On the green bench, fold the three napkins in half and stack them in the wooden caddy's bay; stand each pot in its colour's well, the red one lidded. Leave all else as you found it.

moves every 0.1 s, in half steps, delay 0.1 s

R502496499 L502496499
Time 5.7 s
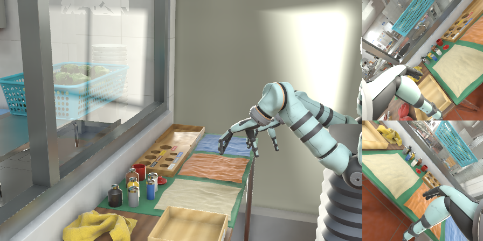C516 R578627608500600500403500526081t513490603i518589604m503590605e669608611 L546606537500600500597500474081t513510603i518411604m503410605e620605503

hold
Re497510497 Le497508510
Re493518496 Le494514513
R500498500 L500498500
L500496500
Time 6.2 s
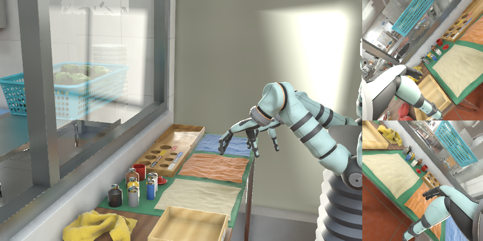C516 R578627608500600500403500526081t513490603i518589604m503590605e669610610 L546606536500600500597500474081t513510603i518411604m503410605e620607504

hold
hold
hold
hold
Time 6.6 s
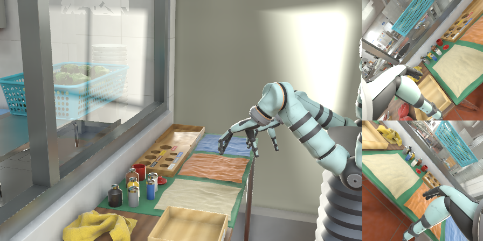C516 R578627608500600500403500526081t513490603i518589604m503590605e668610610 L546606537500600500597500474081t513510603i518411604m503410605e619607505

hold
Le490506491
hold
Le492502490
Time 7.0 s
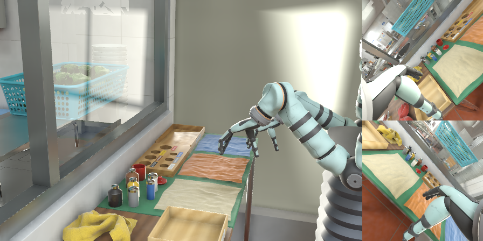C516 R578627608500600500403500526081t513490603i518589604m503590605e668611610 L546606537500600499597500474081t513510603i518411604m503410605e618608503

hold
hold
hold
hold
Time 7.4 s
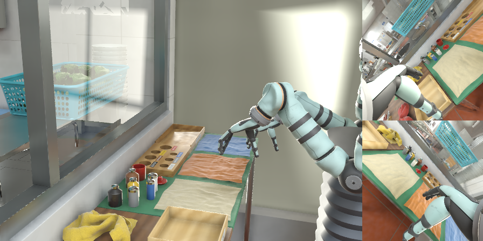C516 R578627608500600500403500526081t513490603i518589604m503590605e668610610 L546606537500600500597500474081t513510603i518411604m503410605e618607502

B502499500
B509496500
B522491500
B535486500
B544482500
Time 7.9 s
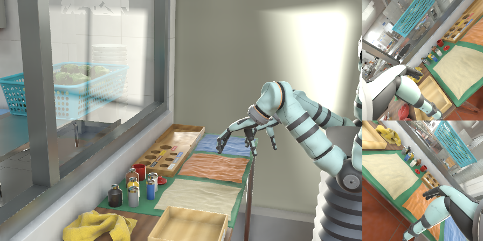C516 R574626611499600500403499526081t513490603i518589604m503590605e660610616 L542605540499600500597501474081t513510603i518411604m503410605e610607508

B550479500
B553478500
B551479500
B545481500
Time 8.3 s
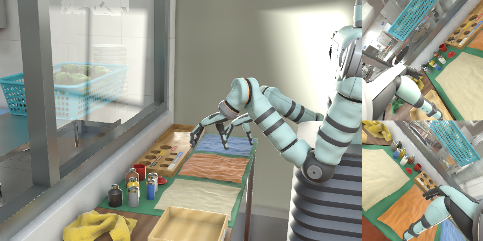C516 R555627625500600500403500526081t513490603i518589604m503590605e646610627 L523606554500600500597500474081t513510603i518411604m503410605e595607519

B536485500
L508494494 B524491500
B510496500
hold
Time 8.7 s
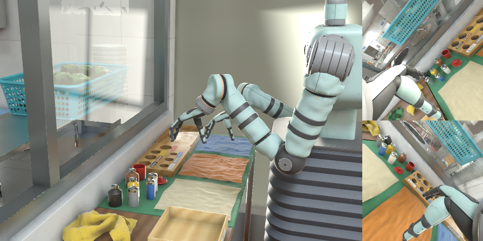C516 R541627637501600499403501526081t513490603i518589604m503590605e632610638 L509606565500600499597499474081t513510603i518411604m503410605e582608530

hold
hold
hold
hold
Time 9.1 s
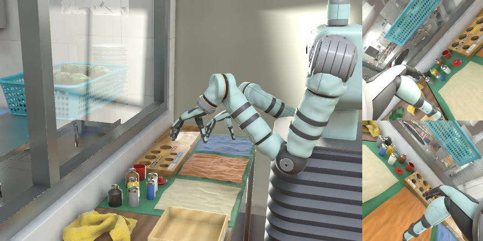C516 R542626635500600500403500526081t513490603i518589604m503590605e632610638 L510605564500600500597500474081t513510603i518411604m503410605e581607530

hold
R502496499
hold
hold
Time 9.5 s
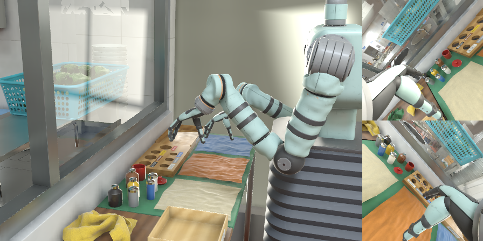C516 R541627636500600500403500526081t513490603i518589604m503590605e631610638 L509606565500600500597500474081t513510603i518411604m503410605e581607530

R497494482t500502501i500498501m500498500e490500506 L505502495t500498501i500502501m500502500
R488490468t500507501i500493501m500492500e480500511 L507510491t500493501i500507501m500508500e503506474
R486486455t500511501i500489501m500488500e472498513 L509514488t500489501i500511501m500512500e502506461
R484484444t500512500i500488500m500488500e463498513 L514516487t500493500i500510500m500511500e507506460
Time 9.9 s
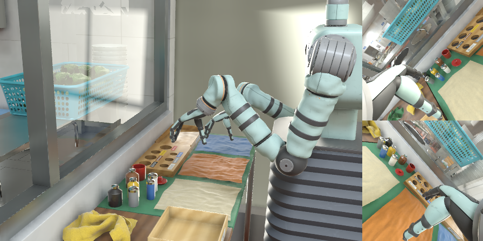C516 R540626631500600500403500526077t513494604i518584606m503585605e628610640 L510607564500600499597500474078t513506604i518416606m503415605e582608526

R483482435t500512500i500489500m500488500e456496509 L517518484t500495500i500504500m500505500e507506452
R482480431i500496500m500497500e450496501 L517518482t500499500m500501500e503504445
R480478430t500503500m500499500e445494495 L517520482t500491501i500505501m500503500e502502440
R479480432t500505500i500498500m500499500e444492493 L515520483t500497500i500502500m500501500e501500442
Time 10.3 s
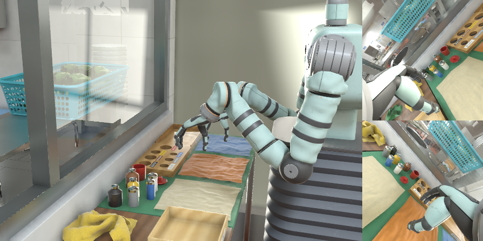C516 R535622617500600500403500526054t513507604i518573606m503574605e617609640 L513612560500600500597500474064t513499604i518423606m504423605e583609514

R482482437t501516498i500490499m500493499e446490493 L514518485t500494500i500503500m500502500e504498449
R485484442t500501500i500499500m500498500e450488493 L514518485t500487500i500507500m500505500e507498458
R487486451499500502500t500496500i500501500m500499500e461492485 L513514489t500502500i500499500m499500500e510498470
R492486462e475494477 L511508491m500499500
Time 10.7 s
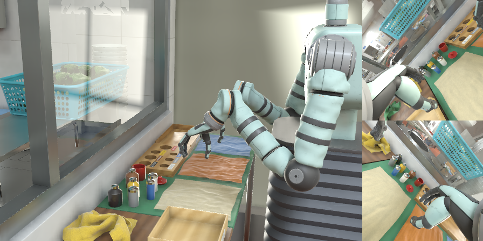C516 R531619604500600500403500526040t513516604i518567605m503570605e608608639 L516616557500600500597500474053t513492605i518427606m504426605e584609506

R497490481 L507502496
R499496496 L504500499
hold
hold
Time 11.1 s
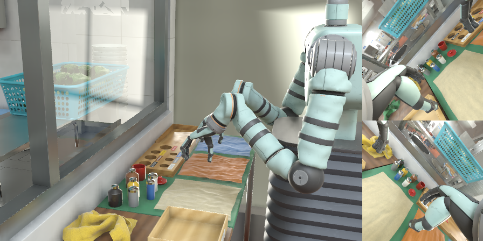C516 R530618599500600500403500526049t513508604i518570605m503571605e604607636 L517618556500600500597500474059t513496605i518425606m503425605e585609503

hold
L502496501
R504494499 L504494501
L504494501
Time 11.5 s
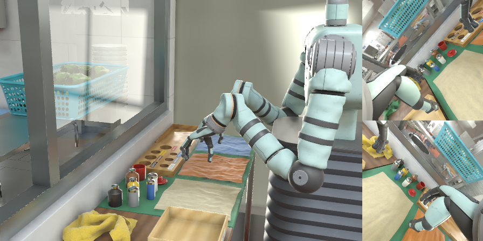C516 R530618599500600500403500526050t513508604i518571605m503571605e605607636 L517618556500600500597500474059t513497605i518425606m503425605e585609503

R504496501
L502496501
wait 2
R502500501 L502500501
R502510501e498512499 L502510501e500512500
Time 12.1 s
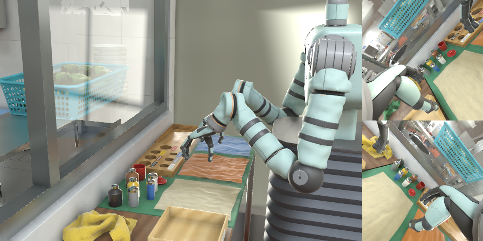C516 R530618599500600500403500526050t513508604i518571605m503571605e605607636 L517618556500600500597500474059t513497605i518425606m503425605e585609504

R502524501e499530498 L502524501e500530500
R502538501501500498500e497544497 L502538501e500542500
R502546501e498546499 L502546501e501544498
R502548501e499546502 L502548501501500498500e501544496
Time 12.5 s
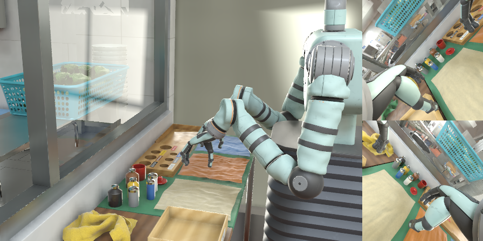C516 R530624599500600500403500526050t513508604i518571605m503571605e605612636 L517624556500600500597500474059t513497605i518425606m503425605e585614503

R502542499e500546500 L502540499e498542499
R502536499e499544498 L502536499e498542501
R502534501e497544497 L502536501e499542502
R502534501e496544499 L502536501e498542501
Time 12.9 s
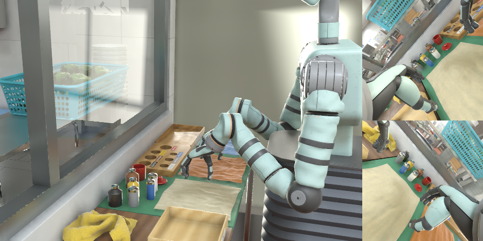C516 R530634599501600500403501526050t513508604i518571605m503571605e605623636 L517634556501600500597499474059t513497605i518425606m503425605e585624503

R502534501e497546497 L502534501e497544503
R502538501e499546498 L502536501e498544501
R502536501e497546497 L502536501e498544501
R502534501e497546497 L502534501e497544503
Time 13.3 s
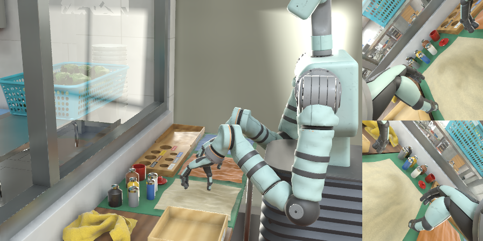C516 R530643599501600500403500526050t513508604i518571605m503571605e604633635 L517643556501600500597499474059t513497605i518425606m503425605e585633503

R502530501e495546495 L502528501e496546507
R502520501e493546488 L502518501499500502500e494546513
R502506501499500502500e494526490 Le495528509
Re499506498
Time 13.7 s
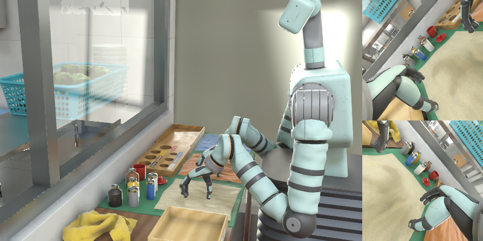C516 R530650599501600500403500526050t513508604i518571605m503571605e603643634 L517650556501600500597499474059t513497605i518425606m503425605e584643505

R502496499 L502496501
hold
hold
R499504502t500502500i500498500m500498500 L498504501m500502500
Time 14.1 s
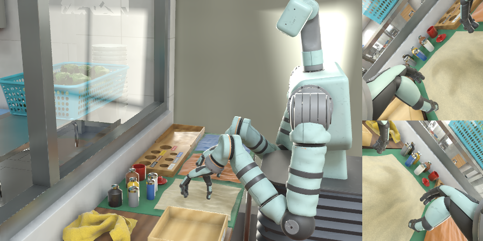C516 R530650599500600500403500526050t513508604i518571605m503571605e603644633 L517650556500600500597500474059t513497605i518425606m503425605e584644505

R497510503i500499500m500499500 L495508503501500502500t500494500i500505500m500505500
R495514505t500511500i500494500m500497500 L495512503t500490500i500510500
R495516505501500502500t500502500i500498500 L495516503m500505500
R495518505t500506500i500496500m500497500 L493520502499498502500t500497500i500503500m500505500
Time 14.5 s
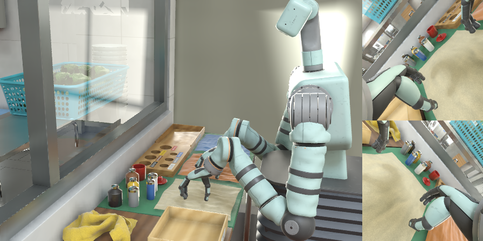C516 R529653600500600500403500526042t513514604i518567605m503569605e603644636 L516652557499600501597501474047t513490605i518432606m504429605e584644503

R495520505t501517497i500488498m500493499 L493520502i500501500m500501500
R495520505t500499500i500499500m500498500 L496520501501500502500t500493499i500506499m500503500
R495520503 L498520501t500499500i500501500
R498520499e495496519 L500520500t500496499i500503499m500503499
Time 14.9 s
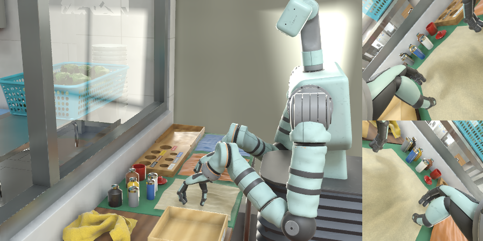C516 R528657601499600501403499526026t513523603i518560605m504564605e602644639 L514657557498600501597502475041t513487605i518435606m504432605e584643501

R500518500 L500518500t500502500i500498500m500501500
R501514502 L500514500i500498500
R501510502 L502510501
R502506501 L502504501
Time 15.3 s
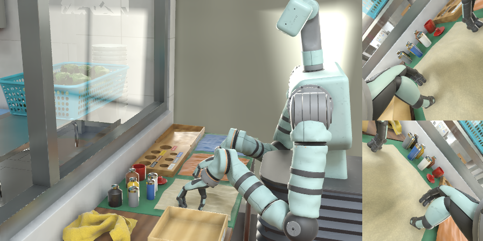C516 R527661601499600501403499526039t513514604i518565605m504565605e602643642 L514661557498600501597502475039t513486604i518436605m504434605e584643498

L502502501t500501500
hold
hold
R500504500t500499500 L502504501
R500506500 L502508501
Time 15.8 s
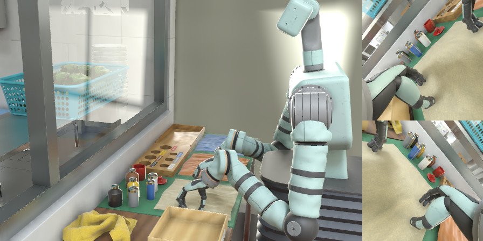C516 R527662601499600500403499526039t512514604i518565605m504565605e602643642 L514662557498600501597502475039t513486604i518435605m504434605e584643498

R502506501 Lt500502501
Rt501499501
hold
Rt501498501 Lt501503501
Rt501501500i500497500m500497500 Lt501499500i500503500m500503500
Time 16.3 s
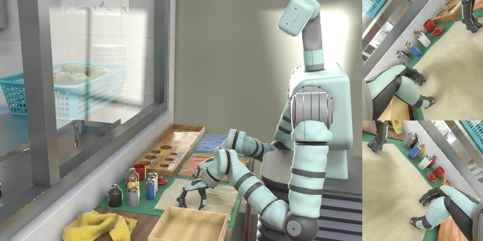C516 R527662601499600500403499526039t512514604i518566605m503566605e602643642 L514662557498600501597502475039t512486605i518435605m504434605e584643499

Rt500504500i500495500m500495500 Lt501496500i500505500m500505500
Ri500495500 Li500505500m500505500
Ri500495500m500495500 Lt501496500i500505500m500505500
Rt501505500i500494500m500495500 Lt501496500i500505500m500505500
Ri500494500m500495500 Lt501496500i500505500m500505500
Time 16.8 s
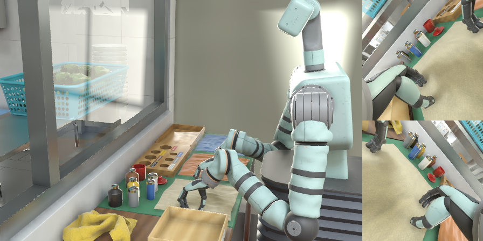C516 R527662601499600500403499526034t512515604i518562606m504560605e602643642 L514662557498600501597502474033t512485604i518440605m504439605e584643499

Ri500493499m500495500 Lt501500500i500505500m500506500
Rt500501500i500498499m500495500 Li500505500
Rm500495500 Li500506500m500501499
Rm500495500 Li500506500
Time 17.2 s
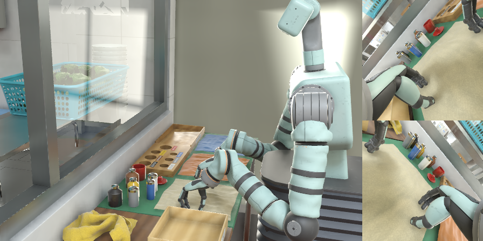C516 R527662601499600500403499526029t512515605i518558605m504554605e602643642 L514662557498600501597502474030t512486604i518446605m504441606e584643499

Rm500495500 Li500506500
Rm500495500
Rt501502500m500499500 Lt501486498i499510496m500504499
Rt502516497i500492498m500495498 Lt503472493i499517492m500509498
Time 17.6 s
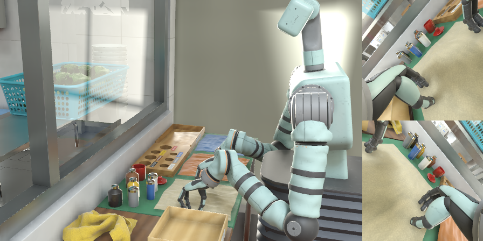C516 R527662601499600500403499526029t512514605i518560605m503550606e602643642 L514662557497600501597503475028t512486604i518450606m504442605e584643498

Rt503529492i499484496m500491496 Lt504462487i499523488m500512496
Rt504537486i499479493m501488494 Lt504465487i499515492m500510497
Rt504532487i499484494m501491496 Li499512495m500508498
Rt502516493i500489496m500492498 Lt505479490i499514494m500505499
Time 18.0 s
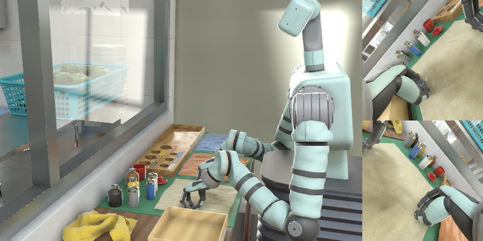C516 R527663601499600501403499526000t514536599i517546601m504542602e602643643 L514662557498600501597502475000t511467601i517463601m504453602e584643498

Rt499486506i501508504m499505504 Lt502510504i501492504m500494504
Rt499491506i501505504m499501504 Li501493504m500498504
Rt499494505i500504503m500500503 Li501491503m500499503
Ri500501502m500498502 Lm500501502
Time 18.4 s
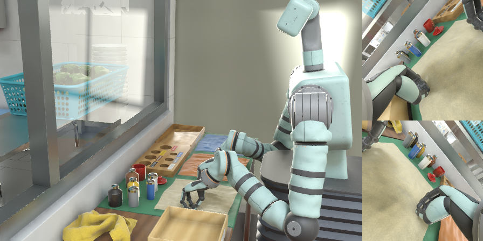C516 R527662601498600501403498526000t513533603i517547604m503540604e602643643 L514662557497600501597503475000t510469602i517462604m504454604e584643498

Rt499501501i500498501m500498501 Li500495501m500503501
R500498500t499503501i500497501 L500498500m500503501
Ri500496500 Lt503502502m500500501
Rt500505500i500495499 Lt503486496i499508497m500503498
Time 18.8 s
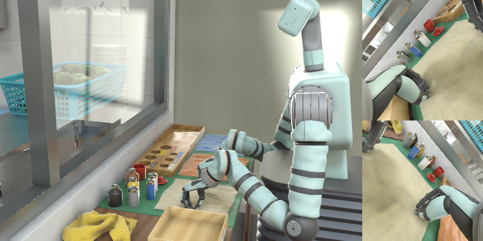C516 R527662601499600500403499526000t513533605i517546606m503538605e602643642 L514662557498600501597502474004t511473604i517456605m504457605e584643498

Rt500501499i500494499 Lt504474490i499517492m500507496
Lt505468483i498520488m501510494
Ri500495499 Lt504474486
Rt501514496i499493497m501496498 Li498519490
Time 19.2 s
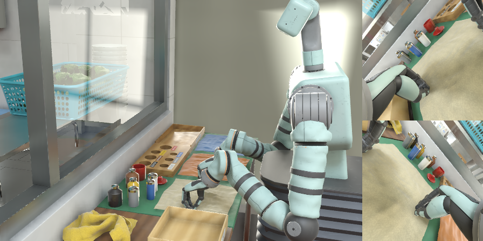C516 R527662601499600501403499526000t513533605i518542605m503538606e602643642 L514662557498600501597502475000t511464601i517460604m503461603e584643498

R502498501t503526489i498486493m501492495 L502494501m502506497
R502494501t505537480i498480488m501489493 L502490501t506478488i497518491m502507497
R502492501499500502500t505534480 L502486501t506478487i497517490m502508496
R502490499 L502486501t506480489i498515491m502508496
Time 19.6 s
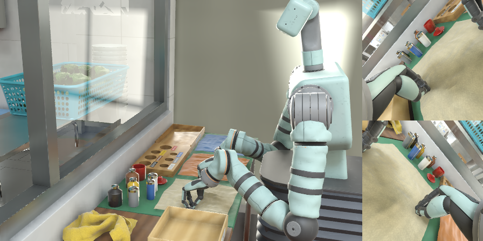C516 R527661601499600501403499526000t512539604i518540605m504537605e602643642 L514661557498600501597502475000t511460601i518463603m502461603e584643499

R504490499 L502488501t504485493i499510495m501505498
Rt502503499i500499500m500502500 Lt502493496i500504498m500503499
R502496501 Lt501500500i502499501m500500501
Rm500502499 Lt501505501i502497501m500498501
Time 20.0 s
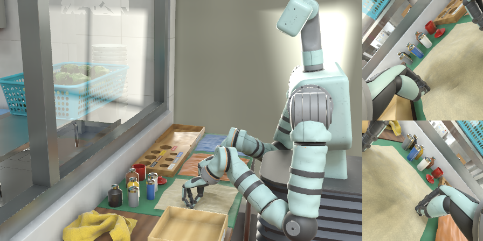C516 R527660601498600500403498526000t512538604i518543606m504538605e602643642 L514659557498600501597502475000t511461601i518463604m503461604e584643500

Rt500501499i500497499m500502500 Lt500504501
Rt500501499i500498499m499502500
Rt500500499i500499500m499502501 Li500499500
Lt500502500
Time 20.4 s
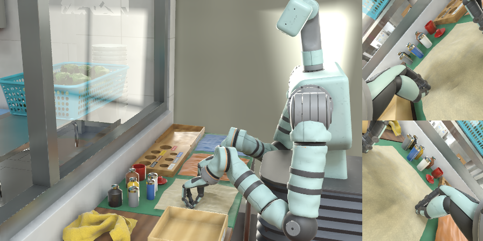C516 R527660601498600500403498526000t512537604i519542605m503540605e602643642 L514659557498600501597502475000t511464602i519460605m503459605e584643500

hold
Rt500502499i500499499m500501500
Rt500503499 Lm500501500
Lt500501501
Lt500507502i500498501m501500500
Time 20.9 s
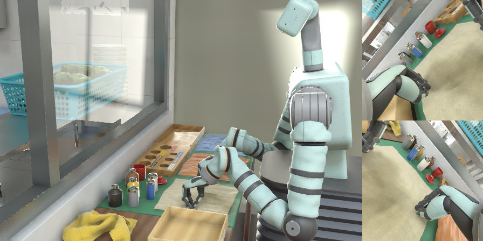C516 R527660601498600500403498526000t511536604i519541605m503541605e602643642 L514659557498600501597502475000t511465602i520459605m503459605e584643500

Rt501500500i501503501m500502501 Lt500504502
Rt500484503i501517504m499516504 Lt500502501
Rt499462502i501538502m498537503 Li499500500
Rt500456499i501540499m501539501 Lt501498501i499501500
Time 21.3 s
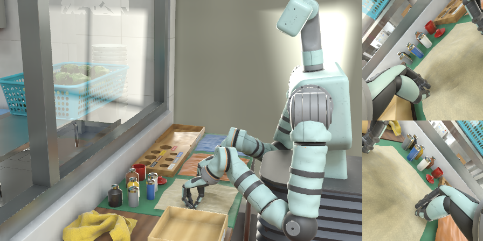C516 R527660601498600500403498526023t511522607i520558609m502557609e602643642 L514659557498600501597502475000t511469603i519457606m504459605e584643500

Rt501467496i499532495m502532496
Rm502517496 Lt501498501
Ri498509497 Lt501496500i499501500
Lt501496500
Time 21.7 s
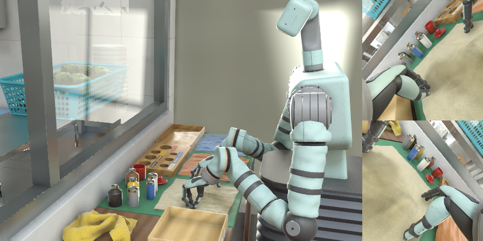C516 R527660601498600500403498526081t512490603i519585606m503588605e602643642 L514659557498600501597502475000t512467604i519458606m504458605e584643500

Rm500501500 Lt502490496i498508497m500503498
Rt501500500i500502499 Lt503482492i498513494m500506497
Lt502491496i499508497m500503498
Ri500502499 Lt501499499i500502499m500501500
Lt501500500
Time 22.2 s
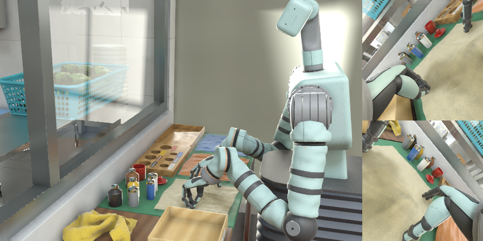C516 R527660601498600500403498526081t513489603i518586605m503590605e602643642 L514659557498600501597502475000t511463603i518460605m503459604e584643500

hold
Lt501498499
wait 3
Li501499501
Lt501497499
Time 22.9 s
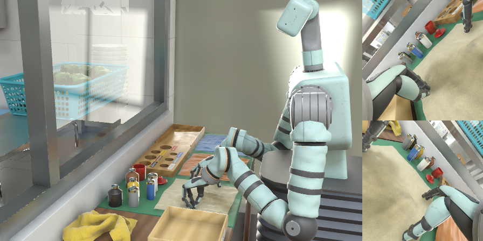C516 R527660601498600500403498526081t513489603i518585605m503590605e602643642 L514659557498600501597502475000t511467604i518461604m503460605e584643500

hold
R502500501
hold
hold
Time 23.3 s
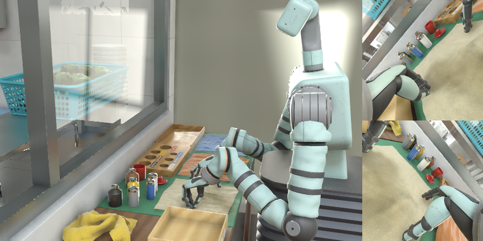C516 R527660601498600500403498526081t513489603i518585605m503590605e602643642 L514659557498600501597502475000t512466603i519459605m503460605e584643500

Li499502500
Lt501497500
hold
hold
Lt501497499
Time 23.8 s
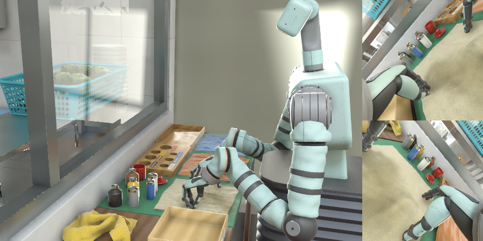C516 R527660601498600500403498526081t513489603i518586605m503590605e602643642 L514659557498600501597502475000t511466604i518460605m503460605e584643500

hold
hold
R500498500
hold
R502498501
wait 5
R502498499
hold
R502498501
hold
hold
hold
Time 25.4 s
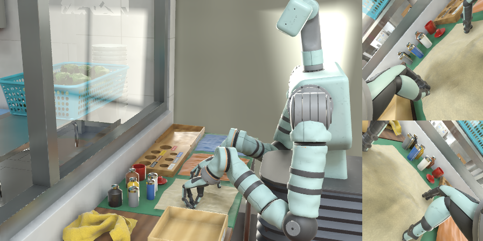C516 R527661601498600500403498526081t513489603i518587605m503590605e602643642 L514659557498600501597502475000t511466604i518460605m503460605e584643500

hold
hold
hold
Lt500498499
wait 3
L502498501t500502500i501496501m500496501
L502500501t500519503i502479504m499478504
Lt500535502i502459502m499460503
L502500499t501539499i500457499m501460500
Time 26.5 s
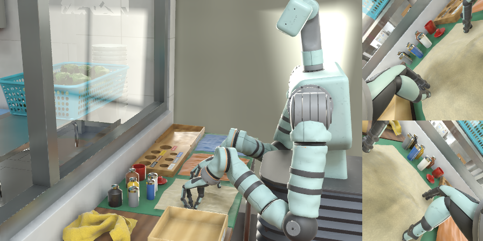C516 R527661601498600500403498526081t513489603i518587605m503590605e602643642 L514660557498600501597502475030t511483607i520441609m502439609e584643499

L502500499499502498500t501529496i498472496
Li498485496m501486496
L502498501500500500500t501506499i499493498
hold
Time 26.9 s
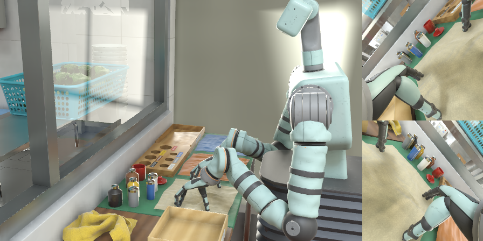C516 R527661601498600500403498526081t513489603i518587605m503590605e602643642 L514660557499600500597501474081t512511603i518412605m503412605e584643499

hold
L502498501m500499500
hold
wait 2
R502500501 L502500501
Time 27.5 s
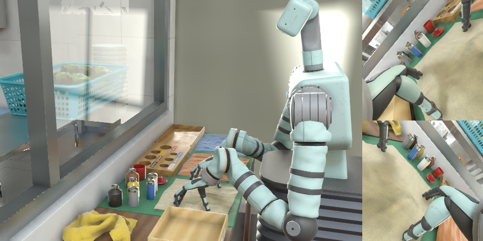C516 R527661601498600500403498526081t513489603i518588605m503590605e602643642 L514660557499600500597501474081t513511603i518411604m503410605e584643499

R502502501 L502504501
R502504499 L502504501
R501504498 L502504499
hold
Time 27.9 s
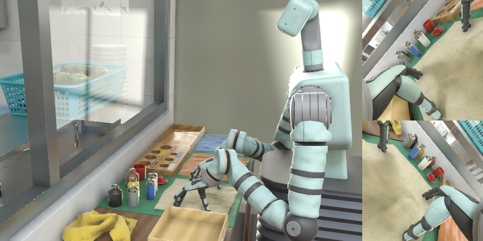C516 R527662601498600500403498526081t513489603i518588605m503590605e602643642 L514662557499600500597501474081t513511603i518411604m503410605e584643499

R502498501
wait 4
Lm500501501
hold
Rt499500500
hold
hold
hold
R502498501t500510502i500494501m500494500 L502500501t500493502i499505501m500506500
R502500501i500489501m500489500 L502502501500500500500t500487502i499511501m500512500
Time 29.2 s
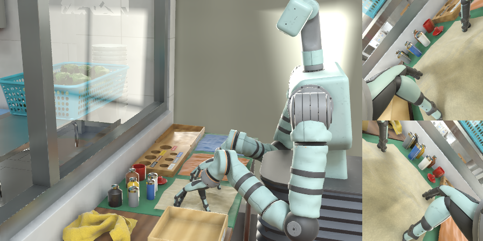C516 R527662601498600500403498526081t512489603i518587605m503589605e602643642 L514662557498600500597502474081t513510603i518411604m504410605e584643498

Ri500490500m500488500 Lt500488501i500512501
Rt500508501m500495500 Li500505500m500512500
Ri500499499m500496500 Li500503500m500506500
Ri500499500 Lt500499500i500502500m500506500
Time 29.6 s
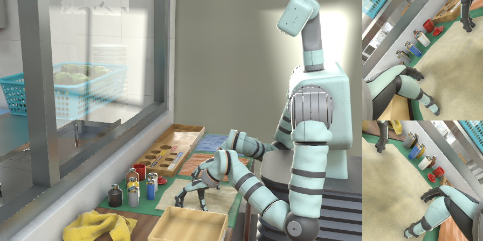C516 R527662601498600500403498526070t512495604i518576606m503579605e603643642 L514662557498600500597502474070t512503605i518422605m504420605e584643499

Rt500507501 Lt501496501i500505500
Ri500499500m500497500 Lt501479502i500515500m500509500
Rt501515501i500493500m500496500 Lt502464498i500522497m500514499
Rt501529500i499484499m500491500 L500502500t502461497i499521497m500514499
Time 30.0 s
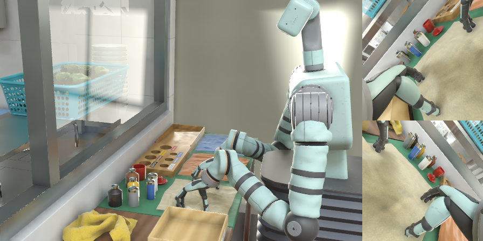C516 R527662601498600500403498526068t512496604i518575606m503578605e602643642 L514662557499600500597501474065t512503605i518428606m504423605e584643499

R500498500t503541495i499477497m500487499 L498500499t503462493i499516496m500511498
R498498501t503539493i500479496m500487498 L496502501500500500500t503469491i500511497m500509499
Rt503531489i500481494m500484497 L496500501t502480491i500514496m500516498
Rt498483502i501512502m500500501 Lt500498498i500507499m500511499
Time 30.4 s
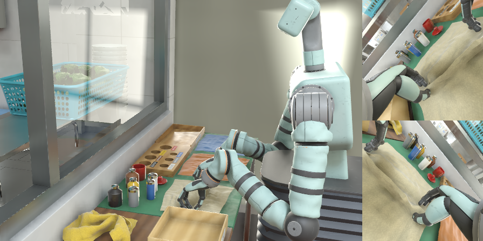C516 R527662601499600500403499526016t514530602i517553603m503565604e603643642 L514662557500600500597500474008t514465601i517451602m504439603e584643499

Rt498473505i500518503m500505502 Lt500505502i500503501m500506501
Rt498473505i500518503 Lt499507502i500501501m500502501
Rt500489502i500506501 Lt499507503i500500502m500501502
Lt499506502
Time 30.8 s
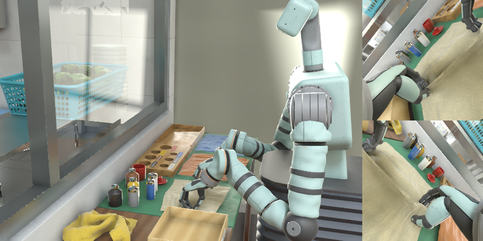C516 R527662601498600500403498526037t513515604i517565605m503565605e603643642 L514662557499600500597501474004t514468602i517454603m504449604e584643499

Rt500498500 Lm500501501
Ri500499500 Lt500506501i501489501m500494501
Lt500510501i501481501m500487501
Lt500513501i501475500m499480500
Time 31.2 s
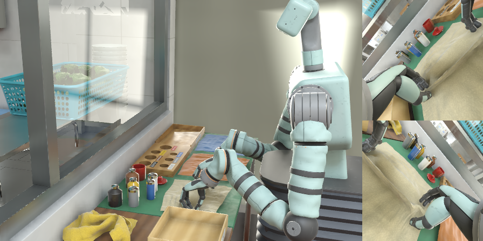C516 R527662601498600500403498526041t513513604i518566606m503566605e603643642 L514662557499600500597501474011t513474604i517452605m504449605e584643499

Li500478499m499481500
Lt500507500i500489499m500486499
Lt500506500i500502500m500493499
Rt500499500 Li500507501m500501500
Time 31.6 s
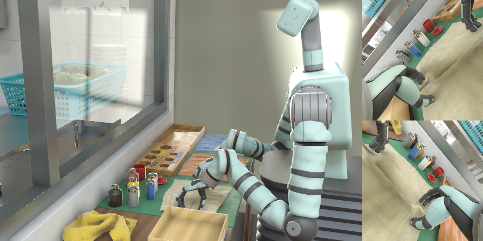C516 R527662601498600500403498526041t512513604i518566606m503566605e603643642 L514662557499600500597501474044t513484604i518427604m503428605e584643499

Lt500505500i500507501m500507501
Lm500508501
Lt500504500
Lt500501500m500505500
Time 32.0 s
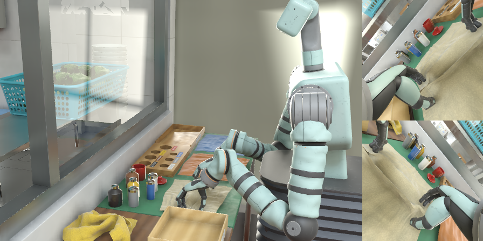C516 R527662601498600500403498526040t512513604i518566606m503566605e603643642 L514662557499600500597501474044t513488604i518434605m503431605e584643499

Lt500499500
Rt501499501 Lt500498500m500504500
R502496501t501493501i500505500m500505500 L502496501t500505500i500493500m500497500
R502494501501500502500t501486500i500510500m500511500 L502494501501500502500t500511500i500488500m501489500
R500492500501500504500t501479498i500515500m500515500 L502492501501500504500t500516501i500484500m501481500
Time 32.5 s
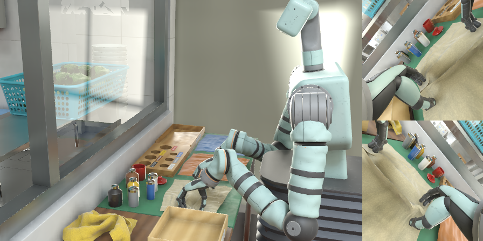C516 R527661601498600500403498526046t513510605i518568606m503568605e603643642 L514661557499600500596501474047t513491604i518431606m503432605e584643499

R500490500501500504500t500481498i500517499m500517500 L502490501501500504500t500517499i500486500m500481500
R500490500i500514498m500514499 L500492500t500512498i500491499
R498494501501500502500t499496499m500509499 L500494500501500504500i500493498
R498496501501500504500m500504500 L499494502
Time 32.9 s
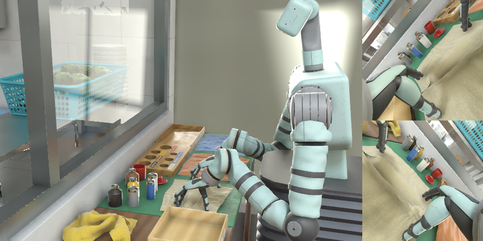C516 R526660601496600501403496526081t513489603i518588605m503587605e602643642 L514660557496600501596504474081t513508604i518414605m503411606e584643498

L499496502501500502500
R498496501499500502500 L498496501501500502500i500496499
R498496501501500502500 L498496501
R498496501501500502500 L498498501501500504500
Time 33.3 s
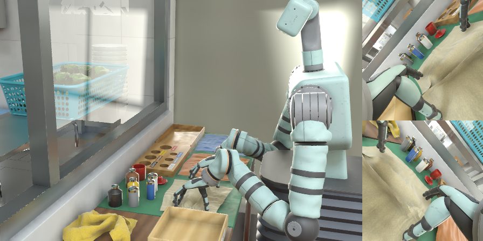C516 R526660601494600502404493526081t513490603i518589604m503590605e602643643 L513660557494600502596506474081t512510603i518413605m503411605e584643498

R495498503501500502500 L498498501
R495498503 L496496501
R496496501499500504500 L495496503499500502500
R496496501 L495498503
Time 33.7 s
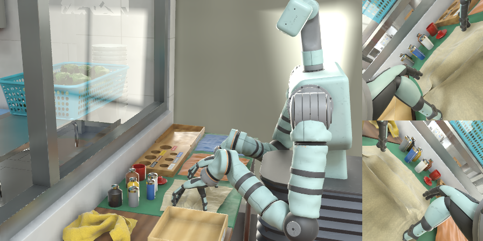C516 R524660601492600503404492526081t513490603i518589604m503590605e601643643 L512660558492600502596508474081t513510603i518411604m503411605e584642497

R495498503 L495498503501500502500
R495498503501500502500 L493496502
R493498502 L493496502501500502500
R495498503 L495498503
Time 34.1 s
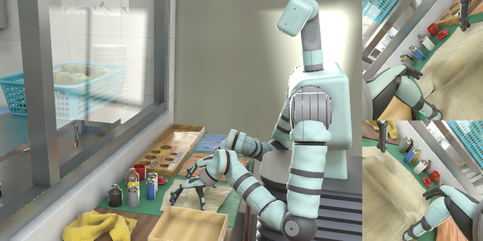C516 R522660602490599503404490526081t513490603i518589604m503590605e600642645 L510660558490599503596510474081t513510603i518411604m503411605e582642497

L498498501
hold
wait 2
R500500500 L502500501
R500504500 L502502501
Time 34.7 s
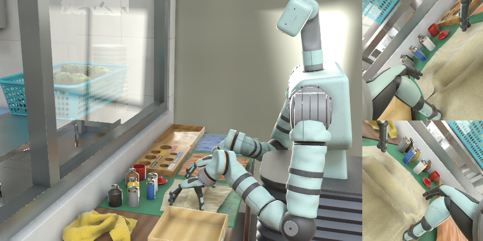C516 R522660602490599503404490526081t513490603i518589604m503590605e600642645 L509660558490599503596510474081t513510603i518411604m503411605e582642497

R502504501 L502504501
R502504501 L502504501
R502502501
hold
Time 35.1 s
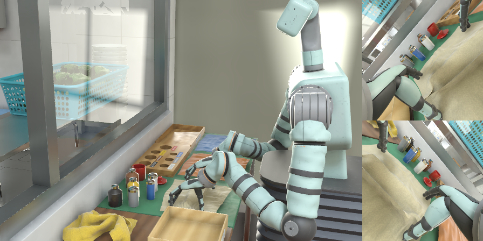C516 R522661602490599503404490526081t513489603i518589604m503590605e600642645 L509661558490599503596510474081t512510603i518411604m503411605e582642497

hold
R504500499 L505500497
R509500498 L511500497t501500500
R511500499 L516500496
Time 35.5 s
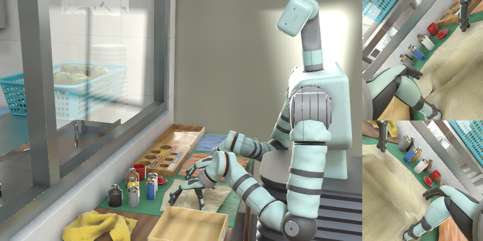C516 R522661602490599502404490526081t513491603i518589604m503590605e600642645 L510661558490599503596510474081t513508603i518411604m503411605e583642497

R513500497 L518500495t501503499
R516500496t500496499 L522500494
R516500496t500495498 L524500494
R516500496e504500507 L524500494
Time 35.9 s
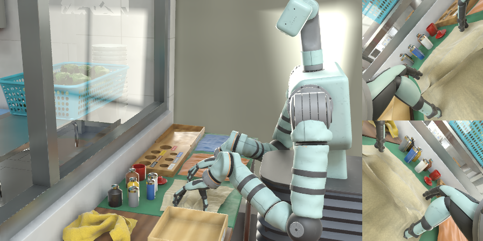C516 R525661601490599502404490526081t512492604i518589604m503590605e602643644 L514661557490599503596510474081t513507603i518411604m503411605e587642496

R516500496t501495498 L524500494
R516500496t501496498 L524500494t500503499e514496485
R516500496 L524500494t500502499
R514500495t501499499 L521500493
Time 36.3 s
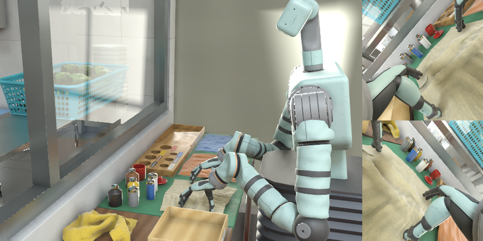C516 R528661601490599502404490526081t513491602i518589604m503590605e604643645 L519661556490599503596510474081t513506603i518411604m503411605e590641493

R513500497t501500500 L521500493t501502500
R511500497t501500501 L518500495t501501500
R509500496t501500501 L515500498t500501500
R507500498t501500500 Lt500502500
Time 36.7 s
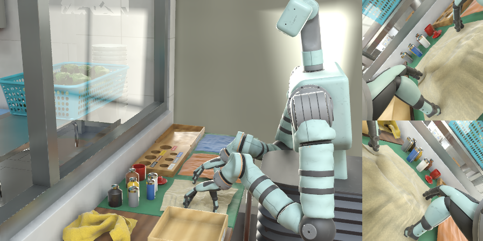C516 R529661600490599503404490526081t513495603i518589604m503590605e605644645 L522661555490599503596510474079t514502604i518411604m503411605e593641492

Rt501499500
hold
Rt501497499 Lt501505499
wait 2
Lt502506499
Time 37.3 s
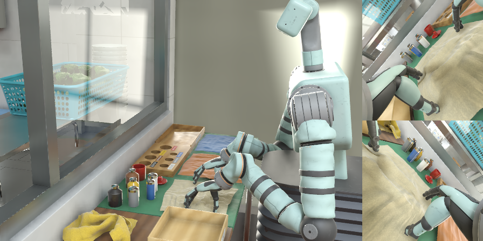C516 R529661600490600503404490526080t513497603i518589604m503590605e605644644 L522661555490599503596510474078t513501604i518411604m503411605e594641492

Lt502505499
hold
Rt502497500
hold
hold
Lt502505500
hold
Lt503505499
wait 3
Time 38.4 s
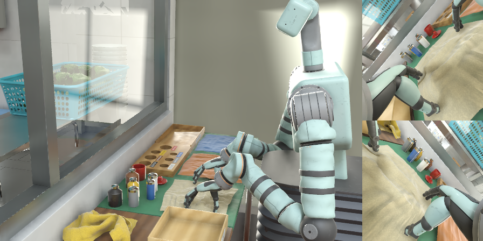C516 R529661600490600503404490526080t514497604i518589604m503590605e605644644 L522661555490599503596510474078t514501604i518411604m503411605e593641492

R502496499 L502494501
R502490499 L499488502
R498484499t500497500 L495484503t499504500
R495486503t498496500 L491488504t497504500
R491490504t498496500 L484490504t497504500
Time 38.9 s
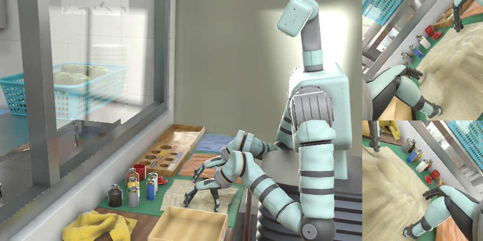C516 R529659600490599502404490526081t515493603i518589604m503590605e605644643 L521659555490599503596510474081t515507603i518411604m503411605e592641494

R484492504 L478492506t498503500
R479492507 L473494507
R477492508 L471494509
R475494508e477492508 L470496510
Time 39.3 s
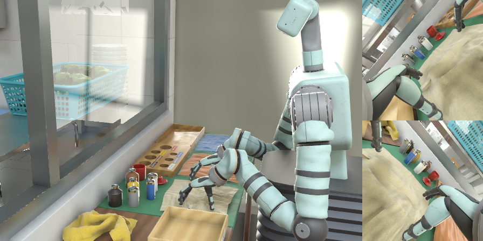C516 R525658601490599503404490526081t513489603i518589604m503590605e601643643 L516658557490599503596510474081t513511603i518411604m503411605e587642497

R475496508e475492510 L468496510
R478500506 L471496509
R482504505 L475500508
R486506505 L480504505
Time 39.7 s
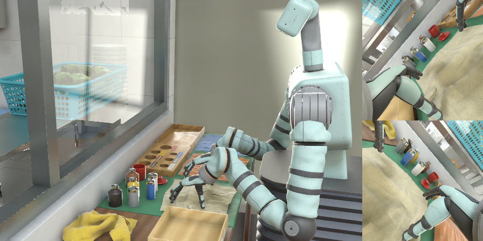C516 R520658603490599503404490526081t513489603i518589604m503590605e598642644 L509658558490599503596510474081t513510603i518411604m503411605e582643499

R493510504 L484508504e483496495
R498510501 L493510502
R500508500 L499512502
R502504501
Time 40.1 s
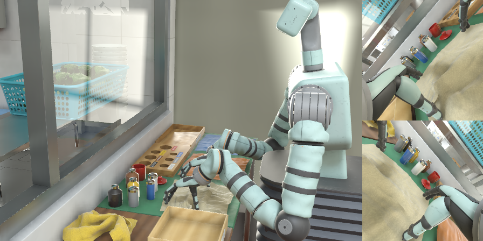C516 R517660603490599503404490526081t513489603i518589604m503590605e596641645 L506660559490599503596510474081t513510603i518411604m503411605e579642499

R502500501
hold
hold
R498498501t499500500 L498500499
R493498502 L494500500
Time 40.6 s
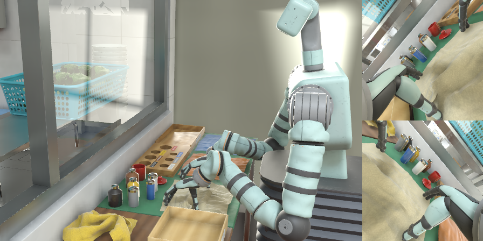C516 R517661603490599503404490526081t513489603i518589604m503590605e596641646 L505661559490599503596510474081t513511603i518411604m503411605e579642499

R489498503 L491498502
R486498505 L489498503
R486498505t500502501 L488498505t500497501
R488498505t500503501 L489498503
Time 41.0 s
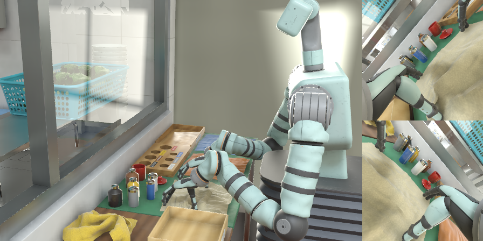C516 R515661604490599503404490526081t512487603i518589604m503590605e595641646 L504661560490600503596510474081t513513602i518411604m503411605e577642499

R489498503 L491498504t500496502
R491498504t500503501 L493498502499500502500
L498498501t500495502
Rt500503501
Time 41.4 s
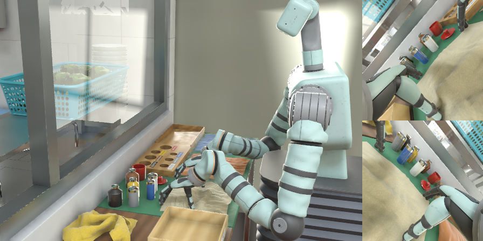C516 R512661605490599503404490526081t512488603i518589604m503590605e593640646 L501661560490599503596510474081t513512602i518411604m503411605e575642500

hold
Rt501504501
Rt500505502i500493502m500497500 Lt500495502i500505501m500502500
R502496501i500491502m500495500 L502496501500500500500t500491502i500511501m500508500
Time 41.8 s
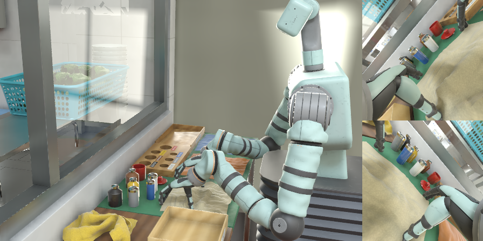C516 R512661605490599503404490526081t512489603i518588604m503589605e593640646 L501661560490599503596510474081t512511603i518412605m503411605e575642500

R502494499500500500500t500509501 L504494501t500488502i500514501m500511500
R504492499t500505501i500497500m500495500 L504492499500500500500t500488501i500512500m500511500
R506490500501500498500t500504500m500495500 L507490498499500498500t500491500i500511500m500512500
R506492500t500507501i500496500m500497500 L509492498t500494499i500509500m500512500
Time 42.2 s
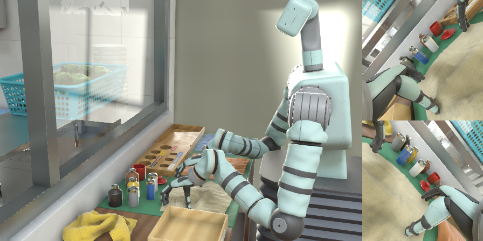C516 R513660605491600503404490526073t512497605i518581606m503584605e593640646 L502660560491600502596509474062t512499606i518427605m503423605e575642501

R507494498499500498500t500501500i500500499 L509494498t500496499i500504500m500510500
R509496496t500506501i500496501m500497500 L511496497501500498500t500492500i500503500m500505500
R511498497499500498500t500498499i500502500m500499500 L513498497t500498500i500503500m500501500
R513498497e501500502 L514498495499500498500t501487499i500511499m500504499
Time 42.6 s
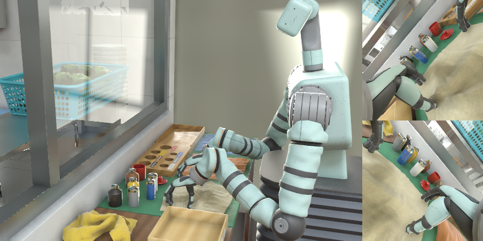C516 R514660604493600502404493526065t512501605i518578606m503580605e594641644 L504660560493600502596508474045t512491605i518434606m504433606e577643501

R513496497501500498500 L514496495t500499500i500501500m500501500
R513496497499500498500 L514496495499500498500t500497500i500498500
R513498497499500498500 L516498496t500501500i500495500m500499500
R513498497499500498500 L516498496499500498500
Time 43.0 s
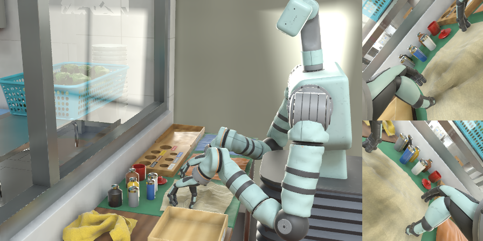C516 R517660603494600501404494526069t512498604i518580606m503580605e595641644 L507660559494600501596506474040t513487605i518436605m504435605e579643501

R513498497499500498500 L514496495
R511498497501500496500 L511496497501500498500
R511498497 L511498497499500496500
R509498498499500498500 L511500497
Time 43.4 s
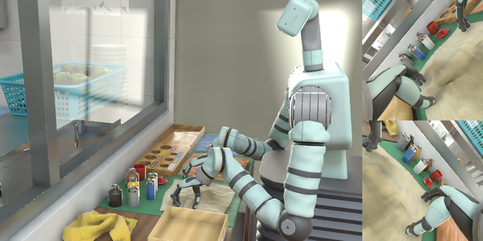C516 R519660603497600501403497526069t512498604i518580606m503580605e596642643 L509660558496600501596504474040t513487605i518435605m504434605e581643500

R509500498 L509502498
R509500498 L506502500501500498500
R506500500 L506500500
hold
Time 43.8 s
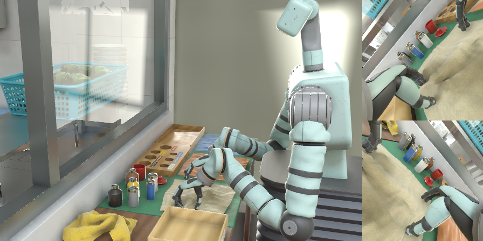C516 R521660602498600500403498526069t512498604i518580606m503580605e598642642 L511660557498600501596502474040t513487605i518435605m504434605e582643501

L502498501
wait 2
R504496499t500504500i500498500m500497500 L502496499499500502500t500502500i500497500m500498500
R509494498t500506500i500496500m500495500 L504494499501500504500t500505500i500495500m500495500e499498489
R511494499m500495500 L504494499502500507500e500496485
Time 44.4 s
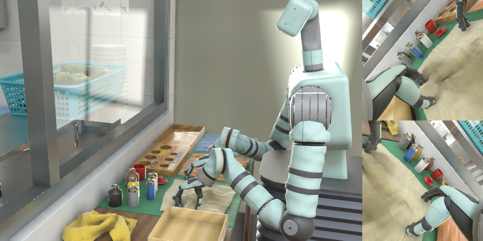C516 R521660602498600500403498526066t512500604i518579606m503579605e598642642 L511660557497600501596503474042t513488605i518433605m503433605e582643499

R511496497t500502500i500499500m500499500 L504494499502500507500
R513496497t500507500i500497500m500498500 L505494497502500509500
R515498500t500501500i500498500m500499500 L505496497501500511500
R515498500 L506496500503500511500
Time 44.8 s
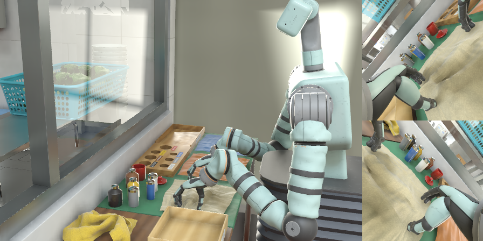C516 R523660602498600500403498526059t512504604i518576606m503576605e600643642 L511660557492600502596508474049t513491605i518430605m503430605e584642497

R512498501501500498500 L506496500504500509500
R508500500 L504498499502500509500
R506504500 L504500499502500507500
R504506499 L504502499
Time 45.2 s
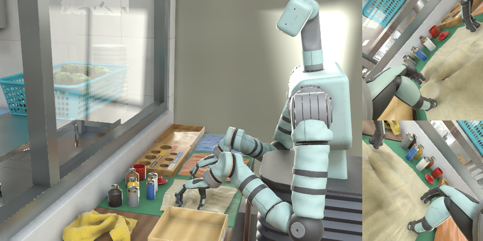C516 R526660602498600501403498526057t512505604i518575606m503575605e602643642 L512660557485599504595516474049t513492605i518430605m503430605e586641494

R502506499 L502504501
hold
R502500501
hold
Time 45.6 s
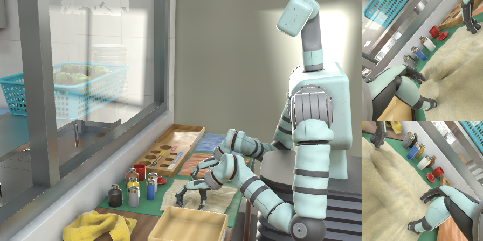C516 R526662602498600501403498526058t512505604i518575606m503575605e602643642 L512660557483599505595517474049t512492605i518430605m503430605e587641493

hold
Rt500504500i500498500m500497500 L500504500498500499500t500496500i500503500m500503500
Rt500509500i500493500m500492500 L500504500499500498500t500491500i500509500m500508500
Rt500513500i500489500m500488500 Lt500488500i500512500m500512500
Rt500512500i500489500m500488500 L500504500t501490499i500504500m500502500
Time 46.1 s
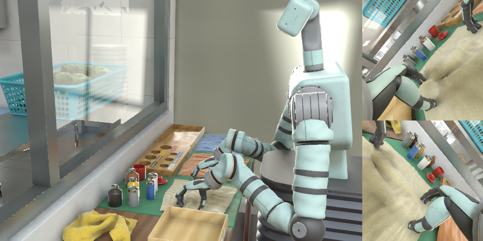C516 R526662602498600501403498526052t512507604i517572606m504572605e602643642 L513660557485599504595516474045t512491605i518433605m503433605e586641494

Rt500506500i500492500m500495500 Lt500501500i500501500m500501500
Rt501508499i500495499m500498499 Lt501499500i500501500m500501500
Rt501500500i500497500m500497500 Lt501485498i499510498m500507499
Rt500503500i500497500m500496500 Lt503471493i499518495m500510497
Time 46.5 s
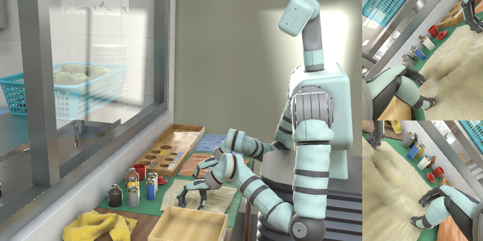C516 R526662602499600501403498526033t512516604i517561605m504562605e602643642 L513661557485599504595515474038t512489605i518439605m503438605e586641494

Rt500505500i500497500m500499500 Lt504463488i499521492m500512496
Rt501520495i500488497m500495498 Lt503472489i500517494m500511497
Rt500503500i500499500m500499500 Lt501488495i500510497m500508499
Ri500503501 Lt500495499i500507499m500503501
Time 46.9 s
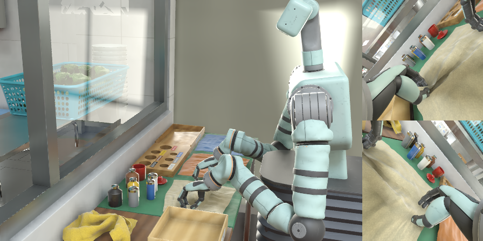C516 R526662602499600501403499526022t513522604i517555605m504559605e602643642 L512661557485599504595515474001t514466600i517453602m503450602e587641493

Lt500498501i499505500
Rt500496501 Lt500498500m500502500
R502498501t500497501 Lt500500501i499504500m500502501
Lt499501501i500503500
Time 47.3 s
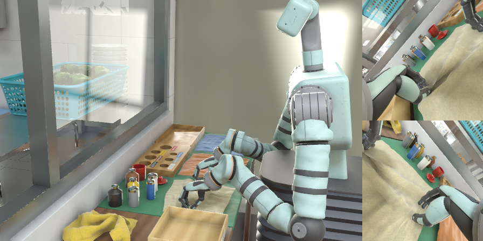C516 R526662602498600501403498526023t512522604i517558606m504558605e602643642 L512661557485599504595516474001t514467602i518454604m503452603e587641493

Lt499502501i500502500
Rt500497500 Lt500502501i500501500
Rt500496500 Lt500502501
Lt500502501i500500501m500500501
Li500499501
hold
Rt500495501i500502500m500503500 Lm500501500
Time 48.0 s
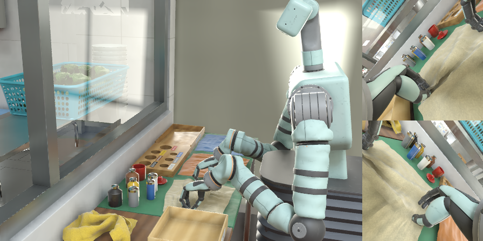C516 R526662602499600501403498526025t513520604i517558606m504558605e602643642 L512661557485599504595516474004t513471604i517455605m503454605e587641493

R502496501499500502500t501488500i500508499m500508500 L502496501t499509502i501491502m500492502
R502494501501500504500t501481500i500513500m500513500 L502494501499500498500t499526502i501472503m500475503
R502492501501500504500t501475498i500517500m500516500 L500492500t500537500i500461500m500464502
R502490501501500504500t500483499i500518500m500518500e497498510 L502492501t500536497i500466496m500467498
Rt499487499i500517499m500518500 Lt501530494
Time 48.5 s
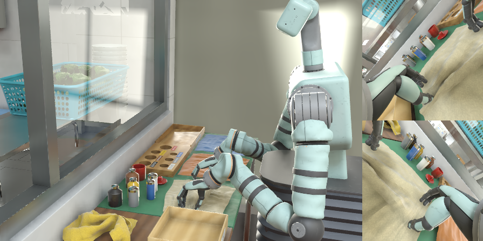C516 R526661602496600501403496526055t513503605i518571606m503571605e602643643 L512660557486599504595515474044t512487607i518430608m503432609e586642494

Ri500512499m500513500 Lt501520493m500490497
Lt500507498
R502496501t500499500 Lt500497501
Lt500494503
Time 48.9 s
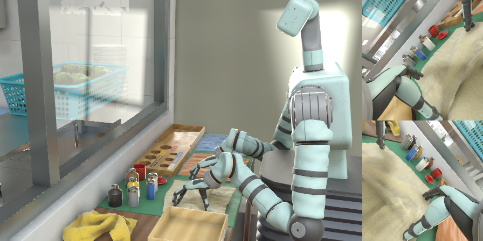C516 R526660602495600501403495526081t512490603i518587605m503589606e602643644 L512660557486599504596514474081t513517601i518415605m503411605e586641494

R502496501501500502500m500501500 L500496500501500498500t500495502
R500494500501500504500 L500492500499500498500
R500492500501500504500 L500490500499500498500
R499492502500500506500 L499488502499500496500
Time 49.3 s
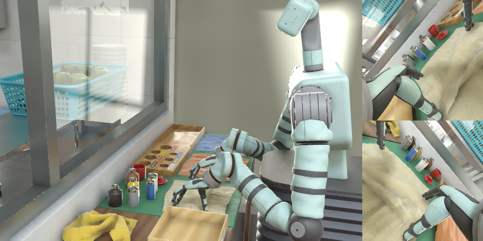C516 R526660602494600502404494526081t513490603i518587605m503590606e602643644 L512660557487599503596513474081t513511603i518414605m503411605e586642495

R497492503502500507500 L498488501499500496500
R493494502 L495492503
R491496502 L493494502
R491496504 L493496502
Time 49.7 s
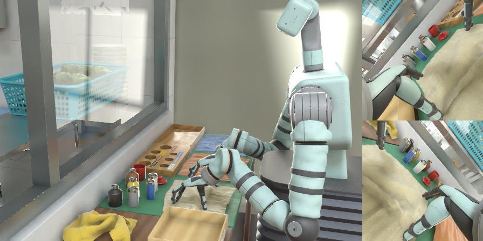C516 R524659602490599503404490525081t513490603i518587605m503590606e601643645 L511658557490599503596511474081t513511603i518414605m503411605e584642497

R491498504 L493498502
R493498502 L493500502
R496500501 L497502503
R498502501 L499504502
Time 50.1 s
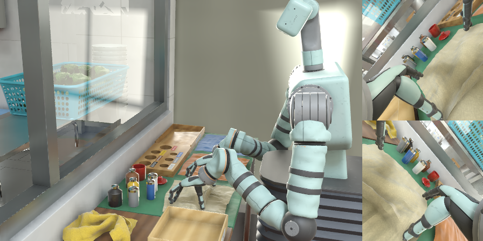C516 R522659603490599503404490525081t513490603i518587605m503590606e600642645 L509658557490599503596511474081t513511603i518414605m503411605e582642498

R499502502 L500504500
hold
hold
R502502501 L502500501
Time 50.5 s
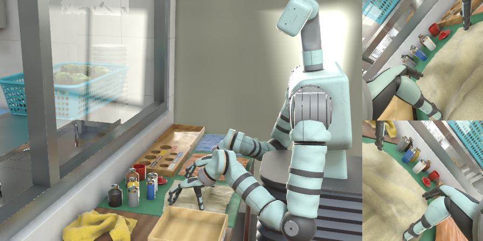C516 R522660603490599503404490525081t513490603i518587605m503590606e600642645 L509659558490599503596511474081t513511603i518414605m503411605e582642498

R502504501 L502504501
R502504501 L502506501
R502504501 L502506499
R502502501 L502504499
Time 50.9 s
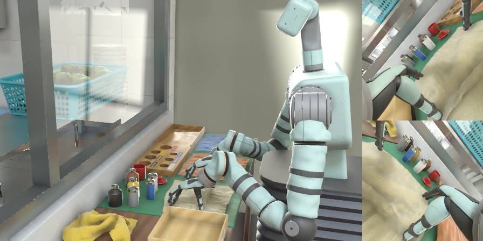C516 R522661603490599503404490525081t513490603i518587605m503590606e600642646 L509661558490599503596511474081t513511603i518414605m503411605e583642497

hold
Rt500499500
hold
Lt499500500
R504500499 L506500500
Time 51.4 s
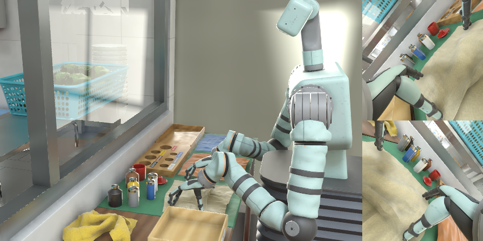C516 R522661603491600503404490526081t513490603i518587605m503590606e600642646 L509661558490599503596510474081t513511603i518414605m503411605e583642497

R507500498 L511500499
R507500498 L514500495e507498489
R509500498t501497499 L518500495t500503499e510498486
R511502497 L521502493e513498489
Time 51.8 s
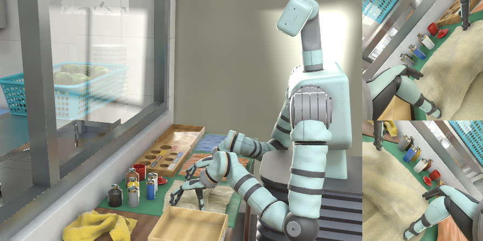C516 R522661603491600503404490526081t512492604i518587605m503590606e600642645 L511661557490599503596510474081t513506605i518414605m503411605e584642496

R511502497 L522502494t500507498e517496490
R513502497t501494498 L524502494t500509497e520496489
R513502497 L527502493t500510497e520496487
R513502497t501492498 L525502492t500508497
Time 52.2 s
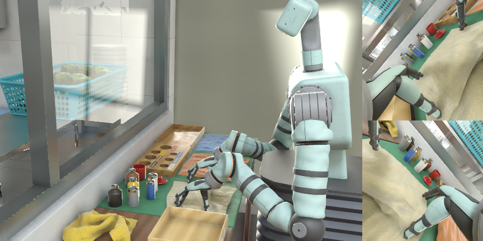C516 R524661602491600503404490526081t512493604i518587605m503590606e601643645 L515661556490599503596510474081t512508604i518414605m503411605e587642495

R514502495t501492497 L524500494t500507497
R514502495e504498507 L524500494
R513502497t501492497 L524500494
R511500497t501493498 L524498494
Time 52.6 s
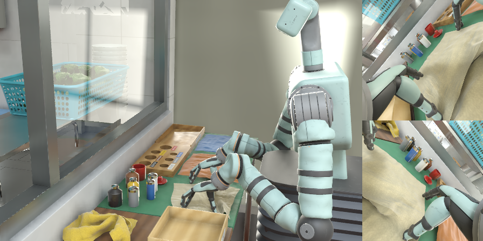C516 R526661602490600503404490526081t513489603i518587605m503590606e603643645 L520661555490599503596510474081t512514602i518414605m503411605e591641492

R511500497 L522498494t501501500
R511500497 L518498495t501500500
R509500498t500499500 L518500497t500499500
R509500498 L516500496
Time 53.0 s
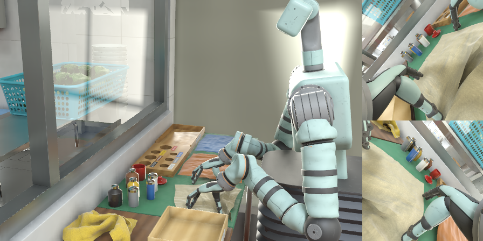C516 R528661601490600503404490526081t513486602i518587605m503590606e604643645 L524661553490599503596511474081t513511603i518414605m503411605e596640490

Rt500499500 L513500497
Rt500499499 L509500498t500502499
R504500499t500499499
Lt501503499
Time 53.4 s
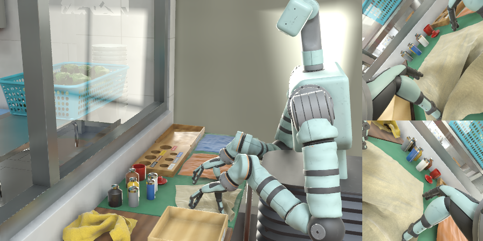C516 R529661601491600503404490526081t513489603i518587605m503590606e605643645 L526661553490599503596510474081t513509603i518414605m503411605e598639490

hold
R502498501t499498499 Lt501505498
R502492501 Lt500507497
R502488501 Lt500508496
R498486501t500500501 Lt500506497
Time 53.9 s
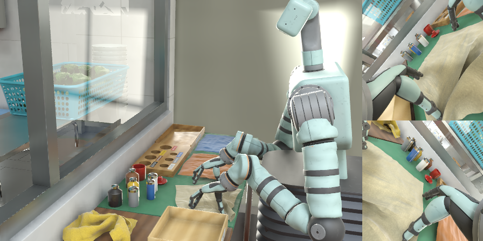C516 R529661601491600503404490526081t513488602i518587605m503590606e605643645 L526661553490599503596510474081t513511603i518413605m503411605e598639490

R494486500t500501501
R487490503 Lt500500499
R480494505 Lt500499500
R476494504 Lt500498501
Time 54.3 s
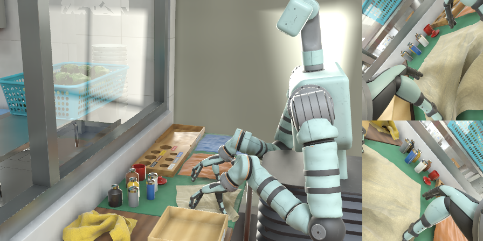C516 R526659601490599503404490525081t513489603i518587605m503590606e602643644 L526661553490599503596511474081t513516600i518413605m503411605e598639490

R479496502 Lt500496503
R487504503 Lt500496503
R495512503e492496514 Lt500495503
R499514502 Lt500494502
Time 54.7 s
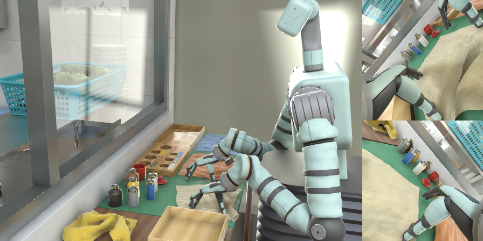C516 R522659602490599503404490526081t513489603i518587605m503590606e600642644 L526661553490599503596510474081t513515601i518413605m503411605e598639490

R500510500 Lt500493502
Lt501493502
hold
Rt501501501
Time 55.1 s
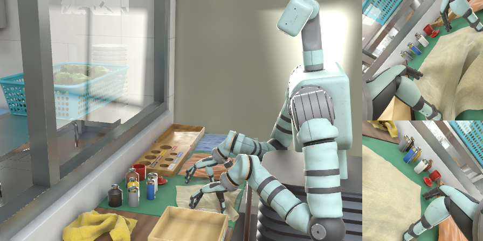C516 R522661602490599503404490525081t512488603i518587605m503590606e599642645 L526661553490599503596510474081t512511603i518412605m503411605e598639490

hold
hold
R499500502t501502501 L498500501t501495502
R495500503 L493500502
R491500504t501503501 L491500504
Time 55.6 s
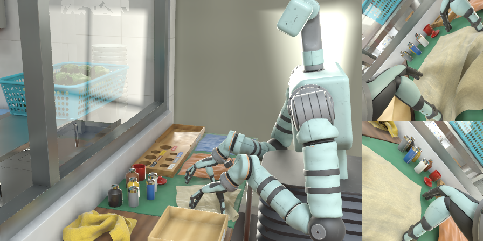C516 R522661602490600503404490525081t512488603i518587605m503590606e599642645 L526661553490599503596510474081t512511603i518412605m503411605e598639490

R491500504t501505502 L491500504
R491500504 L489498503t502493502
R488498505t501506502 L487498503
R486498505 L486500505t501493502
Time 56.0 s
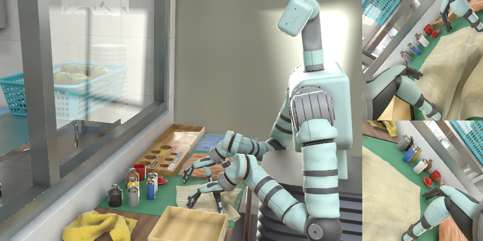C516 R520661603491600503404490525081t513486602i518587605m503590606e598642646 L524661554490599503596510474081t513511603i518412605m503411605e596640491

R487500503t500507502 L486500505
R489500503 L487500503
R490498506t500507502 L489500503
R491500504t500507502 L491500504
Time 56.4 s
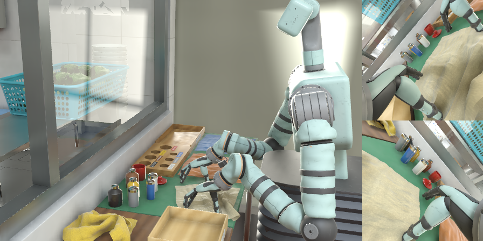C516 R517661603491600503404490525081t513488603i518587605m503590606e596641646 L521661554490599503596510474081t513511603i518412605m503411605e593641492

R493500502 L491500502
Rt500507502
Lt500493502
R499500502t501508502
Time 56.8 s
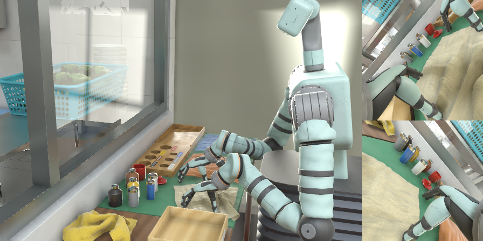C516 R516661604491600502404490525081t513489603i518587605m503590606e595641646 L520661555490600503596510474081t513511603i518412605m503411605e592641493

Lt500492502
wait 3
Lt499493502
hold
Rt500507501
hold
Rt500506501
Rt500503500 Lt499493501
hold
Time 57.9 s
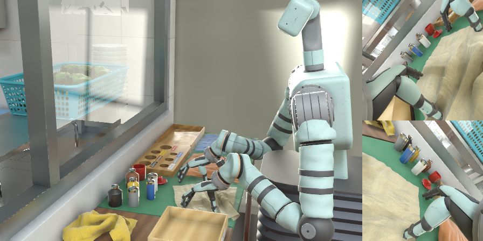C516 R516661604491600502404490525081t513492603i518587605m503590606e595641646 L520661555490600503596510474081t513510603i518412605m503411605e592641493

hold
hold
Lt499495500
Lt499496500
Lt499497500
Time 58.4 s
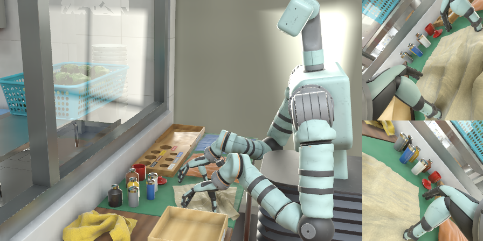C516 R516661604491600502404490525081t513491603i518587605m503590606e595641646 L520661555491600503596510474081t513508603i518412605m503411605e592641493

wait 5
Lt500497500
hold
Lt500496501
hold
hold
hold
hold
Lt501496501
hold
hold
Lt501497500
hold
hold
Lt501497501
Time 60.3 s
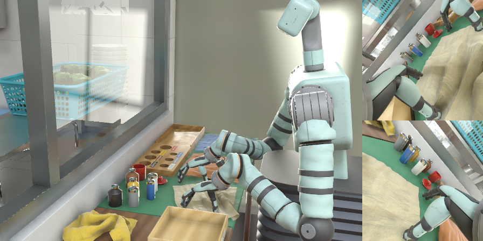C516 R515661604491600503404490525081t513491603i518587605m503590606e595641646 L519661555490600503596510474081t513509603i518412605m503411605e592641493

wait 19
R499500498500494500500 L498500499499494502500
R499500496501488498500 L499500496499488502500e506504510
R499500496499484498500t501503501e487492523 L500500494499484502500
R498500493499480496500t501503500 L500500494499480502500
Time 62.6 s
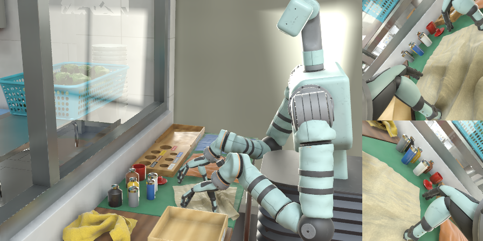C516 R515661603492600502403492521081t513491603i518587605m503590606e594640647 L519661554490600502597510478081t513509603i518412605m503411605e593642494

R498500491500478494500 L500500494501478502500
R500500492500478494500 L500500492501478502500
R500500492499480496500 L500500492499482502500
R500498494499486498500 L499500496499486502500
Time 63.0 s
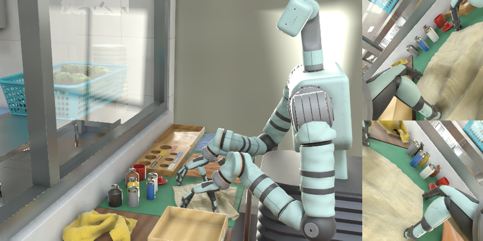C516 R515662601496600501400496505081t513493603i518587605m503590606e590638651 L519661553490599501599510493081t512508603i518412605m503411605e597643500

R501498496499492498500 L499500498499492502500
hold
R500498500t500497501
Rt499496501
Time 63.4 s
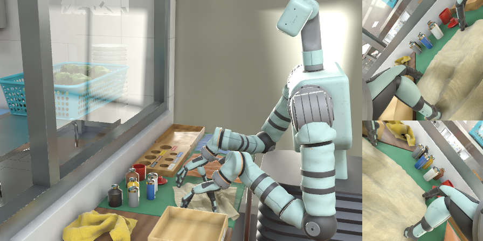C516 R515662600498600500400498498081t513494603i518587605m503590606e589637653 L519661552490599500599510500081t513509603i518412605m503411605e598643503

Rt499496500
Lt502497500
Rt500505501i500498501m500498500 Lt501492503i500503501m500503500
Ri500495501m500495500 L502500501t500488502i500505500m500506500
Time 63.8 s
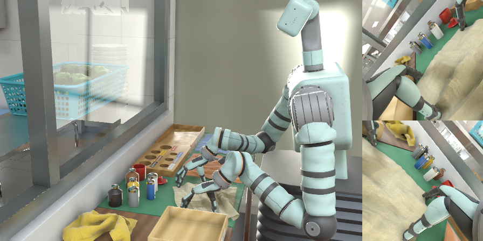C516 R515662600498600500400498498081t513490603i518587605m503590606e589637653 L519661552490599500599510500081t513508603i518412605m503411605e598643503

R502498501t500506501 L506500500t500489501i500505500
R502498501i500496500m500496500 L506500500t500494501i500502500m500506501
R502498501i500496500m500496500 L504500499500500500500t500499501i500499499m500506501
R502498499m500496500 L506502500i500497498m500505500
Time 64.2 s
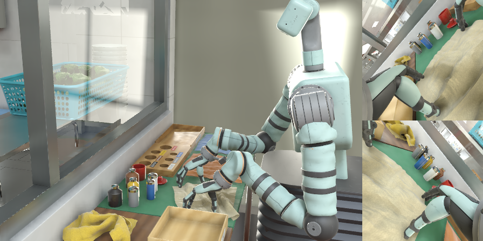C516 R515662600498600500400498498078t513494604i518583606m503585605e589637653 L520661552490599500599510500073t512504604i518420607m503417605e599643503

Rt500498501i500496500m500495500 L508502500t500501500i500492498m500504500
Rt500497500m500495500 L509502498m500504500
R504498501501500498500i500496500m500495500 L509502498500500500500m500505500
Ri500496500m500495500 L508502500m500505500
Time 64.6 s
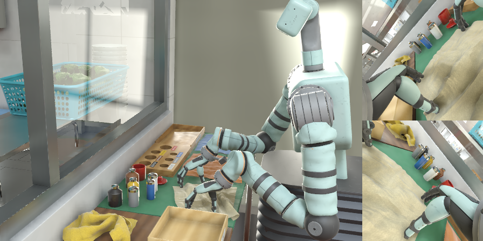C516 R515662600498600500400498498073t512493604i517578606m503579605e589637653 L521661552491600500600509500069t512500605i518416606m503423606e600643503

Rm500495500 L508502500m500505500
R504498499i500496500m500495500 L510502501500500500500m500505500e497498489
Ri500496500m500495500 L511502499m500505500e492498483
Ri500496500m500495500 L509502498498500499500m500505500e495498488
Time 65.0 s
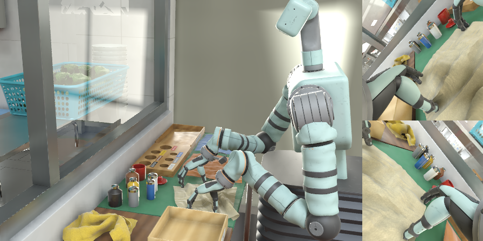C516 R515662600499600500400499498071t512491604i517575605m503575605e589638653 L522661552492600500600508500065t512498605i518413605m503429606e600643502

Ri500496500m500495500 L508502500m500505500
R504498501i500496500m500495500 L510502501500500500500m500506500
Ri500495500m500495500 L510502501501500498500m500506500e495498488
R504498499m500495500 L508502500m500506500
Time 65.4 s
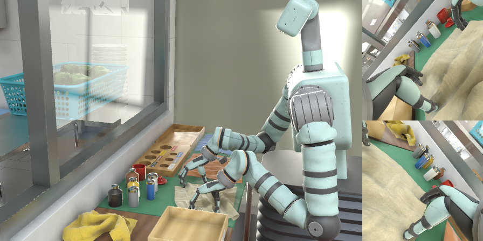C516 R516662600499600500400499498067t512491604i517572605m504570605e590638653 L524661552493600500600507500062t513498605i518413605m503435606e600643501

Ri500495500m500495500 L509500498m500506500
Rm500495500 L511502499501500498500m500506500
R504498501i500495500m500495500 L508502500m500506499
Ri500495500m500495500 L508500500499500498500m500506499
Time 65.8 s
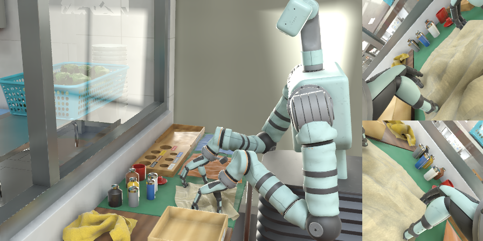C516 R516662600499600500400499498062t513491604i517569605m504563605e590638653 L525661552495600500600505500059t512499605i518413605m503444606e600642501

R504498501m500495500 L508500500m500506500
R504498499i500495500m500495500 L508500500501500498500
R504498499501500498500i500495500m500495500 L508500500m500505500
Ri500495500m500494500 L508500500499500498500m500505500
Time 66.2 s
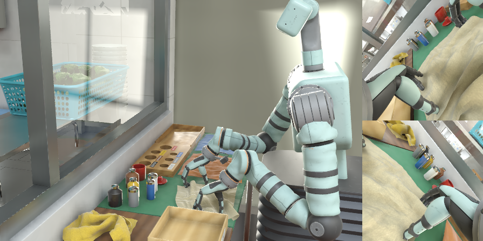C516 R517662600499600500400499498058t513491604i517566606m504557605e590638653 L527662552497600500600503500058t512502605i518413605m503450605e601642501

Ri500494500m500494500 L508500500499500498500m500505500
Ri500494500m500494500 Lm500505500
Ri500493499m500494499 Lt501500500m500501499
Ri500492499m500494499 Lt501486501i500508502m500505497
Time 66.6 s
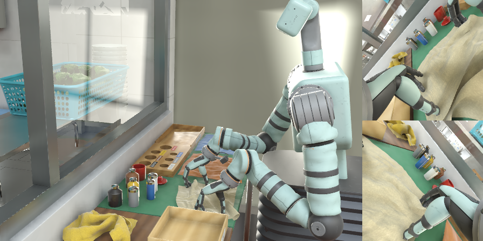C516 R517662600500600500400500498053t513491604i517563606m504550606e590638652 L528661552498600500600502500058t512504605i518413605m503454606e602642502

Rm500495500 Lt501472500i499518503m501508495
Ri500494500m500496500 Lt502461496i499524502m501511494
Ri500495500m500495500 L501500498500500500500t502466495i499520501m501509496
Ri500495500m500495500 Lt503470490i500518496m500510497
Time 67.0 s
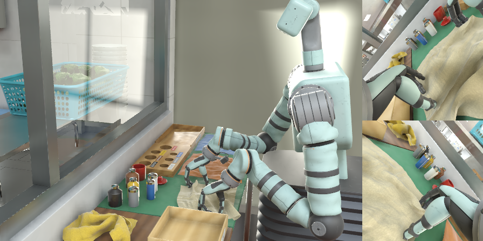C516 R517662600500600500400500498047t513491604i517557605m504545605e590638652 L528661552498600500600502500029t512487606i517429608m504461601e602642502

Ri500494500m500495500 Lt502483491i500519494m500509499
Ri500493500m500496500 Lt501480489i500524491
Ri500492499 L502498501t499485493i500514494
Rt500511502i500492497m500498498 Lt499488495
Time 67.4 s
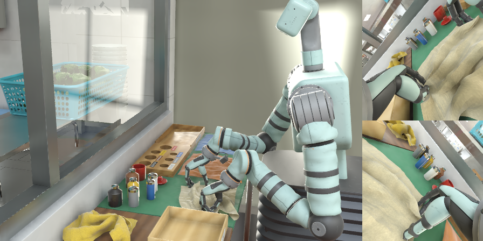C516 R516661600500600500400500498043t513491604i517554607m504539605e590638652 L528662552498600500600502500000t517461598i517449603m504469601e602642502

Rt501526502i499485494m501494496 Lt499488494
Rt501538500i499481491m501490494 Li500511496
R502498501t502536497i499484492m501491495 Lt500489494
Rt502529496
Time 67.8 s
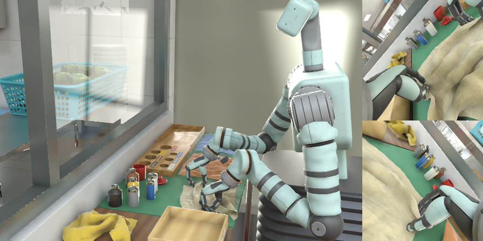C516 R517661600500600500400500498007t513513606i517535599m504531601e590638652 L528662552498600500600502500000t517459598i518448603m504472600e602642502

Rt503530487i498489497
Rt503528487i498487496 Lt500489493i499512495
hold
Ri498489492m500497498
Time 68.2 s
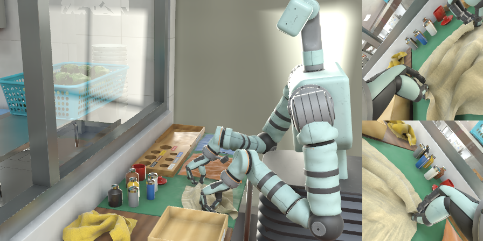C516 R517662601500600500400500498000t513520605i516529600m505530601e590638652 L528662552498600500600502500000t517458598i518448603m504472599e602642502

Rt503530487 Lt500489494
hold
Ri498490493
hold
hold
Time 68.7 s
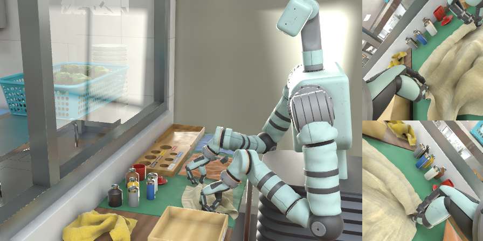C516 R517662600500600500400500498000t513520604i516529599m504530600e590638652 L528662552498600500600502500000t516458598i517448603m504472599e602642502

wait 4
R502494501499500502500 L502492501
R502490501499502504500 L502488501499502502500
R504484501500504506500 L500484500501502504500
R504480499500504508500 L500480500500502506500
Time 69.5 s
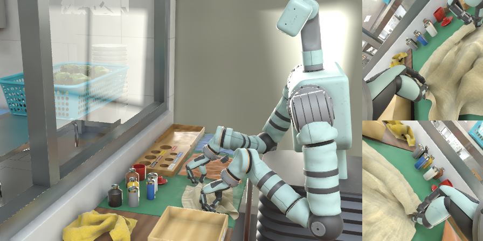C516 R517661601498600500400498499000t513520604i516529600m504530601e591638652 L528660552497600500600503499000t516458598i517448603m504472599e602642502

R504480499500506506500 L500480500500504506500
R506480500500506506500 L498480501500504506500
R509480498500506506500e505502497 L496480501500506506500
R508478500500508506500e505502495 L493480502501508504500
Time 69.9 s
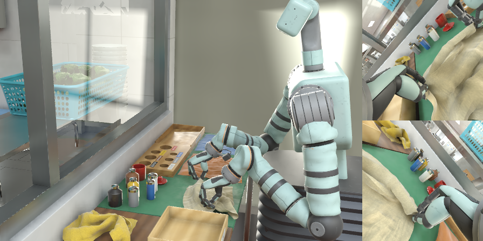C516 R518657601493600500400493503000t513520604i516529600m504530601e592639651 L527656552493600500600507497000t516458598i517448603m504472599e601642501

R510480501500510506500e509506490 L491480504501508504500
R513482499500510506500 L489480503500508506500
R513482497500508506500 L487482503500508506500
R513484497501508504500 L487486503501508504500e475498485
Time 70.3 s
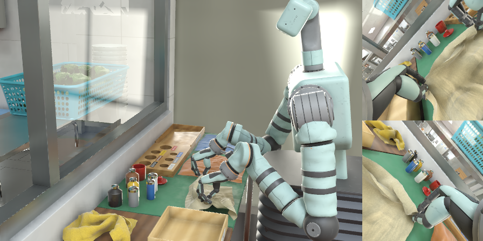C516 R520653601488599501401488510000t513520604i516529600m504530601e594640649 L524653553489599501599511490000t516458598i517448603m504472599e598643500

R513486499501508504500 L489488501501508504500e475498485
R510490501501506502500 L492490500501508504500e482498489
R506494500 L496494501e491500495
R502496501500502500500 Le496498501
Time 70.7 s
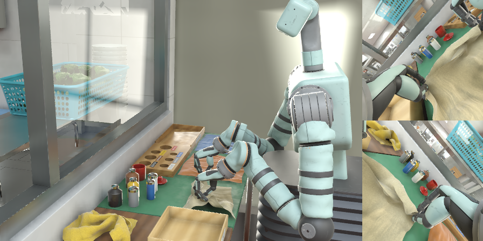C516 R522651600486599502402486515000t513520604i516529600m504530601e596641647 L522651553486599502598514484000t516458598i517448603m504472599e594642497

hold
hold
hold
R502490501501500504500 L498490501499500502500
R499484502500502506500 L493482502500502506500
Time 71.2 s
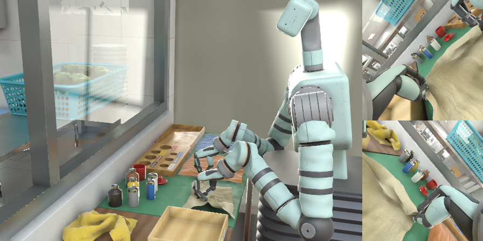C516 R521650600485599503402485516000t513520604i516529600m504530601e596641646 L521650553485599502598515484000t516458598i517448603m504472599e593642497

R498478501502502509500 L489478503502504509500
R497474503501504511500 L487476503501504511500
R495472505501504513500 L485472502503502513500
R493470504503504513500 L482468503503504513500
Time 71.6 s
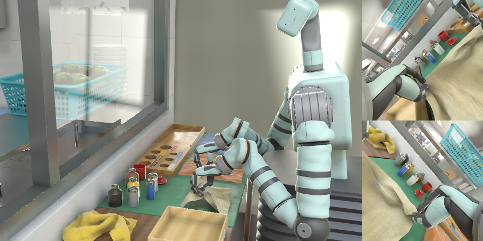C516 R520646601479598503404479518000t513520604i516529600m504530601e596641646 L518646554479598503596521482000t516458598i517448603m504472599e591642496

R493470504505504514500e486494506 L479468507503504513500
R491468504503504513500 L478468506503504513500
R490468506503504513500 L476468506503504513500e469496492
R488468505503504513500 L477468508503504513500e467496493
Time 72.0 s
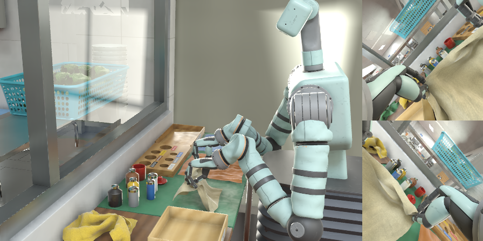C516 R518639602470595506407469520000t513520604i516529600m504530601e594640647 L513639555470595506593531480000t516458598i517448603m504472599e586642495

R486468505503504511500 L475468508503504513500
R486470506503504511500 L475470508503504511500
R486472506503502511500 L475472508503502511500
R486472506503502511500 L478472506503502511500
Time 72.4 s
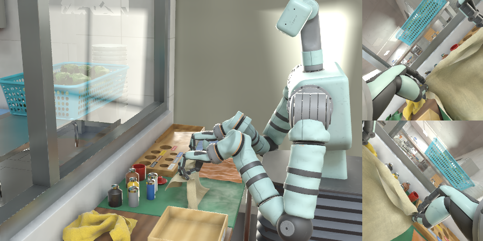C516 R514633603462592509411460522000t513520604i516529600m504530601e590639646 L506633557461592509589540478000t516458598i517448603m504472599e579641494

R488476505502502509500 L479476507504504509500
R488478505502502509500 L482478505502502507500
R489480503502502507500 L484480504502502507500
R493486502501502504500 L486486505
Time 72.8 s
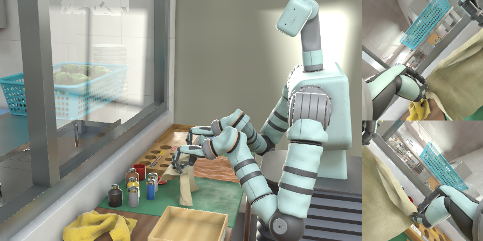C516 R510628605456589512414454522000t513520604i516529600m504530601e587638647 L501628558456589512586545478000t516458598i517448603m504472599e574640495

R498492501 L493492502
L501494502499500502500
L504496501
hold
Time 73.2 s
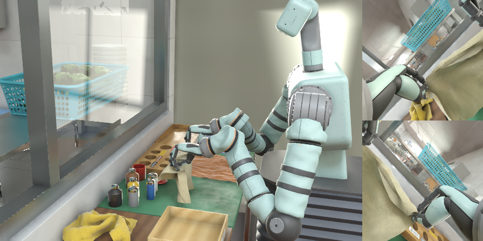C516 R509627605455588512415453523000t513520604i516529600m504530601e586638647 L500627558454588512585547477000t516458598i517448603m504472599e572640495

R502496501
hold
hold
hold
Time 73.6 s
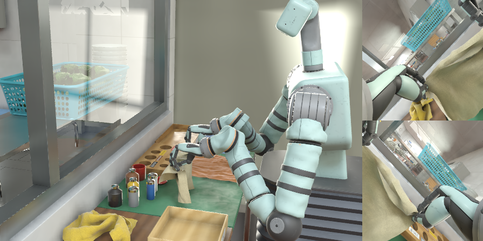C516 R509627605455588512415453523000t513520604i516529600m504530601e586638647 L500627558454588512585547477000t516458598i517448603m504472599e572640495

hold
hold
hold
hold
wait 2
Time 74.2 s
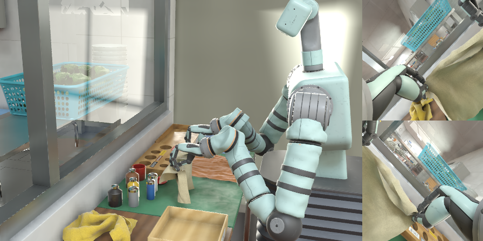C516 R509627605455588512415453523000t513520604i516529600m504530601e586638647 L500627558454588512585547477000t516458598i517448603m504472599e572640495

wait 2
B493500500
B481500500
B467500500
B455500500
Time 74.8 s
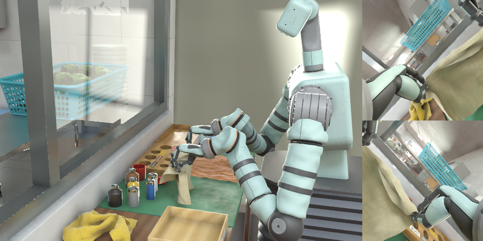C516 R514628604455589512414454523000t513520604i516529600m504530601e594638644 L504628557455588512585547477000t516458598i517448603m504472599e580640493

B446500500
B442500499
L498498501 B442500499
B446500500
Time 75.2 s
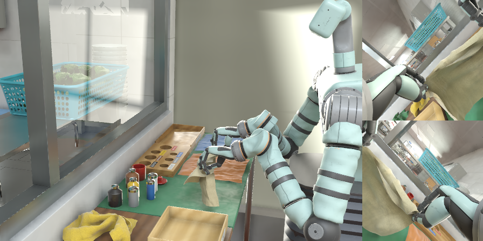C516 R536627598455588512415453523000t513520604i516529600m504530601e612638640 L526627551454588512585547477000t516458598i517448603m504472599e598640488

R497500503 B453500500
B463500500
B477500500
B491500500
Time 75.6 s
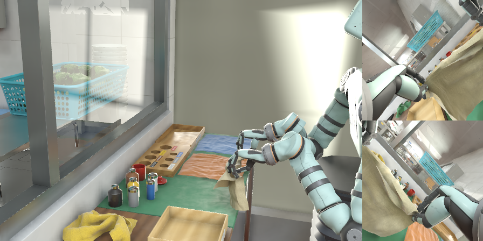C516 R556627593455588512415453523000t513520604i516529600m504530601e632637635 L546627546454588512585548477000t516458598i517448603m504472599e617640483

hold
hold
hold
hold
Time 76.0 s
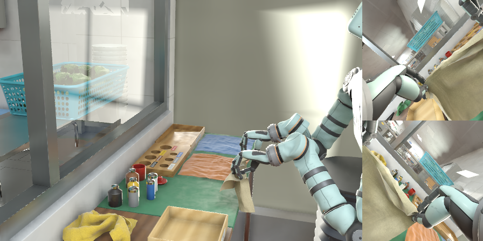C516 R557628592455589512414454523000t513520604i516529600m504530601e634637634 L547627546455588512585547477000t516458598i517448603m504472599e620640482

hold
hold
hold
hold
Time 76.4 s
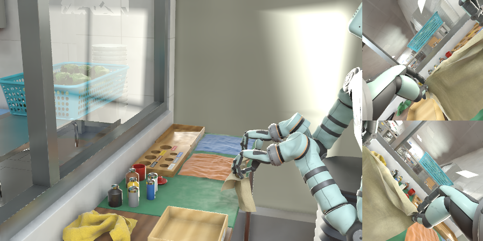C516 R558627592455588512415453523000t513520604i516529600m504530601e634638634 L548627546454588512585547477000t516458598i517448603m504472599e620640482

hold
hold
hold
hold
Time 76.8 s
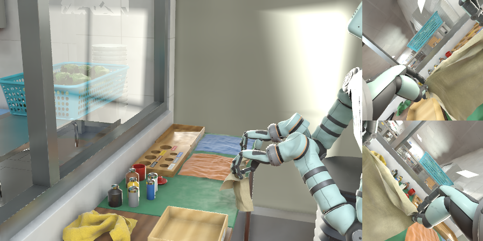C516 R558627592455588512415453523000t513520604i516529600m504530601e634638634 L548627546454588512585547477000t516458598i517448603m504472599e620640482

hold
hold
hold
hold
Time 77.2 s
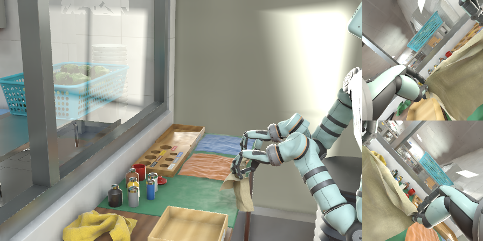C516 R557627592455588512415453523000t513520604i516529600m504530601e634638634 L547627546454588512585547477000t516458598i517448603m504472599e620640482

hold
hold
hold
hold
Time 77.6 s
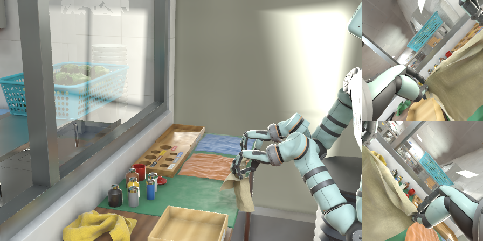C516 R557627592455588512415453523000t513520604i516529600m504530601e634638634 L547627546454588512585547477000t516458598i517448603m504472599e620640482

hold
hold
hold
R502504501499500498500 L504504499499500498500
R502512501499500496500 L504512499499500496500
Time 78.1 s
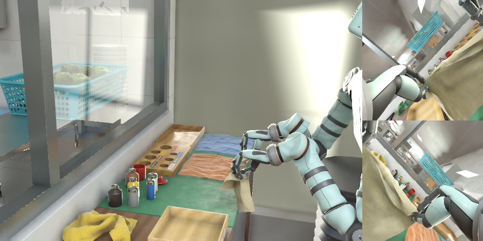C516 R557627592455589512414453523000t513520604i516529600m504530601e635638634 L548627546455588512585547477000t516458598i517448603m504472599e620640482

R502518501499500496500 L504518499499500496500
R502520501498500493500 L505520497498500493500
R500520500498500491500 L505520497498500493500
R500520500498500493500 L502520499498500493500
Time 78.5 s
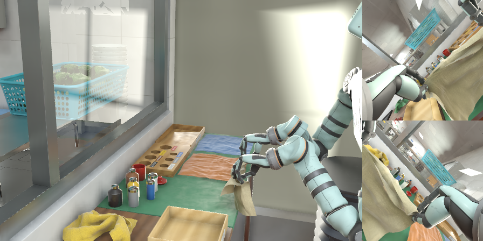C516 R558632592460591511412458524000t513520604i516529600m504530601e636638634 L548632545459591511587543476000t516458598i517448603m504472599e622640481

R500520500498500493500 L500520500498500493500
R498518501498500493500 L500520500498500493500
R488514505498500493500 L493518502498500491500
R477514508498500493500e481490507 L484514504498500491500
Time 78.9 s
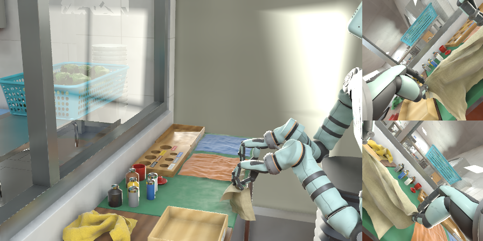C516 R557637592465593510410463524000t513520604i516529600m504530601e636638633 L548637545464593509590537476000t516458598i517448603m504472599e622640482

R468512510498500493500e475488510 L473512507500500494500
R466512511498500493500e475488508 L466512511499500496500
R466512509498500493500e476486506 L466512511498500493500
R471512509496500491500e472482513 L468512510498500491500
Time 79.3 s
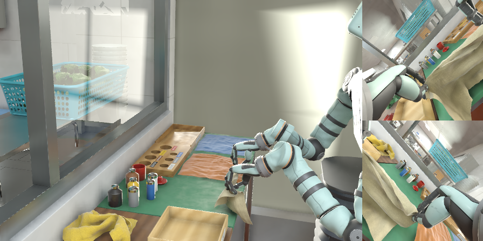C516 R550640594469595509408468525000t513520604i516529600m504530601e632636635 L542641546468594509591533475000t516458598i517448603m504472599e617640484

R473514509496500491500e466476520 L471514509496500491500
R470516510496500491500e469480514 L471514509496500491500
R473516509496500491500e476484506 L473514509496500491500
R477518508497500489500 L475516508497500489500
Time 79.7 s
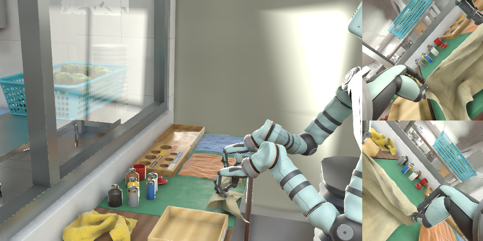C516 R543644596477597506406476525000t513520604i516529600m504530601e625632637 L535644548476597506593525475000t516458598i517448603m504472599e611639487

R479518507497500489500 L478518506499500489500
R482522505496500491500 L479520507498500491500
R484522506498500493500 L484522506498500493500
R486522505498500493500 L486522505498500493500
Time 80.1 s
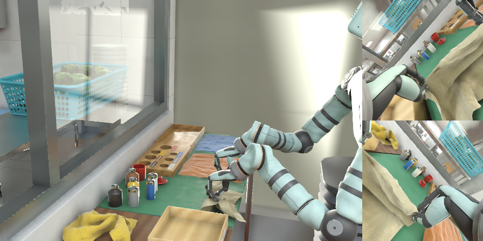C516 R538649597485599504405484526000t513520604i516529600m504530601e622630637 L530650550484599505595517474000t516458598i517448603m504472599e606638491

R491522504498500493500 L489522503498500491500e482492503
R493520504498500493500i498489492 L491520504498500493500
R495518503 L493516502497500495500
R498516501499500498500 L496516501499500496500
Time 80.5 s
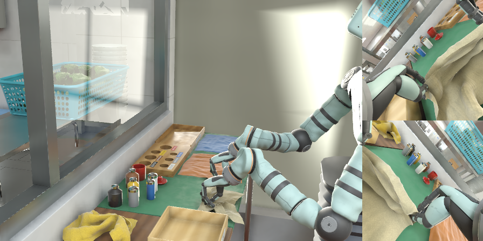C516 R536655598491600503404490526000t513520604i516530600m504530601e620629637 L527655551490599503596511474000t516458598i517448603m504472599e603637492

R498514501499500498500 L498514501499500496500
R500510500499500498500 L498510501
R502506501 L499504502
R502500501 L502498501500500500500
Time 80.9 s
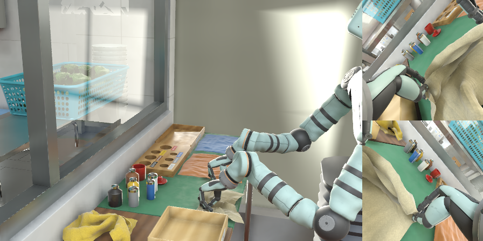C516 R535659598493600502404493526000t513521604i516530600m504530601e620628636 L526659551493600502596507474000t516458598i517448603m504472599e602637492

hold
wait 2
R505500504
R509502507
R510502509
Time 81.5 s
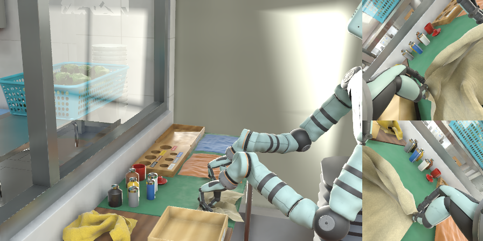C516 R535659598493600502404493526000t513521604i516530600m504530601e620629637 L526659551493600502596507474000t516458598i517448603m504472599e602637492

R511502511
R513502512
R516502511
R516500509
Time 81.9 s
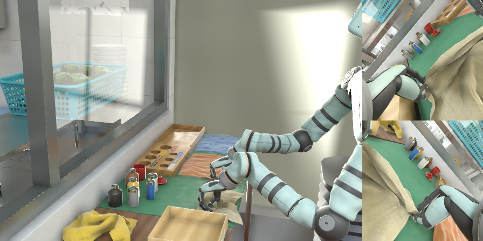C516 R537660600493600501404493526000t513521604i516530600m504531601e622630638 L526659551493600502596507474000t516458598i517448603m504472599e602637493

R517498507
R519498505e507502512
R519498505
R515498504
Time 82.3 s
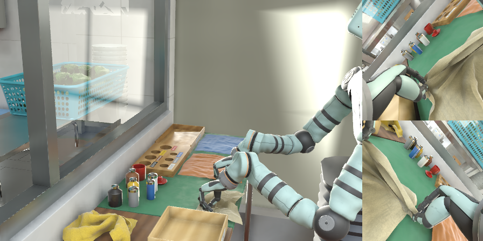C516 R541661601493600501404493526000t513521604i516530600m504531601e625631640 L526659551493600502596507474000t516458598i517448603m504472599e602637493

R513498504
hold
hold
hold
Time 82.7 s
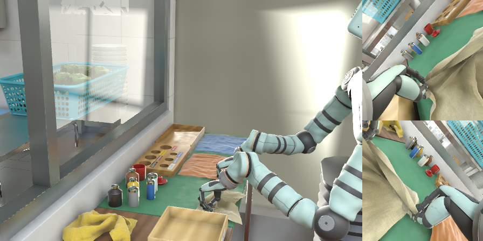C516 R543661601493600501404493526000t513521604i516530600m504531601e626632641 L526659551493600502596507474000t517457598i517448603m504473599e602637493

R506498502 L499498496
R509498498
R510500494
R513498491
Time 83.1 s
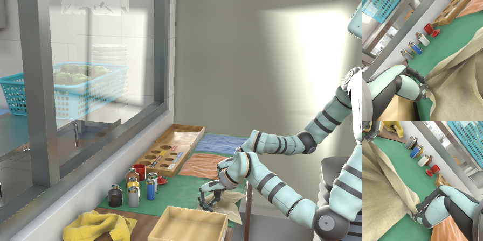C516 R544661600493600501404493527000t513521604i516530600m504531601e627632640 L526659551493600502596507474000t517457598i517448603m504473599e602637493

R513498489
R511498489
R511498491
R508500492
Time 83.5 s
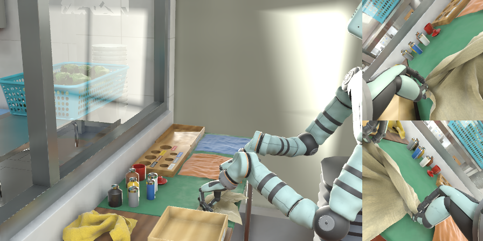C516 R546661598493600501404493526000t513521604i516530600m504531601e628633639 L526659551493600502596507474000t517457598i517448603m504473599e602637493

R505498495
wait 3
Rt503527490i498491494m500498499 Lt499491495i500511496m500498500
Rt501516495i501505502m499511503 Lt497504502i500502500m499485505
Rt500499500i502527506m499528506 Lt496522506i501490502m499469508
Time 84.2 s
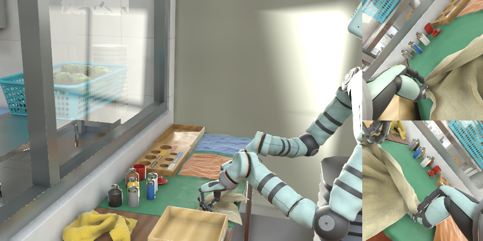C516 R546661597493600502404493526000t513521604i516530600m504531601e628634638 L526659551493600502596507474000t517457598i517448603m504472599e602637493

Rt500490501i502533505m499535504 Lt496531506i501485502m499462506
Rt500484501i500532501m500525501 Lt496532504i501485501m500470501
Rt500489501i499518500m500514499 Lt499517501i500492500m500485498
Li500497500m500496499
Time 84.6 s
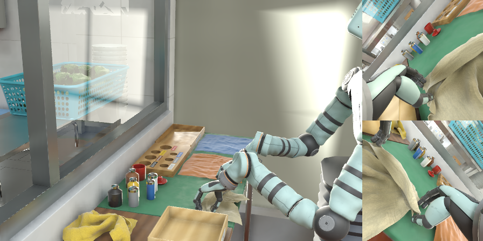C516 R546661597493600502404493526034t513515604i518561606m503563606e628634638 L526659551493600502596507474036t513483604i518435605m503436606e602637492

Ri500501500 Lt500501500
hold
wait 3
R504488501502500501500 L502486499499500502500
R504478501501500502500 L505476497501500504500
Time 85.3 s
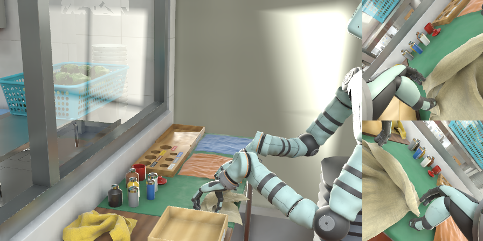C516 R546661597493600502404493526045t513510605i518568605m503568605e628634638 L526659551493600502596507474046t513490604i518432605m503432605e602637493

R506472502500500506500 L507472496502500507500
R508470500502500509500 L510472494502500509500
R511472499504500509500 L512474493503500511500
R513474497503500511500 L517478492505500514500
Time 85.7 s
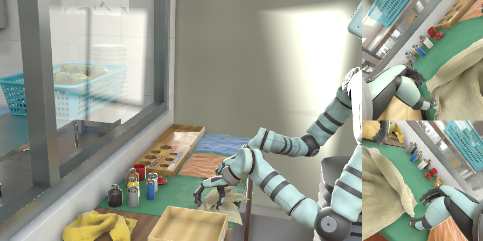C516 R547656598489599503404489526045t513510605i518568605m503568605e629634638 L527654550488599503596512474046t513490604i518432605m503432605e603637491

R516476494505500514500 L524480490504500516500
R521478491506500516500e511502511 L530482490504500516500
R526482488505500518500e515504512 L536486489503500518500
R528484487505500520500 L539488488505500518500
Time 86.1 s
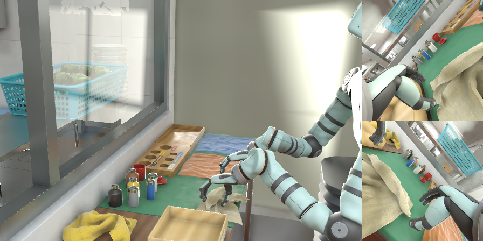C516 R550651596479598506406478526045t513510605i518568605m503568605e632635639 L531650548477597506594524475046t513490604i518432605m503432605e609638487

R529486485505500520500 L541490488505500518500
R527490485505500518500 L539492488504500516500e542500468
R522496487504500516500 L534496489505500514500
R519498491503500511500 L529498493503500511500
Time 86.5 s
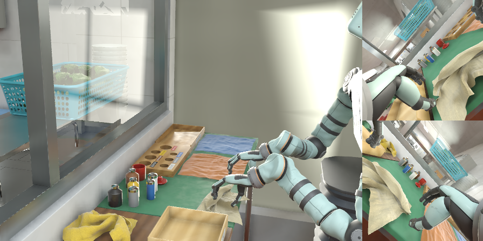C516 R556648593464593510410463524045t513510605i518568605m503568605e637637640 L539648545464593510590537476046t513490604i518432605m503432605e619639480

R512498495502500507500 L516498496
L506498500499500502500
L502498501
hold
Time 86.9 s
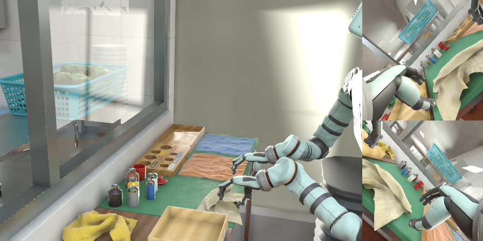C516 R558648592459590511413457524045t513510605i518568605m503568605e639638641 L543648544459591511588542477046t513490604i518432605m503432605e624639477

R502496499
R507496491501500504500 L509498496503502505500
R512498485503500511500 L516498494505506512500
R515500481504500516500 L519498491505508514500
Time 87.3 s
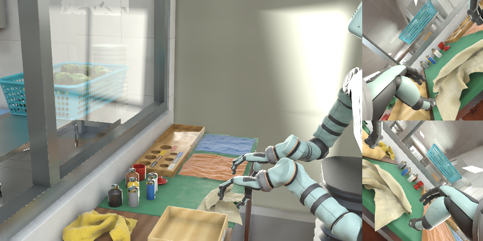C516 R558648591457589512414455524045t513510605i518568605m503568605e639638640 L544648544457589512586545476046t513490604i518432605m503432605e627638474

R517502478503500518500 L522500489506508516500
R517504476505498518500 L524504490505508518500
R517504476505498518500 L525506490505510518500
R517506476505500520500 L525506490508510517500
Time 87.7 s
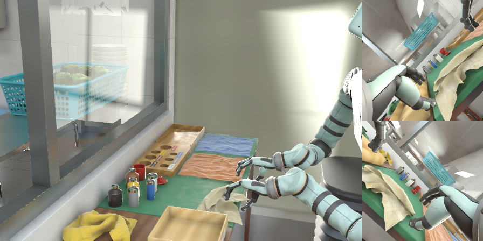C516 R561649586447583514419445521045t513510605i518568605m503568605e641639639 L547649542448584518579555473046t513490604i518432605m503432605e633636469

R515510477505500518500e500502492 L524508490508508517500
R514512479504500516500e498502491 L522510489506508516500
R513514483503500513500 L519512493505508514500
R509516488501500511500 L514514495505506512500
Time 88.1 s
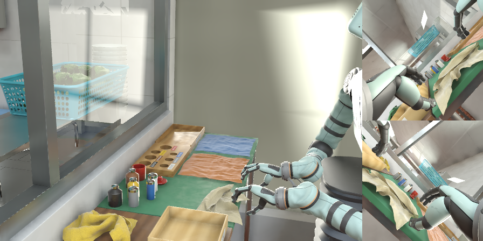C516 R564651581435574518429433519045t513510605i518568605m503568605e642640636 L552651540439574527568567471046t513490604i518432605m503432605e645634466

R507516491502500507500 L511516497504504509500e530502512
R503520497 L509518498e522502512
R502526501 L504522499
R501530502 L502528501
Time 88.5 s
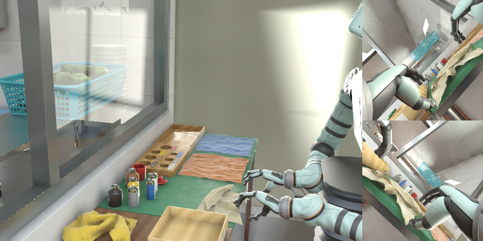C516 R565655579432571519432429518045t513510605i518568605m503568605e642640635 L554655539436571530564571470046t513490604i518432605m503432605e650634468

R499530502 L499532502
R495524503 L497528503
R491516504 L495520505
R484508504 L486512506
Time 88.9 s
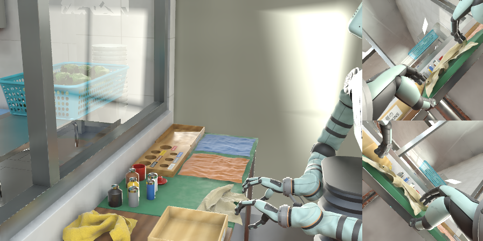C516 R564662580432571519432429518045t513510605i518568605m503568605e643641634 L554662539436571530564571470046t513490604i518432605m503432605e654637475

R478502506 L478504511
R478498506e480492505 L478498511
R482496505 L483496510
R486494505 L485494508
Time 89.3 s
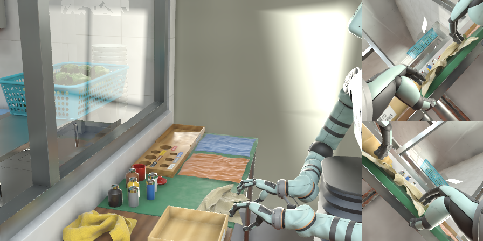C516 R559664581432571519431429518045t513510605i518568605m503568605e639639635 L549664542436571530564571471046t513490604i518432605m503432605e649639477

R488494505 L488494507
hold
R499496502499500502500
R502496501
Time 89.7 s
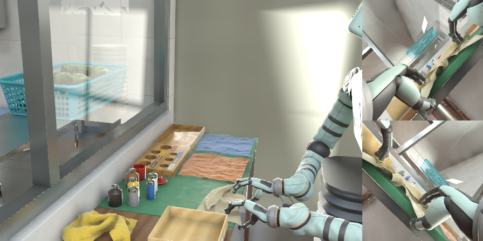C516 R557663581432571518431430518045t513510605i518568605m503568605e638639635 L547664543436571530564571471046t513490604i518432605m503432605e646639477

L502496501
R502496501 L502494501
R502492501 L502490501
R502486501 L502486501
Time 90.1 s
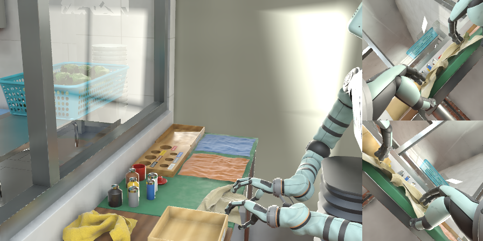C516 R557663581431570518432429518045t513510605i518568605m503568605e638639635 L547663543436571530564571471046t513490604i518432605m503432605e646639477

R502480501 L502482501
R502478501 L502478501
R502480501 L500478500
R502484501 L502484501
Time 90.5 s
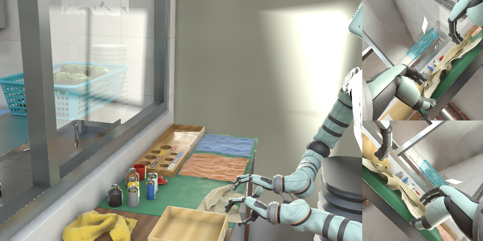C516 R557659581432571518432429518045t513510605i518568605m503568605e638639635 L547659543436571530564571471046t513490604i518432605m503432605e644638473

R502490501 L502490501
hold
hold
Rt500503500i500497500m500497500 L504498501t500496500i500503500m500503500
R504498501t500506500i500495500m500495500 Lt500494500i500505500m500505500
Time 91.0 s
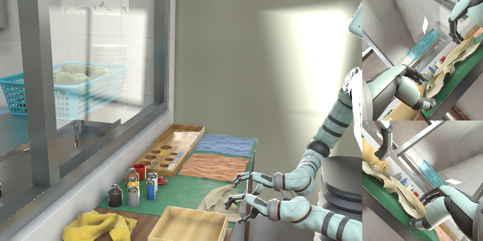C516 R557658581432571518432429518045t513510605i518568605m503568605e638639635 L547658543436571530564571471046t513490604i518432605m503432605e644638473

Rm500495500 L504498501i500505500m500505500
R504500499t500505500i500495500m500495500 Lt500496500i500505500m500505500
Rt500504500i500495500m500495500 L504500499t500496500i500505500m500505500
Rt500504500i500495500m500495500 Li500505500m500505500
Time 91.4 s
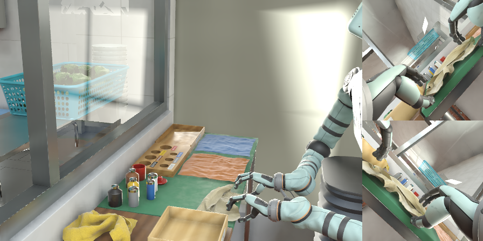C516 R557658581431571518432429518034t513516605i518563605m503563605e638639635 L547658543436571530564571471035t513485604i518437605m503437605e644638473

R504498501t500504500i500495500m500495500 Lt500496500i500505500m500505500
R504500499t500505500i500495500m500495500 L504498501i500505500m500505500
R504500499t500505500i500495500m500495500 Lt500496500i500505500m500505500
Rt500505500i500495500m500495500 L504500499i500505500m500505500
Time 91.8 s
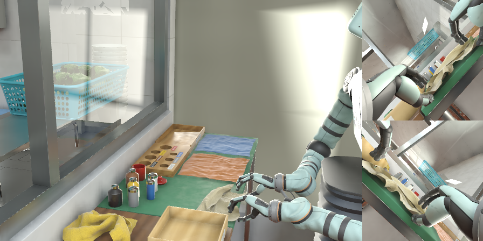C516 R558659581431570518432429518023t513520605i518556605m503556605e639639635 L547659542436571530564571471025t513481604i518443605m503443605e645638473

Rt500505500i500495500m500495500 Lt500496500i500505500m500505500
Rt499505500i500495500m500495500 Lt500496500i500505500m500505500
Rt499505500i500495500m500495500 Lt500496500i500505500m500505500
Rt500505500i500495500m500494500 Lt500496500i500506500m500505500
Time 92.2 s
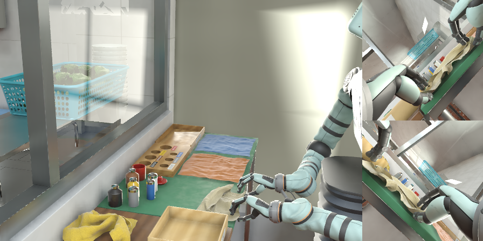C516 R558659581431570518432429518012t513526605i518550605m503550605e639639635 L548659542436571530564571471015t513477604i518449606m503449605e646638473

Rt500506500i500495500m500494500 Lt500496500i500506500m500505500
Rt500506500i500495500m500494500 Lt500496500i500506500m500505500
Rt500506500i500494500m500494500 Lt500496500i500506499m500505500
Rt500506500i500494499m500494500 Lt499496500i500506498m500505500
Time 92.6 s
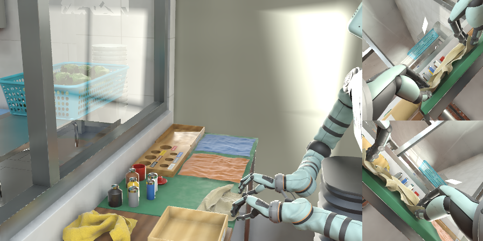C516 R558659581431570518432429518000t513532605i518545606m503544606e639639635 L548659542436571530564571471004t513472604i518456606m503455605e645638473

Rt500508499i500494498m500495499 Lt499496500m500505499
Rt501513496i499492497m501494497 Lt500495500m500504500
Rt503526489i497484493m501490494 Lt500494500
Rt505539481i496476487m502485491 Lt501493500
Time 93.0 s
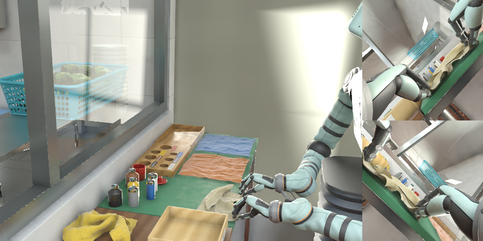C516 R558659581431570518432429518000t513533606i519543606m503542607e639639635 L548659542436571530564571471000t512470605i518459605m503461605e645638473

Rt505540478i495475485m502485490 Lt501492499
Rt505536480m503487492 Lt501488496i499504498m500504497
Lt503476489i498514494m501508495
Lt505466481i497521489m502512493
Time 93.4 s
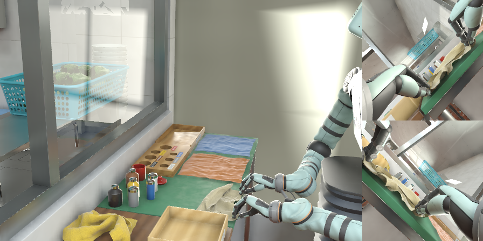C516 R558659581431570518432429518000t512539605i519542605m503540606e639639635 L548659542436571530564571471000t512467605i518458605m503461606e645638473

Lt505465479i497523487m502512492
Lm502511493
hold
Lt505467480
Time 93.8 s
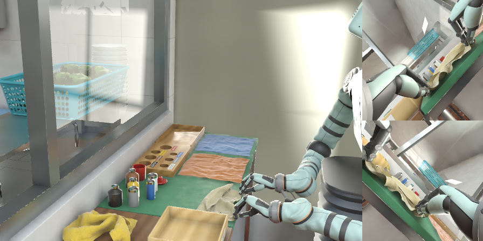C516 R558659581431570518432429518000t512539605i519542606m503540606e639639635 L548659542436571530564571471000t513464604i518458605m504466603e645638473

hold
L502496501
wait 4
R502488507 L500486500
R503478513500498500500e494494521 L498476501
R503472518500496500500 L496470501500498500500
R500470521 L494466500
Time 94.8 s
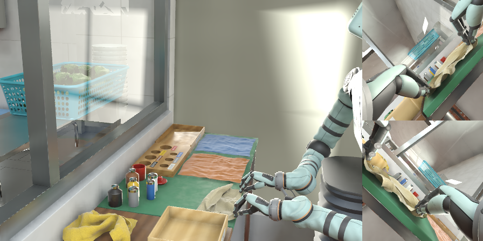C516 R558657582431571518432429518000t512539605i519542606m503540606e638638637 L547657542436571530564571470000t513464604i518458605m504466603e644637472

R500466523500498500500 L494462500499496502500e473494484
R499462520 L491458502e471494486
R497456520500498500500 L491454504500496500500
R495454519 L488450505
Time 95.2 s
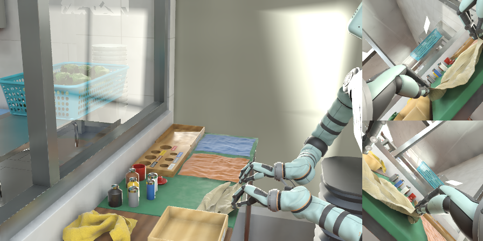C516 R558650587431571516431429517000t512539605i519542605m503540606e638637643 L545649542435570528565571472000t513464604i518458605m504466603e638636468

R490452520500498500500e486486521 L484448504500496500500
R486448519e480484519 L482448505499496498500
R485446519501500498500e482486514 L481448507499496498500
R483444518499500496500e480486511 L481446509499496498500
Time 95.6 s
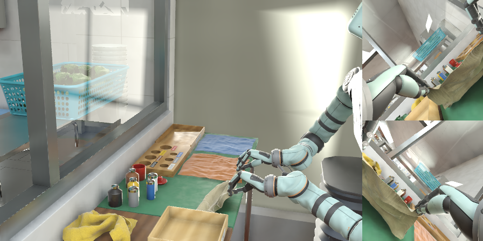C516 R555640591431571515431430515000t512539605i519542605m503540606e635634647 L542638543435571526566570473000t513464604i518458605m504466603e630635467

R481444517 L481442509499494498500
R481442517499500498500 L481442507499494498500
R483440516499498496500 L481442507499496498500
R486442515e474484503 L483442508499496498500e447496521
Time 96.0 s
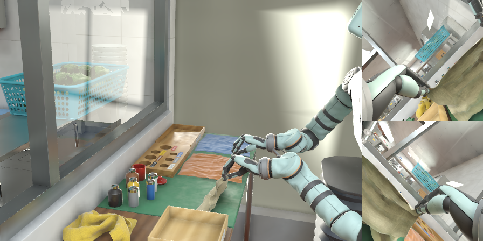C516 R550626595434574514428432516000t512539605i519542605m503540606e630630649 L536625545436573522569568476000t513463604i518458605m504466603e617635472

R486442513501500498500e473484501 L486440506499496498500
R488442513e474486495 L488442507499496498500
R491442512e475486493 L490444508501496498500
R491444510498500499500e475486493 L490446506500496500500
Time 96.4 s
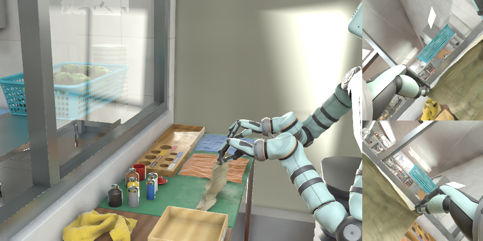C516 R547615598435575514427434515000t512539605i519542606m503540606e625628649 L533615546437575521571566477000t513463604i518458605m504466603e609634476

R491446510499502498500e475486491 L490446506498496499500
R491448510 L490448506498496499500
R493452509 L492452506500496500500
R495454509500500500500 L493456504500496500500
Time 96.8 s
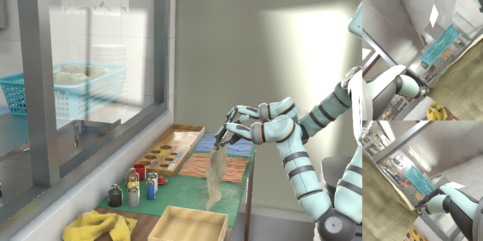C516 R544604599436576513426435516000t512539605i519542606m503540606e620625646 L531604548437576519573565478000t513463604i518458605m504465603e600633483

R495458509 L495460505
R496462507 L495464505498498499500
R496468505e481486495 L497468503
R499474504501500498500e482488497 L498474501500498500500
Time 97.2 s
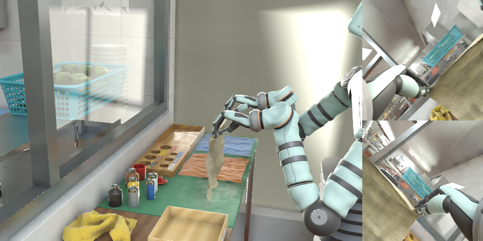C516 R543594601436576513426435516000t512539605i519542606m503540606e615622643 L529594549438576517573565479000t513463604i519458605m504465603e592631492

R501484502e490492497 L500484500
R502492501 L502492499500498500500
hold
hold
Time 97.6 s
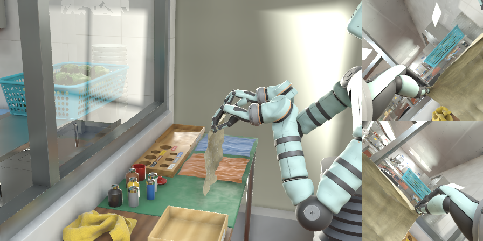C516 R542592601437577513425436516000t512539605i519542606m503540606e613621643 L529592550438576517574564480000t513463604i518458605m504465603e590630494

L500500500
hold
hold
hold
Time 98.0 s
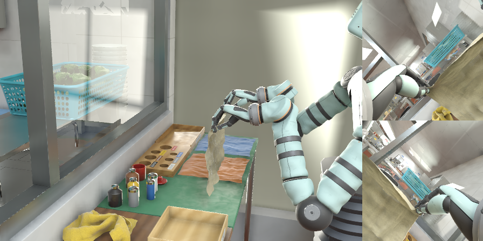C516 R542592601437577513425436516000t512539605i519542606m503540606e613621643 L529592550438576517574564480000t513463604i518458605m504465603e590630494

hold
hold
hold
hold
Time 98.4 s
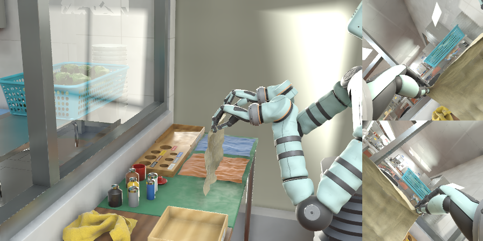C516 R542592601437577513425436516000t512539605i519542606m503540606e613621643 L529592550438576517574564480000t513463604i518458605m504465603e590630494

hold
hold
hold
hold
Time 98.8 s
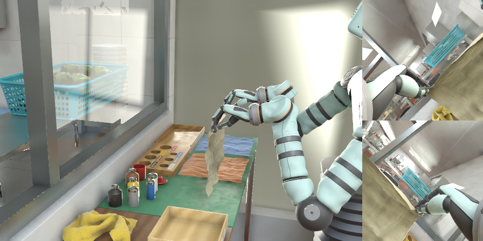C516 R542592601437577513425436516000t512539605i519542606m503540606e613621643 L529592550438576517574564480000t513463604i518458605m504465603e590630494

hold
hold
hold
hold
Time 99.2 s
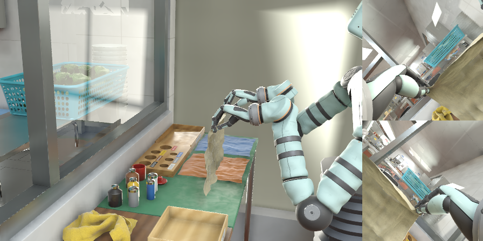C516 R542592601437577513425436516000t512539605i519542606m503540606e613621643 L529592550438576517574564480000t513463604i518458605m504465603e590630494

hold
hold
hold
hold
R499498504499504498500t505532482i495477487m502487492 L499498498499502498500t504471483i497521488m501507495
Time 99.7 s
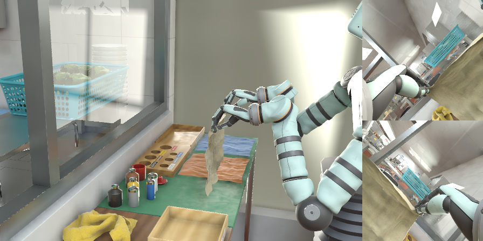C516 R542592601437577513425436516000t512539605i519542606m503540606e613621643 L529592550438576517574564480000t513463604i518458605m504465603e590630494

R496498505498506493500t504526488i496481490m502489494 L496498499497504495500t503477488i497517492m501505497
R495498505497506489500t503521491i496483492m502491495 L492498500498506493500t502481491i498514494m500504498
R492498506497508487500t502518492i497485493m501492495 L490496499496506493500t502484493i498512495m500502499
R492498506495508486500t502516494i497486494m502493496e483490481 L490498499496506491500t502486494i498511495
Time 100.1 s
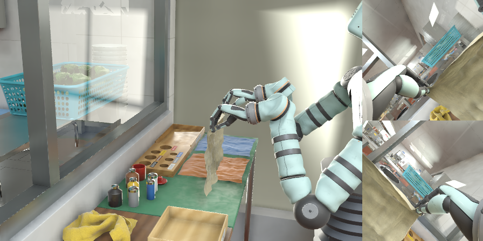C516 R541592602443581514422441520000t513539605i519542606m502540606e612621639 L527592550442579518576561476000t513464604i518458606m504465604e589629494

R490498508494508484500t502514495i497487495e478482488 L489498501497508489500t501487495i500510496m500501499
R489496509495510482500t502513495i498488495m502494497e477478487 L487496501495510488500t501488496i501510496
R490496508497510482500t502512496e477478485 L485496500495510488500t501489496i501509497
R490496508496510484500t502511496i499488495e482484476 L488498499494510490500t500489496
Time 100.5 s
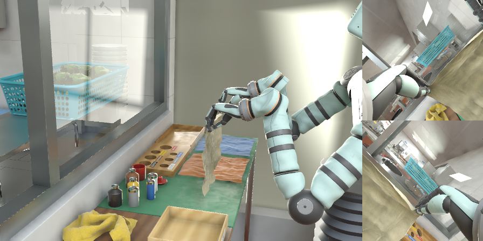C516 R538592603456589514416453527000t512538605i516544606m502540606e606617634 L524592550451585519579552468000t515464605i519457606m504464604e584625495

R490496508494510484500e486490469 L490498499494508490500t499490496m499501499
R492496508496510484500i500489496 L488496499497508489500i498508497
R492498508497510487500m502495497 L490496499496508491500t499491497
R494498507497508489500t500512496 L492496500498506493500m500501500
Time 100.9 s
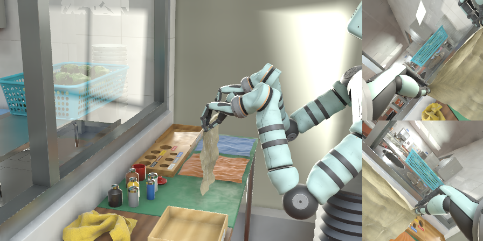C516 R536592604467593513413465535000t514537605i518543606m502540606e604615626 L522592551459589519580545461000t514464604i518457606m503464604e580622495

R496498505496506491500 L494498498498504493500
hold
R503498505 L501498498
hold
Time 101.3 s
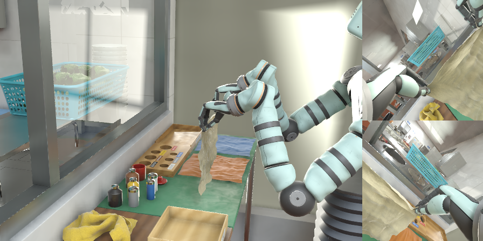C516 R535592604471595512412469537000t514537605i518543606m504540606e603614623 L521592551462591519581542459000t514464605i518456606m503464604e579621495

hold
hold
hold
hold
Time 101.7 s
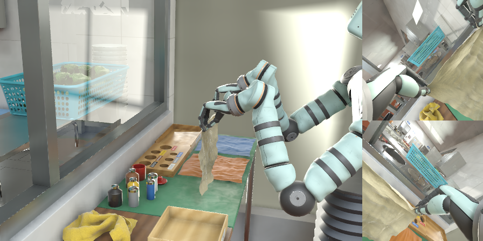C516 R535592604471595512412469537000t514537605i518543606m504540606e603614623 L521592551462591519581543459000t514464605i518456606m503464604e579621495

hold
R495500505502500501500 L491500502499498502500
R484502504503500503500 L482502505
R480504505503500505500 L479502507501498502500
R478506504503498505500e494486538 L475504508501496502500
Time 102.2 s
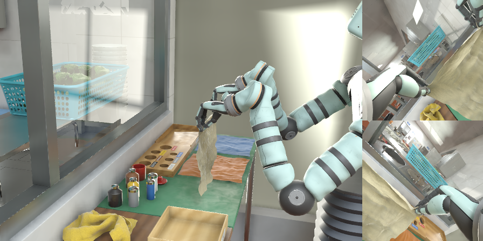C516 R532592605469594513413467536000t514537605i518543606m504540606e602613626 L518592552461590519580544460000t514464605i518456606m503464604e578620496

R476510504503496505500e493482548 L473504509501496504500
R474510505502496507500e496482546 L473506509503498505500
R474512505502498509500t500512496e498486539 L470506510503498505500
R474514505502496509500 L468506512503496505500
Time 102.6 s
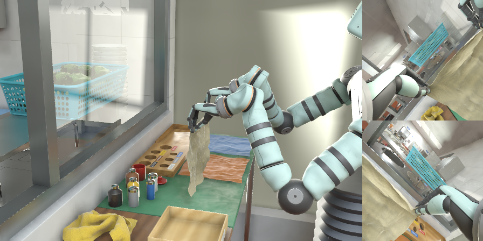C516 R526595605464592514414462533000t513537605i518543606m504540606e601609635 L511594554458589520580546462000t514464605i518456606m503464604e578620496

R473518507502494509500 L461510512503496505500
R473520509503494511500 L457512513502496507500
R470526510503492511500 L455514513502496507500
R470528510503490511500 L459518514502496507500
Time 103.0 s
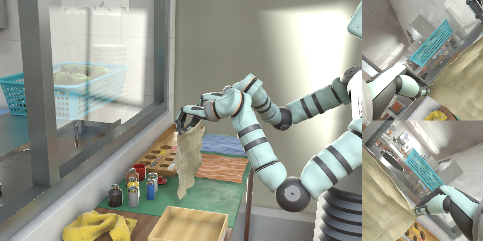C516 R519600607457589514415455528000t513537605i518543606m504539606e602608642 L501597557454587520579550465000t514464605i518456606m503464604e577619498

R474532512503490513500 L473522509502498507500
R481536509503492513500 L488526505504498507500
R493538502503496511500 L504536499504500509500
R507540498502498509500e517514513 L518546495504500509500
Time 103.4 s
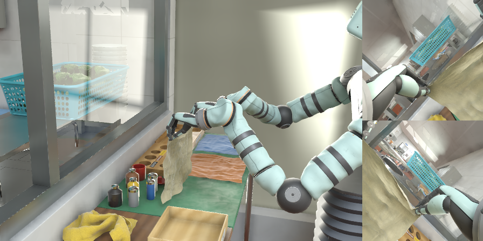C516 R514607609449585514418447522000t513537605i518543606m504539606e604608647 L496603558450584521577554467000t514464605i518456606m503464604e578620498

R520542495502498507500e522518512 L525548492502500507500
R529544493502500507500e525526509 L529546493503500505500
R531542492500500506500 L533544493503500505500
R531540492501500504500 L536542491501500504500
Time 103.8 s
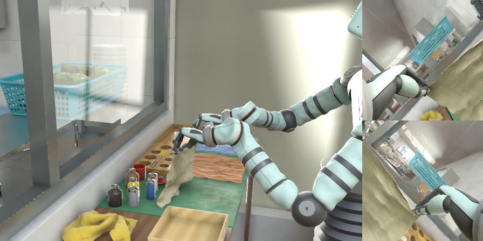C516 R518617607445582515421443521000t513537605i518543606m504539606e609613650 L502614557446581523575559469000t514464605i518456606m503464604e587628494

R533536493501500504500 L538540490501500504500
R536536491501500504500 L541540488
R538534490501500504500 L542538489503500503500
R538534490501500504500 L544538489503500505500
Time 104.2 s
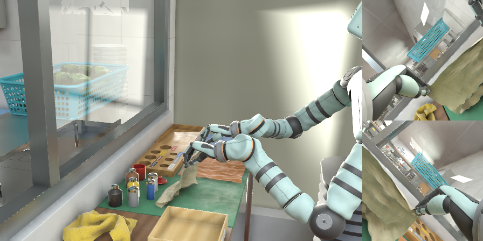C516 R526627605441580516423439521000t513536605i518543606m504539606e617621650 L511625554443579524573562469000t514464605i518457606m503464604e601636489

R540534490e526520503 L544538489501500504500
R540534490501500502500e526518505 L542536489501500502500
R538532490501500504500e529518502 L542536489501500502500
R538532490501500504500e529520500 L540538490501500504500
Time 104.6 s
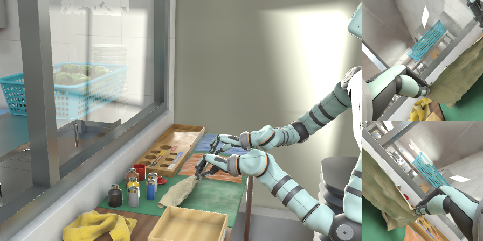C516 R533634603440578516425437520000t513536605i518543606m504539606e622625651 L519632552441577525571564470000t514464605i518457606m503464604e610639487

R538532490501500504500e529518500 L540538490502500507500
R538534492503500505500e527518499 L538538490503500505500
R536532491503500505500e525516499 L536536491503500505500
R534532491500500506500e525516499 L536538491503500505500
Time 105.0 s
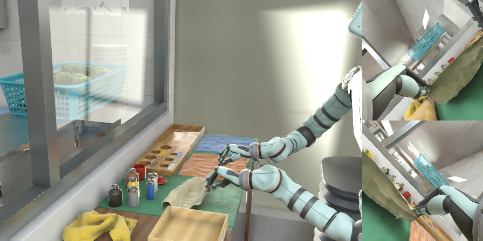C516 R541642601437576517427434519000t513536605i518543606m504539606e628629651 L527641550438574526568567471000t514464605i518457606m503464604e624642485

R533532493500500506500e525514499 L536536491501500504500
R533530493502500507500 L536532491501500504500
R531528492503500505500 L534528491501500504500
R529524491501500504500 L534526491501500502500
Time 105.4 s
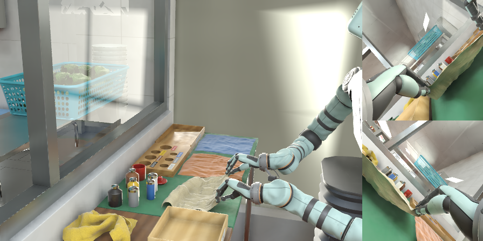C516 R549650599433572518430431519000t513536606i518542606m504539606e636633650 L536650547435571527566570472000t514464605i518457606m503464604e639643486

R529520491 L531524492
R529518493501500502500 L531520492
R529514493 L531516492
R527512493e513506499 L531512492
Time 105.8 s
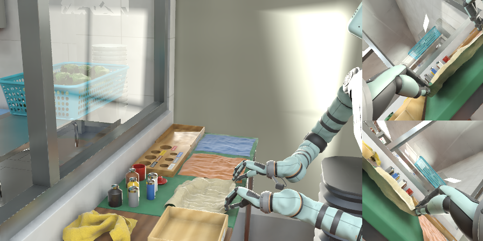C516 R554654598431570518432429518000t513536606i518542606m504539606e639635649 L542655546435571527565570472000t514464605i518457606m503464604e646642486

R525510492e510504501 L529510491
R524508494 L527508493
R522506494 L522506494
R520504495 L520504495
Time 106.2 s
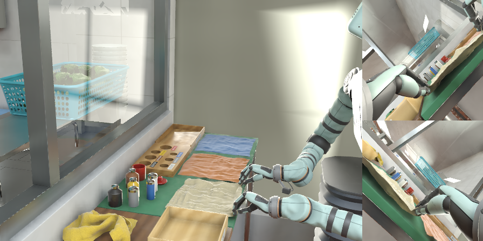C516 R560657596432570518432429518000t513536606i518542606m504539606e643636649 L548657544435571527565570472000t514464605i518457606m503464604e653641487

L513500497
R504498499
hold
L500498500
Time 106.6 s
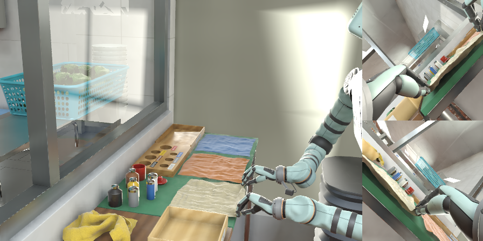C516 R562658596432571518432429518000t513536606i518542606m504539606e645637648 L550658544435571527565570472000t514464605i518457606m503464604e656641487

hold
hold
R504498499t501511497i499492497m500497498
R506498500t500499499i501502500m499507500
Rt500487500i501515501m500517501
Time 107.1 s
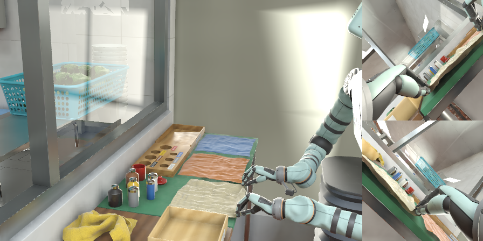C516 R562658595432571518432429518000t513536606i517543606m504539606e645637648 L550658544435571527565570472000t514464605i518457606m503464604e656641487

Rt500480499i500522500m500523500 L502498501501500502500
Rt500478498i499521498m501517499
Rt500486499i500513499m500512499 L502496501500500500500
Ri500505499
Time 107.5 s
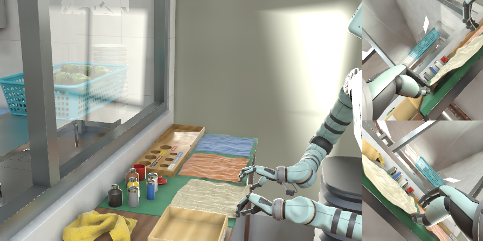C516 R562658596432571518432429518033t513517605i518563605m504561606e645637649 L550658544435570528565571473000t514464605i518457606m503464604e656641487

Ri500501500
hold
hold
R501496496
R498494491
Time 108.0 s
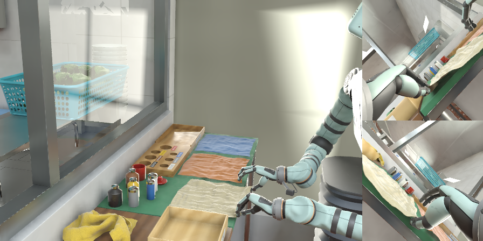C516 R562658595432571518432429518040t513513605i518566605m503566605e645637648 L550658544435571527565571473000t514464605i518457606m503464604e656641487

R499494489
R498494491
hold
R501496498
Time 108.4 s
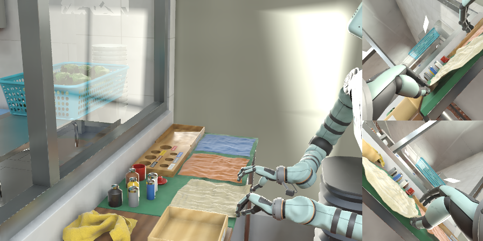C516 R562657593432570519432429518040t513513605i518566605m503566605e644638647 L550658544435571527565571473000t514464605i518457606m503464604e656641487

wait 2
Rt500504500i500497500m500497500
Rt500506500i500495500m500495500
Ri500495500m500495500
Rt500505500i500495500m500495500
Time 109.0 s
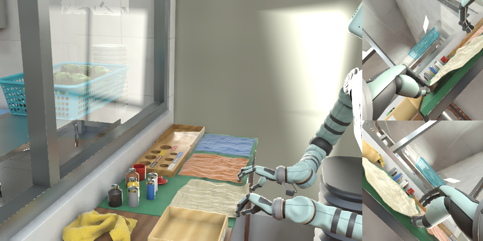C516 R561657593432571518432429518033t513517605i518562605m503562605e644638646 L550658544435571527565571473000t514464605i518457606m503464604e656641487

Rt500504500i500495500m500495500
Rt500504500i500495500m500495500
Rt500505500i500495500m500494500
Rt500505500i500495500m500494500
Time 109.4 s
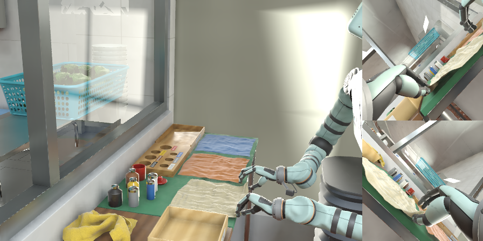C516 R561657593432571518432429518021t513522605i518556605m503555606e644638646 L550658544435571527565571473000t514464605i518457606m503464604e656641487

R502496499t500505500i500495500m500494500
Rt500505500i500495500m500494500
Rt500505500i500495500m500494500
Rt500505500i500495500m500494500
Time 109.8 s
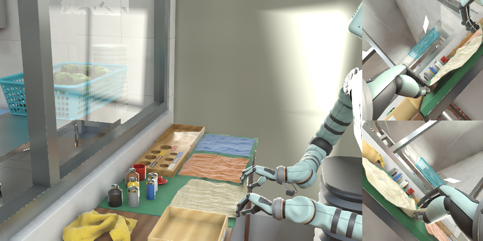C516 R562657593432571519432429518008t513528605i518550605m503548606e644638646 L550658544435571527565571473000t514464605i518457606m503464604e656641487

Rt500505500i500495500m500494500
Rt500505500i500494500m500494500
Rt500506500i500494500m500494500
Rt500506500i500494499
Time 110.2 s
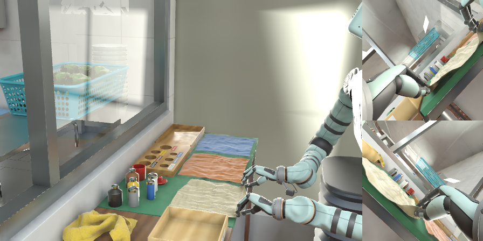C516 R562657593432571518432429518000t513533605i518545606m503542606e644638646 L550658544435571527565571473000t514464605i518457606m503464604e656641487

Rt500507499i500494498m500496499
hold
Rt500510497i499493498m501495498
Rt501513496i499492497m501494497
hold
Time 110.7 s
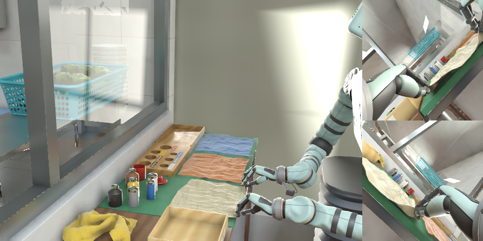C516 R562657593432571518432429518000t513533606i518543606m503540607e644638646 L550658544435571527565571473000t514464605i518457606m503464604e656641487

R504496501
Ri499493497
hold
R504496499
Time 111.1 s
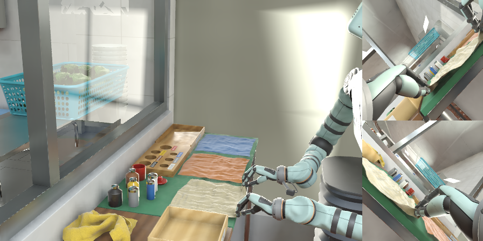C516 R562657593432571518432429518000t513533606i519541605m503540607e644638647 L550658544435571527565571473000t514464605i518457606m503464604e656641487

hold
R504496499
hold
R504496499
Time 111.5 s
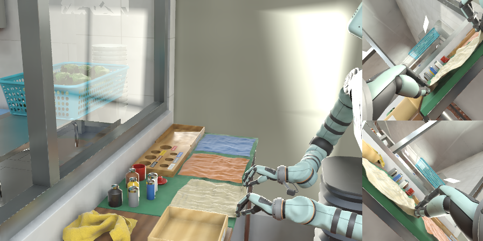C516 R562656593432571518432429518000t513533606i519540605m503540607e645638647 L550658544435571527565571473000t514464605i518457606m503464604e656641487

R504494499
hold
hold
hold
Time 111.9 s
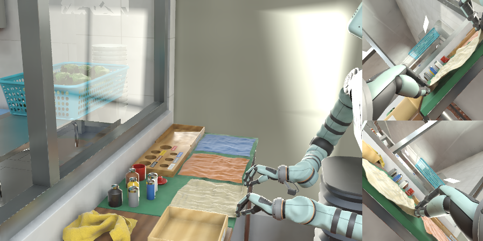C516 R563656593432571518432429518000t513533606i519540605m503540607e645638646 L550658544435571527565571473000t514464605i518457606m503464604e656641487

hold
R500486500 L500488500
R499474502 L500476500
R497468503e490494508 L498470499
R495466505e485492508 L498466501500498500500
R492460506 L496462501
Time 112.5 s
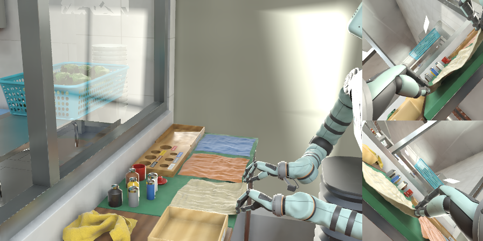C516 R562652593432571518432429518000t513533606i519540605m503540607e644638647 L549654544435571528565571473000t514464605i518457606m503464604e655641485

R492456506 L496456501
R490454506500500500500 L495452503500498500500e475500485
R488450505 L495450503e472502488
R488448505499500498500 L495446503500498500500
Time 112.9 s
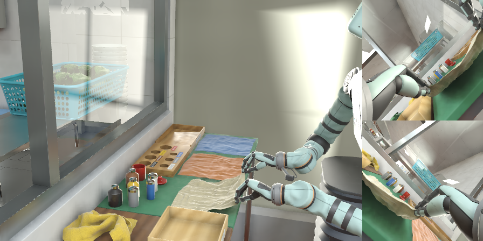C516 R560643595432571518432429518000t513533606i519540605m503540607e642636648 L548645544435571526566570473000t514464605i518457606m503464604e651641483

R486446506 L493446502
R484444506e473488499 L491444502500498500500
R484444506e469488498 L491442502498498499500
R482442505500500500500e471490494 L491440504498498499500
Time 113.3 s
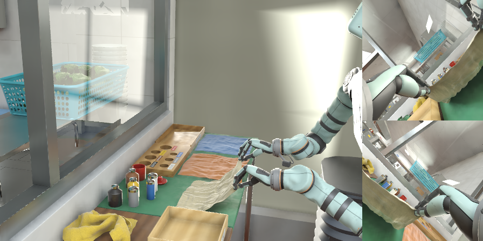C516 R556630596433572518431430519000t513533606i519540605m503540607e635634648 L546632545435571525567570474000t514464605i518457606m503464604e642642482

R479442507e470490490 L491440504501498498500
R479442507501500498500e470488490 L491438504501498498500
R479442507e468486489 L491440504
R478442506498500499500e466484489 L491442504498498499500
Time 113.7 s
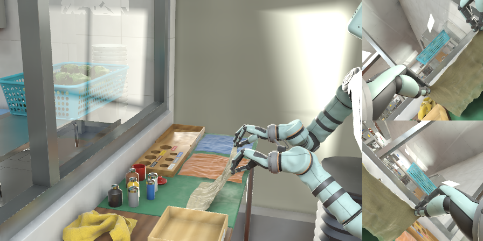C516 R552619597434573518430431518000t513533606i519540605m503540607e630632646 L544621545436573524568569475000t514464605i518457606m503464604e634643485

R476444506498500499500e464484486 L489442503499496498500
R478446506501500498500e466482487 L488444505e464508571
R479452507501500498500e468482489 L493462504e504512607
R488470505 L499482502500498500500e519508582
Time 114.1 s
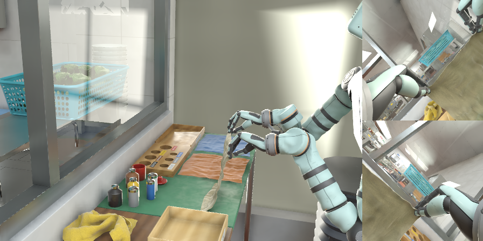C516 R546608598435574517429433519000t513533606i519540605m503540607e623629643 L541609546436574523569568475000t514464605i518457606m503464604e624644494

Le508502531
R502494499
hold
L502498501500500500500
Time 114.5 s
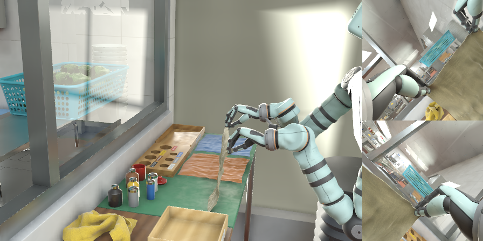C516 R544604599435574517428433519000t513533606i519540605m503540607e620627642 L541607546436574522570568476000t514464605i518457606m503464604e626645505

L502498501
hold
hold
hold
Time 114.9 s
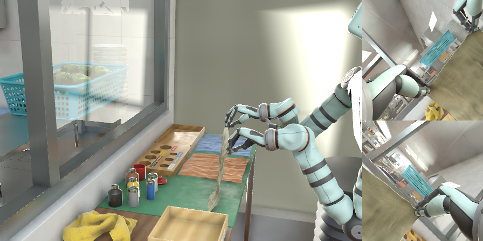C516 R544604599435574517428433519000t513533606i519540605m503540607e620627642 L541607546436574522570567476000t514464605i518457606m503464604e626645505

hold
hold
hold
hold
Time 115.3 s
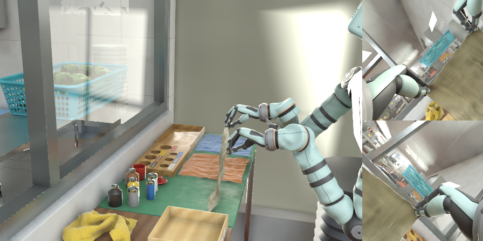C516 R544604599435574517428433519000t513533606i519540605m503540607e620627642 L541607546436574522570567476000t514464605i518457606m503464604e626645505

hold
L502496501
R502484499e502486501 L502484501e503488511
R504464499e506464502 L504464499e510470517
R506450500e509446505 L504450499499500502500e512454516
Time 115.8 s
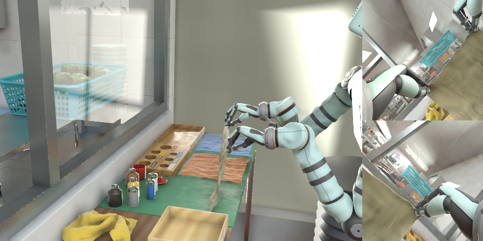C516 R544600599435574517429433519000t513533606i519540605m503540607e621624642 L540604546436574522570568476000t514464605i518457606m503464604e627642507

R506448502e509442505 L504448499e510450515
R502452501e507446504 L502452499e506452514
R498460499e507450504 L500460500e508456510
R498474501e512452508 L498474501501500498500e516458502
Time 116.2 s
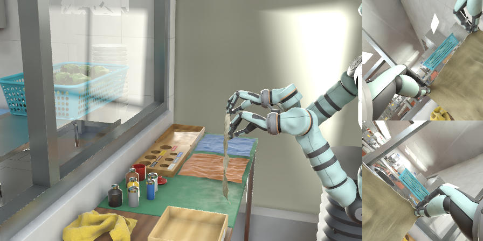C516 R545591599435574517429432519000t513533606i519540605m503540607e622614642 L541594546436573522569568476000t514464605i518457606m503464604e628634509

Re510472509 L500490500e514474502
R502498501
L502500501
R500496500
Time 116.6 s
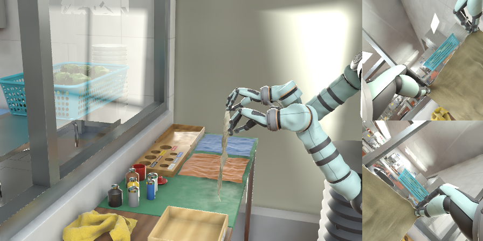C516 R544589599435574517428433519000t513533606i519540605m503540607e624608643 L541593546436574522570567476000t514464605i518457606m503464604e631628510

hold
hold
hold
hold
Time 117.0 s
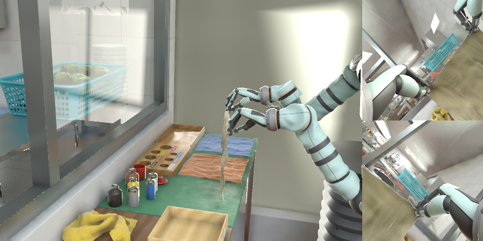C516 R544589599435574517428433519000t513533606i519540605m503540607e624608643 L540593546436574522570568476000t514464605i518457606m503464604e631628510

hold
hold
hold
hold
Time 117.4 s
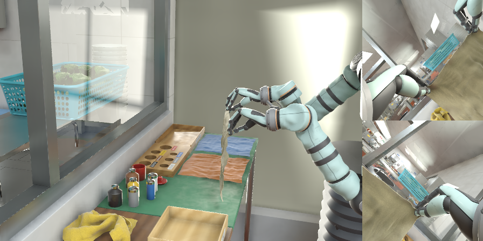C516 R544589599435574517428433519000t513533606i519540605m503540607e624608643 L540593546436574522570567476000t514464605i518457606m503464604e631628510

hold
hold
B502499499
B508494495
B517487488
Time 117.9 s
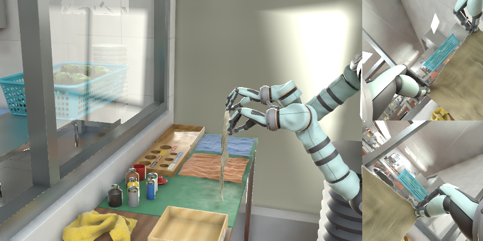C516 R544589600435574518429432519000t513533606i519540605m503540607e623608645 L540592547436573523569568476000t514464605i518457606m503464604e630628512

L498498508498500499500 B527481482
B535475477
R495502509499500498500 B542469472
B547465468
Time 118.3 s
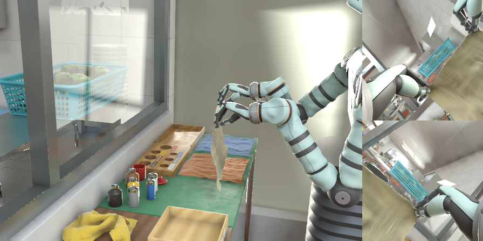C516 R537589620436574522430433523000t513533606i519540605m503540607e620608657 L530592567438574526568567471000t514464605i518457606m503464604e620628523

B550463466
B550463466
B550463466
B548464468
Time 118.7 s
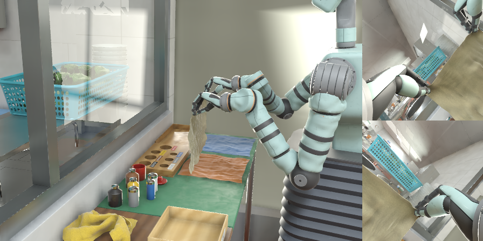C516 R526589660440575528432433531000t513533606i519540605m503540607e612608689 L513593608442574533564567463000t514464605i518457606m503464604e595628557

B543468471
B537473475
B530478480
B522485486
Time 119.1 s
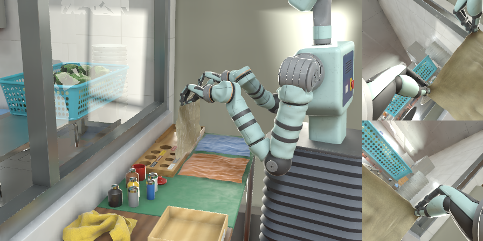C516 R522589686442575532435433537000t513533606i519540605m503540607e610609705 L505593636444574537561567458000t514464605i518457606m503464605e585628575

B512492492
hold
hold
hold
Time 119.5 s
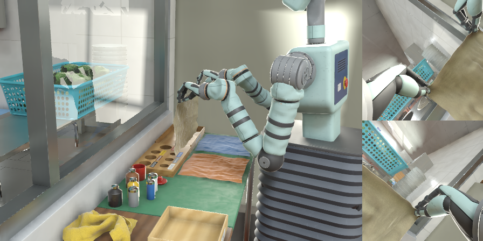C516 R521589692443574534436433538000t513533606i519540605m503540607e609609713 L503592643445574539560567457000t514464605i518457606m503464605e581628583

hold
hold
hold
hold
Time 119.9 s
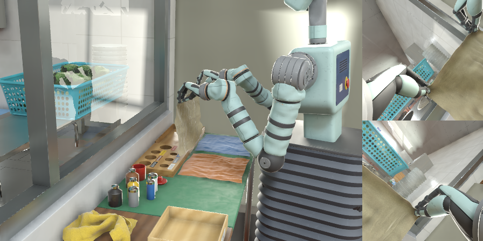C516 R521589692443575534436433538000t513533606i519540605m503540607e609608713 L503593642445574539561567457000t514464605i518457606m503464605e580628583

hold
hold
hold
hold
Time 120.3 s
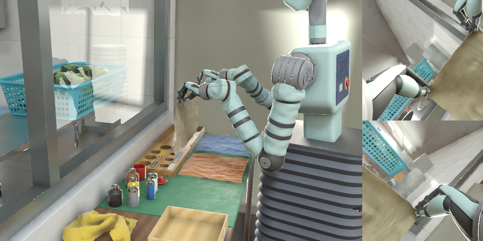C516 R521589692443574534436433538000t513533606i519540605m503540607e609608713 L503592642445574539560567458000t514464605i518457606m503464605e581628583

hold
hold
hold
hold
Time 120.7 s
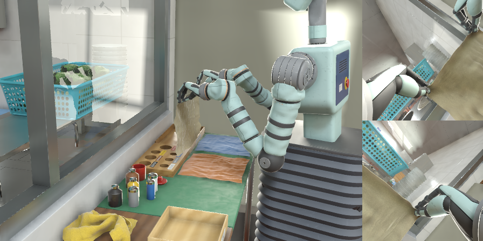C516 R521589692443574534436433538000t513533606i519540605m503540607e609608713 L503592642445574539560567457000t514464605i518457606m503464605e580628583

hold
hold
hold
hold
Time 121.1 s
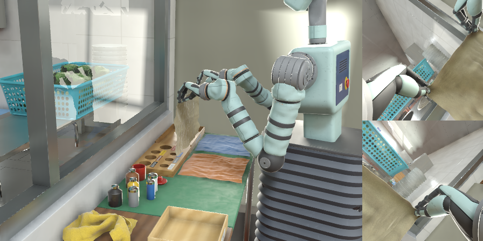C516 R521589692443574534436433538000t513533606i519540605m503540607e609608713 L503592642445574539560567457000t514464605i518457606m503464605e580628583

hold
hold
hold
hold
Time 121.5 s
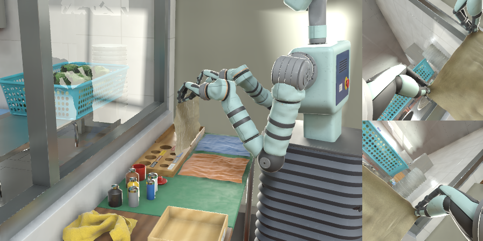C516 R521589692443574534436433538000t513533606i519540605m503540607e609608713 L503592642445574539560567457000t514464605i518457606m503464605e580628583

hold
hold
Re503508488
Re510530457
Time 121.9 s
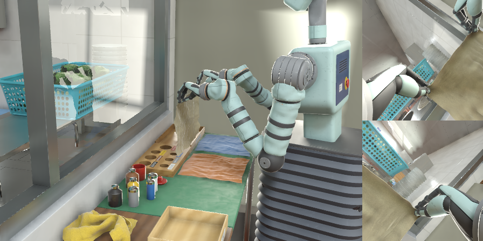C516 R521589692443574534436433538000t513533606i519540605m503540607e610609712 L503592642445574539560567457000t514464605i518457606m503464605e580628583

Re516546428
Re518546414
Re517536409
Re516526413
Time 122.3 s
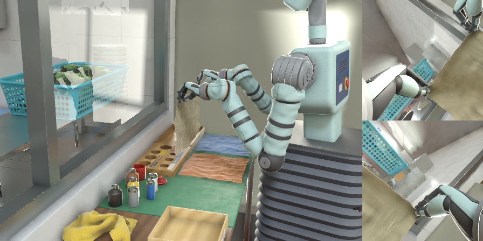C516 R521589692443575534435434538000t513533606i519540605m503540607e612617699 L503592642445574539560567458000t514464605i518457606m503464605e580628583

Re509514446
hold
hold
hold
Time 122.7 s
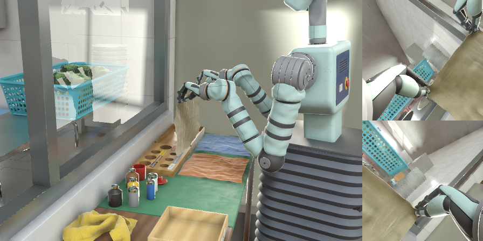C516 R521589692443575534436433538000t513533606i519540605m503540607e615620687 L503592642445574539560567457000t514464605i518457606m503464605e580628583

R505498512e502498521 L505496512e490498497
R508498525e504494545 L510496525e481498495
R508498538e507492558 L513498537e477498500
R510500546e511488565 L514498545e476496506
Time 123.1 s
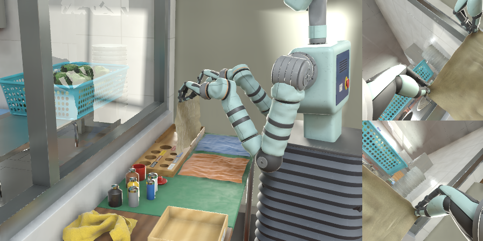C516 R522589696442574534436433537000t513533606i519540605m503540606e615620691 L504592646445574539560567458000t514464605i518457606m503464605e579628583

R510502553e517486567 L515498550e471494509
R511500557e522488556 L516496554499500498500e462490508
R513500559498500499500e525492546 L518496557e457488513
R515502560 L519498559e456488515
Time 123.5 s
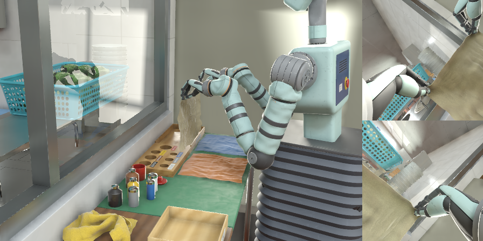C516 R524590710443575533436434538000t513533606i519540605m503540606e620617707 L508592659445575538561566457000t514464605i518457606m503464605e570626585

R514502562 L519498559e455486519
R512500563 L517496559e456482523
R510500561501500498500 L517496559e456480525
R511500557 L516498554501502498500e456476525
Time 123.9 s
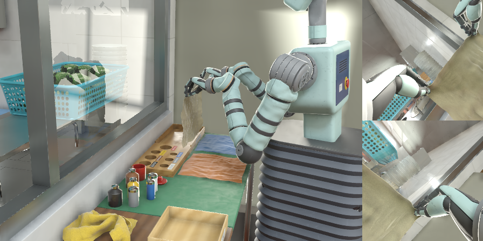C516 R526591724443575533435434538000t513533606i519540605m503540607e626615717 L511593673445575538561566457000t514464605i518457606m503464605e560622590

R511500551 L516498548e462478525
R511500544 L515496544e468478526
R509500536 L511496536e469478523
R507498527 L507496527e473480515
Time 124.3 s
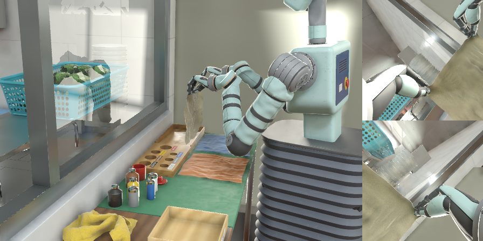C516 R528592734443575533435434538000t513533606i519540605m503540607e630612722 L514593683446575538562566457000t514464605i518457606m503464605e555619594

R504496516 L505496512500500500500e483488508
R501496502
hold
hold
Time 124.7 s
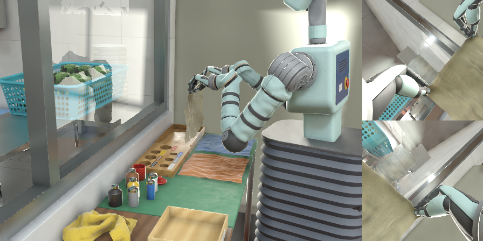C516 R528592737443575533435434538000t513533606i519540605m503540607e632611724 L514593685446575537562566457000t514464605i518457606m503464605e551616597

L501498498
hold
hold
R499496496
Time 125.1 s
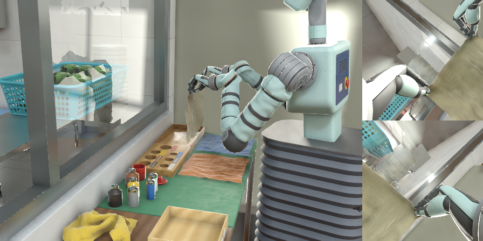C516 R528592737443575533435434538000t513533606i519540605m503540607e632611724 L514593685446575538562566457000t514464605i518457606m503464605e551616597

hold
hold
hold
hold
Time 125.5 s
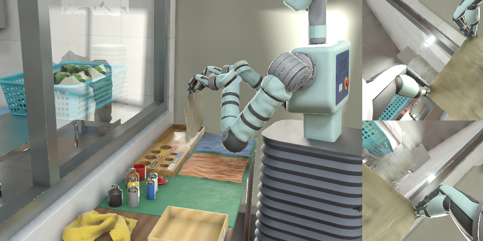C516 R528592736443575533435434538000t513533606i519540605m503540607e632611724 L514593685446575538562566457000t514464605i518457606m503464605e551616596

hold
R502498499500498500500
Re492516475
R501496498e480534445
Re475536433
R501496496e472532428
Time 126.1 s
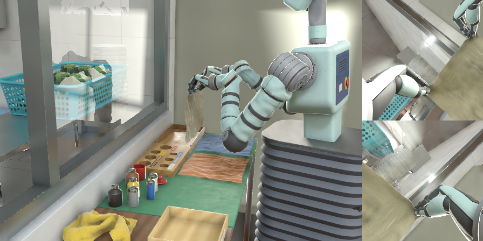C516 R528592736443575532434434537000t513533606i519540605m503540607e629617714 L514593685446575538562566457000t514464605i518457606m503464605e551616597

Re473524432
hold
hold
hold
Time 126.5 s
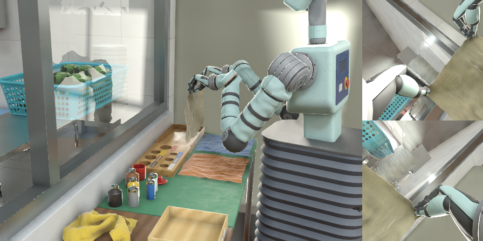C516 R528592736443575533434434537000t513533606i519540605m503540607e626620706 L514593685446575538562566457000t514464605i518457606m503464605e551616596

hold
R503498503 L503496505
R504498509 L506496510e488490507
R505498514 L506498514e481486507
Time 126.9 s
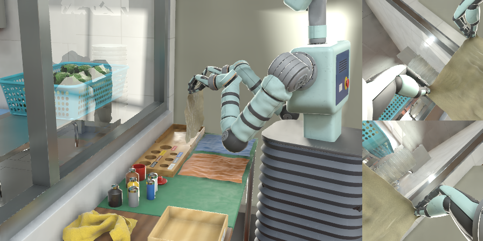C516 R528592737443575533435434537000t513533606i519540605m503540607e626620706 L514593686446575538562566457000t514464605i518457606m503464605e551616597

R506498516 L506498516e483488510
R505498518 L504498516e487488511
R503500518 L505500518e487486511
R503502519 L505500518e486486513
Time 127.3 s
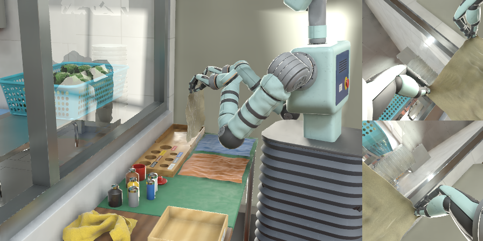C516 R529592741443575533435434537000t513533606i519540605m503540607e627619709 L515593690446575537562566457000t514464605i518457606m503464605e548614599

R505504520 L505500518e488488513
R504504522 L505502520e492488514
R502504521 L502504521
R502508523 L502510523
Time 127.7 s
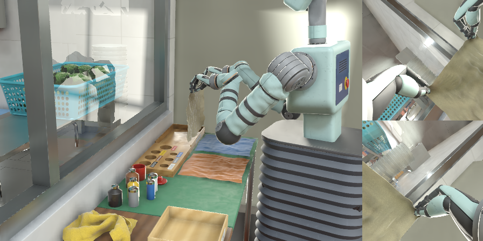C516 R530594746443575533435434537000t513533606i519540605m503540607e629618712 L516594695446575537562566457000t514464605i518457606m503464605e546611602

R500512523 L500514523
R496518515 L496518515
R493520509 L493520509
R490524506 L489524503
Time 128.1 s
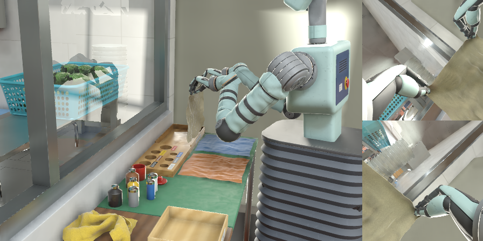C516 R529598751443575533435434537000t513533606i519540605m503540607e631618714 L516598700446575537562566457000t514464605i518457606m503464605e546610605

R487526503 L487526503
R483524502 L484524504
R480518505 L480520505
R476514506 L474516503
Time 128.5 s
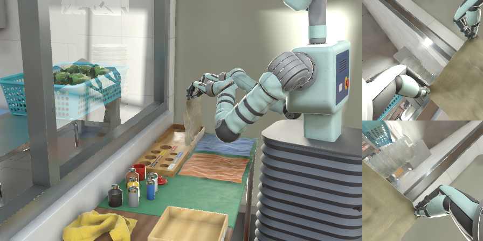C516 R526604752443575533435434537000t513533606i519540605m503540607e631618713 L512604701446575537562566457000t514464605i518457606m503464605e545610604

R472514505 L472514505
R472516505 L472514505e481486501
R474516505 L474516505
R476518504 L476518504
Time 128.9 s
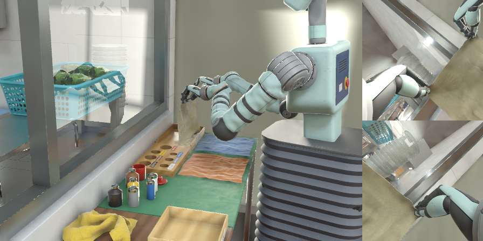C516 R519609754443575533435434537000t513533606i519540605m503540607e625616713 L505609703446575537562566457000t514464605i518457606m503464605e541607603

R478516504 L479518502
R487508501 L487510501
L496500499
hold
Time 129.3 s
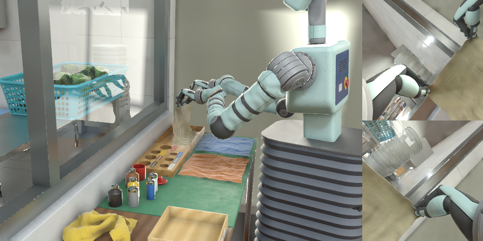C516 R515612755443575533435434537000t513533606i519540605m503540607e623616712 L501612704446575537562566457000t514464605i518457606m503464605e541606603

R502496499
hold
hold
hold
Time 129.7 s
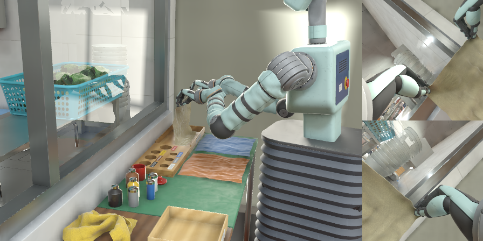C516 R515612755443575533435434537000t513533606i519540605m503540607e623616712 L501612704446575538562566457000t514464605i518457606m503464605e541606603

L501496496
hold
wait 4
R496502499 L496502499
R489508501 L489508501
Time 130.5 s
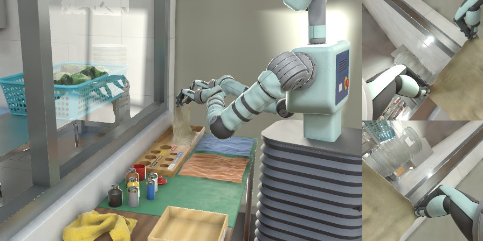C516 R515612755443575533435434537000t513533606i519540605m503540607e623616712 L501612704446575538562566457000t514464605i518457606m503464605e541607603

R485512502 L485512502
R482514503 L482516503
R481518503 L481520503
R478522504 L479520502
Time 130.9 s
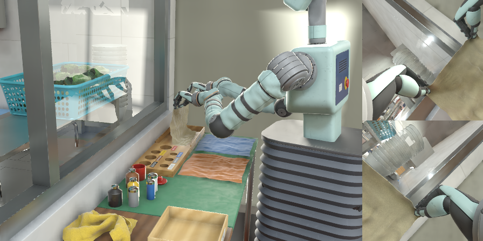C516 R512615756443575533435434537000t513533606i519540605m503540607e621615712 L498615705446575538562566457000t514464605i518457606m503464605e540606604

R476522504 L476522504
R476524506 L474524505
R476524506 L474524505
R476526506 L474526505
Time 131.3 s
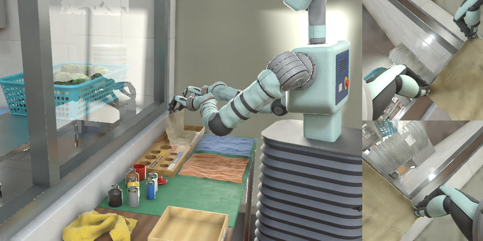C516 R505622758443575533435434537000t513533606i519540605m503540607e614612711 L492622707446575538562566457000t514464605i518457606m503464605e539604606

R474524505 L476526504e492484514
R476524504 L476524504498500499500
R478522504 L476522504499500498500
R478520504499502498500 L478522504
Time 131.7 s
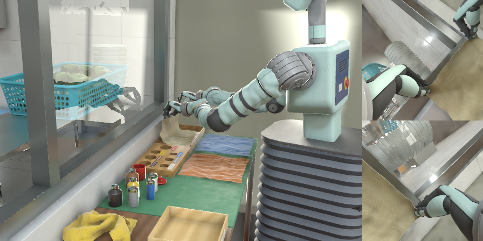C516 R500628759443575533435434537000t513533606i519540605m503540607e609610710 L486628708446576537562565457000t514464605i518457606m503464605e538601608

R481520503 L482520503
R484516504 L483516502
R487512503 L485512500498500499500
R491508502 L492510500
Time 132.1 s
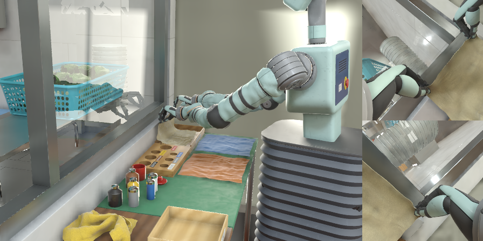C516 R495633761444576533434435538000t513533606i519540605m503540607e602606709 L482633709447576537562565457000t514464605i518457606m503464605e538599612

R502504499499500498500 L502506499
R512500495 L512500495501500498500
R521500493 L519500493499500498500
R523500492499500498500 L521502491
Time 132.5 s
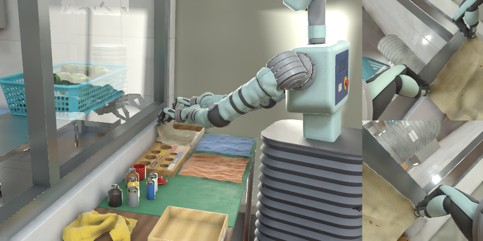C516 R495636761445577532433436539000t513533606i519540605m503540607e601605708 L481635709448577537563564456000t514464605i518457606m503464605e539599613

R525502492 L524502490499500498500
R527506491499500498500 L525504490
R528508489499500498500 L527508491497500497500
R528508489497500495500 L529508491497500495500
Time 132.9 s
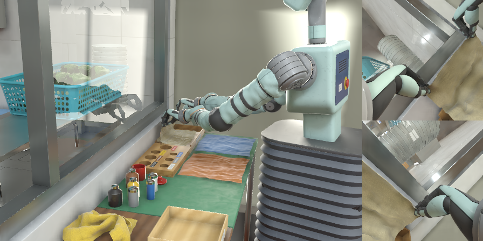C516 R500637759446578531432438539000t513533606i519540605m503540607e607609709 L486637708449578535564562455000t514464605i518457606m503464605e540602610

R530510490497500495500 L530512490497500495500
R530514490497500495500 L530514490497500495500
R527516491497500495500 L528516489497500495500e504508493
R527516491497500495500 L527516491497502495500
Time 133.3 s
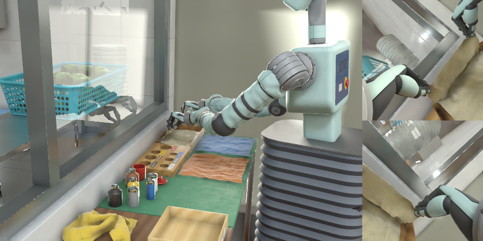C516 R507641757450581529430442541000t513533606i519540605m503540607e615614708 L494641706452581533567558454000t514464605i518457606m503464605e543606607

R525518490497500495500 L525518490495500495500
R523518492497500495500 L523520492497500495500
R522520494497500495500 L521520491497500495500
R519520493497498495500 L519520491497500495500
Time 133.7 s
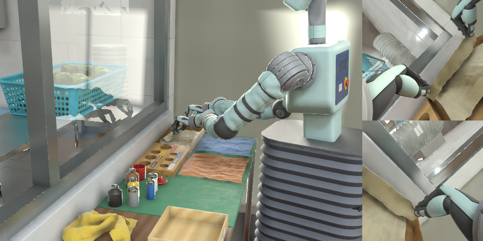C516 R512645755452583528428445542000t513533606i519540605m503540607e619616708 L498645704455583532568555452000t514464605i518457606m503464605e544608606

R516522494 L516520494497500497500
R514520494499500498500 L514520494497500497500
R514518495497500495500 L512520493
R512516495 L512518495499500498500
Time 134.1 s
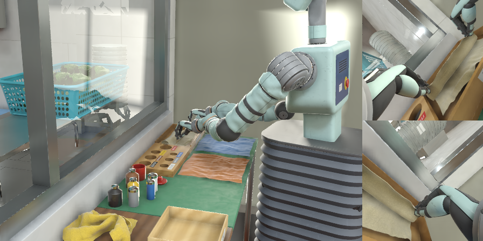C516 R516651754454585526426447542000t513533606i519540605m503540607e621618707 L502650703457585530570552451000t514464605i518456606m503464605e547610606

R509514496499500498500 L509514496499500498500
R507510498 L507510496499500498500
R503504497 L503504497
hold
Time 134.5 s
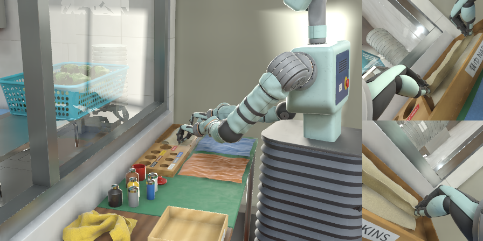C516 R518655754456586525425450543000t513533606i519540605m503540607e623618707 L504655703459587529571550450000t514464605i518456606m503464605e548611606

L501496498
hold
R502496499
R505500497 L503500497
R505504497 L505504497
R507504496 L505506497
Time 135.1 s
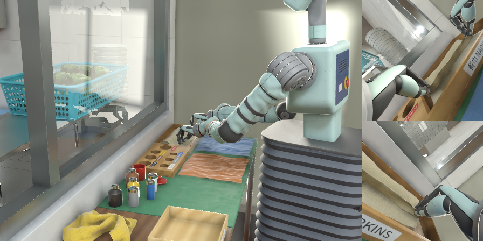C516 R518655754456586525425450543000t513533606i519540605m503540607e623618707 L504655702459587528571550450000t514464605i518456606m503464605e549611606

R509506496 L505506495
R509506496 L505504495
R507504496 L505504497
hold
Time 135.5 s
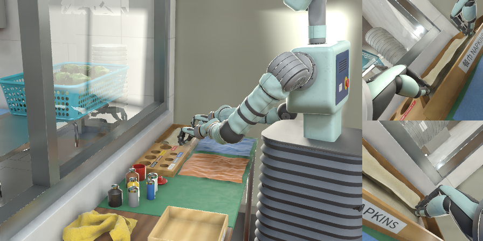C516 R520657753456586525425450543000t513533606i519540605m503540607e624619706 L505657702459587529571550450000t514464605i518456606m503464605e550612606

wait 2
Rt501511496i499496498m500497497 Lt500493498i499506498m500499500
R502494499t500502498i499505501m500506499 L502494499t499502499i500498500m500490501
Rt500491499i500514501m500515499 Lt499512500i500488501m500482501
R501494498t500488499i500518501m500520501 Lt499515500i500486500m500480501
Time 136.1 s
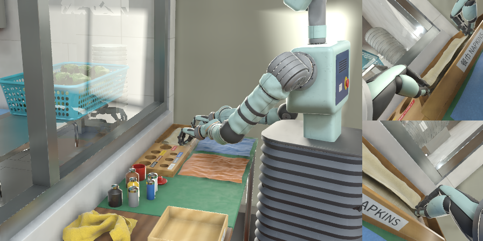C516 R520658753456586525425450543000t512532605i518541605m503543605e624619706 L506657702459587528571550450000t513466605i518455606m503459605e550612606

R501494498t501487499i499517500m501513500 L501494496t500514500i500486499m500485500
R501492498t500493499i499509499 Lt500507500i500490499m500493500
Rt500497500 L501494498i500496499
R503494497 L502494499
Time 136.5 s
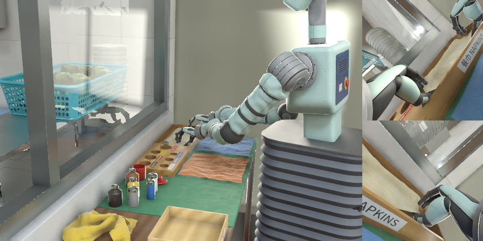C516 R520657753456586525425450543024t513521604i517558606m504558606e624619706 L506657702459587528571550450025t513479605i518442606m503442605e550612606

R507492498 L505492497i500501499
R509488496 L509488496
R512486495 L512484495
R512484495 L512484493
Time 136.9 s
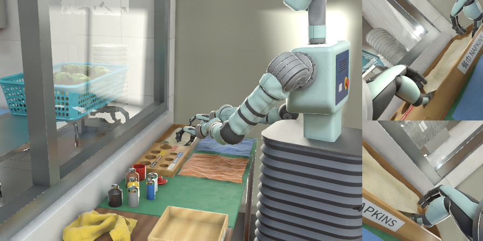C516 R521656753456586525425450543025t513520605i517558605m504558605e626620706 L507656702459587529571550450026t513480605i518442605m503442605e550612605

R512480495 L512482495e495500495
R512476495501500498500 L512478495
R512476495499500498500 L512474495499500498500
R509474496499500498500 L509474496
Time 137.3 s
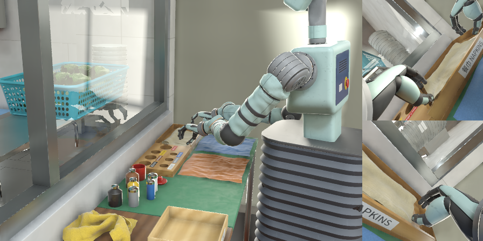C516 R523652752457587525425450543025t513521605i517558605m504558605e629621707 L509652701459587529571550450026t513480605i518442605m503442605e550613603

R507472498499500498500 L507472498499500498500
R505470497499500498500 L505472497499500498500
R503470497499500498500 L503470497499500498500
R503470497499500498500 L502470499499500498500
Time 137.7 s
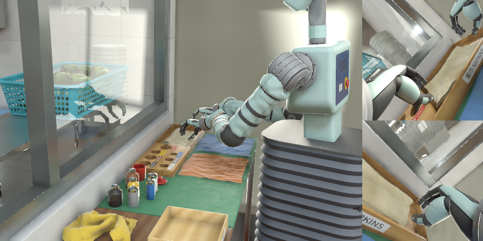C516 R525647752459588524424452544025t513521605i517558605m504558605e631620708 L511647701461588527572548450026t513480605i518442605m503442605e550613602

R503470497499500498500 L502470499499500498500
R502470499499500498500e498492514 L502470499497500497500
R502470499499500498500 L501472498
R501474498499500498500 L501474498499500498500
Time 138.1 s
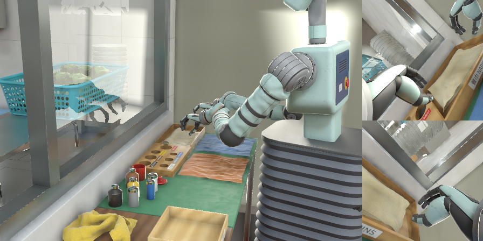C516 R525640752461589523423455544025t513521605i517558605m504558605e631619710 L511640701463589525573545448026t513480605i518442605m503442605e549613602

R501476498499500498500 L501476496
R501476498499500498500 L501478496499500498500e491494504
R501480498499500498500 L501480498
R501484498 L501484498
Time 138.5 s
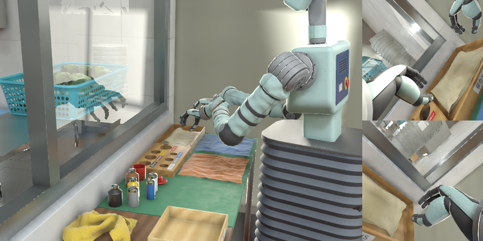C516 R526636752462590521422457545025t513521605i517558605m504558605e630619711 L511636701465590525574543448026t513480605i518442605m503442605e548612603

R501488498
L502494499
hold
hold
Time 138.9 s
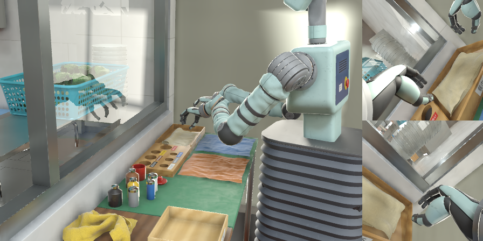C516 R526634752463590521422457545025t513521605i517558605m504558605e630618712 L511634701465590524574543448026t513480605i518442605m503442605e548612603

B499500501
B493499505
B481496513
R507492496500500500500 L505494495500500500500 B468493522
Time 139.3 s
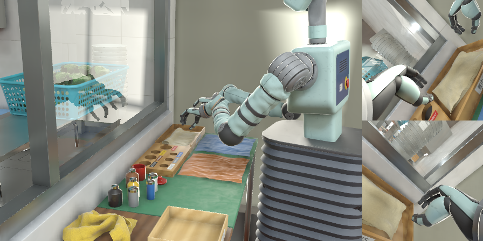C516 R525635749463591520421458544025t513521605i517558605m504558605e632618710 L512635698465591524575542449026t513480605i518442605m503442605e552612600

B457491531
B449489537
B443488540
B441487542
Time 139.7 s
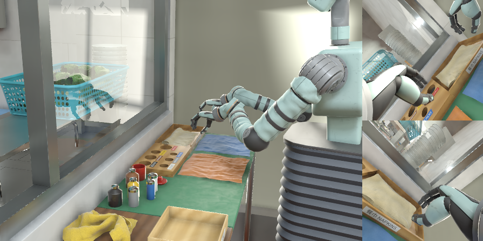C516 R535634730461590516416457535025t513521605i517558605m504558605e644618704 L527634677462591520580542458026t513480605i518442605m503442605e576612585

B443487542
B447488538
B454490533
B464493526
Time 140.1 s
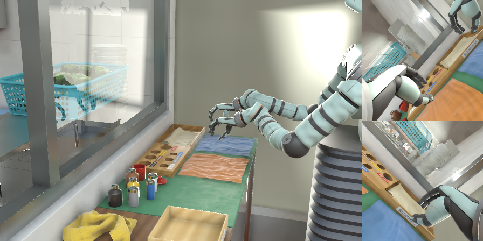C516 R545634713459590512413457526025t513521605i517558605m504558605e653618699 L543634660461591516584542467026t513480605i518442605m503442605e597612575

B476495517
B489498508
hold
hold
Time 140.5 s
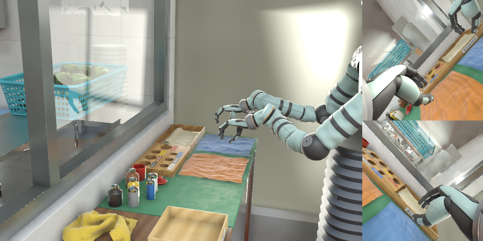C516 R550634706458590510412457522025t513521605i517558605m504558605e660618696 L550634653460590514585543470026t513480605i518442605m503442605e611612569

hold
hold
hold
hold
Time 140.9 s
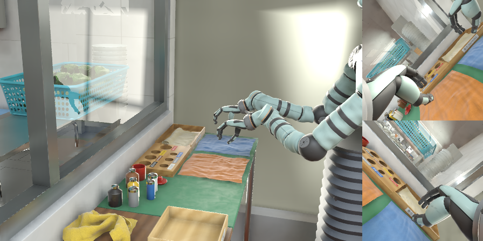C516 R549635706459591510412458522025t513521605i517558605m504558605e660618696 L549634653460591514586542470026t513480605i518442605m503442605e611612569

hold
hold
hold
R507496491t500499500i500501500m500501500 L505496491t500501500i500499500m500499500
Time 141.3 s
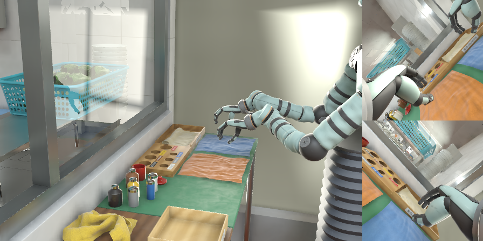C516 R549635706459591510412458522025t513521605i517558605m504558605e660618696 L549635653460591514586542470026t513480605i518442605m503442605e611612569

R513496483501500502500t500493500i500507500m500507500 L509496484501500502500t500507500i500493500m500493500
R515496477501500504500t500487500i500512500m500512500 L510498478503500505500t500512500i500488500m500488500
R515498477501500504500t500483500i500516500m500516500 L511498476t500516500i500484500m500484500
R517498476501500504500t500482500i500517500m500518500 L511500474501500504500t500518500i500482500m500482500
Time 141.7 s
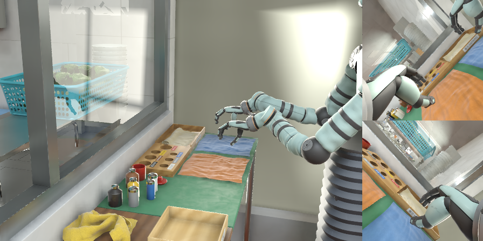C516 R551634703457590510413456522042t513512605i517567605m504567605e662620694 L550634650458590515585544471042t513488605i518433605m503433606e612613566

R518500474501502504500t500484500i500515501m500516500 L511502474500500506500t500517500i500484500m500484500
R518500472501502504500 L512502472503502505500
R521502470503500505500i500505500 L512502470503500505500
R521502468503500505500 L515502469502500507500
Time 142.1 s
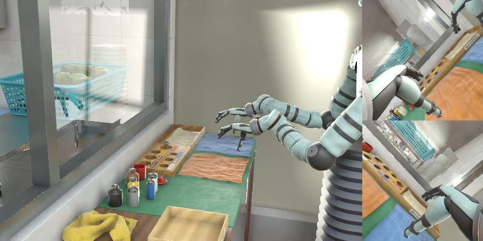C516 R555635697454588511415453522078t513494605i517585605m504585606e666623690 L553635644455588516583548471079t513506605i518414605m503415606e614616560

R523502469500500506500t500499500e524510488 L513502468502500507500
R523504469500500506500e526506497 L513506468503500505500
R523506469502500507500e525508492 L515508469502500507500
R524508467502500507500e525508490 L515508469502500507500
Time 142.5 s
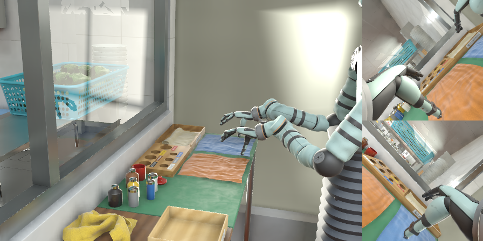C516 R559636691450586513417448522080t512493604i517586605m504585606e672625687 L555637637451585518580552472080t513507604i518414605m503415606e618618552

R524508467502500507500e524506494 L515510467502502507500
R524508467502500507500e525502499 L515510467502502507500
R526512468502500507500e525504499 L515512469502500507500
R525512470500500506500e524506488 L514514471502500507500
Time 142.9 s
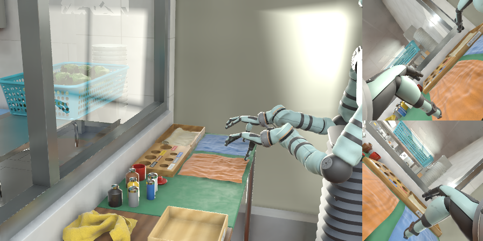C516 R564639683446583514420444521080t513493604i517586605m504585606e678627685 L558639630447582520577557472080t513507604i518414605m503415606e621619544

R523512469500500506500e525506486 L514514473502500507500
R523514471502502507500e522502494 L514514473502500507500
R524514471502500507500e521500498 L514514473502500507500
R524514471502500507500e521500498 L514516473502500507500
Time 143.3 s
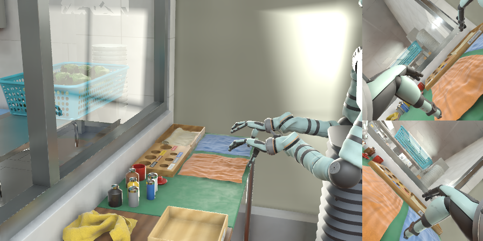C516 R569642677442580516423439521080t513493604i517586605m504585606e684628683 L561643624442579521574561473080t513507604i518414605m503415606e625620537

R524516473502500507500e519500499 L515518475502500507500
R523518475502500507500e519502499 L515518477502500507500
R521518475502500507500e519502491 L513522475502500507500
R523522475502500507500e520502489 L513526477504500507500
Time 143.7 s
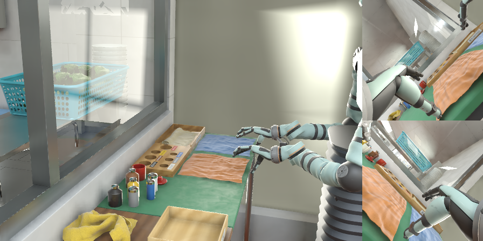C516 R575647670437576518427435519080t513493604i517586605m504585606e690628681 L564648618438575523570566474080t513507604i518414605m503415606e630621531

R523526475502500509500e519500493 L514528479504500507500e512500487
R522530479502500509500e517500492 L512530480502500507500
R520532481500500506500e511500497 L511532484500500506500
R516532486501498504500e502500509 L507532491
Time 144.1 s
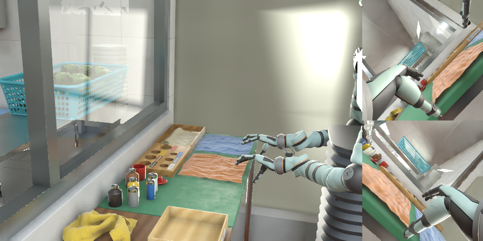C516 R579654665433572518431430519080t513493604i517586605m504585606e693628680 L566655614434571524567570475080t513507604i518414605m503415606e633621529

R510530492e498500508 L503528497
R503530497499500502500e492500500 L500528500
R500530500 L498528501
R498528501 L496526501
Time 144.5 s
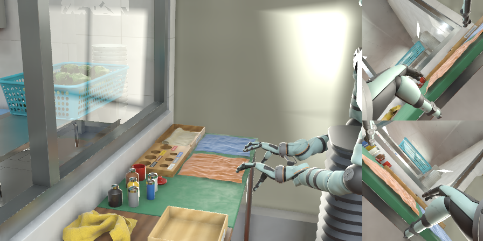C516 R580660664431570518432429518080t513493604i517586605m504585606e693628681 L566662613434571524566571475080t513507604i518414605m503415606e633622530

R493528502 L494522500
R491524504 L491518502
R489516503 L488514505
R487514503 L488512505
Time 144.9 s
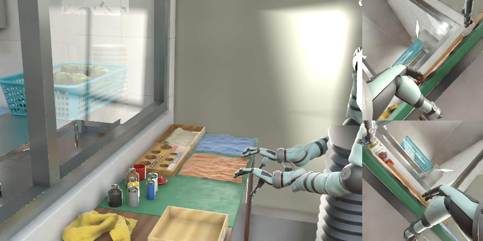C516 R578667665431570518432429518080t513493604i517586605m504585606e688628680 L564667614434571524566571475080t513507604i518414605m503415606e632622534

R489514503 L489512501
R493512502 L494512500
R498512501 L498510501
L502504501
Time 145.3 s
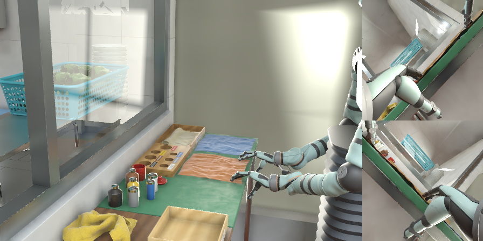C516 R576670666431571518432429518080t513493604i517586605m504585606e685628680 L562670614434571524566571475081t513507604i518414605m503414605e631623536

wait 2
Lm501502500
R500498500 Li500502500
Rm499500500
R502498501 Lm501503500
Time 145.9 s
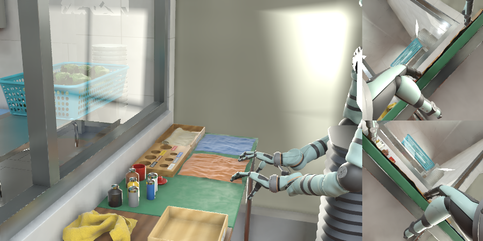C516 R576671666431571518432429518080t513493604i517586605m504586605e685628680 L562671614434571524566571475081t513507604i518413605m503413605e631623536

R504498499 L504498499i499502501
R507498498 L509498498
R509498498 L509500498m500503500
R511498497i500499500 L511500497i500503501
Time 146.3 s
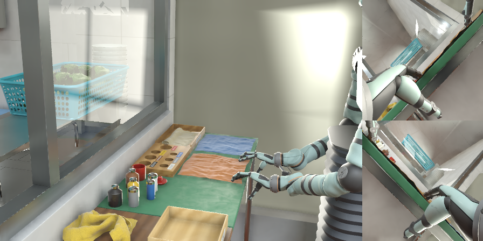C516 R577671665432571518432429518081t513493604i517587605m503587605e685628680 L563671614434571524566571475081t513507604i517413605m504414605e632623536

R513498497m500498500 L513498497i500504501
R513498497m501498500 L513498497m500504500
R513498497 L514498495i500504501
R514498495i501498501m501497500 L514498495i500504501m500504501
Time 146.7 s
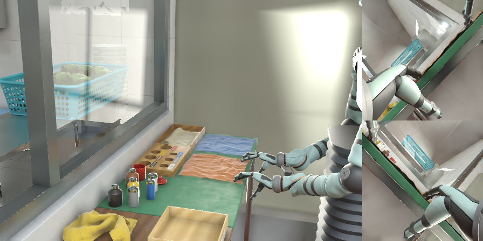C516 R579671665432571518432429518081t512493604i517586605m503587605e688628680 L565671614434571524566571475081t513507604i517413605m504414605e633623535

R514498495 L516500496i501505501m499504501
R514498495 L516500496
R514498495 L516500496
R513498497 L514500495
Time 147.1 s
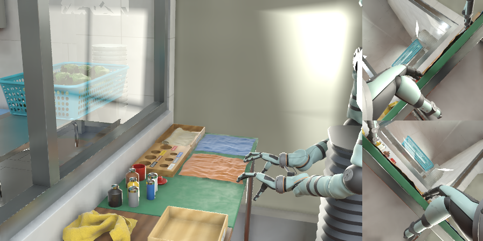C516 R582671664431571518432429518081t512493604i518586605m504586605e690628680 L568671613434571524566571476081t513507604i518414605m503414605e635623534

R513498497i499497500 L514500495
R513498497m499497500 L516500496
R514498495 L516500496m500505501
R513498497 L514500495e501498496
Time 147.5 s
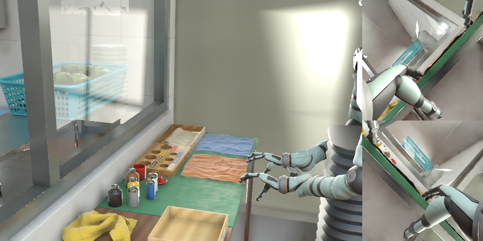C516 R584671663431571518432429518080t512493604i518585605m504585605e692628680 L571671612434571524566571476081t513507604i518414605m503414605e637624533

R511498497 L512500495i499505502m501505501e499498496
R509498498i500498501 L509500496
R507498498m500498501 L509500498
R505498497 L507500498m500506500
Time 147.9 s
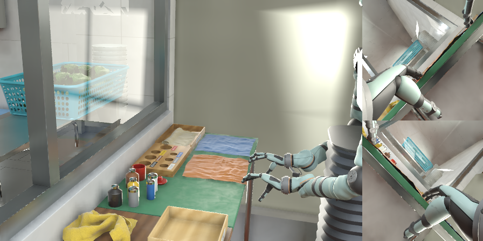C516 R586671663431571518432429518080t512493604i518586605m503586605e694628680 L573671612434571524566571475081t513507604i518414605m504413606e638623532

Li500506501
L504500499m500506500
Rm501498500 Lm500506500
hold
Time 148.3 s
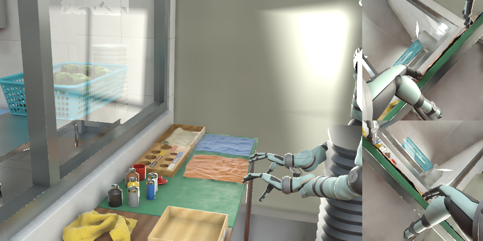C516 R587671663431571518432429519080t513493604i518586605m503586605e695628680 L573671612433571524566571476080t513507604i517414605m503414605e638623532

L502500499i500506502
R500496500 L502496499
R498490501 L500492500
R496488501 L495490503
R493486502i500501500m500501500 L493488504
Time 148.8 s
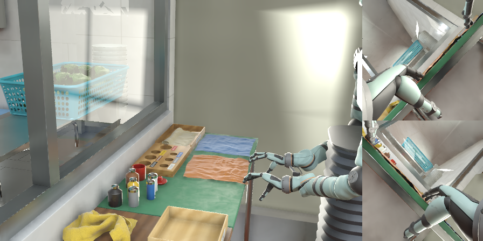C516 R586670663432571518432429519078t512493604i518584606m504584605e695628680 L573670612434571524566571475077t513507604i517417606m503417605e638623531

R489488503 L489488503i501501500m500499500
R486490505 L484490504i501498499m500496500
R484492506 L482492505i500495499
R480492505 L482492505m500497500
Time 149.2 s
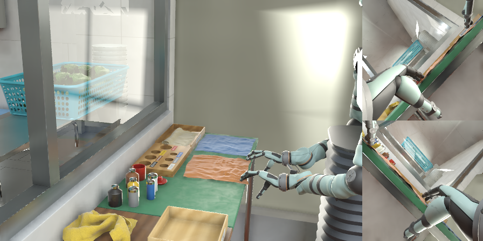C516 R583668664432571518432429518080t513493604i518585605m504585605e692628680 L569668613434571524567570475078t513507604i518418606m503416605e636623532

R480496505 L482496505i500497499
R479498507 L479498507
R479500507 L480500505
R484504506 L482504503
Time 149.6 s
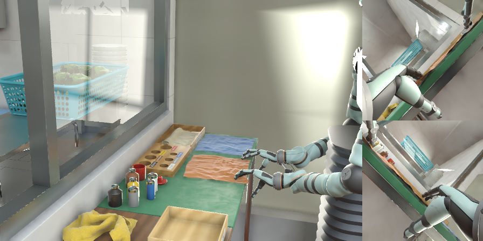C516 R578668665431571518432429518080t513493604i518585605m504585605e689628680 L565668614434571524566571475080t513507604i518415605m503415605e633623534

R489504503 L489506503
R496508501 L493506502
R498508499 L498506501
R500508500 L500508500
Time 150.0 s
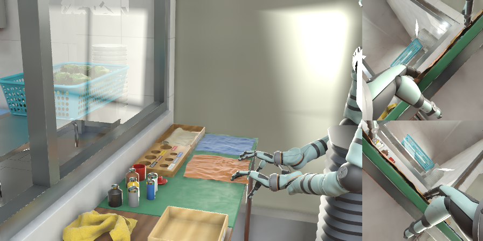C516 R576670666432571518432429518080t513493604i518585605m504585605e685628680 L562670615434571524566571475080t513507604i518415605m503415605e631623536

R502504501 L504506499
R506502500 L507502498
R507500498 L507500498
R509500498 L509500498
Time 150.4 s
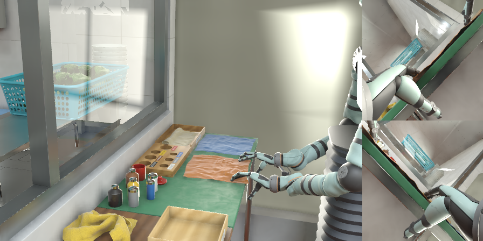C516 R576671665431570518432429518081t513493604i518587605m504588605e685628680 L563671614434571524566571476081t513507604i518412604m503412605e632623536

R509500498m500497500 L511500497i499503501m500504500
R509498498i500497500 L511500497i499504501
R509498498m499496500 L509498498i499505502m500505501
R511498497m499496501 L509498498m500506501
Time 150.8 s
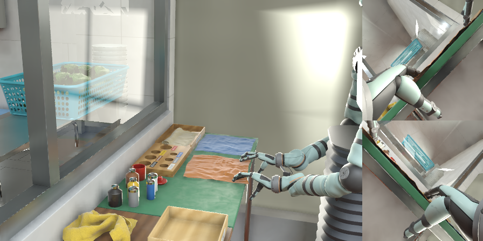C516 R578671665431570518432429518081t513493604i518587605m504587605e686628680 L564671614434571524566571476081t513507604i517412604m503412605e633623536

R511500497i500497501 L509500496i500505502
R509500498i500497501m500496501 L509500496500500500500
R509500498 L509500496i500506502m500506501
R509498498m500495501 L509500496e499500496
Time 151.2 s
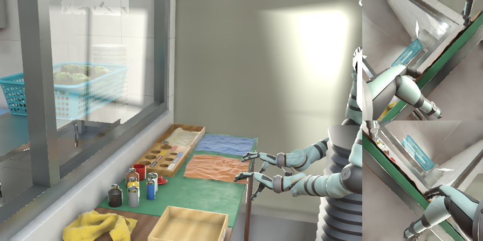C516 R579671665431570518432429518081t513493604i518587605m503587605e688628680 L566671614433570525566571476081t513507604i517413605m503413605e634623535

R509498498i500496502 L509500496e499500496
R509500498m501495501 L511502497i501506501e503500497
R511500497m501494500 L511502497
R511500497i500495501 L511500497m501506500
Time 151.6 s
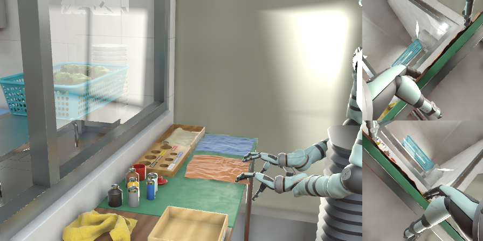C516 R581671664431570518432429518081t513493604i518587605m503587605e690628680 L567671613433570525566571476081t513507604i518414605m503413605e634623534

hold
R504500499 Li500506502
Rm500494500 L504502499m500506500
hold
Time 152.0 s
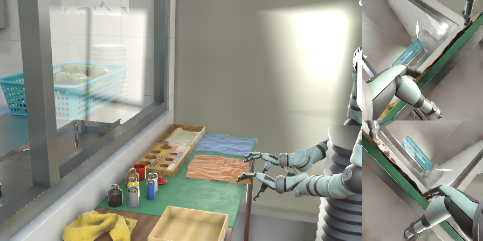C516 R581671664431570518432429518080t513493604i518585605m504586605e690628680 L568671613433570525566571476080t513507604i518414605m504414605e635623534

hold
Rm500495501
R504500499 L504502499
R509500498 L507502498m500506501
R511500497 L509502496
R513500497 L511500497
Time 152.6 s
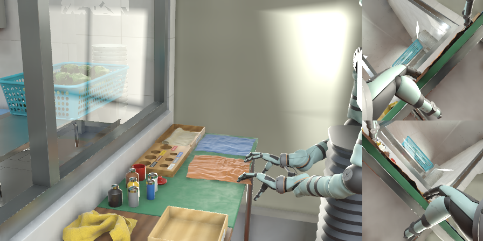C516 R582671664431570518432429518080t513493604i518586605m504586605e691628680 L568671613433570525566571476081t513507604i518414605m504414605e635623534

R513498497 L511500497
R514498495 L511500497
R514500495i499496501 L511500497
R513500497 L511502497i500507501
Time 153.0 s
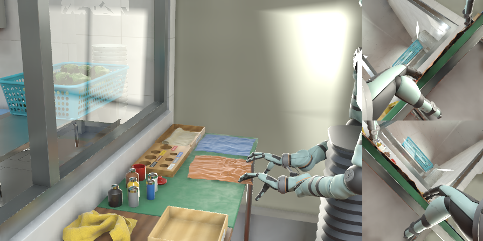C516 R584671663431570518432429518080t513493604i518585605m504585605e693628680 L570671613433570525566571476080t513507604i518414605m504414605e636623533

R513498497 L512502495
R513498497 L512502495
R513500497 L511502497i499506501
R511498497m499496500 L511500497
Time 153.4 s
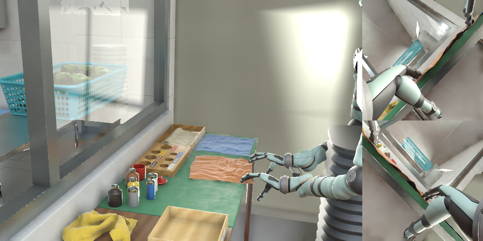C516 R587670663431570518432429518079t513493604i517584605m504585605e695628680 L571670612433570525566571476080t513507604i518415605m504415605e637623532

R509498496i500498501 L509500496
Li500505502m500505500
Rm500498500
Ri501499500m500499500
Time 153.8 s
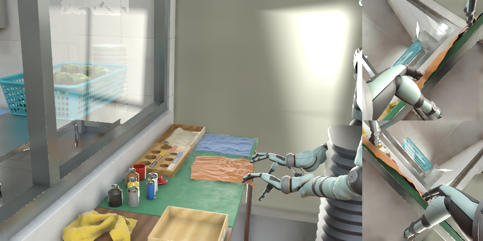C516 R588670662431570518432429518078t513493604i517584606m503584605e696628679 L572670612433570525566571476079t513507604i517415605m504415606e638623532

hold
Li500504501m499504500
Rm501500500
R499494502i500501500
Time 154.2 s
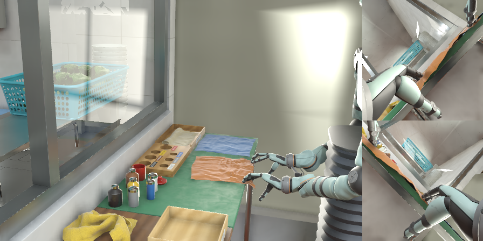C516 R588670662431570518432429518077t513493604i518583606m503584605e696628679 L573670612433570525566571476079t513507604i517416606m503416605e638623532

R495488503i500502499
R491488504i500503499m500501500 Li501503500m500503500
R486488505m500502500 Li501503500
R483490508 Li501502500m500502500
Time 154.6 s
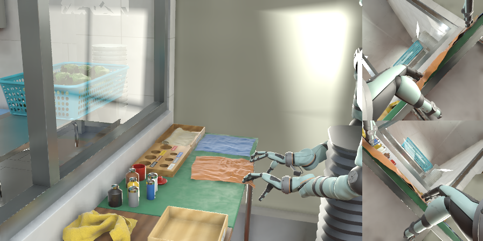C516 R587669663432571518432429518077t513493604i518582606m504584605e696628680 L573670612433570525566571476079t513507604i517416606m503416605e638623532

R479492509 Li501502499
R476494510
R475494510 Li501501499m500502500
R475498508
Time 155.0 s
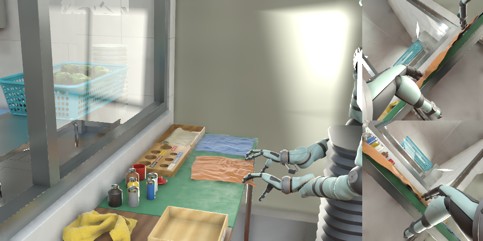C516 R582668665431571518432429518078t513493604i518583606m504586605e692628680 L573670612433570525566571476079t513507604i518415605m503415605e638624532

R475502508 Li500501500m501502501
R482504505 Li500501501m501502501
R489506503
R495510503 Lm500502501
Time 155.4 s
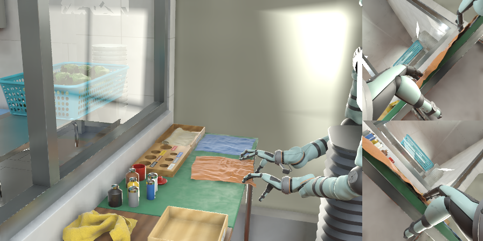C516 R577669666431571518432429518078t513493604i518583606m504586605e687628680 L573671612433570524566571476080t513507604i518414605m504414605e638624532

R500512500
R502506499 Li499501501
R504502499
R509502498 Li499502501
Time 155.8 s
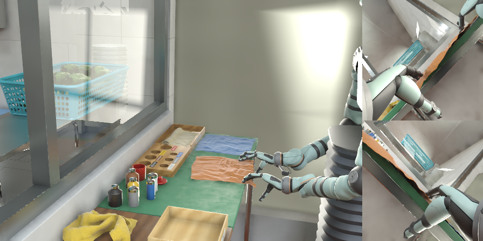C516 R576671666431570518432429518081t513493604i518586605m504587605e686628680 L573671612433570525566571476081t513507604i518414605m503414605e638624532

R511500497
R511500497i500499500m500498500
R511500499
R511500499i500499499
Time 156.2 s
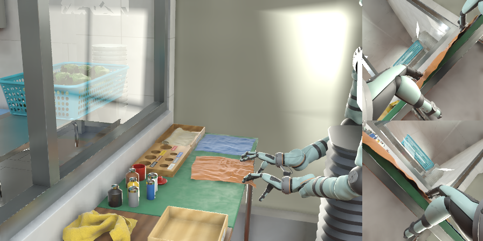C516 R578671666431570518432429518081t513493604i518586605m504587605e687628680 L573670612433570525566571476080t513507604i518414605m503414605e638624532

R511500499i500499499m500497500
R511500497i500499499 Li500502500
R511500497i500499499
R511500499i500500499 Li500502500
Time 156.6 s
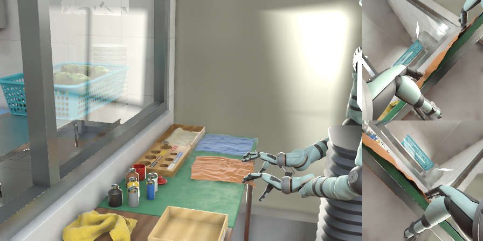C516 R580671665431570518432429518080t513493604i518586605m504586605e688628680 L573670612433570525566571476080t513507604i518415606m503414605e638624532

R511500499i500501498m499497501 Li500501500m501502500
R513500497i500502498 Li500501499
R513500497i500502498 Li500501499
R511498497 Li500501499
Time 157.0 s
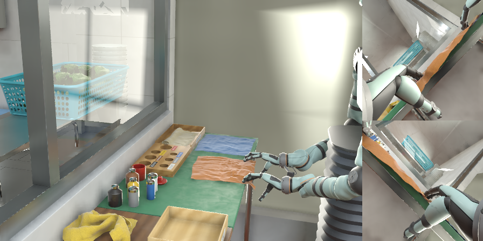C516 R582671665431570518432429518081t513493604i518587604m503588605e690628680 L573670612433570525566571476080t513507604i518415606m504415605e638624532

R509498498i500499501m500495501 Li500500498
R507498498i500497502m500494501 Li500498498
Rm501494501 Li500498498
hold
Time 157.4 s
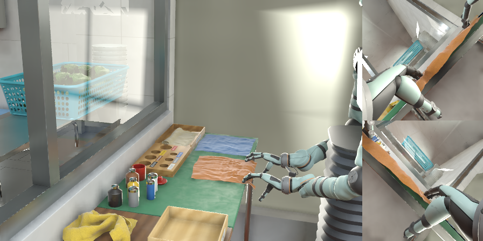C516 R583671665431570518432429518081t513493604i518587605m503587605e692628680 L573671612433570524566571476081t513507604i518413604m504414605e638624532

Rm501493500 Li500500501m500502500
Ri500498501
Li500502501
Ri500497501
Rm500494500 Li500501501
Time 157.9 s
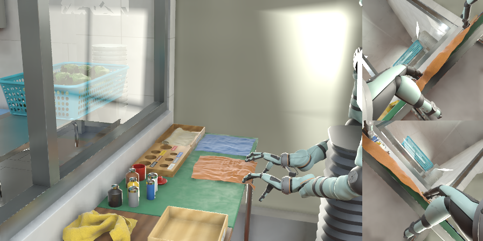C516 R583671665431570518432429518081t513493604i518587605m503586605e692628680 L573671612433570524566571476081t513507604i518413605m504414605e638624532

R502500501m500494500 Li500501501m499502501
Ri500497501 Li500502501
R507500498 Lm499503501
R509500498m500494501
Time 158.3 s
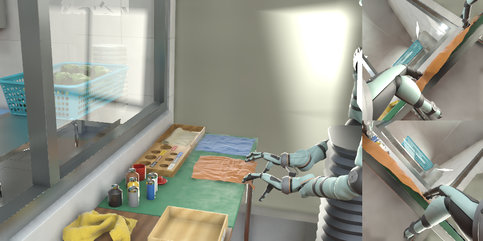C516 R583671665431570518432429518080t513493604i518587605m503586605e692628680 L573671612433570525566571476081t513507604i518413605m503414605e638624532

R511500499i500496501 Li500502501
R511500497
R509500496
R509500496i500496501 Li501503500
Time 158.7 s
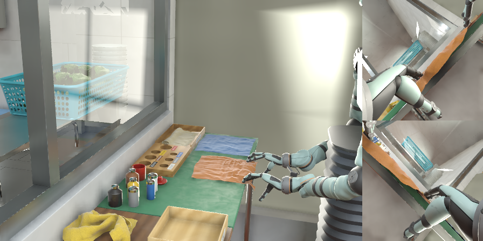C516 R585671664431570518432429518081t513493604i518587605m503586605e693628680 L573671612433570525566571476081t513507604i517414605m503414605e638624532

R511500497
R511500499i500495501
R511500499m500493501e505500505 Li500502501m500503501
R509500498e503500505
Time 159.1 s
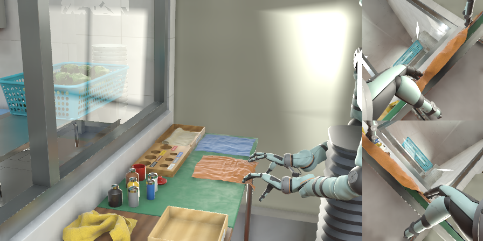C516 R586671664431570518432429518080t513493604i518586605m504586605e695628680 L573671612433570525566571476080t513507604i518414605m503414605e638624532

Re501500502
R504500499
hold
Rm500494500 Lm500503500
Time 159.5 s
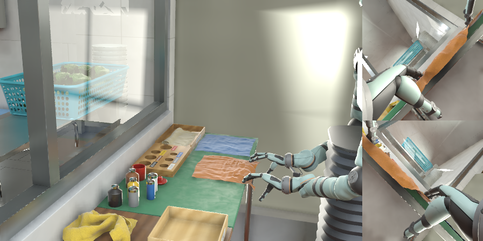C516 R587671664431570518432429518080t513493604i518585605m503585606e695628681 L573670612433570525566571476080t513507604i518414605m503414606e638624532

hold
R502496501i499496501 L500498500
R502490501 L499492502
R498488501 L497490503
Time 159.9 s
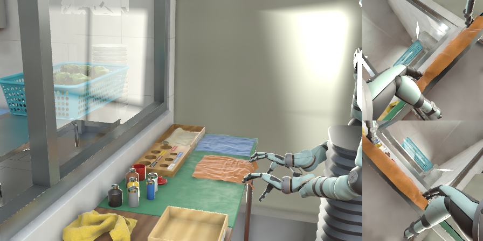C516 R587670664431570518432429518078t513493604i518584605m503584605e695628681 L573670612433570525566571476080t513507604i518415605m503415605e638624532

R495490503i500500501m500497500 L495490505m501501500
R491492504i501503500m500501500 L494490507i500499500m500498500
R489494503i501503499m500505500 L492494506
R484494504 L488496507
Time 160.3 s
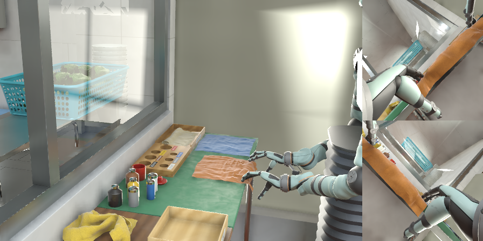C516 R586669664432571518432429518076t513493604i517583606m503580606e695628681 L571669613434571524566571476078t513507604i518416606m504416606e637624532

R481496507m500504500 L485496508
R479496507i500503499 L484496506
R479498507 L484496506
R481498507 L483496508
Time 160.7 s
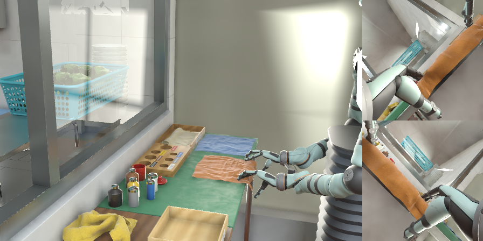C516 R581669665432571518432429518078t513493604i518582606m503585606e691628681 L568669614434571524566571476080t513507604i518415606m503415606e635623534

R484496506 L486498506
R491496504 L493498502
hold
hold
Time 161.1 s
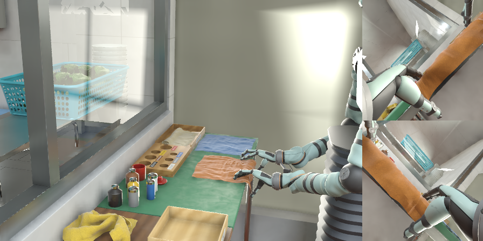C516 R578669667432571518432429518078t513493604i518583606m503586606e688628681 L565669616434571524566571476080t513507604i518415606m503415606e633623536

hold
R500498500
R502498499
R509498496 L507498498
R516498494 L514498494
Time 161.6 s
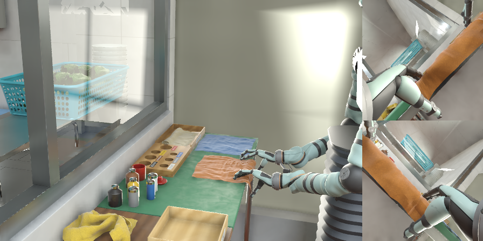C516 R578669667432571518432429518078t513493604i518583606m503586606e688628681 L565669616434571524566571476080t513507604i518415606m503415606e633623536

R519496493 L519496491e505498489
R521498493 L519496491e505498489
R522498494 L519498491e508500492
R521498493 L517500492
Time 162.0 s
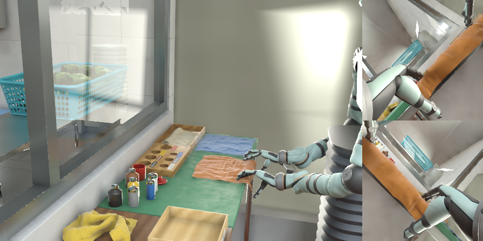C516 R581669665432571518432429519078t513493604i518583606m503586606e691628681 L568669614434571524566571476080t513507604i518415606m503415606e635623534

R518502495 L514502494
R516506496 L514506495
R511508497 L511508497
R507508498 L505508497
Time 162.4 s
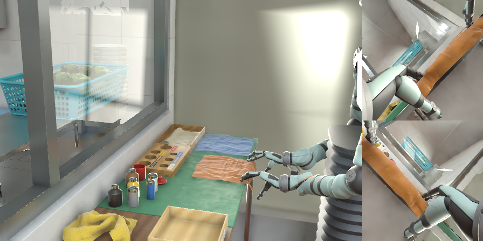C516 R585670664432571518432429518078t513493604i518583606m503586606e694628681 L571670613434571524566571475080t513507604i518415606m503415606e637623532

R502504501 L501504498
R498502501 L496500499m500501500
R493500502 L493500502m500502500
R491500502i500501499m500499500 L491500502
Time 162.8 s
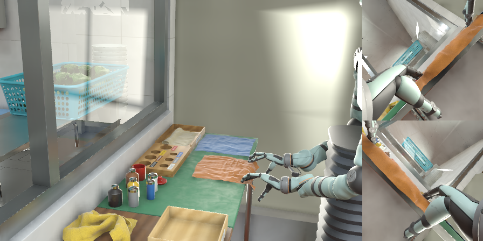C516 R586671664431570518432429518080t513493604i518585606m503586605e694628680 L572671612433570525566571476081t513507604i518413605m503413605e637623533

R491500504 L491500502
R491500504i500502499 L491500502i499502500
R491500504m500499500 L491500502
R491500504i500502498 L491500502
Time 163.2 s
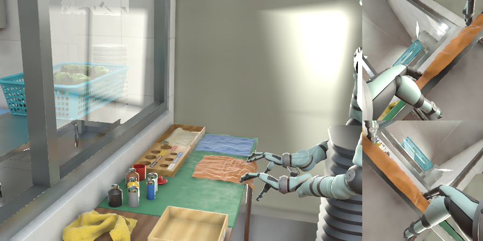C516 R584671664431570518432429518079t513493604i518585606m503586605e692628681 L570671613433570525566571476081t513507604i518414605m503414605e636623533

R491500502i500502498 L489502501
R491500502i500503498 L489502501
R491502504i501504497 L491500502m500502501
R491502504i501505497 L491500504i500502501
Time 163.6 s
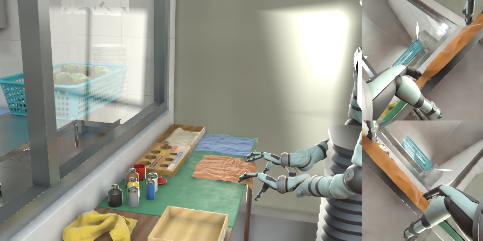C516 R583671665431570518432429518080t513493604i517585605m504586605e691628681 L569671613433570525566571476081t513507604i517414605m503414605e635623534

R491500502i501504497m500499500 L489500503
R491498502i500501500 L491502502
Ri500497502
hold
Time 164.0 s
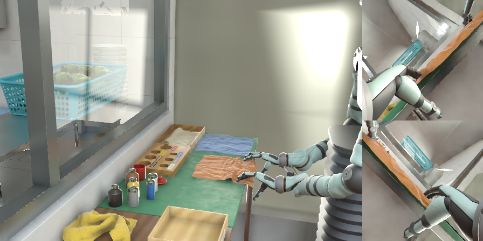C516 R581671665431570518432429518081t513493604i518589603m503586605e689628681 L567671614433570524566571476080t513507604i517414605m504414605e634623535

R500500500
Li501502500
Rm500498501
Ri500498501m500497501 Lt500499500i501503500
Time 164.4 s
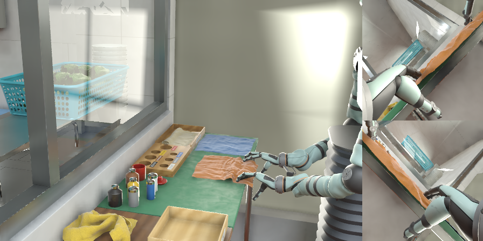C516 R581671665431570518432429518081t513493604i518587605m503586605e689628681 L567671613433570525566571476080t513507604i517414605m504414605e634623535

R499496502t500506500i500492500m500492500 L497498503t500493500i500507500m500507500
R497492503t500512500i500486500m500487500 L496494505t500488500i500512500m500512500
R496490505t500512500m500488500 L496492507t500488500i500514501m500512500
R498490506t500510499i500487500m500488500 L498490506t500489500i500513501m500513500
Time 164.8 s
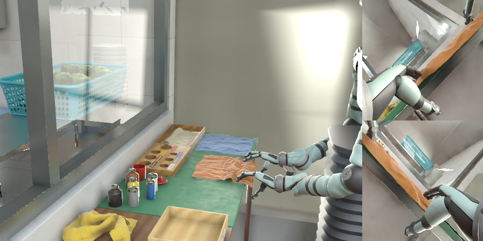C516 R580670666431570518432429518070t513499605i518581605m504582605e689628681 L566670614433570524566571476070t513500605i518418605m503418605e634623535

R496490505t500501500i499496501m500498500 L498490506t500495500i500508501m500511500
R495490505t500506500i499492501m500495500 L496492505t500496500i500501500m500505500
R495490503t500503500i500497500m500498500 L495492505m500505500
R495488503i500496500m500495500 L495490503t499500500i500500499m501500500
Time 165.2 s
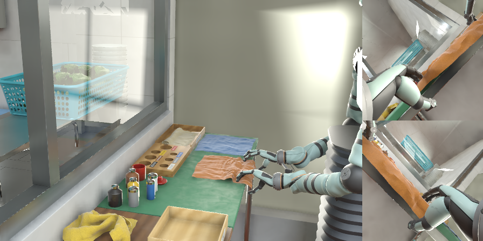C516 R579668666431571518432429518054t513507605i518573606m504575605e689628681 L565668615433570524566571476052t513491605i518427605m503427605e633623535

R498488501t500499500i500501500m500498500 L498486501t500496500i500504500m501501500
R502486499t500504500i500498500m500498500 L502486501t500499500i500503500m500503500
R505484497t500501500m500498500 L504486499m500501500
R504486499t500503500m500499500 L505484497t500496500i500504500m500502500
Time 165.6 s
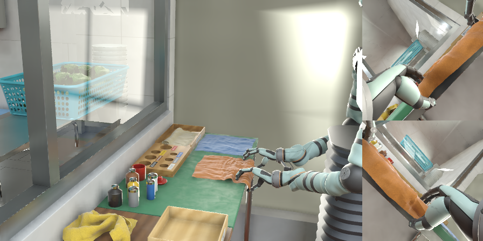C516 R578666667432571518432429518048t513510605i518570606m504571605e690628681 L565666615434571524567571476047t513489605i518428605m504429605e633623535

R504486499t500507500i500495500m500497500 L505486497t500501500i500503500m500502500
R502486499t500499500i500499500m500498500 L504486499t500497500
R502486499i500501500 L502486501t500502500m500501500
R502486501i500502500 L502486501e493498496
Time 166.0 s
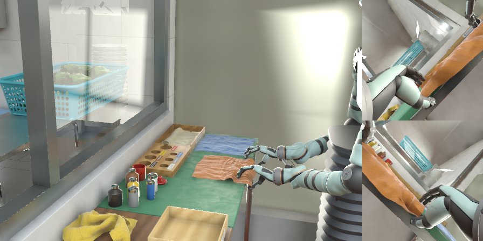C516 R579663666432571518432429518041t513514605i518566605m504568605e691628681 L565663615434571524566571475043t513487605i518431605m504432605e634622533

R502486501 L502486499
R502486499 L504486499
R504486499 L502486499
R504486501 L502486499
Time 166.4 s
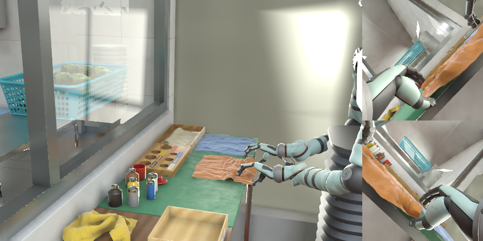C516 R579661666432571518432429518044t513511604i518568605m504568605e692628681 L566661615434571524566571476045t513489605i518431605m504432605e633622532

R502486501 L502486501
R502486501 L502486501
R500488500 L502488501
hold
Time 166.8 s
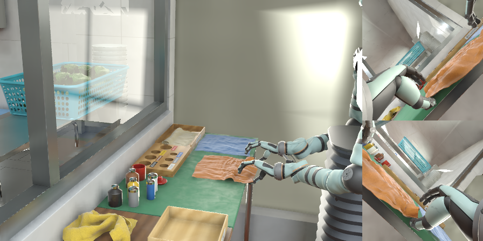C516 R580658667432571518432429518045t513511604i518568605m504568605e693628681 L566658615434571524566571475045t513489605i518431605m504432605e633622531

R502496499
hold
hold
hold
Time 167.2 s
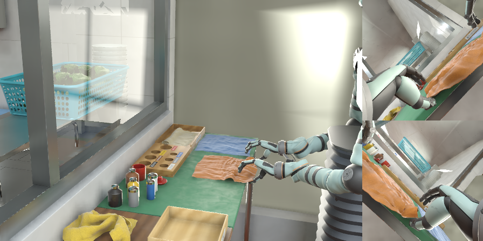C516 R580658666432571518432429518045t513511604i518568605m504568605e693628681 L566658615434571524566571476045t513489605i518431605m504432605e633622531

hold
R501498502
hold
hold
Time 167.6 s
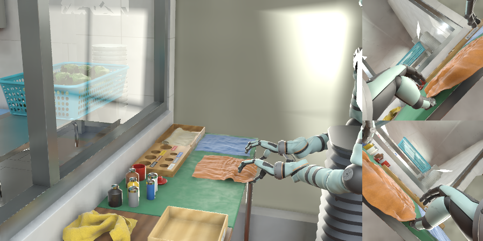C516 R580658667432571518432429518045t513511604i518568605m504568605e693628681 L566658615434571524566571476045t513489605i518431605m504432605e633622531

Rt500501500 Lm500501500
R502496499t500505500i500495500m500495500 Lt500495500i500505500m500505500
L502496499
R502496499t500505500i500495500m500495500 Li500505500m500505500
R504494499t500504500i500494500m500495500 L502494499t500496500i500505500m500505500
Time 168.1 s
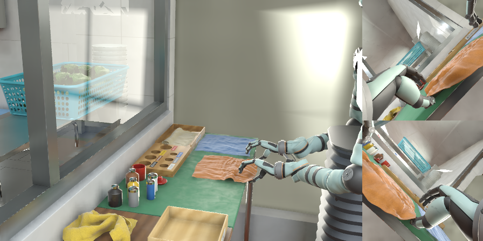C516 R580658667432571518432429518037t513515605i518564606m504564605e693628681 L566658615434571524566571476037t513485605i518435605m504436605e633622531

R505494497t500504500i500494500m500495500 Lt500496500i500504500m500505500
R505494497t500504500i500494500m500495500 L502494499t500496500i500504500m500505500
R505494497t500504500i500494500m500495500 L504494499t500495500i500504500m500505500
R504494499t500504500i500494500m500495500 L504492499t500495500i500504500m500505500
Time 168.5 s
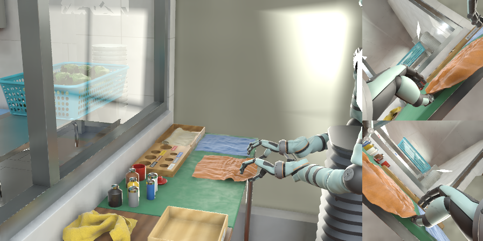C516 R580657666432571518432429518026t513519605i518557606m504558605e694628681 L566657615434571524566571475028t513481605i518440605m504442605e633622530

R506494500t500505500i500494500m500495500 Lt500495500i500504500m500505500
R507494498t500505500i500494500m500495500 L504494501t500495500i500504500m500505500
R505494497t500505500i500494500m500495500 L504494501t500495500i500504500m500505500
R504492499t500505500i500494500m500495500 L502494499t500495500i500504500m500505500
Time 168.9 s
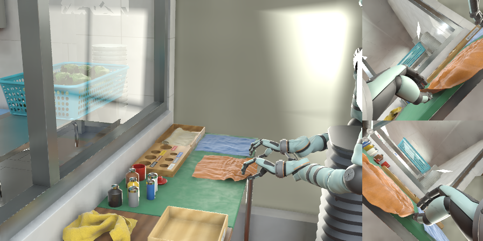C516 R581656666432571518432429518012t513525605i518549606m504551605e695628681 L567656615434571524566571476015t513475605i518446605m504449605e634622530

R504494499t500505500i500493500m500495500 L502494499t500495500i500504500m500505500
R504494499t500505500i500493499m500495500 L504494499t500495500i500505500m500505500
Rt500505500i500493498m500495500 Lt500495500i500505500m500505500
R502496499t500505500m500495500 Lt500494500i500505500m500506500
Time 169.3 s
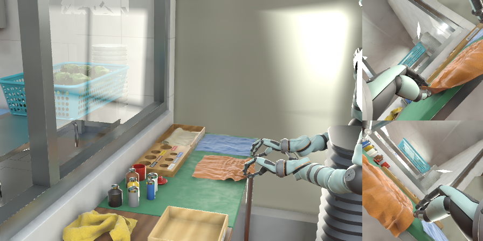C516 R582656666432571518432429518002t513530605i518542606m504546606e696628681 L567656615434571524566571476005t513470605i518450605m504454606e634622530

Rt500506500i500497499m500495500 L502496501t500494500i500505500m500506500
Rt500503499i500501500m500499499 Lt500494500i500505500m500506500
Rt500506498i499498499m500498499 Lt500492499i500506499m500505499
Ri499498499 Lt500494498i500507498
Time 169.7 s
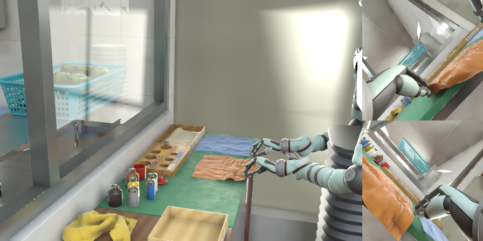C516 R582655665432571518432429518000t513533605i518542605m504542605e696628681 L567656615434571524566571476000t513467606i518455606m503458607e634622530

Rt500506498 Lt500495498i500507498
Lt500488497i499505498m500505497
Lt501483496i499506498m501506497
Rt501505499 Lt501482495i499506497m501506497
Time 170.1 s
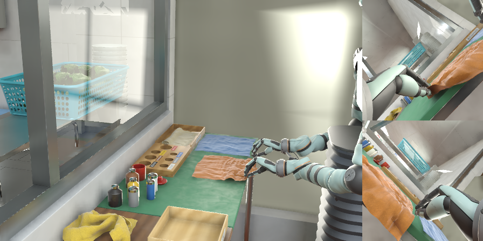C516 R582655665432571518432429518000t512534604i518542605m504541605e696628681 L567656615434571524566571476000t512467606i518456606m503459607e634622530

hold
Li499508497
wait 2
R504498499t500495501i500506502m499509502
R507500498t500476502i502526503m499528503
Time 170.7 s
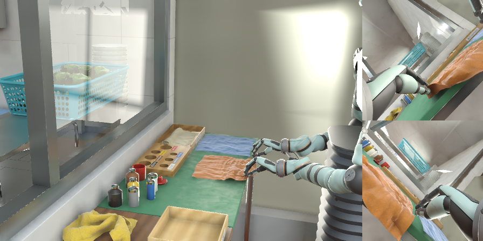C516 R582656665432571518432429518000t512535605i518542605m504541605e696628681 L567656615434571524566571476000t513466606i518454606m504458607e634622530

R507502498t500461500i501535501m500537501
R507502498t500465498i499533498m500533498
R507502498i499524496
R507502498i499514497m500510498
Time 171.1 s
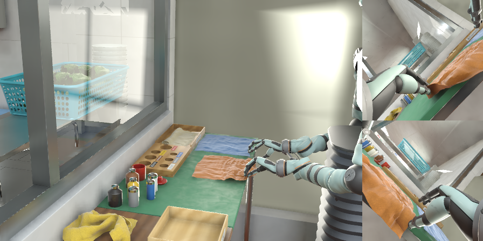C516 R583656665432571518432429518058t512503606i518571608m503576607e697628680 L567656615434571524566571476000t513466606i518454606m504458607e634622530

R507502498
R507502498t500498500
R504502499
R504502499
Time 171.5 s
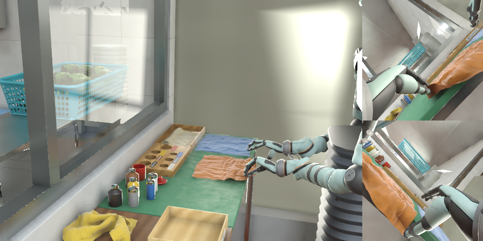C516 R584657665432571518432429518078t512493604i517583606m503585605e698628680 L567656615434571524566571476000t513466606i518454606m504458607e634622530

R502502499
R502502499e496500505
R504502499e496498505
R504504499e499500502
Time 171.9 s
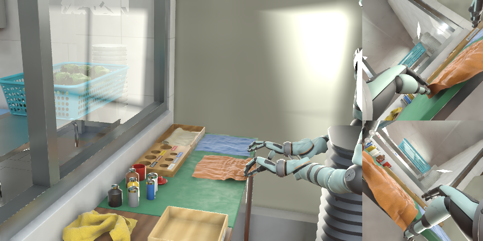C516 R585659664431571518432429518079t512493604i517583606m503586605e697628681 L567656615434571524566571476000t513466606i518454606m504458607e634622530

R504504499
R504504499
R504504499
R502504499
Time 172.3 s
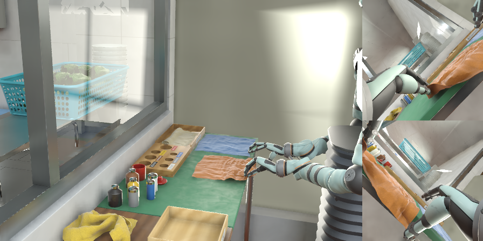C516 R585660664432571518432429518079t512493604i517583606m503586605e698628681 L567656615434571524566571476000t513466606i518454606m504458607e634622530

R502502499
R502502499
R502504499
R502506501
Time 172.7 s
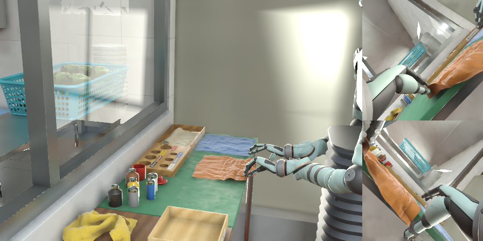C516 R586661664432571518432429518079t512493604i517583606m503586605e697628680 L567656615434571524566571476000t513466606i518454606m504458607e634622530

R502506501
R502504499
R502506499
R502510501
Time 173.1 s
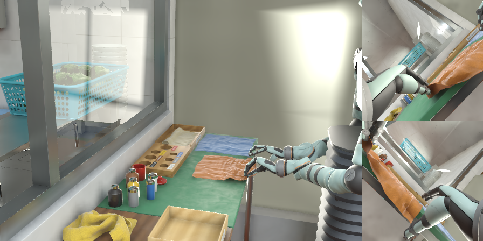C516 R586663664432571518432429518079t512493604i517583606m503586605e697628680 L567656615434571524566571476000t513466606i518454606m504458607e634622530

R502512501
R502512499
R502512499
R502510499
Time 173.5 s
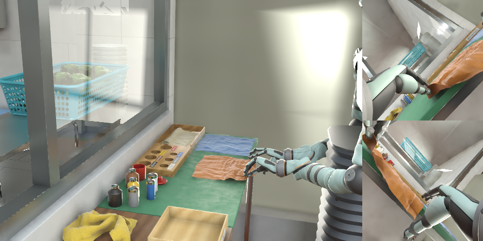C516 R586666664432571518432429518079t512493604i517583606m503586605e696628680 L567656615434571524566571476000t513466606i518454606m504458607e634622530

R502510501
R502512501
R502512501
R500510500
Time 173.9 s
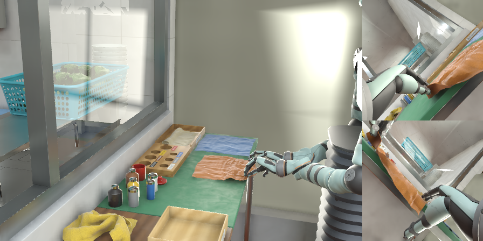C516 R586669664432571518432429518079t512493604i517583606m503586605e695628680 L567656615434571524566571476000t513466606i518454606m504458607e634622530

R500506500
R498502501
R493500502
R491500504
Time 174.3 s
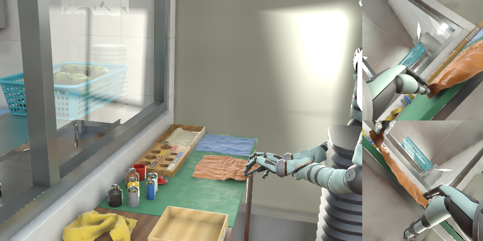C516 R586671664431570518432429518080t512493604i517586605m503586605e694628680 L567655615434571524566571476000t513466606i518454606m504458607e634622530

R493500504
R493500502i500500499
R493500502
R493500502i501500499
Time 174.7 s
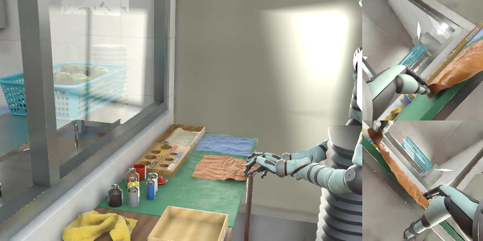C516 R584671664431570518432429518080t512493604i517586605m503586605e693628680 L567656615434571524566571476000t513466606i518454606m504458607e634622530

R493500504i501500499m501499500
R491500504i501500498
R491502502i500501498
R493500502i500501498
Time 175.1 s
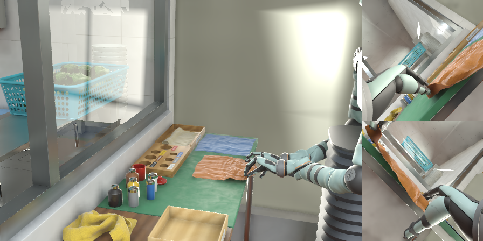C516 R583671665431570518432429518080t512493604i518586605m504586605e691628680 L567655615434571524566571476000t513466606i518454606m504458607e634622530

R493500502501500498500
R493500502i500501501m499498501
R496498501i500499502
hold
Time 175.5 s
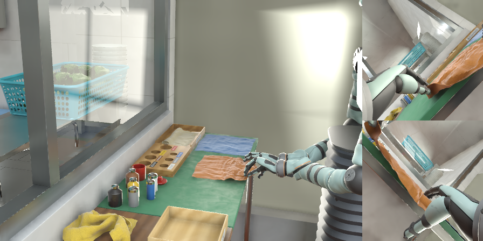C516 R581671665431570519432429518081t512493604i518587604m504587605e690628680 L567656615434571524566571476000t513466606i518454606m504458607e634622530

Rm500498501
Rm500498501
hold
R498500501
R495500503i500498500
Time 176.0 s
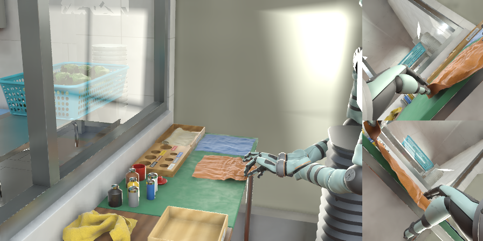C516 R581671665431570519432429518081t512493604i518586605m503586605e689628680 L567656615434571524566571476000t513466606i518454606m504458607e634622530

R493500502
R493500502m500498500
R493494502
R493490502
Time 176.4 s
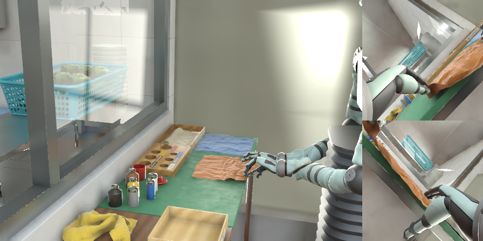C516 R580671665431570519432429518080t512493604i518586605m503585605e688628680 L567655615434571524566571476000t513466606i518454606m504458607e634622530

R494488500
R494488498i500501500m500501500
R495490496
R495492496
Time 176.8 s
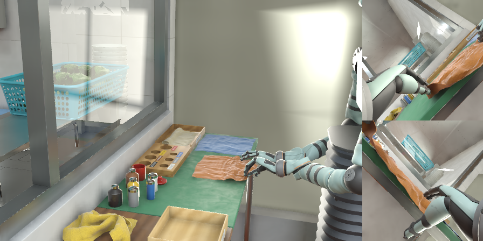C516 R578669666432571518432429518079t512493604i518585605m503584605e688628680 L567656615434571524566571476000t513466606i518454606m504458607e634622530

R491494495
R489496495
hold
R501496498
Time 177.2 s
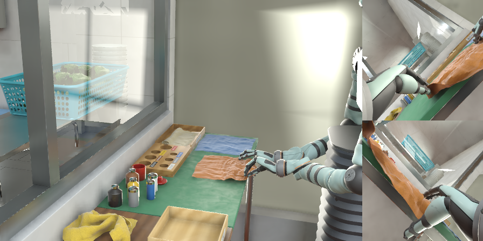C516 R576668665432571518432429518080t512493604i518586605m503585605e686628679 L567656615434571524566571476000t513466606i518454606m504458607e634622530

hold
hold
R502496499t500503500i500497500m500498500
R504494499t500508500i500491500m500493500
R506492500t500512500i500487500m500488500
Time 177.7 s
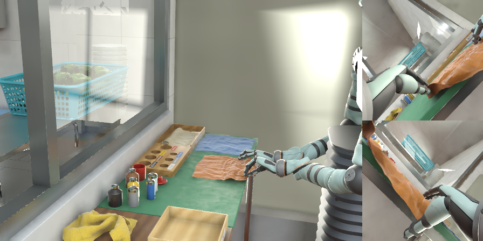C516 R576668664432571518432429518076t512495605i518584605m503584605e686629679 L567656615434571524566571476000t513466606i518454606m504458607e634622530

R507492498t500511500i500488500m500488500
R507492498t500505500i500499500m500496500
R504490499t500505500i500496500m500498500
R504490499t500502500m500498500
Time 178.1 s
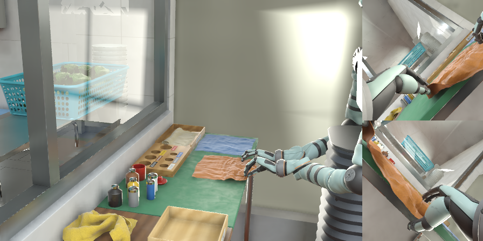C516 R577667664432571518432429518055t513506605i518573605m503573605e688629679 L567656615434571524566571476000t513466606i518454606m504458607e634622530

R504492499t500504500i500495500m500495500
R506492500t500503500i500499500m500498500
R507492498t500501500i500499500m500498500
R507492498t500502500i500498500
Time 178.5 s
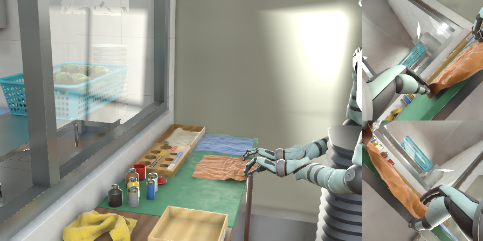C516 R577666664432571518432429518048t513509605i518569605m504570605e689629679 L567656615434571524566571476000t513466606i518454606m504458607e634622530

R504492499t500506500i500495500m500497500
R502488499t500502500i500499500m500499500
R502486501t500499500i500501500
R502484501e499498510
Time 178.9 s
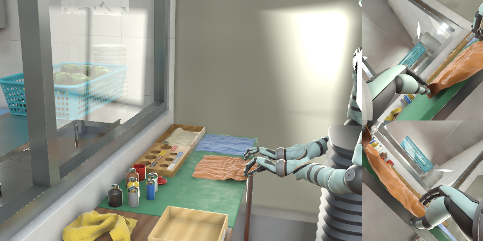C516 R578664664432571518432429518042t513513605i518566605m504568606e690629679 L567656615434571524566571476000t513466606i518454606m504458607e634622530

R502484501e496498513
R502484501e498498508
R500486500
R501486498
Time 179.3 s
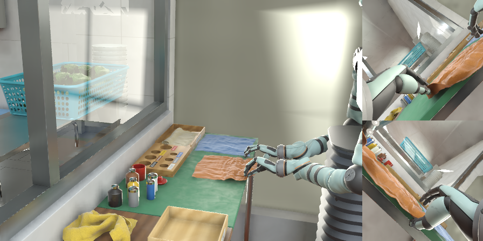C516 R578661664432571518432429518045t512511605i518568605m504568606e690628681 L567656615434571524566571476000t513466606i518454606m504458607e634622530

R502484499
R502484501
R502486501
R502490501
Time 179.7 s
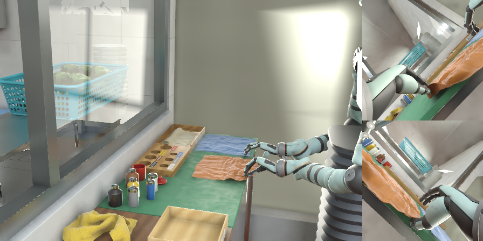C516 R578658664432571518432429518045t512510605i518568605m504568606e691628681 L567656615434571524566571476000t513466606i518454606m504458607e634622530

hold
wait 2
Rt500505500i500495500m500495500
R502496499
Ri500495500m500495500
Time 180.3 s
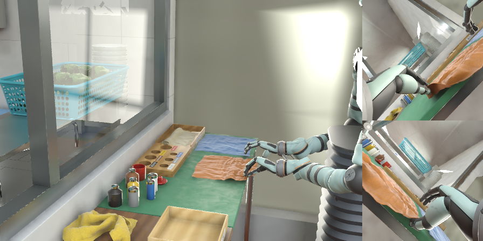C516 R578658664432571518432429518041t512512605i518566605m504566606e691628681 L567656615434571524566571476000t513466606i518454606m504458607e634622530

R504494499t500504500i500495500m500495500
R504494499t500504500i500495500m500495500
R504496499t500504500i500495500m500494500
R506496500t500505500i500495500m500494500
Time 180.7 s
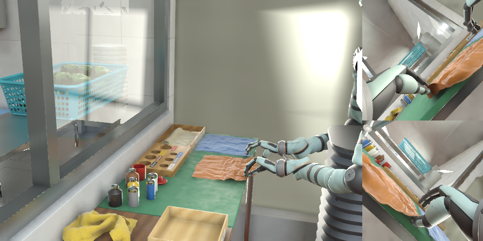C516 R579657663432571518432429518031t513517605i518560605m504561606e691628681 L567656615434571524566571476000t513466606i518454606m504458607e634622530

R506494500t500505500i500495500m500494500
R504494499t500505500i500495500m500494500
R504494499t500505500i500495500m500494500
R504494499t500505500i500495500m500494500
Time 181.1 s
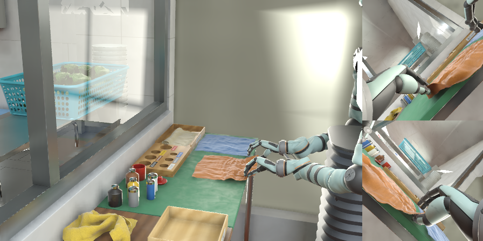C516 R579657663432571518432429518019t513522605i518554605m504553606e692628681 L567656615434571524566571476000t513466606i518454606m504458607e634622530

R504494499t500505500i500494500m500494500
R504494499t500506500i500494500m500494500
R504496499t500506500i500494500m500494500
R504496499t500506500i500494500m500494500
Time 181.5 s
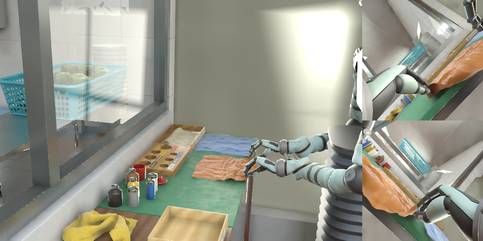C516 R580656663432571518432429518007t513528605i518548606m504546606e693628681 L567656615434571524566571476000t513466606i518454606m504458607e634622530

Rt500506500i500494499m500494500
Rt500506499i500494498m500495499
Rt500507499
Rt500507499
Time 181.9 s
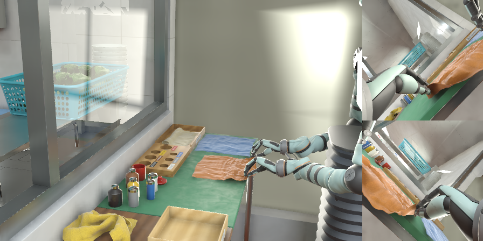C516 R581656663432571518432429518000t513533605i518541605m504539606e693628681 L567656615434571524566571476000t513466606i518454606m504458607e634622530

Rt500507499
Rt501506498i499498500m500497499
Rt501510496i499495498m500496498
Rt501511496i499494498
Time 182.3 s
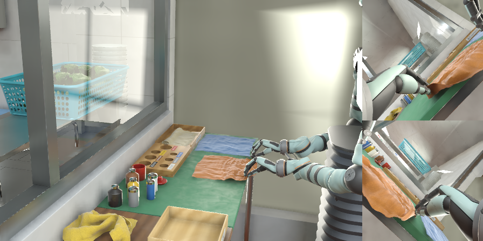C516 R581656663432571518432429518000t513535605i518543606m503539606e693628681 L567656615434571524566571476000t513466606i518454606m504458607e634622530

Rt501510496
Rm501496498
hold
Rt500501500i499499500m501503500
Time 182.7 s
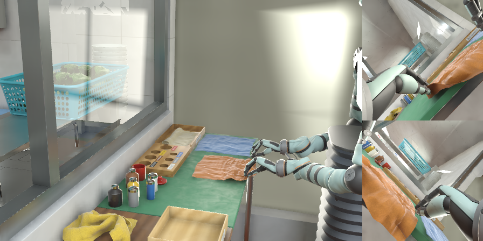C516 R581656663432571518432429518000t512537604i518543606m503538606e693628681 L567656615434571524566571476000t513466606i518454606m504458607e634622530

hold
Rt500501500
Rm500501499
Rt500502499
hold
Rt500503499m500499500
Rt501504499i500498499
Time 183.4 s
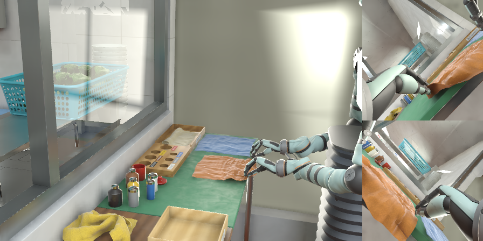C516 R581656663432571518432429518000t512535605i517543606m504542605e693628681 L567656615434571524566571476000t513466606i518454606m504458607e634622530

hold
Rt501503499
hold
Ri501500500
hold
hold
Rt500503499i500501500
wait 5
R504498499
R508500500t500496501i501508502m499508502
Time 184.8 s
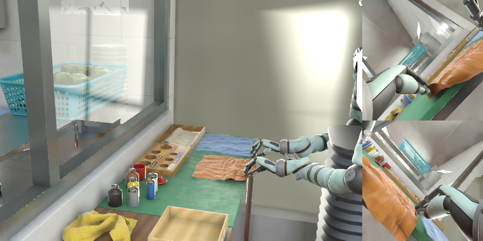C516 R581656663432571518432429518000t512534605i518541605m504541605e693628681 L567656615434571524566571476000t513466606i518454606m504458607e634622530

R510500501t500476502i502526504m499525503
R510500501t500462500i501541501m500539501
R508500500t501464498i500538498
R508502502i498524497m501518498
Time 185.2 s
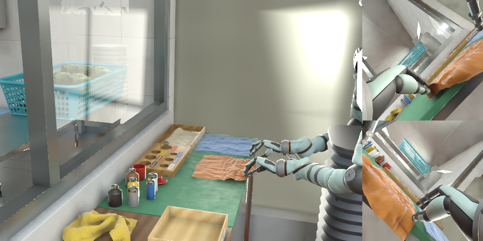C516 R582656663432571518432429518050t512508607i520571609m503571608e695628681 L567656615434571524566571476000t513466606i518454606m504458607e634622530

R508502502m500510498
R506500500t500497499i499504499m500506498
R506500500
R506502502
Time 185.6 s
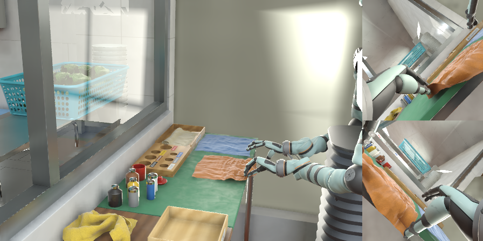C516 R583657663432571518432429518079t512493604i518586605m503584606e696628681 L567656615434571524566571476000t513466606i518454606m504458607e634622530

R504502501
R504502499
R504504499
R506504502
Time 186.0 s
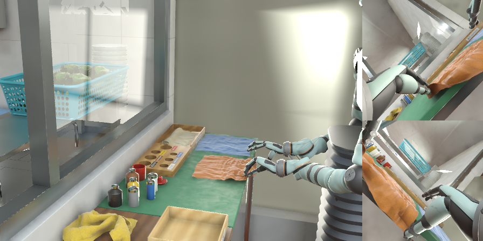C516 R584658663432571518432429518080t512493604i518586605m503586605e696628681 L567656615434571524566571476000t513466606i518454606m504458607e634622530

R506504502
R504504499
R504504499
R504502501
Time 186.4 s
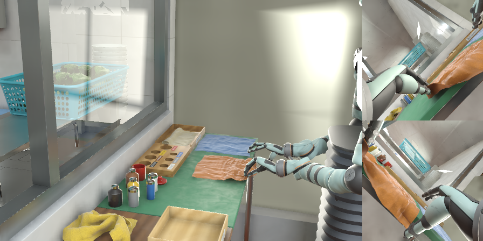C516 R585660664432571518432429518080t512493604i518586605m503586605e697628681 L567656615434571524566571476000t513466606i518454606m504458607e634622530

R504504501
R504504501
R504504501
R502506499
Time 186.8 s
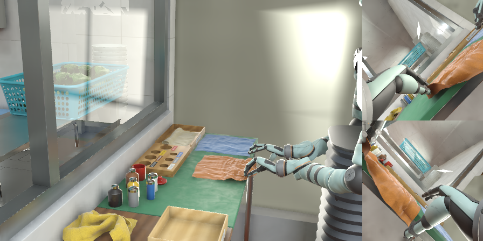C516 R585661664432571518432429518080t512493604i518586605m503586605e697628681 L567656615434571524566571476000t513466606i518454606m504458607e634622530

R502506499
R502506501
R502508501
R502510501
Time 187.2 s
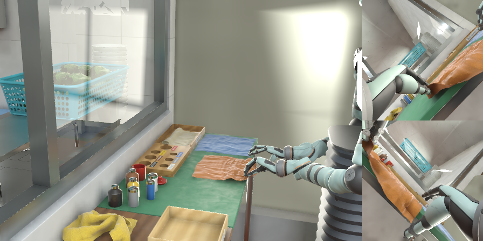C516 R586663664432571518432429518080t512493604i518586605m503586605e697628681 L567656615434571524566571476000t513466606i518454606m504458607e634622530

R502510499
R502512499
R502512501
R502510501
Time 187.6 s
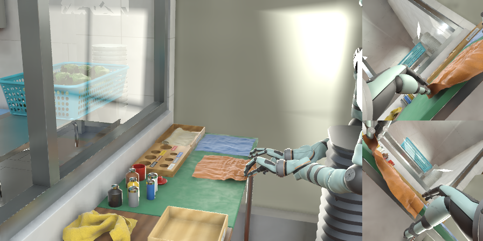C516 R586666664432571518432429518080t512493604i518586605m503586605e696628681 L567656615434571524566571476000t513466606i518454606m504458607e634622530

R502512501
R502512501
R502512501
R501510498
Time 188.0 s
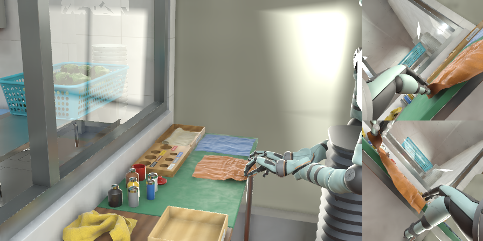C516 R586670664432571518432429518080t512493604i518586605m503586605e694628681 L567656615434571524566571476000t513466606i518454606m504458607e634622530

R498506499
R496500501i500499500
R493500502
R493500504i500498500
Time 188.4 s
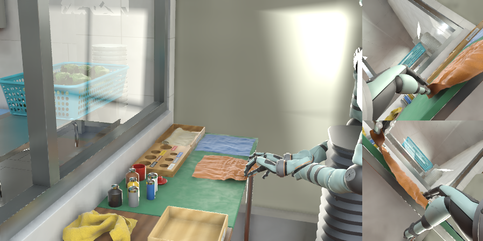C516 R585671664431570518432429518081t512493604i518587605m503587605e693628681 L567656615434571524566571476000t513466606i518454606m504458607e634622530

R493498502m500498500
R493498502i500498501m500498501
R493500502i500498501
R495500503
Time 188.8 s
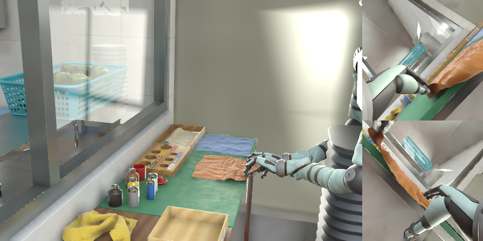C516 R584671664431570518432429518081t512493604i518586605m503586605e692628681 L567656615434571524566571476000t513466606i518454606m504458607e634622530

R493500504
R491500504
R493500504
R493500504
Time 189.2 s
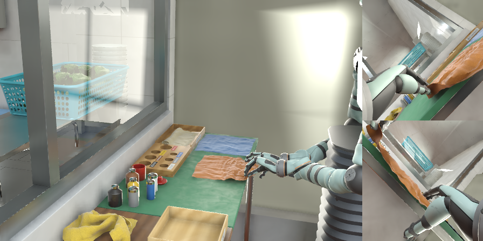C516 R582671665431570519432429518080t512493604i518586605m503586605e691628681 L567655615434571524566571476000t513466606i518454606m504458607e634622530

R491500504
R491500502
R493500502i500498500
R495500503
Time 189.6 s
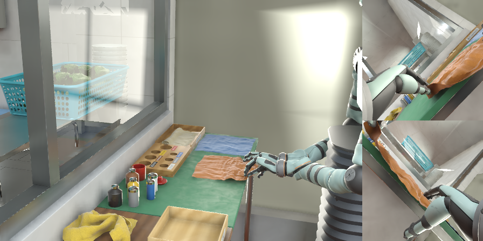C516 R581671665431570519432429518080t512493604i518586605m503586605e689628681 L567656615434571524566571476000t513466606i518454606m504458607e634622530

R493500502i500498501
R493498502
R491492502
R492488498
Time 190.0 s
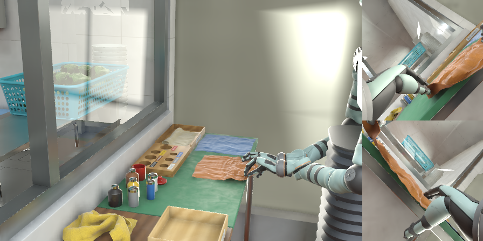C516 R579671666431570519432429518080t512493604i518586605m503586605e688628681 L567656615434571524566571476000t513466606i518454606m504458607e634622530

R493488496
R493488494i500501499
R492490492m500501499 L502496499
R492494490
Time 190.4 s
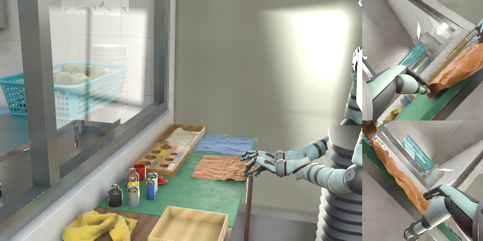C516 R577669665432571518432429518079t512493604i518584606m503585606e687628680 L567656615434571524566571476000t513466606i518454606m504458607e634622530

R491496487i500503499m500501500
R489496487
hold
hold
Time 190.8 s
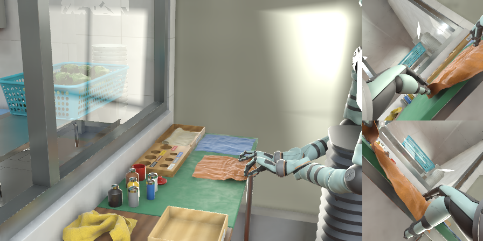C516 R575668662432571518432429518078t512493604i518582606m503586605e685628678 L567655615434571524566571476000t513466606i518454606m504458607e634622530

hold
R504496499t500504500m500498500
R504492499t500509500i500497499m500493500
R504492499t500513500i500493499m500489500
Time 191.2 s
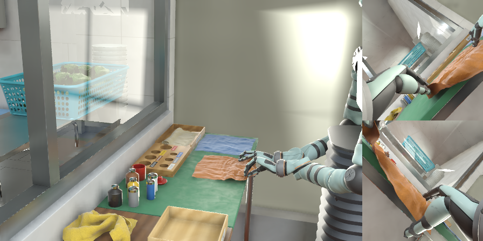C516 R575668662432571518432429518076t512495604i518583606m503585606e685628678 L567655615434571524566571476000t513466606i518454606m504458607e634622530

R504492499t500512500i500493499m500489500
R506492500t500506500i500492499m500489500
R506492500t500505500i500496500m500495500
R507492498i500495500m500495500
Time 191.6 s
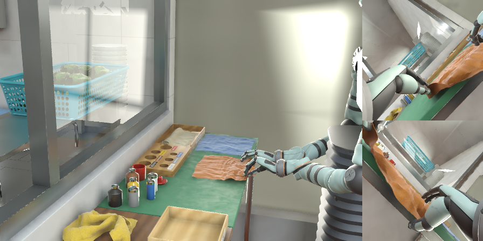C516 R576667662432571518432429518051t513508604i518572605m503570606e686628678 L567655615434571524566571476000t513466606i518454606m504458607e634622530

R507490498i500499500m500499500
R504490499t500506500i500496500m500498499
R504492499t500501500i500499500m500499500
R506492500t500504500i500497500m500498500
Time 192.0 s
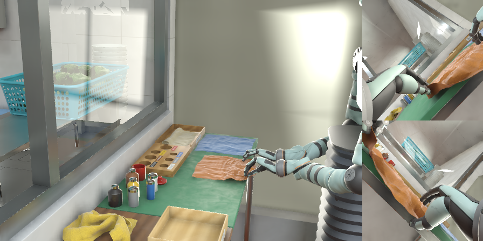C516 R577665661432571518432429518044t513512604i517569605m503568605e688629678 L567655615434571524566571476000t513466606i518454606m504458607e634622530

R506492500t500498500i500499500m500499500
R504490499m500501500
R502486499t500498500m500501500
R500484500
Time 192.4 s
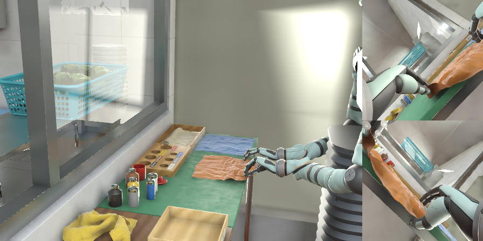C516 R578664661432571518432429518044t512511604i517568605m503568605e689629678 L567655615434571524566571476000t513466606i518454606m504458607e634622530

R500486500
R502486501
R502484499e500500506
R502484501e497500512
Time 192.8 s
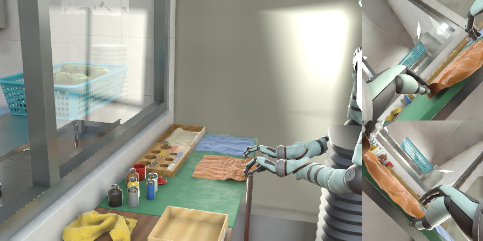C516 R578661661432571518432429518045t512511604i517568605m503568605e690629678 L567655615434571524566571476000t513466606i518454606m504458607e634622530

R500484500e496498513
R500486500e494498513
R502488501e497498512
R502490501e498498508
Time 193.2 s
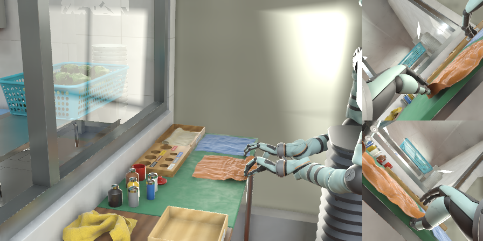C516 R578658661432571518432429518045t512511604i517568605m503568605e689628681 L567655615434571524566571476000t513466606i518454606m504458607e634622530

hold
hold
hold
hold
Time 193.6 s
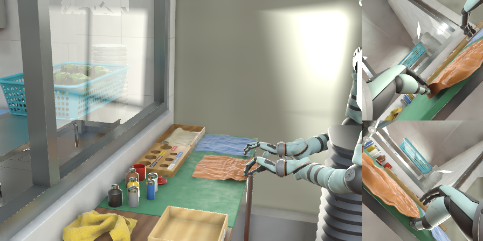C516 R577658661432571518432429518045t512511604i517568605m503568605e689628681 L567655615434571524566571476000t513466606i518454606m504458607e634622530

hold
Rt500502500i500498500m500498500
R500496500t500505500i500495500m500495500
R500494500m500495500
Rt500505500i500495500m500495500
Rt500504500i500495500m500495500
R500496500t500504500i500495500m500495500
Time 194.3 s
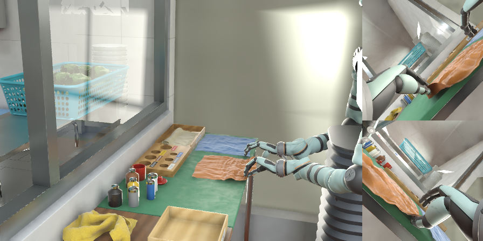C516 R577658661432571518432429518034t513516604i517562605m504562605e689628681 L567655615434571524566571476000t513466606i518454606m504458607e634622530

Rt500504500i500495500m500495500
R502496501t500504500i500494500m500495500
R502496501t500504500i500495500m500495500
Rt500504500i500494500m500495500
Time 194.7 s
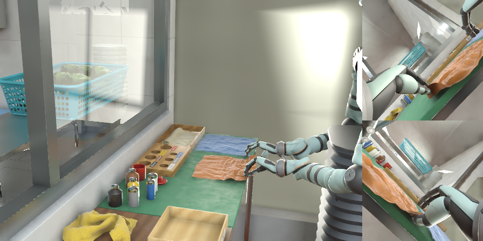C516 R577657661432571518432429518023t513520605i517556606m504556605e688628681 L567655615434571524566571476000t513466606i518454606m504458607e634622530

R502496501t500505500i500494500m500495500
Rt500505500i500494500m500495500
Rt500505500i500494500m500495500
Rt500505500i500494500m500495500
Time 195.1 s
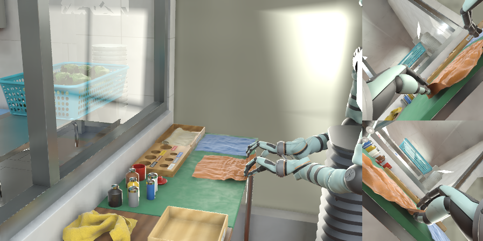C516 R577657661432571518432429518011t513526605i517549606m504550605e689628682 L567655615434571524566571476000t513466606i518454606m504458607e634622530

R503498503t500505500i500494500m500495500
Rt500505500i500493499m500495500
R502496501t500505500i500493498m500494500
Rt500505500m500494500
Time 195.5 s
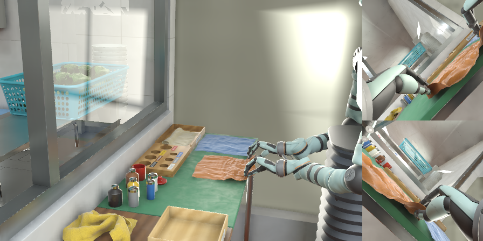C516 R577657662432571518432429518000t513531605i518542606m504544606e689628682 L567655615434571524566571476000t513466606i518454606m504458607e634622530

Rt500507500m500494500
Rt500506499i500498499m500498499
Rt500510497i499494498m500496498
Rt501514495i499491496m500495497
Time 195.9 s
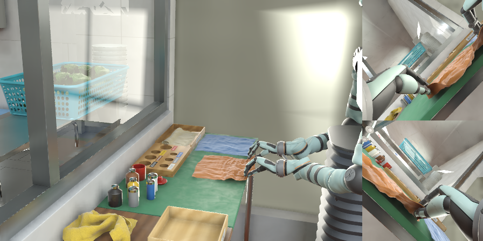C516 R577657662432571518432429518000t513532606i518542605m503541607e689628682 L567655615434571524566571476000t513466606i518454606m504458607e634622530

hold
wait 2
R500488500t500512496 L500488500
R498476501 L498478499
R497468503 L498472501500498500500
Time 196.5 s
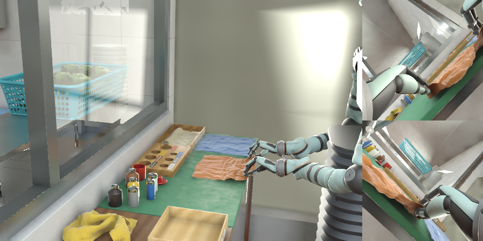C516 R577656662432571518432429518000t514533606i519542605m503539605e689628682 L567655615434571524566571475000t513466606i518454606m504458607e634621529

R496466505 L498468501
R495462505 L496464501e487494494
R493458504 L494460500
R490454506500498500500 L493456502
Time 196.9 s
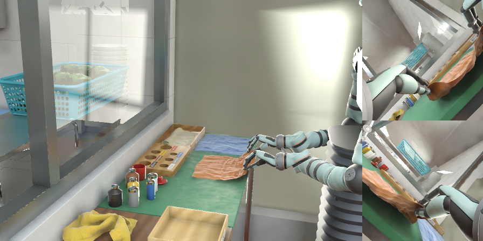C516 R576649663432571518432429518000t514533606i519542605m503539605e689628683 L566648615434571524567570476000t513466606i518454606m504458607e633621528

R488450507 L493454502500498500500
R488448507e481496516 L493452502
R488448507499500498500 L491450502501500498500
R484446506 L489448503e479492500
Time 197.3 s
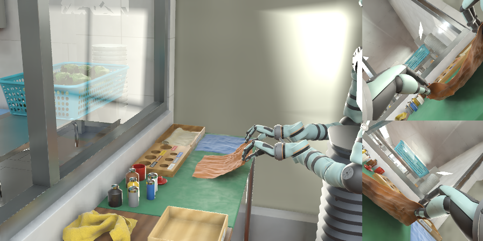C516 R573639664432571518431430517000t514533606i519542605m503539605e686627685 L564639615434571523567570476000t513466606i518454606m504458607e631620528

R484444506 L489446503500498500500e476492504
R481444507500498500500 L487446503
R479444509 L486446505
R477444508 L486444506499500498500
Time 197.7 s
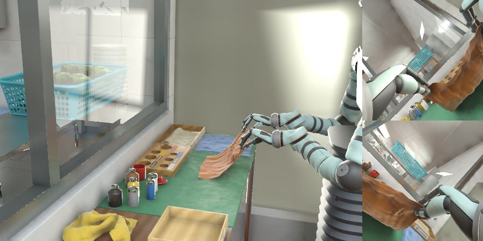C516 R569628666433572517430431517000t514533606i519542605m503539605e680626687 L561627616434572523568570477000t513466606i518454606m504458607e626618529

R475444508501498498500e455488513 L484444506
R473444509e452486516 L482446505500498500500
R471446509e454486510 L481446507500498500500
R471448509498498499500 L483446508
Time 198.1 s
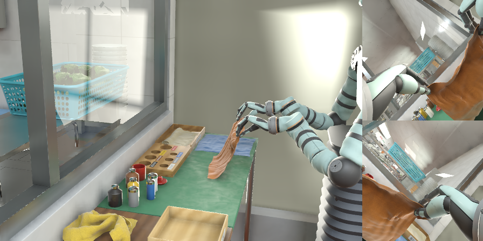C516 R563616667433573516429432516000t514533606i519542605m503539605e671624690 L557616617435573522569569477000t513466606i518454606m504458607e621617532

R473448509 L483446508501500498500
R475448508501498498500 L484450506e469486521
R475450508 L486452506498498499500e469486521
R477454508500498500500 L488454507e475488524
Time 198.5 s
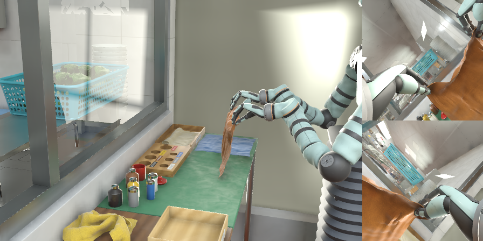C516 R556605669434574515428433516000t514533606i519542605m503539605e661621691 L553605619436574522570568477000t513466606i518454606m504458607e615614536

R480456511 L491456510501498498500e479490525
R484458514498500499500 L492458512
R486462515499498498500 L494462515
R487466517 L496466515498498499500
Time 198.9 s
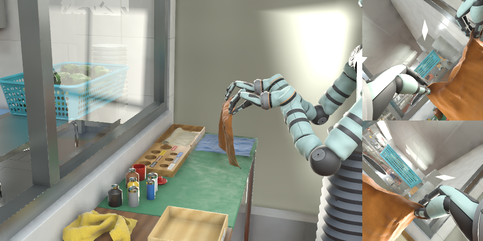C516 R551596672435574513427433515000t514533606i519542605m503539605e653617692 L550596621437575521571566478000t513466606i518454606m504458607e610612542

R491468516 L498470516
R494472515500500500500 L498474514
R495478511 L499478510
R496484507 L501486504
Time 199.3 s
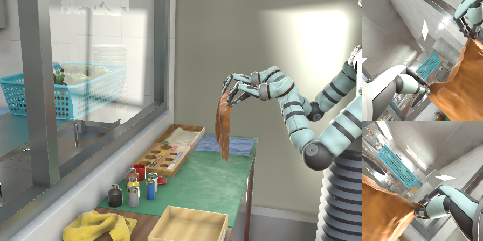C516 R548589676435575513426434515000t514533606i519542605m503539605e648613695 L549589625437575519572566478000t513466606i518454606m504458607e607610549

hold
L502496501
hold
hold
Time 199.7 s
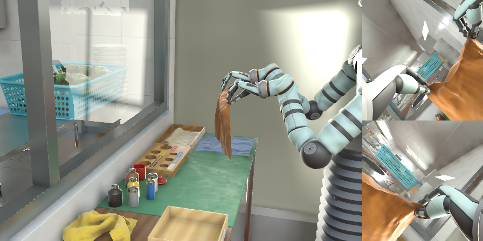C516 R548588676435575513426434515000t514533606i519542605m503539605e648613695 L549588625437575519572566478000t513466606i518454606m504458607e607610550

L502496499501500498500
hold
hold
Re499512473
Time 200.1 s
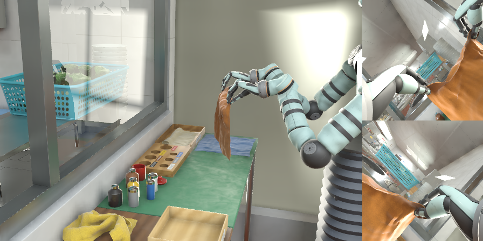C516 R548588676435575513426434515000t514533606i519542605m503539605e648613695 L549588625438576519572565478000t513466606i518454606m504458607e607610550

Re502524438
Re502524424
Re501518421
R502498499e500512434
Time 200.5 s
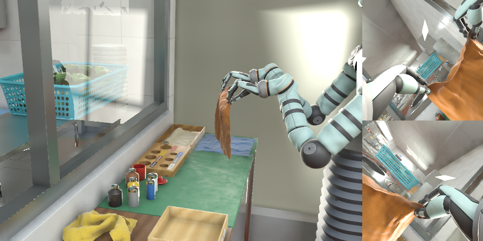C516 R548588676435575512426434515000t514533606i519542605m503539605e649618680 L549588625438576520572565478000t513466606i518454606m504458607e607610550

R502498499501500498500e499504465
Re498500491
hold
hold
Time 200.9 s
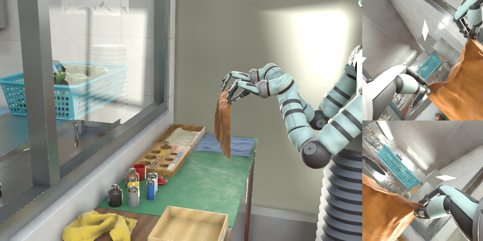C516 R548588676436576512426435514000t514533606i519542605m503539605e648618675 L549588625438576520572565478000t513466606i518454606m504458607e607610550

hold
hold
B506501496
B517503488
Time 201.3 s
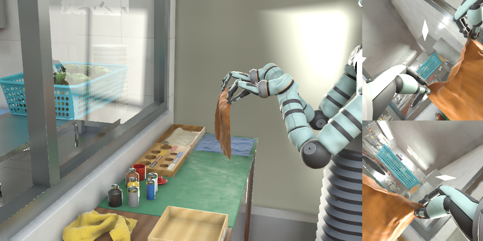C516 R548588676436576513426435515000t514533606i519542605m503539605e648618675 L549588625438576520572565478000t513466606i518454606m504458607e607610550

R496500501500500500500 B529506479
B541508472
R489504501 L489504501 B550509466
B555510462
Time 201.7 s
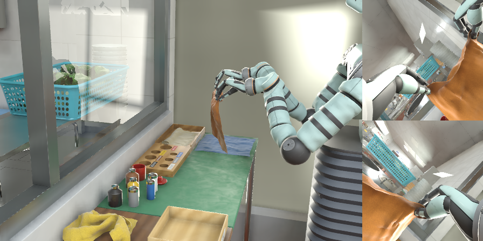C516 R539588687437575517427434520000t514533606i519542605m503539605e640618678 L536588636439575524570566473000t513466606i518454606m504458607e591610556

B558510460
B558510460
B554509462
B548508466
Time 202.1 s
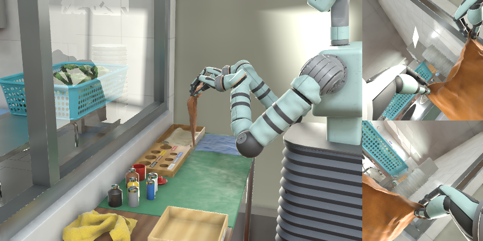C516 R523589707440576525430435529000t514533606i519542605m503539605e624618686 L514588657443576531567565464000t513466606i518454606m504458607e560610570

B539507472
B528505480
B516503490
hold
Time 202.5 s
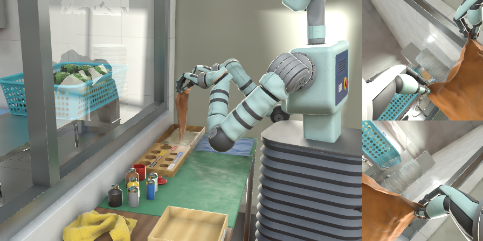C516 R514589721442576529432435534000t514533606i519542605m503539605e612618693 L502589672445576536564565459000t513465606i518454606m504458607e538611584

hold
hold
hold
hold
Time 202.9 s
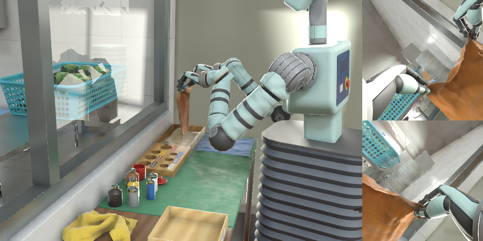C516 R516588721441575530433434534000t514533606i519542605m503539605e612618693 L503588671445575536563566459000t513465606i518454606m504458607e538611584

hold
hold
hold
hold
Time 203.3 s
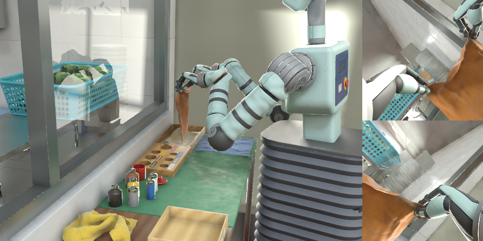C516 R515588721441576529432434534000t514533606i519542605m503539605e612618693 L502588672445576536564565459000t513465606i518454606m504458607e538610584

hold
L500498500
hold
hold
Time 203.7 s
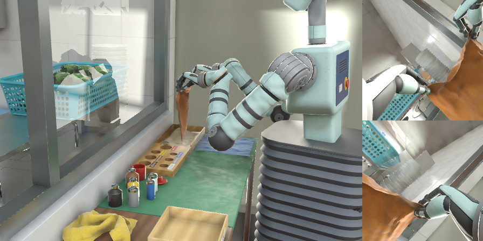C516 R515588721441576529432434534000t514533606i519542605m503539605e612618693 L502588672445576536564565459000t513465606i518454606m504458607e538610584

hold
hold
hold
hold
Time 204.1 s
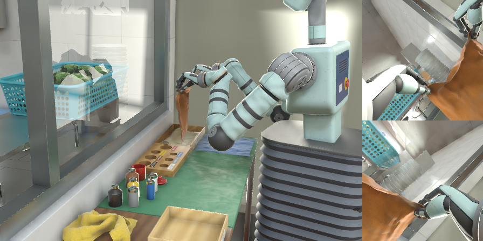C516 R515588721441576529433434534000t514533606i519542605m503539605e612618693 L502588672445576536564565459000t513465606i518454606m504458607e538610584

hold
hold
hold
hold
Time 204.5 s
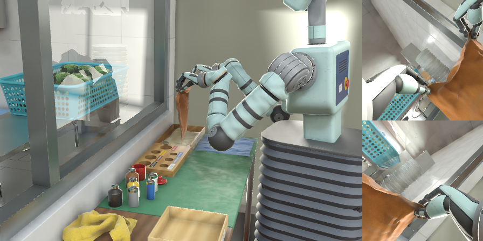C516 R515588721441576529432434534000t514533606i519542605m503539605e612618693 L502588672445576536564565459000t513465606i518454606m504458607e538610584

hold
hold
hold
hold
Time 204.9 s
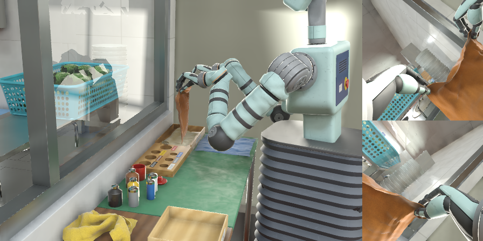C516 R515588721441576529432434534000t514533606i519542605m503539605e612618693 L502588672445576536564565459000t513465606i518454606m504458607e538610584

hold
hold
hold
R507498506 L504498507
R513498514e512500526 L506498516
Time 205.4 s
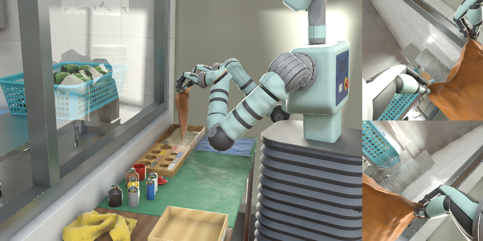C516 R515588721441576529432434534000t514533606i519542605m503539605e612618693 L502588672445576536564565459000t513465606i518454606m504458607e538610584

R516498519e520498541 L508498523
R518500524500502500500e525496546 L510500525
R522502525e527496547 L511502528499502502500
R522504527e527498537 L510504532
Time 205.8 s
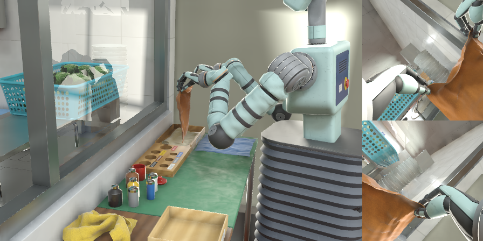C516 R518589725442575530433434534000t514533606i519542605m503539605e616618700 L503589677445576536564565459000t513465606i518454606m504458607e538610588

R521504529e525500523 L509504534500502500500
R523504529500502500500e524502517 L511506534
R525508530 L511508534502502501500
R525508530500502500500 L511508534
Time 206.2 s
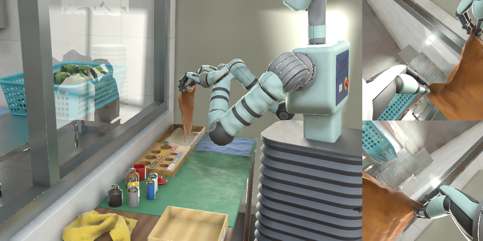C516 R523590732442576530433435535000t514533606i519542605m503539605e622618706 L505591684445576536563565458000t513465606i518454606m504458607e539609593

R523510529 L512510532500502500500
R521512529502502501500 L512512532
R520514526 L510514530500502500500
R520514524500502500500 L509514527
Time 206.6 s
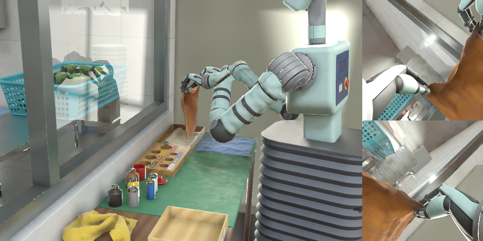C516 R528594740442575531434434536000t514533606i519542605m503539605e629619710 L508594693446575537562566458000t513465606i518454606m504458607e541608600

R517514519 L508514523e498492514
R516512517 L509512521
R513510514 L508510517500502500500
R509508511 L505508512
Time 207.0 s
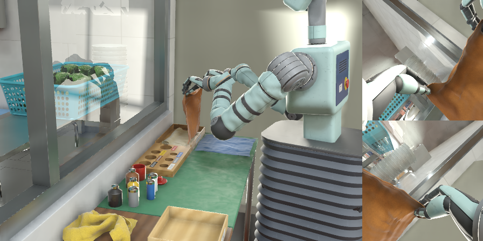C516 R532598745442575531434434536000t514533606i519542605m503539605e634619712 L509598699446575537562566457000t513465606i518454606m504458607e542607603

R507502506 L503502505
hold
hold
hold
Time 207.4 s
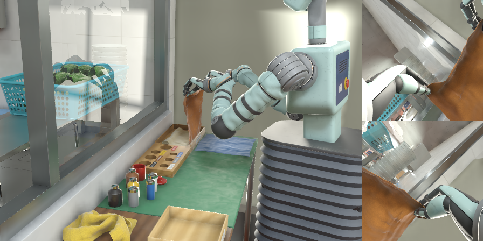C516 R533599746442575531434434536000t514533606i519542605m503539605e635619712 L510599701446575537562566457000t513465606i518454606m504458607e542607604

hold
hold
R499496496
hold
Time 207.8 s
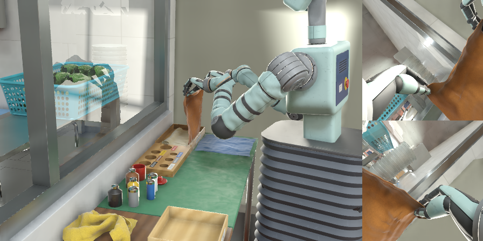C516 R533599746442575532434434536000t514533606i519542605m503539605e635619712 L510599701446575537562566457000t513465606i518454606m504458607e542607604

hold
R501496496
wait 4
R498504499 L496506499
R494512500500498500500 L492514500500498500500
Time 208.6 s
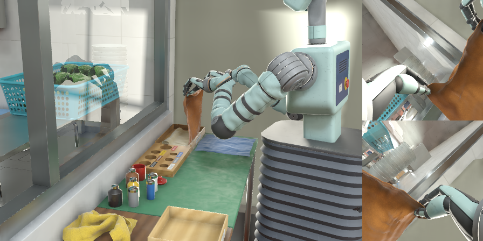C516 R532599746442575532434434536000t514533606i519542605m503539605e635619712 L510599701446575537562566457000t513465606i518454606m504458607e542607604

R494516500 L492516500
R494514498 L494514500500498500500
R496514499 L496512499
R499512498 L499514498
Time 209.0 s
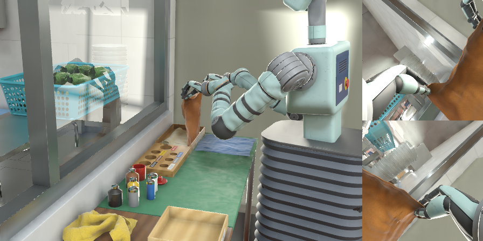C516 R531603746442575531434434536000t514533606i519542605m503539605e636619711 L508603701445575536562566458000t513465606i518454606m504458607e542607603

R499512498 L499512498
R499512498 L499512498
R498510499 L499512498
R496508499 L499508498
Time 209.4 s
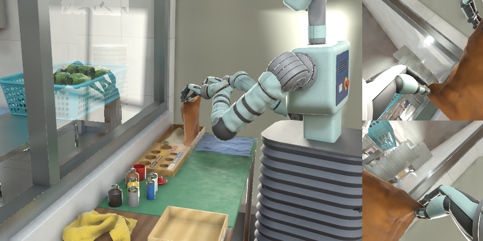C516 R530606746442575531434434536000t514533606i519542605m503539605e636620711 L507606701445575536562566458000t513465606i518454606m504458607e542608603

R494506498 L499504498
R492504500 L499504498
R489500503 L496502499
R484500504 L494502498
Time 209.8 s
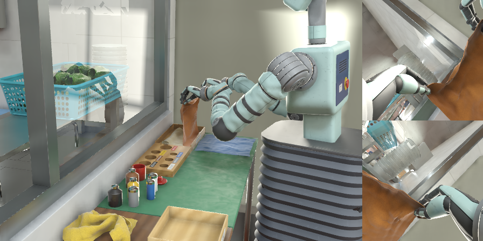C516 R528608747442575531434434536000t514533606i519542605m503539605e635620710 L507608701445575536562566458000t513465606i518454606m504458607e542608602

R482502503 L494502498
R481500503 L494502500
R480500505 L494502500
R480502505 L494502498e492492500
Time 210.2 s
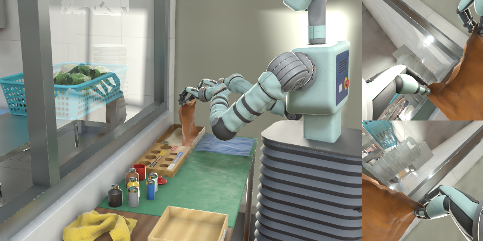C516 R524609748442576531433434536000t514533606i519542605m503539605e632619711 L505609702445575536562566458000t513465606i518454606m504458607e542608602

R482504505 L494504500e492492500
R482504503 L492506500e493496502
R481506503 L489508501e496496501
R481508503 L487508501e495494503
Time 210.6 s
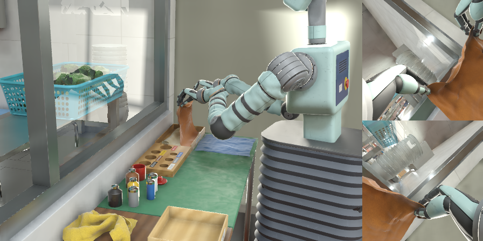C516 R519611750442575531434434536000t514533606i519542605m503539605e628618711 L503611702445575536562566458000t513465606i518454606m504458607e541607602

R481508503 L487510501e495494503
R482508503 L489510501e495496503
R489502501 L492504500
hold
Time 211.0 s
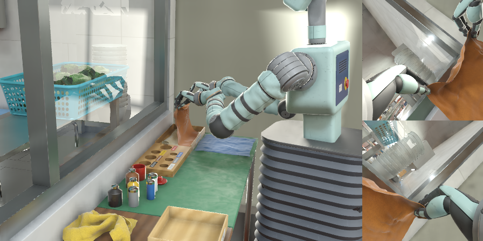C516 R515614751442576531433434536000t514533606i519542605m503539605e625617711 L500614703445575536562566458000t513465606i518454606m504458607e540606602

hold
R502496499
hold
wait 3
R489500501 L492502500
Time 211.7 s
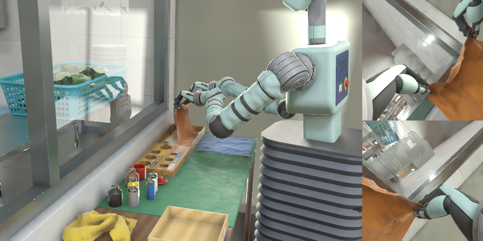C516 R515614751442575531434434536000t514533606i519542605m503539605e624616711 L500614703445575536562566458000t513465606i518454606m504458607e540606602

R476506506 L481506503
R471510507 L478506506
R473510507 L478508506
R476510506 L478508504
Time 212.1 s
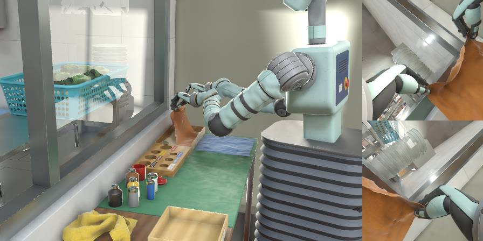C516 R509616753442576531433435536000t514533606i519542605m503539605e619614712 L495617705445576536562566458000t513465606i518454606m504458607e538604604

R476508504 L481508503
R478510506 L482510505
R478510506 L480510505
R478512506 L480512505
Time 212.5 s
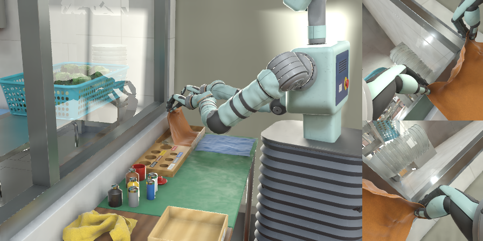C516 R504619755442575531433434536000t514533606i519542605m503539605e615612712 L491619706445575536562566458000t513465606i518454606m504458607e538602605

R478512506 L480514505
R478514504 L479514507
R480516505 L478516506
R480516505 L480518505
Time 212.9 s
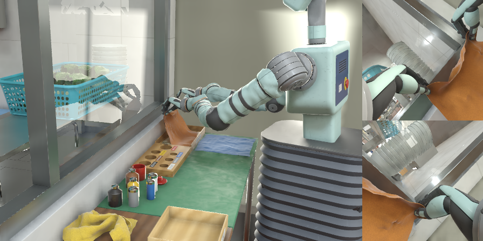C516 R499623756442575531434434536000t514533606i519542605m503539605e610610711 L486623708445575536562566458000t513465606i518454606m504458607e537600608

R482518503 L482516503
R488516505 L487516503
R493516504 L491516502
R496514501 L496516501e502490515
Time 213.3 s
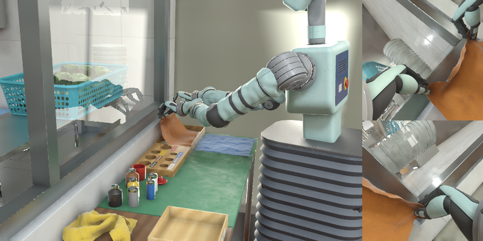C516 R494628758442575531434434536000t514533606i519542605m503539605e604606710 L482628709445575536562566458000t513465606i518454606m504458607e538598611

R500516500 L500516500e503492513
R500516500 L501516498e505494514
R500516500 L501518498
R502514499 L500516500
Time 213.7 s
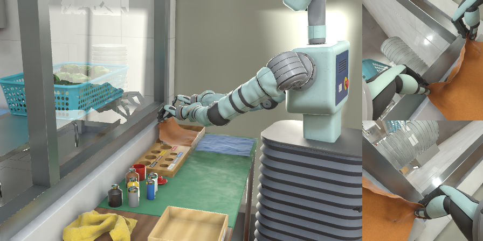C516 R494633758442575531434434536000t514533606i519542605m503539605e602605709 L481633710445575536562566458000t513465606i518454606m504458607e539597613

R502514499 L502514501
R502506499 L502506499
hold
R503496497
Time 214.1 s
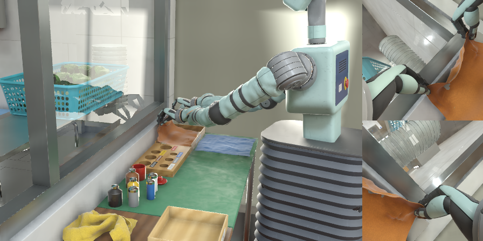C516 R494636758442575531434434536000t514533606i519542605m503539605e602605708 L481636710445575536562566458000t513465606i518454606m504458607e540597615

hold
R502496499
hold
R507496498 L505496495
R516496496500498500500 L514496495501500498500
R520496495501498498500 L520498495
R522498496499498498500 L522500494499498498500
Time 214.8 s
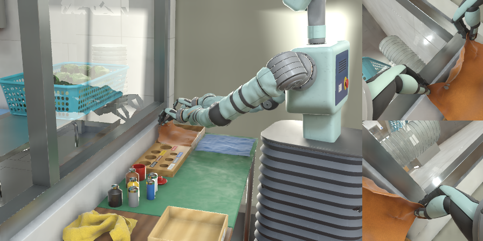C516 R496636758442576531433435535000t514533606i519542605m503539605e603606709 L483636710446576537563565458000t513465606i518454606m504458607e540598614

R524498496 L522500494
R524502496499500498500 L522500494499498498500
R522502496497500495500 L524502494497498497500
R524504494497498495500 L524504494497500497500
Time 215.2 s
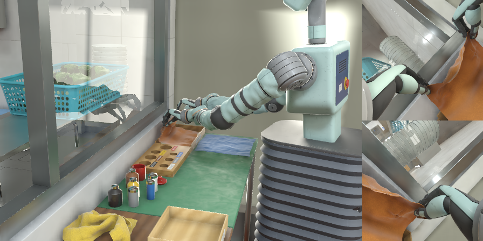C516 R501637758444577529431437536000t514533606i519542605m503539605e609609711 L488637709447577535565563458000t513465606i518454606m504458607e541601612

R527508493497498495500 L526508495497500495500
R528510495497498495500 L528512495497498495500
R526512495497498495500 L526512495497498495500
R526514495497498495500 L524514494498500493500
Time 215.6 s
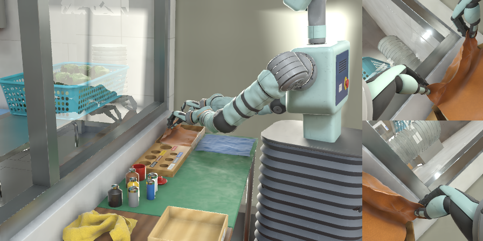C516 R506639757447580527428440536000t514533606i519542605m503539605e615612713 L494640708449580532567560457000t513465606i518454606m504458607e544603611

R524514494497498495500 L522514494497500495500
R520512495497500495500 L520512495497498495500
R518512497497500495500 L520512495497498495500
R518514497499498496500 L518514495497500495500
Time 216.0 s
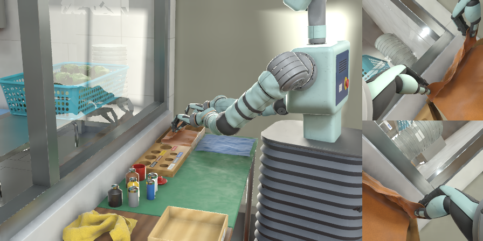C516 R511643756450583525426444537000t514533606i519542605m503539605e620613714 L498643708453583530570556456000t513465606i518454606m504458607e546606611

R518514495499498496500 L518514497497500497500
R516514496497500495500 L516516496497500497500
R515514498 L514516495497500495500
R514516495499500498500 L514516495
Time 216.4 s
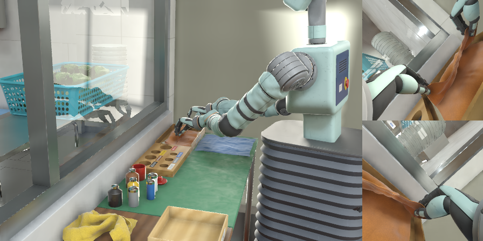C516 R515647756452585523424447537000t514533605i519542605m503539605e623614715 L502648707455585528572553455000t513465606i518454606m504458607e549607611

R509510496499500498500 L509510496499500498500
R505502497 L505502497
hold
hold
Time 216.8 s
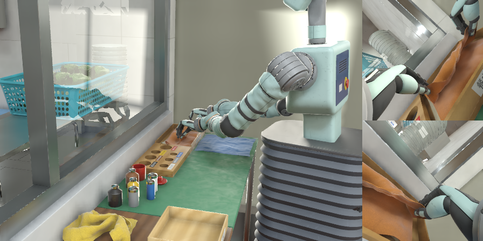C516 R517650756453585522423448538000t514533605i519542605m503539605e625614715 L504650707456586527573551454000t513465606i518454606m504458607e550608612

hold
hold
hold
L499496496
Le493496502
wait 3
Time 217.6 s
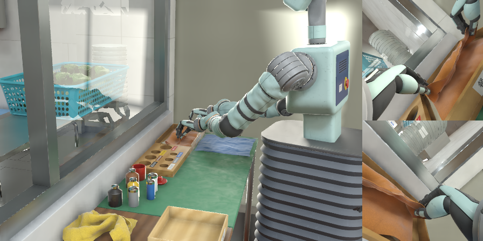C516 R517650756453585522423448538000t514533605i519542605m503539605e624614715 L503650707456586527573551454000t513465606i518454606m504458607e549607611

R507502498501500498500 L511502497
R512508495 L518508495501500498500
R514510495499500498500 L519510493
R512510495 L516510494499500498500
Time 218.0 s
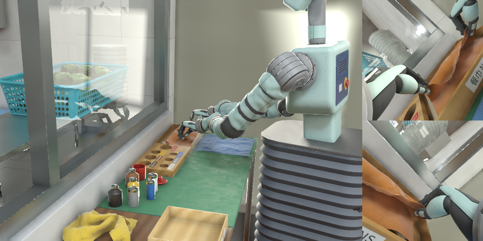C516 R518652755454586522423449538000t514533605i519542605m503539605e625615715 L506652706457586527573551454000t513465606i518454606m504458607e550608611

R509508496 L514508495
R507506496499500498500 L510506494499500498500
R507506496 L510506494499500498500
R507506496499500496500 L507506496499500498500
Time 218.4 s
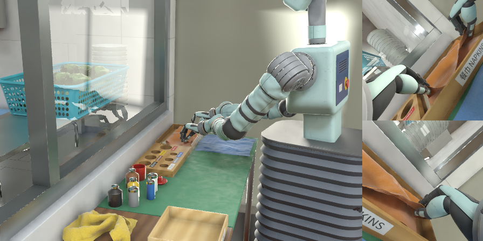C516 R520654755455587521422451538000t514533605i519542605m503539605e627615714 L509654706458587526574549454000t513465606i518454606m504458607e552610611

R505504495 L505504495499500498500
R505502497499500498500 L505502495499500498500
hold
hold
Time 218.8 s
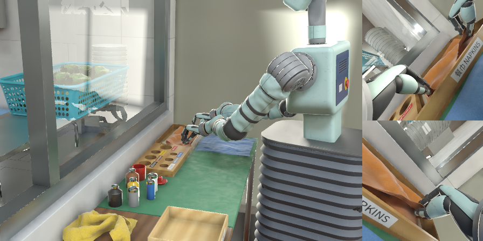C516 R521656755457588520421453539000t514533605i519542605m503539605e627616715 L510656705460588525575547453000t513465606i518454606m504458607e553610611

R501496498
hold
Lt500485495
Rt500506498i499497499m501502500 Lt500492497i499504498m500501497
Rt499496499i499508501m500512501 L501496498t500505499i500494499m500491498
Rt499488499i500515500m500518500 Lt500512498i500486500m500485498
Rt500487499i499516500m501516500 Lt500515498i500488499
Ri499511499 Lt499512500m500491500
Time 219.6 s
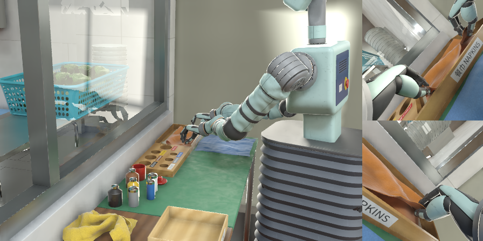C516 R521656755457588520421453539006t513530605i518548606m503548606e627615715 L510656705460588525575547453006t513468605i518449606m503451605e553610611

Rt500496500m500504500 Lt500506500
Ri500501500 Lt500505501
Lt500506500
R501494496 L503496497t499507501
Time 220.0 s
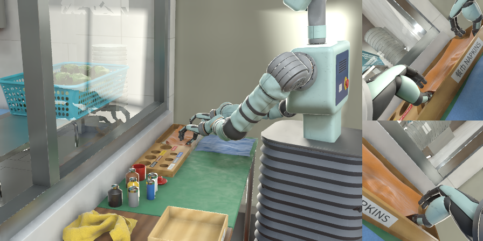C516 R521656755457588520421453539025t513520605i518558605m503558605e627615715 L509655705460588525575547453021t513475604i518442605m503442605e553610611

hold
R502492499 L503496497t499508501
R502492499 L503494497t500508501
R503492497 L504492495
R503490497 L504494495t500507501
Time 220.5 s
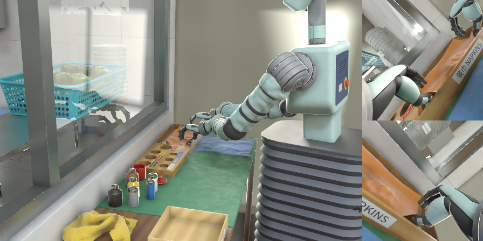C516 R521655755457588520421453539025t513520605i518558605m503558605e628616715 L509654705460588525575547453025t512479605i518441605m503442605e553610610

R503490497 L505494497
R505490497 L505492497t500506500
R507490496 L507490496
R510488494 L507488496t501503500
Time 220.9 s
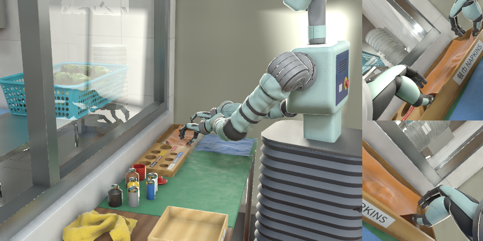C516 R522654754458588520421453539025t513520605i518558605m503558605e629616715 L510653705460588525575547453028t512482605i518441605m503442605e553611610

R510486494 L507486496t501502500
R510486494 L507486496t501501500
R510486494 L507486496
R510486494 L508486494t500497500
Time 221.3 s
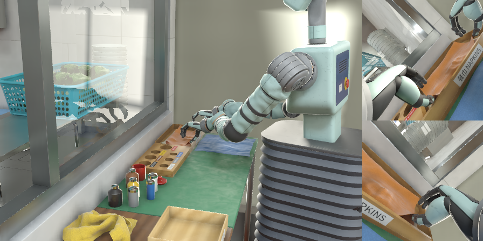C516 R525651754457588520421453539025t513520605i518558605m503558605e632616715 L512651705460588525575547453029t513484605i518441605m503442605e553611609

R510486494 L508486494t500496500
R510484494e511496511 L510486494e496498499
R509482496e511494511 L507484496
R507482498e507498506 L507482498
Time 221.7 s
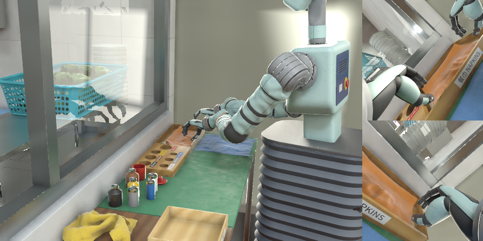C516 R526649753458588520421453539025t513520605i518558605m503558605e634616716 L514649704460588525575547453026t513480605i518441605m503442605e553612608

R505478497 L507480496
R505476497 L505478497498500499500
R503472497501500498500 L503474497499500498500
R501468496499500498500 L503470497
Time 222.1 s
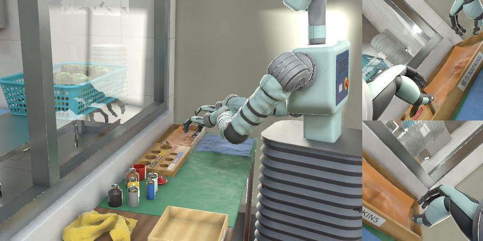C516 R527644753458588520421453539025t513520605i518558605m503558605e636616718 L515644704461589524575546453026t513480605i518441605m503442605e553612607

R501466498499500498500 L503466497499500498500
R502464499499500496500 L502464499497498495500
R503460497497500495500 L501462498
R501462496497500495500 L501462498499500498500
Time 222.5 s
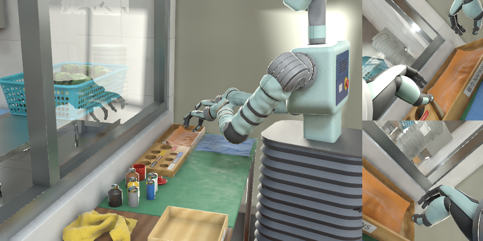C516 R528638753460590519419456540025t513520605i518558605m503558605e636614720 L515638704463590523577544453026t513480605i518441605m503442605e553612607

R501476498 L501474498
R501488498
L501496496500500500500
hold
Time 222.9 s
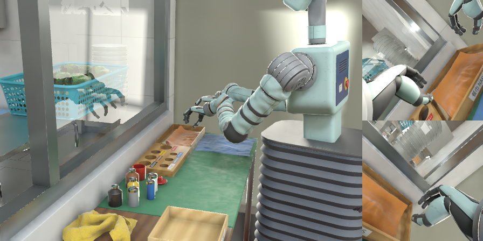C516 R528634753462591518419458540025t513520605i518558605m503558605e636613722 L515634704464591523577542452026t513480605i518441605m503442605e553612608

R501496496t500498500i500502500m500502500 L501498496t500503500i500497501m500497500
R499498487501500502500t500492500i500508500m500508500 L499498487501500502500t500509500i500492501m500491500
R500500477503500505500t500487500i500513500m500513500 L496500476503500505500t500514500i500487500m500486500e489506478
R500498469503500505500t500483500i500516500m500517500 L496500468505502505500t500517500i500484500m500483500
R502498461504500507500t500482500i500517500m500518500 L496500462505502505500t500518500i500482500m500482500
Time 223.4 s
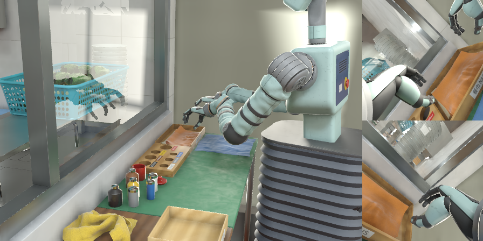C516 R528634751460590519420456540039t513514605i518565606m503565606e636614720 L515634702462590523576544452041t513487605i518434606m503434605e552613605

R501500457506500510500t500482499i500516499m500517499 L495502457504502507500t500517499i500485500m500484500
R500502454504500509500 L494502453506500508500i500491499
R501502452504500509500i500506499 L495502451506500508500t500505499i500496499
R501502451506502510500 L495502451506502510500
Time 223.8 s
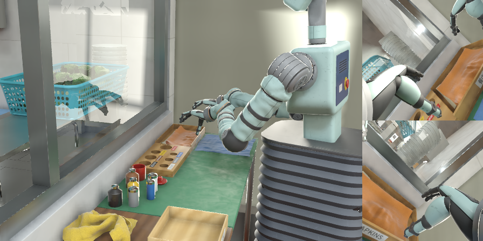C516 R528635742455587522422450538080t513493604i518585605m503586605e638619712 L513635693458587527573550453081t513508604i518414605m503414606e551617595

R501502451506502510500 L492502452506502510500e488506447
R501502452506500510500 L492502452506502508500e487502451
R501502457504500507500 L495504457504502507500
R502502461502500507500 L496502462504500507500
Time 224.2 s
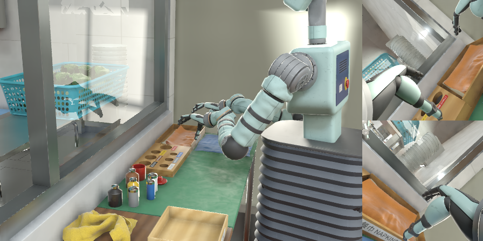C516 R528636731448581526427442537081t513491604i518588605m503587605e640625699 L512636681452582532568558455081t513509604i518413605m503413605e549619580

R501500467502500507500e505508474 L496500468505500505500
R501500473503500505500e504504487 L496500476503500505500
R502498486e502502494 L498500485
hold
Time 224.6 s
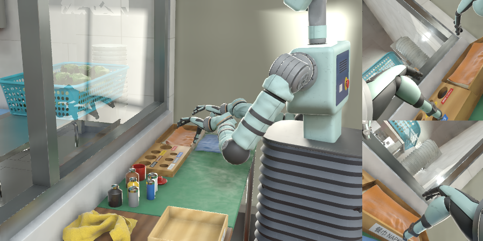C516 R528636725445579527430439536081t513491604i518588605m503587605e641626695 L511637675449579534566561456081t513509604i518413605m503413605e549619575

hold
hold
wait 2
R502498501 L502498501
hold
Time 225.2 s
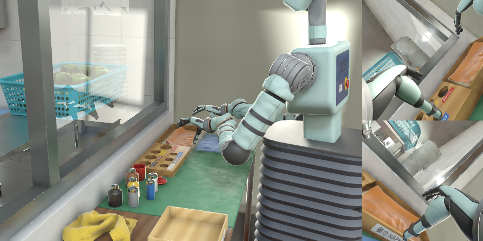C516 R528636724445579527430439536081t513491604i518588605m503587605e641626695 L511637675449579534566561456081t513509604i518413605m503413605e549619575

hold
hold
B498498500
B492492502
B483484504
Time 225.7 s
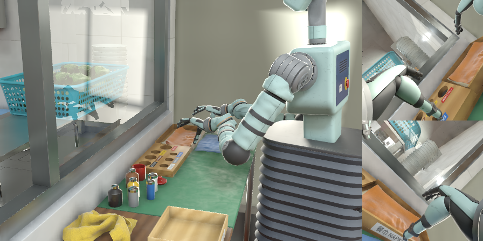C516 R528637725445579527429439536081t513491604i518588605m503587605e641626695 L511637675449579534566561456081t513509604i518413605m503413605e550619575

B474476505
B467468507
B461463508
B457459509
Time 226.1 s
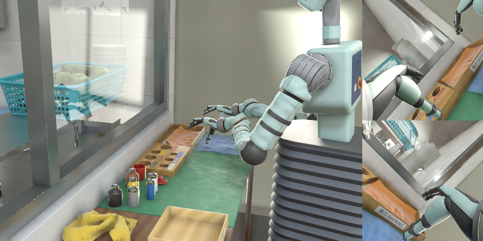C516 R546636727444579526429438534081t513491604i518588605m503587605e660626700 L530637677448579533567561458081t513509604i518413605m503413605e571619578

B456457509
B456457509
B457459509
B460462509
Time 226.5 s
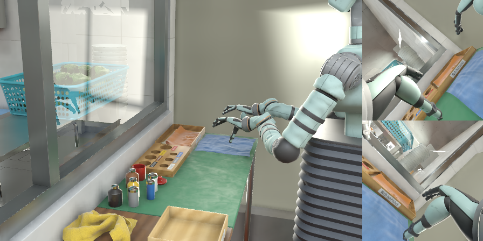C516 R567637731444579525428439532081t513491604i518588605m503587605e678626706 L552637681447579531568561459081t513509604i518413605m503413605e592619582

B465466508
B471473506
B479481504
B488489502
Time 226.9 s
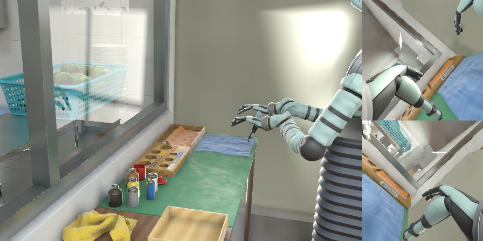C516 R586636735443579523428438531081t513491604i518588605m503587605e700626713 L572636684446579530568562461081t513509604i518413605m503413605e617619586

hold
hold
hold
hold
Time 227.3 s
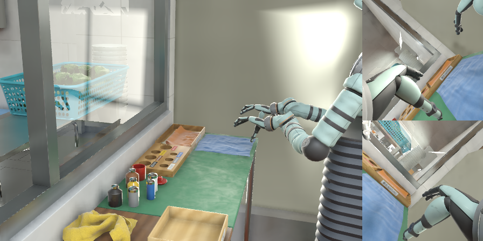C516 R586637734443579523427439531081t513491604i518588605m503587605e701626713 L572637684447579530569561461081t513509604i518413605m503413605e618619587

hold
hold
hold
hold
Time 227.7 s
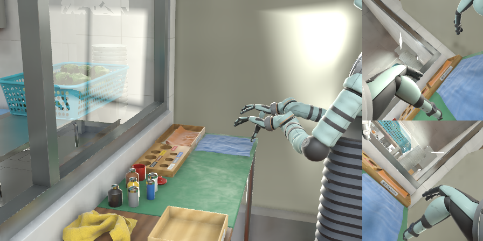C516 R586637735443579523427438531081t513491604i518588605m503587605e701626713 L573637684447579530569561461081t513509604i518413605m503413605e618619587

R515510500503498505500 L513510497503498505500
R529522502504498509500 L526522497506496510500
R532526505504498509500 L532526496506496510500
R528526504504498509500 L528526497506496510500
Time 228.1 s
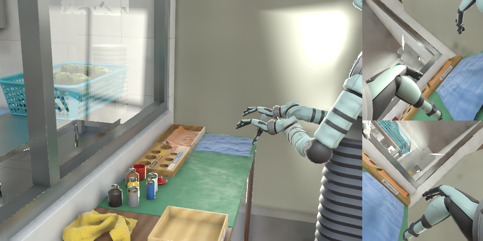C516 R590640735440576524430435529081t513491604i518588605m503587605e705627712 L576640684443576531566565464081t513509604i518413605m503413605e622621587

R524528503504498509500 L523528498504498507500
R520530501504498507500 L519530497503498505500
R514530502 L514530495503498505500
R510528501501500502500 L511528497
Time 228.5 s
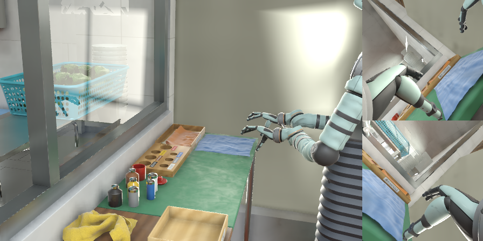C516 R594647736435572525433430526081t513491604i518588605m503587605e710628707 L580647683438572532564570467081t513509604i518413605m503413605e627623587

R506528500 L507528498e502500507
R505530497 L504530499e498500508
R505532497 L502532499e502502509
R502532499 L502532499e504502509
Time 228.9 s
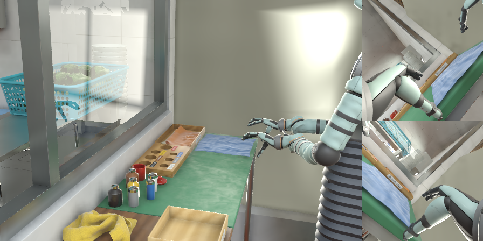C516 R596654736434571525434429525081t513491604i518588605m503587605e710629701 L582654683437571532563571468081t513509604i518413605m503413605e628624588

R502530501 L502530499e504500509
R502528499 L502528499e503500511
R501528498 L501530498e503500513
R498530499 L498530499e502500515
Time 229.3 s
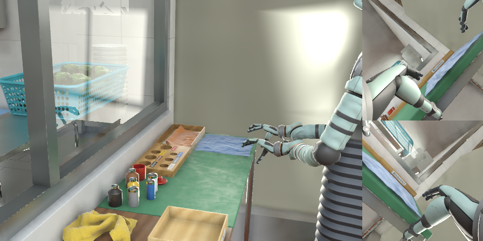C516 R596662736434571525434429526081t513491604i518588605m503587605e706629695 L582663683437571532563571468081t513509604i518413605m503413605e630624591

R496528501 L496526501e500500515
R496522501 L496522501e498500514
R493514502 L494514500
R489508501 L489508501
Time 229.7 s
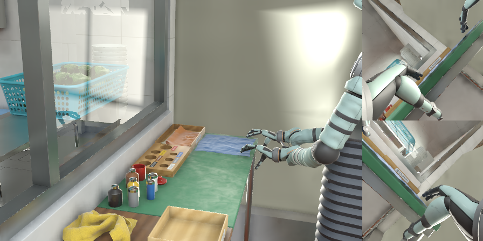C516 R594668736434571525434429526081t513491604i518588605m503587605e701629693 L580668684437571532563571468081t513509604i518413605m503413605e629624594

R489504501e487498511 L487506503
R491502502e490500514 L489504503
R495502503 L493502502
R498502501 L498502501
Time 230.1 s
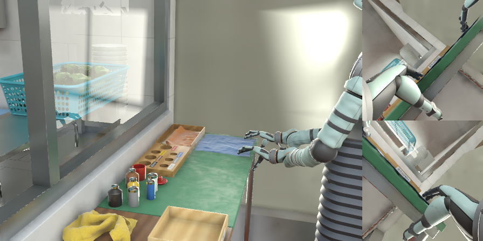C516 R592670737434571526434430526081t513491604i518588605m503587605e699628694 L577670684437571532563571468081t513509604i518413605m503413605e628623596

R498504499 L500504500
R501504498 L501504498
R501502498 L501502498
R500502500 L501504498
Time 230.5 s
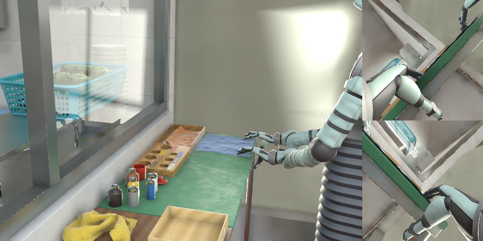C516 R592671737434571526434429526081t513491604i518588605m503588605e698628694 L577671684437571533563571468081t513509604i518412605m503412605e628623596

Rm501500501
L498502499
R500500500 Li499502501
Ri499499501m500498501 Li499503501m500503500
hold
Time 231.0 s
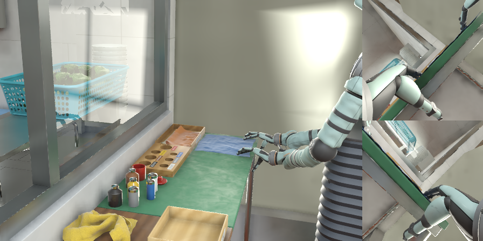C516 R592671737434571526434429526081t513491604i518588604m504589605e697628694 L577671684437570533563571468081t513509604i518411604m503411605e628623597

R502500499i499498501 L502500499
R507500498e511502511 L505500497i499504501
R509500498m500497500e513502512 L507500498m500504501
R509498496i500498501m500496500 L509500496i500505502
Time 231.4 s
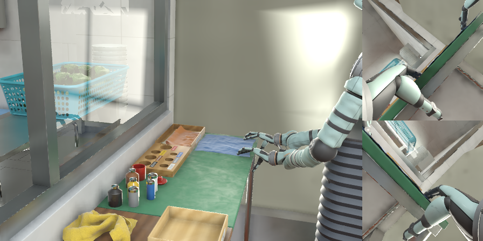C516 R592671737434571526434429525081t513491604i517588604m503590605e698628695 L578671684437570533563571468081t513509604i518410604m503410604e628623597

R509498496i500497501m500495500 L510500494
R509498496 L510500494i500506502m501505501
R509500496 L509500496m501506501
R511500497 L511500497
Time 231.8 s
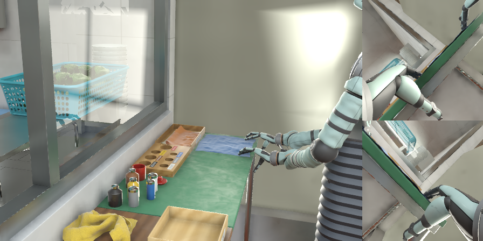C516 R594671736434571526434429526081t513491604i517588605m503588605e700629695 L579671684437571532563571468081t513509604i517411604m503410605e629624596

R511500497i501497501m500496501 L511500497i500507502m500507501
R511500499 L511500497
R511500499e512502509 L509500496m500507501
R511500497m500495501e512502509 L509500496i501507502m500507501
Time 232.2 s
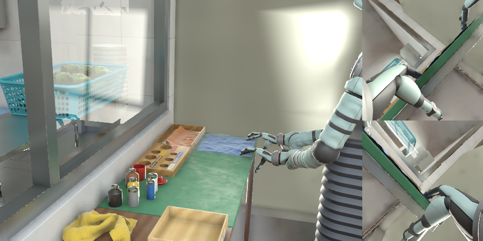C516 R595671736434571526434429526081t513491604i518588605m504588605e702629695 L581671683437571533563571468081t513509604i517411604m503411605e630624595

R509500496i500497501e508500502 L511500497m500507501
R509500496e506500500 L511500497
R511500497e507502498 L512502495i500507502m500507501
R511502497e509502498 L512502495
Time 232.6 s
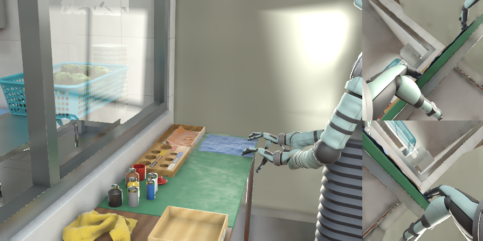C516 R597671736434571526434429525081t513491604i518587605m504588605e704629696 L582671683437571532563571468081t513509604i518412605m503412605e631624594

R511502497e506500500 L509500496
R511500499m500495500e507500498 L509500496m501508501
hold
Ri499497501
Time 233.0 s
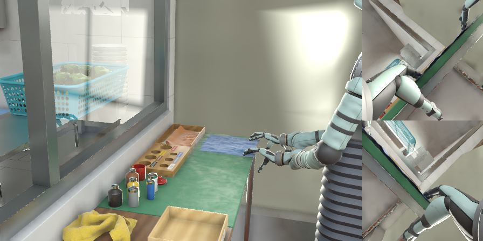C516 R599671735434571526434429525081t513491604i518588605m504588605e706629695 L584671682437570533563571468081t513509604i518412605m503412605e632625593

L502502499
hold
Rm499495501 Li500507502
R507500498 L505502497m500508500
R509500496 L507502498
R511502497 L509502498
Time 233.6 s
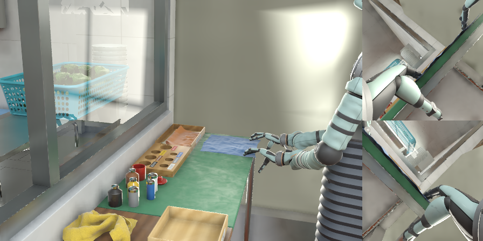C516 R599671735434571526434429525081t513491604i518587605m503588605e706629695 L584671682437570533563571468081t513509604i518412605m504412605e632625593

R511502497 L511502497
R511500497 L509502496
R511500497 L509502496i501508502
R511500497 L509502496
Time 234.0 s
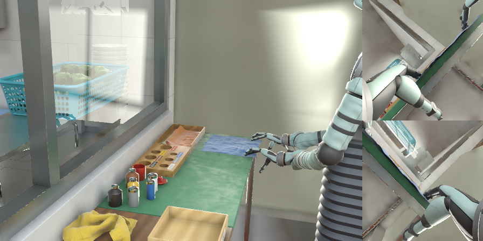C516 R601671735434571526434429525081t513491604i517588605m503588605e708629694 L585671682437570533563571468081t513509604i518412605m503412605e633625593

R511500497 L509502496
R511500497 L509502496i500509502m500507501
R511500499m500494500
R509500498 L507502496i500510502
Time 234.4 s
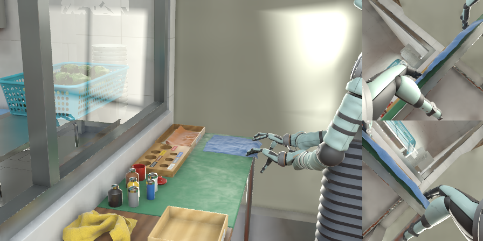C516 R603671734434571526434429525081t513491604i517587605m503588605e710629694 L587671682437570533563571468081t513509604i518413605m504413605e634626592

R509502496i500496501 L509502496i500511502
R511502497 L509502496i500511502
R511500497 L509502496i500512502
Ri501496501 Li500513503
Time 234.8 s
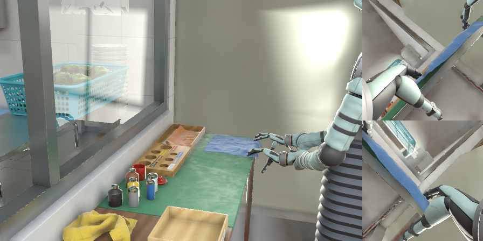C516 R604671734434571526434429525081t513491604i517587605m503587605e711629693 L588671682437570533563571468081t513509604i518414605m503413605e634626592

Li500513503m500506501
hold
Ri500497501m500495501 Li500513502m500505501
hold
R502494499 L502498499m500504500
R500488500 L500492500
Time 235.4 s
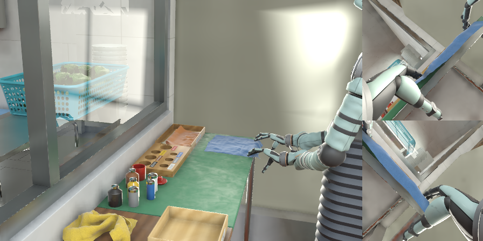C516 R604671734434571526434429525081t513491604i518587605m503587605e712629693 L588671682437570533562571468081t513509604i518415605m503414606e634626592

R496488501m500496501 L498492501
R494488500i500501500m500499500 L497492503m500499500
R491490502i500503499m500502500 L495494505m500496500
R489494503m500504499 L494496507i500507501
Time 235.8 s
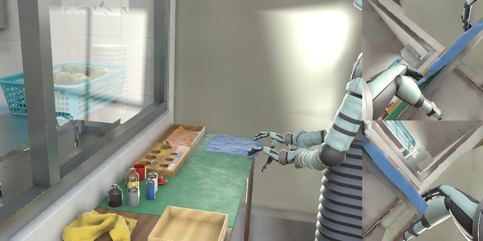C516 R604669734434571526434430526080t513491604i518585606m503583606e712629693 L587669682437571532563571468077t513509604i518421606m503417606e634626592

R486496505 L492498508i500506501m500497499
R484498506 L487498511
R480498505m500501500 L484500512i501503501m500499500
R478496506m500501500 L482500514i501501500
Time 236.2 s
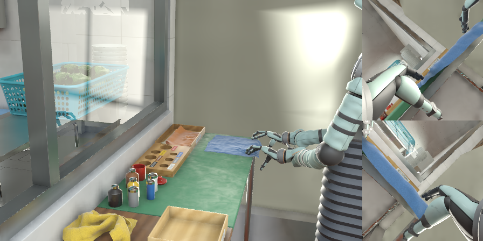C516 R600669735434571526434429526081t513491604i518585606m503587605e707629695 L585668684437570533563571468077t513509604i517426607m503413605e633625594

R475496508 L480500513i501500500
R475498508 L482500514i500499499
R484498504 L489500509i500498500
R496496501 Li500498500
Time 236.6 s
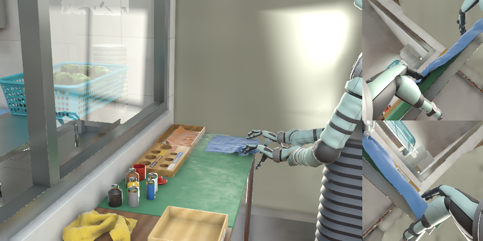C516 R595669737434571526434429526081t513491604i518585606m503587605e703629696 L582669687437570533563571468078t513509604i518424607m503412605e631624597

Li500499500
hold
Rt500505501i500500499m500497500 Lt500495501m500502500
R504496499t500511501i500494500m500491500 L501496498t500489501i500503499m500508500e494498500
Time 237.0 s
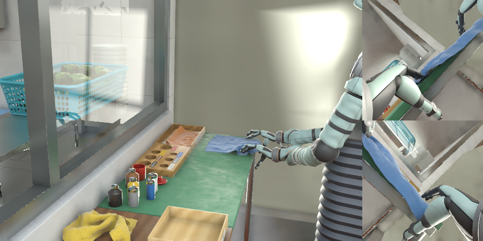C516 R594669737434571526434430526081t513491604i518585606m503587605e702629697 L581669687437571532563571468079t513509604i518422607m503412605e631624597

R504494499t500514500i500491499m500488500 L503494497t500486501i500506499m500511500e494498498
R505492497t500511500m500488500 L505492497t500489500i500506499m500511500e499500498
R505492497t500510500i500497498m500489500 L507492498t500491499i500507499m500512499
R505492497t500505500i500495499m500495500 L507492498t500500499i500499500m500501500
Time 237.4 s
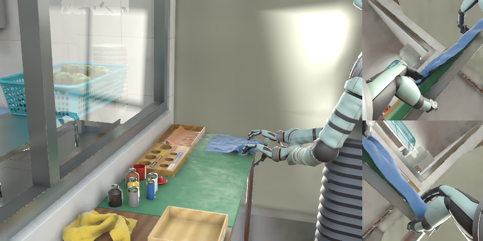C516 R595668737434571526434430526056t513506605i518574606m503574605e703629696 L582668687437571532563571468056t513494605i518427606m503424605e630624597

R505492497t500504500m500495500 L505494497t500495500i500504500m500502500
R505494497i500495500 L505494497t500497500m500504500
R505494497t500502500i500499500m500499500 L505492497i500502500m500502500
R505492497t500507499i500497500m500498500 L505492495t500499500i500501500m500502500
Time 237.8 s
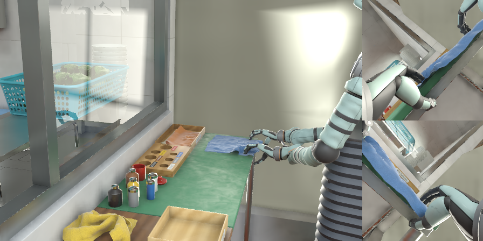C516 R596667736434571526434430526046t513510605i518569605m503568605e705629696 L583667687437571532563570468047t513490605i517431606m503430605e631624596

R507492498t500501500i500498500m500499500 L505494495t500499500i500501500
R505492497t500499500i500499500 L505494497t500495500i500505500m500502500
R505492497t500497500m500501500 L505492497t500499500i500501500m500501500
R505492497t500498500 L503492497t500501500m500502500
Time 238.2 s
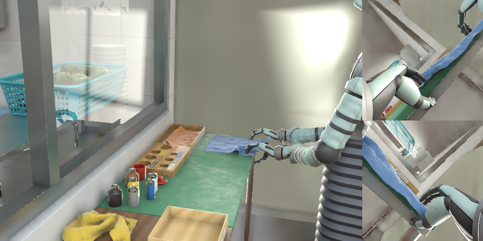C516 R597666736434571526434430526043t513512604i517568605m503568605e706629696 L584666686437571532563570468042t513487605i517434606m503431605e631625594

R505492497 L503492497
R505490497 L503488497
R502486499 L502486499i500499500
R500484500 L502484501
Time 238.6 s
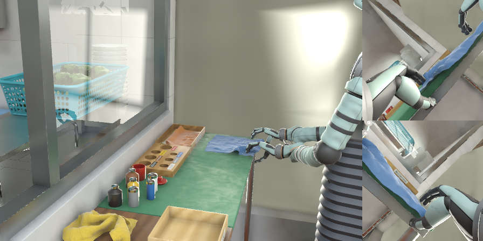C516 R597664736434571526434430526045t513511604i517568605m503568605e707629695 L584664685437571532563570467044t513489605i518433606m503432605e631625594

R500484500 L500484500
R501484498 L501486498
R501484498 L502484499
R502484499 L501484498
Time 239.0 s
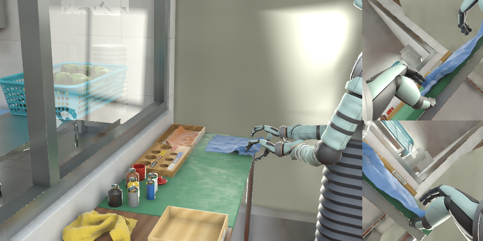C516 R597661736434571526434430526045t513511604i517568605m503568605e708629696 L584661686437571532563570468045t513489605i518432606m503432605e631625593

R502484499 L501484498
R500484500 L502484501
R500484500 L502486501
L501490498
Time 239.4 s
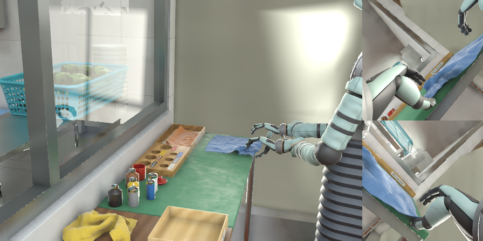C516 R597658736434571526434430526045t513511604i517568605m503568605e709629696 L584659686437571532563570468045t513489605i518432606m503432605e631625592

hold
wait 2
Rt500505500i500495500m500495500 Lt500506500i500495500m500495500
R502496499 L501502498t500511500i500489500m500489500
Rt500505500i500495500m500495500 L501504498t500516500i500484500m500484500
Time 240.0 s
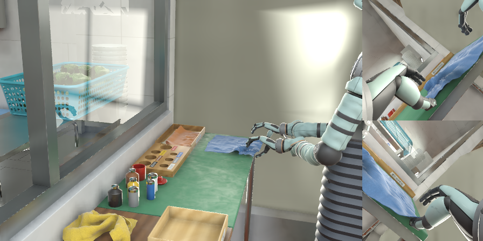C516 R597658736434571526434430526038t513514605i517565605m504565605e709629696 L584658685437571532563571468054t513494605i518427606m503427605e631625591

R500496500t500504500i500495500m500495500 L501502498t500515499m500485500
R500494500t500504500i500495500m500495500 L499504498i500492499
Rt500504500i500495500m500495500 L499506498
Rt500504500i500495500m500495500 L499504496
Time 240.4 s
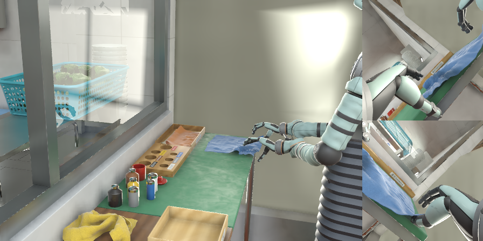C516 R597657736434571526434430526028t513518605i517559605m504559605e709629696 L583660685437571532563571468081t513508604i518414605m503413606e631625592

Rt500504500i500495500m500495500 L499504496
Rt500504500i500495500m500495500 L499508496
Rt500505500i500495500m500495500 L499508496
R501496498t500505500i500495500m500495500 L499510496
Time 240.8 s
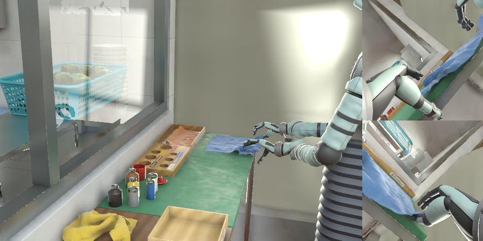C516 R597657736434571526434430526019t513522605i517554605m504554605e709629696 L583662685437571532563571468081t513509604i518413605m503412605e631625592

Rt500505500i500495500m500495500 L498512493
Rt500505500i500494500m500495500 L498512493e493498502
Rt500505500i500494500m500495500 L500512494e493498502
R502496501t500505500i500494500m500495500 L499510496
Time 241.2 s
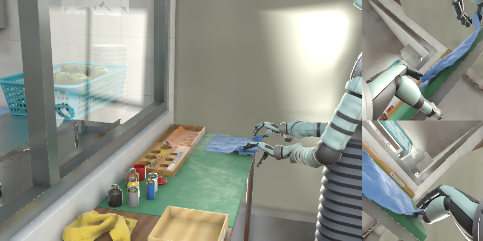C516 R597657736434571526434430526005t513529605i517546606m504547605e709629696 L582665683437571532563571468081t513509604i518413605m503412605e630624592

Rt500505500i500494499m500495500 L499508498
Rt500505500i500493499m500495500 L501508498
Rt500506500m500494500 L502508499
Rt500507499 L502510499
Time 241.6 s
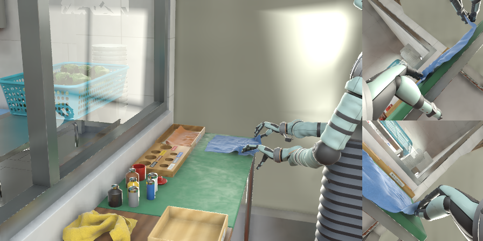C516 R597657736434571526434430526000t512532606i518542606m504541606e709629696 L582668683437571532563571468081t513509604i518413605m503412605e631625593

Rt500506498m500499499 L501508498
Rt501511496i499493497m500498498 L500506500
R501496498t502513496i499491497m500497498 L502508501
L502506499
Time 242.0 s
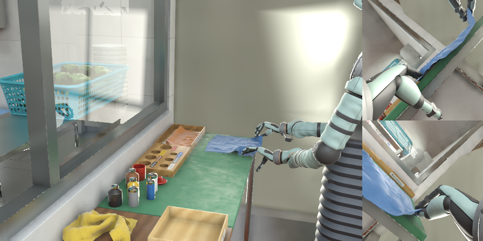C516 R597657736434571526434430526000t511534605i518539604m503540605e709629696 L582670683437571532563571468081t513509604i518413605m503412605e631625593

L501506498
hold
hold
Rm501496498 Lm500502500
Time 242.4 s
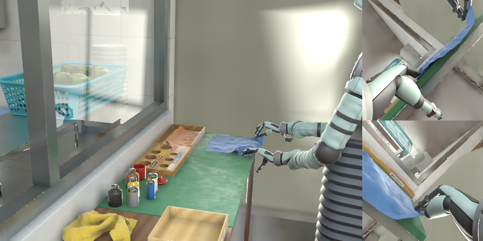C516 R597657736434571526434430526000t511535605i518539604m503540606e709629696 L582671683437570533563571468081t513509604i518411604m503411605e631625594

Lm500503500
Li500503501
L501500498
L505500497i500504501
L507500498m500504501
L509500496
L511500497i500505502
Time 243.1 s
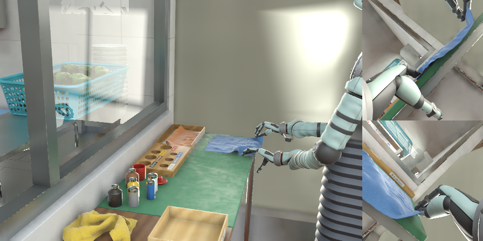C516 R597657736434571526434430526000t511535605i518539604m504540606e709629696 L583671683437571532563571468081t513509604i518410604m503410605e632625594

L509500496i500506502m501505501
L509500496m501506501
L509500496i501506502
L511500497i501506502m500506501
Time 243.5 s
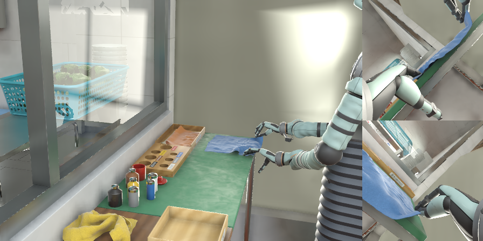C516 R597657736434571526434430526000t511535605i518539604m504540606e709629696 L584671682437571532563571468081t513509604i517411604m503411605e632625593

L511500497i501507502
L509500496m500507501
L509500496
L511500497i500507502
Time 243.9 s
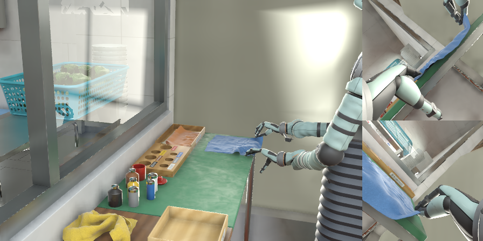C516 R597657736434571526434430526000t511535605i518539604m504540606e709629696 L586671682437570533563571468081t513509604i518411604m503412605e633625593

L511500497
L509502496i500507502m501505500
Li500507502
hold
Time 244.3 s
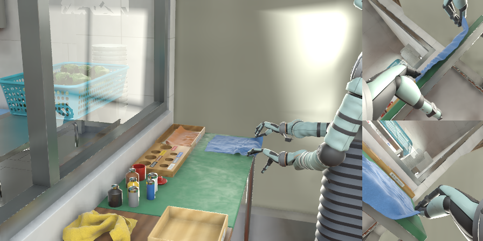C516 R597657736434571526434430526000t511535605i518539604m504540606e709629696 L588671682437570533563571468081t513509604i518412604m503413605e634626592

Li500508502
hold
hold
hold
Li500509502
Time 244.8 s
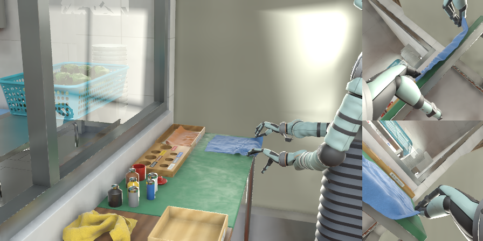C516 R597657736434571526434430526000t511535605i518539604m504540606e709629696 L588671682437570533563571468081t513509604i518412604m503413605e634626592

Lm501504501
Li500510502
Li500511502
Li500512503
L503502497i499513503
Li499515503
Lm500503500
hold
hold
Lm500502500
hold
hold
Lm500501501
hold
hold
Lm500501500
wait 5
Lm500500499
hold
hold
hold
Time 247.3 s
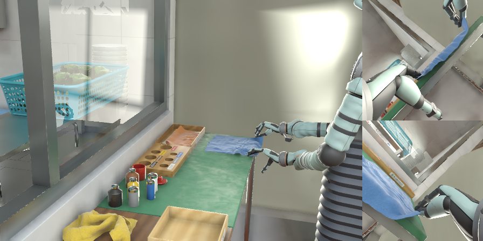C516 R597657736434571526434430526000t511535605i518539604m504540606e709629696 L588671682437570533563571468081t513509604i518413605m503413605e634626592

Li500515503m500500501
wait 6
R502498499t502509497i499496498m500498499
Rt501493502i501510503m499512503 L505502497
R504498499t501470502i502532504m499529503 Lm500500499
R505498497t500458499i500543501m499544499 L505504497
R505498497t501465497i500535498m501534497 L505504495
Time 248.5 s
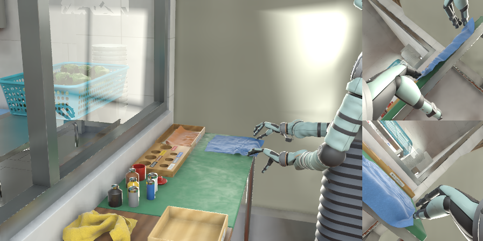C516 R598657736434571526434430526026t512520607i520558609m503559609e710629696 L588671682437570533563571468081t513509604i518413605m503413605e635626592

R502500499i498521497
R502500499m501507498 L505502495m500500501
R502500499
R502500499 L507502498
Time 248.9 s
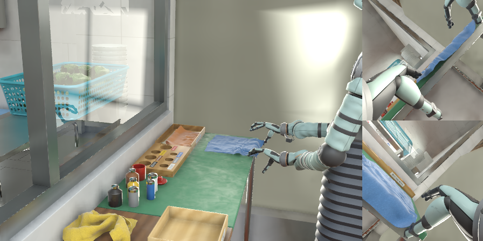C516 R598658736434571526434429526079t512493604i518584606m504586605e710629696 L588671681437570533563571468081t513509604i518413605m503412605e635626592

R504500499
R504500499 L505504497
R502500499 L505504495
R501500498 L507502496
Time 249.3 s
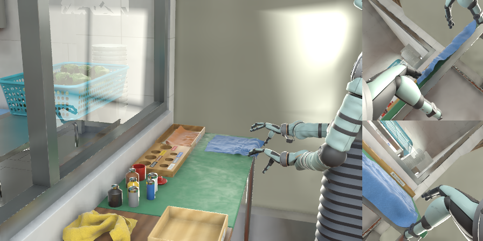C516 R599659735434571526434430526080t512492604i518584606m504587605e711629696 L589671681437570533563571468081t513509604i517413605m503412605e635626592

R502500499
R502500499 L505502497
R502502499 L507502498
R502502499
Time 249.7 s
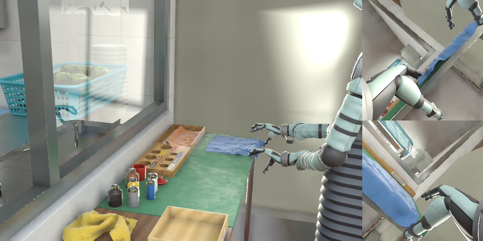C516 R599660735434571526434429526080t512492604i518584606m504587605e710629696 L590671681437570533563571468081t513509604i517413605m503412605e636626591

R502504499 L507502498
R501504498
R501504498 L505502497
R502504501 Li501515503
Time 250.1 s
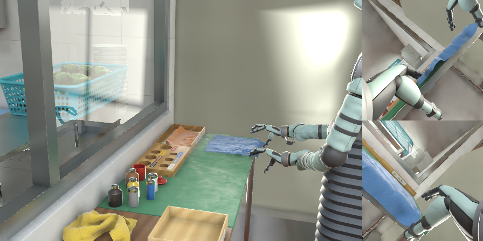C516 R599661735434571526434430526080t512492604i518584606m504587605e710629695 L590671681437570533563571468081t513509604i517413605m503412605e636626591

R502504501 L505502497
R501504498
R501506498 L503500497
R501506498 L503498497
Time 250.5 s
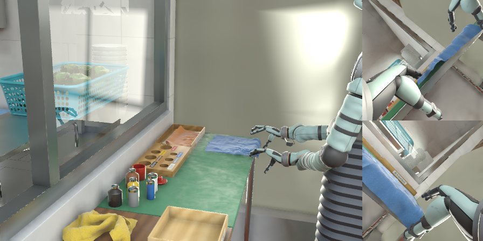C516 R599662735434571526434430526080t512492604i518584606m504587605e710629695 L590671681437570533563571468081t513509604i518413605m503412606e636626591

R501506498 L502496499
R501506498 L502494499
R501508498 L503492497
R501508498 L503490497
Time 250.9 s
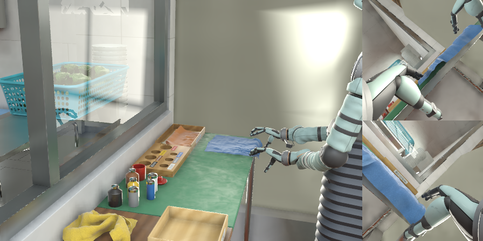C516 R599665735434571526434430526080t512492604i518584606m504587605e709629695 L590670681437571533563571468081t513509604i518418606m503412606e636626590

R501508498 L502488499
R501508498 L502486499i499506501
R499508498 L501486498i499503500
L501490498i499497499
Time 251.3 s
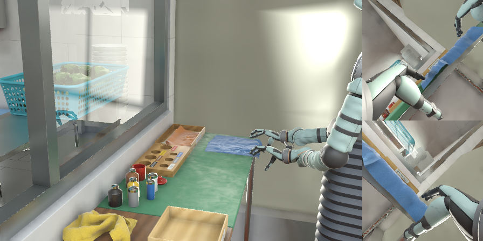C516 R598667735434571526434429526080t512492604i518584606m504587605e708629695 L591667681437571532563571468077t513509604i518426608m503412606e636626589

Li500489498
Li500487498
Li500490498
hold
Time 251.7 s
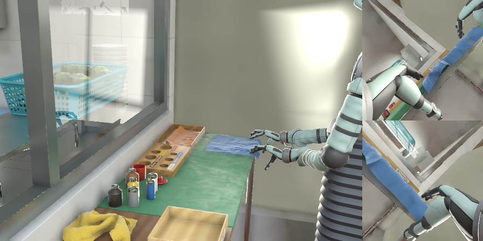C516 R598668735434571526434430526080t512492604i518584606m504587605e707629694 L591667681437571532563571468081t513509604i518415606m503412606e636626589

hold
R511498499 L496496507e491496512
R522498496 L489496516e486496519
R524498496 L487496517e490496520
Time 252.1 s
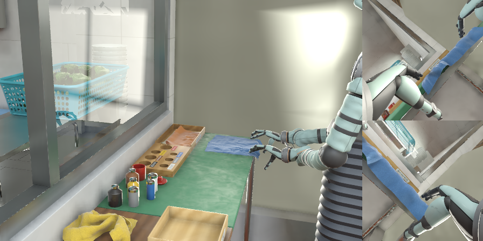C516 R600668734434571526434429526080t512492604i518584606m504587605e708629694 L590667682437571532563571468081t513509604i517413605m503412606e635626590

R522498496 L488496515e493498519
R516498496 L490496514e493496519
R511500497 L490498514e493496519
R507500498 L489498511e493496517
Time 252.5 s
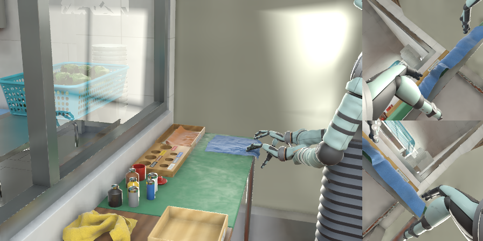C516 R604668734434571526434430526080t512492604i518584606m504587605e712629694 L587667686437571532563571468081t513509604i517413605m503412606e633625594

L489498509e494498515
R502502499 L491496512e494498515
R502504499 L491496510e494498515
R502506499 L492498508e494496513
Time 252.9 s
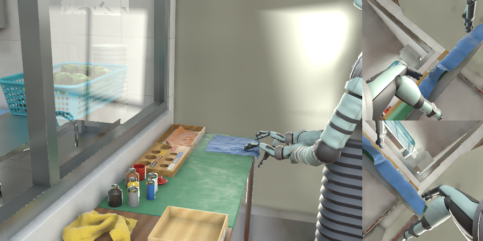C516 R604669734434571526434429526080t512492604i518584606m504587605e713629693 L584667688437571532563571468081t513509604i517413605m503412606e632625597

R502506499 L492496508e494496515
R501506498 L492496508e494496513
R501508498i500502499 L492498508e494498513
Ri500502499 Le496498507
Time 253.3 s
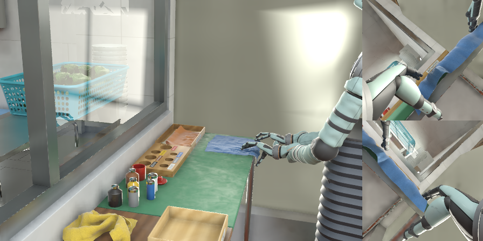C516 R605671734434571526434429525081t512492604i518586605m504587605e712629693 L582667690437571532563571468081t513509604i517413605m503412606e631624600

hold
R500502500
hold
Ri500499500
Rm500498501 Lt500492501i500505501m500504500
R498502501 L502494499t500486501i500510501m500510500
R496502501i500498500 L505494497t500486500i500511500m500511499
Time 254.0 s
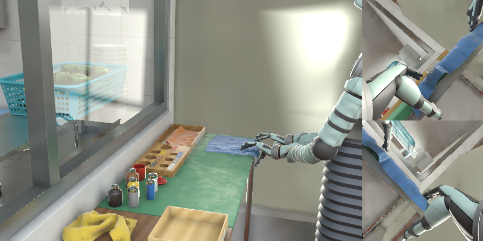C516 R605671734434570526435429525081t512492604i518587605m504588605e712629693 L582667691437571532563571468081t513507604i517414605m503413606e630623600

R496502501 L505496497t500489500i500510500m500511500
R496502501m500498500 L505496497t500496500i500509500m500511500
R495502503 L505494497t500495500i500503500m500505500
R495502503i501499499 L505494497t500497500i500503500m500505500
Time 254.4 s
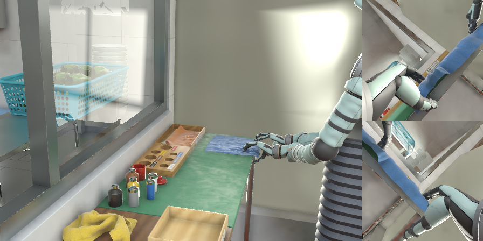C516 R604671734433570526435429525081t512492604i517586605m503587605e711629693 L582666690437571532563571468053t513493605i517428606m504427605e631624600

Ri501500499 L505496497t500499500i500499500m500501500
R496502501i500501498 L505496497t500496500i500502500m500502500
R496502501i500502498 L505494497t500499500i500502500
R495502503 Lt500497500i500501500
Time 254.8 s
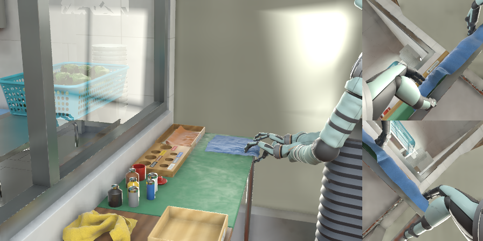C516 R603671734434570526435429525081t512492604i518587605m503586605e710629694 L584666690437571532563570468046t513489605i517430606m504431605e631624598

L505496497t500501500i500501500
R496500501i500500501 L505494497
R496500501 L505494497
R496498501i500499501m500498501 L502494499
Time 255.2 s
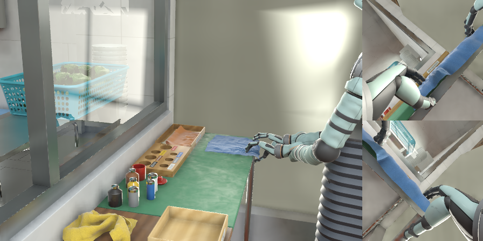C516 R602671734434570526434429525081t512492604i518588604m503587605e709629694 L584665689437571532563571468045t513489605i517431606m504432605e632624598

R498494501i500498501 L502488501
R500492500 L502484501
R500490500 L502484501
R500488500 L502486501
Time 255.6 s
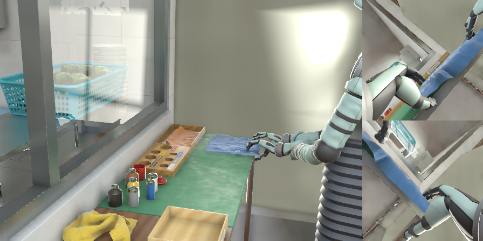C516 R602670734434571526434429526081t512492604i518587605m503586606e709629694 L585663690437571532563570468045t513489605i517431606m504432605e632624597

R502488499m500501500 L502484501
R502488499 L502484501
R501488498 L502484501
R501488498 L501484502
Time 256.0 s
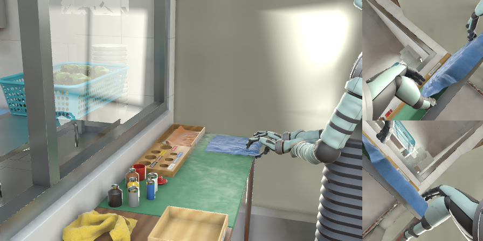C516 R602668735434571526434430526081t512492604i518586605m503586606e710629694 L585660690437571532563570468045t513489605i517431606m504432605e632624596

R501488498 L503486503
R501490498 L504488501
L502492501
hold
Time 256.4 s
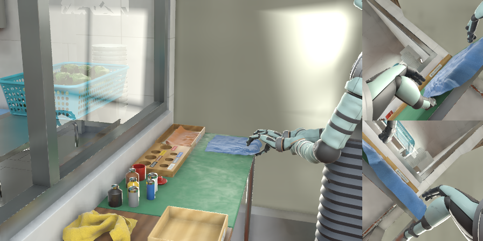C516 R601667734434571526434430526081t512492604i518586605m503586606e711629694 L585658691437571532563570468045t513489605i517431606m504432605e632625596

hold
hold
R500500500502500507500t500507501i500494501m500496500 Lt500495500i500505500m500505500
R500502500505498514500t500513501i500488501m500490500 L500498500
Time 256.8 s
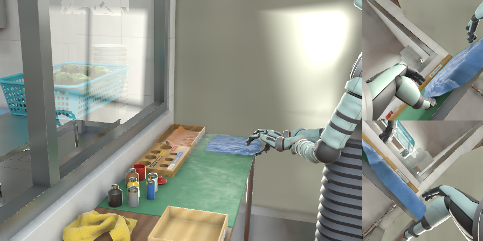C516 R601667734433569526435428525079t513494604i518585605m503586606e710629694 L585658691437571532563571468044t513489605i517432606m504433605e632624597

R501500498506498514500t500513501i500488500m500489500 Li501505500m500505500
R498500499505500512500t500510500i500491500m500489500 L502500501t500496500i501506500m500505500
R498500499505502512500t500501500i500502500m500500499 L502500501t500496500i500507500m500505500
R498500499505500512500t500507500i500498500m500497500 L501498502t500496500i500507500m500505500
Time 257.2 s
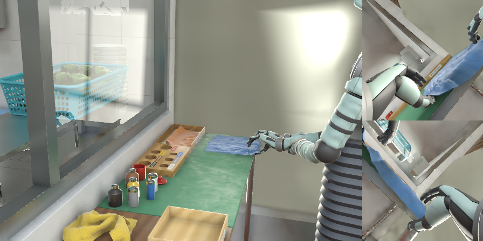C516 R601667735427562528442422522054t513506605i518573606m503574606e709629694 L585658691437571532563571468033t513484605i518439606m504439605e632624597

R496500499504500509500t500502500m500497500 L501498502t500496500i500507500m500505500
R496498501502500507500i500499499 Lt500495500i500507500m500505500
R496496501502500507500t500498500i500502500m500500499 L502498501t500495500i500507500m500505500
R494498500503500505500t500503500i500499500m500499500e492500512 L502498501t499495500i500508499m500505500
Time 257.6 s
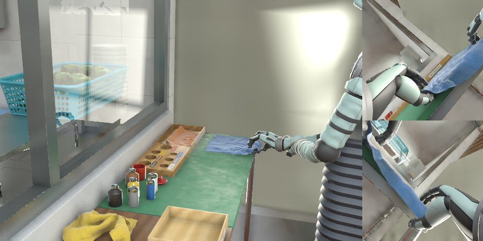C516 R600668735423556530447417520051t513509605i518572605m503572605e706629694 L585658692437571532563571468021t513479605i518447606m504445605e632624598

R492496500501500504500t500500499e492500514 L501498502t499495500i500508499m500505500
R491494502501500504500t500501500i500498500e491500512 L499500502t500495500i500507500m500505500
R493492502t500498500 Lt500494500i500505500m500505500
R494492500i500499500 L502498501t500494500i500506499m500505500
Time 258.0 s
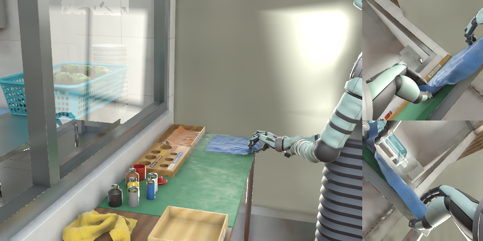C516 R597667735421553530450415519050t513509605i518571606m504571605e704629696 L585659692437571532563570468006t513472605i518456606m504451605e632624598

R498490499 Lt500494500i500506498m500505500
R503490497 Lt500494500m500505500
R507488496 Lt500493500m500506500
R507488496 Lt500491499m500506500
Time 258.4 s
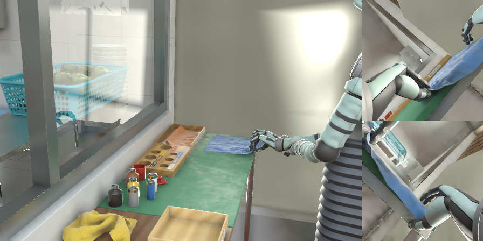C516 R597665735421553530450416519050t512508605i518571606m504571605e705629696 L585659692437571532563571468000t512469606i519458605m504457606e632624598

R507486496 Li499502499m500502499
R505482495499500498500 Lt501489497i498505498m500502498
R501480496498500491500 Lt502486495i498508496m500503497
R495478496497500489500 Li499509497m500504498
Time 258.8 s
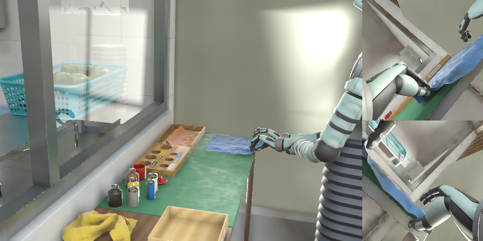C516 R598663734422555530448417520050t512508605i518571606m504571605e707629695 L585659692437571532563571468000t511467606i518457606m503458606e632624598

R492476498494500484500
R492476500493500481500
R494480500494500484500
R496486499495500488500
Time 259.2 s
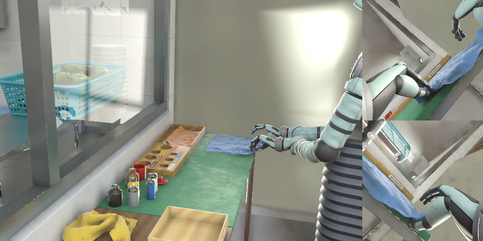C516 R597659734430566527438425523050t512508605i518571606m504571605e708629694 L585659692437571532563571468000t511466605i519458605m503459606e632624598

R499488498496500491500
R499490498498500493500
R500494500
hold
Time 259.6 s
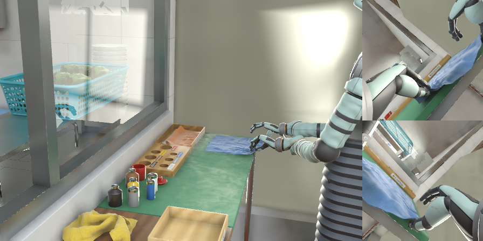C516 R596657734434571525434430525050t512508605i518571606m504571605e709629695 L585659692437571532563571468000t511466605i519459605m503459606e632624598

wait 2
R501498498t500504500i500496500m500495500
R499500496
Ri500496500m500495500
R501500496t500504500i500495500m500495500
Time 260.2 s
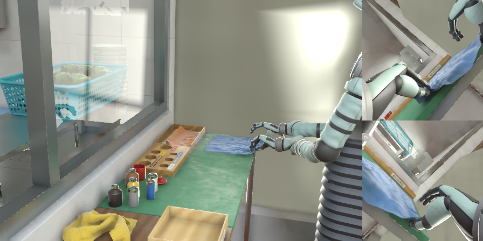C516 R596658734434571525434430525045t513510605i518568606m504567606e708629695 L585659692437571532563571468000t511466605i519459605m503459606e632624598

Rt500504500i500495500m500495500
R501500498t500504500i500494500m500495500
Rt500504500i500494500m500494500
R501498498t500505500i500494500m500494500
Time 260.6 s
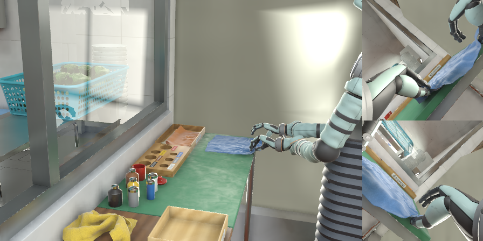C516 R596658734434571525434430525033t513515605i518561606m504561606e708629694 L585659692437571532563571468000t511466605i519459605m503459606e632624598

R501498496t500505500i500494500m500494500
R501500496t500506500i500493500m500494500
R501500498t500506500i500493500m500494500
Rt500506500i500493500m500494500
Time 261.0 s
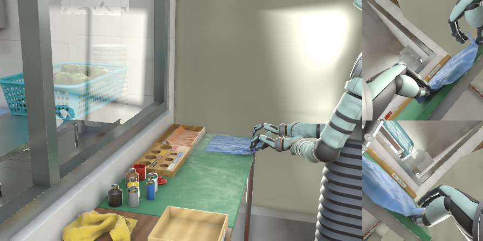C516 R596659733434571525434430525022t513520605i518555606m504554606e708629694 L585659692437571532563571468000t511466605i519459605m503459606e632624598

R501498498t500506500i500493500m500494500
Rt500506500i500493500m500494500
Rt500506499i500493499m500494499
Rt500506499i500492498m500494499
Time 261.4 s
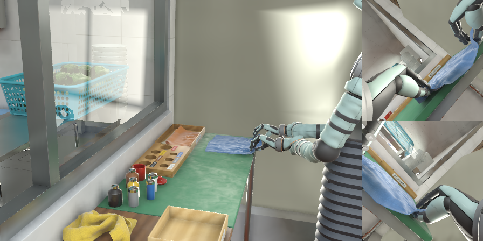C516 R596659733434571525434430525007t513527605i518547606m504547606e708629694 L585659692437571532563570468000t511466605i519459605m503459606e632624598

Rt500506500i500494498m500494500
Rm500495500
Rt500506500m500496500
Rt500508499
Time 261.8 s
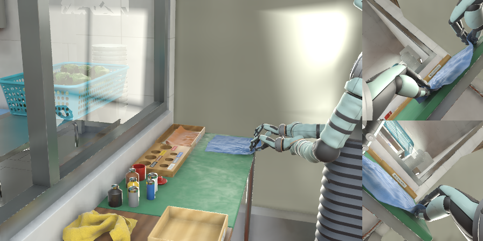C516 R596659733434571525434430525000t513531605i518542605m504540606e708629694 L585659692437571532563570468000t511466605i519459605m503459606e632624598

Rt501508498m500497499
Rt501512496i499494498m500495498
Rt501513495i499493497m501494497
Rm501495497
hold
Rt501513496
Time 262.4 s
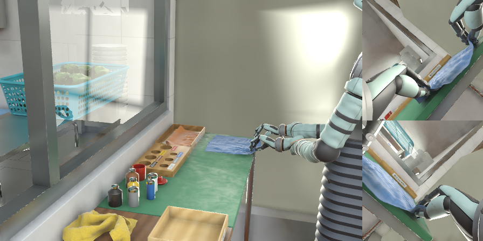C516 R596659733434571525434430525000t512532605i519541605m504540606e708629694 L585659692437571532563570468000t511466605i519459605m503459606e632624598

hold
R500492500 L499492498
R498486499 L499486496
R498482499 L498482493
R498478499 L496478493
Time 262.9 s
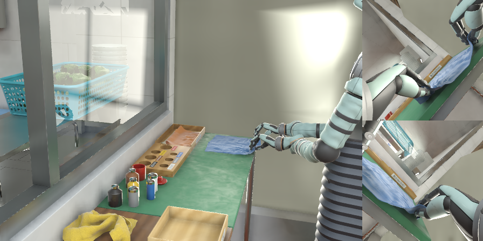C516 R595657733434571525434430525000t513532605i519542605m504540606e708629694 L585657692437571532563570468000t511466605i519459605m503459606e632624598

R498474501 L495476495e489496495
R498474501 L495474496
R496472501 L494472498
R493470502 L494470500
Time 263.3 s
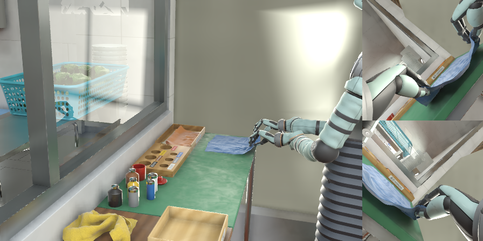C516 R594653734434571525434430525000t513532605i519542605m504540606e708629695 L583652691438571532563570468000t511466605i519459605m503459606e630624596

R491464504 L493466502
R491460504 L491462502
R486456505 L487456503
R484450506499502502500 L484450504
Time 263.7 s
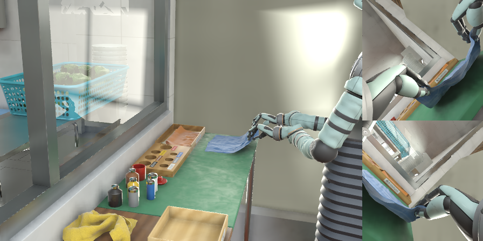C516 R592644735434571525434430525000t513532605i519542605m504540606e705629696 L581644692437571532563570467000t511466605i519459605m503459606e628623595

R481446507 L482446505e476490504
R479444507500502500500 L479444507501502502500
R479442507 L481442507
R481442507500502500500e471496515 L482442505500502500500
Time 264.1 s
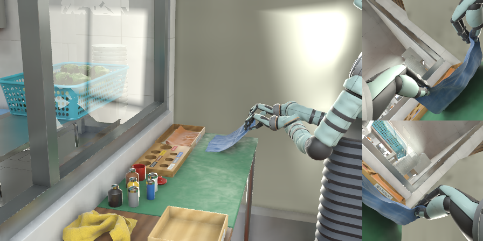C516 R587634737434571526434430526000t513532605i519542605m504540606e701629697 L577634693437571533562571467000t511466605i519459605m503459606e624622596

R483442508e475496522 L486442506
R486444506502502501500e478494527 L488446505
R488448505e481492532 L493446504
R492448506500502500500e482492535 L493448504500502500500
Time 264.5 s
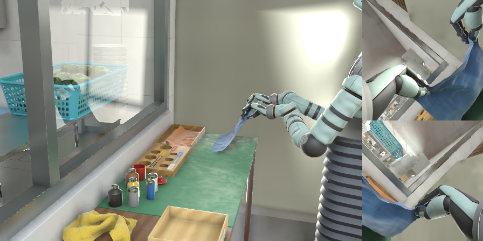C516 R583622738435571527434429527000t513532605i519542605m504540606e696628701 L573622695438571533562571466000t511466605i519459605m503459606e620620598

R492446506e481492538 L495448505
R492448506e481490540 L495448505
R494448507500502500500e482486543 L496448507
R493448509e481484545 L496448507500502500500
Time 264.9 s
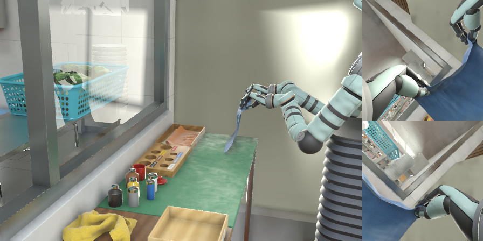C516 R581611740435571527434430528000t513532605i519542605m504540606e692626710 L572611696438571534562570466000t511466605i519459605m503459606e618618601

R494448507e480482544 L498448506
R496448507e480482542 L498448506
R498448508500502500500e477482531 L498450508
R498448508501502498500 L498448508500500500500e476478520
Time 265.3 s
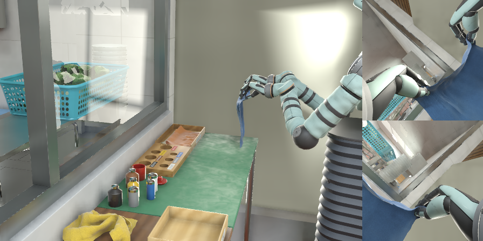C516 R580600742436571528435430528000t513532605i519542605m504540606e688622719 L571600698439571534562570465000t511466605i519459605m503459606e615615605

R498448508 L500448506e466470518
R500452506 L503454505500502500500e467470516
R501470502 L503470503e481482509
Le493492504
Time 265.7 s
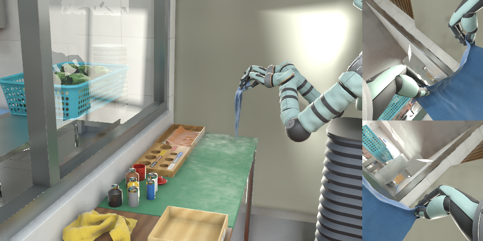C516 R579590744436572528434430529000t513532605i519542605m504540606e682619723 L571590700439572535562570464000t511466605i519459605m503459606e609610609

L502496499500500500500
hold
hold
hold
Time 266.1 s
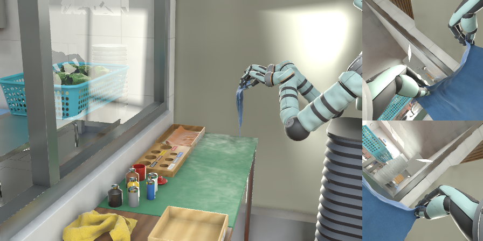C516 R580590744436572528434430529000t513532605i519542605m504540606e682618723 L571590700440572535562570464000t511466605i519459605m503459606e608609610

L501496498
hold
hold
hold
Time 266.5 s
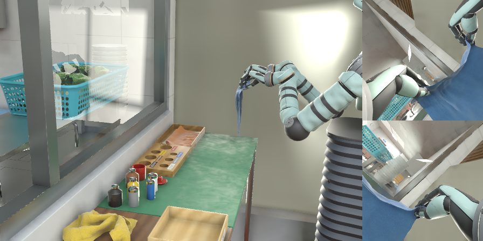C516 R579590744436572528434430529000t513532605i519542605m504540606e682618723 L571590700440572535562570464000t511466605i519459605m503459606e608609610

hold
hold
hold
hold
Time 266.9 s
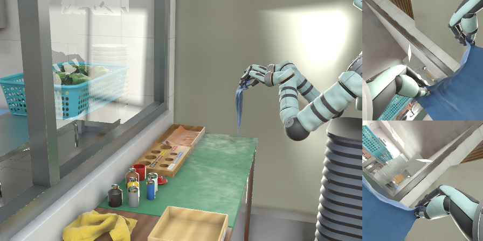C516 R579590744436572528434430529000t513532605i519542605m504540606e682618723 L571590700440572535562570464000t511466605i519459605m503459606e608609610

hold
hold
hold
hold
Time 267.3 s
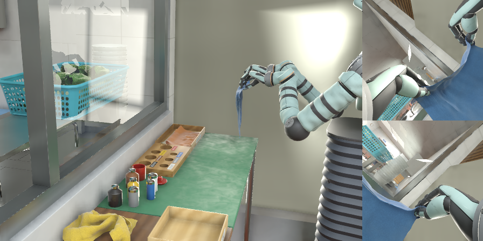C516 R579590744436572528434430529000t513532605i519542605m504540606e682618723 L571590700440572535562570464000t511466605i519459605m503459606e608609610

hold
hold
B505504499
B513512497
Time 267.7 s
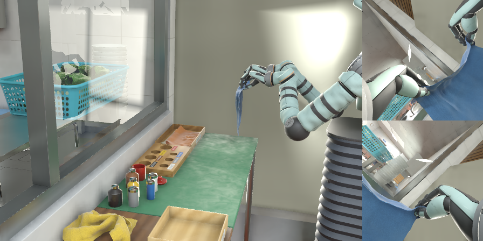C516 R579590744436572528434430529000t513532605i519542605m504540606e682618723 L571590700440572535562570464000t511466605i519459605m503459606e608609610

R495498496 B522520495
L488502492501500498500 B530527494
B537533493
B542538492
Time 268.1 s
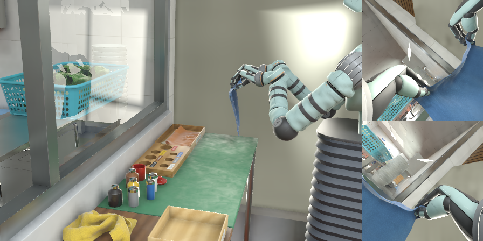C516 R567590742437572529435430530000t513532605i519542605m504540606e671618720 L558589698440572536562570463000t511466605i519459605m503459606e596609607

B546541491
B547541491
B546540491
B543538491
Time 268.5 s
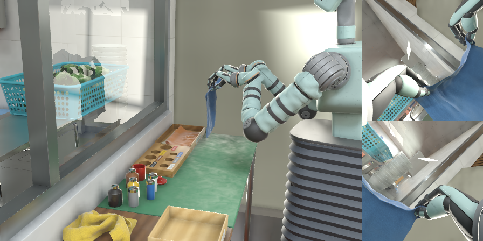C516 R543590738438572531435430531000t513532605i519542605m504540606e648618714 L533590695441572537561569461000t511466605i519459605m503459606e570609603

B538534492
B532529494
B524522495
B515514497
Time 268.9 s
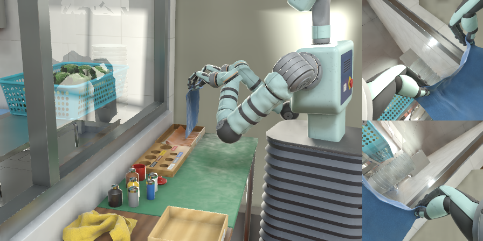C516 R524590736439572533436430533000t513532605i519542605m504540606e628618709 L513590692442572539560569460000t511466605i519459605m503459606e547609600

B507506499
hold
hold
R502498501498500499500
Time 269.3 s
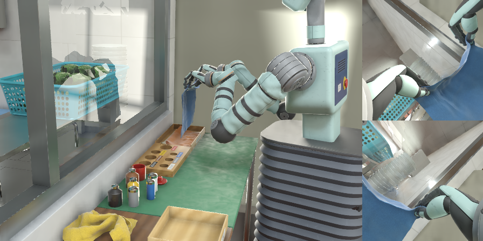C516 R523589736438572533437430533000t513532605i519542605m504540606e623618708 L511589692442572539559570460000t511466605i519459605m503459606e542609600

hold
hold
hold
hold
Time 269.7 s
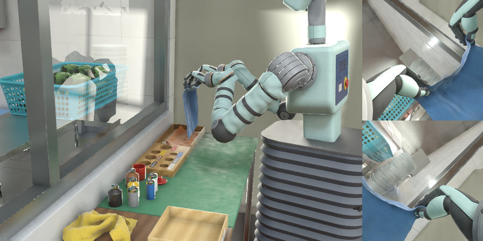C516 R522590736439572532436431534000t513532605i519542605m504540606e623618708 L510590692442572539560569460000t511466605i519459605m503459606e542609600

hold
R502496499
hold
hold
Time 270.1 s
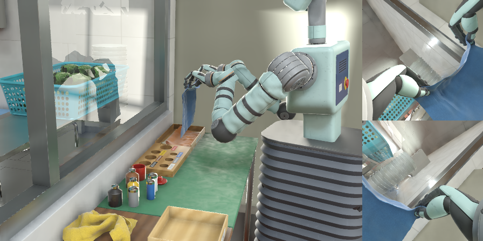C516 R522590736439572532436431534000t513532605i519542605m504540606e623618708 L510590692442572539560570460000t511466605i519459605m503459606e542609600

hold
hold
hold
hold
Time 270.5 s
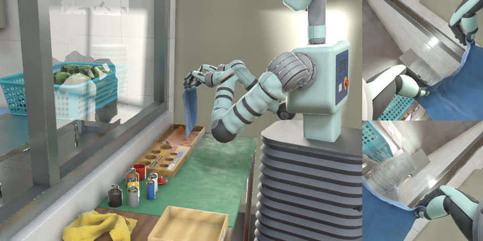C516 R522590736439572532436431534000t513532605i519542605m504540606e623618708 L510590692442572539560570460000t511466605i519459605m503459606e542609600

hold
hold
hold
hold
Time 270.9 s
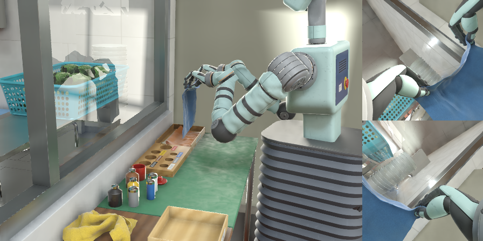C516 R522590736439572532436431534000t513532605i519542605m504540606e623618708 L510590692442572539560570460000t511466605i519459605m503459606e542609600

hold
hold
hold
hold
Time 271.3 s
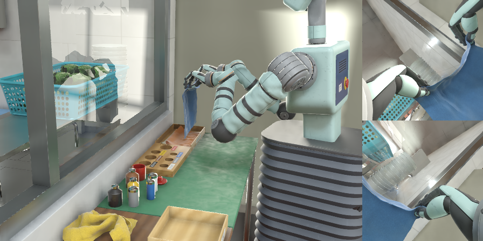C516 R522590736439572532436431534000t513532605i519542605m504540606e623618708 L510590692442572539560570460000t511466605i519459605m503459606e542609600

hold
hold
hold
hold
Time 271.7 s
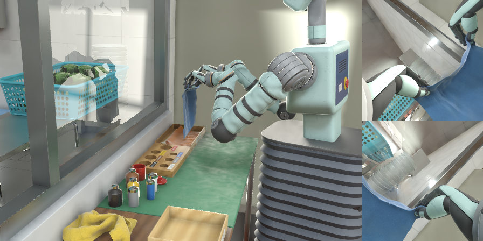C516 R522590736439572532436431534000t513532605i519542605m504540606e623618708 L510590692442572539560570460000t511466605i519459605m503459606e542609600

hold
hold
R504500501 L502500501
R505502505 L505502505
R507504512 L506504510
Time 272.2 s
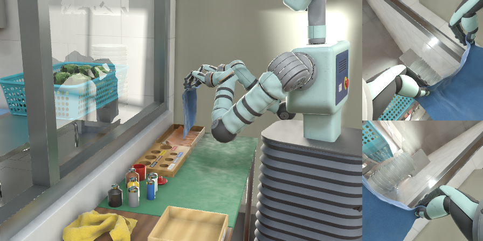C516 R522590736439572532436431534000t513532605i519542605m504540606e623618708 L510590693442572539560570460000t511466605i519459605m503459606e542609600

R508506515499500498500 L507506512499500498500
R508506515 L506508514
R508506517 L508508517
R510508517 L508508517499500498500
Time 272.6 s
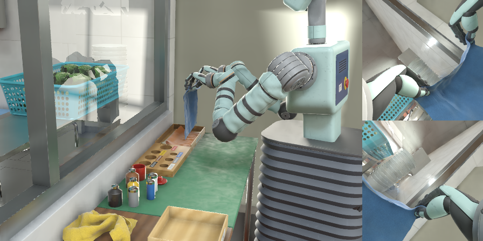C516 R524592739440573532435432534000t513532605i519542605m504540606e625618710 L511592696443573538560569459000t511466605i519459605m503459606e543609602

R510510517499500498500 L508508517
R509510519 L508510517
R509510519 L508510517
R510508517501500498500 L508508515499500498500
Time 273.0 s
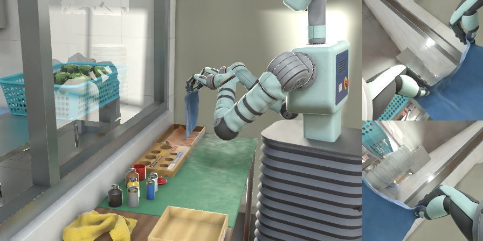C516 R525595744441574531435433535000t513532605i519542605m504540606e628618713 L513595700444574538561568459000t511466605i519459605m503459606e545608605

R508508517499500498500 L508508515
R508508515 L506508514
R507506512 L505506512499500498500e497492510
R506502510501500498500 L506504508
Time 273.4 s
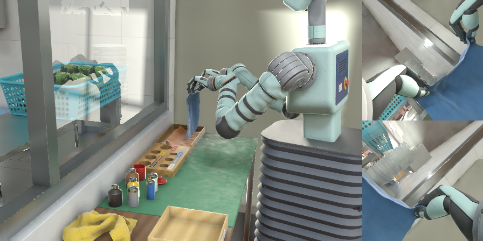C516 R527598748441575531434434535000t513532605i519542605m504540606e631617715 L514597704445575537562567458000t511466605i519459605m503459606e546608608

R504502507 L505502505
R503500503 L503500503
hold
hold
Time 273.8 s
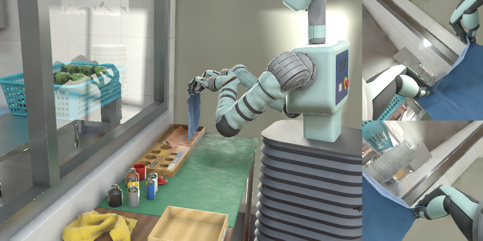C516 R528599751442575531433434535000t513532605i519542605m504540606e632617716 L515599706446576536563566458000t511466605i519459605m503459606e546607610

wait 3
R499496496 L501496496
hold
L499498496
hold
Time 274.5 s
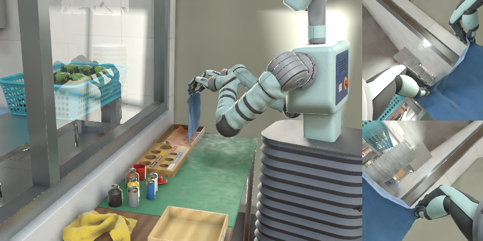C516 R528599750442575531433434535000t513532605i519542605m504540606e632617716 L515599706446576536563566458000t511466605i519459605m503459606e546607610

L501496496
hold
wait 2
R502500494 L501502496
R504506493 L499508496
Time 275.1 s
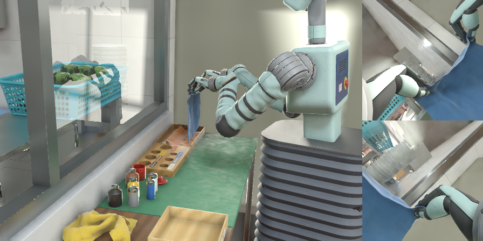C516 R528599750442576531433434535000t513532605i519542605m504540606e632617716 L515599706446576536563566458000t511466605i519459605m503459606e546607610

R504510493 L498510493
R502512494 L498512493
R502512494 L499512496
R502512494 L499512498
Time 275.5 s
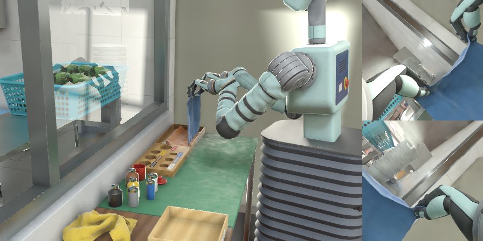C516 R528602749442575531433434535000t513532605i519542605m504540606e633618715 L515602705445575536563566458000t511466605i519459605m503459606e546608608

R501512496 L497514497
R501514498 L497514497
R496514499 L494514498
R492514500 L490514499
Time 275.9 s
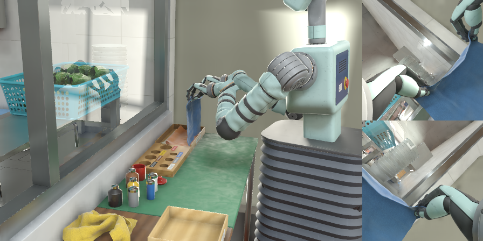C516 R528606749442575531433434535000t513532605i519542605m504540606e634619713 L513606705446575536563566458000t511466605i519459605m503459606e546609607

R483516502 L485516502
R479516502 L481516503
R476516504 L477516502
R474518505 L476518504e484488500
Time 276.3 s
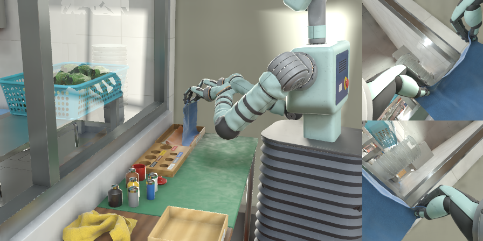C516 R524610750442576531433434535000t513532605i519542605m504540606e632619713 L510610706445575536563566458000t511466605i519459605m503459606e545608607

R474520505 L476520504
R474520505 L474522503
R472520505 L474522505
R469522506 L471522507
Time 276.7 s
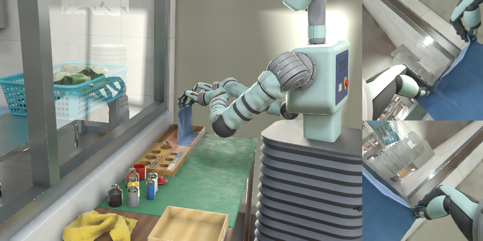C516 R517616752442576531433434535000t513532605i519542605m504540606e626618712 L503616708445575536563566458000t511466605i519459605m503459606e542606607

R467522506 L471524507
R467524506 L469524506
R469522506 L472522505
R469520506 L472520505
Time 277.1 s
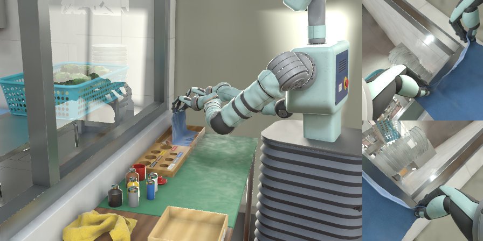C516 R510622754442576531433434535000t513532605i519542605m504540606e621616711 L497622710445576536563566458000t511466605i519459605m503458606e541604608

R471520507 L472520505
R471518507 L472520505
R469518506 L471518507
R469518508 L469516506
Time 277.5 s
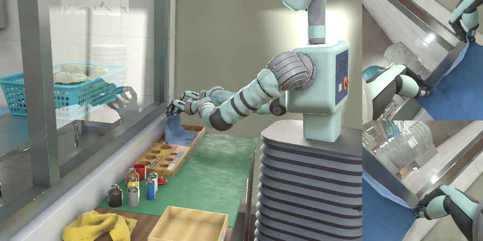C516 R503627756442575531433434535000t513532605i519542605m504540606e615613711 L490627711445575536563566458000t511466605i519459605m503458606e540602611

R471516507 L472516505
R474514505 L478516504
R482512503 L483512502
R492510500 L490510499
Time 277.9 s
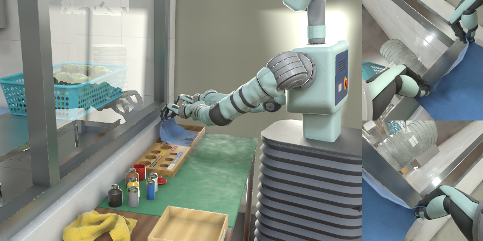C516 R496631758442575531433434535000t513532605i519542605m504540606e607609710 L484631713445575536563566458000t511466605i519459605m503458606e540598615

R499506498 L501508498
R507504496 L509504496
R514502495499500498500 L514504494499500498500
R518504495 L519504493497500495500e497502495
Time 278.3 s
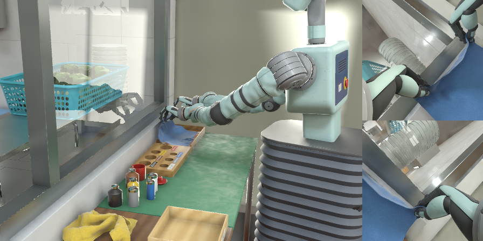C516 R496634757442576531433435535000t513532605i519542605m504540606e605608709 L484634713446576536563565458000t511466605i519459605m503458606e541598617

R521504493499500498500 L521504491
R521504493497500495500 L523504492499500498500
R523506492 L523506492497500497500
R525508492499500498500 L525508492497500497500
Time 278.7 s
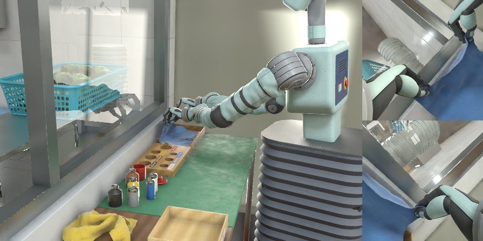C516 R501636756445578529431437536000t513532605i519542605m504540606e609611710 L489636712448578535565563457000t511466605i519459605m503458606e541600615

R525510490499500496500 L525510490499500496500
R527512491497500495500 L527510491499500496500
R525512490497500495500 L525512490497500497500
R523512492 L523512492497500497500
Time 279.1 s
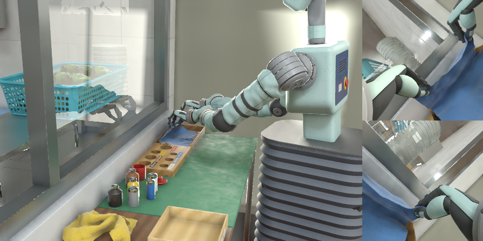C516 R507639755447580528429441538000t513532605i519542605m504540606e616615710 L495639710450580533566560455000t511466605i519459605m503458606e544604612

R521510493499500498500 L521512493497500495500
R521512493497500495500 L521510493
R519512493497500495500 L519512493499500496500
R518512495497500495500 L517514492497500495500
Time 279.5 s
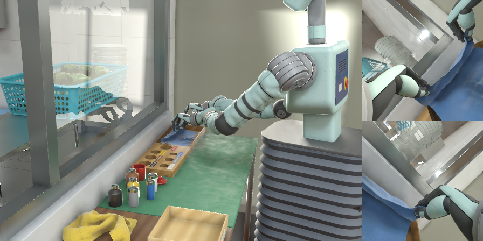C516 R511642754450582527427443538000t513532605i519542605m504540606e619616709 L499642709452582532568558454000t511466605i519459605m503458606e545606611

R516512494 L516512494497500497500
R514512494499500498500 L514512495497500497500
R512512495497500495500 L512512493497500495500
R512512495 L512512495
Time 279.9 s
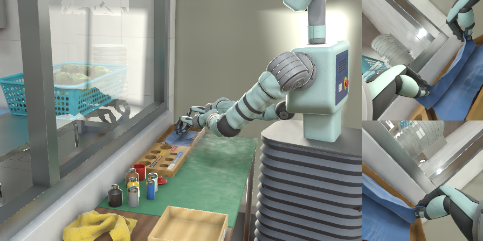C516 R514646753452584525426446539000t513532605i519542605m504540606e622618709 L502646708455584530570554453000t511466605i519459605m503458606e547607611

L507506496
R503498497501500498500
hold
hold
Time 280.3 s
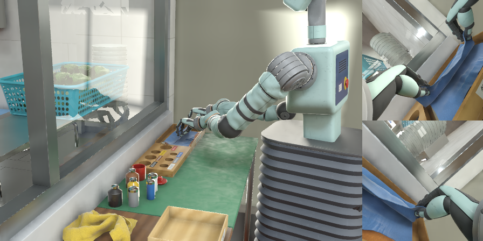C516 R515648752453585525425447540000t513532605i519542605m504540606e623618709 L503648708456585530570553453000t511466605i519459605m503458606e548608610

R507504498498500499500 L509504498499500498500
R513512499499500498500 L516512496497500497500
R513514497499500496500 L516514496497500497500
R513512497497500495500 L514512495497500495500
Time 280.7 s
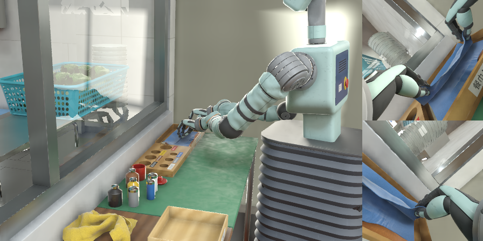C516 R517650752455586524424449540000t513532605i519542605m504540606e624618709 L506650708457586528571551452000t511466605i519459605m503458606e550609611

R509510496 L510510494e498498501
R507508496499500498500 L508508494499500498500
R507506498499500498500 L507508496499500498500
R505504497499500498500 L507506496499500498500
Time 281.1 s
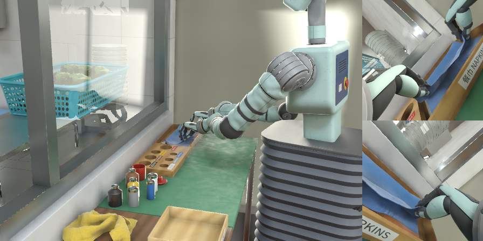C516 R519653752457587523423451541000t513532605i519542605m504540606e625619709 L508653707459587527572549451000t511466605i519459605m503458606e549609611

R505504497499500498500 L505506495499500498500
R505504497499500498500 L505504497499500498500
hold
hold
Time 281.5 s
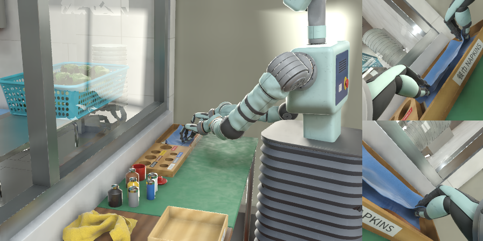C516 R520655752458588522422453542000t513532605i519542605m504540606e626619709 L509655707461588526573547451000t511466605i519458605m503458606e550609611

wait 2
Rt501507497i499498499m500500498 Lt502494498i499502499m500499499
Rt500496499i499508501m499510500 Lt502505500i500490502m500490500
Rt500489499i500515500m500515500 Lt502512499i500485501m500483501
Rt500487500i499517501m500513500 Lt502513499i500483500m500486500
Ri500510499m500510499 Li499489498
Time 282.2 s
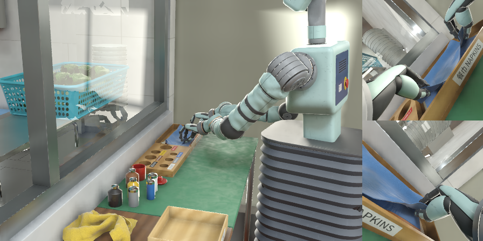C516 R520655752458588522422453542012t513527604i518551606m503551606e626619709 L509655707461588526573547451012t512473605i519450607m503446606e550609611

Rt500496500 Lt500505500
Rm500503500
hold
hold
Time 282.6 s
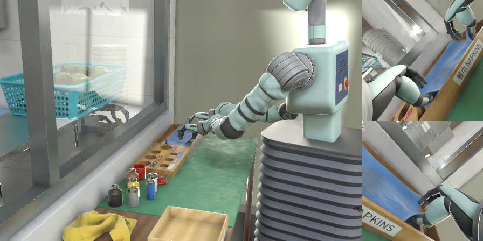C516 R520655752458588522422453542025t513521604i518558605m503558605e626619709 L509655707461588526573547451026t513480605i518442605m503442605e550609611

hold
R501494496
L501494496
R502494499 L501492496
R502492499 L502492499
R503492497 L503492497
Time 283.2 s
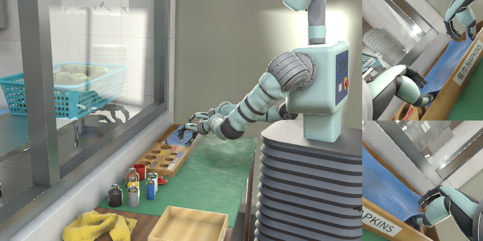C516 R520654752458588522422453542025t513521604i518558605m503558605e626619709 L509654707461588526573547451026t513480605i518442605m503442605e550609611

R505492495 L503492497
R507488496e507498506 L505490495
R509488496e508498508 L509488496
R509488496 L509488496
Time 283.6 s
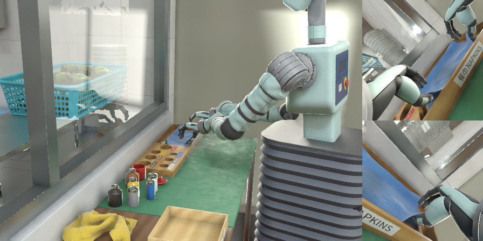C516 R521653751458588522422453541025t513521604i518558605m503558605e628619710 L510653706461588526573547451026t513480605i518442605m503442605e550610610

R509486496 L509486496
R509486496 L510486494
R510486494 L510488494
R510486494 L510488494
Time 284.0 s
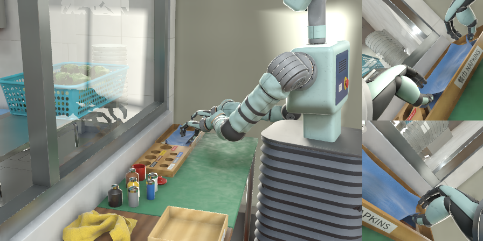C516 R523651751459588522422453542025t513521604i518558605m503558605e630620710 L512651706461588526573547451026t513480605i518442605m503442605e551611609

R509486496 L509484496
R509482496 L509484496
R509482496 L507482496
R507478496 L505480495
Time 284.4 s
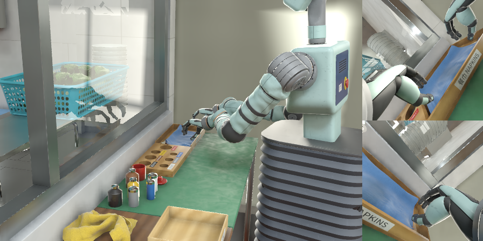C516 R525648751458588522422453541025t513521604i518558605m503558605e632620710 L513648705461588526573547451026t513480605i518442605m503442605e551612608

R505474495 L505476495
R505472495 L505470497
R505466497 L505466497
R505462497 L505462497
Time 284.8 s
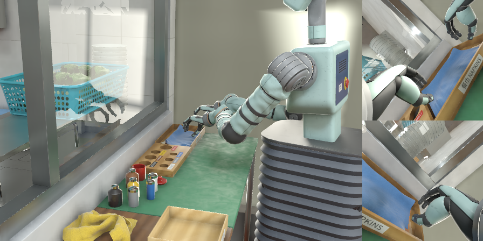C516 R526643750458588522422453542025t513521604i518558605m503558605e634620711 L515643705461588526573547451026t513480605i518442605m503442605e551612607

R503460497 L502460499e489494501
R503456497 L502456499e489492503
R503456497 L501456496
R502470499 L501472496
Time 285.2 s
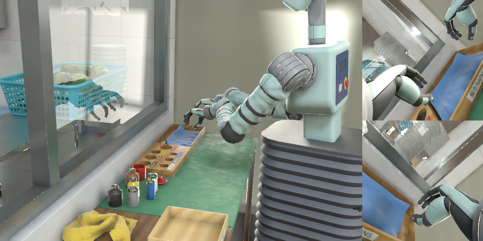C516 R527635750458588522422453542025t513521604i518558605m503558605e634619712 L515635705461588526573547451026t513480605i518442605m503442605e550612607

hold
hold
hold
hold
R501496496 L496496493500502500500t500502500i500498500m500497500
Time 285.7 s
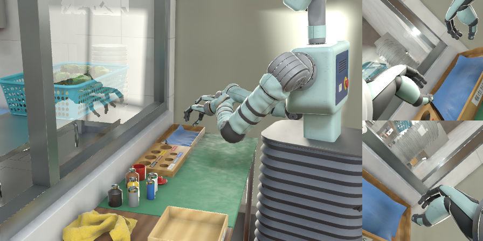C516 R527632750458588522422453541025t513521604i518558605m503558605e634619713 L515632705461588526573547451026t513480605i518442605m503442605e550611607

L492494485499502498500t500508500i500492500m500492500
L486494475497504497500t500513500i500487500m500487500
L482494468495506496500t500517500i500483500m500484500
R502496492 L476492460495506496500i500488500
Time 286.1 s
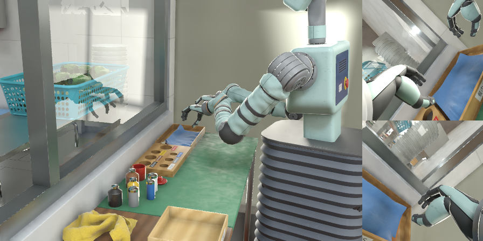C516 R527632750458588522422453541025t513521604i518558605m503558605e634619713 L513632701463589525573545448045t512489605i518432605m503432606e548612604

R505496489502498501500 L469492454493508496500e467494460
R508496486501496502500 L463492444491508495500e461490452
R509496484501496502500 L459492437489510493500e461488446
R509496482501494502500 L456494432489512493500e461484439
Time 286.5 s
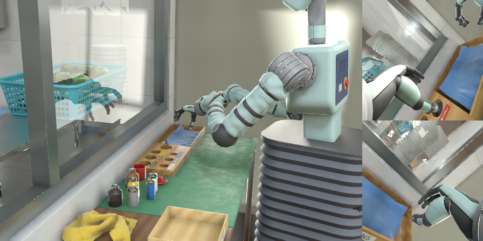C516 R528632747457588522422452539025t513521604i518558605m503558605e636620712 L504630689469593521570538440064t512499605i518423605m503423605e540610591

R512498480501494502500 L455494430489512495500e460480435
R513498477501494504500 L454494427487510494500e462474436
R513498477501494504500 L454496425487510494500e464470436
R513496477501494502500 L456494426489512495500
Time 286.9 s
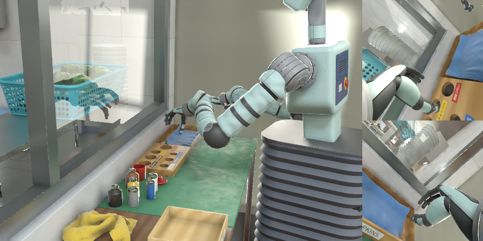C516 R531632743454586520421449535025t513521604i518558605m503558605e640621711 L494630672474595515566529431064t512499605i518423605m503423605e532605576

R513496475501494502500 L456496426487512494500
R515498475501492504500 L456496426487512494500
R515498475501492504500 L458496428489512495500
R516498473501492504500 L460500427487512494500
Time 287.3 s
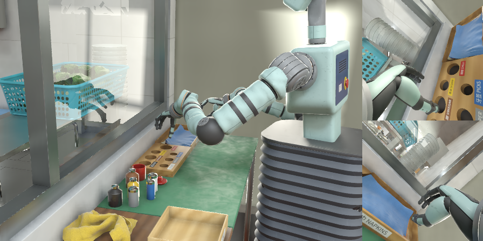C516 R533632738451585519421447531025t513521604i518558605m503558605e644622711 L486630658479597509561521423064t512499605i518423605m503423605e527599565

R516498473501492504500 L459504424487512496500
R516498473501492504500 L458506426487512496500
R516496473501492504500 L460508427487512496500
R515498475501492504500 L462512427487510496500
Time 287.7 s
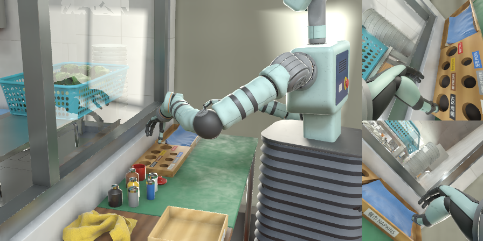C516 R536632732447583517421445526025t513521604i518558605m503558605e649622710 L477632641482598501553511416064t512499605i518423605m503423605e524590553

R515498475501492504500 L463514430487510496500
R515498475501494502500 L466518435488510499500
R515498477501494502500 L470522442492508500500
R515500477501494504500 L476528450494504498500
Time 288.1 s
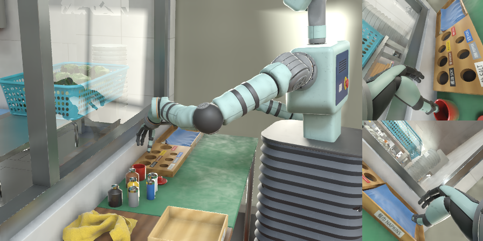C516 R539632727444582515421442521025t513521604i518558605m503558605e654622708 L469636626484599494547502412064t512499605i518423605m503423605e523583546

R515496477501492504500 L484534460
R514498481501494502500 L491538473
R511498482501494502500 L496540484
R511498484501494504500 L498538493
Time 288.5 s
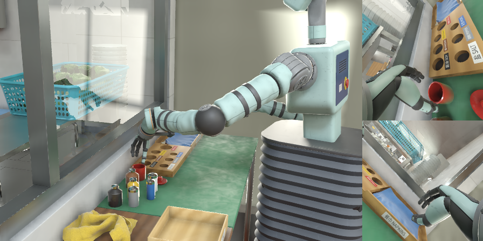C516 R542632722442580513422440517025t513521604i518558605m503558605e658622708 L465644618485599492546500411064t512499605i518423605m503423605e525584544

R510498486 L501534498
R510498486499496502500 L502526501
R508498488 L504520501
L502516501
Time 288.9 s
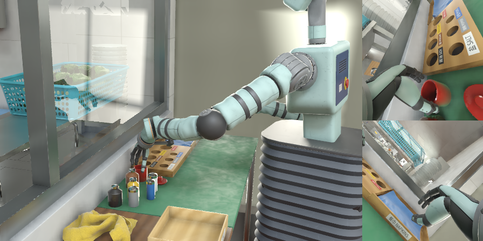C516 R544632718440579511422439514025t513521604i518558605m503558605e660622707 L465652617485599492546500411065t512500605i518423605m503423605e526588546

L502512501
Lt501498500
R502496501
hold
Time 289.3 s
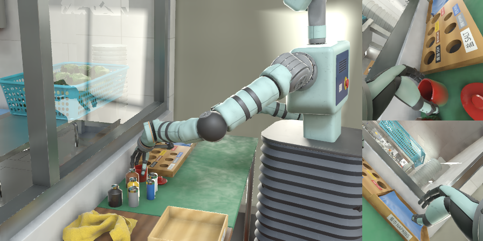C516 R544632718440579511422439514025t513521604i518558605m503558605e661622707 L465655617485599492546500411065t513500604i518423605m503423605e527590547

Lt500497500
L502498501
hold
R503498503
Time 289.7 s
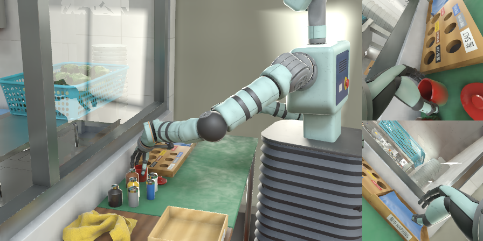C516 R544632718440579511422439514025t513521604i518558605m503558605e661622707 L465655617485599492546500411064t513499604i518423605m503423605e527590547

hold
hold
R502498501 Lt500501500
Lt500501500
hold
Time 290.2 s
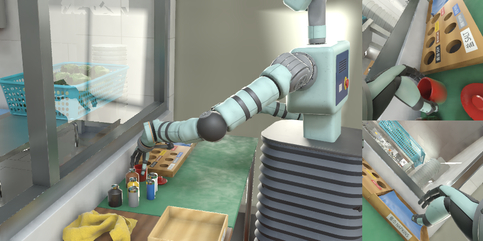C516 R544632719440579511422439514025t513521604i518558605m503558605e661622707 L465655618485599492546500411063t513499604i518423605m503423605e527590547

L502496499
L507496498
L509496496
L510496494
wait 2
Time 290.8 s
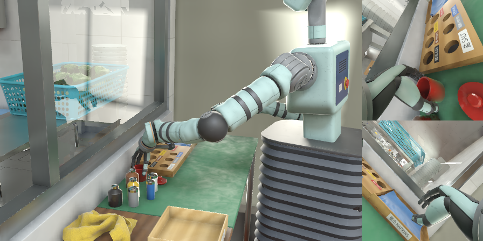C516 R544632719440579511422439514025t513521604i518558605m503558605e661622707 L466655617485598492546500411064t513499604i518423605m503423605e527589545

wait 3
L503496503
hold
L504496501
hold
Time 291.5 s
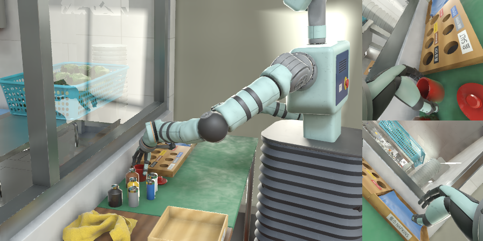C516 R544632719440579511422439514025t513521604i518558605m503558605e661622707 L466655617485599492546500411064t513499604i518423605m503423605e527590546

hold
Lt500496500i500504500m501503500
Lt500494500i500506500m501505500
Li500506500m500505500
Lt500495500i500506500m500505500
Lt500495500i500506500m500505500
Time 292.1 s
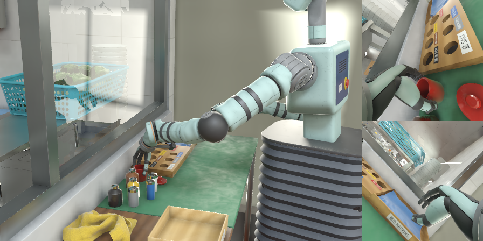C516 R544632719440579511422439514025t513521604i518558605m503558605e661622707 L466655617485599492546500411053t513494604i518429605m504427606e527590546

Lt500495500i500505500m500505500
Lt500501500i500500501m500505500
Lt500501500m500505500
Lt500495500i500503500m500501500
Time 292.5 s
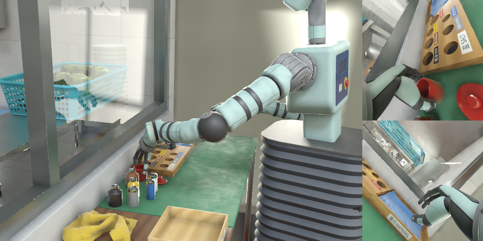C516 R544632719440579511422439514025t513521604i518558605m503558605e661622707 L466655617485599492546500411048t513492604i518432606m503433606e527590546

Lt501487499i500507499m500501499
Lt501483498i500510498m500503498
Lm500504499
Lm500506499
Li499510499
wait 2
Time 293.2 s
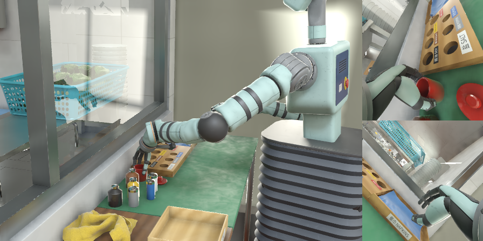C516 R544632719440579511422439514025t513521604i518558605m503558605e661622707 L466655617485599492546500411045t513490604i518432605m503433605e527590546

L502490501
L502480501
L502470501
L504462501
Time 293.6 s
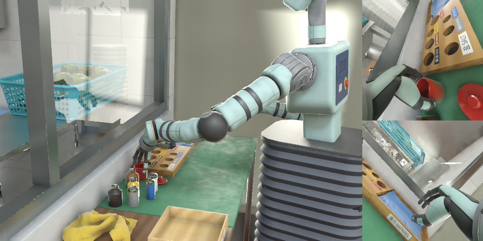C516 R544632719440579511422439514025t513521604i518558605m503558605e661622707 L466652617485599492546500411045t513490604i518432605m503433605e527588545

L506454510
L511452522
L516458540
L520468555500502500500
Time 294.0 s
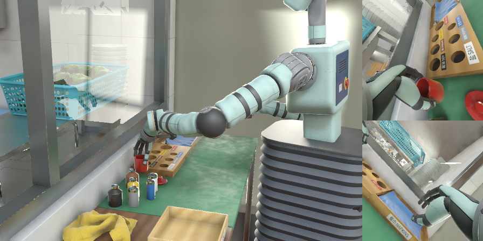C516 R544632719440579511422439514025t513521604i518558605m503558605e661622707 L467644619485598492546500411045t513490604i518432605m503433605e526585544

L524480565500504500500
L525488569500504500500
L525492569500504500500
L525494569500506500500
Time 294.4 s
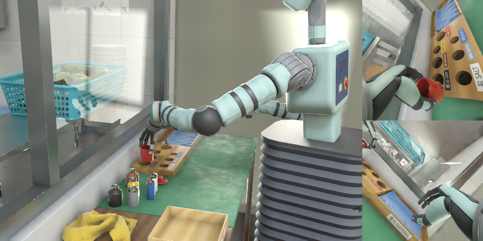C516 R544632719440579511422439514025t513521604i518558605m503558605e661622707 L472640635484598492544500410045t513490604i518432605m503433605e522587554

L525494569500506500500t500485498
L525494569500506500500
L525494569502506501500
L525494569502506501500
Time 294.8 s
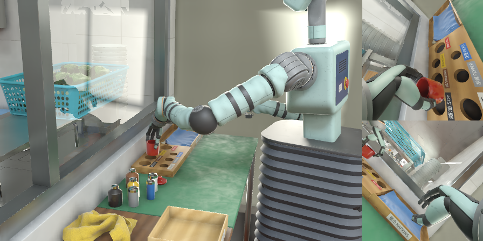C516 R544632719440579511422439514025t513521604i518558605m503558605e661622707 L477640649485599493540499408045t513490604i518432605m503433605e521589563

L525494569500506500500
L525496569500504500500
L523496567502504501500
L522494564501504502500
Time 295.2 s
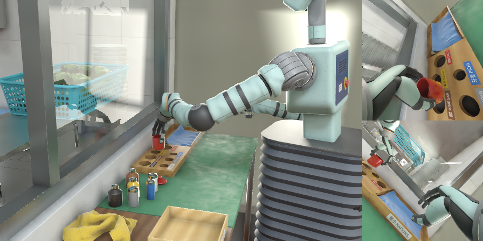C516 R544632719440579511422439514025t513521604i518558605m503558605e661622707 L481640665484599493536500407045t513490604i518432605m503433605e521591577

L521494560
L518496555500502500500
L516502548
L514508541
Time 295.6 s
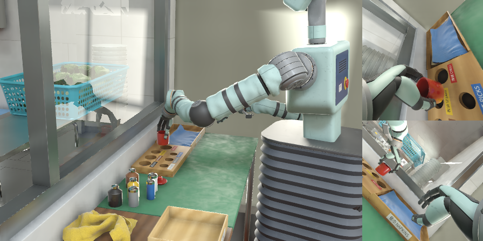C516 R544632719440579511422439514025t513521604i518558605m503558605e661622707 L485639678484598494534500406045t512490604i518432605m503433605e522591589

L510514532
L508518525
L507516519
L508512515
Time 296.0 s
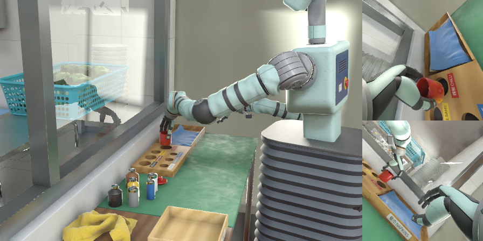C516 R544632719440579511422439514025t513521604i518558605m503558605e661622707 L487643686484599494534500406045t512490604i518432605m503433605e525591598

L505508512
L504506507
hold
hold
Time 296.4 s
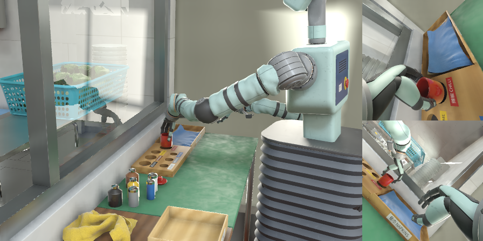C516 R544632719440579511422439514025t513521604i518558605m503558605e661622707 L488646690484599494534500406045t512490604i518432605m503433605e526592601

L501496498
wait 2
L502498499
L501500498
L501502498
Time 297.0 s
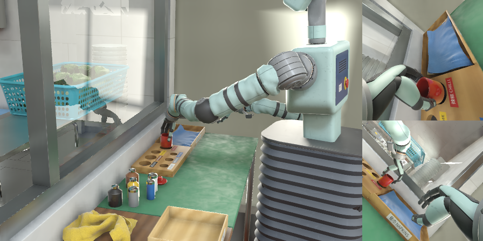C516 R544632719440579511422439514025t513521604i518558605m503558605e661622707 L488647690484599494534500406045t512490604i518432605m503433605e527592602

L501504498
L501506498
L502508499
L502508499
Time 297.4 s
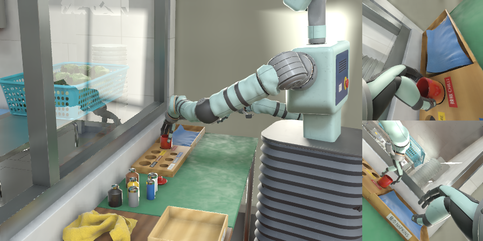C516 R544632719440579511422439514025t513521604i518558605m503558605e661622707 L488648690484599494534500406045t512490604i518432605m503433605e527592602

L501508496
L501510496
L502510499
L502506499
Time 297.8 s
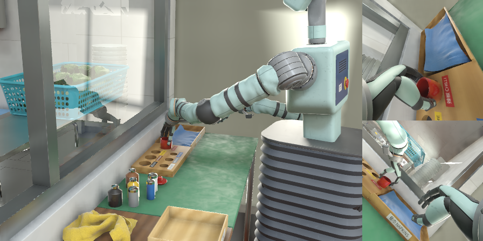C516 R544632719440579511422439514025t513521604i518558605m503558605e661622707 L488652690484599494534500406045t512490604i518432605m503433605e528593603

L501502498
L501500498
L502498499
hold
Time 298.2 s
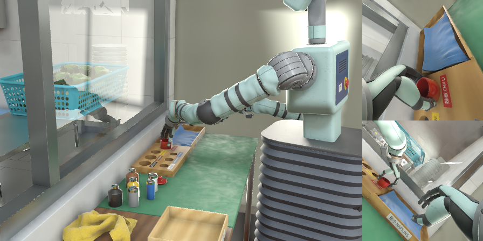C516 R544632719440579511422439514025t513521604i518558605m503558605e661622707 L488653690484599494534500406045t512490604i518432605m503433605e528593603

hold
L501498498
hold
Lt500489499i500507499m501504499
Lt500496500i500502500m500501500
Lt500501500i500499500m500499500
Lt500501500i500499500m500499500
Lt500502500i500498500m500498500
Lt500502500i500498500m500497500
Lt500505500i500494500m500494500
Lt500505500i500494500m500493500
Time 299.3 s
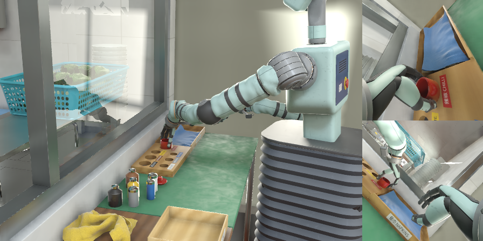C516 R544632719440579511422439514025t513521604i518558605m503558605e661622707 L488653690484599494534500406052t512494604i518429605m503429605e529594604

Li500495500
Lt501502500
hold
L501490498
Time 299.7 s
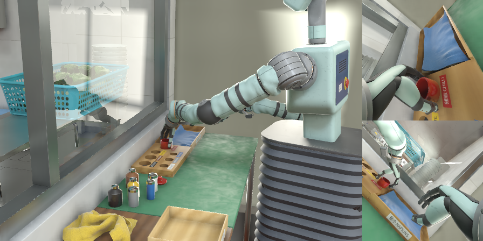C516 R544632719440579511422439514025t513521604i518558605m503558605e661622707 L488653690484599494534500406062t512498604i518424605m503423605e529594604

L501482498
L502474499
L503466497
L502454492
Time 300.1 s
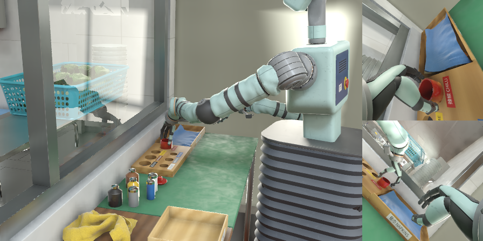C516 R544632719440579511422439514025t513521604i518558605m503558605e661622707 L488649690484599494534500406062t513498604i518424605m503423605e528593603

L500446485500498500500
L499444473500496500500
L498448456500494500500e476486452
L495466434500492500500
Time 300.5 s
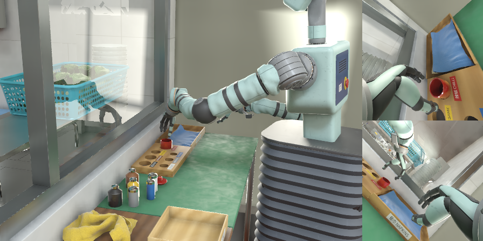C516 R544632719439579511422439514025t513521604i518558605m503558605e661622707 L488637684484598494537500407062t513498604i518424605m503423605e523590594

L493484421500490500500
L492494417501490498500
L492496415499492498500
L494496415498492499500
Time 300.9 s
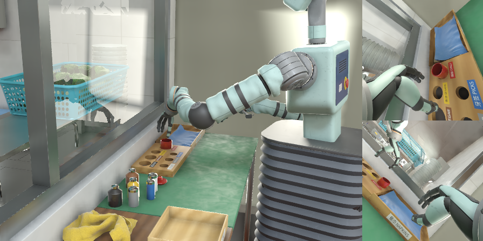C516 R544632719440579511422439514025t513521604i518558605m503558605e661622707 L486635669484599493543501410062t513498604i518424605m503423605e521591581

L494496417500490500500
L494498417500490500500
L494498417498492499500
L494496417498492499500
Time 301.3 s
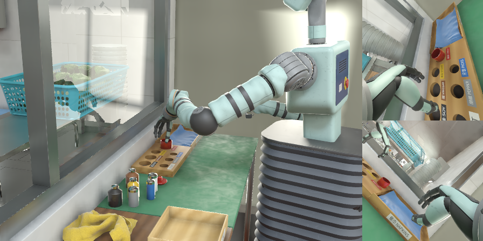C516 R544632719440579511422439514025t513521604i518558605m503558605e661622707 L485635650484598492549501413062t513498604i518424605m503423605e522591564

L494496417500492500500
L494498417500492500500
L494498417498490499500
L494496417498490499500
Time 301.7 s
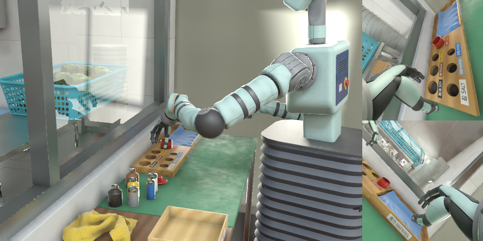C516 R544632719440579511422439514025t513521604i518558605m503558605e661622707 L483634629485598490555500417062t513498604i518424605m503423605e526586544

L494496417500492500500
L495498422500494500500
L495498428500494500500
L495496434500494500500
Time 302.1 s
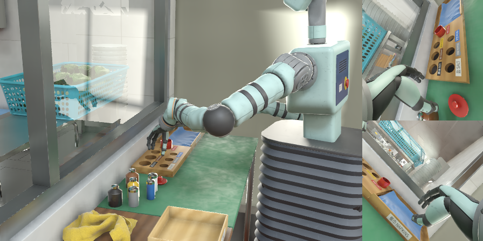C516 R544632719440579511422439514025t513521604i518558605m503558605e661622707 L482634614486598490559500419062t513498604i518424605m503423605e530581534

L496498439498494499500
L496502447498494499500
L496506453500496500500
L498512462500496500500
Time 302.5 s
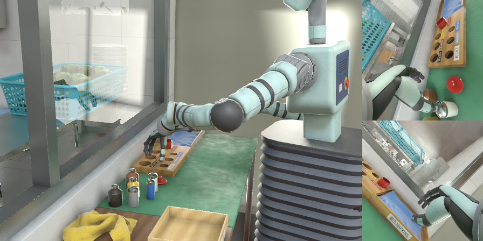C516 R544632719440579511422439514025t513521604i518558605m503558605e661622707 L481635601486598489563500422062t513498604i518424605m503423605e534575525

L498516468
L501518475
L501514482500498500500
L502510486
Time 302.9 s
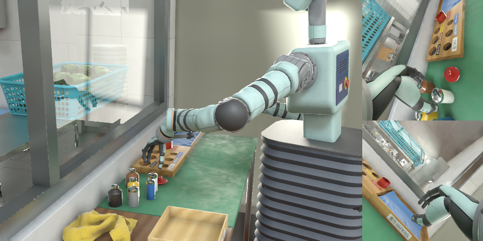C516 R544632719440579511422439514025t513521604i518558605m503558605e661622707 L480639594487599489564500423062t513498604i518424605m503423605e537573522

L501506490
hold
hold
hold
L502502499t500494500i500505500m500505500
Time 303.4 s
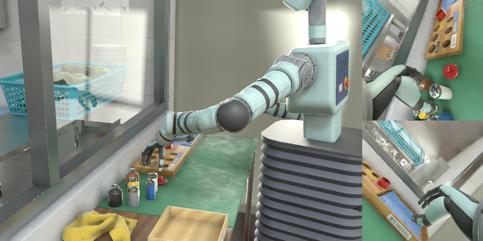C516 R544632719440579511422439514025t513521604i518558605m503558605e661622707 L480641592487599489564500423062t513498604i518424605m503423605e538574521

L501510498
L500518500t500494500i500505500m500505500
L502524501t500498500i500501500m500501500
L502526501t500494500i500504500m500502500
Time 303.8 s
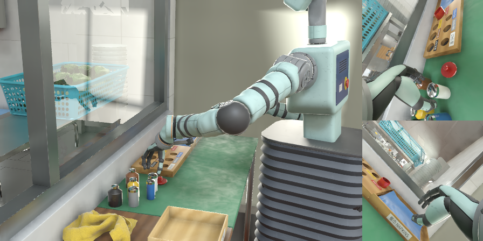C516 R544632719440579511422439514025t513521604i518558605m503558605e661622707 L479645592487599489564500423051t513492604i518429605m503428605e538577522

L502526501t500499500i500501500m500501500
L502524499t500494500i500505500m500503500
L504520501t500501500i500501500m500502500
L502512501
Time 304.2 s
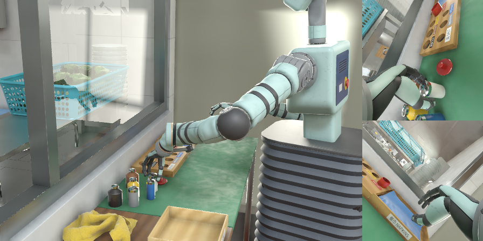C516 R544632719440579511422439514025t513521604i518558605m503558605e661622707 L480651592487599489564500423044t513488604i518432605m503431605e539581523

L502506501i500499500
Li500499500
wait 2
Lt500495500i500505500m500505500
hold
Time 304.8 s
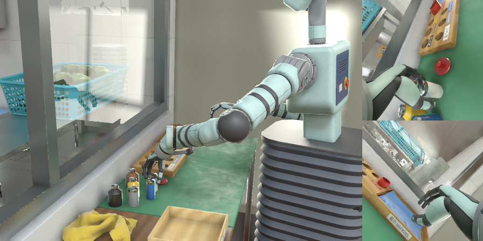C516 R544632719440579511422439514025t513521604i518558605m503558605e661622707 L480653592487599489564500423045t513490604i518432605m503432605e539582523

Lt500495500i500505500m500505500
Lt500496500i500505500m500505500
Lt500496500i500505500m500505500
Lt500496500i500505500m500505500
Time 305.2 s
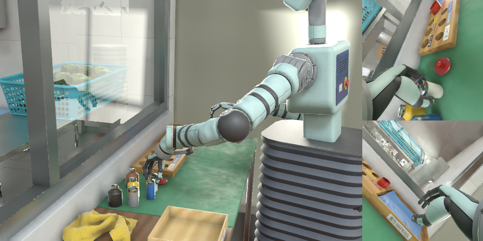C516 R544632719440579511422439514025t513521604i518558605m503558605e661622707 L480653592487599489564500423034t513485604i518438605m503438605e539582523

Lt500496500i500505500m500505500
Lt500501500i500501500m500505500
Lt500499500i500502500m500501500
Lt500493499i500505499m500501499
Lt501487498i500508498m500502499
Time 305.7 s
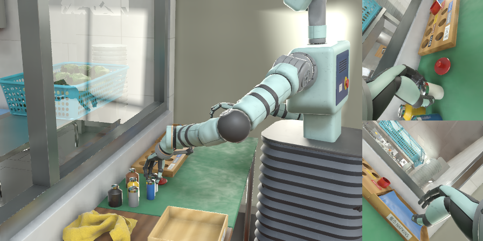C516 R544632719440579511422439514025t513521604i518558605m503558605e661622707 L480653592487599489564500423031t513485605i518441606m503443606e539582523

Lt501484497i499509498m500503499
L502494501m500504499
L502490501i499510498m500505499
L502482501i500511497
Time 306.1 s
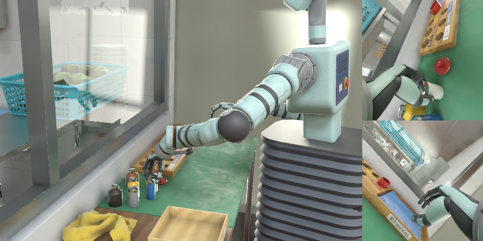C516 R544632719440579511422439514025t513521604i518558605m503558605e661622707 L480652592487599489564500423028t513482605i518441606m503442605e539582523

L502472501
L503462503
L506454510
L510456525500502500500
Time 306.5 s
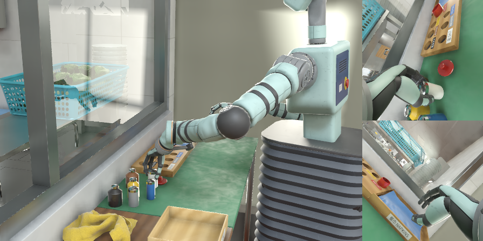C516 R544632719440579511422439514025t513521604i518558605m503558605e661622707 L480647593487599489564500423028t513482605i518442605m503443605e539578522

L514464547
L515476564500504500500
L517484573500504500500
L519490576500504500500
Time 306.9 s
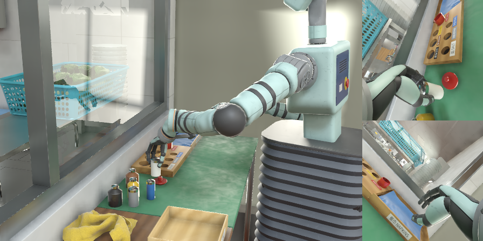C516 R544632719440579511422439514025t513521604i518558605m503558605e661622707 L482640604487599489563500422028t513482605i518442605m503443605e534581528

L517492573500504500500
L514492568500504500500
L514494564502504501500
L513496558502504501500
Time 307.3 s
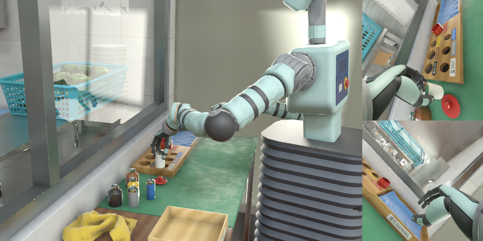C516 R544632719440579511422439514025t513521604i518558605m503558605e661622707 L485639620487599489560500420028t513482605i518442605m503443605e530587538

L512496553500504500500
L513500545500504500500
L511508536
L507514527
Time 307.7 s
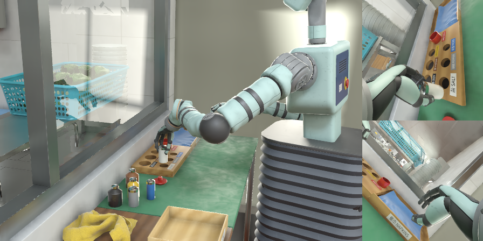C516 R544632719440579511422439514025t513521604i518558605m503558605e661622707 L487640631486599490558500419028t513482605i518442605m503443605e528592547

L505516520
L506514514499502502500
L506510510
L503504505
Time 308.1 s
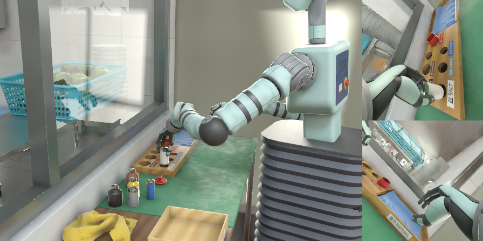C516 R544632719440579511422439514025t513521604i518558605m503558605e661622707 L488644635486598490557500418028t513482605i518442605m503443605e529595550

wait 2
L502496501
hold
L500498500
L499500502
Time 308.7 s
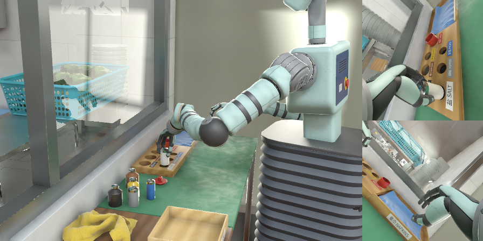C516 R544632719440579511422439514025t513521604i518558605m503558605e661622707 L488644636486598490557500418028t513482605i518442605m503443605e529595551

L499502502
L499504502
L500506500
L501506498
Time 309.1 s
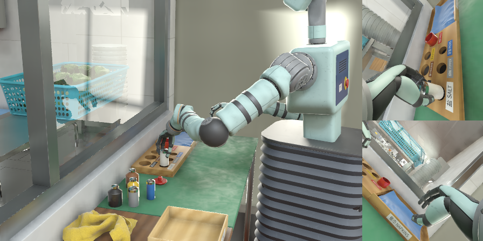C516 R544632719440579511422439514025t513521604i518558605m503558605e661622707 L488646637486598490557500418028t513482605i518442605m503443605e529595551

L501508498
L502510499
L502510501
L502510501
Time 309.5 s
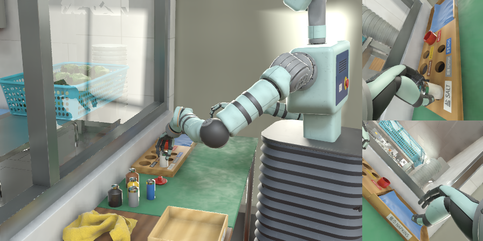C516 R544632719440579511422439514025t513521604i518558605m503558605e661622707 L488648636486598490557500418028t513482605i518442605m503443605e529596552

L502508499
L502504499
L502500501
L502500501
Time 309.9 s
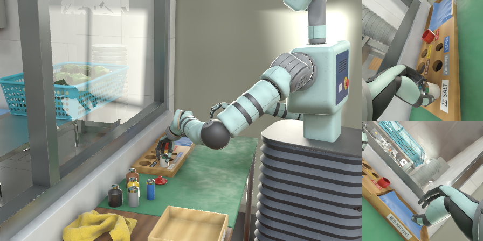C516 R544632719440579511422439514025t513521604i518558605m503558605e661622707 L488651636486598490557500418028t513482605i518442605m503443605e530597552

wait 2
Lt501489498i499507499m501504499
Lt500496500i500502500m500501500
Lt500501500i500499500m500499500
Lt500501500m500499500
Lt500502500i500498500m500498500
Lt500502500i500498500m500497500
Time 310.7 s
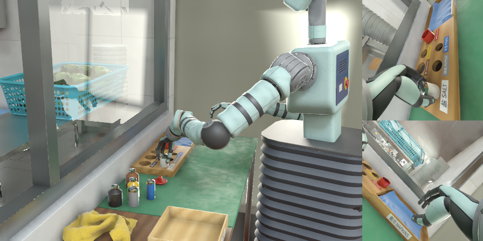C516 R544632719440579511422439514025t513521604i518558605m503558605e661622707 L488651637486598490557500418031t512484605i518440606m503441606e530598552

Lt500505500i500494500m500493500
Lt500507500i500491500m500490500
Lt500505500
hold
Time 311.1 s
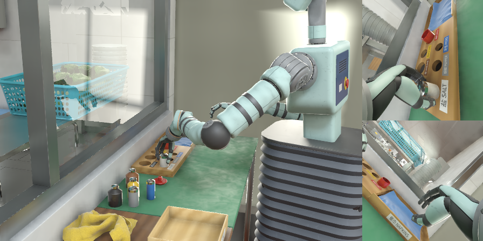C516 R544632719440579511422439514025t513521604i518558605m503558605e661622707 L488651637486598490557500418044t512490605i518433606m503433606e530598552

Lt501500500
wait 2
L502490499
L502484499
L502474501
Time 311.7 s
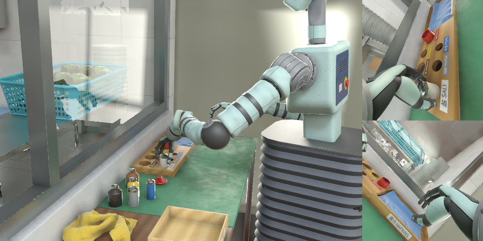C516 R544632719440579511422439514025t513521604i518558605m503558605e661622707 L488650636486598490557500418048t513491605i518431606m503430606e530597552

L502464501
L501456498
L500450492
L497450472500502500500
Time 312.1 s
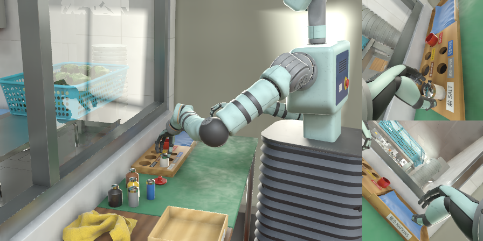C516 R544632719440579511422439514025t513521604i518558605m503558605e661622707 L488644636485598490557500418048t513491605i518431606m503430606e528595551

L495456451500504500500
L491472433501504498500
L490490423501506498500
L489496420500508500500
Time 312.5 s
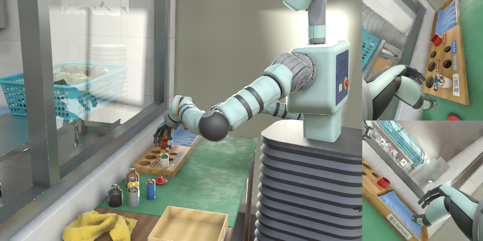C516 R544632719440579511422439514025t513521604i518558605m503558605e661622707 L486635627486598490555500417048t513491605i518431606m503430606e528587541

L489498420500508500500
L489498420500508500500
L491498421500510500500
L492496425500508500500
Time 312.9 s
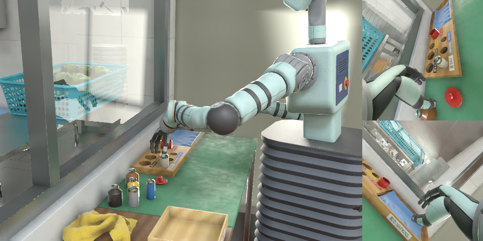C516 R544632719440579511422439514025t513521604i518558605m503558605e661622707 L484635609485599492550500413048t513491605i518431606m503430606e533577527

L492496429498506499500
L491498433498506499500
L494498440500504500500
L493500448500504500500
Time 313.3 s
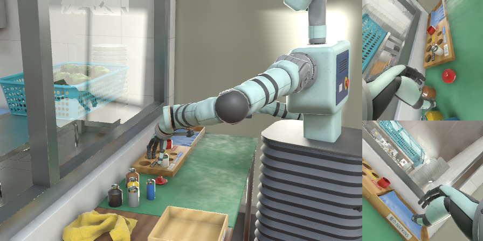C516 R544632719440579511422439514025t513521604i518558605m503558605e661622707 L481635591485599493545500410048t513491605i518431606m503430606e538564518

L494504455
L496510462
L498512468
L499512475500502500500
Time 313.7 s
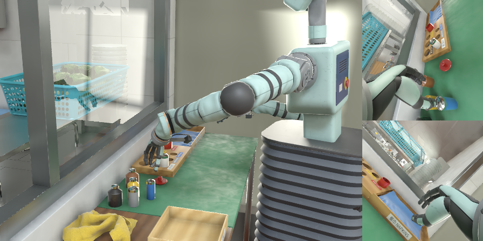C516 R544632719440579511422439514025t513521604i518558605m503558605e661622707 L480637582485599493543500410048t513491605i518431606m503430606e540561516

L500512479
L500508484
L501504490
hold
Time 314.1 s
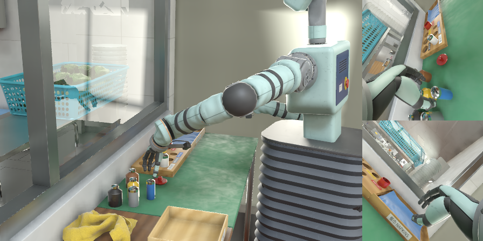C516 R544632718440579511422439514025t513521604i518558605m503558605e661622707 L479640577485599493542500409048t513491605i518431606m503430606e541561515

L502498499
hold
hold
L501502502t500498500i500502500m500503500
L501510504m500502499
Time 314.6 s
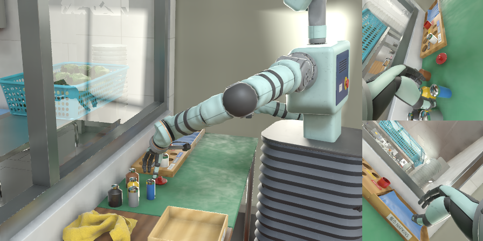C516 R544632718440579511422439514025t513521604i518558605m503558605e661622707 L479641577485599493542500409048t513491605i518431606m503430606e541561515

L501518502t500492499i499505499m500504499
L501524502t500499500i500501500m500501500
L503526503t500494499i500504499m500503500
L502526501t500502500i500499500m500499500
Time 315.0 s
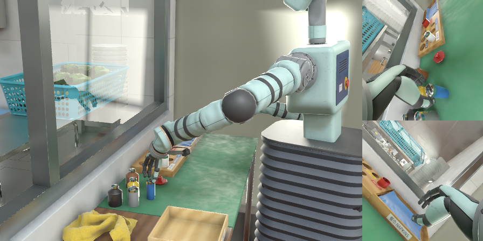C516 R544632718440579511422439514025t513521604i518558605m503558605e661622707 L479647577485599493542500409039t513486605i518434605m503434605e541567516

L502522501m500499500
L502518501m500499500
L502512501
L502506501
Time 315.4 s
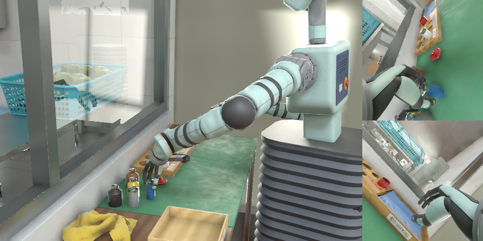C516 R544632718440579511422439514025t513521604i518558605m503558605e661622707 L479651577485599493542500409041t513487604i518434605m503433605e541571517

hold
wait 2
Lt500495500i500505500m500505500
hold
Lt500495500i500505500m500505500
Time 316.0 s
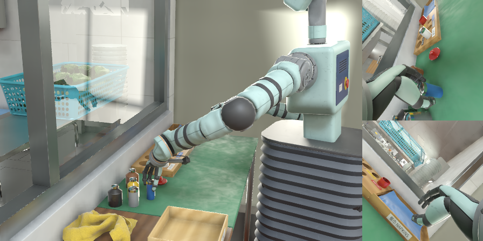C516 R544632718440579511422439514025t513521604i518558605m503558605e661622707 L479652577485599493542500409037t513486605i518436605m503436605e541572518

Lt500496500i500505500m500505500
Lt500496500i500505500m500505500
Lt500496500i500505500m500505500
Lt500496500i500505500m500505500
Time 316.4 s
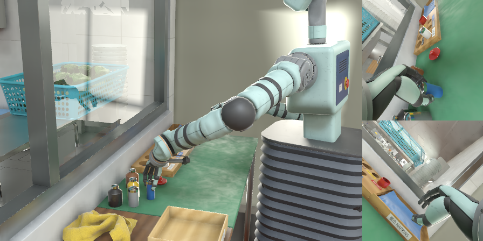C516 R544632718440579511422439514025t513521604i518558605m503558605e661622707 L479652577485599493542500409027t513481605i518442605m503442605e541572518

Lt500501500i500499500m500505500
Lt500498500i500501500m501500500
Lt500492498i500504499m500501499
Lt501487497i500508498m500502499
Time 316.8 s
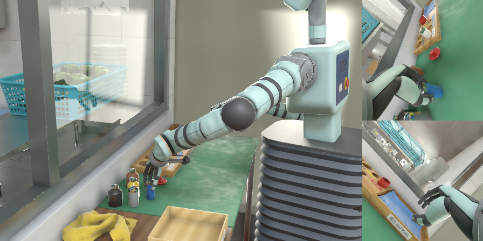C516 R544632718440579511422439514025t513521604i518558605m503558605e661622707 L479652577485599493542500409025t513481605i518442606m504444606e541571518

Lt500490498i500506499
L502494501t501490498i499507498m500503499
L502490501
L504482501
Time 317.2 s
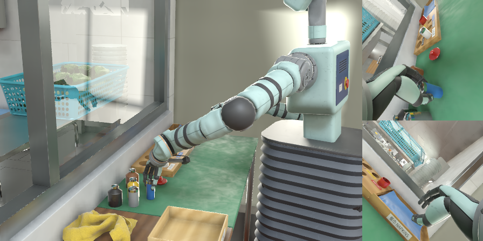C516 R544632718440579511422439514025t513521604i518558605m503558605e661622707 L479651577485599493542500409023t513479604i518443605m503444605e541571517

L504472501
L505462504t501489497
L509454513i500508498
L515454527
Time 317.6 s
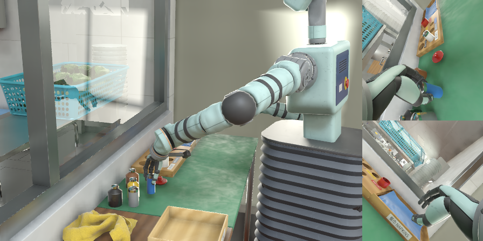C516 R544632718440579511422439514025t513521604i518558605m503558605e661622707 L479646578485599493542500409023t513479604i517443605m503444605e541567516

L523462544m500504499
L530470556t501488497i500509498
L534478565t501487497
L535484570m501504498
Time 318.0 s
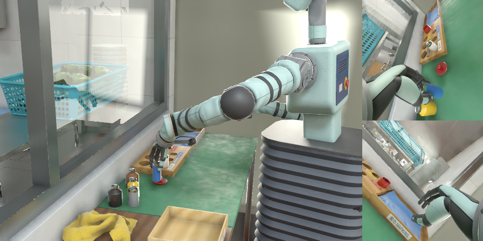C516 R544632719440579511422439514025t513521604i518558605m503558605e661622707 L485638590484599493542500409023t513479604i518443605m503445605e539565517

L534488572
L532490571i499510497
L532492571
L532492573
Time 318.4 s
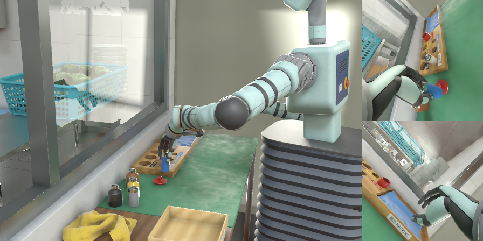C516 R544632719440579511422439514025t513521604i518558605m503558605e661622707 L491637604484599493543500409022t513479604i518443605m504445605e537572521

L530492573
L528492572
L529494574
L527494576
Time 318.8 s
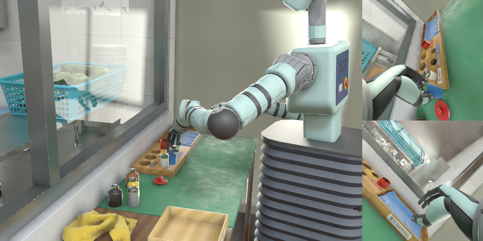C516 R544632719440579511422439514025t513521604i518558605m503558605e661622707 L497636620485599493543500410023t513479604i518444605m504445605e533582530

L523496575
L517498575
L508498575
L503500573
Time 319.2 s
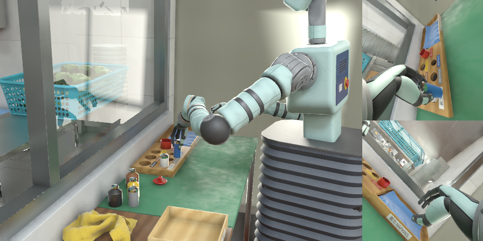C516 R544632719440579511422439514025t513521604i518558605m503558605e661622707 L501636637485599493543500409023t513479604i518444605m504445605e529591545

L499500572
L495500569
L493502564
L493504556
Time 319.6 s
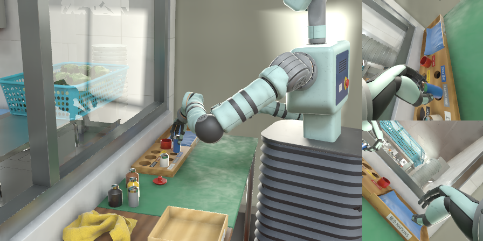C516 R544632719440579511422439514025t513521604i518558605m503558605e661622707 L499637655485599493542500409023t513479604i518444605m504445605e525596564

L494504550
L495508542
L495512534
L497516526
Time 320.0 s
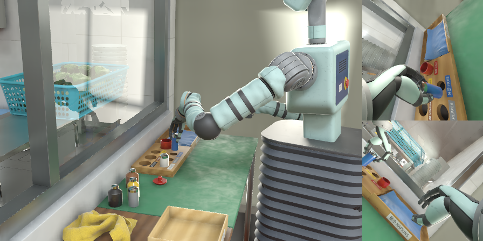C516 R544632719440579511422439514025t513521604i518558605m503558605e661622707 L498640665485599493542500409023t513479604i518444605m504445605e525597574

L499514520
L498512514
L499510510
L500504506
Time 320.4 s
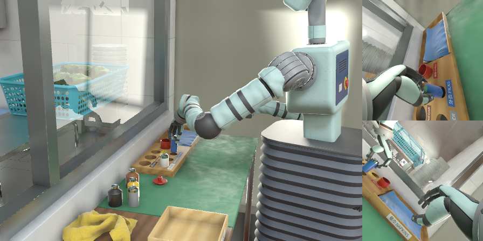C516 R544632719440579511422439514025t513521604i518558605m503558605e661622707 L497643669485599493542500409023t513479604i518444605m504445605e526599578

hold
L501498498
Lt502486497
hold
hold
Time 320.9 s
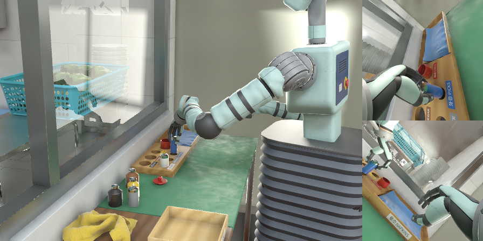C516 R544632719440579511422439514025t513521604i518558605m503558605e661622707 L497644670485599493542500409022t513479605i518444605m504445605e526599579

hold
hold
L501496496
hold
hold
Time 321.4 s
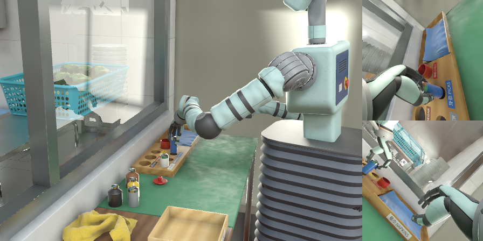C516 R544632719440579511422439514025t513521604i518558605m503558605e661622707 L497644669485599493542500409022t513479605i518444605m504445605e526599578

hold
L502500499
L502502499
L501502498
L501504498
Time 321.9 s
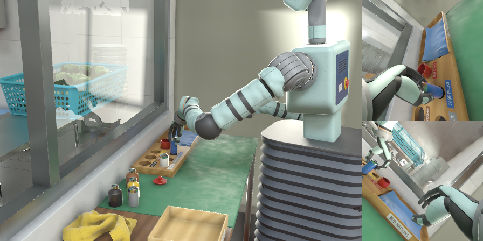C516 R544632719440579511422439514025t513521604i518558605m503558605e661622707 L497645669485599493542500409022t513479605i518444605m504445605e526599578

L502506499
L502508499
L502508499
L501508498
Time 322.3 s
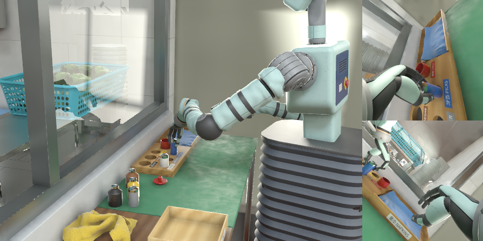C516 R544632719440579511422439514025t513521604i518558605m503558605e661622707 L497647669485599493542500409022t513479605i518444605m504445605e527600579

L501510498
L500510500
L500506500
L502502499
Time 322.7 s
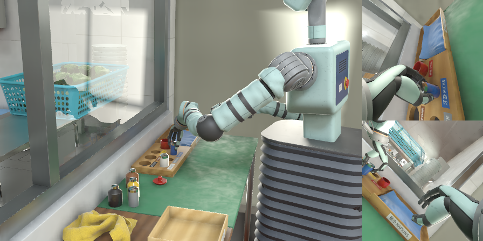C516 R544632719440579511422439514025t513521604i518558605m503558605e661622707 L497650669485599493542500409022t513479605i518444605m504445605e528601579

L502500499
hold
hold
Lt501493499i500505499m500502500
Lt499500500i500501500m500501500
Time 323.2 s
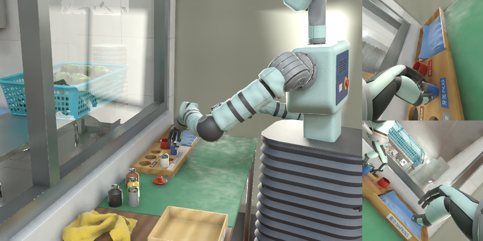C516 R544632719440579511422439514025t513521604i518558605m503558605e661622707 L497650669484599493542500409023t513479605i518444605m504445605e528601579

Lt500501500i500499500m500499500
Lt500501500i500498500m500498500
Lt501502500i500497500m500497500
Lt501502500i500497500m500497500
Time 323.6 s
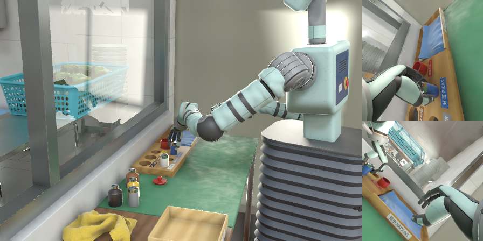C516 R544632719440579511422439514025t513521604i518558605m503558605e661622707 L497650669485599493542500409027t513482605i518441605m503443605e528601579

Lt500507500i500492500m500491500
Lt499512500i500488500m500486500
Lt499514500i500486500m500484500
hold
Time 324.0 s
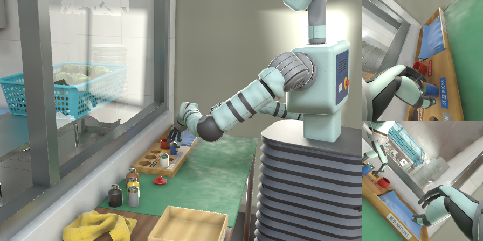C516 R544632719440579511422439514025t513521604i518558605m503558605e661622707 L497650669485599493542500409050t513492605i518429606m503429605e528601579

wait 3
Li499499500
hold
L502494499
L502492499
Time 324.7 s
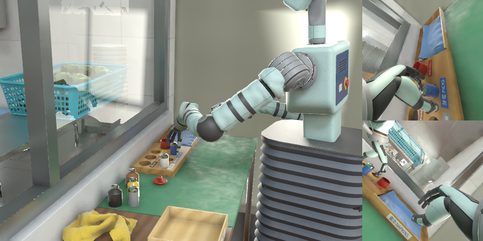C516 R544632719440579511422439514025t513521604i518558605m503558605e661622707 L497650669485599493542500409061t512498605i518424606m503424605e528601579

L501490498
L501482498
L501470498
L501460498
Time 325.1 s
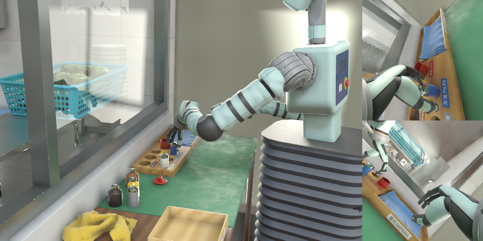C516 R544632719440579511422439514025t513521604i518558605m503558605e661622707 L497648669485599493542500409062t512498605i517424606m503424605e527600579

L501452496
L494450484
L483456462
L476468444500498500500
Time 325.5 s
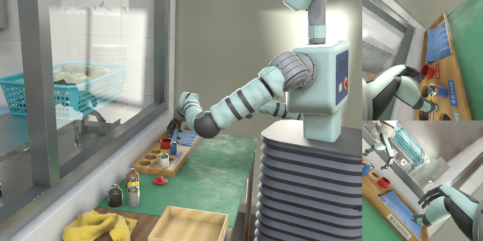C516 R544632719440579511422439514025t513521604i518558605m503558605e661622707 L496638667484599493542500409062t512498605i517424606m503424605e524596574

L471484432
L468494427500498500500
L469498425
L468498427498498499500
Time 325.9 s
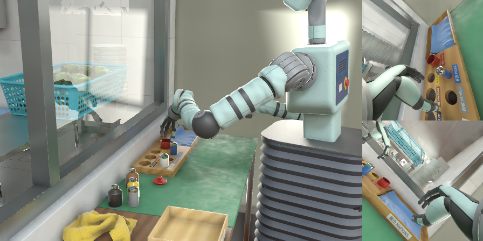C516 R544632719440579511422439514025t513521604i518558605m503558605e661622707 L490635654484599493544501410062t512498605i517424606m503424605e523593564

L468498427498496499500
L468498427
L468498427500498500500
L468496427
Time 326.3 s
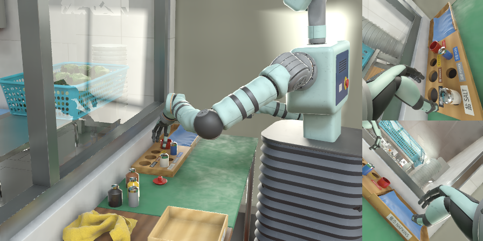C516 R544632719440579511422439514025t513521604i518558605m503558605e661622707 L482635635485599492545500411062t512498605i517424606m503424605e525588548

L469496425500498500500
L468496427
L468498427
L468498427499498502500
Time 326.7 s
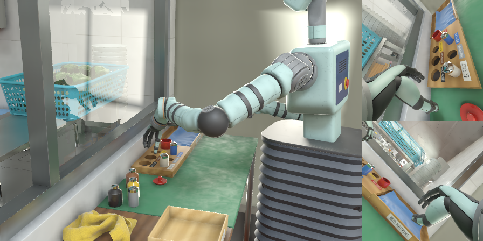C516 R544632719440579511422439514025t513521604i518558605m503558605e661622707 L475635621485599492546500411062t512498605i517424606m503424605e527583540

L468498427
L468496427500498500500
L468496427
L470498427498498499500
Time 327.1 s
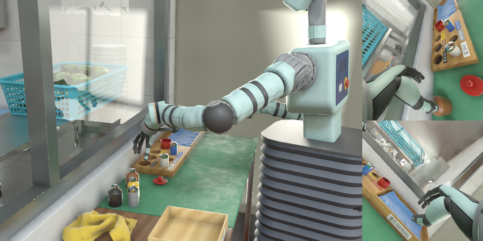C516 R544632719440579511422439514025t513521604i518558605m503558605e661622707 L467635602485599492547501412062t512498605i517424606m503424605e531576530

L470498427
L470496429499498502500
L472496434
L473496439500498500500
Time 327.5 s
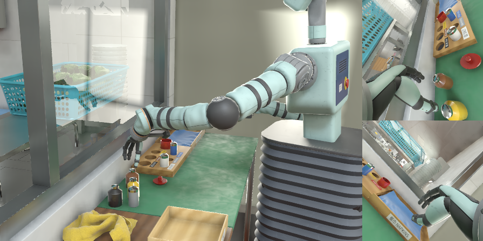C516 R544632719440579511422439514025t513521604i518558605m503558605e661622707 L461635588485599492548500412062t512498605i517424606m503424605e532574527

L476498444
L480498451
L483500456
L485506463498498499500
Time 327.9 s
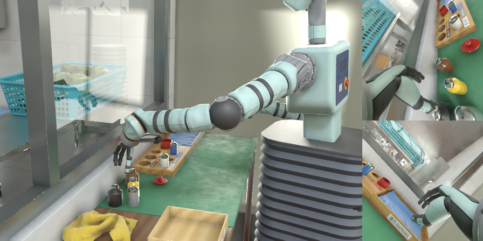C516 R544632718440579511422439514025t513521604i518558605m503558605e661622707 L454635574485599492549501413062t512498605i517424606m503424605e534574525

L488512470
L490512475499498502500
L493512479
L496510484
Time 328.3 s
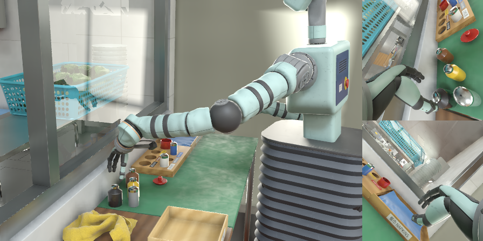C516 R544632718440579511422439514025t513521604i518558605m503558605e661622707 L451638568485599492550500413062t512498605i517424606m503424605e534576526

L497504489
L498500493
hold
hold
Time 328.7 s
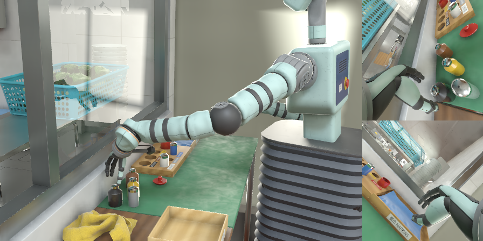C516 R544632718440579511422439514025t513521604i518558605m503558605e661622707 L450640565485598492550500413062t512498605i517424606m503424605e534578527

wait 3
L504496501
hold
hold
L503502503
L503508505
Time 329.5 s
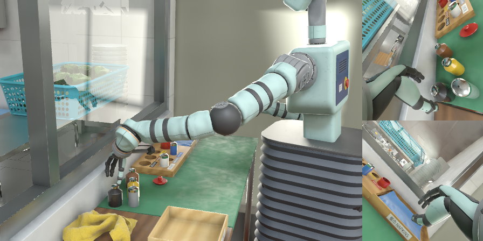C516 R544632718440579511422439514025t513521604i518558605m503558605e661622707 L450641565485598491550500413062t512498605i517424606m503424605e534578527

L501516502
L501522502
L504526501
L504528501
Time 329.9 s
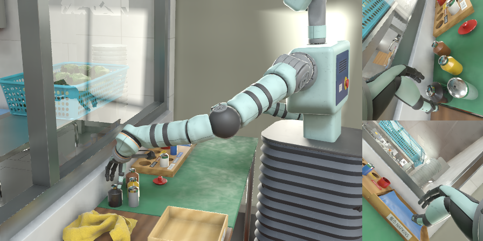C516 R544632718440579511422439514025t513521604i518558605m503558605e661622707 L450646566485599492550500413062t512498605i517424606m503424605e533582530

L502526501
L502524501
L504520501
L502514501
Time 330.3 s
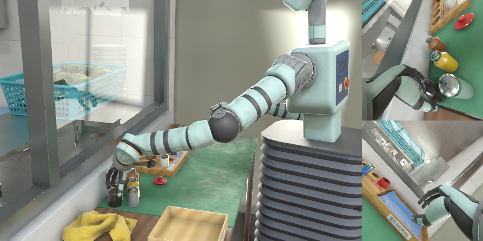C516 R544632718440579511422439514025t513521604i518558605m503558605e661622707 L450653566485598492550500413062t512498605i517424606m503424605e533586532

L502510501
L502504501
L502500501
hold
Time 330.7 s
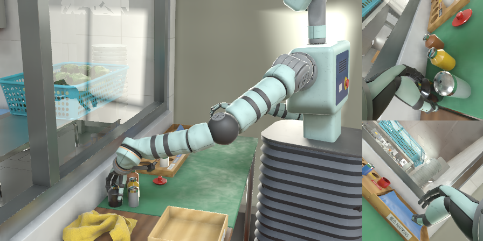C516 R544632718440579511422439514025t513521604i518558605m503558605e661622707 L450655566485598492550500413062t512498605i517424606m503424605e533587533

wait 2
Lt500497500i500504500m500505501
Lm500505501
Li500504500m500505500
Lt500497500i500504500m500505500
Li500504500m500505500
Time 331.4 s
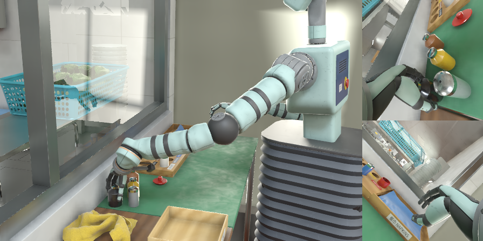C516 R544632718440579511422439514025t513521604i518558605m503558605e661622707 L450655566485598491550500413054t513495605i517428606m503429606e533587534

Lt500497500i500504500m500505500
Lt500497500i500504500m500506500
Li500505500m500506500
Lt500497500i500505500m500506500
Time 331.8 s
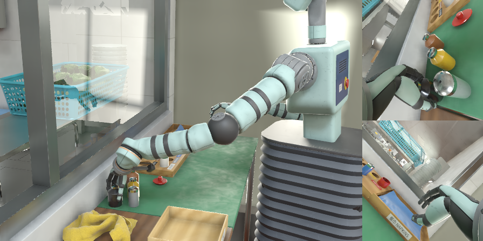C516 R544632718440579511422439514025t513521604i518558605m503558605e661622707 L450655566485598491550500413047t513492605i517432606m503434606e533587534

Lt500501500i500505500m500500499
Lt500498500i500502500m500502499
Lt500492499i500504499m500503499
Lt501486499i500506499m500505499
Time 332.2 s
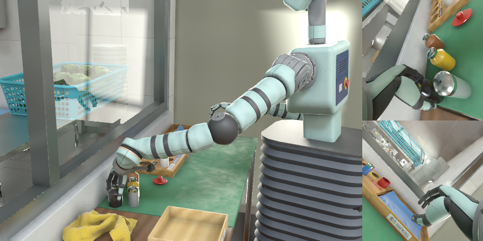C516 R544632718440579511422439514025t513521604i518558605m503558605e661622707 L450655566485598491550500413043t513492605i517436605m503437605e533587534

Lt501485499i500508499m500505499
L504492501t501485498i500510498m500507498
L504488501
L502480501
L502470501t500489499i500506499m500505499
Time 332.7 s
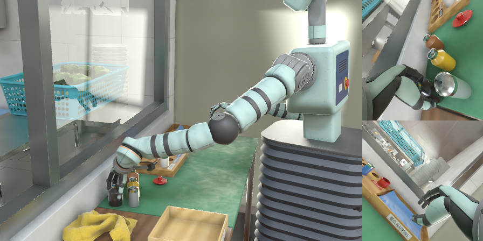C516 R544632718440579511422439514025t513521604i518558605m503558605e661622707 L450654566485598492550500413042t513492604i518437605m503438605e533587533

L504460501
L504450501t500488499
L504442507t500486499i499507499
L506434514500502500500t500485499i499508499m501506499
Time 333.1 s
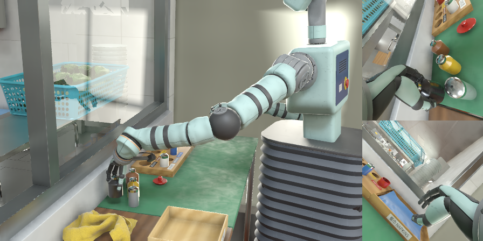C516 R544632718440579511422439514025t513521604i518558605m503558605e661622707 L451644567485598491550500413042t513492604i518437605m503438605e534580528

L513434528500504500500i499509499
L518442547500506500500
L520460562500506500500i500509498
L522478570500506500500t501484498
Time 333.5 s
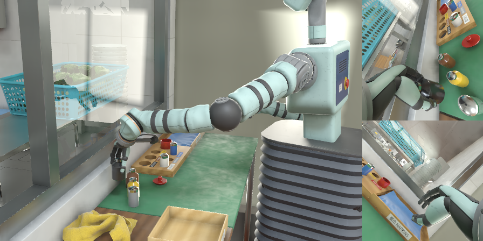C516 R544632718440579511422439514025t513521604i518558605m503558605e661622707 L453633574484598491547500412042t513492605i517437606m504438606e533574526

L522490577502508501500
L522494577502508499500e481504524
L521492576501508498500
L521494576500508500500
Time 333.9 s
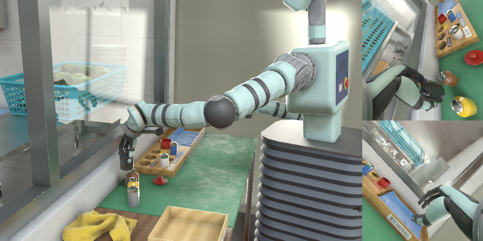C516 R544632718440579511422439514025t513521604i518558605m503558605e661622707 L457632591485599493542500409042t513491605i518437605m504438606e530574529

L522494577499508502500
L522494577500508500500
L521496576502508501500
L521498574502508501500
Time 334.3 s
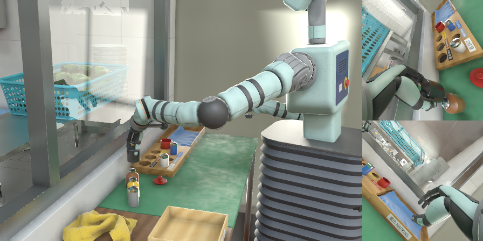C516 R544632719440579511422439514025t513521604i518558605m503558605e661622707 L462632610484598494536500407042t513491605i518437605m504438606e525577538

L522504572500508500500
L520512572500506500500
L517518567500506500500
L515520558502506501500
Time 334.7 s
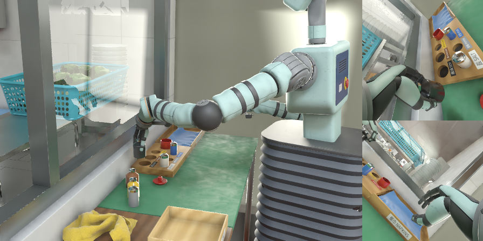C516 R544632719440579511422439514025t513521604i518558605m503558605e661622707 L465635626484599494531500405042t513491605i518437605m504438606e522582548

L515520552502506501500
L513520545500504500500
L510522538500504500500
L508522531
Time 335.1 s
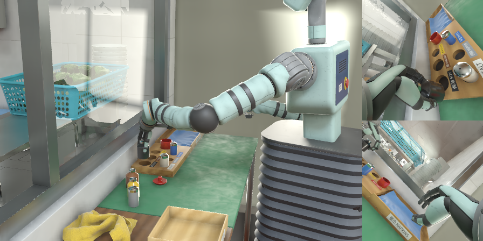C516 R544632719440579511422439514025t513521604i518558605m503558605e661622707 L468641636484599495528500404042t513491605i518437605m504438606e521587557

L506520522499502502500
L507518519
L506514514500502500500
L504510509
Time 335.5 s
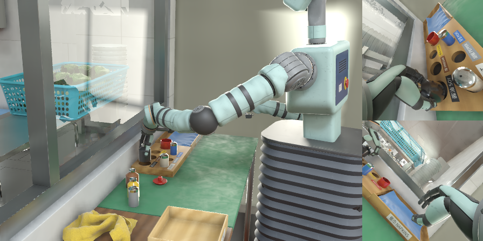C516 R544632719440579511422439514025t513521604i518558605m503558605e661622707 L468645641483598495527500404042t513491605i518437605m504438606e522589560

L503504505
hold
hold
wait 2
L500498500
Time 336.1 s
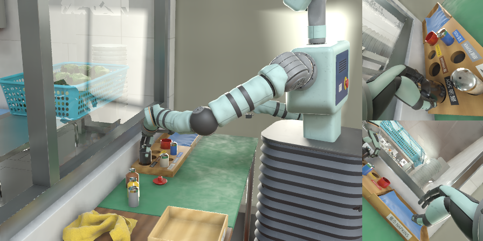C516 R544632719440579511422439514025t513521604i518558605m503558605e661622707 L469647641484599495526500403042t513491605i518437605m504438606e522590562

L499500502
L499502502
L501504502
L502504501
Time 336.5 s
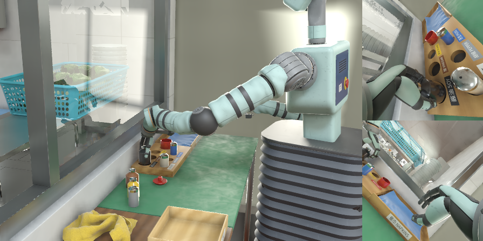C516 R544632719440579511422439514025t513521604i518558605m503558605e661622707 L468648642484599495526500403042t513491605i518437605m504438606e522590563

L502506499
L502508499
L502508501
L502508501
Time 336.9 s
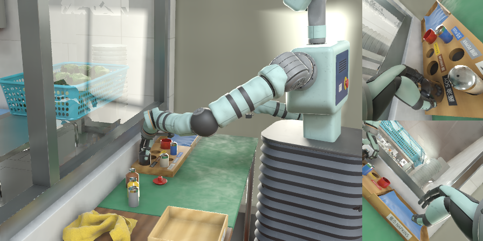C516 R544632719440579511422439514025t513521604i518558605m503558605e661622707 L468650642484599495526500403042t513491605i518437605m504438606e522591564

L502508499
L502506499
L502502499
L502500499
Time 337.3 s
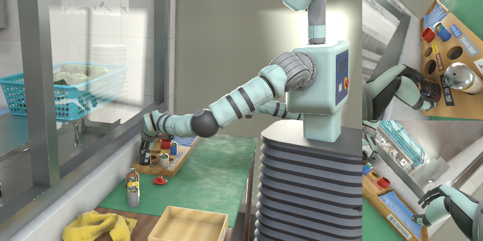C516 R544632719440579511422439514025t513521604i518558605m503558605e661622707 L468653642484599495526500403042t513491605i518437605m504438606e523593565

hold
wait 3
L500498500
hold
L502498499
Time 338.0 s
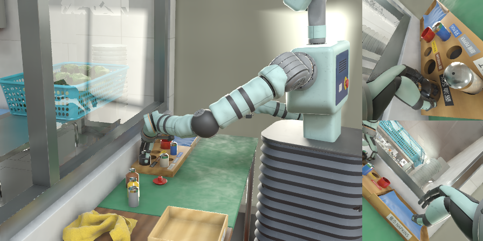C516 R544632719440579511422439514025t513521604i518558605m503558605e661622707 L468653642484599495526500403042t513492605i518437605m504438606e523593565

L502498499
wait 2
Lt500492499i500505499m500503499
Lt500499500i500501500m500501500
Lt500501500i500499500m500499500
Lt500501500i500498500m500498500
Lt500502500i500498500m500497500
Lt500502500i500497500m500497500
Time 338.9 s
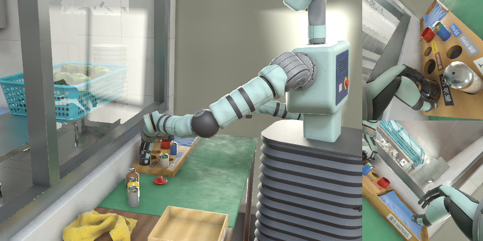C516 R544632719440579511422439514025t513521604i518558605m503558605e661622707 L468653642484599495526500403045t513494604i518435605m503437606e523593565

Lt500507500i500491500m500488500
Lt500505500i500491500m500490500
Lt500501500
Lm500498499
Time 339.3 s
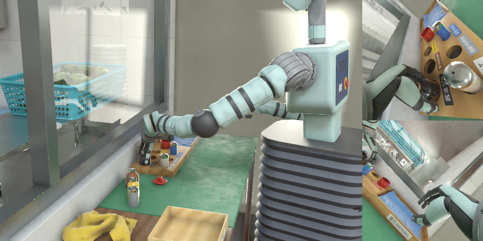C516 R544632719440579511422439514025t513521604i518558605m503558605e661622707 L468653642484599495526500403061t513499605i518426605m503425606e523593565

Lt500498500
hold
L502494499
hold
L502492501
L502488501
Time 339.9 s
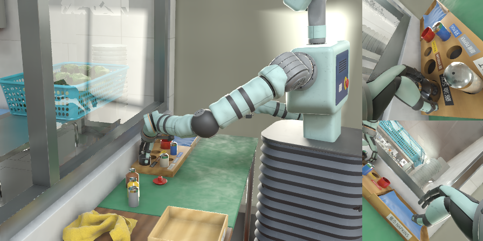C516 R544632719440579511422439514025t513521604i518558605m503558605e661622707 L468653642484599495526500403059t513497605i518425605m503425605e523593565

L501480498
L501470498
L502458499
L502448499
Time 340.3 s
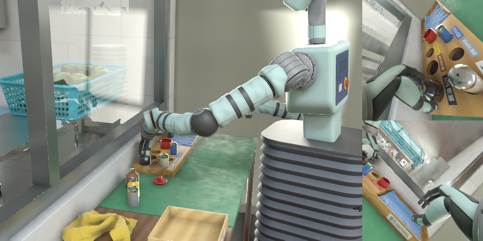C516 R544632719440579511422439514025t513521604i518558605m503558605e661622707 L468648642483599495526500403059t513497605i518425605m503425605e522590563

L498444485
L495444465500498500500
L492456446500492500500
L489476428500486500500
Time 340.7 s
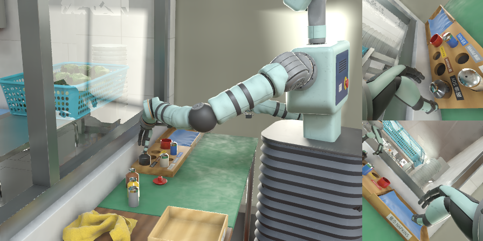C516 R544632719440579511422439514025t513521604i518558605m503558605e661622707 L467638638483598495527500404059t513497605i518425605m503425605e520586558

L489490420500482500500
L488496424500480500500
L488498430500480500500
L490498437500482500500
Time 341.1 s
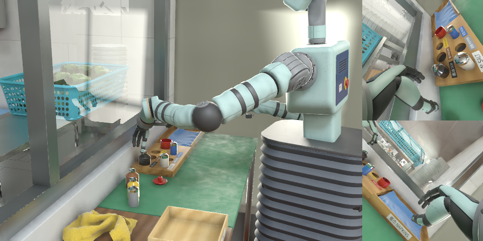C516 R544632718440579511422439514025t513521604i518558605m503558605e661622707 L464635620484598493541500409059t513497605i518425605m503425605e524581543

L491498443500488500500
L492502448500492500500
L494506455500494500500
L496512464
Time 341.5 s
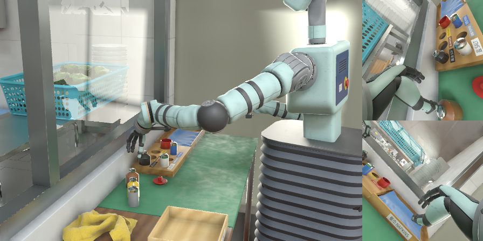C516 R544632719440579511422439514025t513521604i518558605m503558605e661622707 L462636607485599492549500413059t513497605i518425605m503425605e527579536

L498514470
L498514477500498500500
L498512483
L499508487
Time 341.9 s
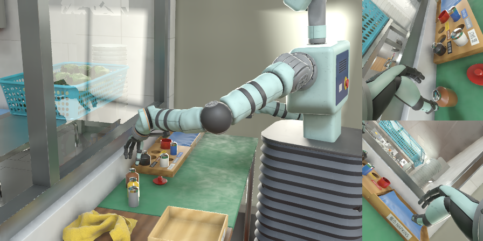C516 R544632719440579511422439514025t513521604i518558605m503558605e661622707 L461639601485599492550500413059t513497605i518425605m503425605e529579534

L502504492
hold
L502496501
hold
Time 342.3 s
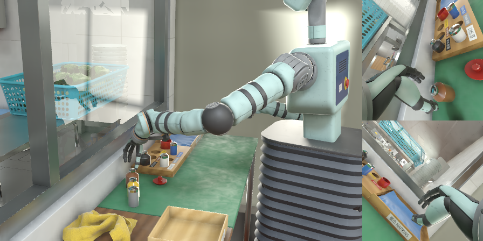C516 R544632719440579511422439514025t513521604i518558605m503558605e661622707 L460641599485599492550500414059t513497605i518425605m503425605e529580534

hold
L502502501
L501510502
L501516502
L502522501
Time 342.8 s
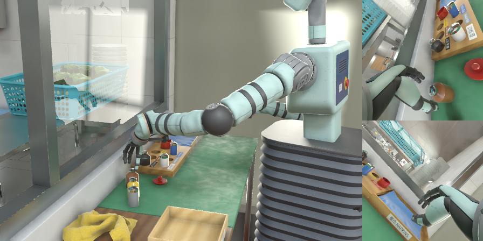C516 R544632719440579511422439514025t513521604i518558605m503558605e661622707 L460643600485599492550500414059t513497605i518425605m503425605e529581535

L504526501
L504526501
L502526501
L502524501
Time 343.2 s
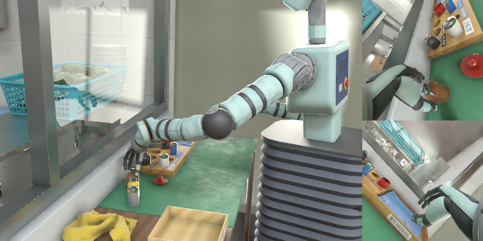C516 R544632719440579511422439514025t513521604i518558605m503558605e661622707 L460649600485599492550500413059t513497605i518425605m503425605e530584536

L502518501
L502514499
L502508501
L502504501
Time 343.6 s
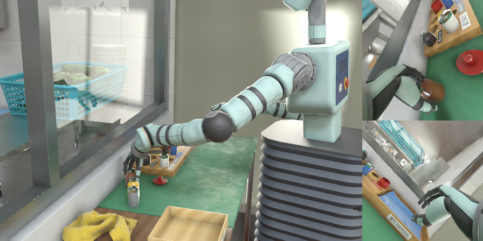C516 R544632719440579511422439514025t513521604i518558605m503558605e661622707 L460654600485599492550500413059t513497605i518425605m503425605e530587538

hold
L502498501
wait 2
Lt500497500i500503500m500503500
Lt500495500i500505500m500505500
Lt500495500i500505500m500505500
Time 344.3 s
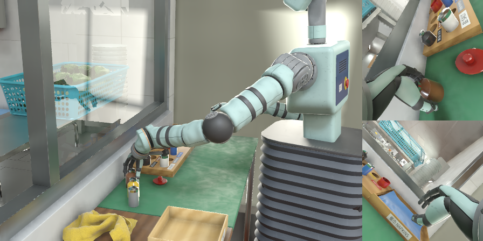C516 R544632719440579511422439514025t513521604i518558605m503558605e661622707 L460655600485599492550500414058t513496605i518426605m503426605e530588539

Lt500495500i500505500m500505500
Lt500496500i500505500m500505500
Lt500496500i500505500m500505500
Lt499500500i500505500m500505500
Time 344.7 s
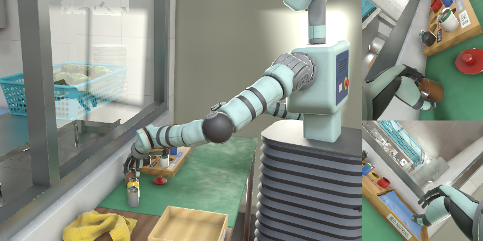C516 R544632719440579511422439514025t513521604i518558605m503558605e661622707 L460655600485599492550500414046t513491605i518433605m503433605e530588539

Lt500501500i499500500m500505500
Lt500499500i500501500m500499500
Lt501492500i500503500m500500499
Lt501486499i500507499m500502499
Lt501485498i499509499m500504499
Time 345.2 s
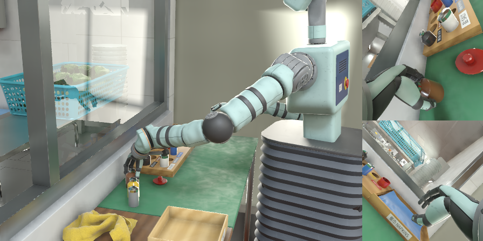C516 R544632719440579511422439514025t513521604i518558605m503558605e661622707 L460655600485599492550500414043t513490605i518434605m503435605e530588539

hold
L502492501t501486498i499510498m500506499
L502486501i500511498
L502476499t500486498
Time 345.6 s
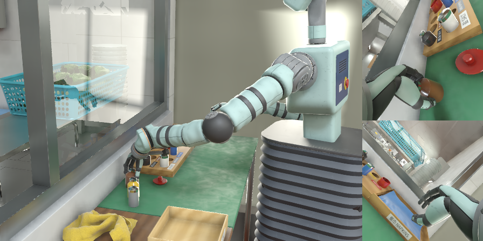C516 R544632719440579511422439514025t513521604i518558605m503558605e661622707 L460654600485599492550500413042t513489604i518435605m503436605e530587538

L502468501
L505458505
L506450510500502500500
L509444521
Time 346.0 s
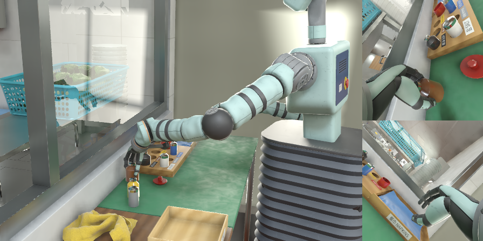C516 R544632718440579511422439514025t513521604i518558605m503558605e661622707 L461647601485599492550500413041t513489604i518435605m503436605e530584537

L512444532500504500500
L514446545500506500500
L516452554500506500500
L517458561500506500500
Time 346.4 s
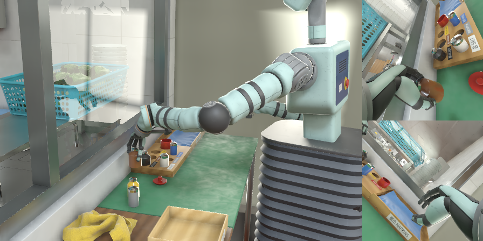C516 R544632719440579511422439514025t513521604i518558605m503558605e661622707 L463635610485598492547500412041t513489604i518435605m503436605e526579538

L517466565500508500500
L519478567500508500500
L520486570500508500500
L518490569500508500500
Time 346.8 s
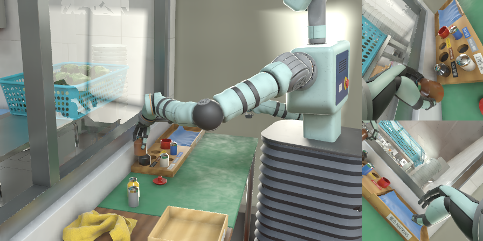C516 R544632719440579511422439514025t513521604i518558605m503558605e661622707 L466631623484598493542500409042t513489604i518435605m503436605e523580544

L518494571500508500500
L518494571500508500500
L518494569502508501500
L517496567502508501500
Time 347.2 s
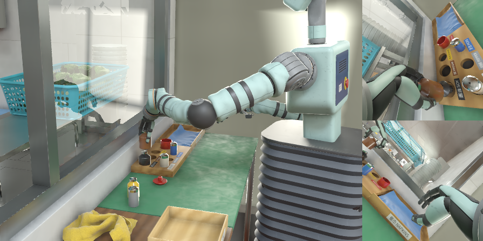C516 R544632719440579511422439514025t513521604i518558605m503558605e661622707 L469630639484598493536500407041t513489604i518435605m503436605e520582555

L515502564500508500500
L513514558500506500500
L512524547502506501500
L509530534
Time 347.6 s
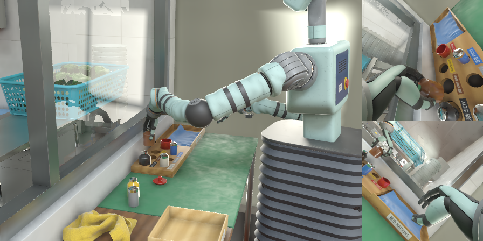C516 R544632719440579511422439514025t513521604i518558605m503558605e661622707 L472634654484599495531500405041t513489604i518435605m503436605e518586569

L506534522499502502500
L505532514
L505530505
L504526501
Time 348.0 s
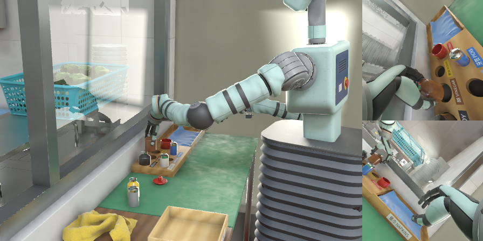C516 R544632719440579511422439514025t513521604i518558605m503558605e661622707 L473642658484598495530500405041t513489604i518435605m503436605e520590574

L502520501
L502514501
L502510499
hold
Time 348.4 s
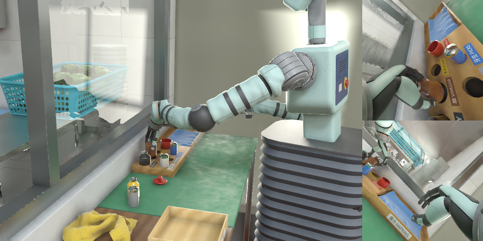C516 R544632719440579511422439514025t513521604i518558605m503558605e661622707 L473646658483598495530500404041t513489604i518435605m503436605e521591575

hold
hold
L502498501
L500500500
L500502500
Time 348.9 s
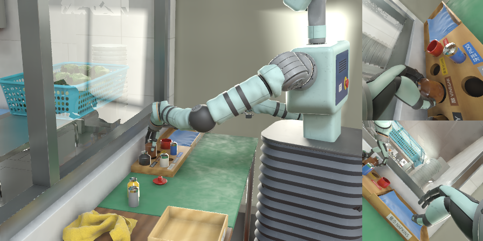C516 R544632719440579511422439514025t513521604i518558605m503558605e661622707 L473647658483598495530500405041t513489604i518435605m503436605e521592575

L502504499
L502506499
L502506499
L502508499
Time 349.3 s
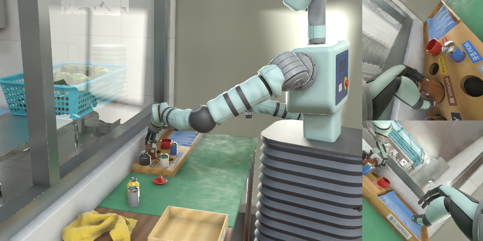C516 R544632719440579511422439514025t513521604i518558605m503558605e661622707 L473649658483598495530500404041t513489604i518435605m503436605e522593576

L502508499
L502508499
L502508499
L502506501
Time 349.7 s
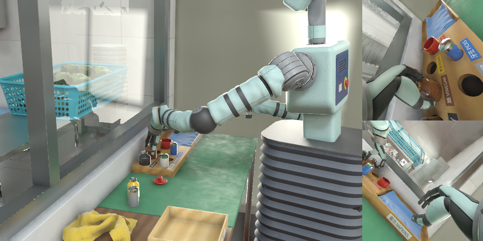C516 R544632719440579511422439514025t513521604i518558605m503558605e661622707 L473652658483598495530500405041t513489604i518435605m503436605e522594577

L502502501
hold
L502498499
hold
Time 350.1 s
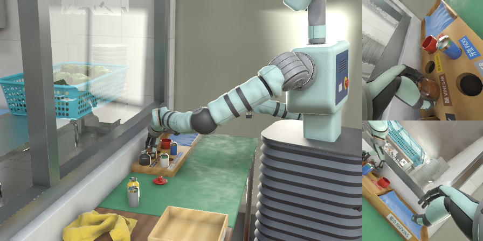C516 R544632719440579511422439514025t513521604i518558605m503558605e661622707 L473653658483598495530500405041t513489604i518435605m503436605e523594577

hold
Lt500489499i499507499m501503500
Lt500496500i500502500m500501500
Lt500501500i500499500m500499500
Lt500501500i500499500
Lt500502500i500498500m500498500
Lt500502500i500498500m500497500
Lt500505500i500494500m500493500
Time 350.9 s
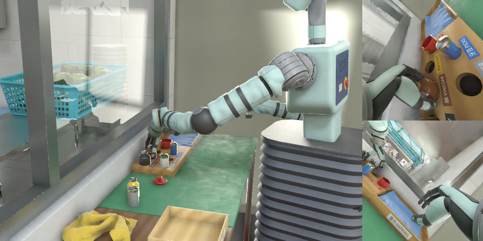C516 R544632719440579511422439514025t513521604i518558605m503558605e661622707 L473653658483598495530500405046t512492605i518433605m503434605e523594577

Lt500504500i500494500m500493500
Lt500502500
hold
hold
hold
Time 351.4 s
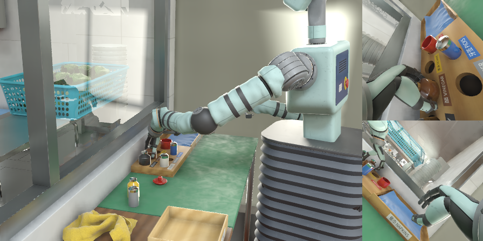C516 R544632719440579511422439514025t513521604i518558605m503558605e661622707 L473653658483598495530500405056t512495605i518427605m503427605e523594577

L500494500
hold
L502494499
L502490499
L502486499
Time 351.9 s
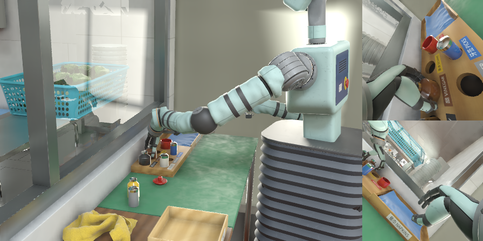C516 R544632719440579511422439514025t513521604i518558605m503558605e661622707 L473653658483598495530500405056t512495605i518427605m503427605e523594577

L502476499
L501464498
L501452498
L502446492
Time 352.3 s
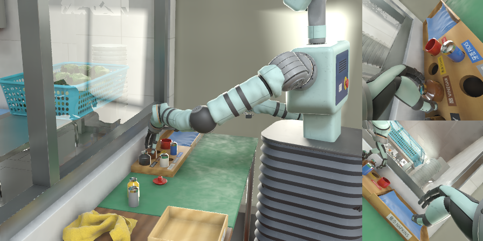C516 R544632719440579511422439514025t513521604i518558605m503558605e661622707 L473648658483598495530500405056t512495605i518427605m503427605e522592576

L500442477500496500500
L495444459500492500500
L492462438500488500500
L492484423501484498500
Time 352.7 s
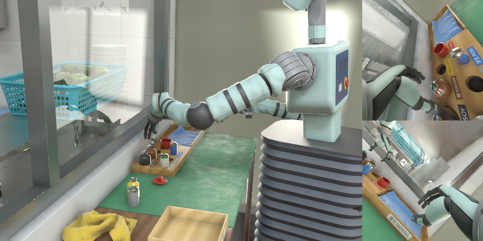C516 R544632719440579511422439514025t513521604i518558605m503558605e661622707 L472636654483598494533500405056t512495605i518427605m503427605e519587569

L492494417501482498500
L492496417500482500500
L490496416500482500500
L490498416498482499500
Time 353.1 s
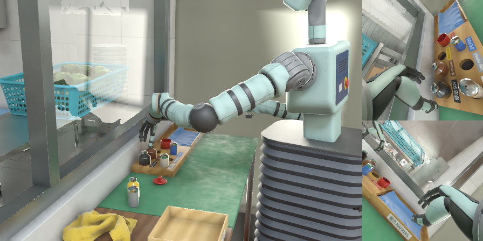C516 R544632719440579511422439514025t513521604i518558605m503558605e661622707 L470634633484598493546501411056t512495605i518427605m503427605e522585550

L492498417498482499500
L491498419500482500500
L489496418500482500500
L492496417500484500500
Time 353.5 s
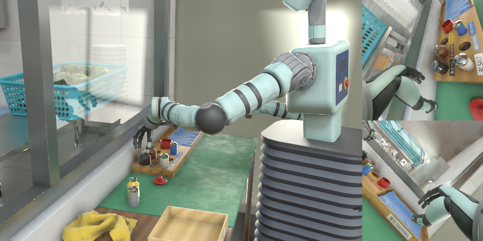C516 R544632719440579511422439514025t513521604i518558605m503558605e661622707 L468634615486599490558500419056t512495605i518427605m503427605e527580537

L493496421500486500500
L493498428500486500500
L493498434498488499500
L494498440498490499500
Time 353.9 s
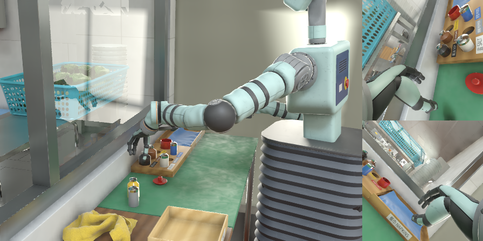C516 R544632718440579511422439514025t513521604i518558605m503558605e661622707 L466634599487599489566501425056t512495605i518427605m503427605e531576530

L494500446500490500500
L494506453499492502500
L496512462
L498516468500496500500
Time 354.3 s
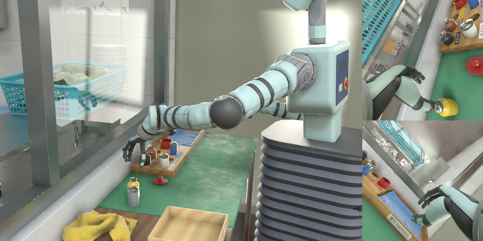C516 R544632719440579511422439514025t513521604i518558605m503558605e661622707 L464636586488598488571500430056t512495605i518427605m503427605e535572524

L501516475
L501514482
L500510485498498499500
L501506490
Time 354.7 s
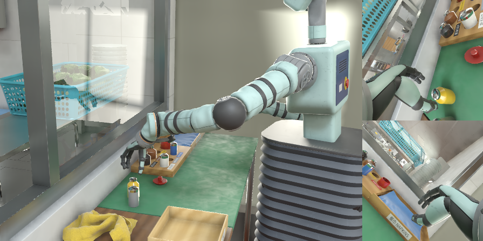C516 R544632718440579511422439514025t513521604i518558605m503558605e661622707 L464640581488599488573500431056t512495605i518427605m503427605e536573523

hold
L502498499
hold
hold
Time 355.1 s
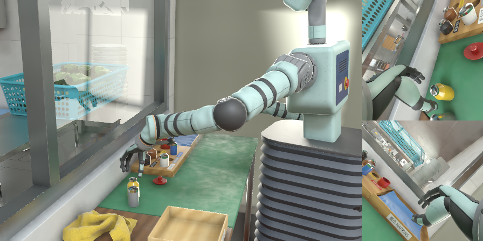C516 R544632718440579511422439514025t513521604i518558605m503558605e661622707 L463641580489598487573500432056t512495605i518427605m503427605e536573522

hold
hold
L503496503
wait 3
L502502501t500498500i500502500m500501500
L501508502t501493500i500505500m500502500
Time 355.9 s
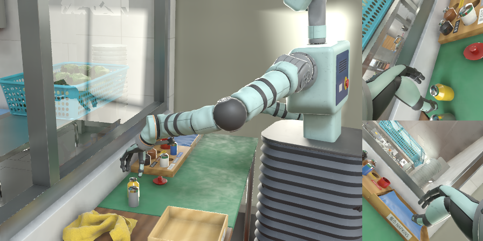C516 R544632718440579511422439514025t513521604i518558605m503558605e661622707 L463641580489598487573500432056t512495605i518427605m503427605e536573523

L503514503t500498500i500502500m500501500
L504520501t500493500i500505500m500503500
L502526499t500502500i500498500m500501500
L502528501t500502500i500498500
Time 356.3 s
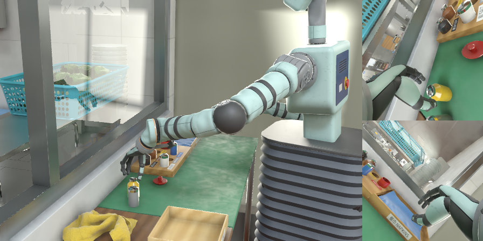C516 R544632719440579511422439514025t513521604i518558605m503558605e661622707 L463646580489599487573499432048t513490605i518431605m503429605e536577524

L502526501
L502522501
L502518501
L504514501
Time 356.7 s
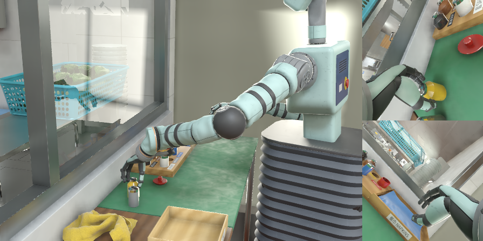C516 R544632719440579511422439514025t513521604i518558605m503558605e661622707 L463651580489599487573499432051t513493605i518429605m503429605e537580525

L502508499
L502504499
L502500501
hold
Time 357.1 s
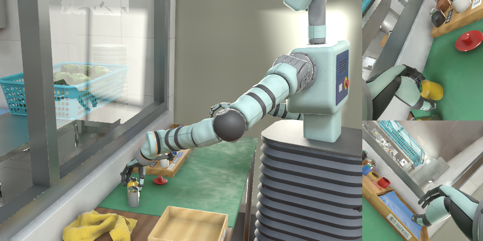C516 R544632718440579511422439514025t513521604i518558605m503558605e661622707 L463654580489598487573500432052t513493605i518429605m503429605e537582526

hold
Lt500498500i500503500m500503500
Lt500495500i500505500m500505500
Li500505500
Lt500496500i500505500m500505500
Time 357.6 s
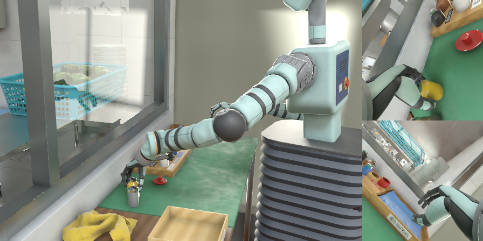C516 R544632719440579511422439514025t513521604i518558605m503558605e661622707 L463655580489598487573500432046t513490605i518432605m503432605e537582526

Lt500496500i500505500m500505500
Lt500496500i500505500m500505500
Lt500496500i500505500m500505500
Lt500501500i499500500m500505500
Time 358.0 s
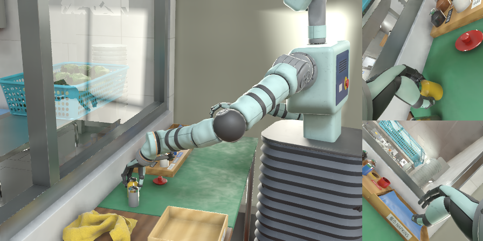C516 R544632719440579511422439514025t513521604i518558605m503558605e661622707 L463655580489598487573500432036t513487605i518437605m503438605e537582526

Li500499500m500502500
Lt500494499i500503499
Lt501487498i500507499m500501499
Lt500490498i500505499
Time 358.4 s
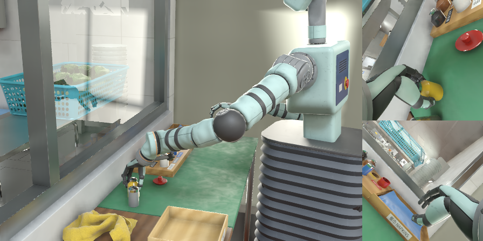C516 R544632719440579511422439514025t513521604i518558605m503558605e661622707 L463655580489598487573500432035t513486604i518438605m503439605e537582526

Lt500491499i500506499m500502499
L502492501t500491499m501503499
L502486501i499507499
L502478501t501490499
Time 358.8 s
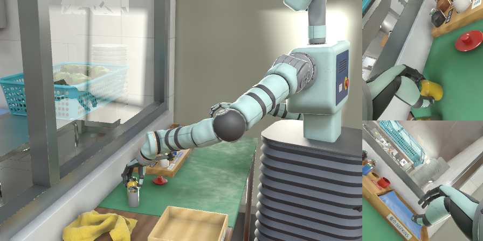C516 R544632718440579511422439514025t513521604i518558605m503558605e661622707 L463654580489599487573500432034t513485604i518438605m503439605e537582526

L504468501
L504458507t501489498
L505452518502502501500t501488498i500508499m500504499
L508450531500506500500t501487497i500509498
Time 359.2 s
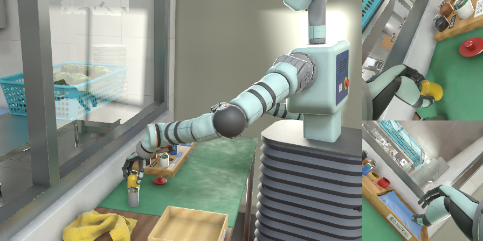C516 R544632718440579511422439514025t513521604i518558605m503558605e661622707 L464647581488598487573500432034t513485605i518438605m504439605e536579525

L511452542500508500500
L512454553500508500500
L512458561500508500500t501487498
L513464566500510500500
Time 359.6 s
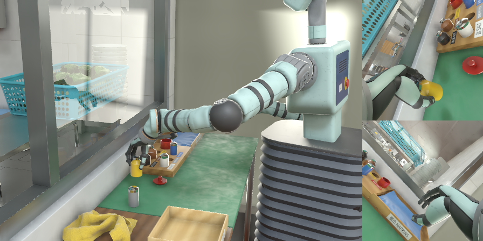C516 R544632719440579511422439514025t513521604i518558605m503558605e661622707 L466637593488598488568500427034t513485604i518438605m504439605e533575527

L512470568500510500500
L512474570502510501500
L514478570502512501500
L514482570500510500500
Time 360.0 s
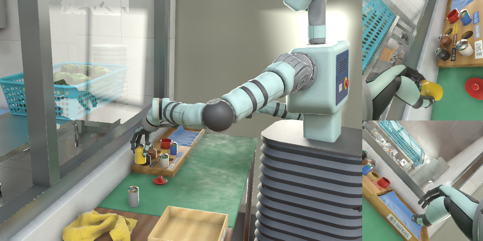C516 R544632719440579511422439514025t513521604i518558605m503558605e661622707 L468632607487599489563500422034t513485604i518438605m504439605e529577532

L513486572500510500500
L513490574502512501500
L513492572502512501500
L514494570500510500500
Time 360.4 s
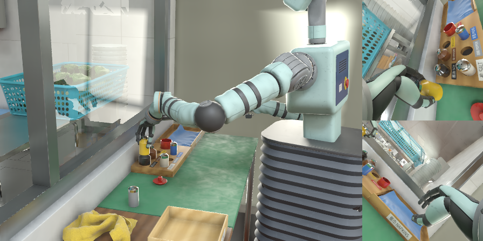C516 R544632719440579511422439514025t513521604i518558605m503558605e661622707 L470630623486599491556500417034t513485604i518438605m504439605e524581542

L513494572500510500500
L515494573500512500500
L513492572502512501500
L514494570501510502500
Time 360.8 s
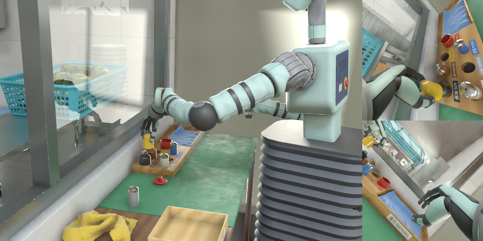C516 R544632719440579511422439514025t513521604i518558605m503558605e661622707 L473630641485599492548500412034t513485604i518438605m504439605e520584557

L514494570499510502500
L513494572500510500500
L513496572502510501500
L512498570502512501500
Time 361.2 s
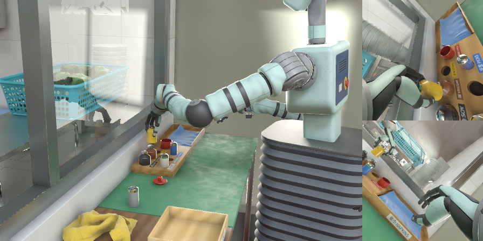C516 R544632719440579511422439514025t513521604i518558605m503558605e661622707 L475629655484599493542500409034t513485604i518438605m504439605e518585568

L513502566500510500500
L511512557500508500500
L510524546502508501500
L507530533502506501500
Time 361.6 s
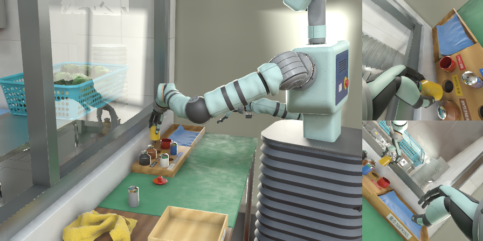C516 R544632719440579511422439514025t513521604i518558605m503558605e661622707 L477632670484599494535500406034t513485604i518438605m504439605e518586581

L505534520
L503534511499502502500
L503532505
L502526501
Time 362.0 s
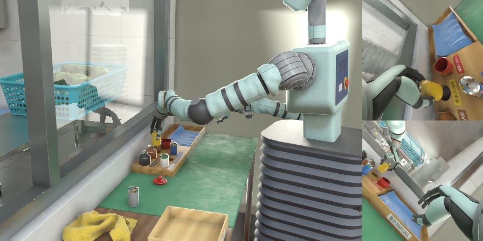C516 R544632719440579511422439514025t513521604i518558605m503558605e661622707 L477642674484598494533500405034t513485604i518438605m504439605e521590588

L504520501
L502514499
L501510498
hold
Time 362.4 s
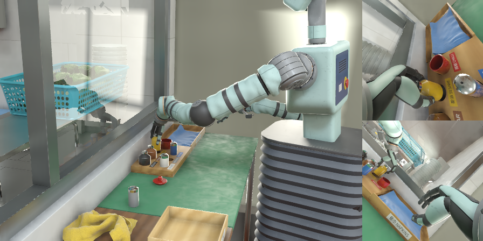C516 R544632719440579511422439514025t513521604i518558605m503558605e661622707 L477646674484598494533500405034t513485604i518438605m504439605e522591589

L502498499
hold
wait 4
L501496496
hold
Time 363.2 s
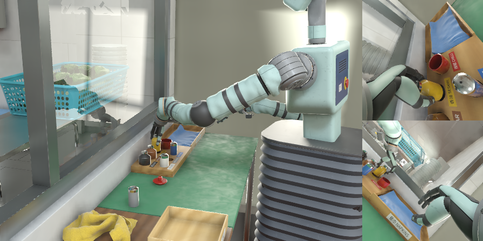C516 R544632719440579511422439514025t513521604i518558605m503558605e661622707 L477646674483598494533500405034t513485604i518438605m504439605e522591589

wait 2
L502498499
L502500499
L502502499
L501504498
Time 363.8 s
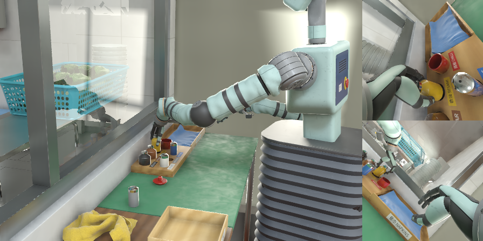C516 R544632719440579511422439514025t513521604i518558605m503558605e661622707 L477647674484598494533500406034t513485604i518438605m504439605e523592589

L500506500
L502506501
L502508499t502487498
L503510497
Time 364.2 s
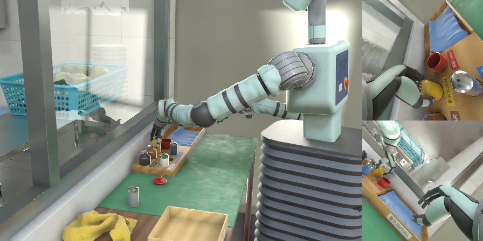C516 R544632719440579511422439514025t513521604i518558605m503558605e661622707 L477649674484598494533500405034t513485604i518438605m504439605e523592590

L502508499
L502508499
L501506498
L501502498
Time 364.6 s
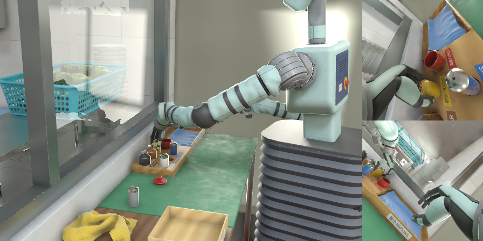C516 R544632719440579511422439514025t513521604i518558605m503558605e661622707 L477652674484598494533500406034t514485604i518438605m504439605e524593591

L502498499
L502498499
hold
hold
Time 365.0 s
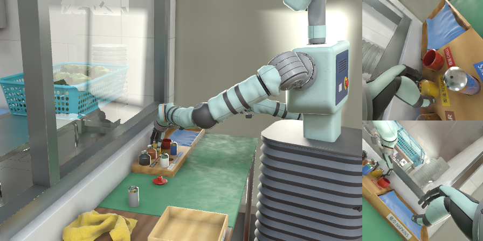C516 R544632719440579511422439514025t513521604i518558605m503558605e661622707 L477653674484598494533500405034t514485604i518438605m504439605e524594591

Lt501490498i499507499m500503499
Lt500497500i500502500m500501500
Lt500501500i500499500m500499500
Lt500501500i500499500m500498500
Lt500502500i500498500m500498500
Lt500502500i500498500m500497500
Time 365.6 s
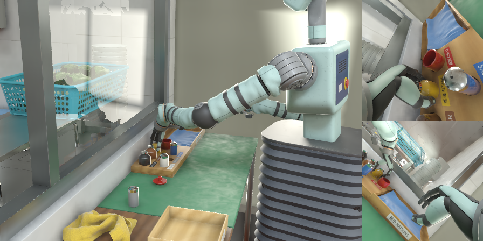C516 R544632719440579511422439514025t513521604i518558605m503558605e661622707 L477653674484598494533500405037t513487605i518437605m503438605e524594591

Lt500505500i500494500m500493500
Li500494500m500493500
hold
hold
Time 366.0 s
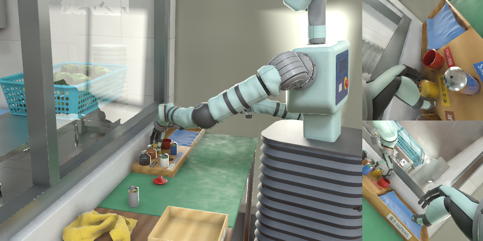C516 R544632719440579511422439514025t513521604i518558605m503558605e661622707 L477653674484598494533500405046t513491605i518432605m503432605e524594591

Lt499501500m500499500
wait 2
L502494499
L502492499
L501490498
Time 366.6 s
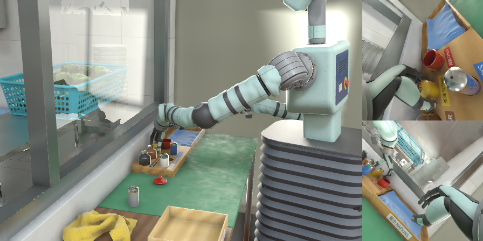C516 R544632719440579511422439514025t513521604i518558605m503558605e661622707 L477652674484598494533500406050t513493605i518430605m503430605e524593591

L501486498
L502476499
L502466499
L502456499
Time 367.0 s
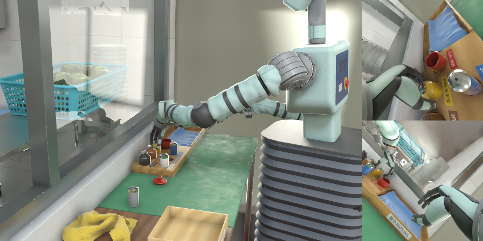C516 R544632719440579511422439514025t513521604i518558605m503558605e661622707 L477649674483598494533500405050t513493605i518430605m503430605e523593590

L502448494
L500444479500496500500
L497446460500492500500
L494462440501490498500
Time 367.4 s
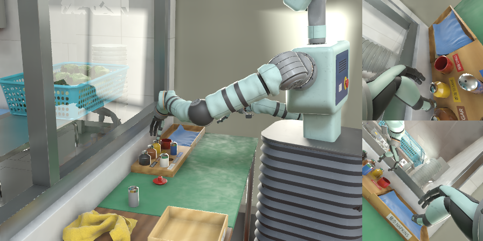C516 R544632719440579511422439514025t513521604i518558605m503558605e661622707 L477638671483598494535500406050t513493605i518430605m503430605e521590586

L492482425501488498500
L491492419500488500500
L491496419500488500500
L493498421500490500500
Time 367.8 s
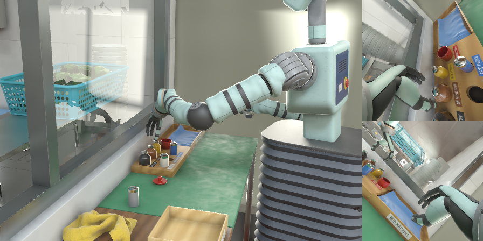C516 R544632719440579511422439514025t513521604i518558605m503558605e661622707 L475634655484598493543500410050t513493605i518430605m503430605e520589571

L493496421500490500500
L493496421498490499500
L491498421498490499500
L491498419500490500500
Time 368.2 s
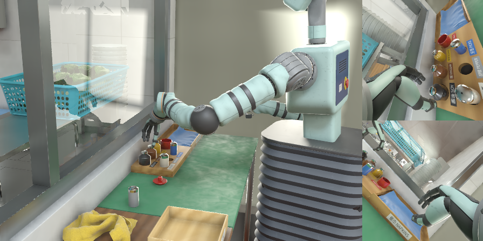C516 R544632719440579511422439514025t513521604i518558605m503558605e661622707 L473634637485598491550500413050t513493605i518430605m503430605e522587556

L493496419500490500500
L493498421500490500500
L493498421500490500500
L493498419498490499500
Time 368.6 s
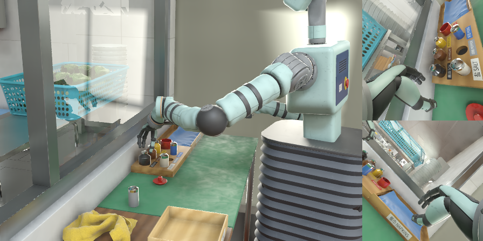C516 R544632719440579511422439514025t513521604i518558605m503558605e661622707 L471634617485598491557501418050t513493605i518430605m503430605e527582539

L491496421498490499500
L493496421500492500500
L493496421500492500500
L493498421500490500500
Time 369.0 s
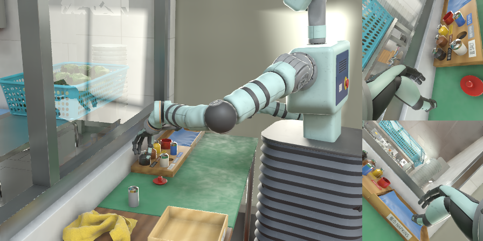C516 R544632719440579511422439514025t513521604i518558605m503558605e661622707 L469634601486598490562500421050t513493605i518430605m503430605e531577530

L493498421500490500500
L493496426498492499500
L494496430498492499500
L495498436500492500500
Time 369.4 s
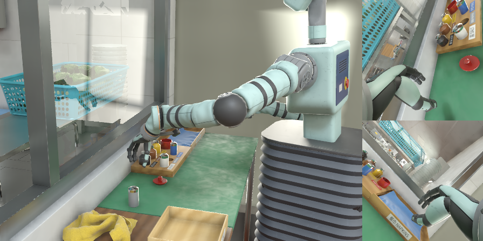C516 R544632718440579511422439514025t513521604i518558605m503558605e661622707 L467634582487599488568500426050t513493605i518430605m503430605e537568520

L495498443500492500500
L495502449500494500500
L496508455499496502500
L497514464499496502500
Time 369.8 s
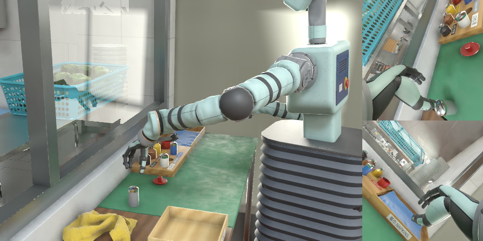C516 R544632718440579511422439514025t513521604i518558605m503558605e661622707 L466635572488599488571500429050t513493605i518430605m503430605e539565517

L500518471498496499500
L500518477
L500514484500498500500
L501508488
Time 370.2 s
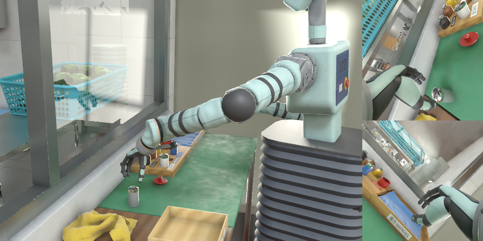C516 R544632718440579511422439514025t513521604i518558605m503558605e661622707 L465640565488599487572500431050t513493605i518430605m503430605e541565516

L503504490500498500500
hold
L502498501
hold
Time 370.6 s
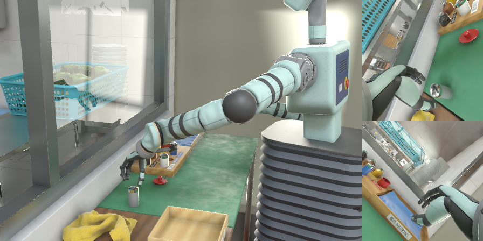C516 R544632718440579511422439514025t513521604i518558605m503558605e661622707 L465641564489599487573500432050t513493605i518430605m503430605e541566516

L502496501
L502496501t500497500i500502500m500502500
L502502501t500496500i500503500m500501500
L501510502t500498500i500502500m500502500
L503516503t500496500i500503500
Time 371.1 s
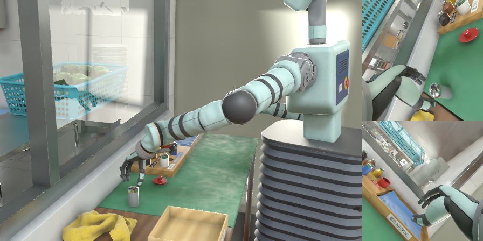C516 R544632718440579511422439514025t513521604i518558605m503558605e661622707 L465642564489599487573500432046t513490605i518432605m503431605e541566516

L503520503t500499500i499500500
L502526501i500499500
L502526501t500501500i500499500
L504522501
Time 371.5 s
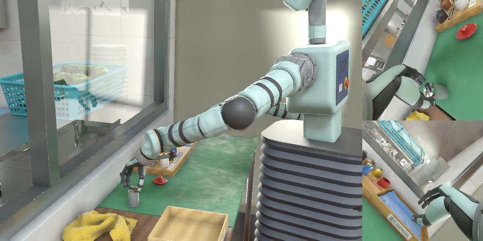C516 R544632718440579511422439514025t513521604i518558605m503558605e661622707 L465648564489599487573500432044t513489605i518432605m503432605e541571517

L502516501
L502510501
L502504501
L502500501
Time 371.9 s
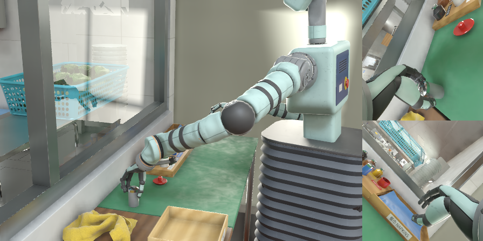C516 R544632718440579511422439514025t513521604i518558605m503558605e661622707 L465652564489599488573500432045t513489605i518432605m503432605e541574519

hold
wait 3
L503496503
hold
hold
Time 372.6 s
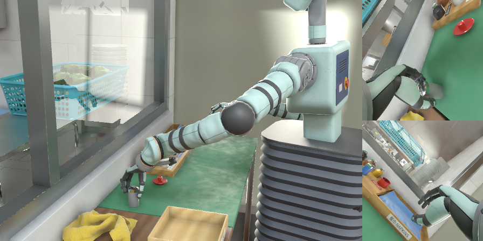C516 R544632718440579511422439514025t513521604i518558605m503558605e661622707 L465653564489599487573500432045t513489605i518432605m503432605e541575519

hold
Lt500495500i500505500m500505500
hold
Lt500495500i500505500m500505500
Lt500495500i500505500m500505500
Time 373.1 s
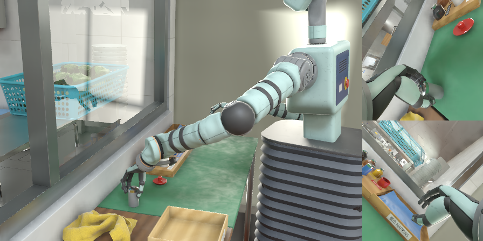C516 R544632718440579511422439514025t513521604i518558605m503558605e661622707 L465653564489599487573500432037t513486605i518436605m503436605e541575519

Lt500496500i500505500m500505500
Lt500496500i500505500m500505500
Lt500501500i500500499m500505500
Li500499500m500505500
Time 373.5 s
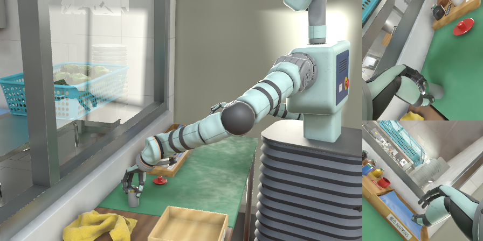C516 R544632718440579511422439514025t513521604i518558605m503558605e661622707 L465653564489599487573500432030t513484605i518440605m503442605e541575519

Lt500494499i500504500m500501500
Lt501487498i500507499m500501499
Lt501489498m500500499
Lt501489498m500502499
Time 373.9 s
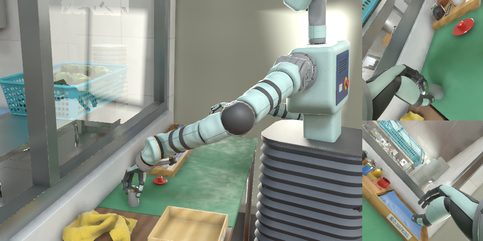C516 R544632718440579511422439514025t513521604i518558605m503558605e661622707 L465653564489599487573500432028t513482605i518441605m503442605e541575519

L502494501i499507499m500503499
L502490501
L502480501i499508498
L502470501t500489498
L505464505
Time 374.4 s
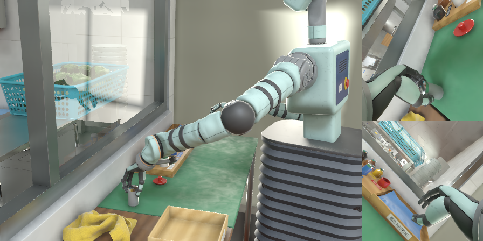C516 R544632718440579511422439514025t513521604i518558605m503558605e661622707 L465650564489599487573500432028t513482605i518441606m503442605e541572518

L510458517t501488497i500508498
L513456528500502500500t501486497i500509498m500504499
L517456544500504500500
L520458555500504500500
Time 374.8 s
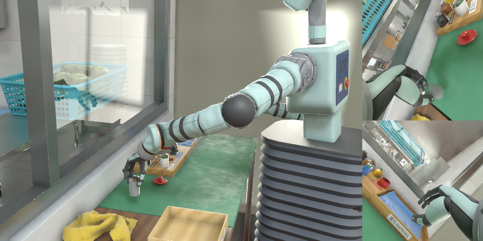C516 R544632718440579511422439514025t513521604i518558605m503558605e661622707 L467643568488599487573500431028t512482604i518441605m503442605e541569517

L522464562500504500500
L523468567500506500500
L525472569
L525476569502504501500
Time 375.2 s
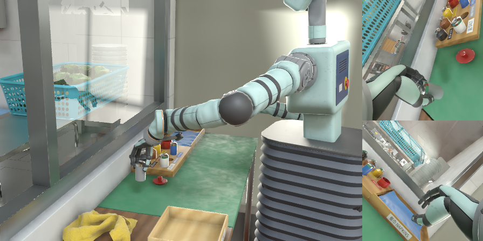C516 R544632718440579511422439514025t513521604i518558605m503558605e661622707 L471635583488598487570500429028t512482604i518441605m503442605e538569519

L524478571502506501500
L524480571500506500500
L524482573500506500500
L524486573
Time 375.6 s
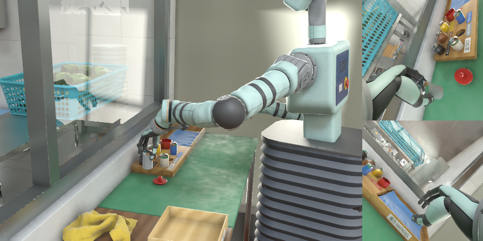C516 R544632718440579511422439514025t513521604i518558605m503558605e661622707 L476631599487598488567500426028t512482604i518441605m503442605e534574526

L526488571500504500500
L526490571502506501500
L526492571502506501500
L524492571500506500500
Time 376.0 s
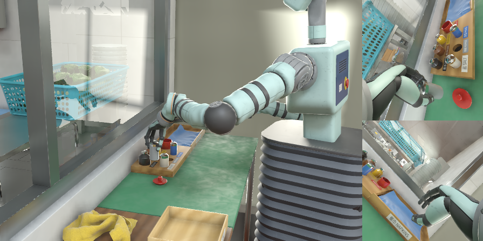C516 R544632719440579511422439514025t513521604i518558605m503558605e661622707 L480629613487598489565500424028t512482604i518441605m503442605e530579532

L524492571500506500500
L526494571500504500500
L526494571500504500500
L524496571502506501500
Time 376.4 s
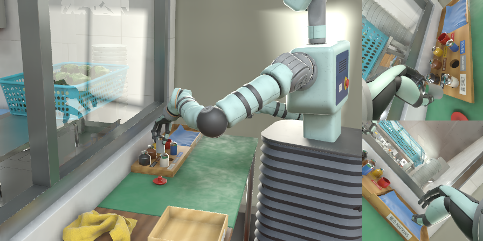C516 R544632719440579511422439514025t513521604i518558605m503558605e661622707 L485629629486598489562500422028t512482604i518441605m503442605e526585544

L523498568502506501500
L522504562500504500500
L520514555500504500500
L514524545
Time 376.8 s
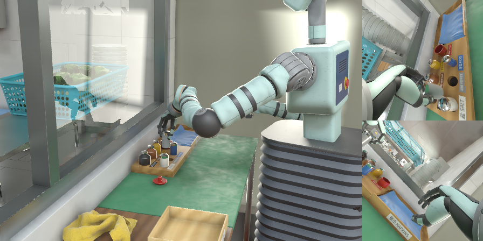C516 R544632719440579511422439514025t513521604i518558605m503558605e661622707 L490630646486598490559500419028t512482604i518441605m503442605e523591560

L512530532500502500500
L509532521
L507532512502502501500
L505530505
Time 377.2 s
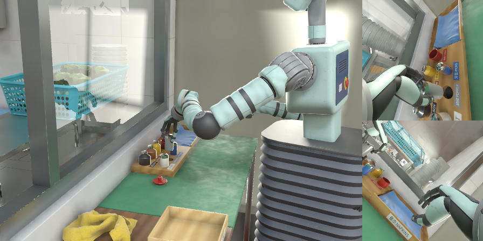C516 R544632719440579511422439514025t513521604i518558605m503558605e661622707 L492636653486598490558500418028t512482604i518441605m503442605e524595565

L502526501
L502518499
L502512499
L502508499
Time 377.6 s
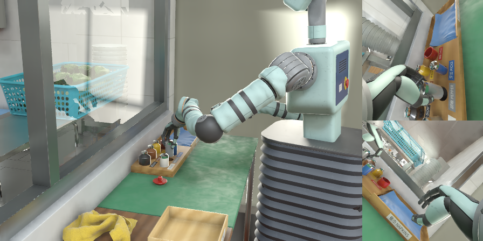C516 R544632719440579511422439514025t513521604i518558605m503558605e661622707 L492643653486599490557500418028t512482604i518441605m503442605e526597566

hold
hold
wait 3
L501496498t502486497i499510498m501505498
hold
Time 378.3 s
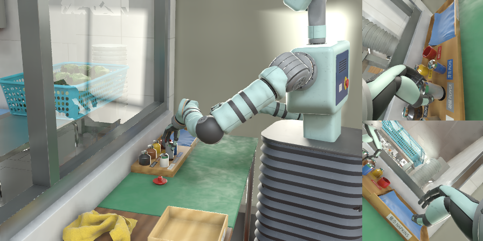C516 R544632719440579511422439514025t513521604i518558605m503558605e661622707 L493644653486599490557500418028t512482604i518441605m503442605e526598566

hold
L501500498
L499502498
L501504498
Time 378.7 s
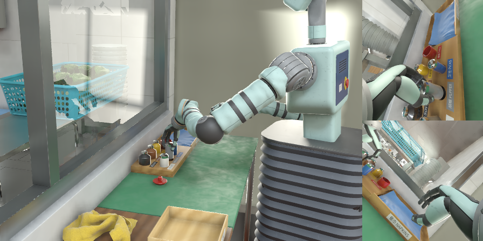C516 R544632719440579511422439514025t513521604i518558605m503558605e661622707 L492645653486599490557500418028t513482605i518441606m504442605e527598565

L501504498
L501506498
L502508499
L502508499
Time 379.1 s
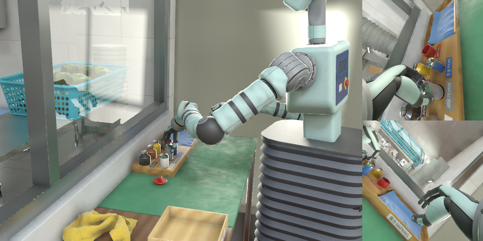C516 R544632719440579511422439514025t513521604i518558605m503558605e661622707 L492647653486599490557500418028t513482605i518441606m504442605e527599565

L502508501
L502510501
L502510499
L501506498
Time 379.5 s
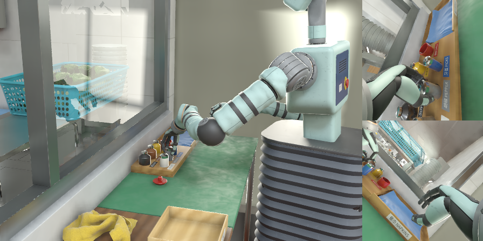C516 R544632719440579511422439514025t513521604i518558605m503558605e661622707 L492650653486599490557500418028t513482605i518441606m504443605e528600566

L500502500
L502500499
hold
hold
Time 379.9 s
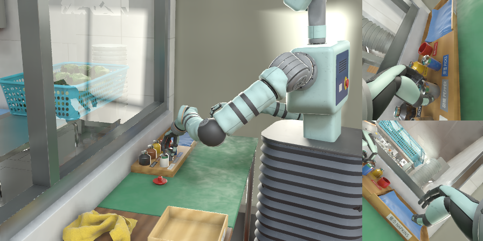C516 R544632719440579511422439514025t513521604i518558605m503558605e661622707 L492651653486599491557500418028t513482605i518441606m504443605e528600566

Lt500486497m500504499
hold
hold
Lt500493499i500505499m500502499
Lt501500500i500501500m500501500
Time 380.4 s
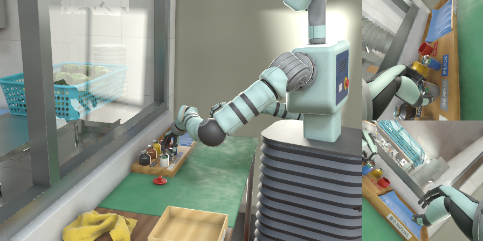C516 R544632719440579511422439514025t513521604i518558605m503558605e661622707 L492651653486599491557500418028t512482604i518441606m503442605e528600566

Lt501501500i500499500m500499500
Lt501501500i500498500m500498500
Lt500502500i500498500m500497500
Lt500503500i500497500m500497500
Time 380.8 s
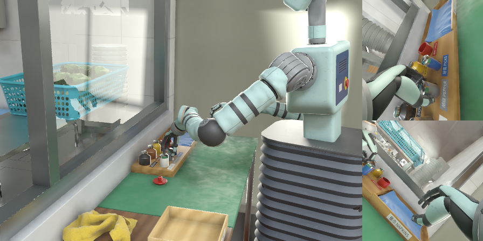C516 R544632719440579511422439514025t513521604i518558605m503558605e661622707 L492651653486599490557500418032t513484605i518439606m503440605e528600566

Lt500506500i500493500m500493500
Li500494500
Lt500503500
Lm500498500
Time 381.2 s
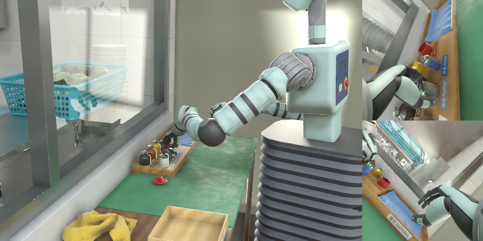C516 R544632719440579511422439514025t513521604i518558605m503558605e661622707 L492651653486599490557500418043t513489605i518433606m503434605e528600566

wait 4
L500496500
L500494500
L502492499
L502490499
L502482501
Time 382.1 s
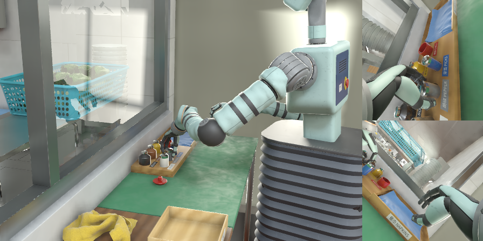C516 R544632719440579511422439514025t513521604i518558605m503558605e661622707 L492650653486599490557500418045t513489605i518432606m503433605e528600566

L502470501
L501460498
L501452496
L498450483
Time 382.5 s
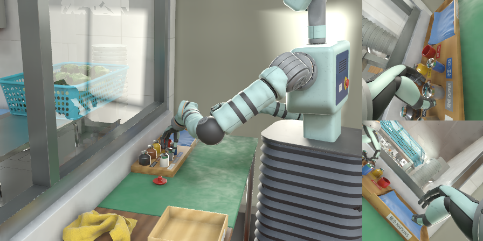C516 R544632719440579511422439514025t513521604i518558605m503558605e661622707 L492645653486599491557501418045t513489605i518432606m503433605e527598565

L494452461501498498500
L492466440502498494500e493468444
L489484426504498493500
L487494420507498491500
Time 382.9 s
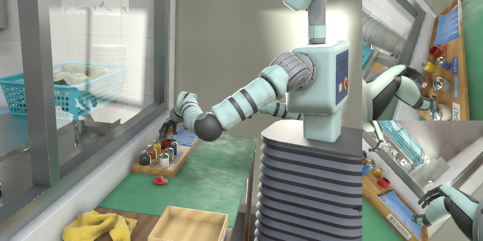C516 R544632719439579511422439514025t513521604i518558605m503558605e661622707 L491635645487599491558500419045t513489605i518432606m503433605e525593557

L485498417508498488500
L486498422508498488500
L487496426507498491500
L489500433506498493500
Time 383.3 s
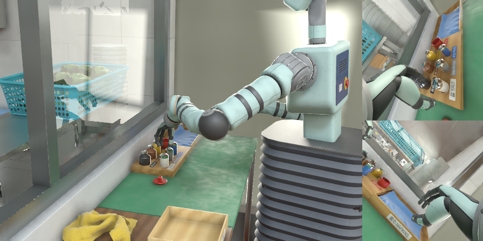C516 R544632719440579511422439514025t513521604i518558605m503558605e661622707 L488635628495600497559500419045t513489605i518432606m503433605e528586541

L493510442504498495500
L494520453
L495530465
L496532476501500498500
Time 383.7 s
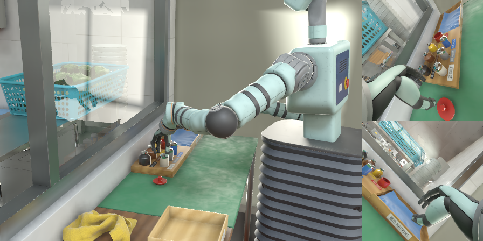C516 R544632719440579511422439514025t513521604i518558605m503558605e661622707 L486639614499600500560500420045t513489605i518432606m503433605e533582530

L499532481
L500528485
L501522490
L502516492
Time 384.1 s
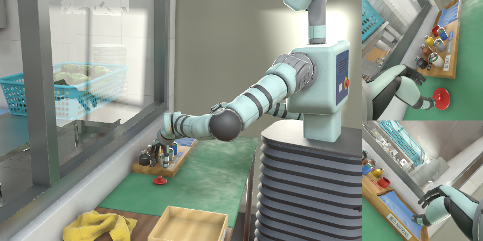C516 R544632719440579511422439514025t513521604i518558605m503558605e661622707 L485646610500600500560500420045t513489605i518432606m503433605e535584530

L502512494
L501506496
hold
L502498501
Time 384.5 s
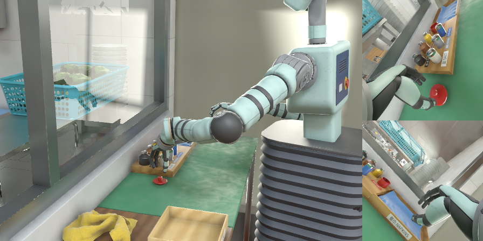C516 R544632719440579511422439514025t513521604i518558605m503558605e661622707 L485649609500600500560500420045t513489605i518432606m503433605e535585530

hold
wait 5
L503502503t500494500i500505500m500505500
L503508503
L502514501i500505500m500505500
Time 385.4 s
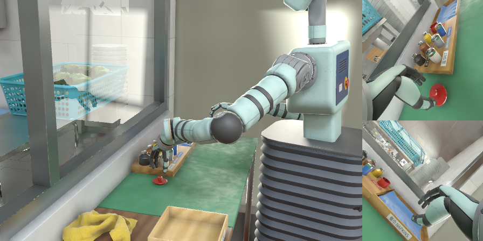C516 R544632719440579511422439514025t513521604i518558605m503558605e661622707 L485650609500600500560500420040t513487605i518434606m503435605e535586530

L502520501t500495500i500506500m500505500
L502522501t500496500
L502522501t500496499i500504499m500501499
L502520501t500498500i500501500m500501500
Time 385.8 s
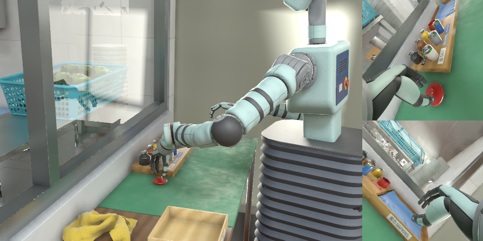C516 R544632719440579511422439514025t513521604i518558605m503558605e661622707 L485655609500600500560500420028t513481605i518441606m503441605e536589532

L502516499
L502510499
L502506501
hold
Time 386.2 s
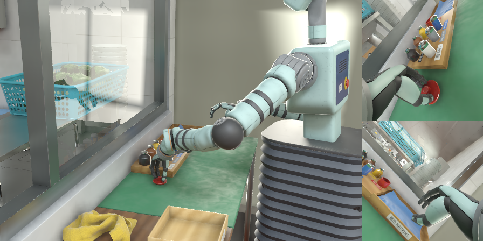C516 R544632719440579511422439514025t513521604i518558605m503558605e661622707 L485658609500600500560500420027t513480605i518441606m503441605e537590532

hold
Lt500497500i500504500m500503500
Lt500494500i500506500m500505500
Li500507500m500505500
Lt500495500i500507500m500505500
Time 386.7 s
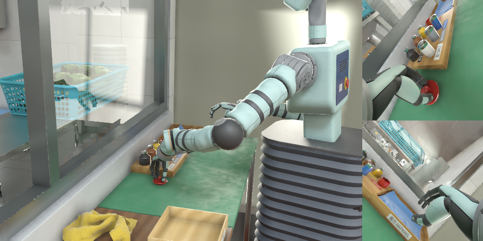C516 R544632719440579511422439514025t513521604i518558605m503558605e661622707 L485659609500600500560500420020t513477605i518445606m503445605e537591533

Lt500495500i500507500m500505500
Lt500499500i500507500m500505500
Li500507499m500505500
Li500502499m500505500
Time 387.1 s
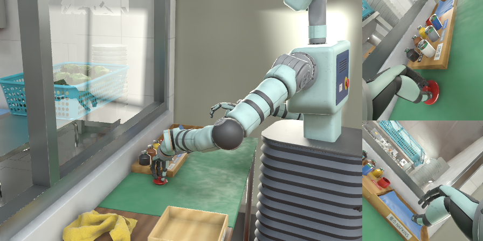C516 R544632719440579511422439514025t513521604i518558605m503558605e661622707 L485659609500600500560500420012t513474605i518450607m503450605e537591533

Lm500505500
hold
Lt500493498i499507498m501501499
Lt501488497i499510497m501501498
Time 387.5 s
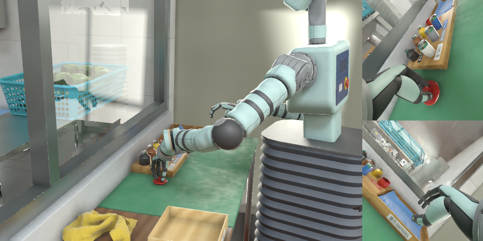C516 R544632719440579511422439514025t513521604i518558605m503558605e661622707 L485659609500600500560500420009t513475605i518452606m504453605e537591533

Lt501486496i499511497m501503498
Lt501488497i499510497
Lt501487496m500504498
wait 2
L502494499
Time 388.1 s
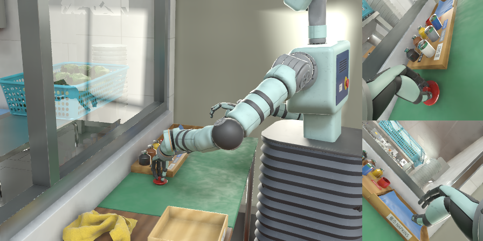C516 R544632719440579511422439514025t513521604i518558605m503558605e661622707 L485659609500600500560500420009t513474605i518453606m504454605e537591533

L502490501
L502480501
L502470501
L501460502
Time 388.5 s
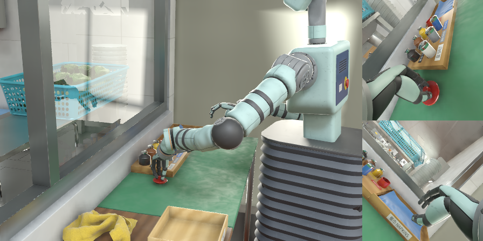C516 R544632719440579511422439514025t513521604i518558605m503558605e661622707 L485656609500600500560500420009t513474605i518453606m503454605e536589531

L502450509
L503444518500502500500
L503440528500504500500
L503442542500504500500
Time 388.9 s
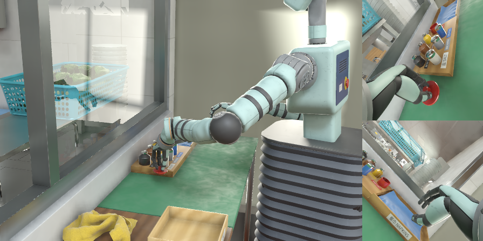C516 R544632719440579511422439514025t513521604i518558605m503558605e661622707 L485646612500600500559500419009t513474605i518453606m503454605e533584531

L502446552500506500500
L501456563500506500500
L502468569500506500500
L503480571500506500500
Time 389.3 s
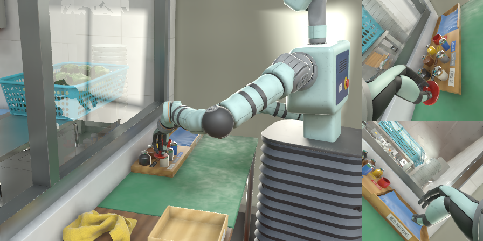C516 R544632719440579511422439514025t513521604i518558605m503558605e661622707 L485636622500600500556500417009t513474605i517453606m503454605e529583537

L504488576502506501500
L504494576502508501500
L505494574500508500500
L505494574500506500500
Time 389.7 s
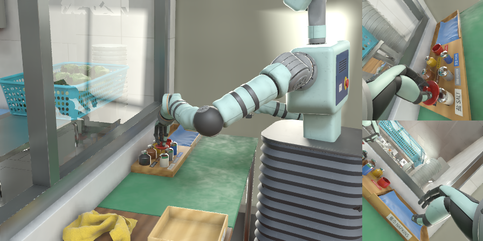C516 R544632719440579511422439514025t513521604i518558605m503558605e661622707 L485634639500600500552500414009t513474605i517453606m503454605e523586550

L504494576502506501500
L504496576502506501500
L505496574499506502500
L507494572499506502500
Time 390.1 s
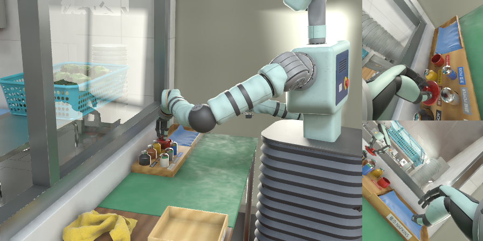C516 R544632719440579511422439514025t513521604i518558605m503558605e661622707 L486634656501600500548500412009t513474605i517453606m503454605e520589566

L507494574502506501500
L506496570502506501500
L505496564499506502500
L507500558501504502500
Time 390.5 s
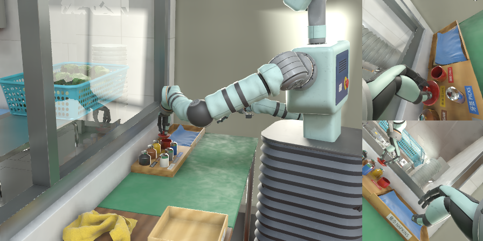C516 R544632719440579511422439514025t513521604i518558605m503558605e661622707 L486634672501600500543500410009t513474605i517453606m503454605e520588582

L508506554502504501500
L506512545500504500500
L504516536
L505518528501502502500
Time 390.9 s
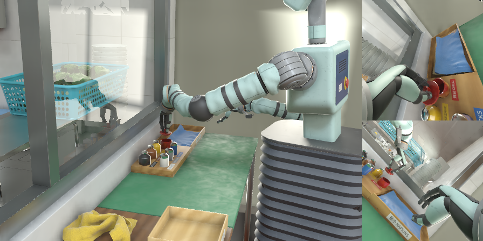C516 R544632719440579511422439514025t513521604i518558605m503558605e661622707 L487636685501600500540499408009t513474605i517453606m503454605e522588595

L505520520i500511496m500503499
L504518509
L501516502
L502512501
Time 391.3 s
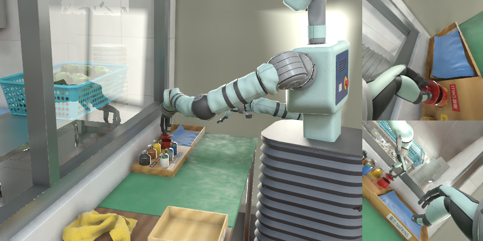C516 R544632719440579511422439514025t513521604i518558605m503558605e661622707 L488641690500600500539500408008t512474605i519453606m503454605e524589601

L502506501
hold
hold
hold
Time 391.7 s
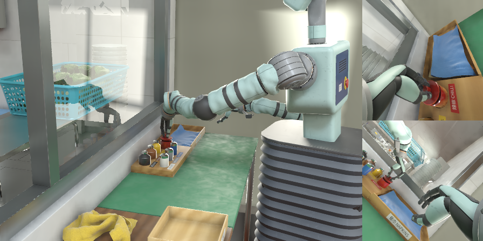C516 R544632719440579511422439514025t513521604i518558605m503558605e661622707 L488643690500600500539500408008t512474605i519453606m503454605e525589602

hold
hold
L501498496t503488497
hold
L501496496
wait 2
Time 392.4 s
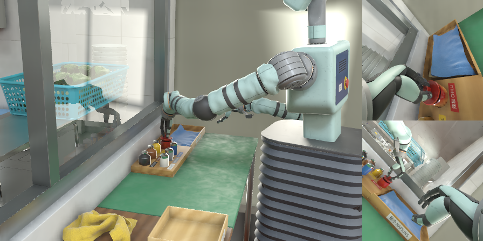C516 R544632719440579511422439514025t513521604i518558605m503558605e661622707 L488643690500600500539500408008t513474605i519453606m503454605e525589601

L502500499
L502502499
L501504498
L501504498
L502504499
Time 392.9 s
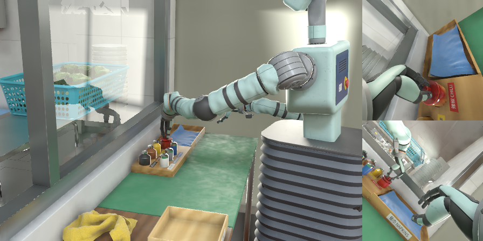C516 R544632719440579511422439514025t513521604i518558605m503558605e661622707 L488645690500600500539500408008t513474605i519453606m503454605e525590602

L502504499
L502502499
L502500499
hold
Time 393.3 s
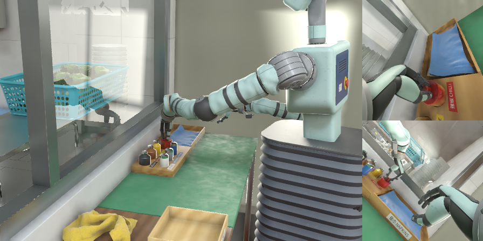C516 R544632719440579511422439514025t513521604i518558605m503558605e661622707 L488646690500600500539500408008t513474605i519453606m503454605e526590602

L501500496
Lt503487496m500502499
hold
hold
Rt500494500i500506501m500506500 Lt501493498i499505498m500501499
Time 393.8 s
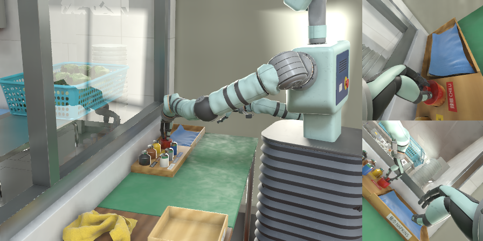C516 R544632719440579511422439514025t513521604i518558605m503558605e661622707 L488646690500600500539500408008t513474605i519453606m503454605e526590602

Rt500489500i500511501m500511500 L501498498t499500500i500501500m501500500
Rt500484500i500516500m500516500 Lt500501500i500499500m500499500
Rt500482500i500517500m500517500 L502496499t500501500i500498500m500498500
Rt500482500i500518500m500518500 Lt500502500i500497500m500497500
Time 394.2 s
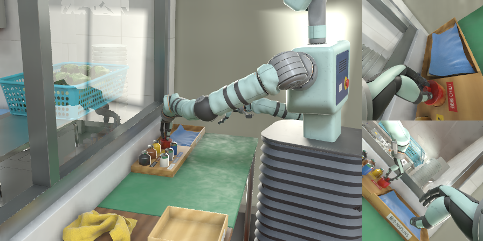C516 R544632719440579511422439514050t513508605i518571606m503571606e661622707 L488646690500600500539500408011t513476605i520452606m503453605e526590602

Rt500484499i500514499m500516500 L501494498t500502500i500497500m500497500
R503496497i500509498 L501490498t500507499i500488499m500490500
R505494497 L502486499t500511499i499484499m500486500
R507492498501502498500 L503476497t500515499i499483499m500483500
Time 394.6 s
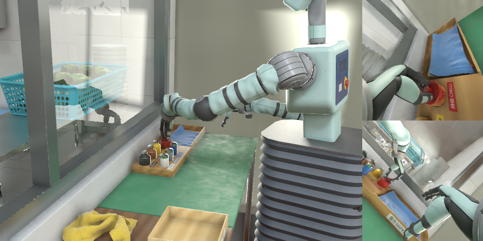C516 R544632719440579511422439514081t513492604i518588605m503588606e661622707 L488645690500600500539500408018t512479605i520448606m503449605e526590602

R507492498 L501466496t500517500i499484500m500482500
R507494498501502498500 L501456496t500517500i499484500m500482500
R507492498499502498500 L507448496t500517499i499483500m500482500
R507490498499502498500 L518442486506496502500t500513499i499487500m500483500
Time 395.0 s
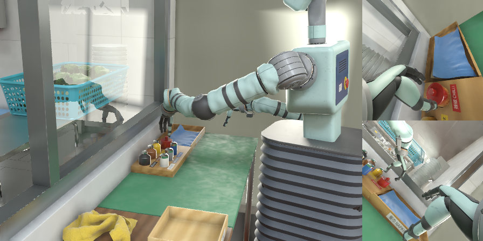C516 R545631719441580511422440515081t512490603i518586605m503590606e662622706 L488637690500600500539500408064t512500605i518423606m503424605e523587599

R509492498501502498500 L530442475510492503500i500491498
R509490496501504498500 L543450464511490505500
R509488496499504498500 L551460456513490506500
R511490499499504496500 L554470448513490506500
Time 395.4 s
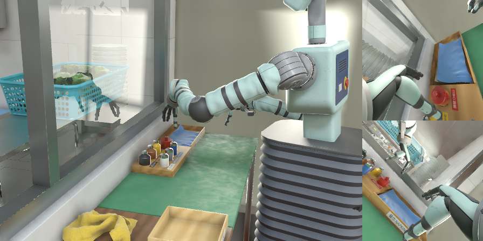C516 R547630719442581512421441517081t512490603i518586605m503590606e663622705 L494627685496600506544507410081t512510603i518414605m503411605e521589590

R511490499 L555478445511488505500
R509490498499502498500 L553484442511488505500
R509490498499504496500 L551486442511488507500
R511490499 L550488439511488507500
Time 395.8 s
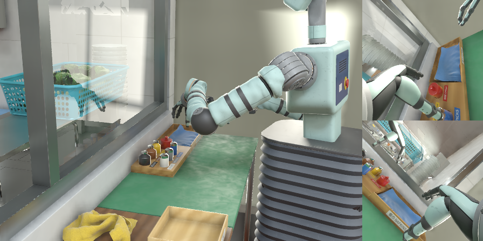C516 R549628718445582513420443519081t512490603i518586605m503590606e663623705 L506622674491598515551518416081t512510603i518415605m503410605e523595574

R511490499499504498500 L550490439509488505500
R511490497499504496500 L547492440509490505500
R509490498 L543494443507490506500
R509490498501502498500 L539496449507490506500
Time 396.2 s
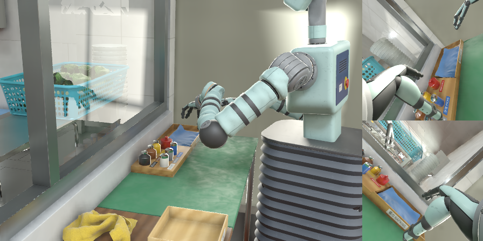C516 R551626718448584514419446522081t512490603i518586605m503590606e664623703 L516620661484596522557527422081t512510603i518415605m503410605e530601561

R509490498499504498500 L536498454505492504500
R509490498499504498500 L533498457505494504500e523508461
R508492500501504496500 L527498462505494505500
R508492500 L524498467503494503500
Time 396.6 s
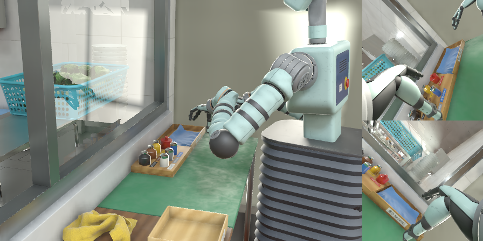C516 R553625718450585515418448524081t512490603i518586605m503590606e664624702 L524619650478594526561534428081t512510603i518415605m503410605e538605549

R509492498499502498500 L523498471501494502500
R509492498 L520498474501496502500
R507492498501502498500 L516498480503498503500
R504494499501502498500 L512498485
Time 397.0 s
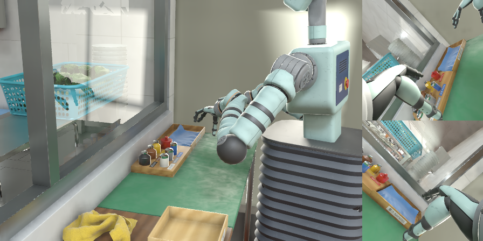C516 R555624718452586515418449526081t512490603i518587605m503590606e664624702 L529619644475593527563537431081t512510603i518415605m503410605e543607544

R504494499 L508498488500498500500
L504498495500498500500
L502498499
hold
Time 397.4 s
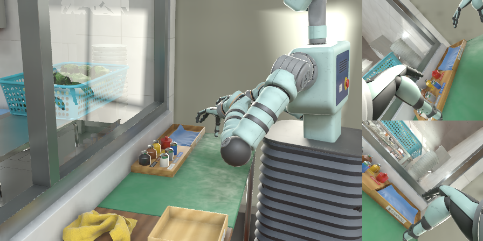C516 R555623718452587516418450526081t512490603i518587605m503590606e664624702 L530619642475593527563537432081t512510603i518415605m503410605e544607543

hold
hold
hold
L502498501
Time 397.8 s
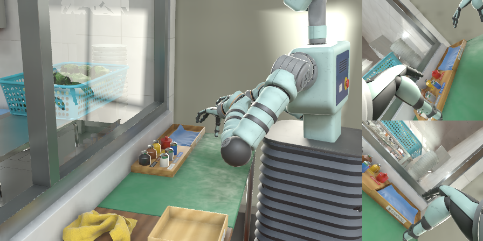C516 R555623718452587516418450526081t512490603i518587605m503590606e664624702 L530619642475593527563537432081t512510603i518415605m503410605e545607543

hold
hold
hold
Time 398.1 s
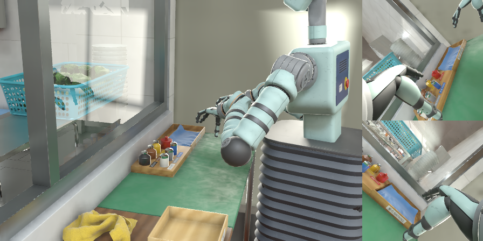C516 R555623718452587516418450526081t512490603i518587605m503590606e664624702 L530619642475593527563537432081t512510603i518415605m503410605e545607543

hold
hold
hold
hold
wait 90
done
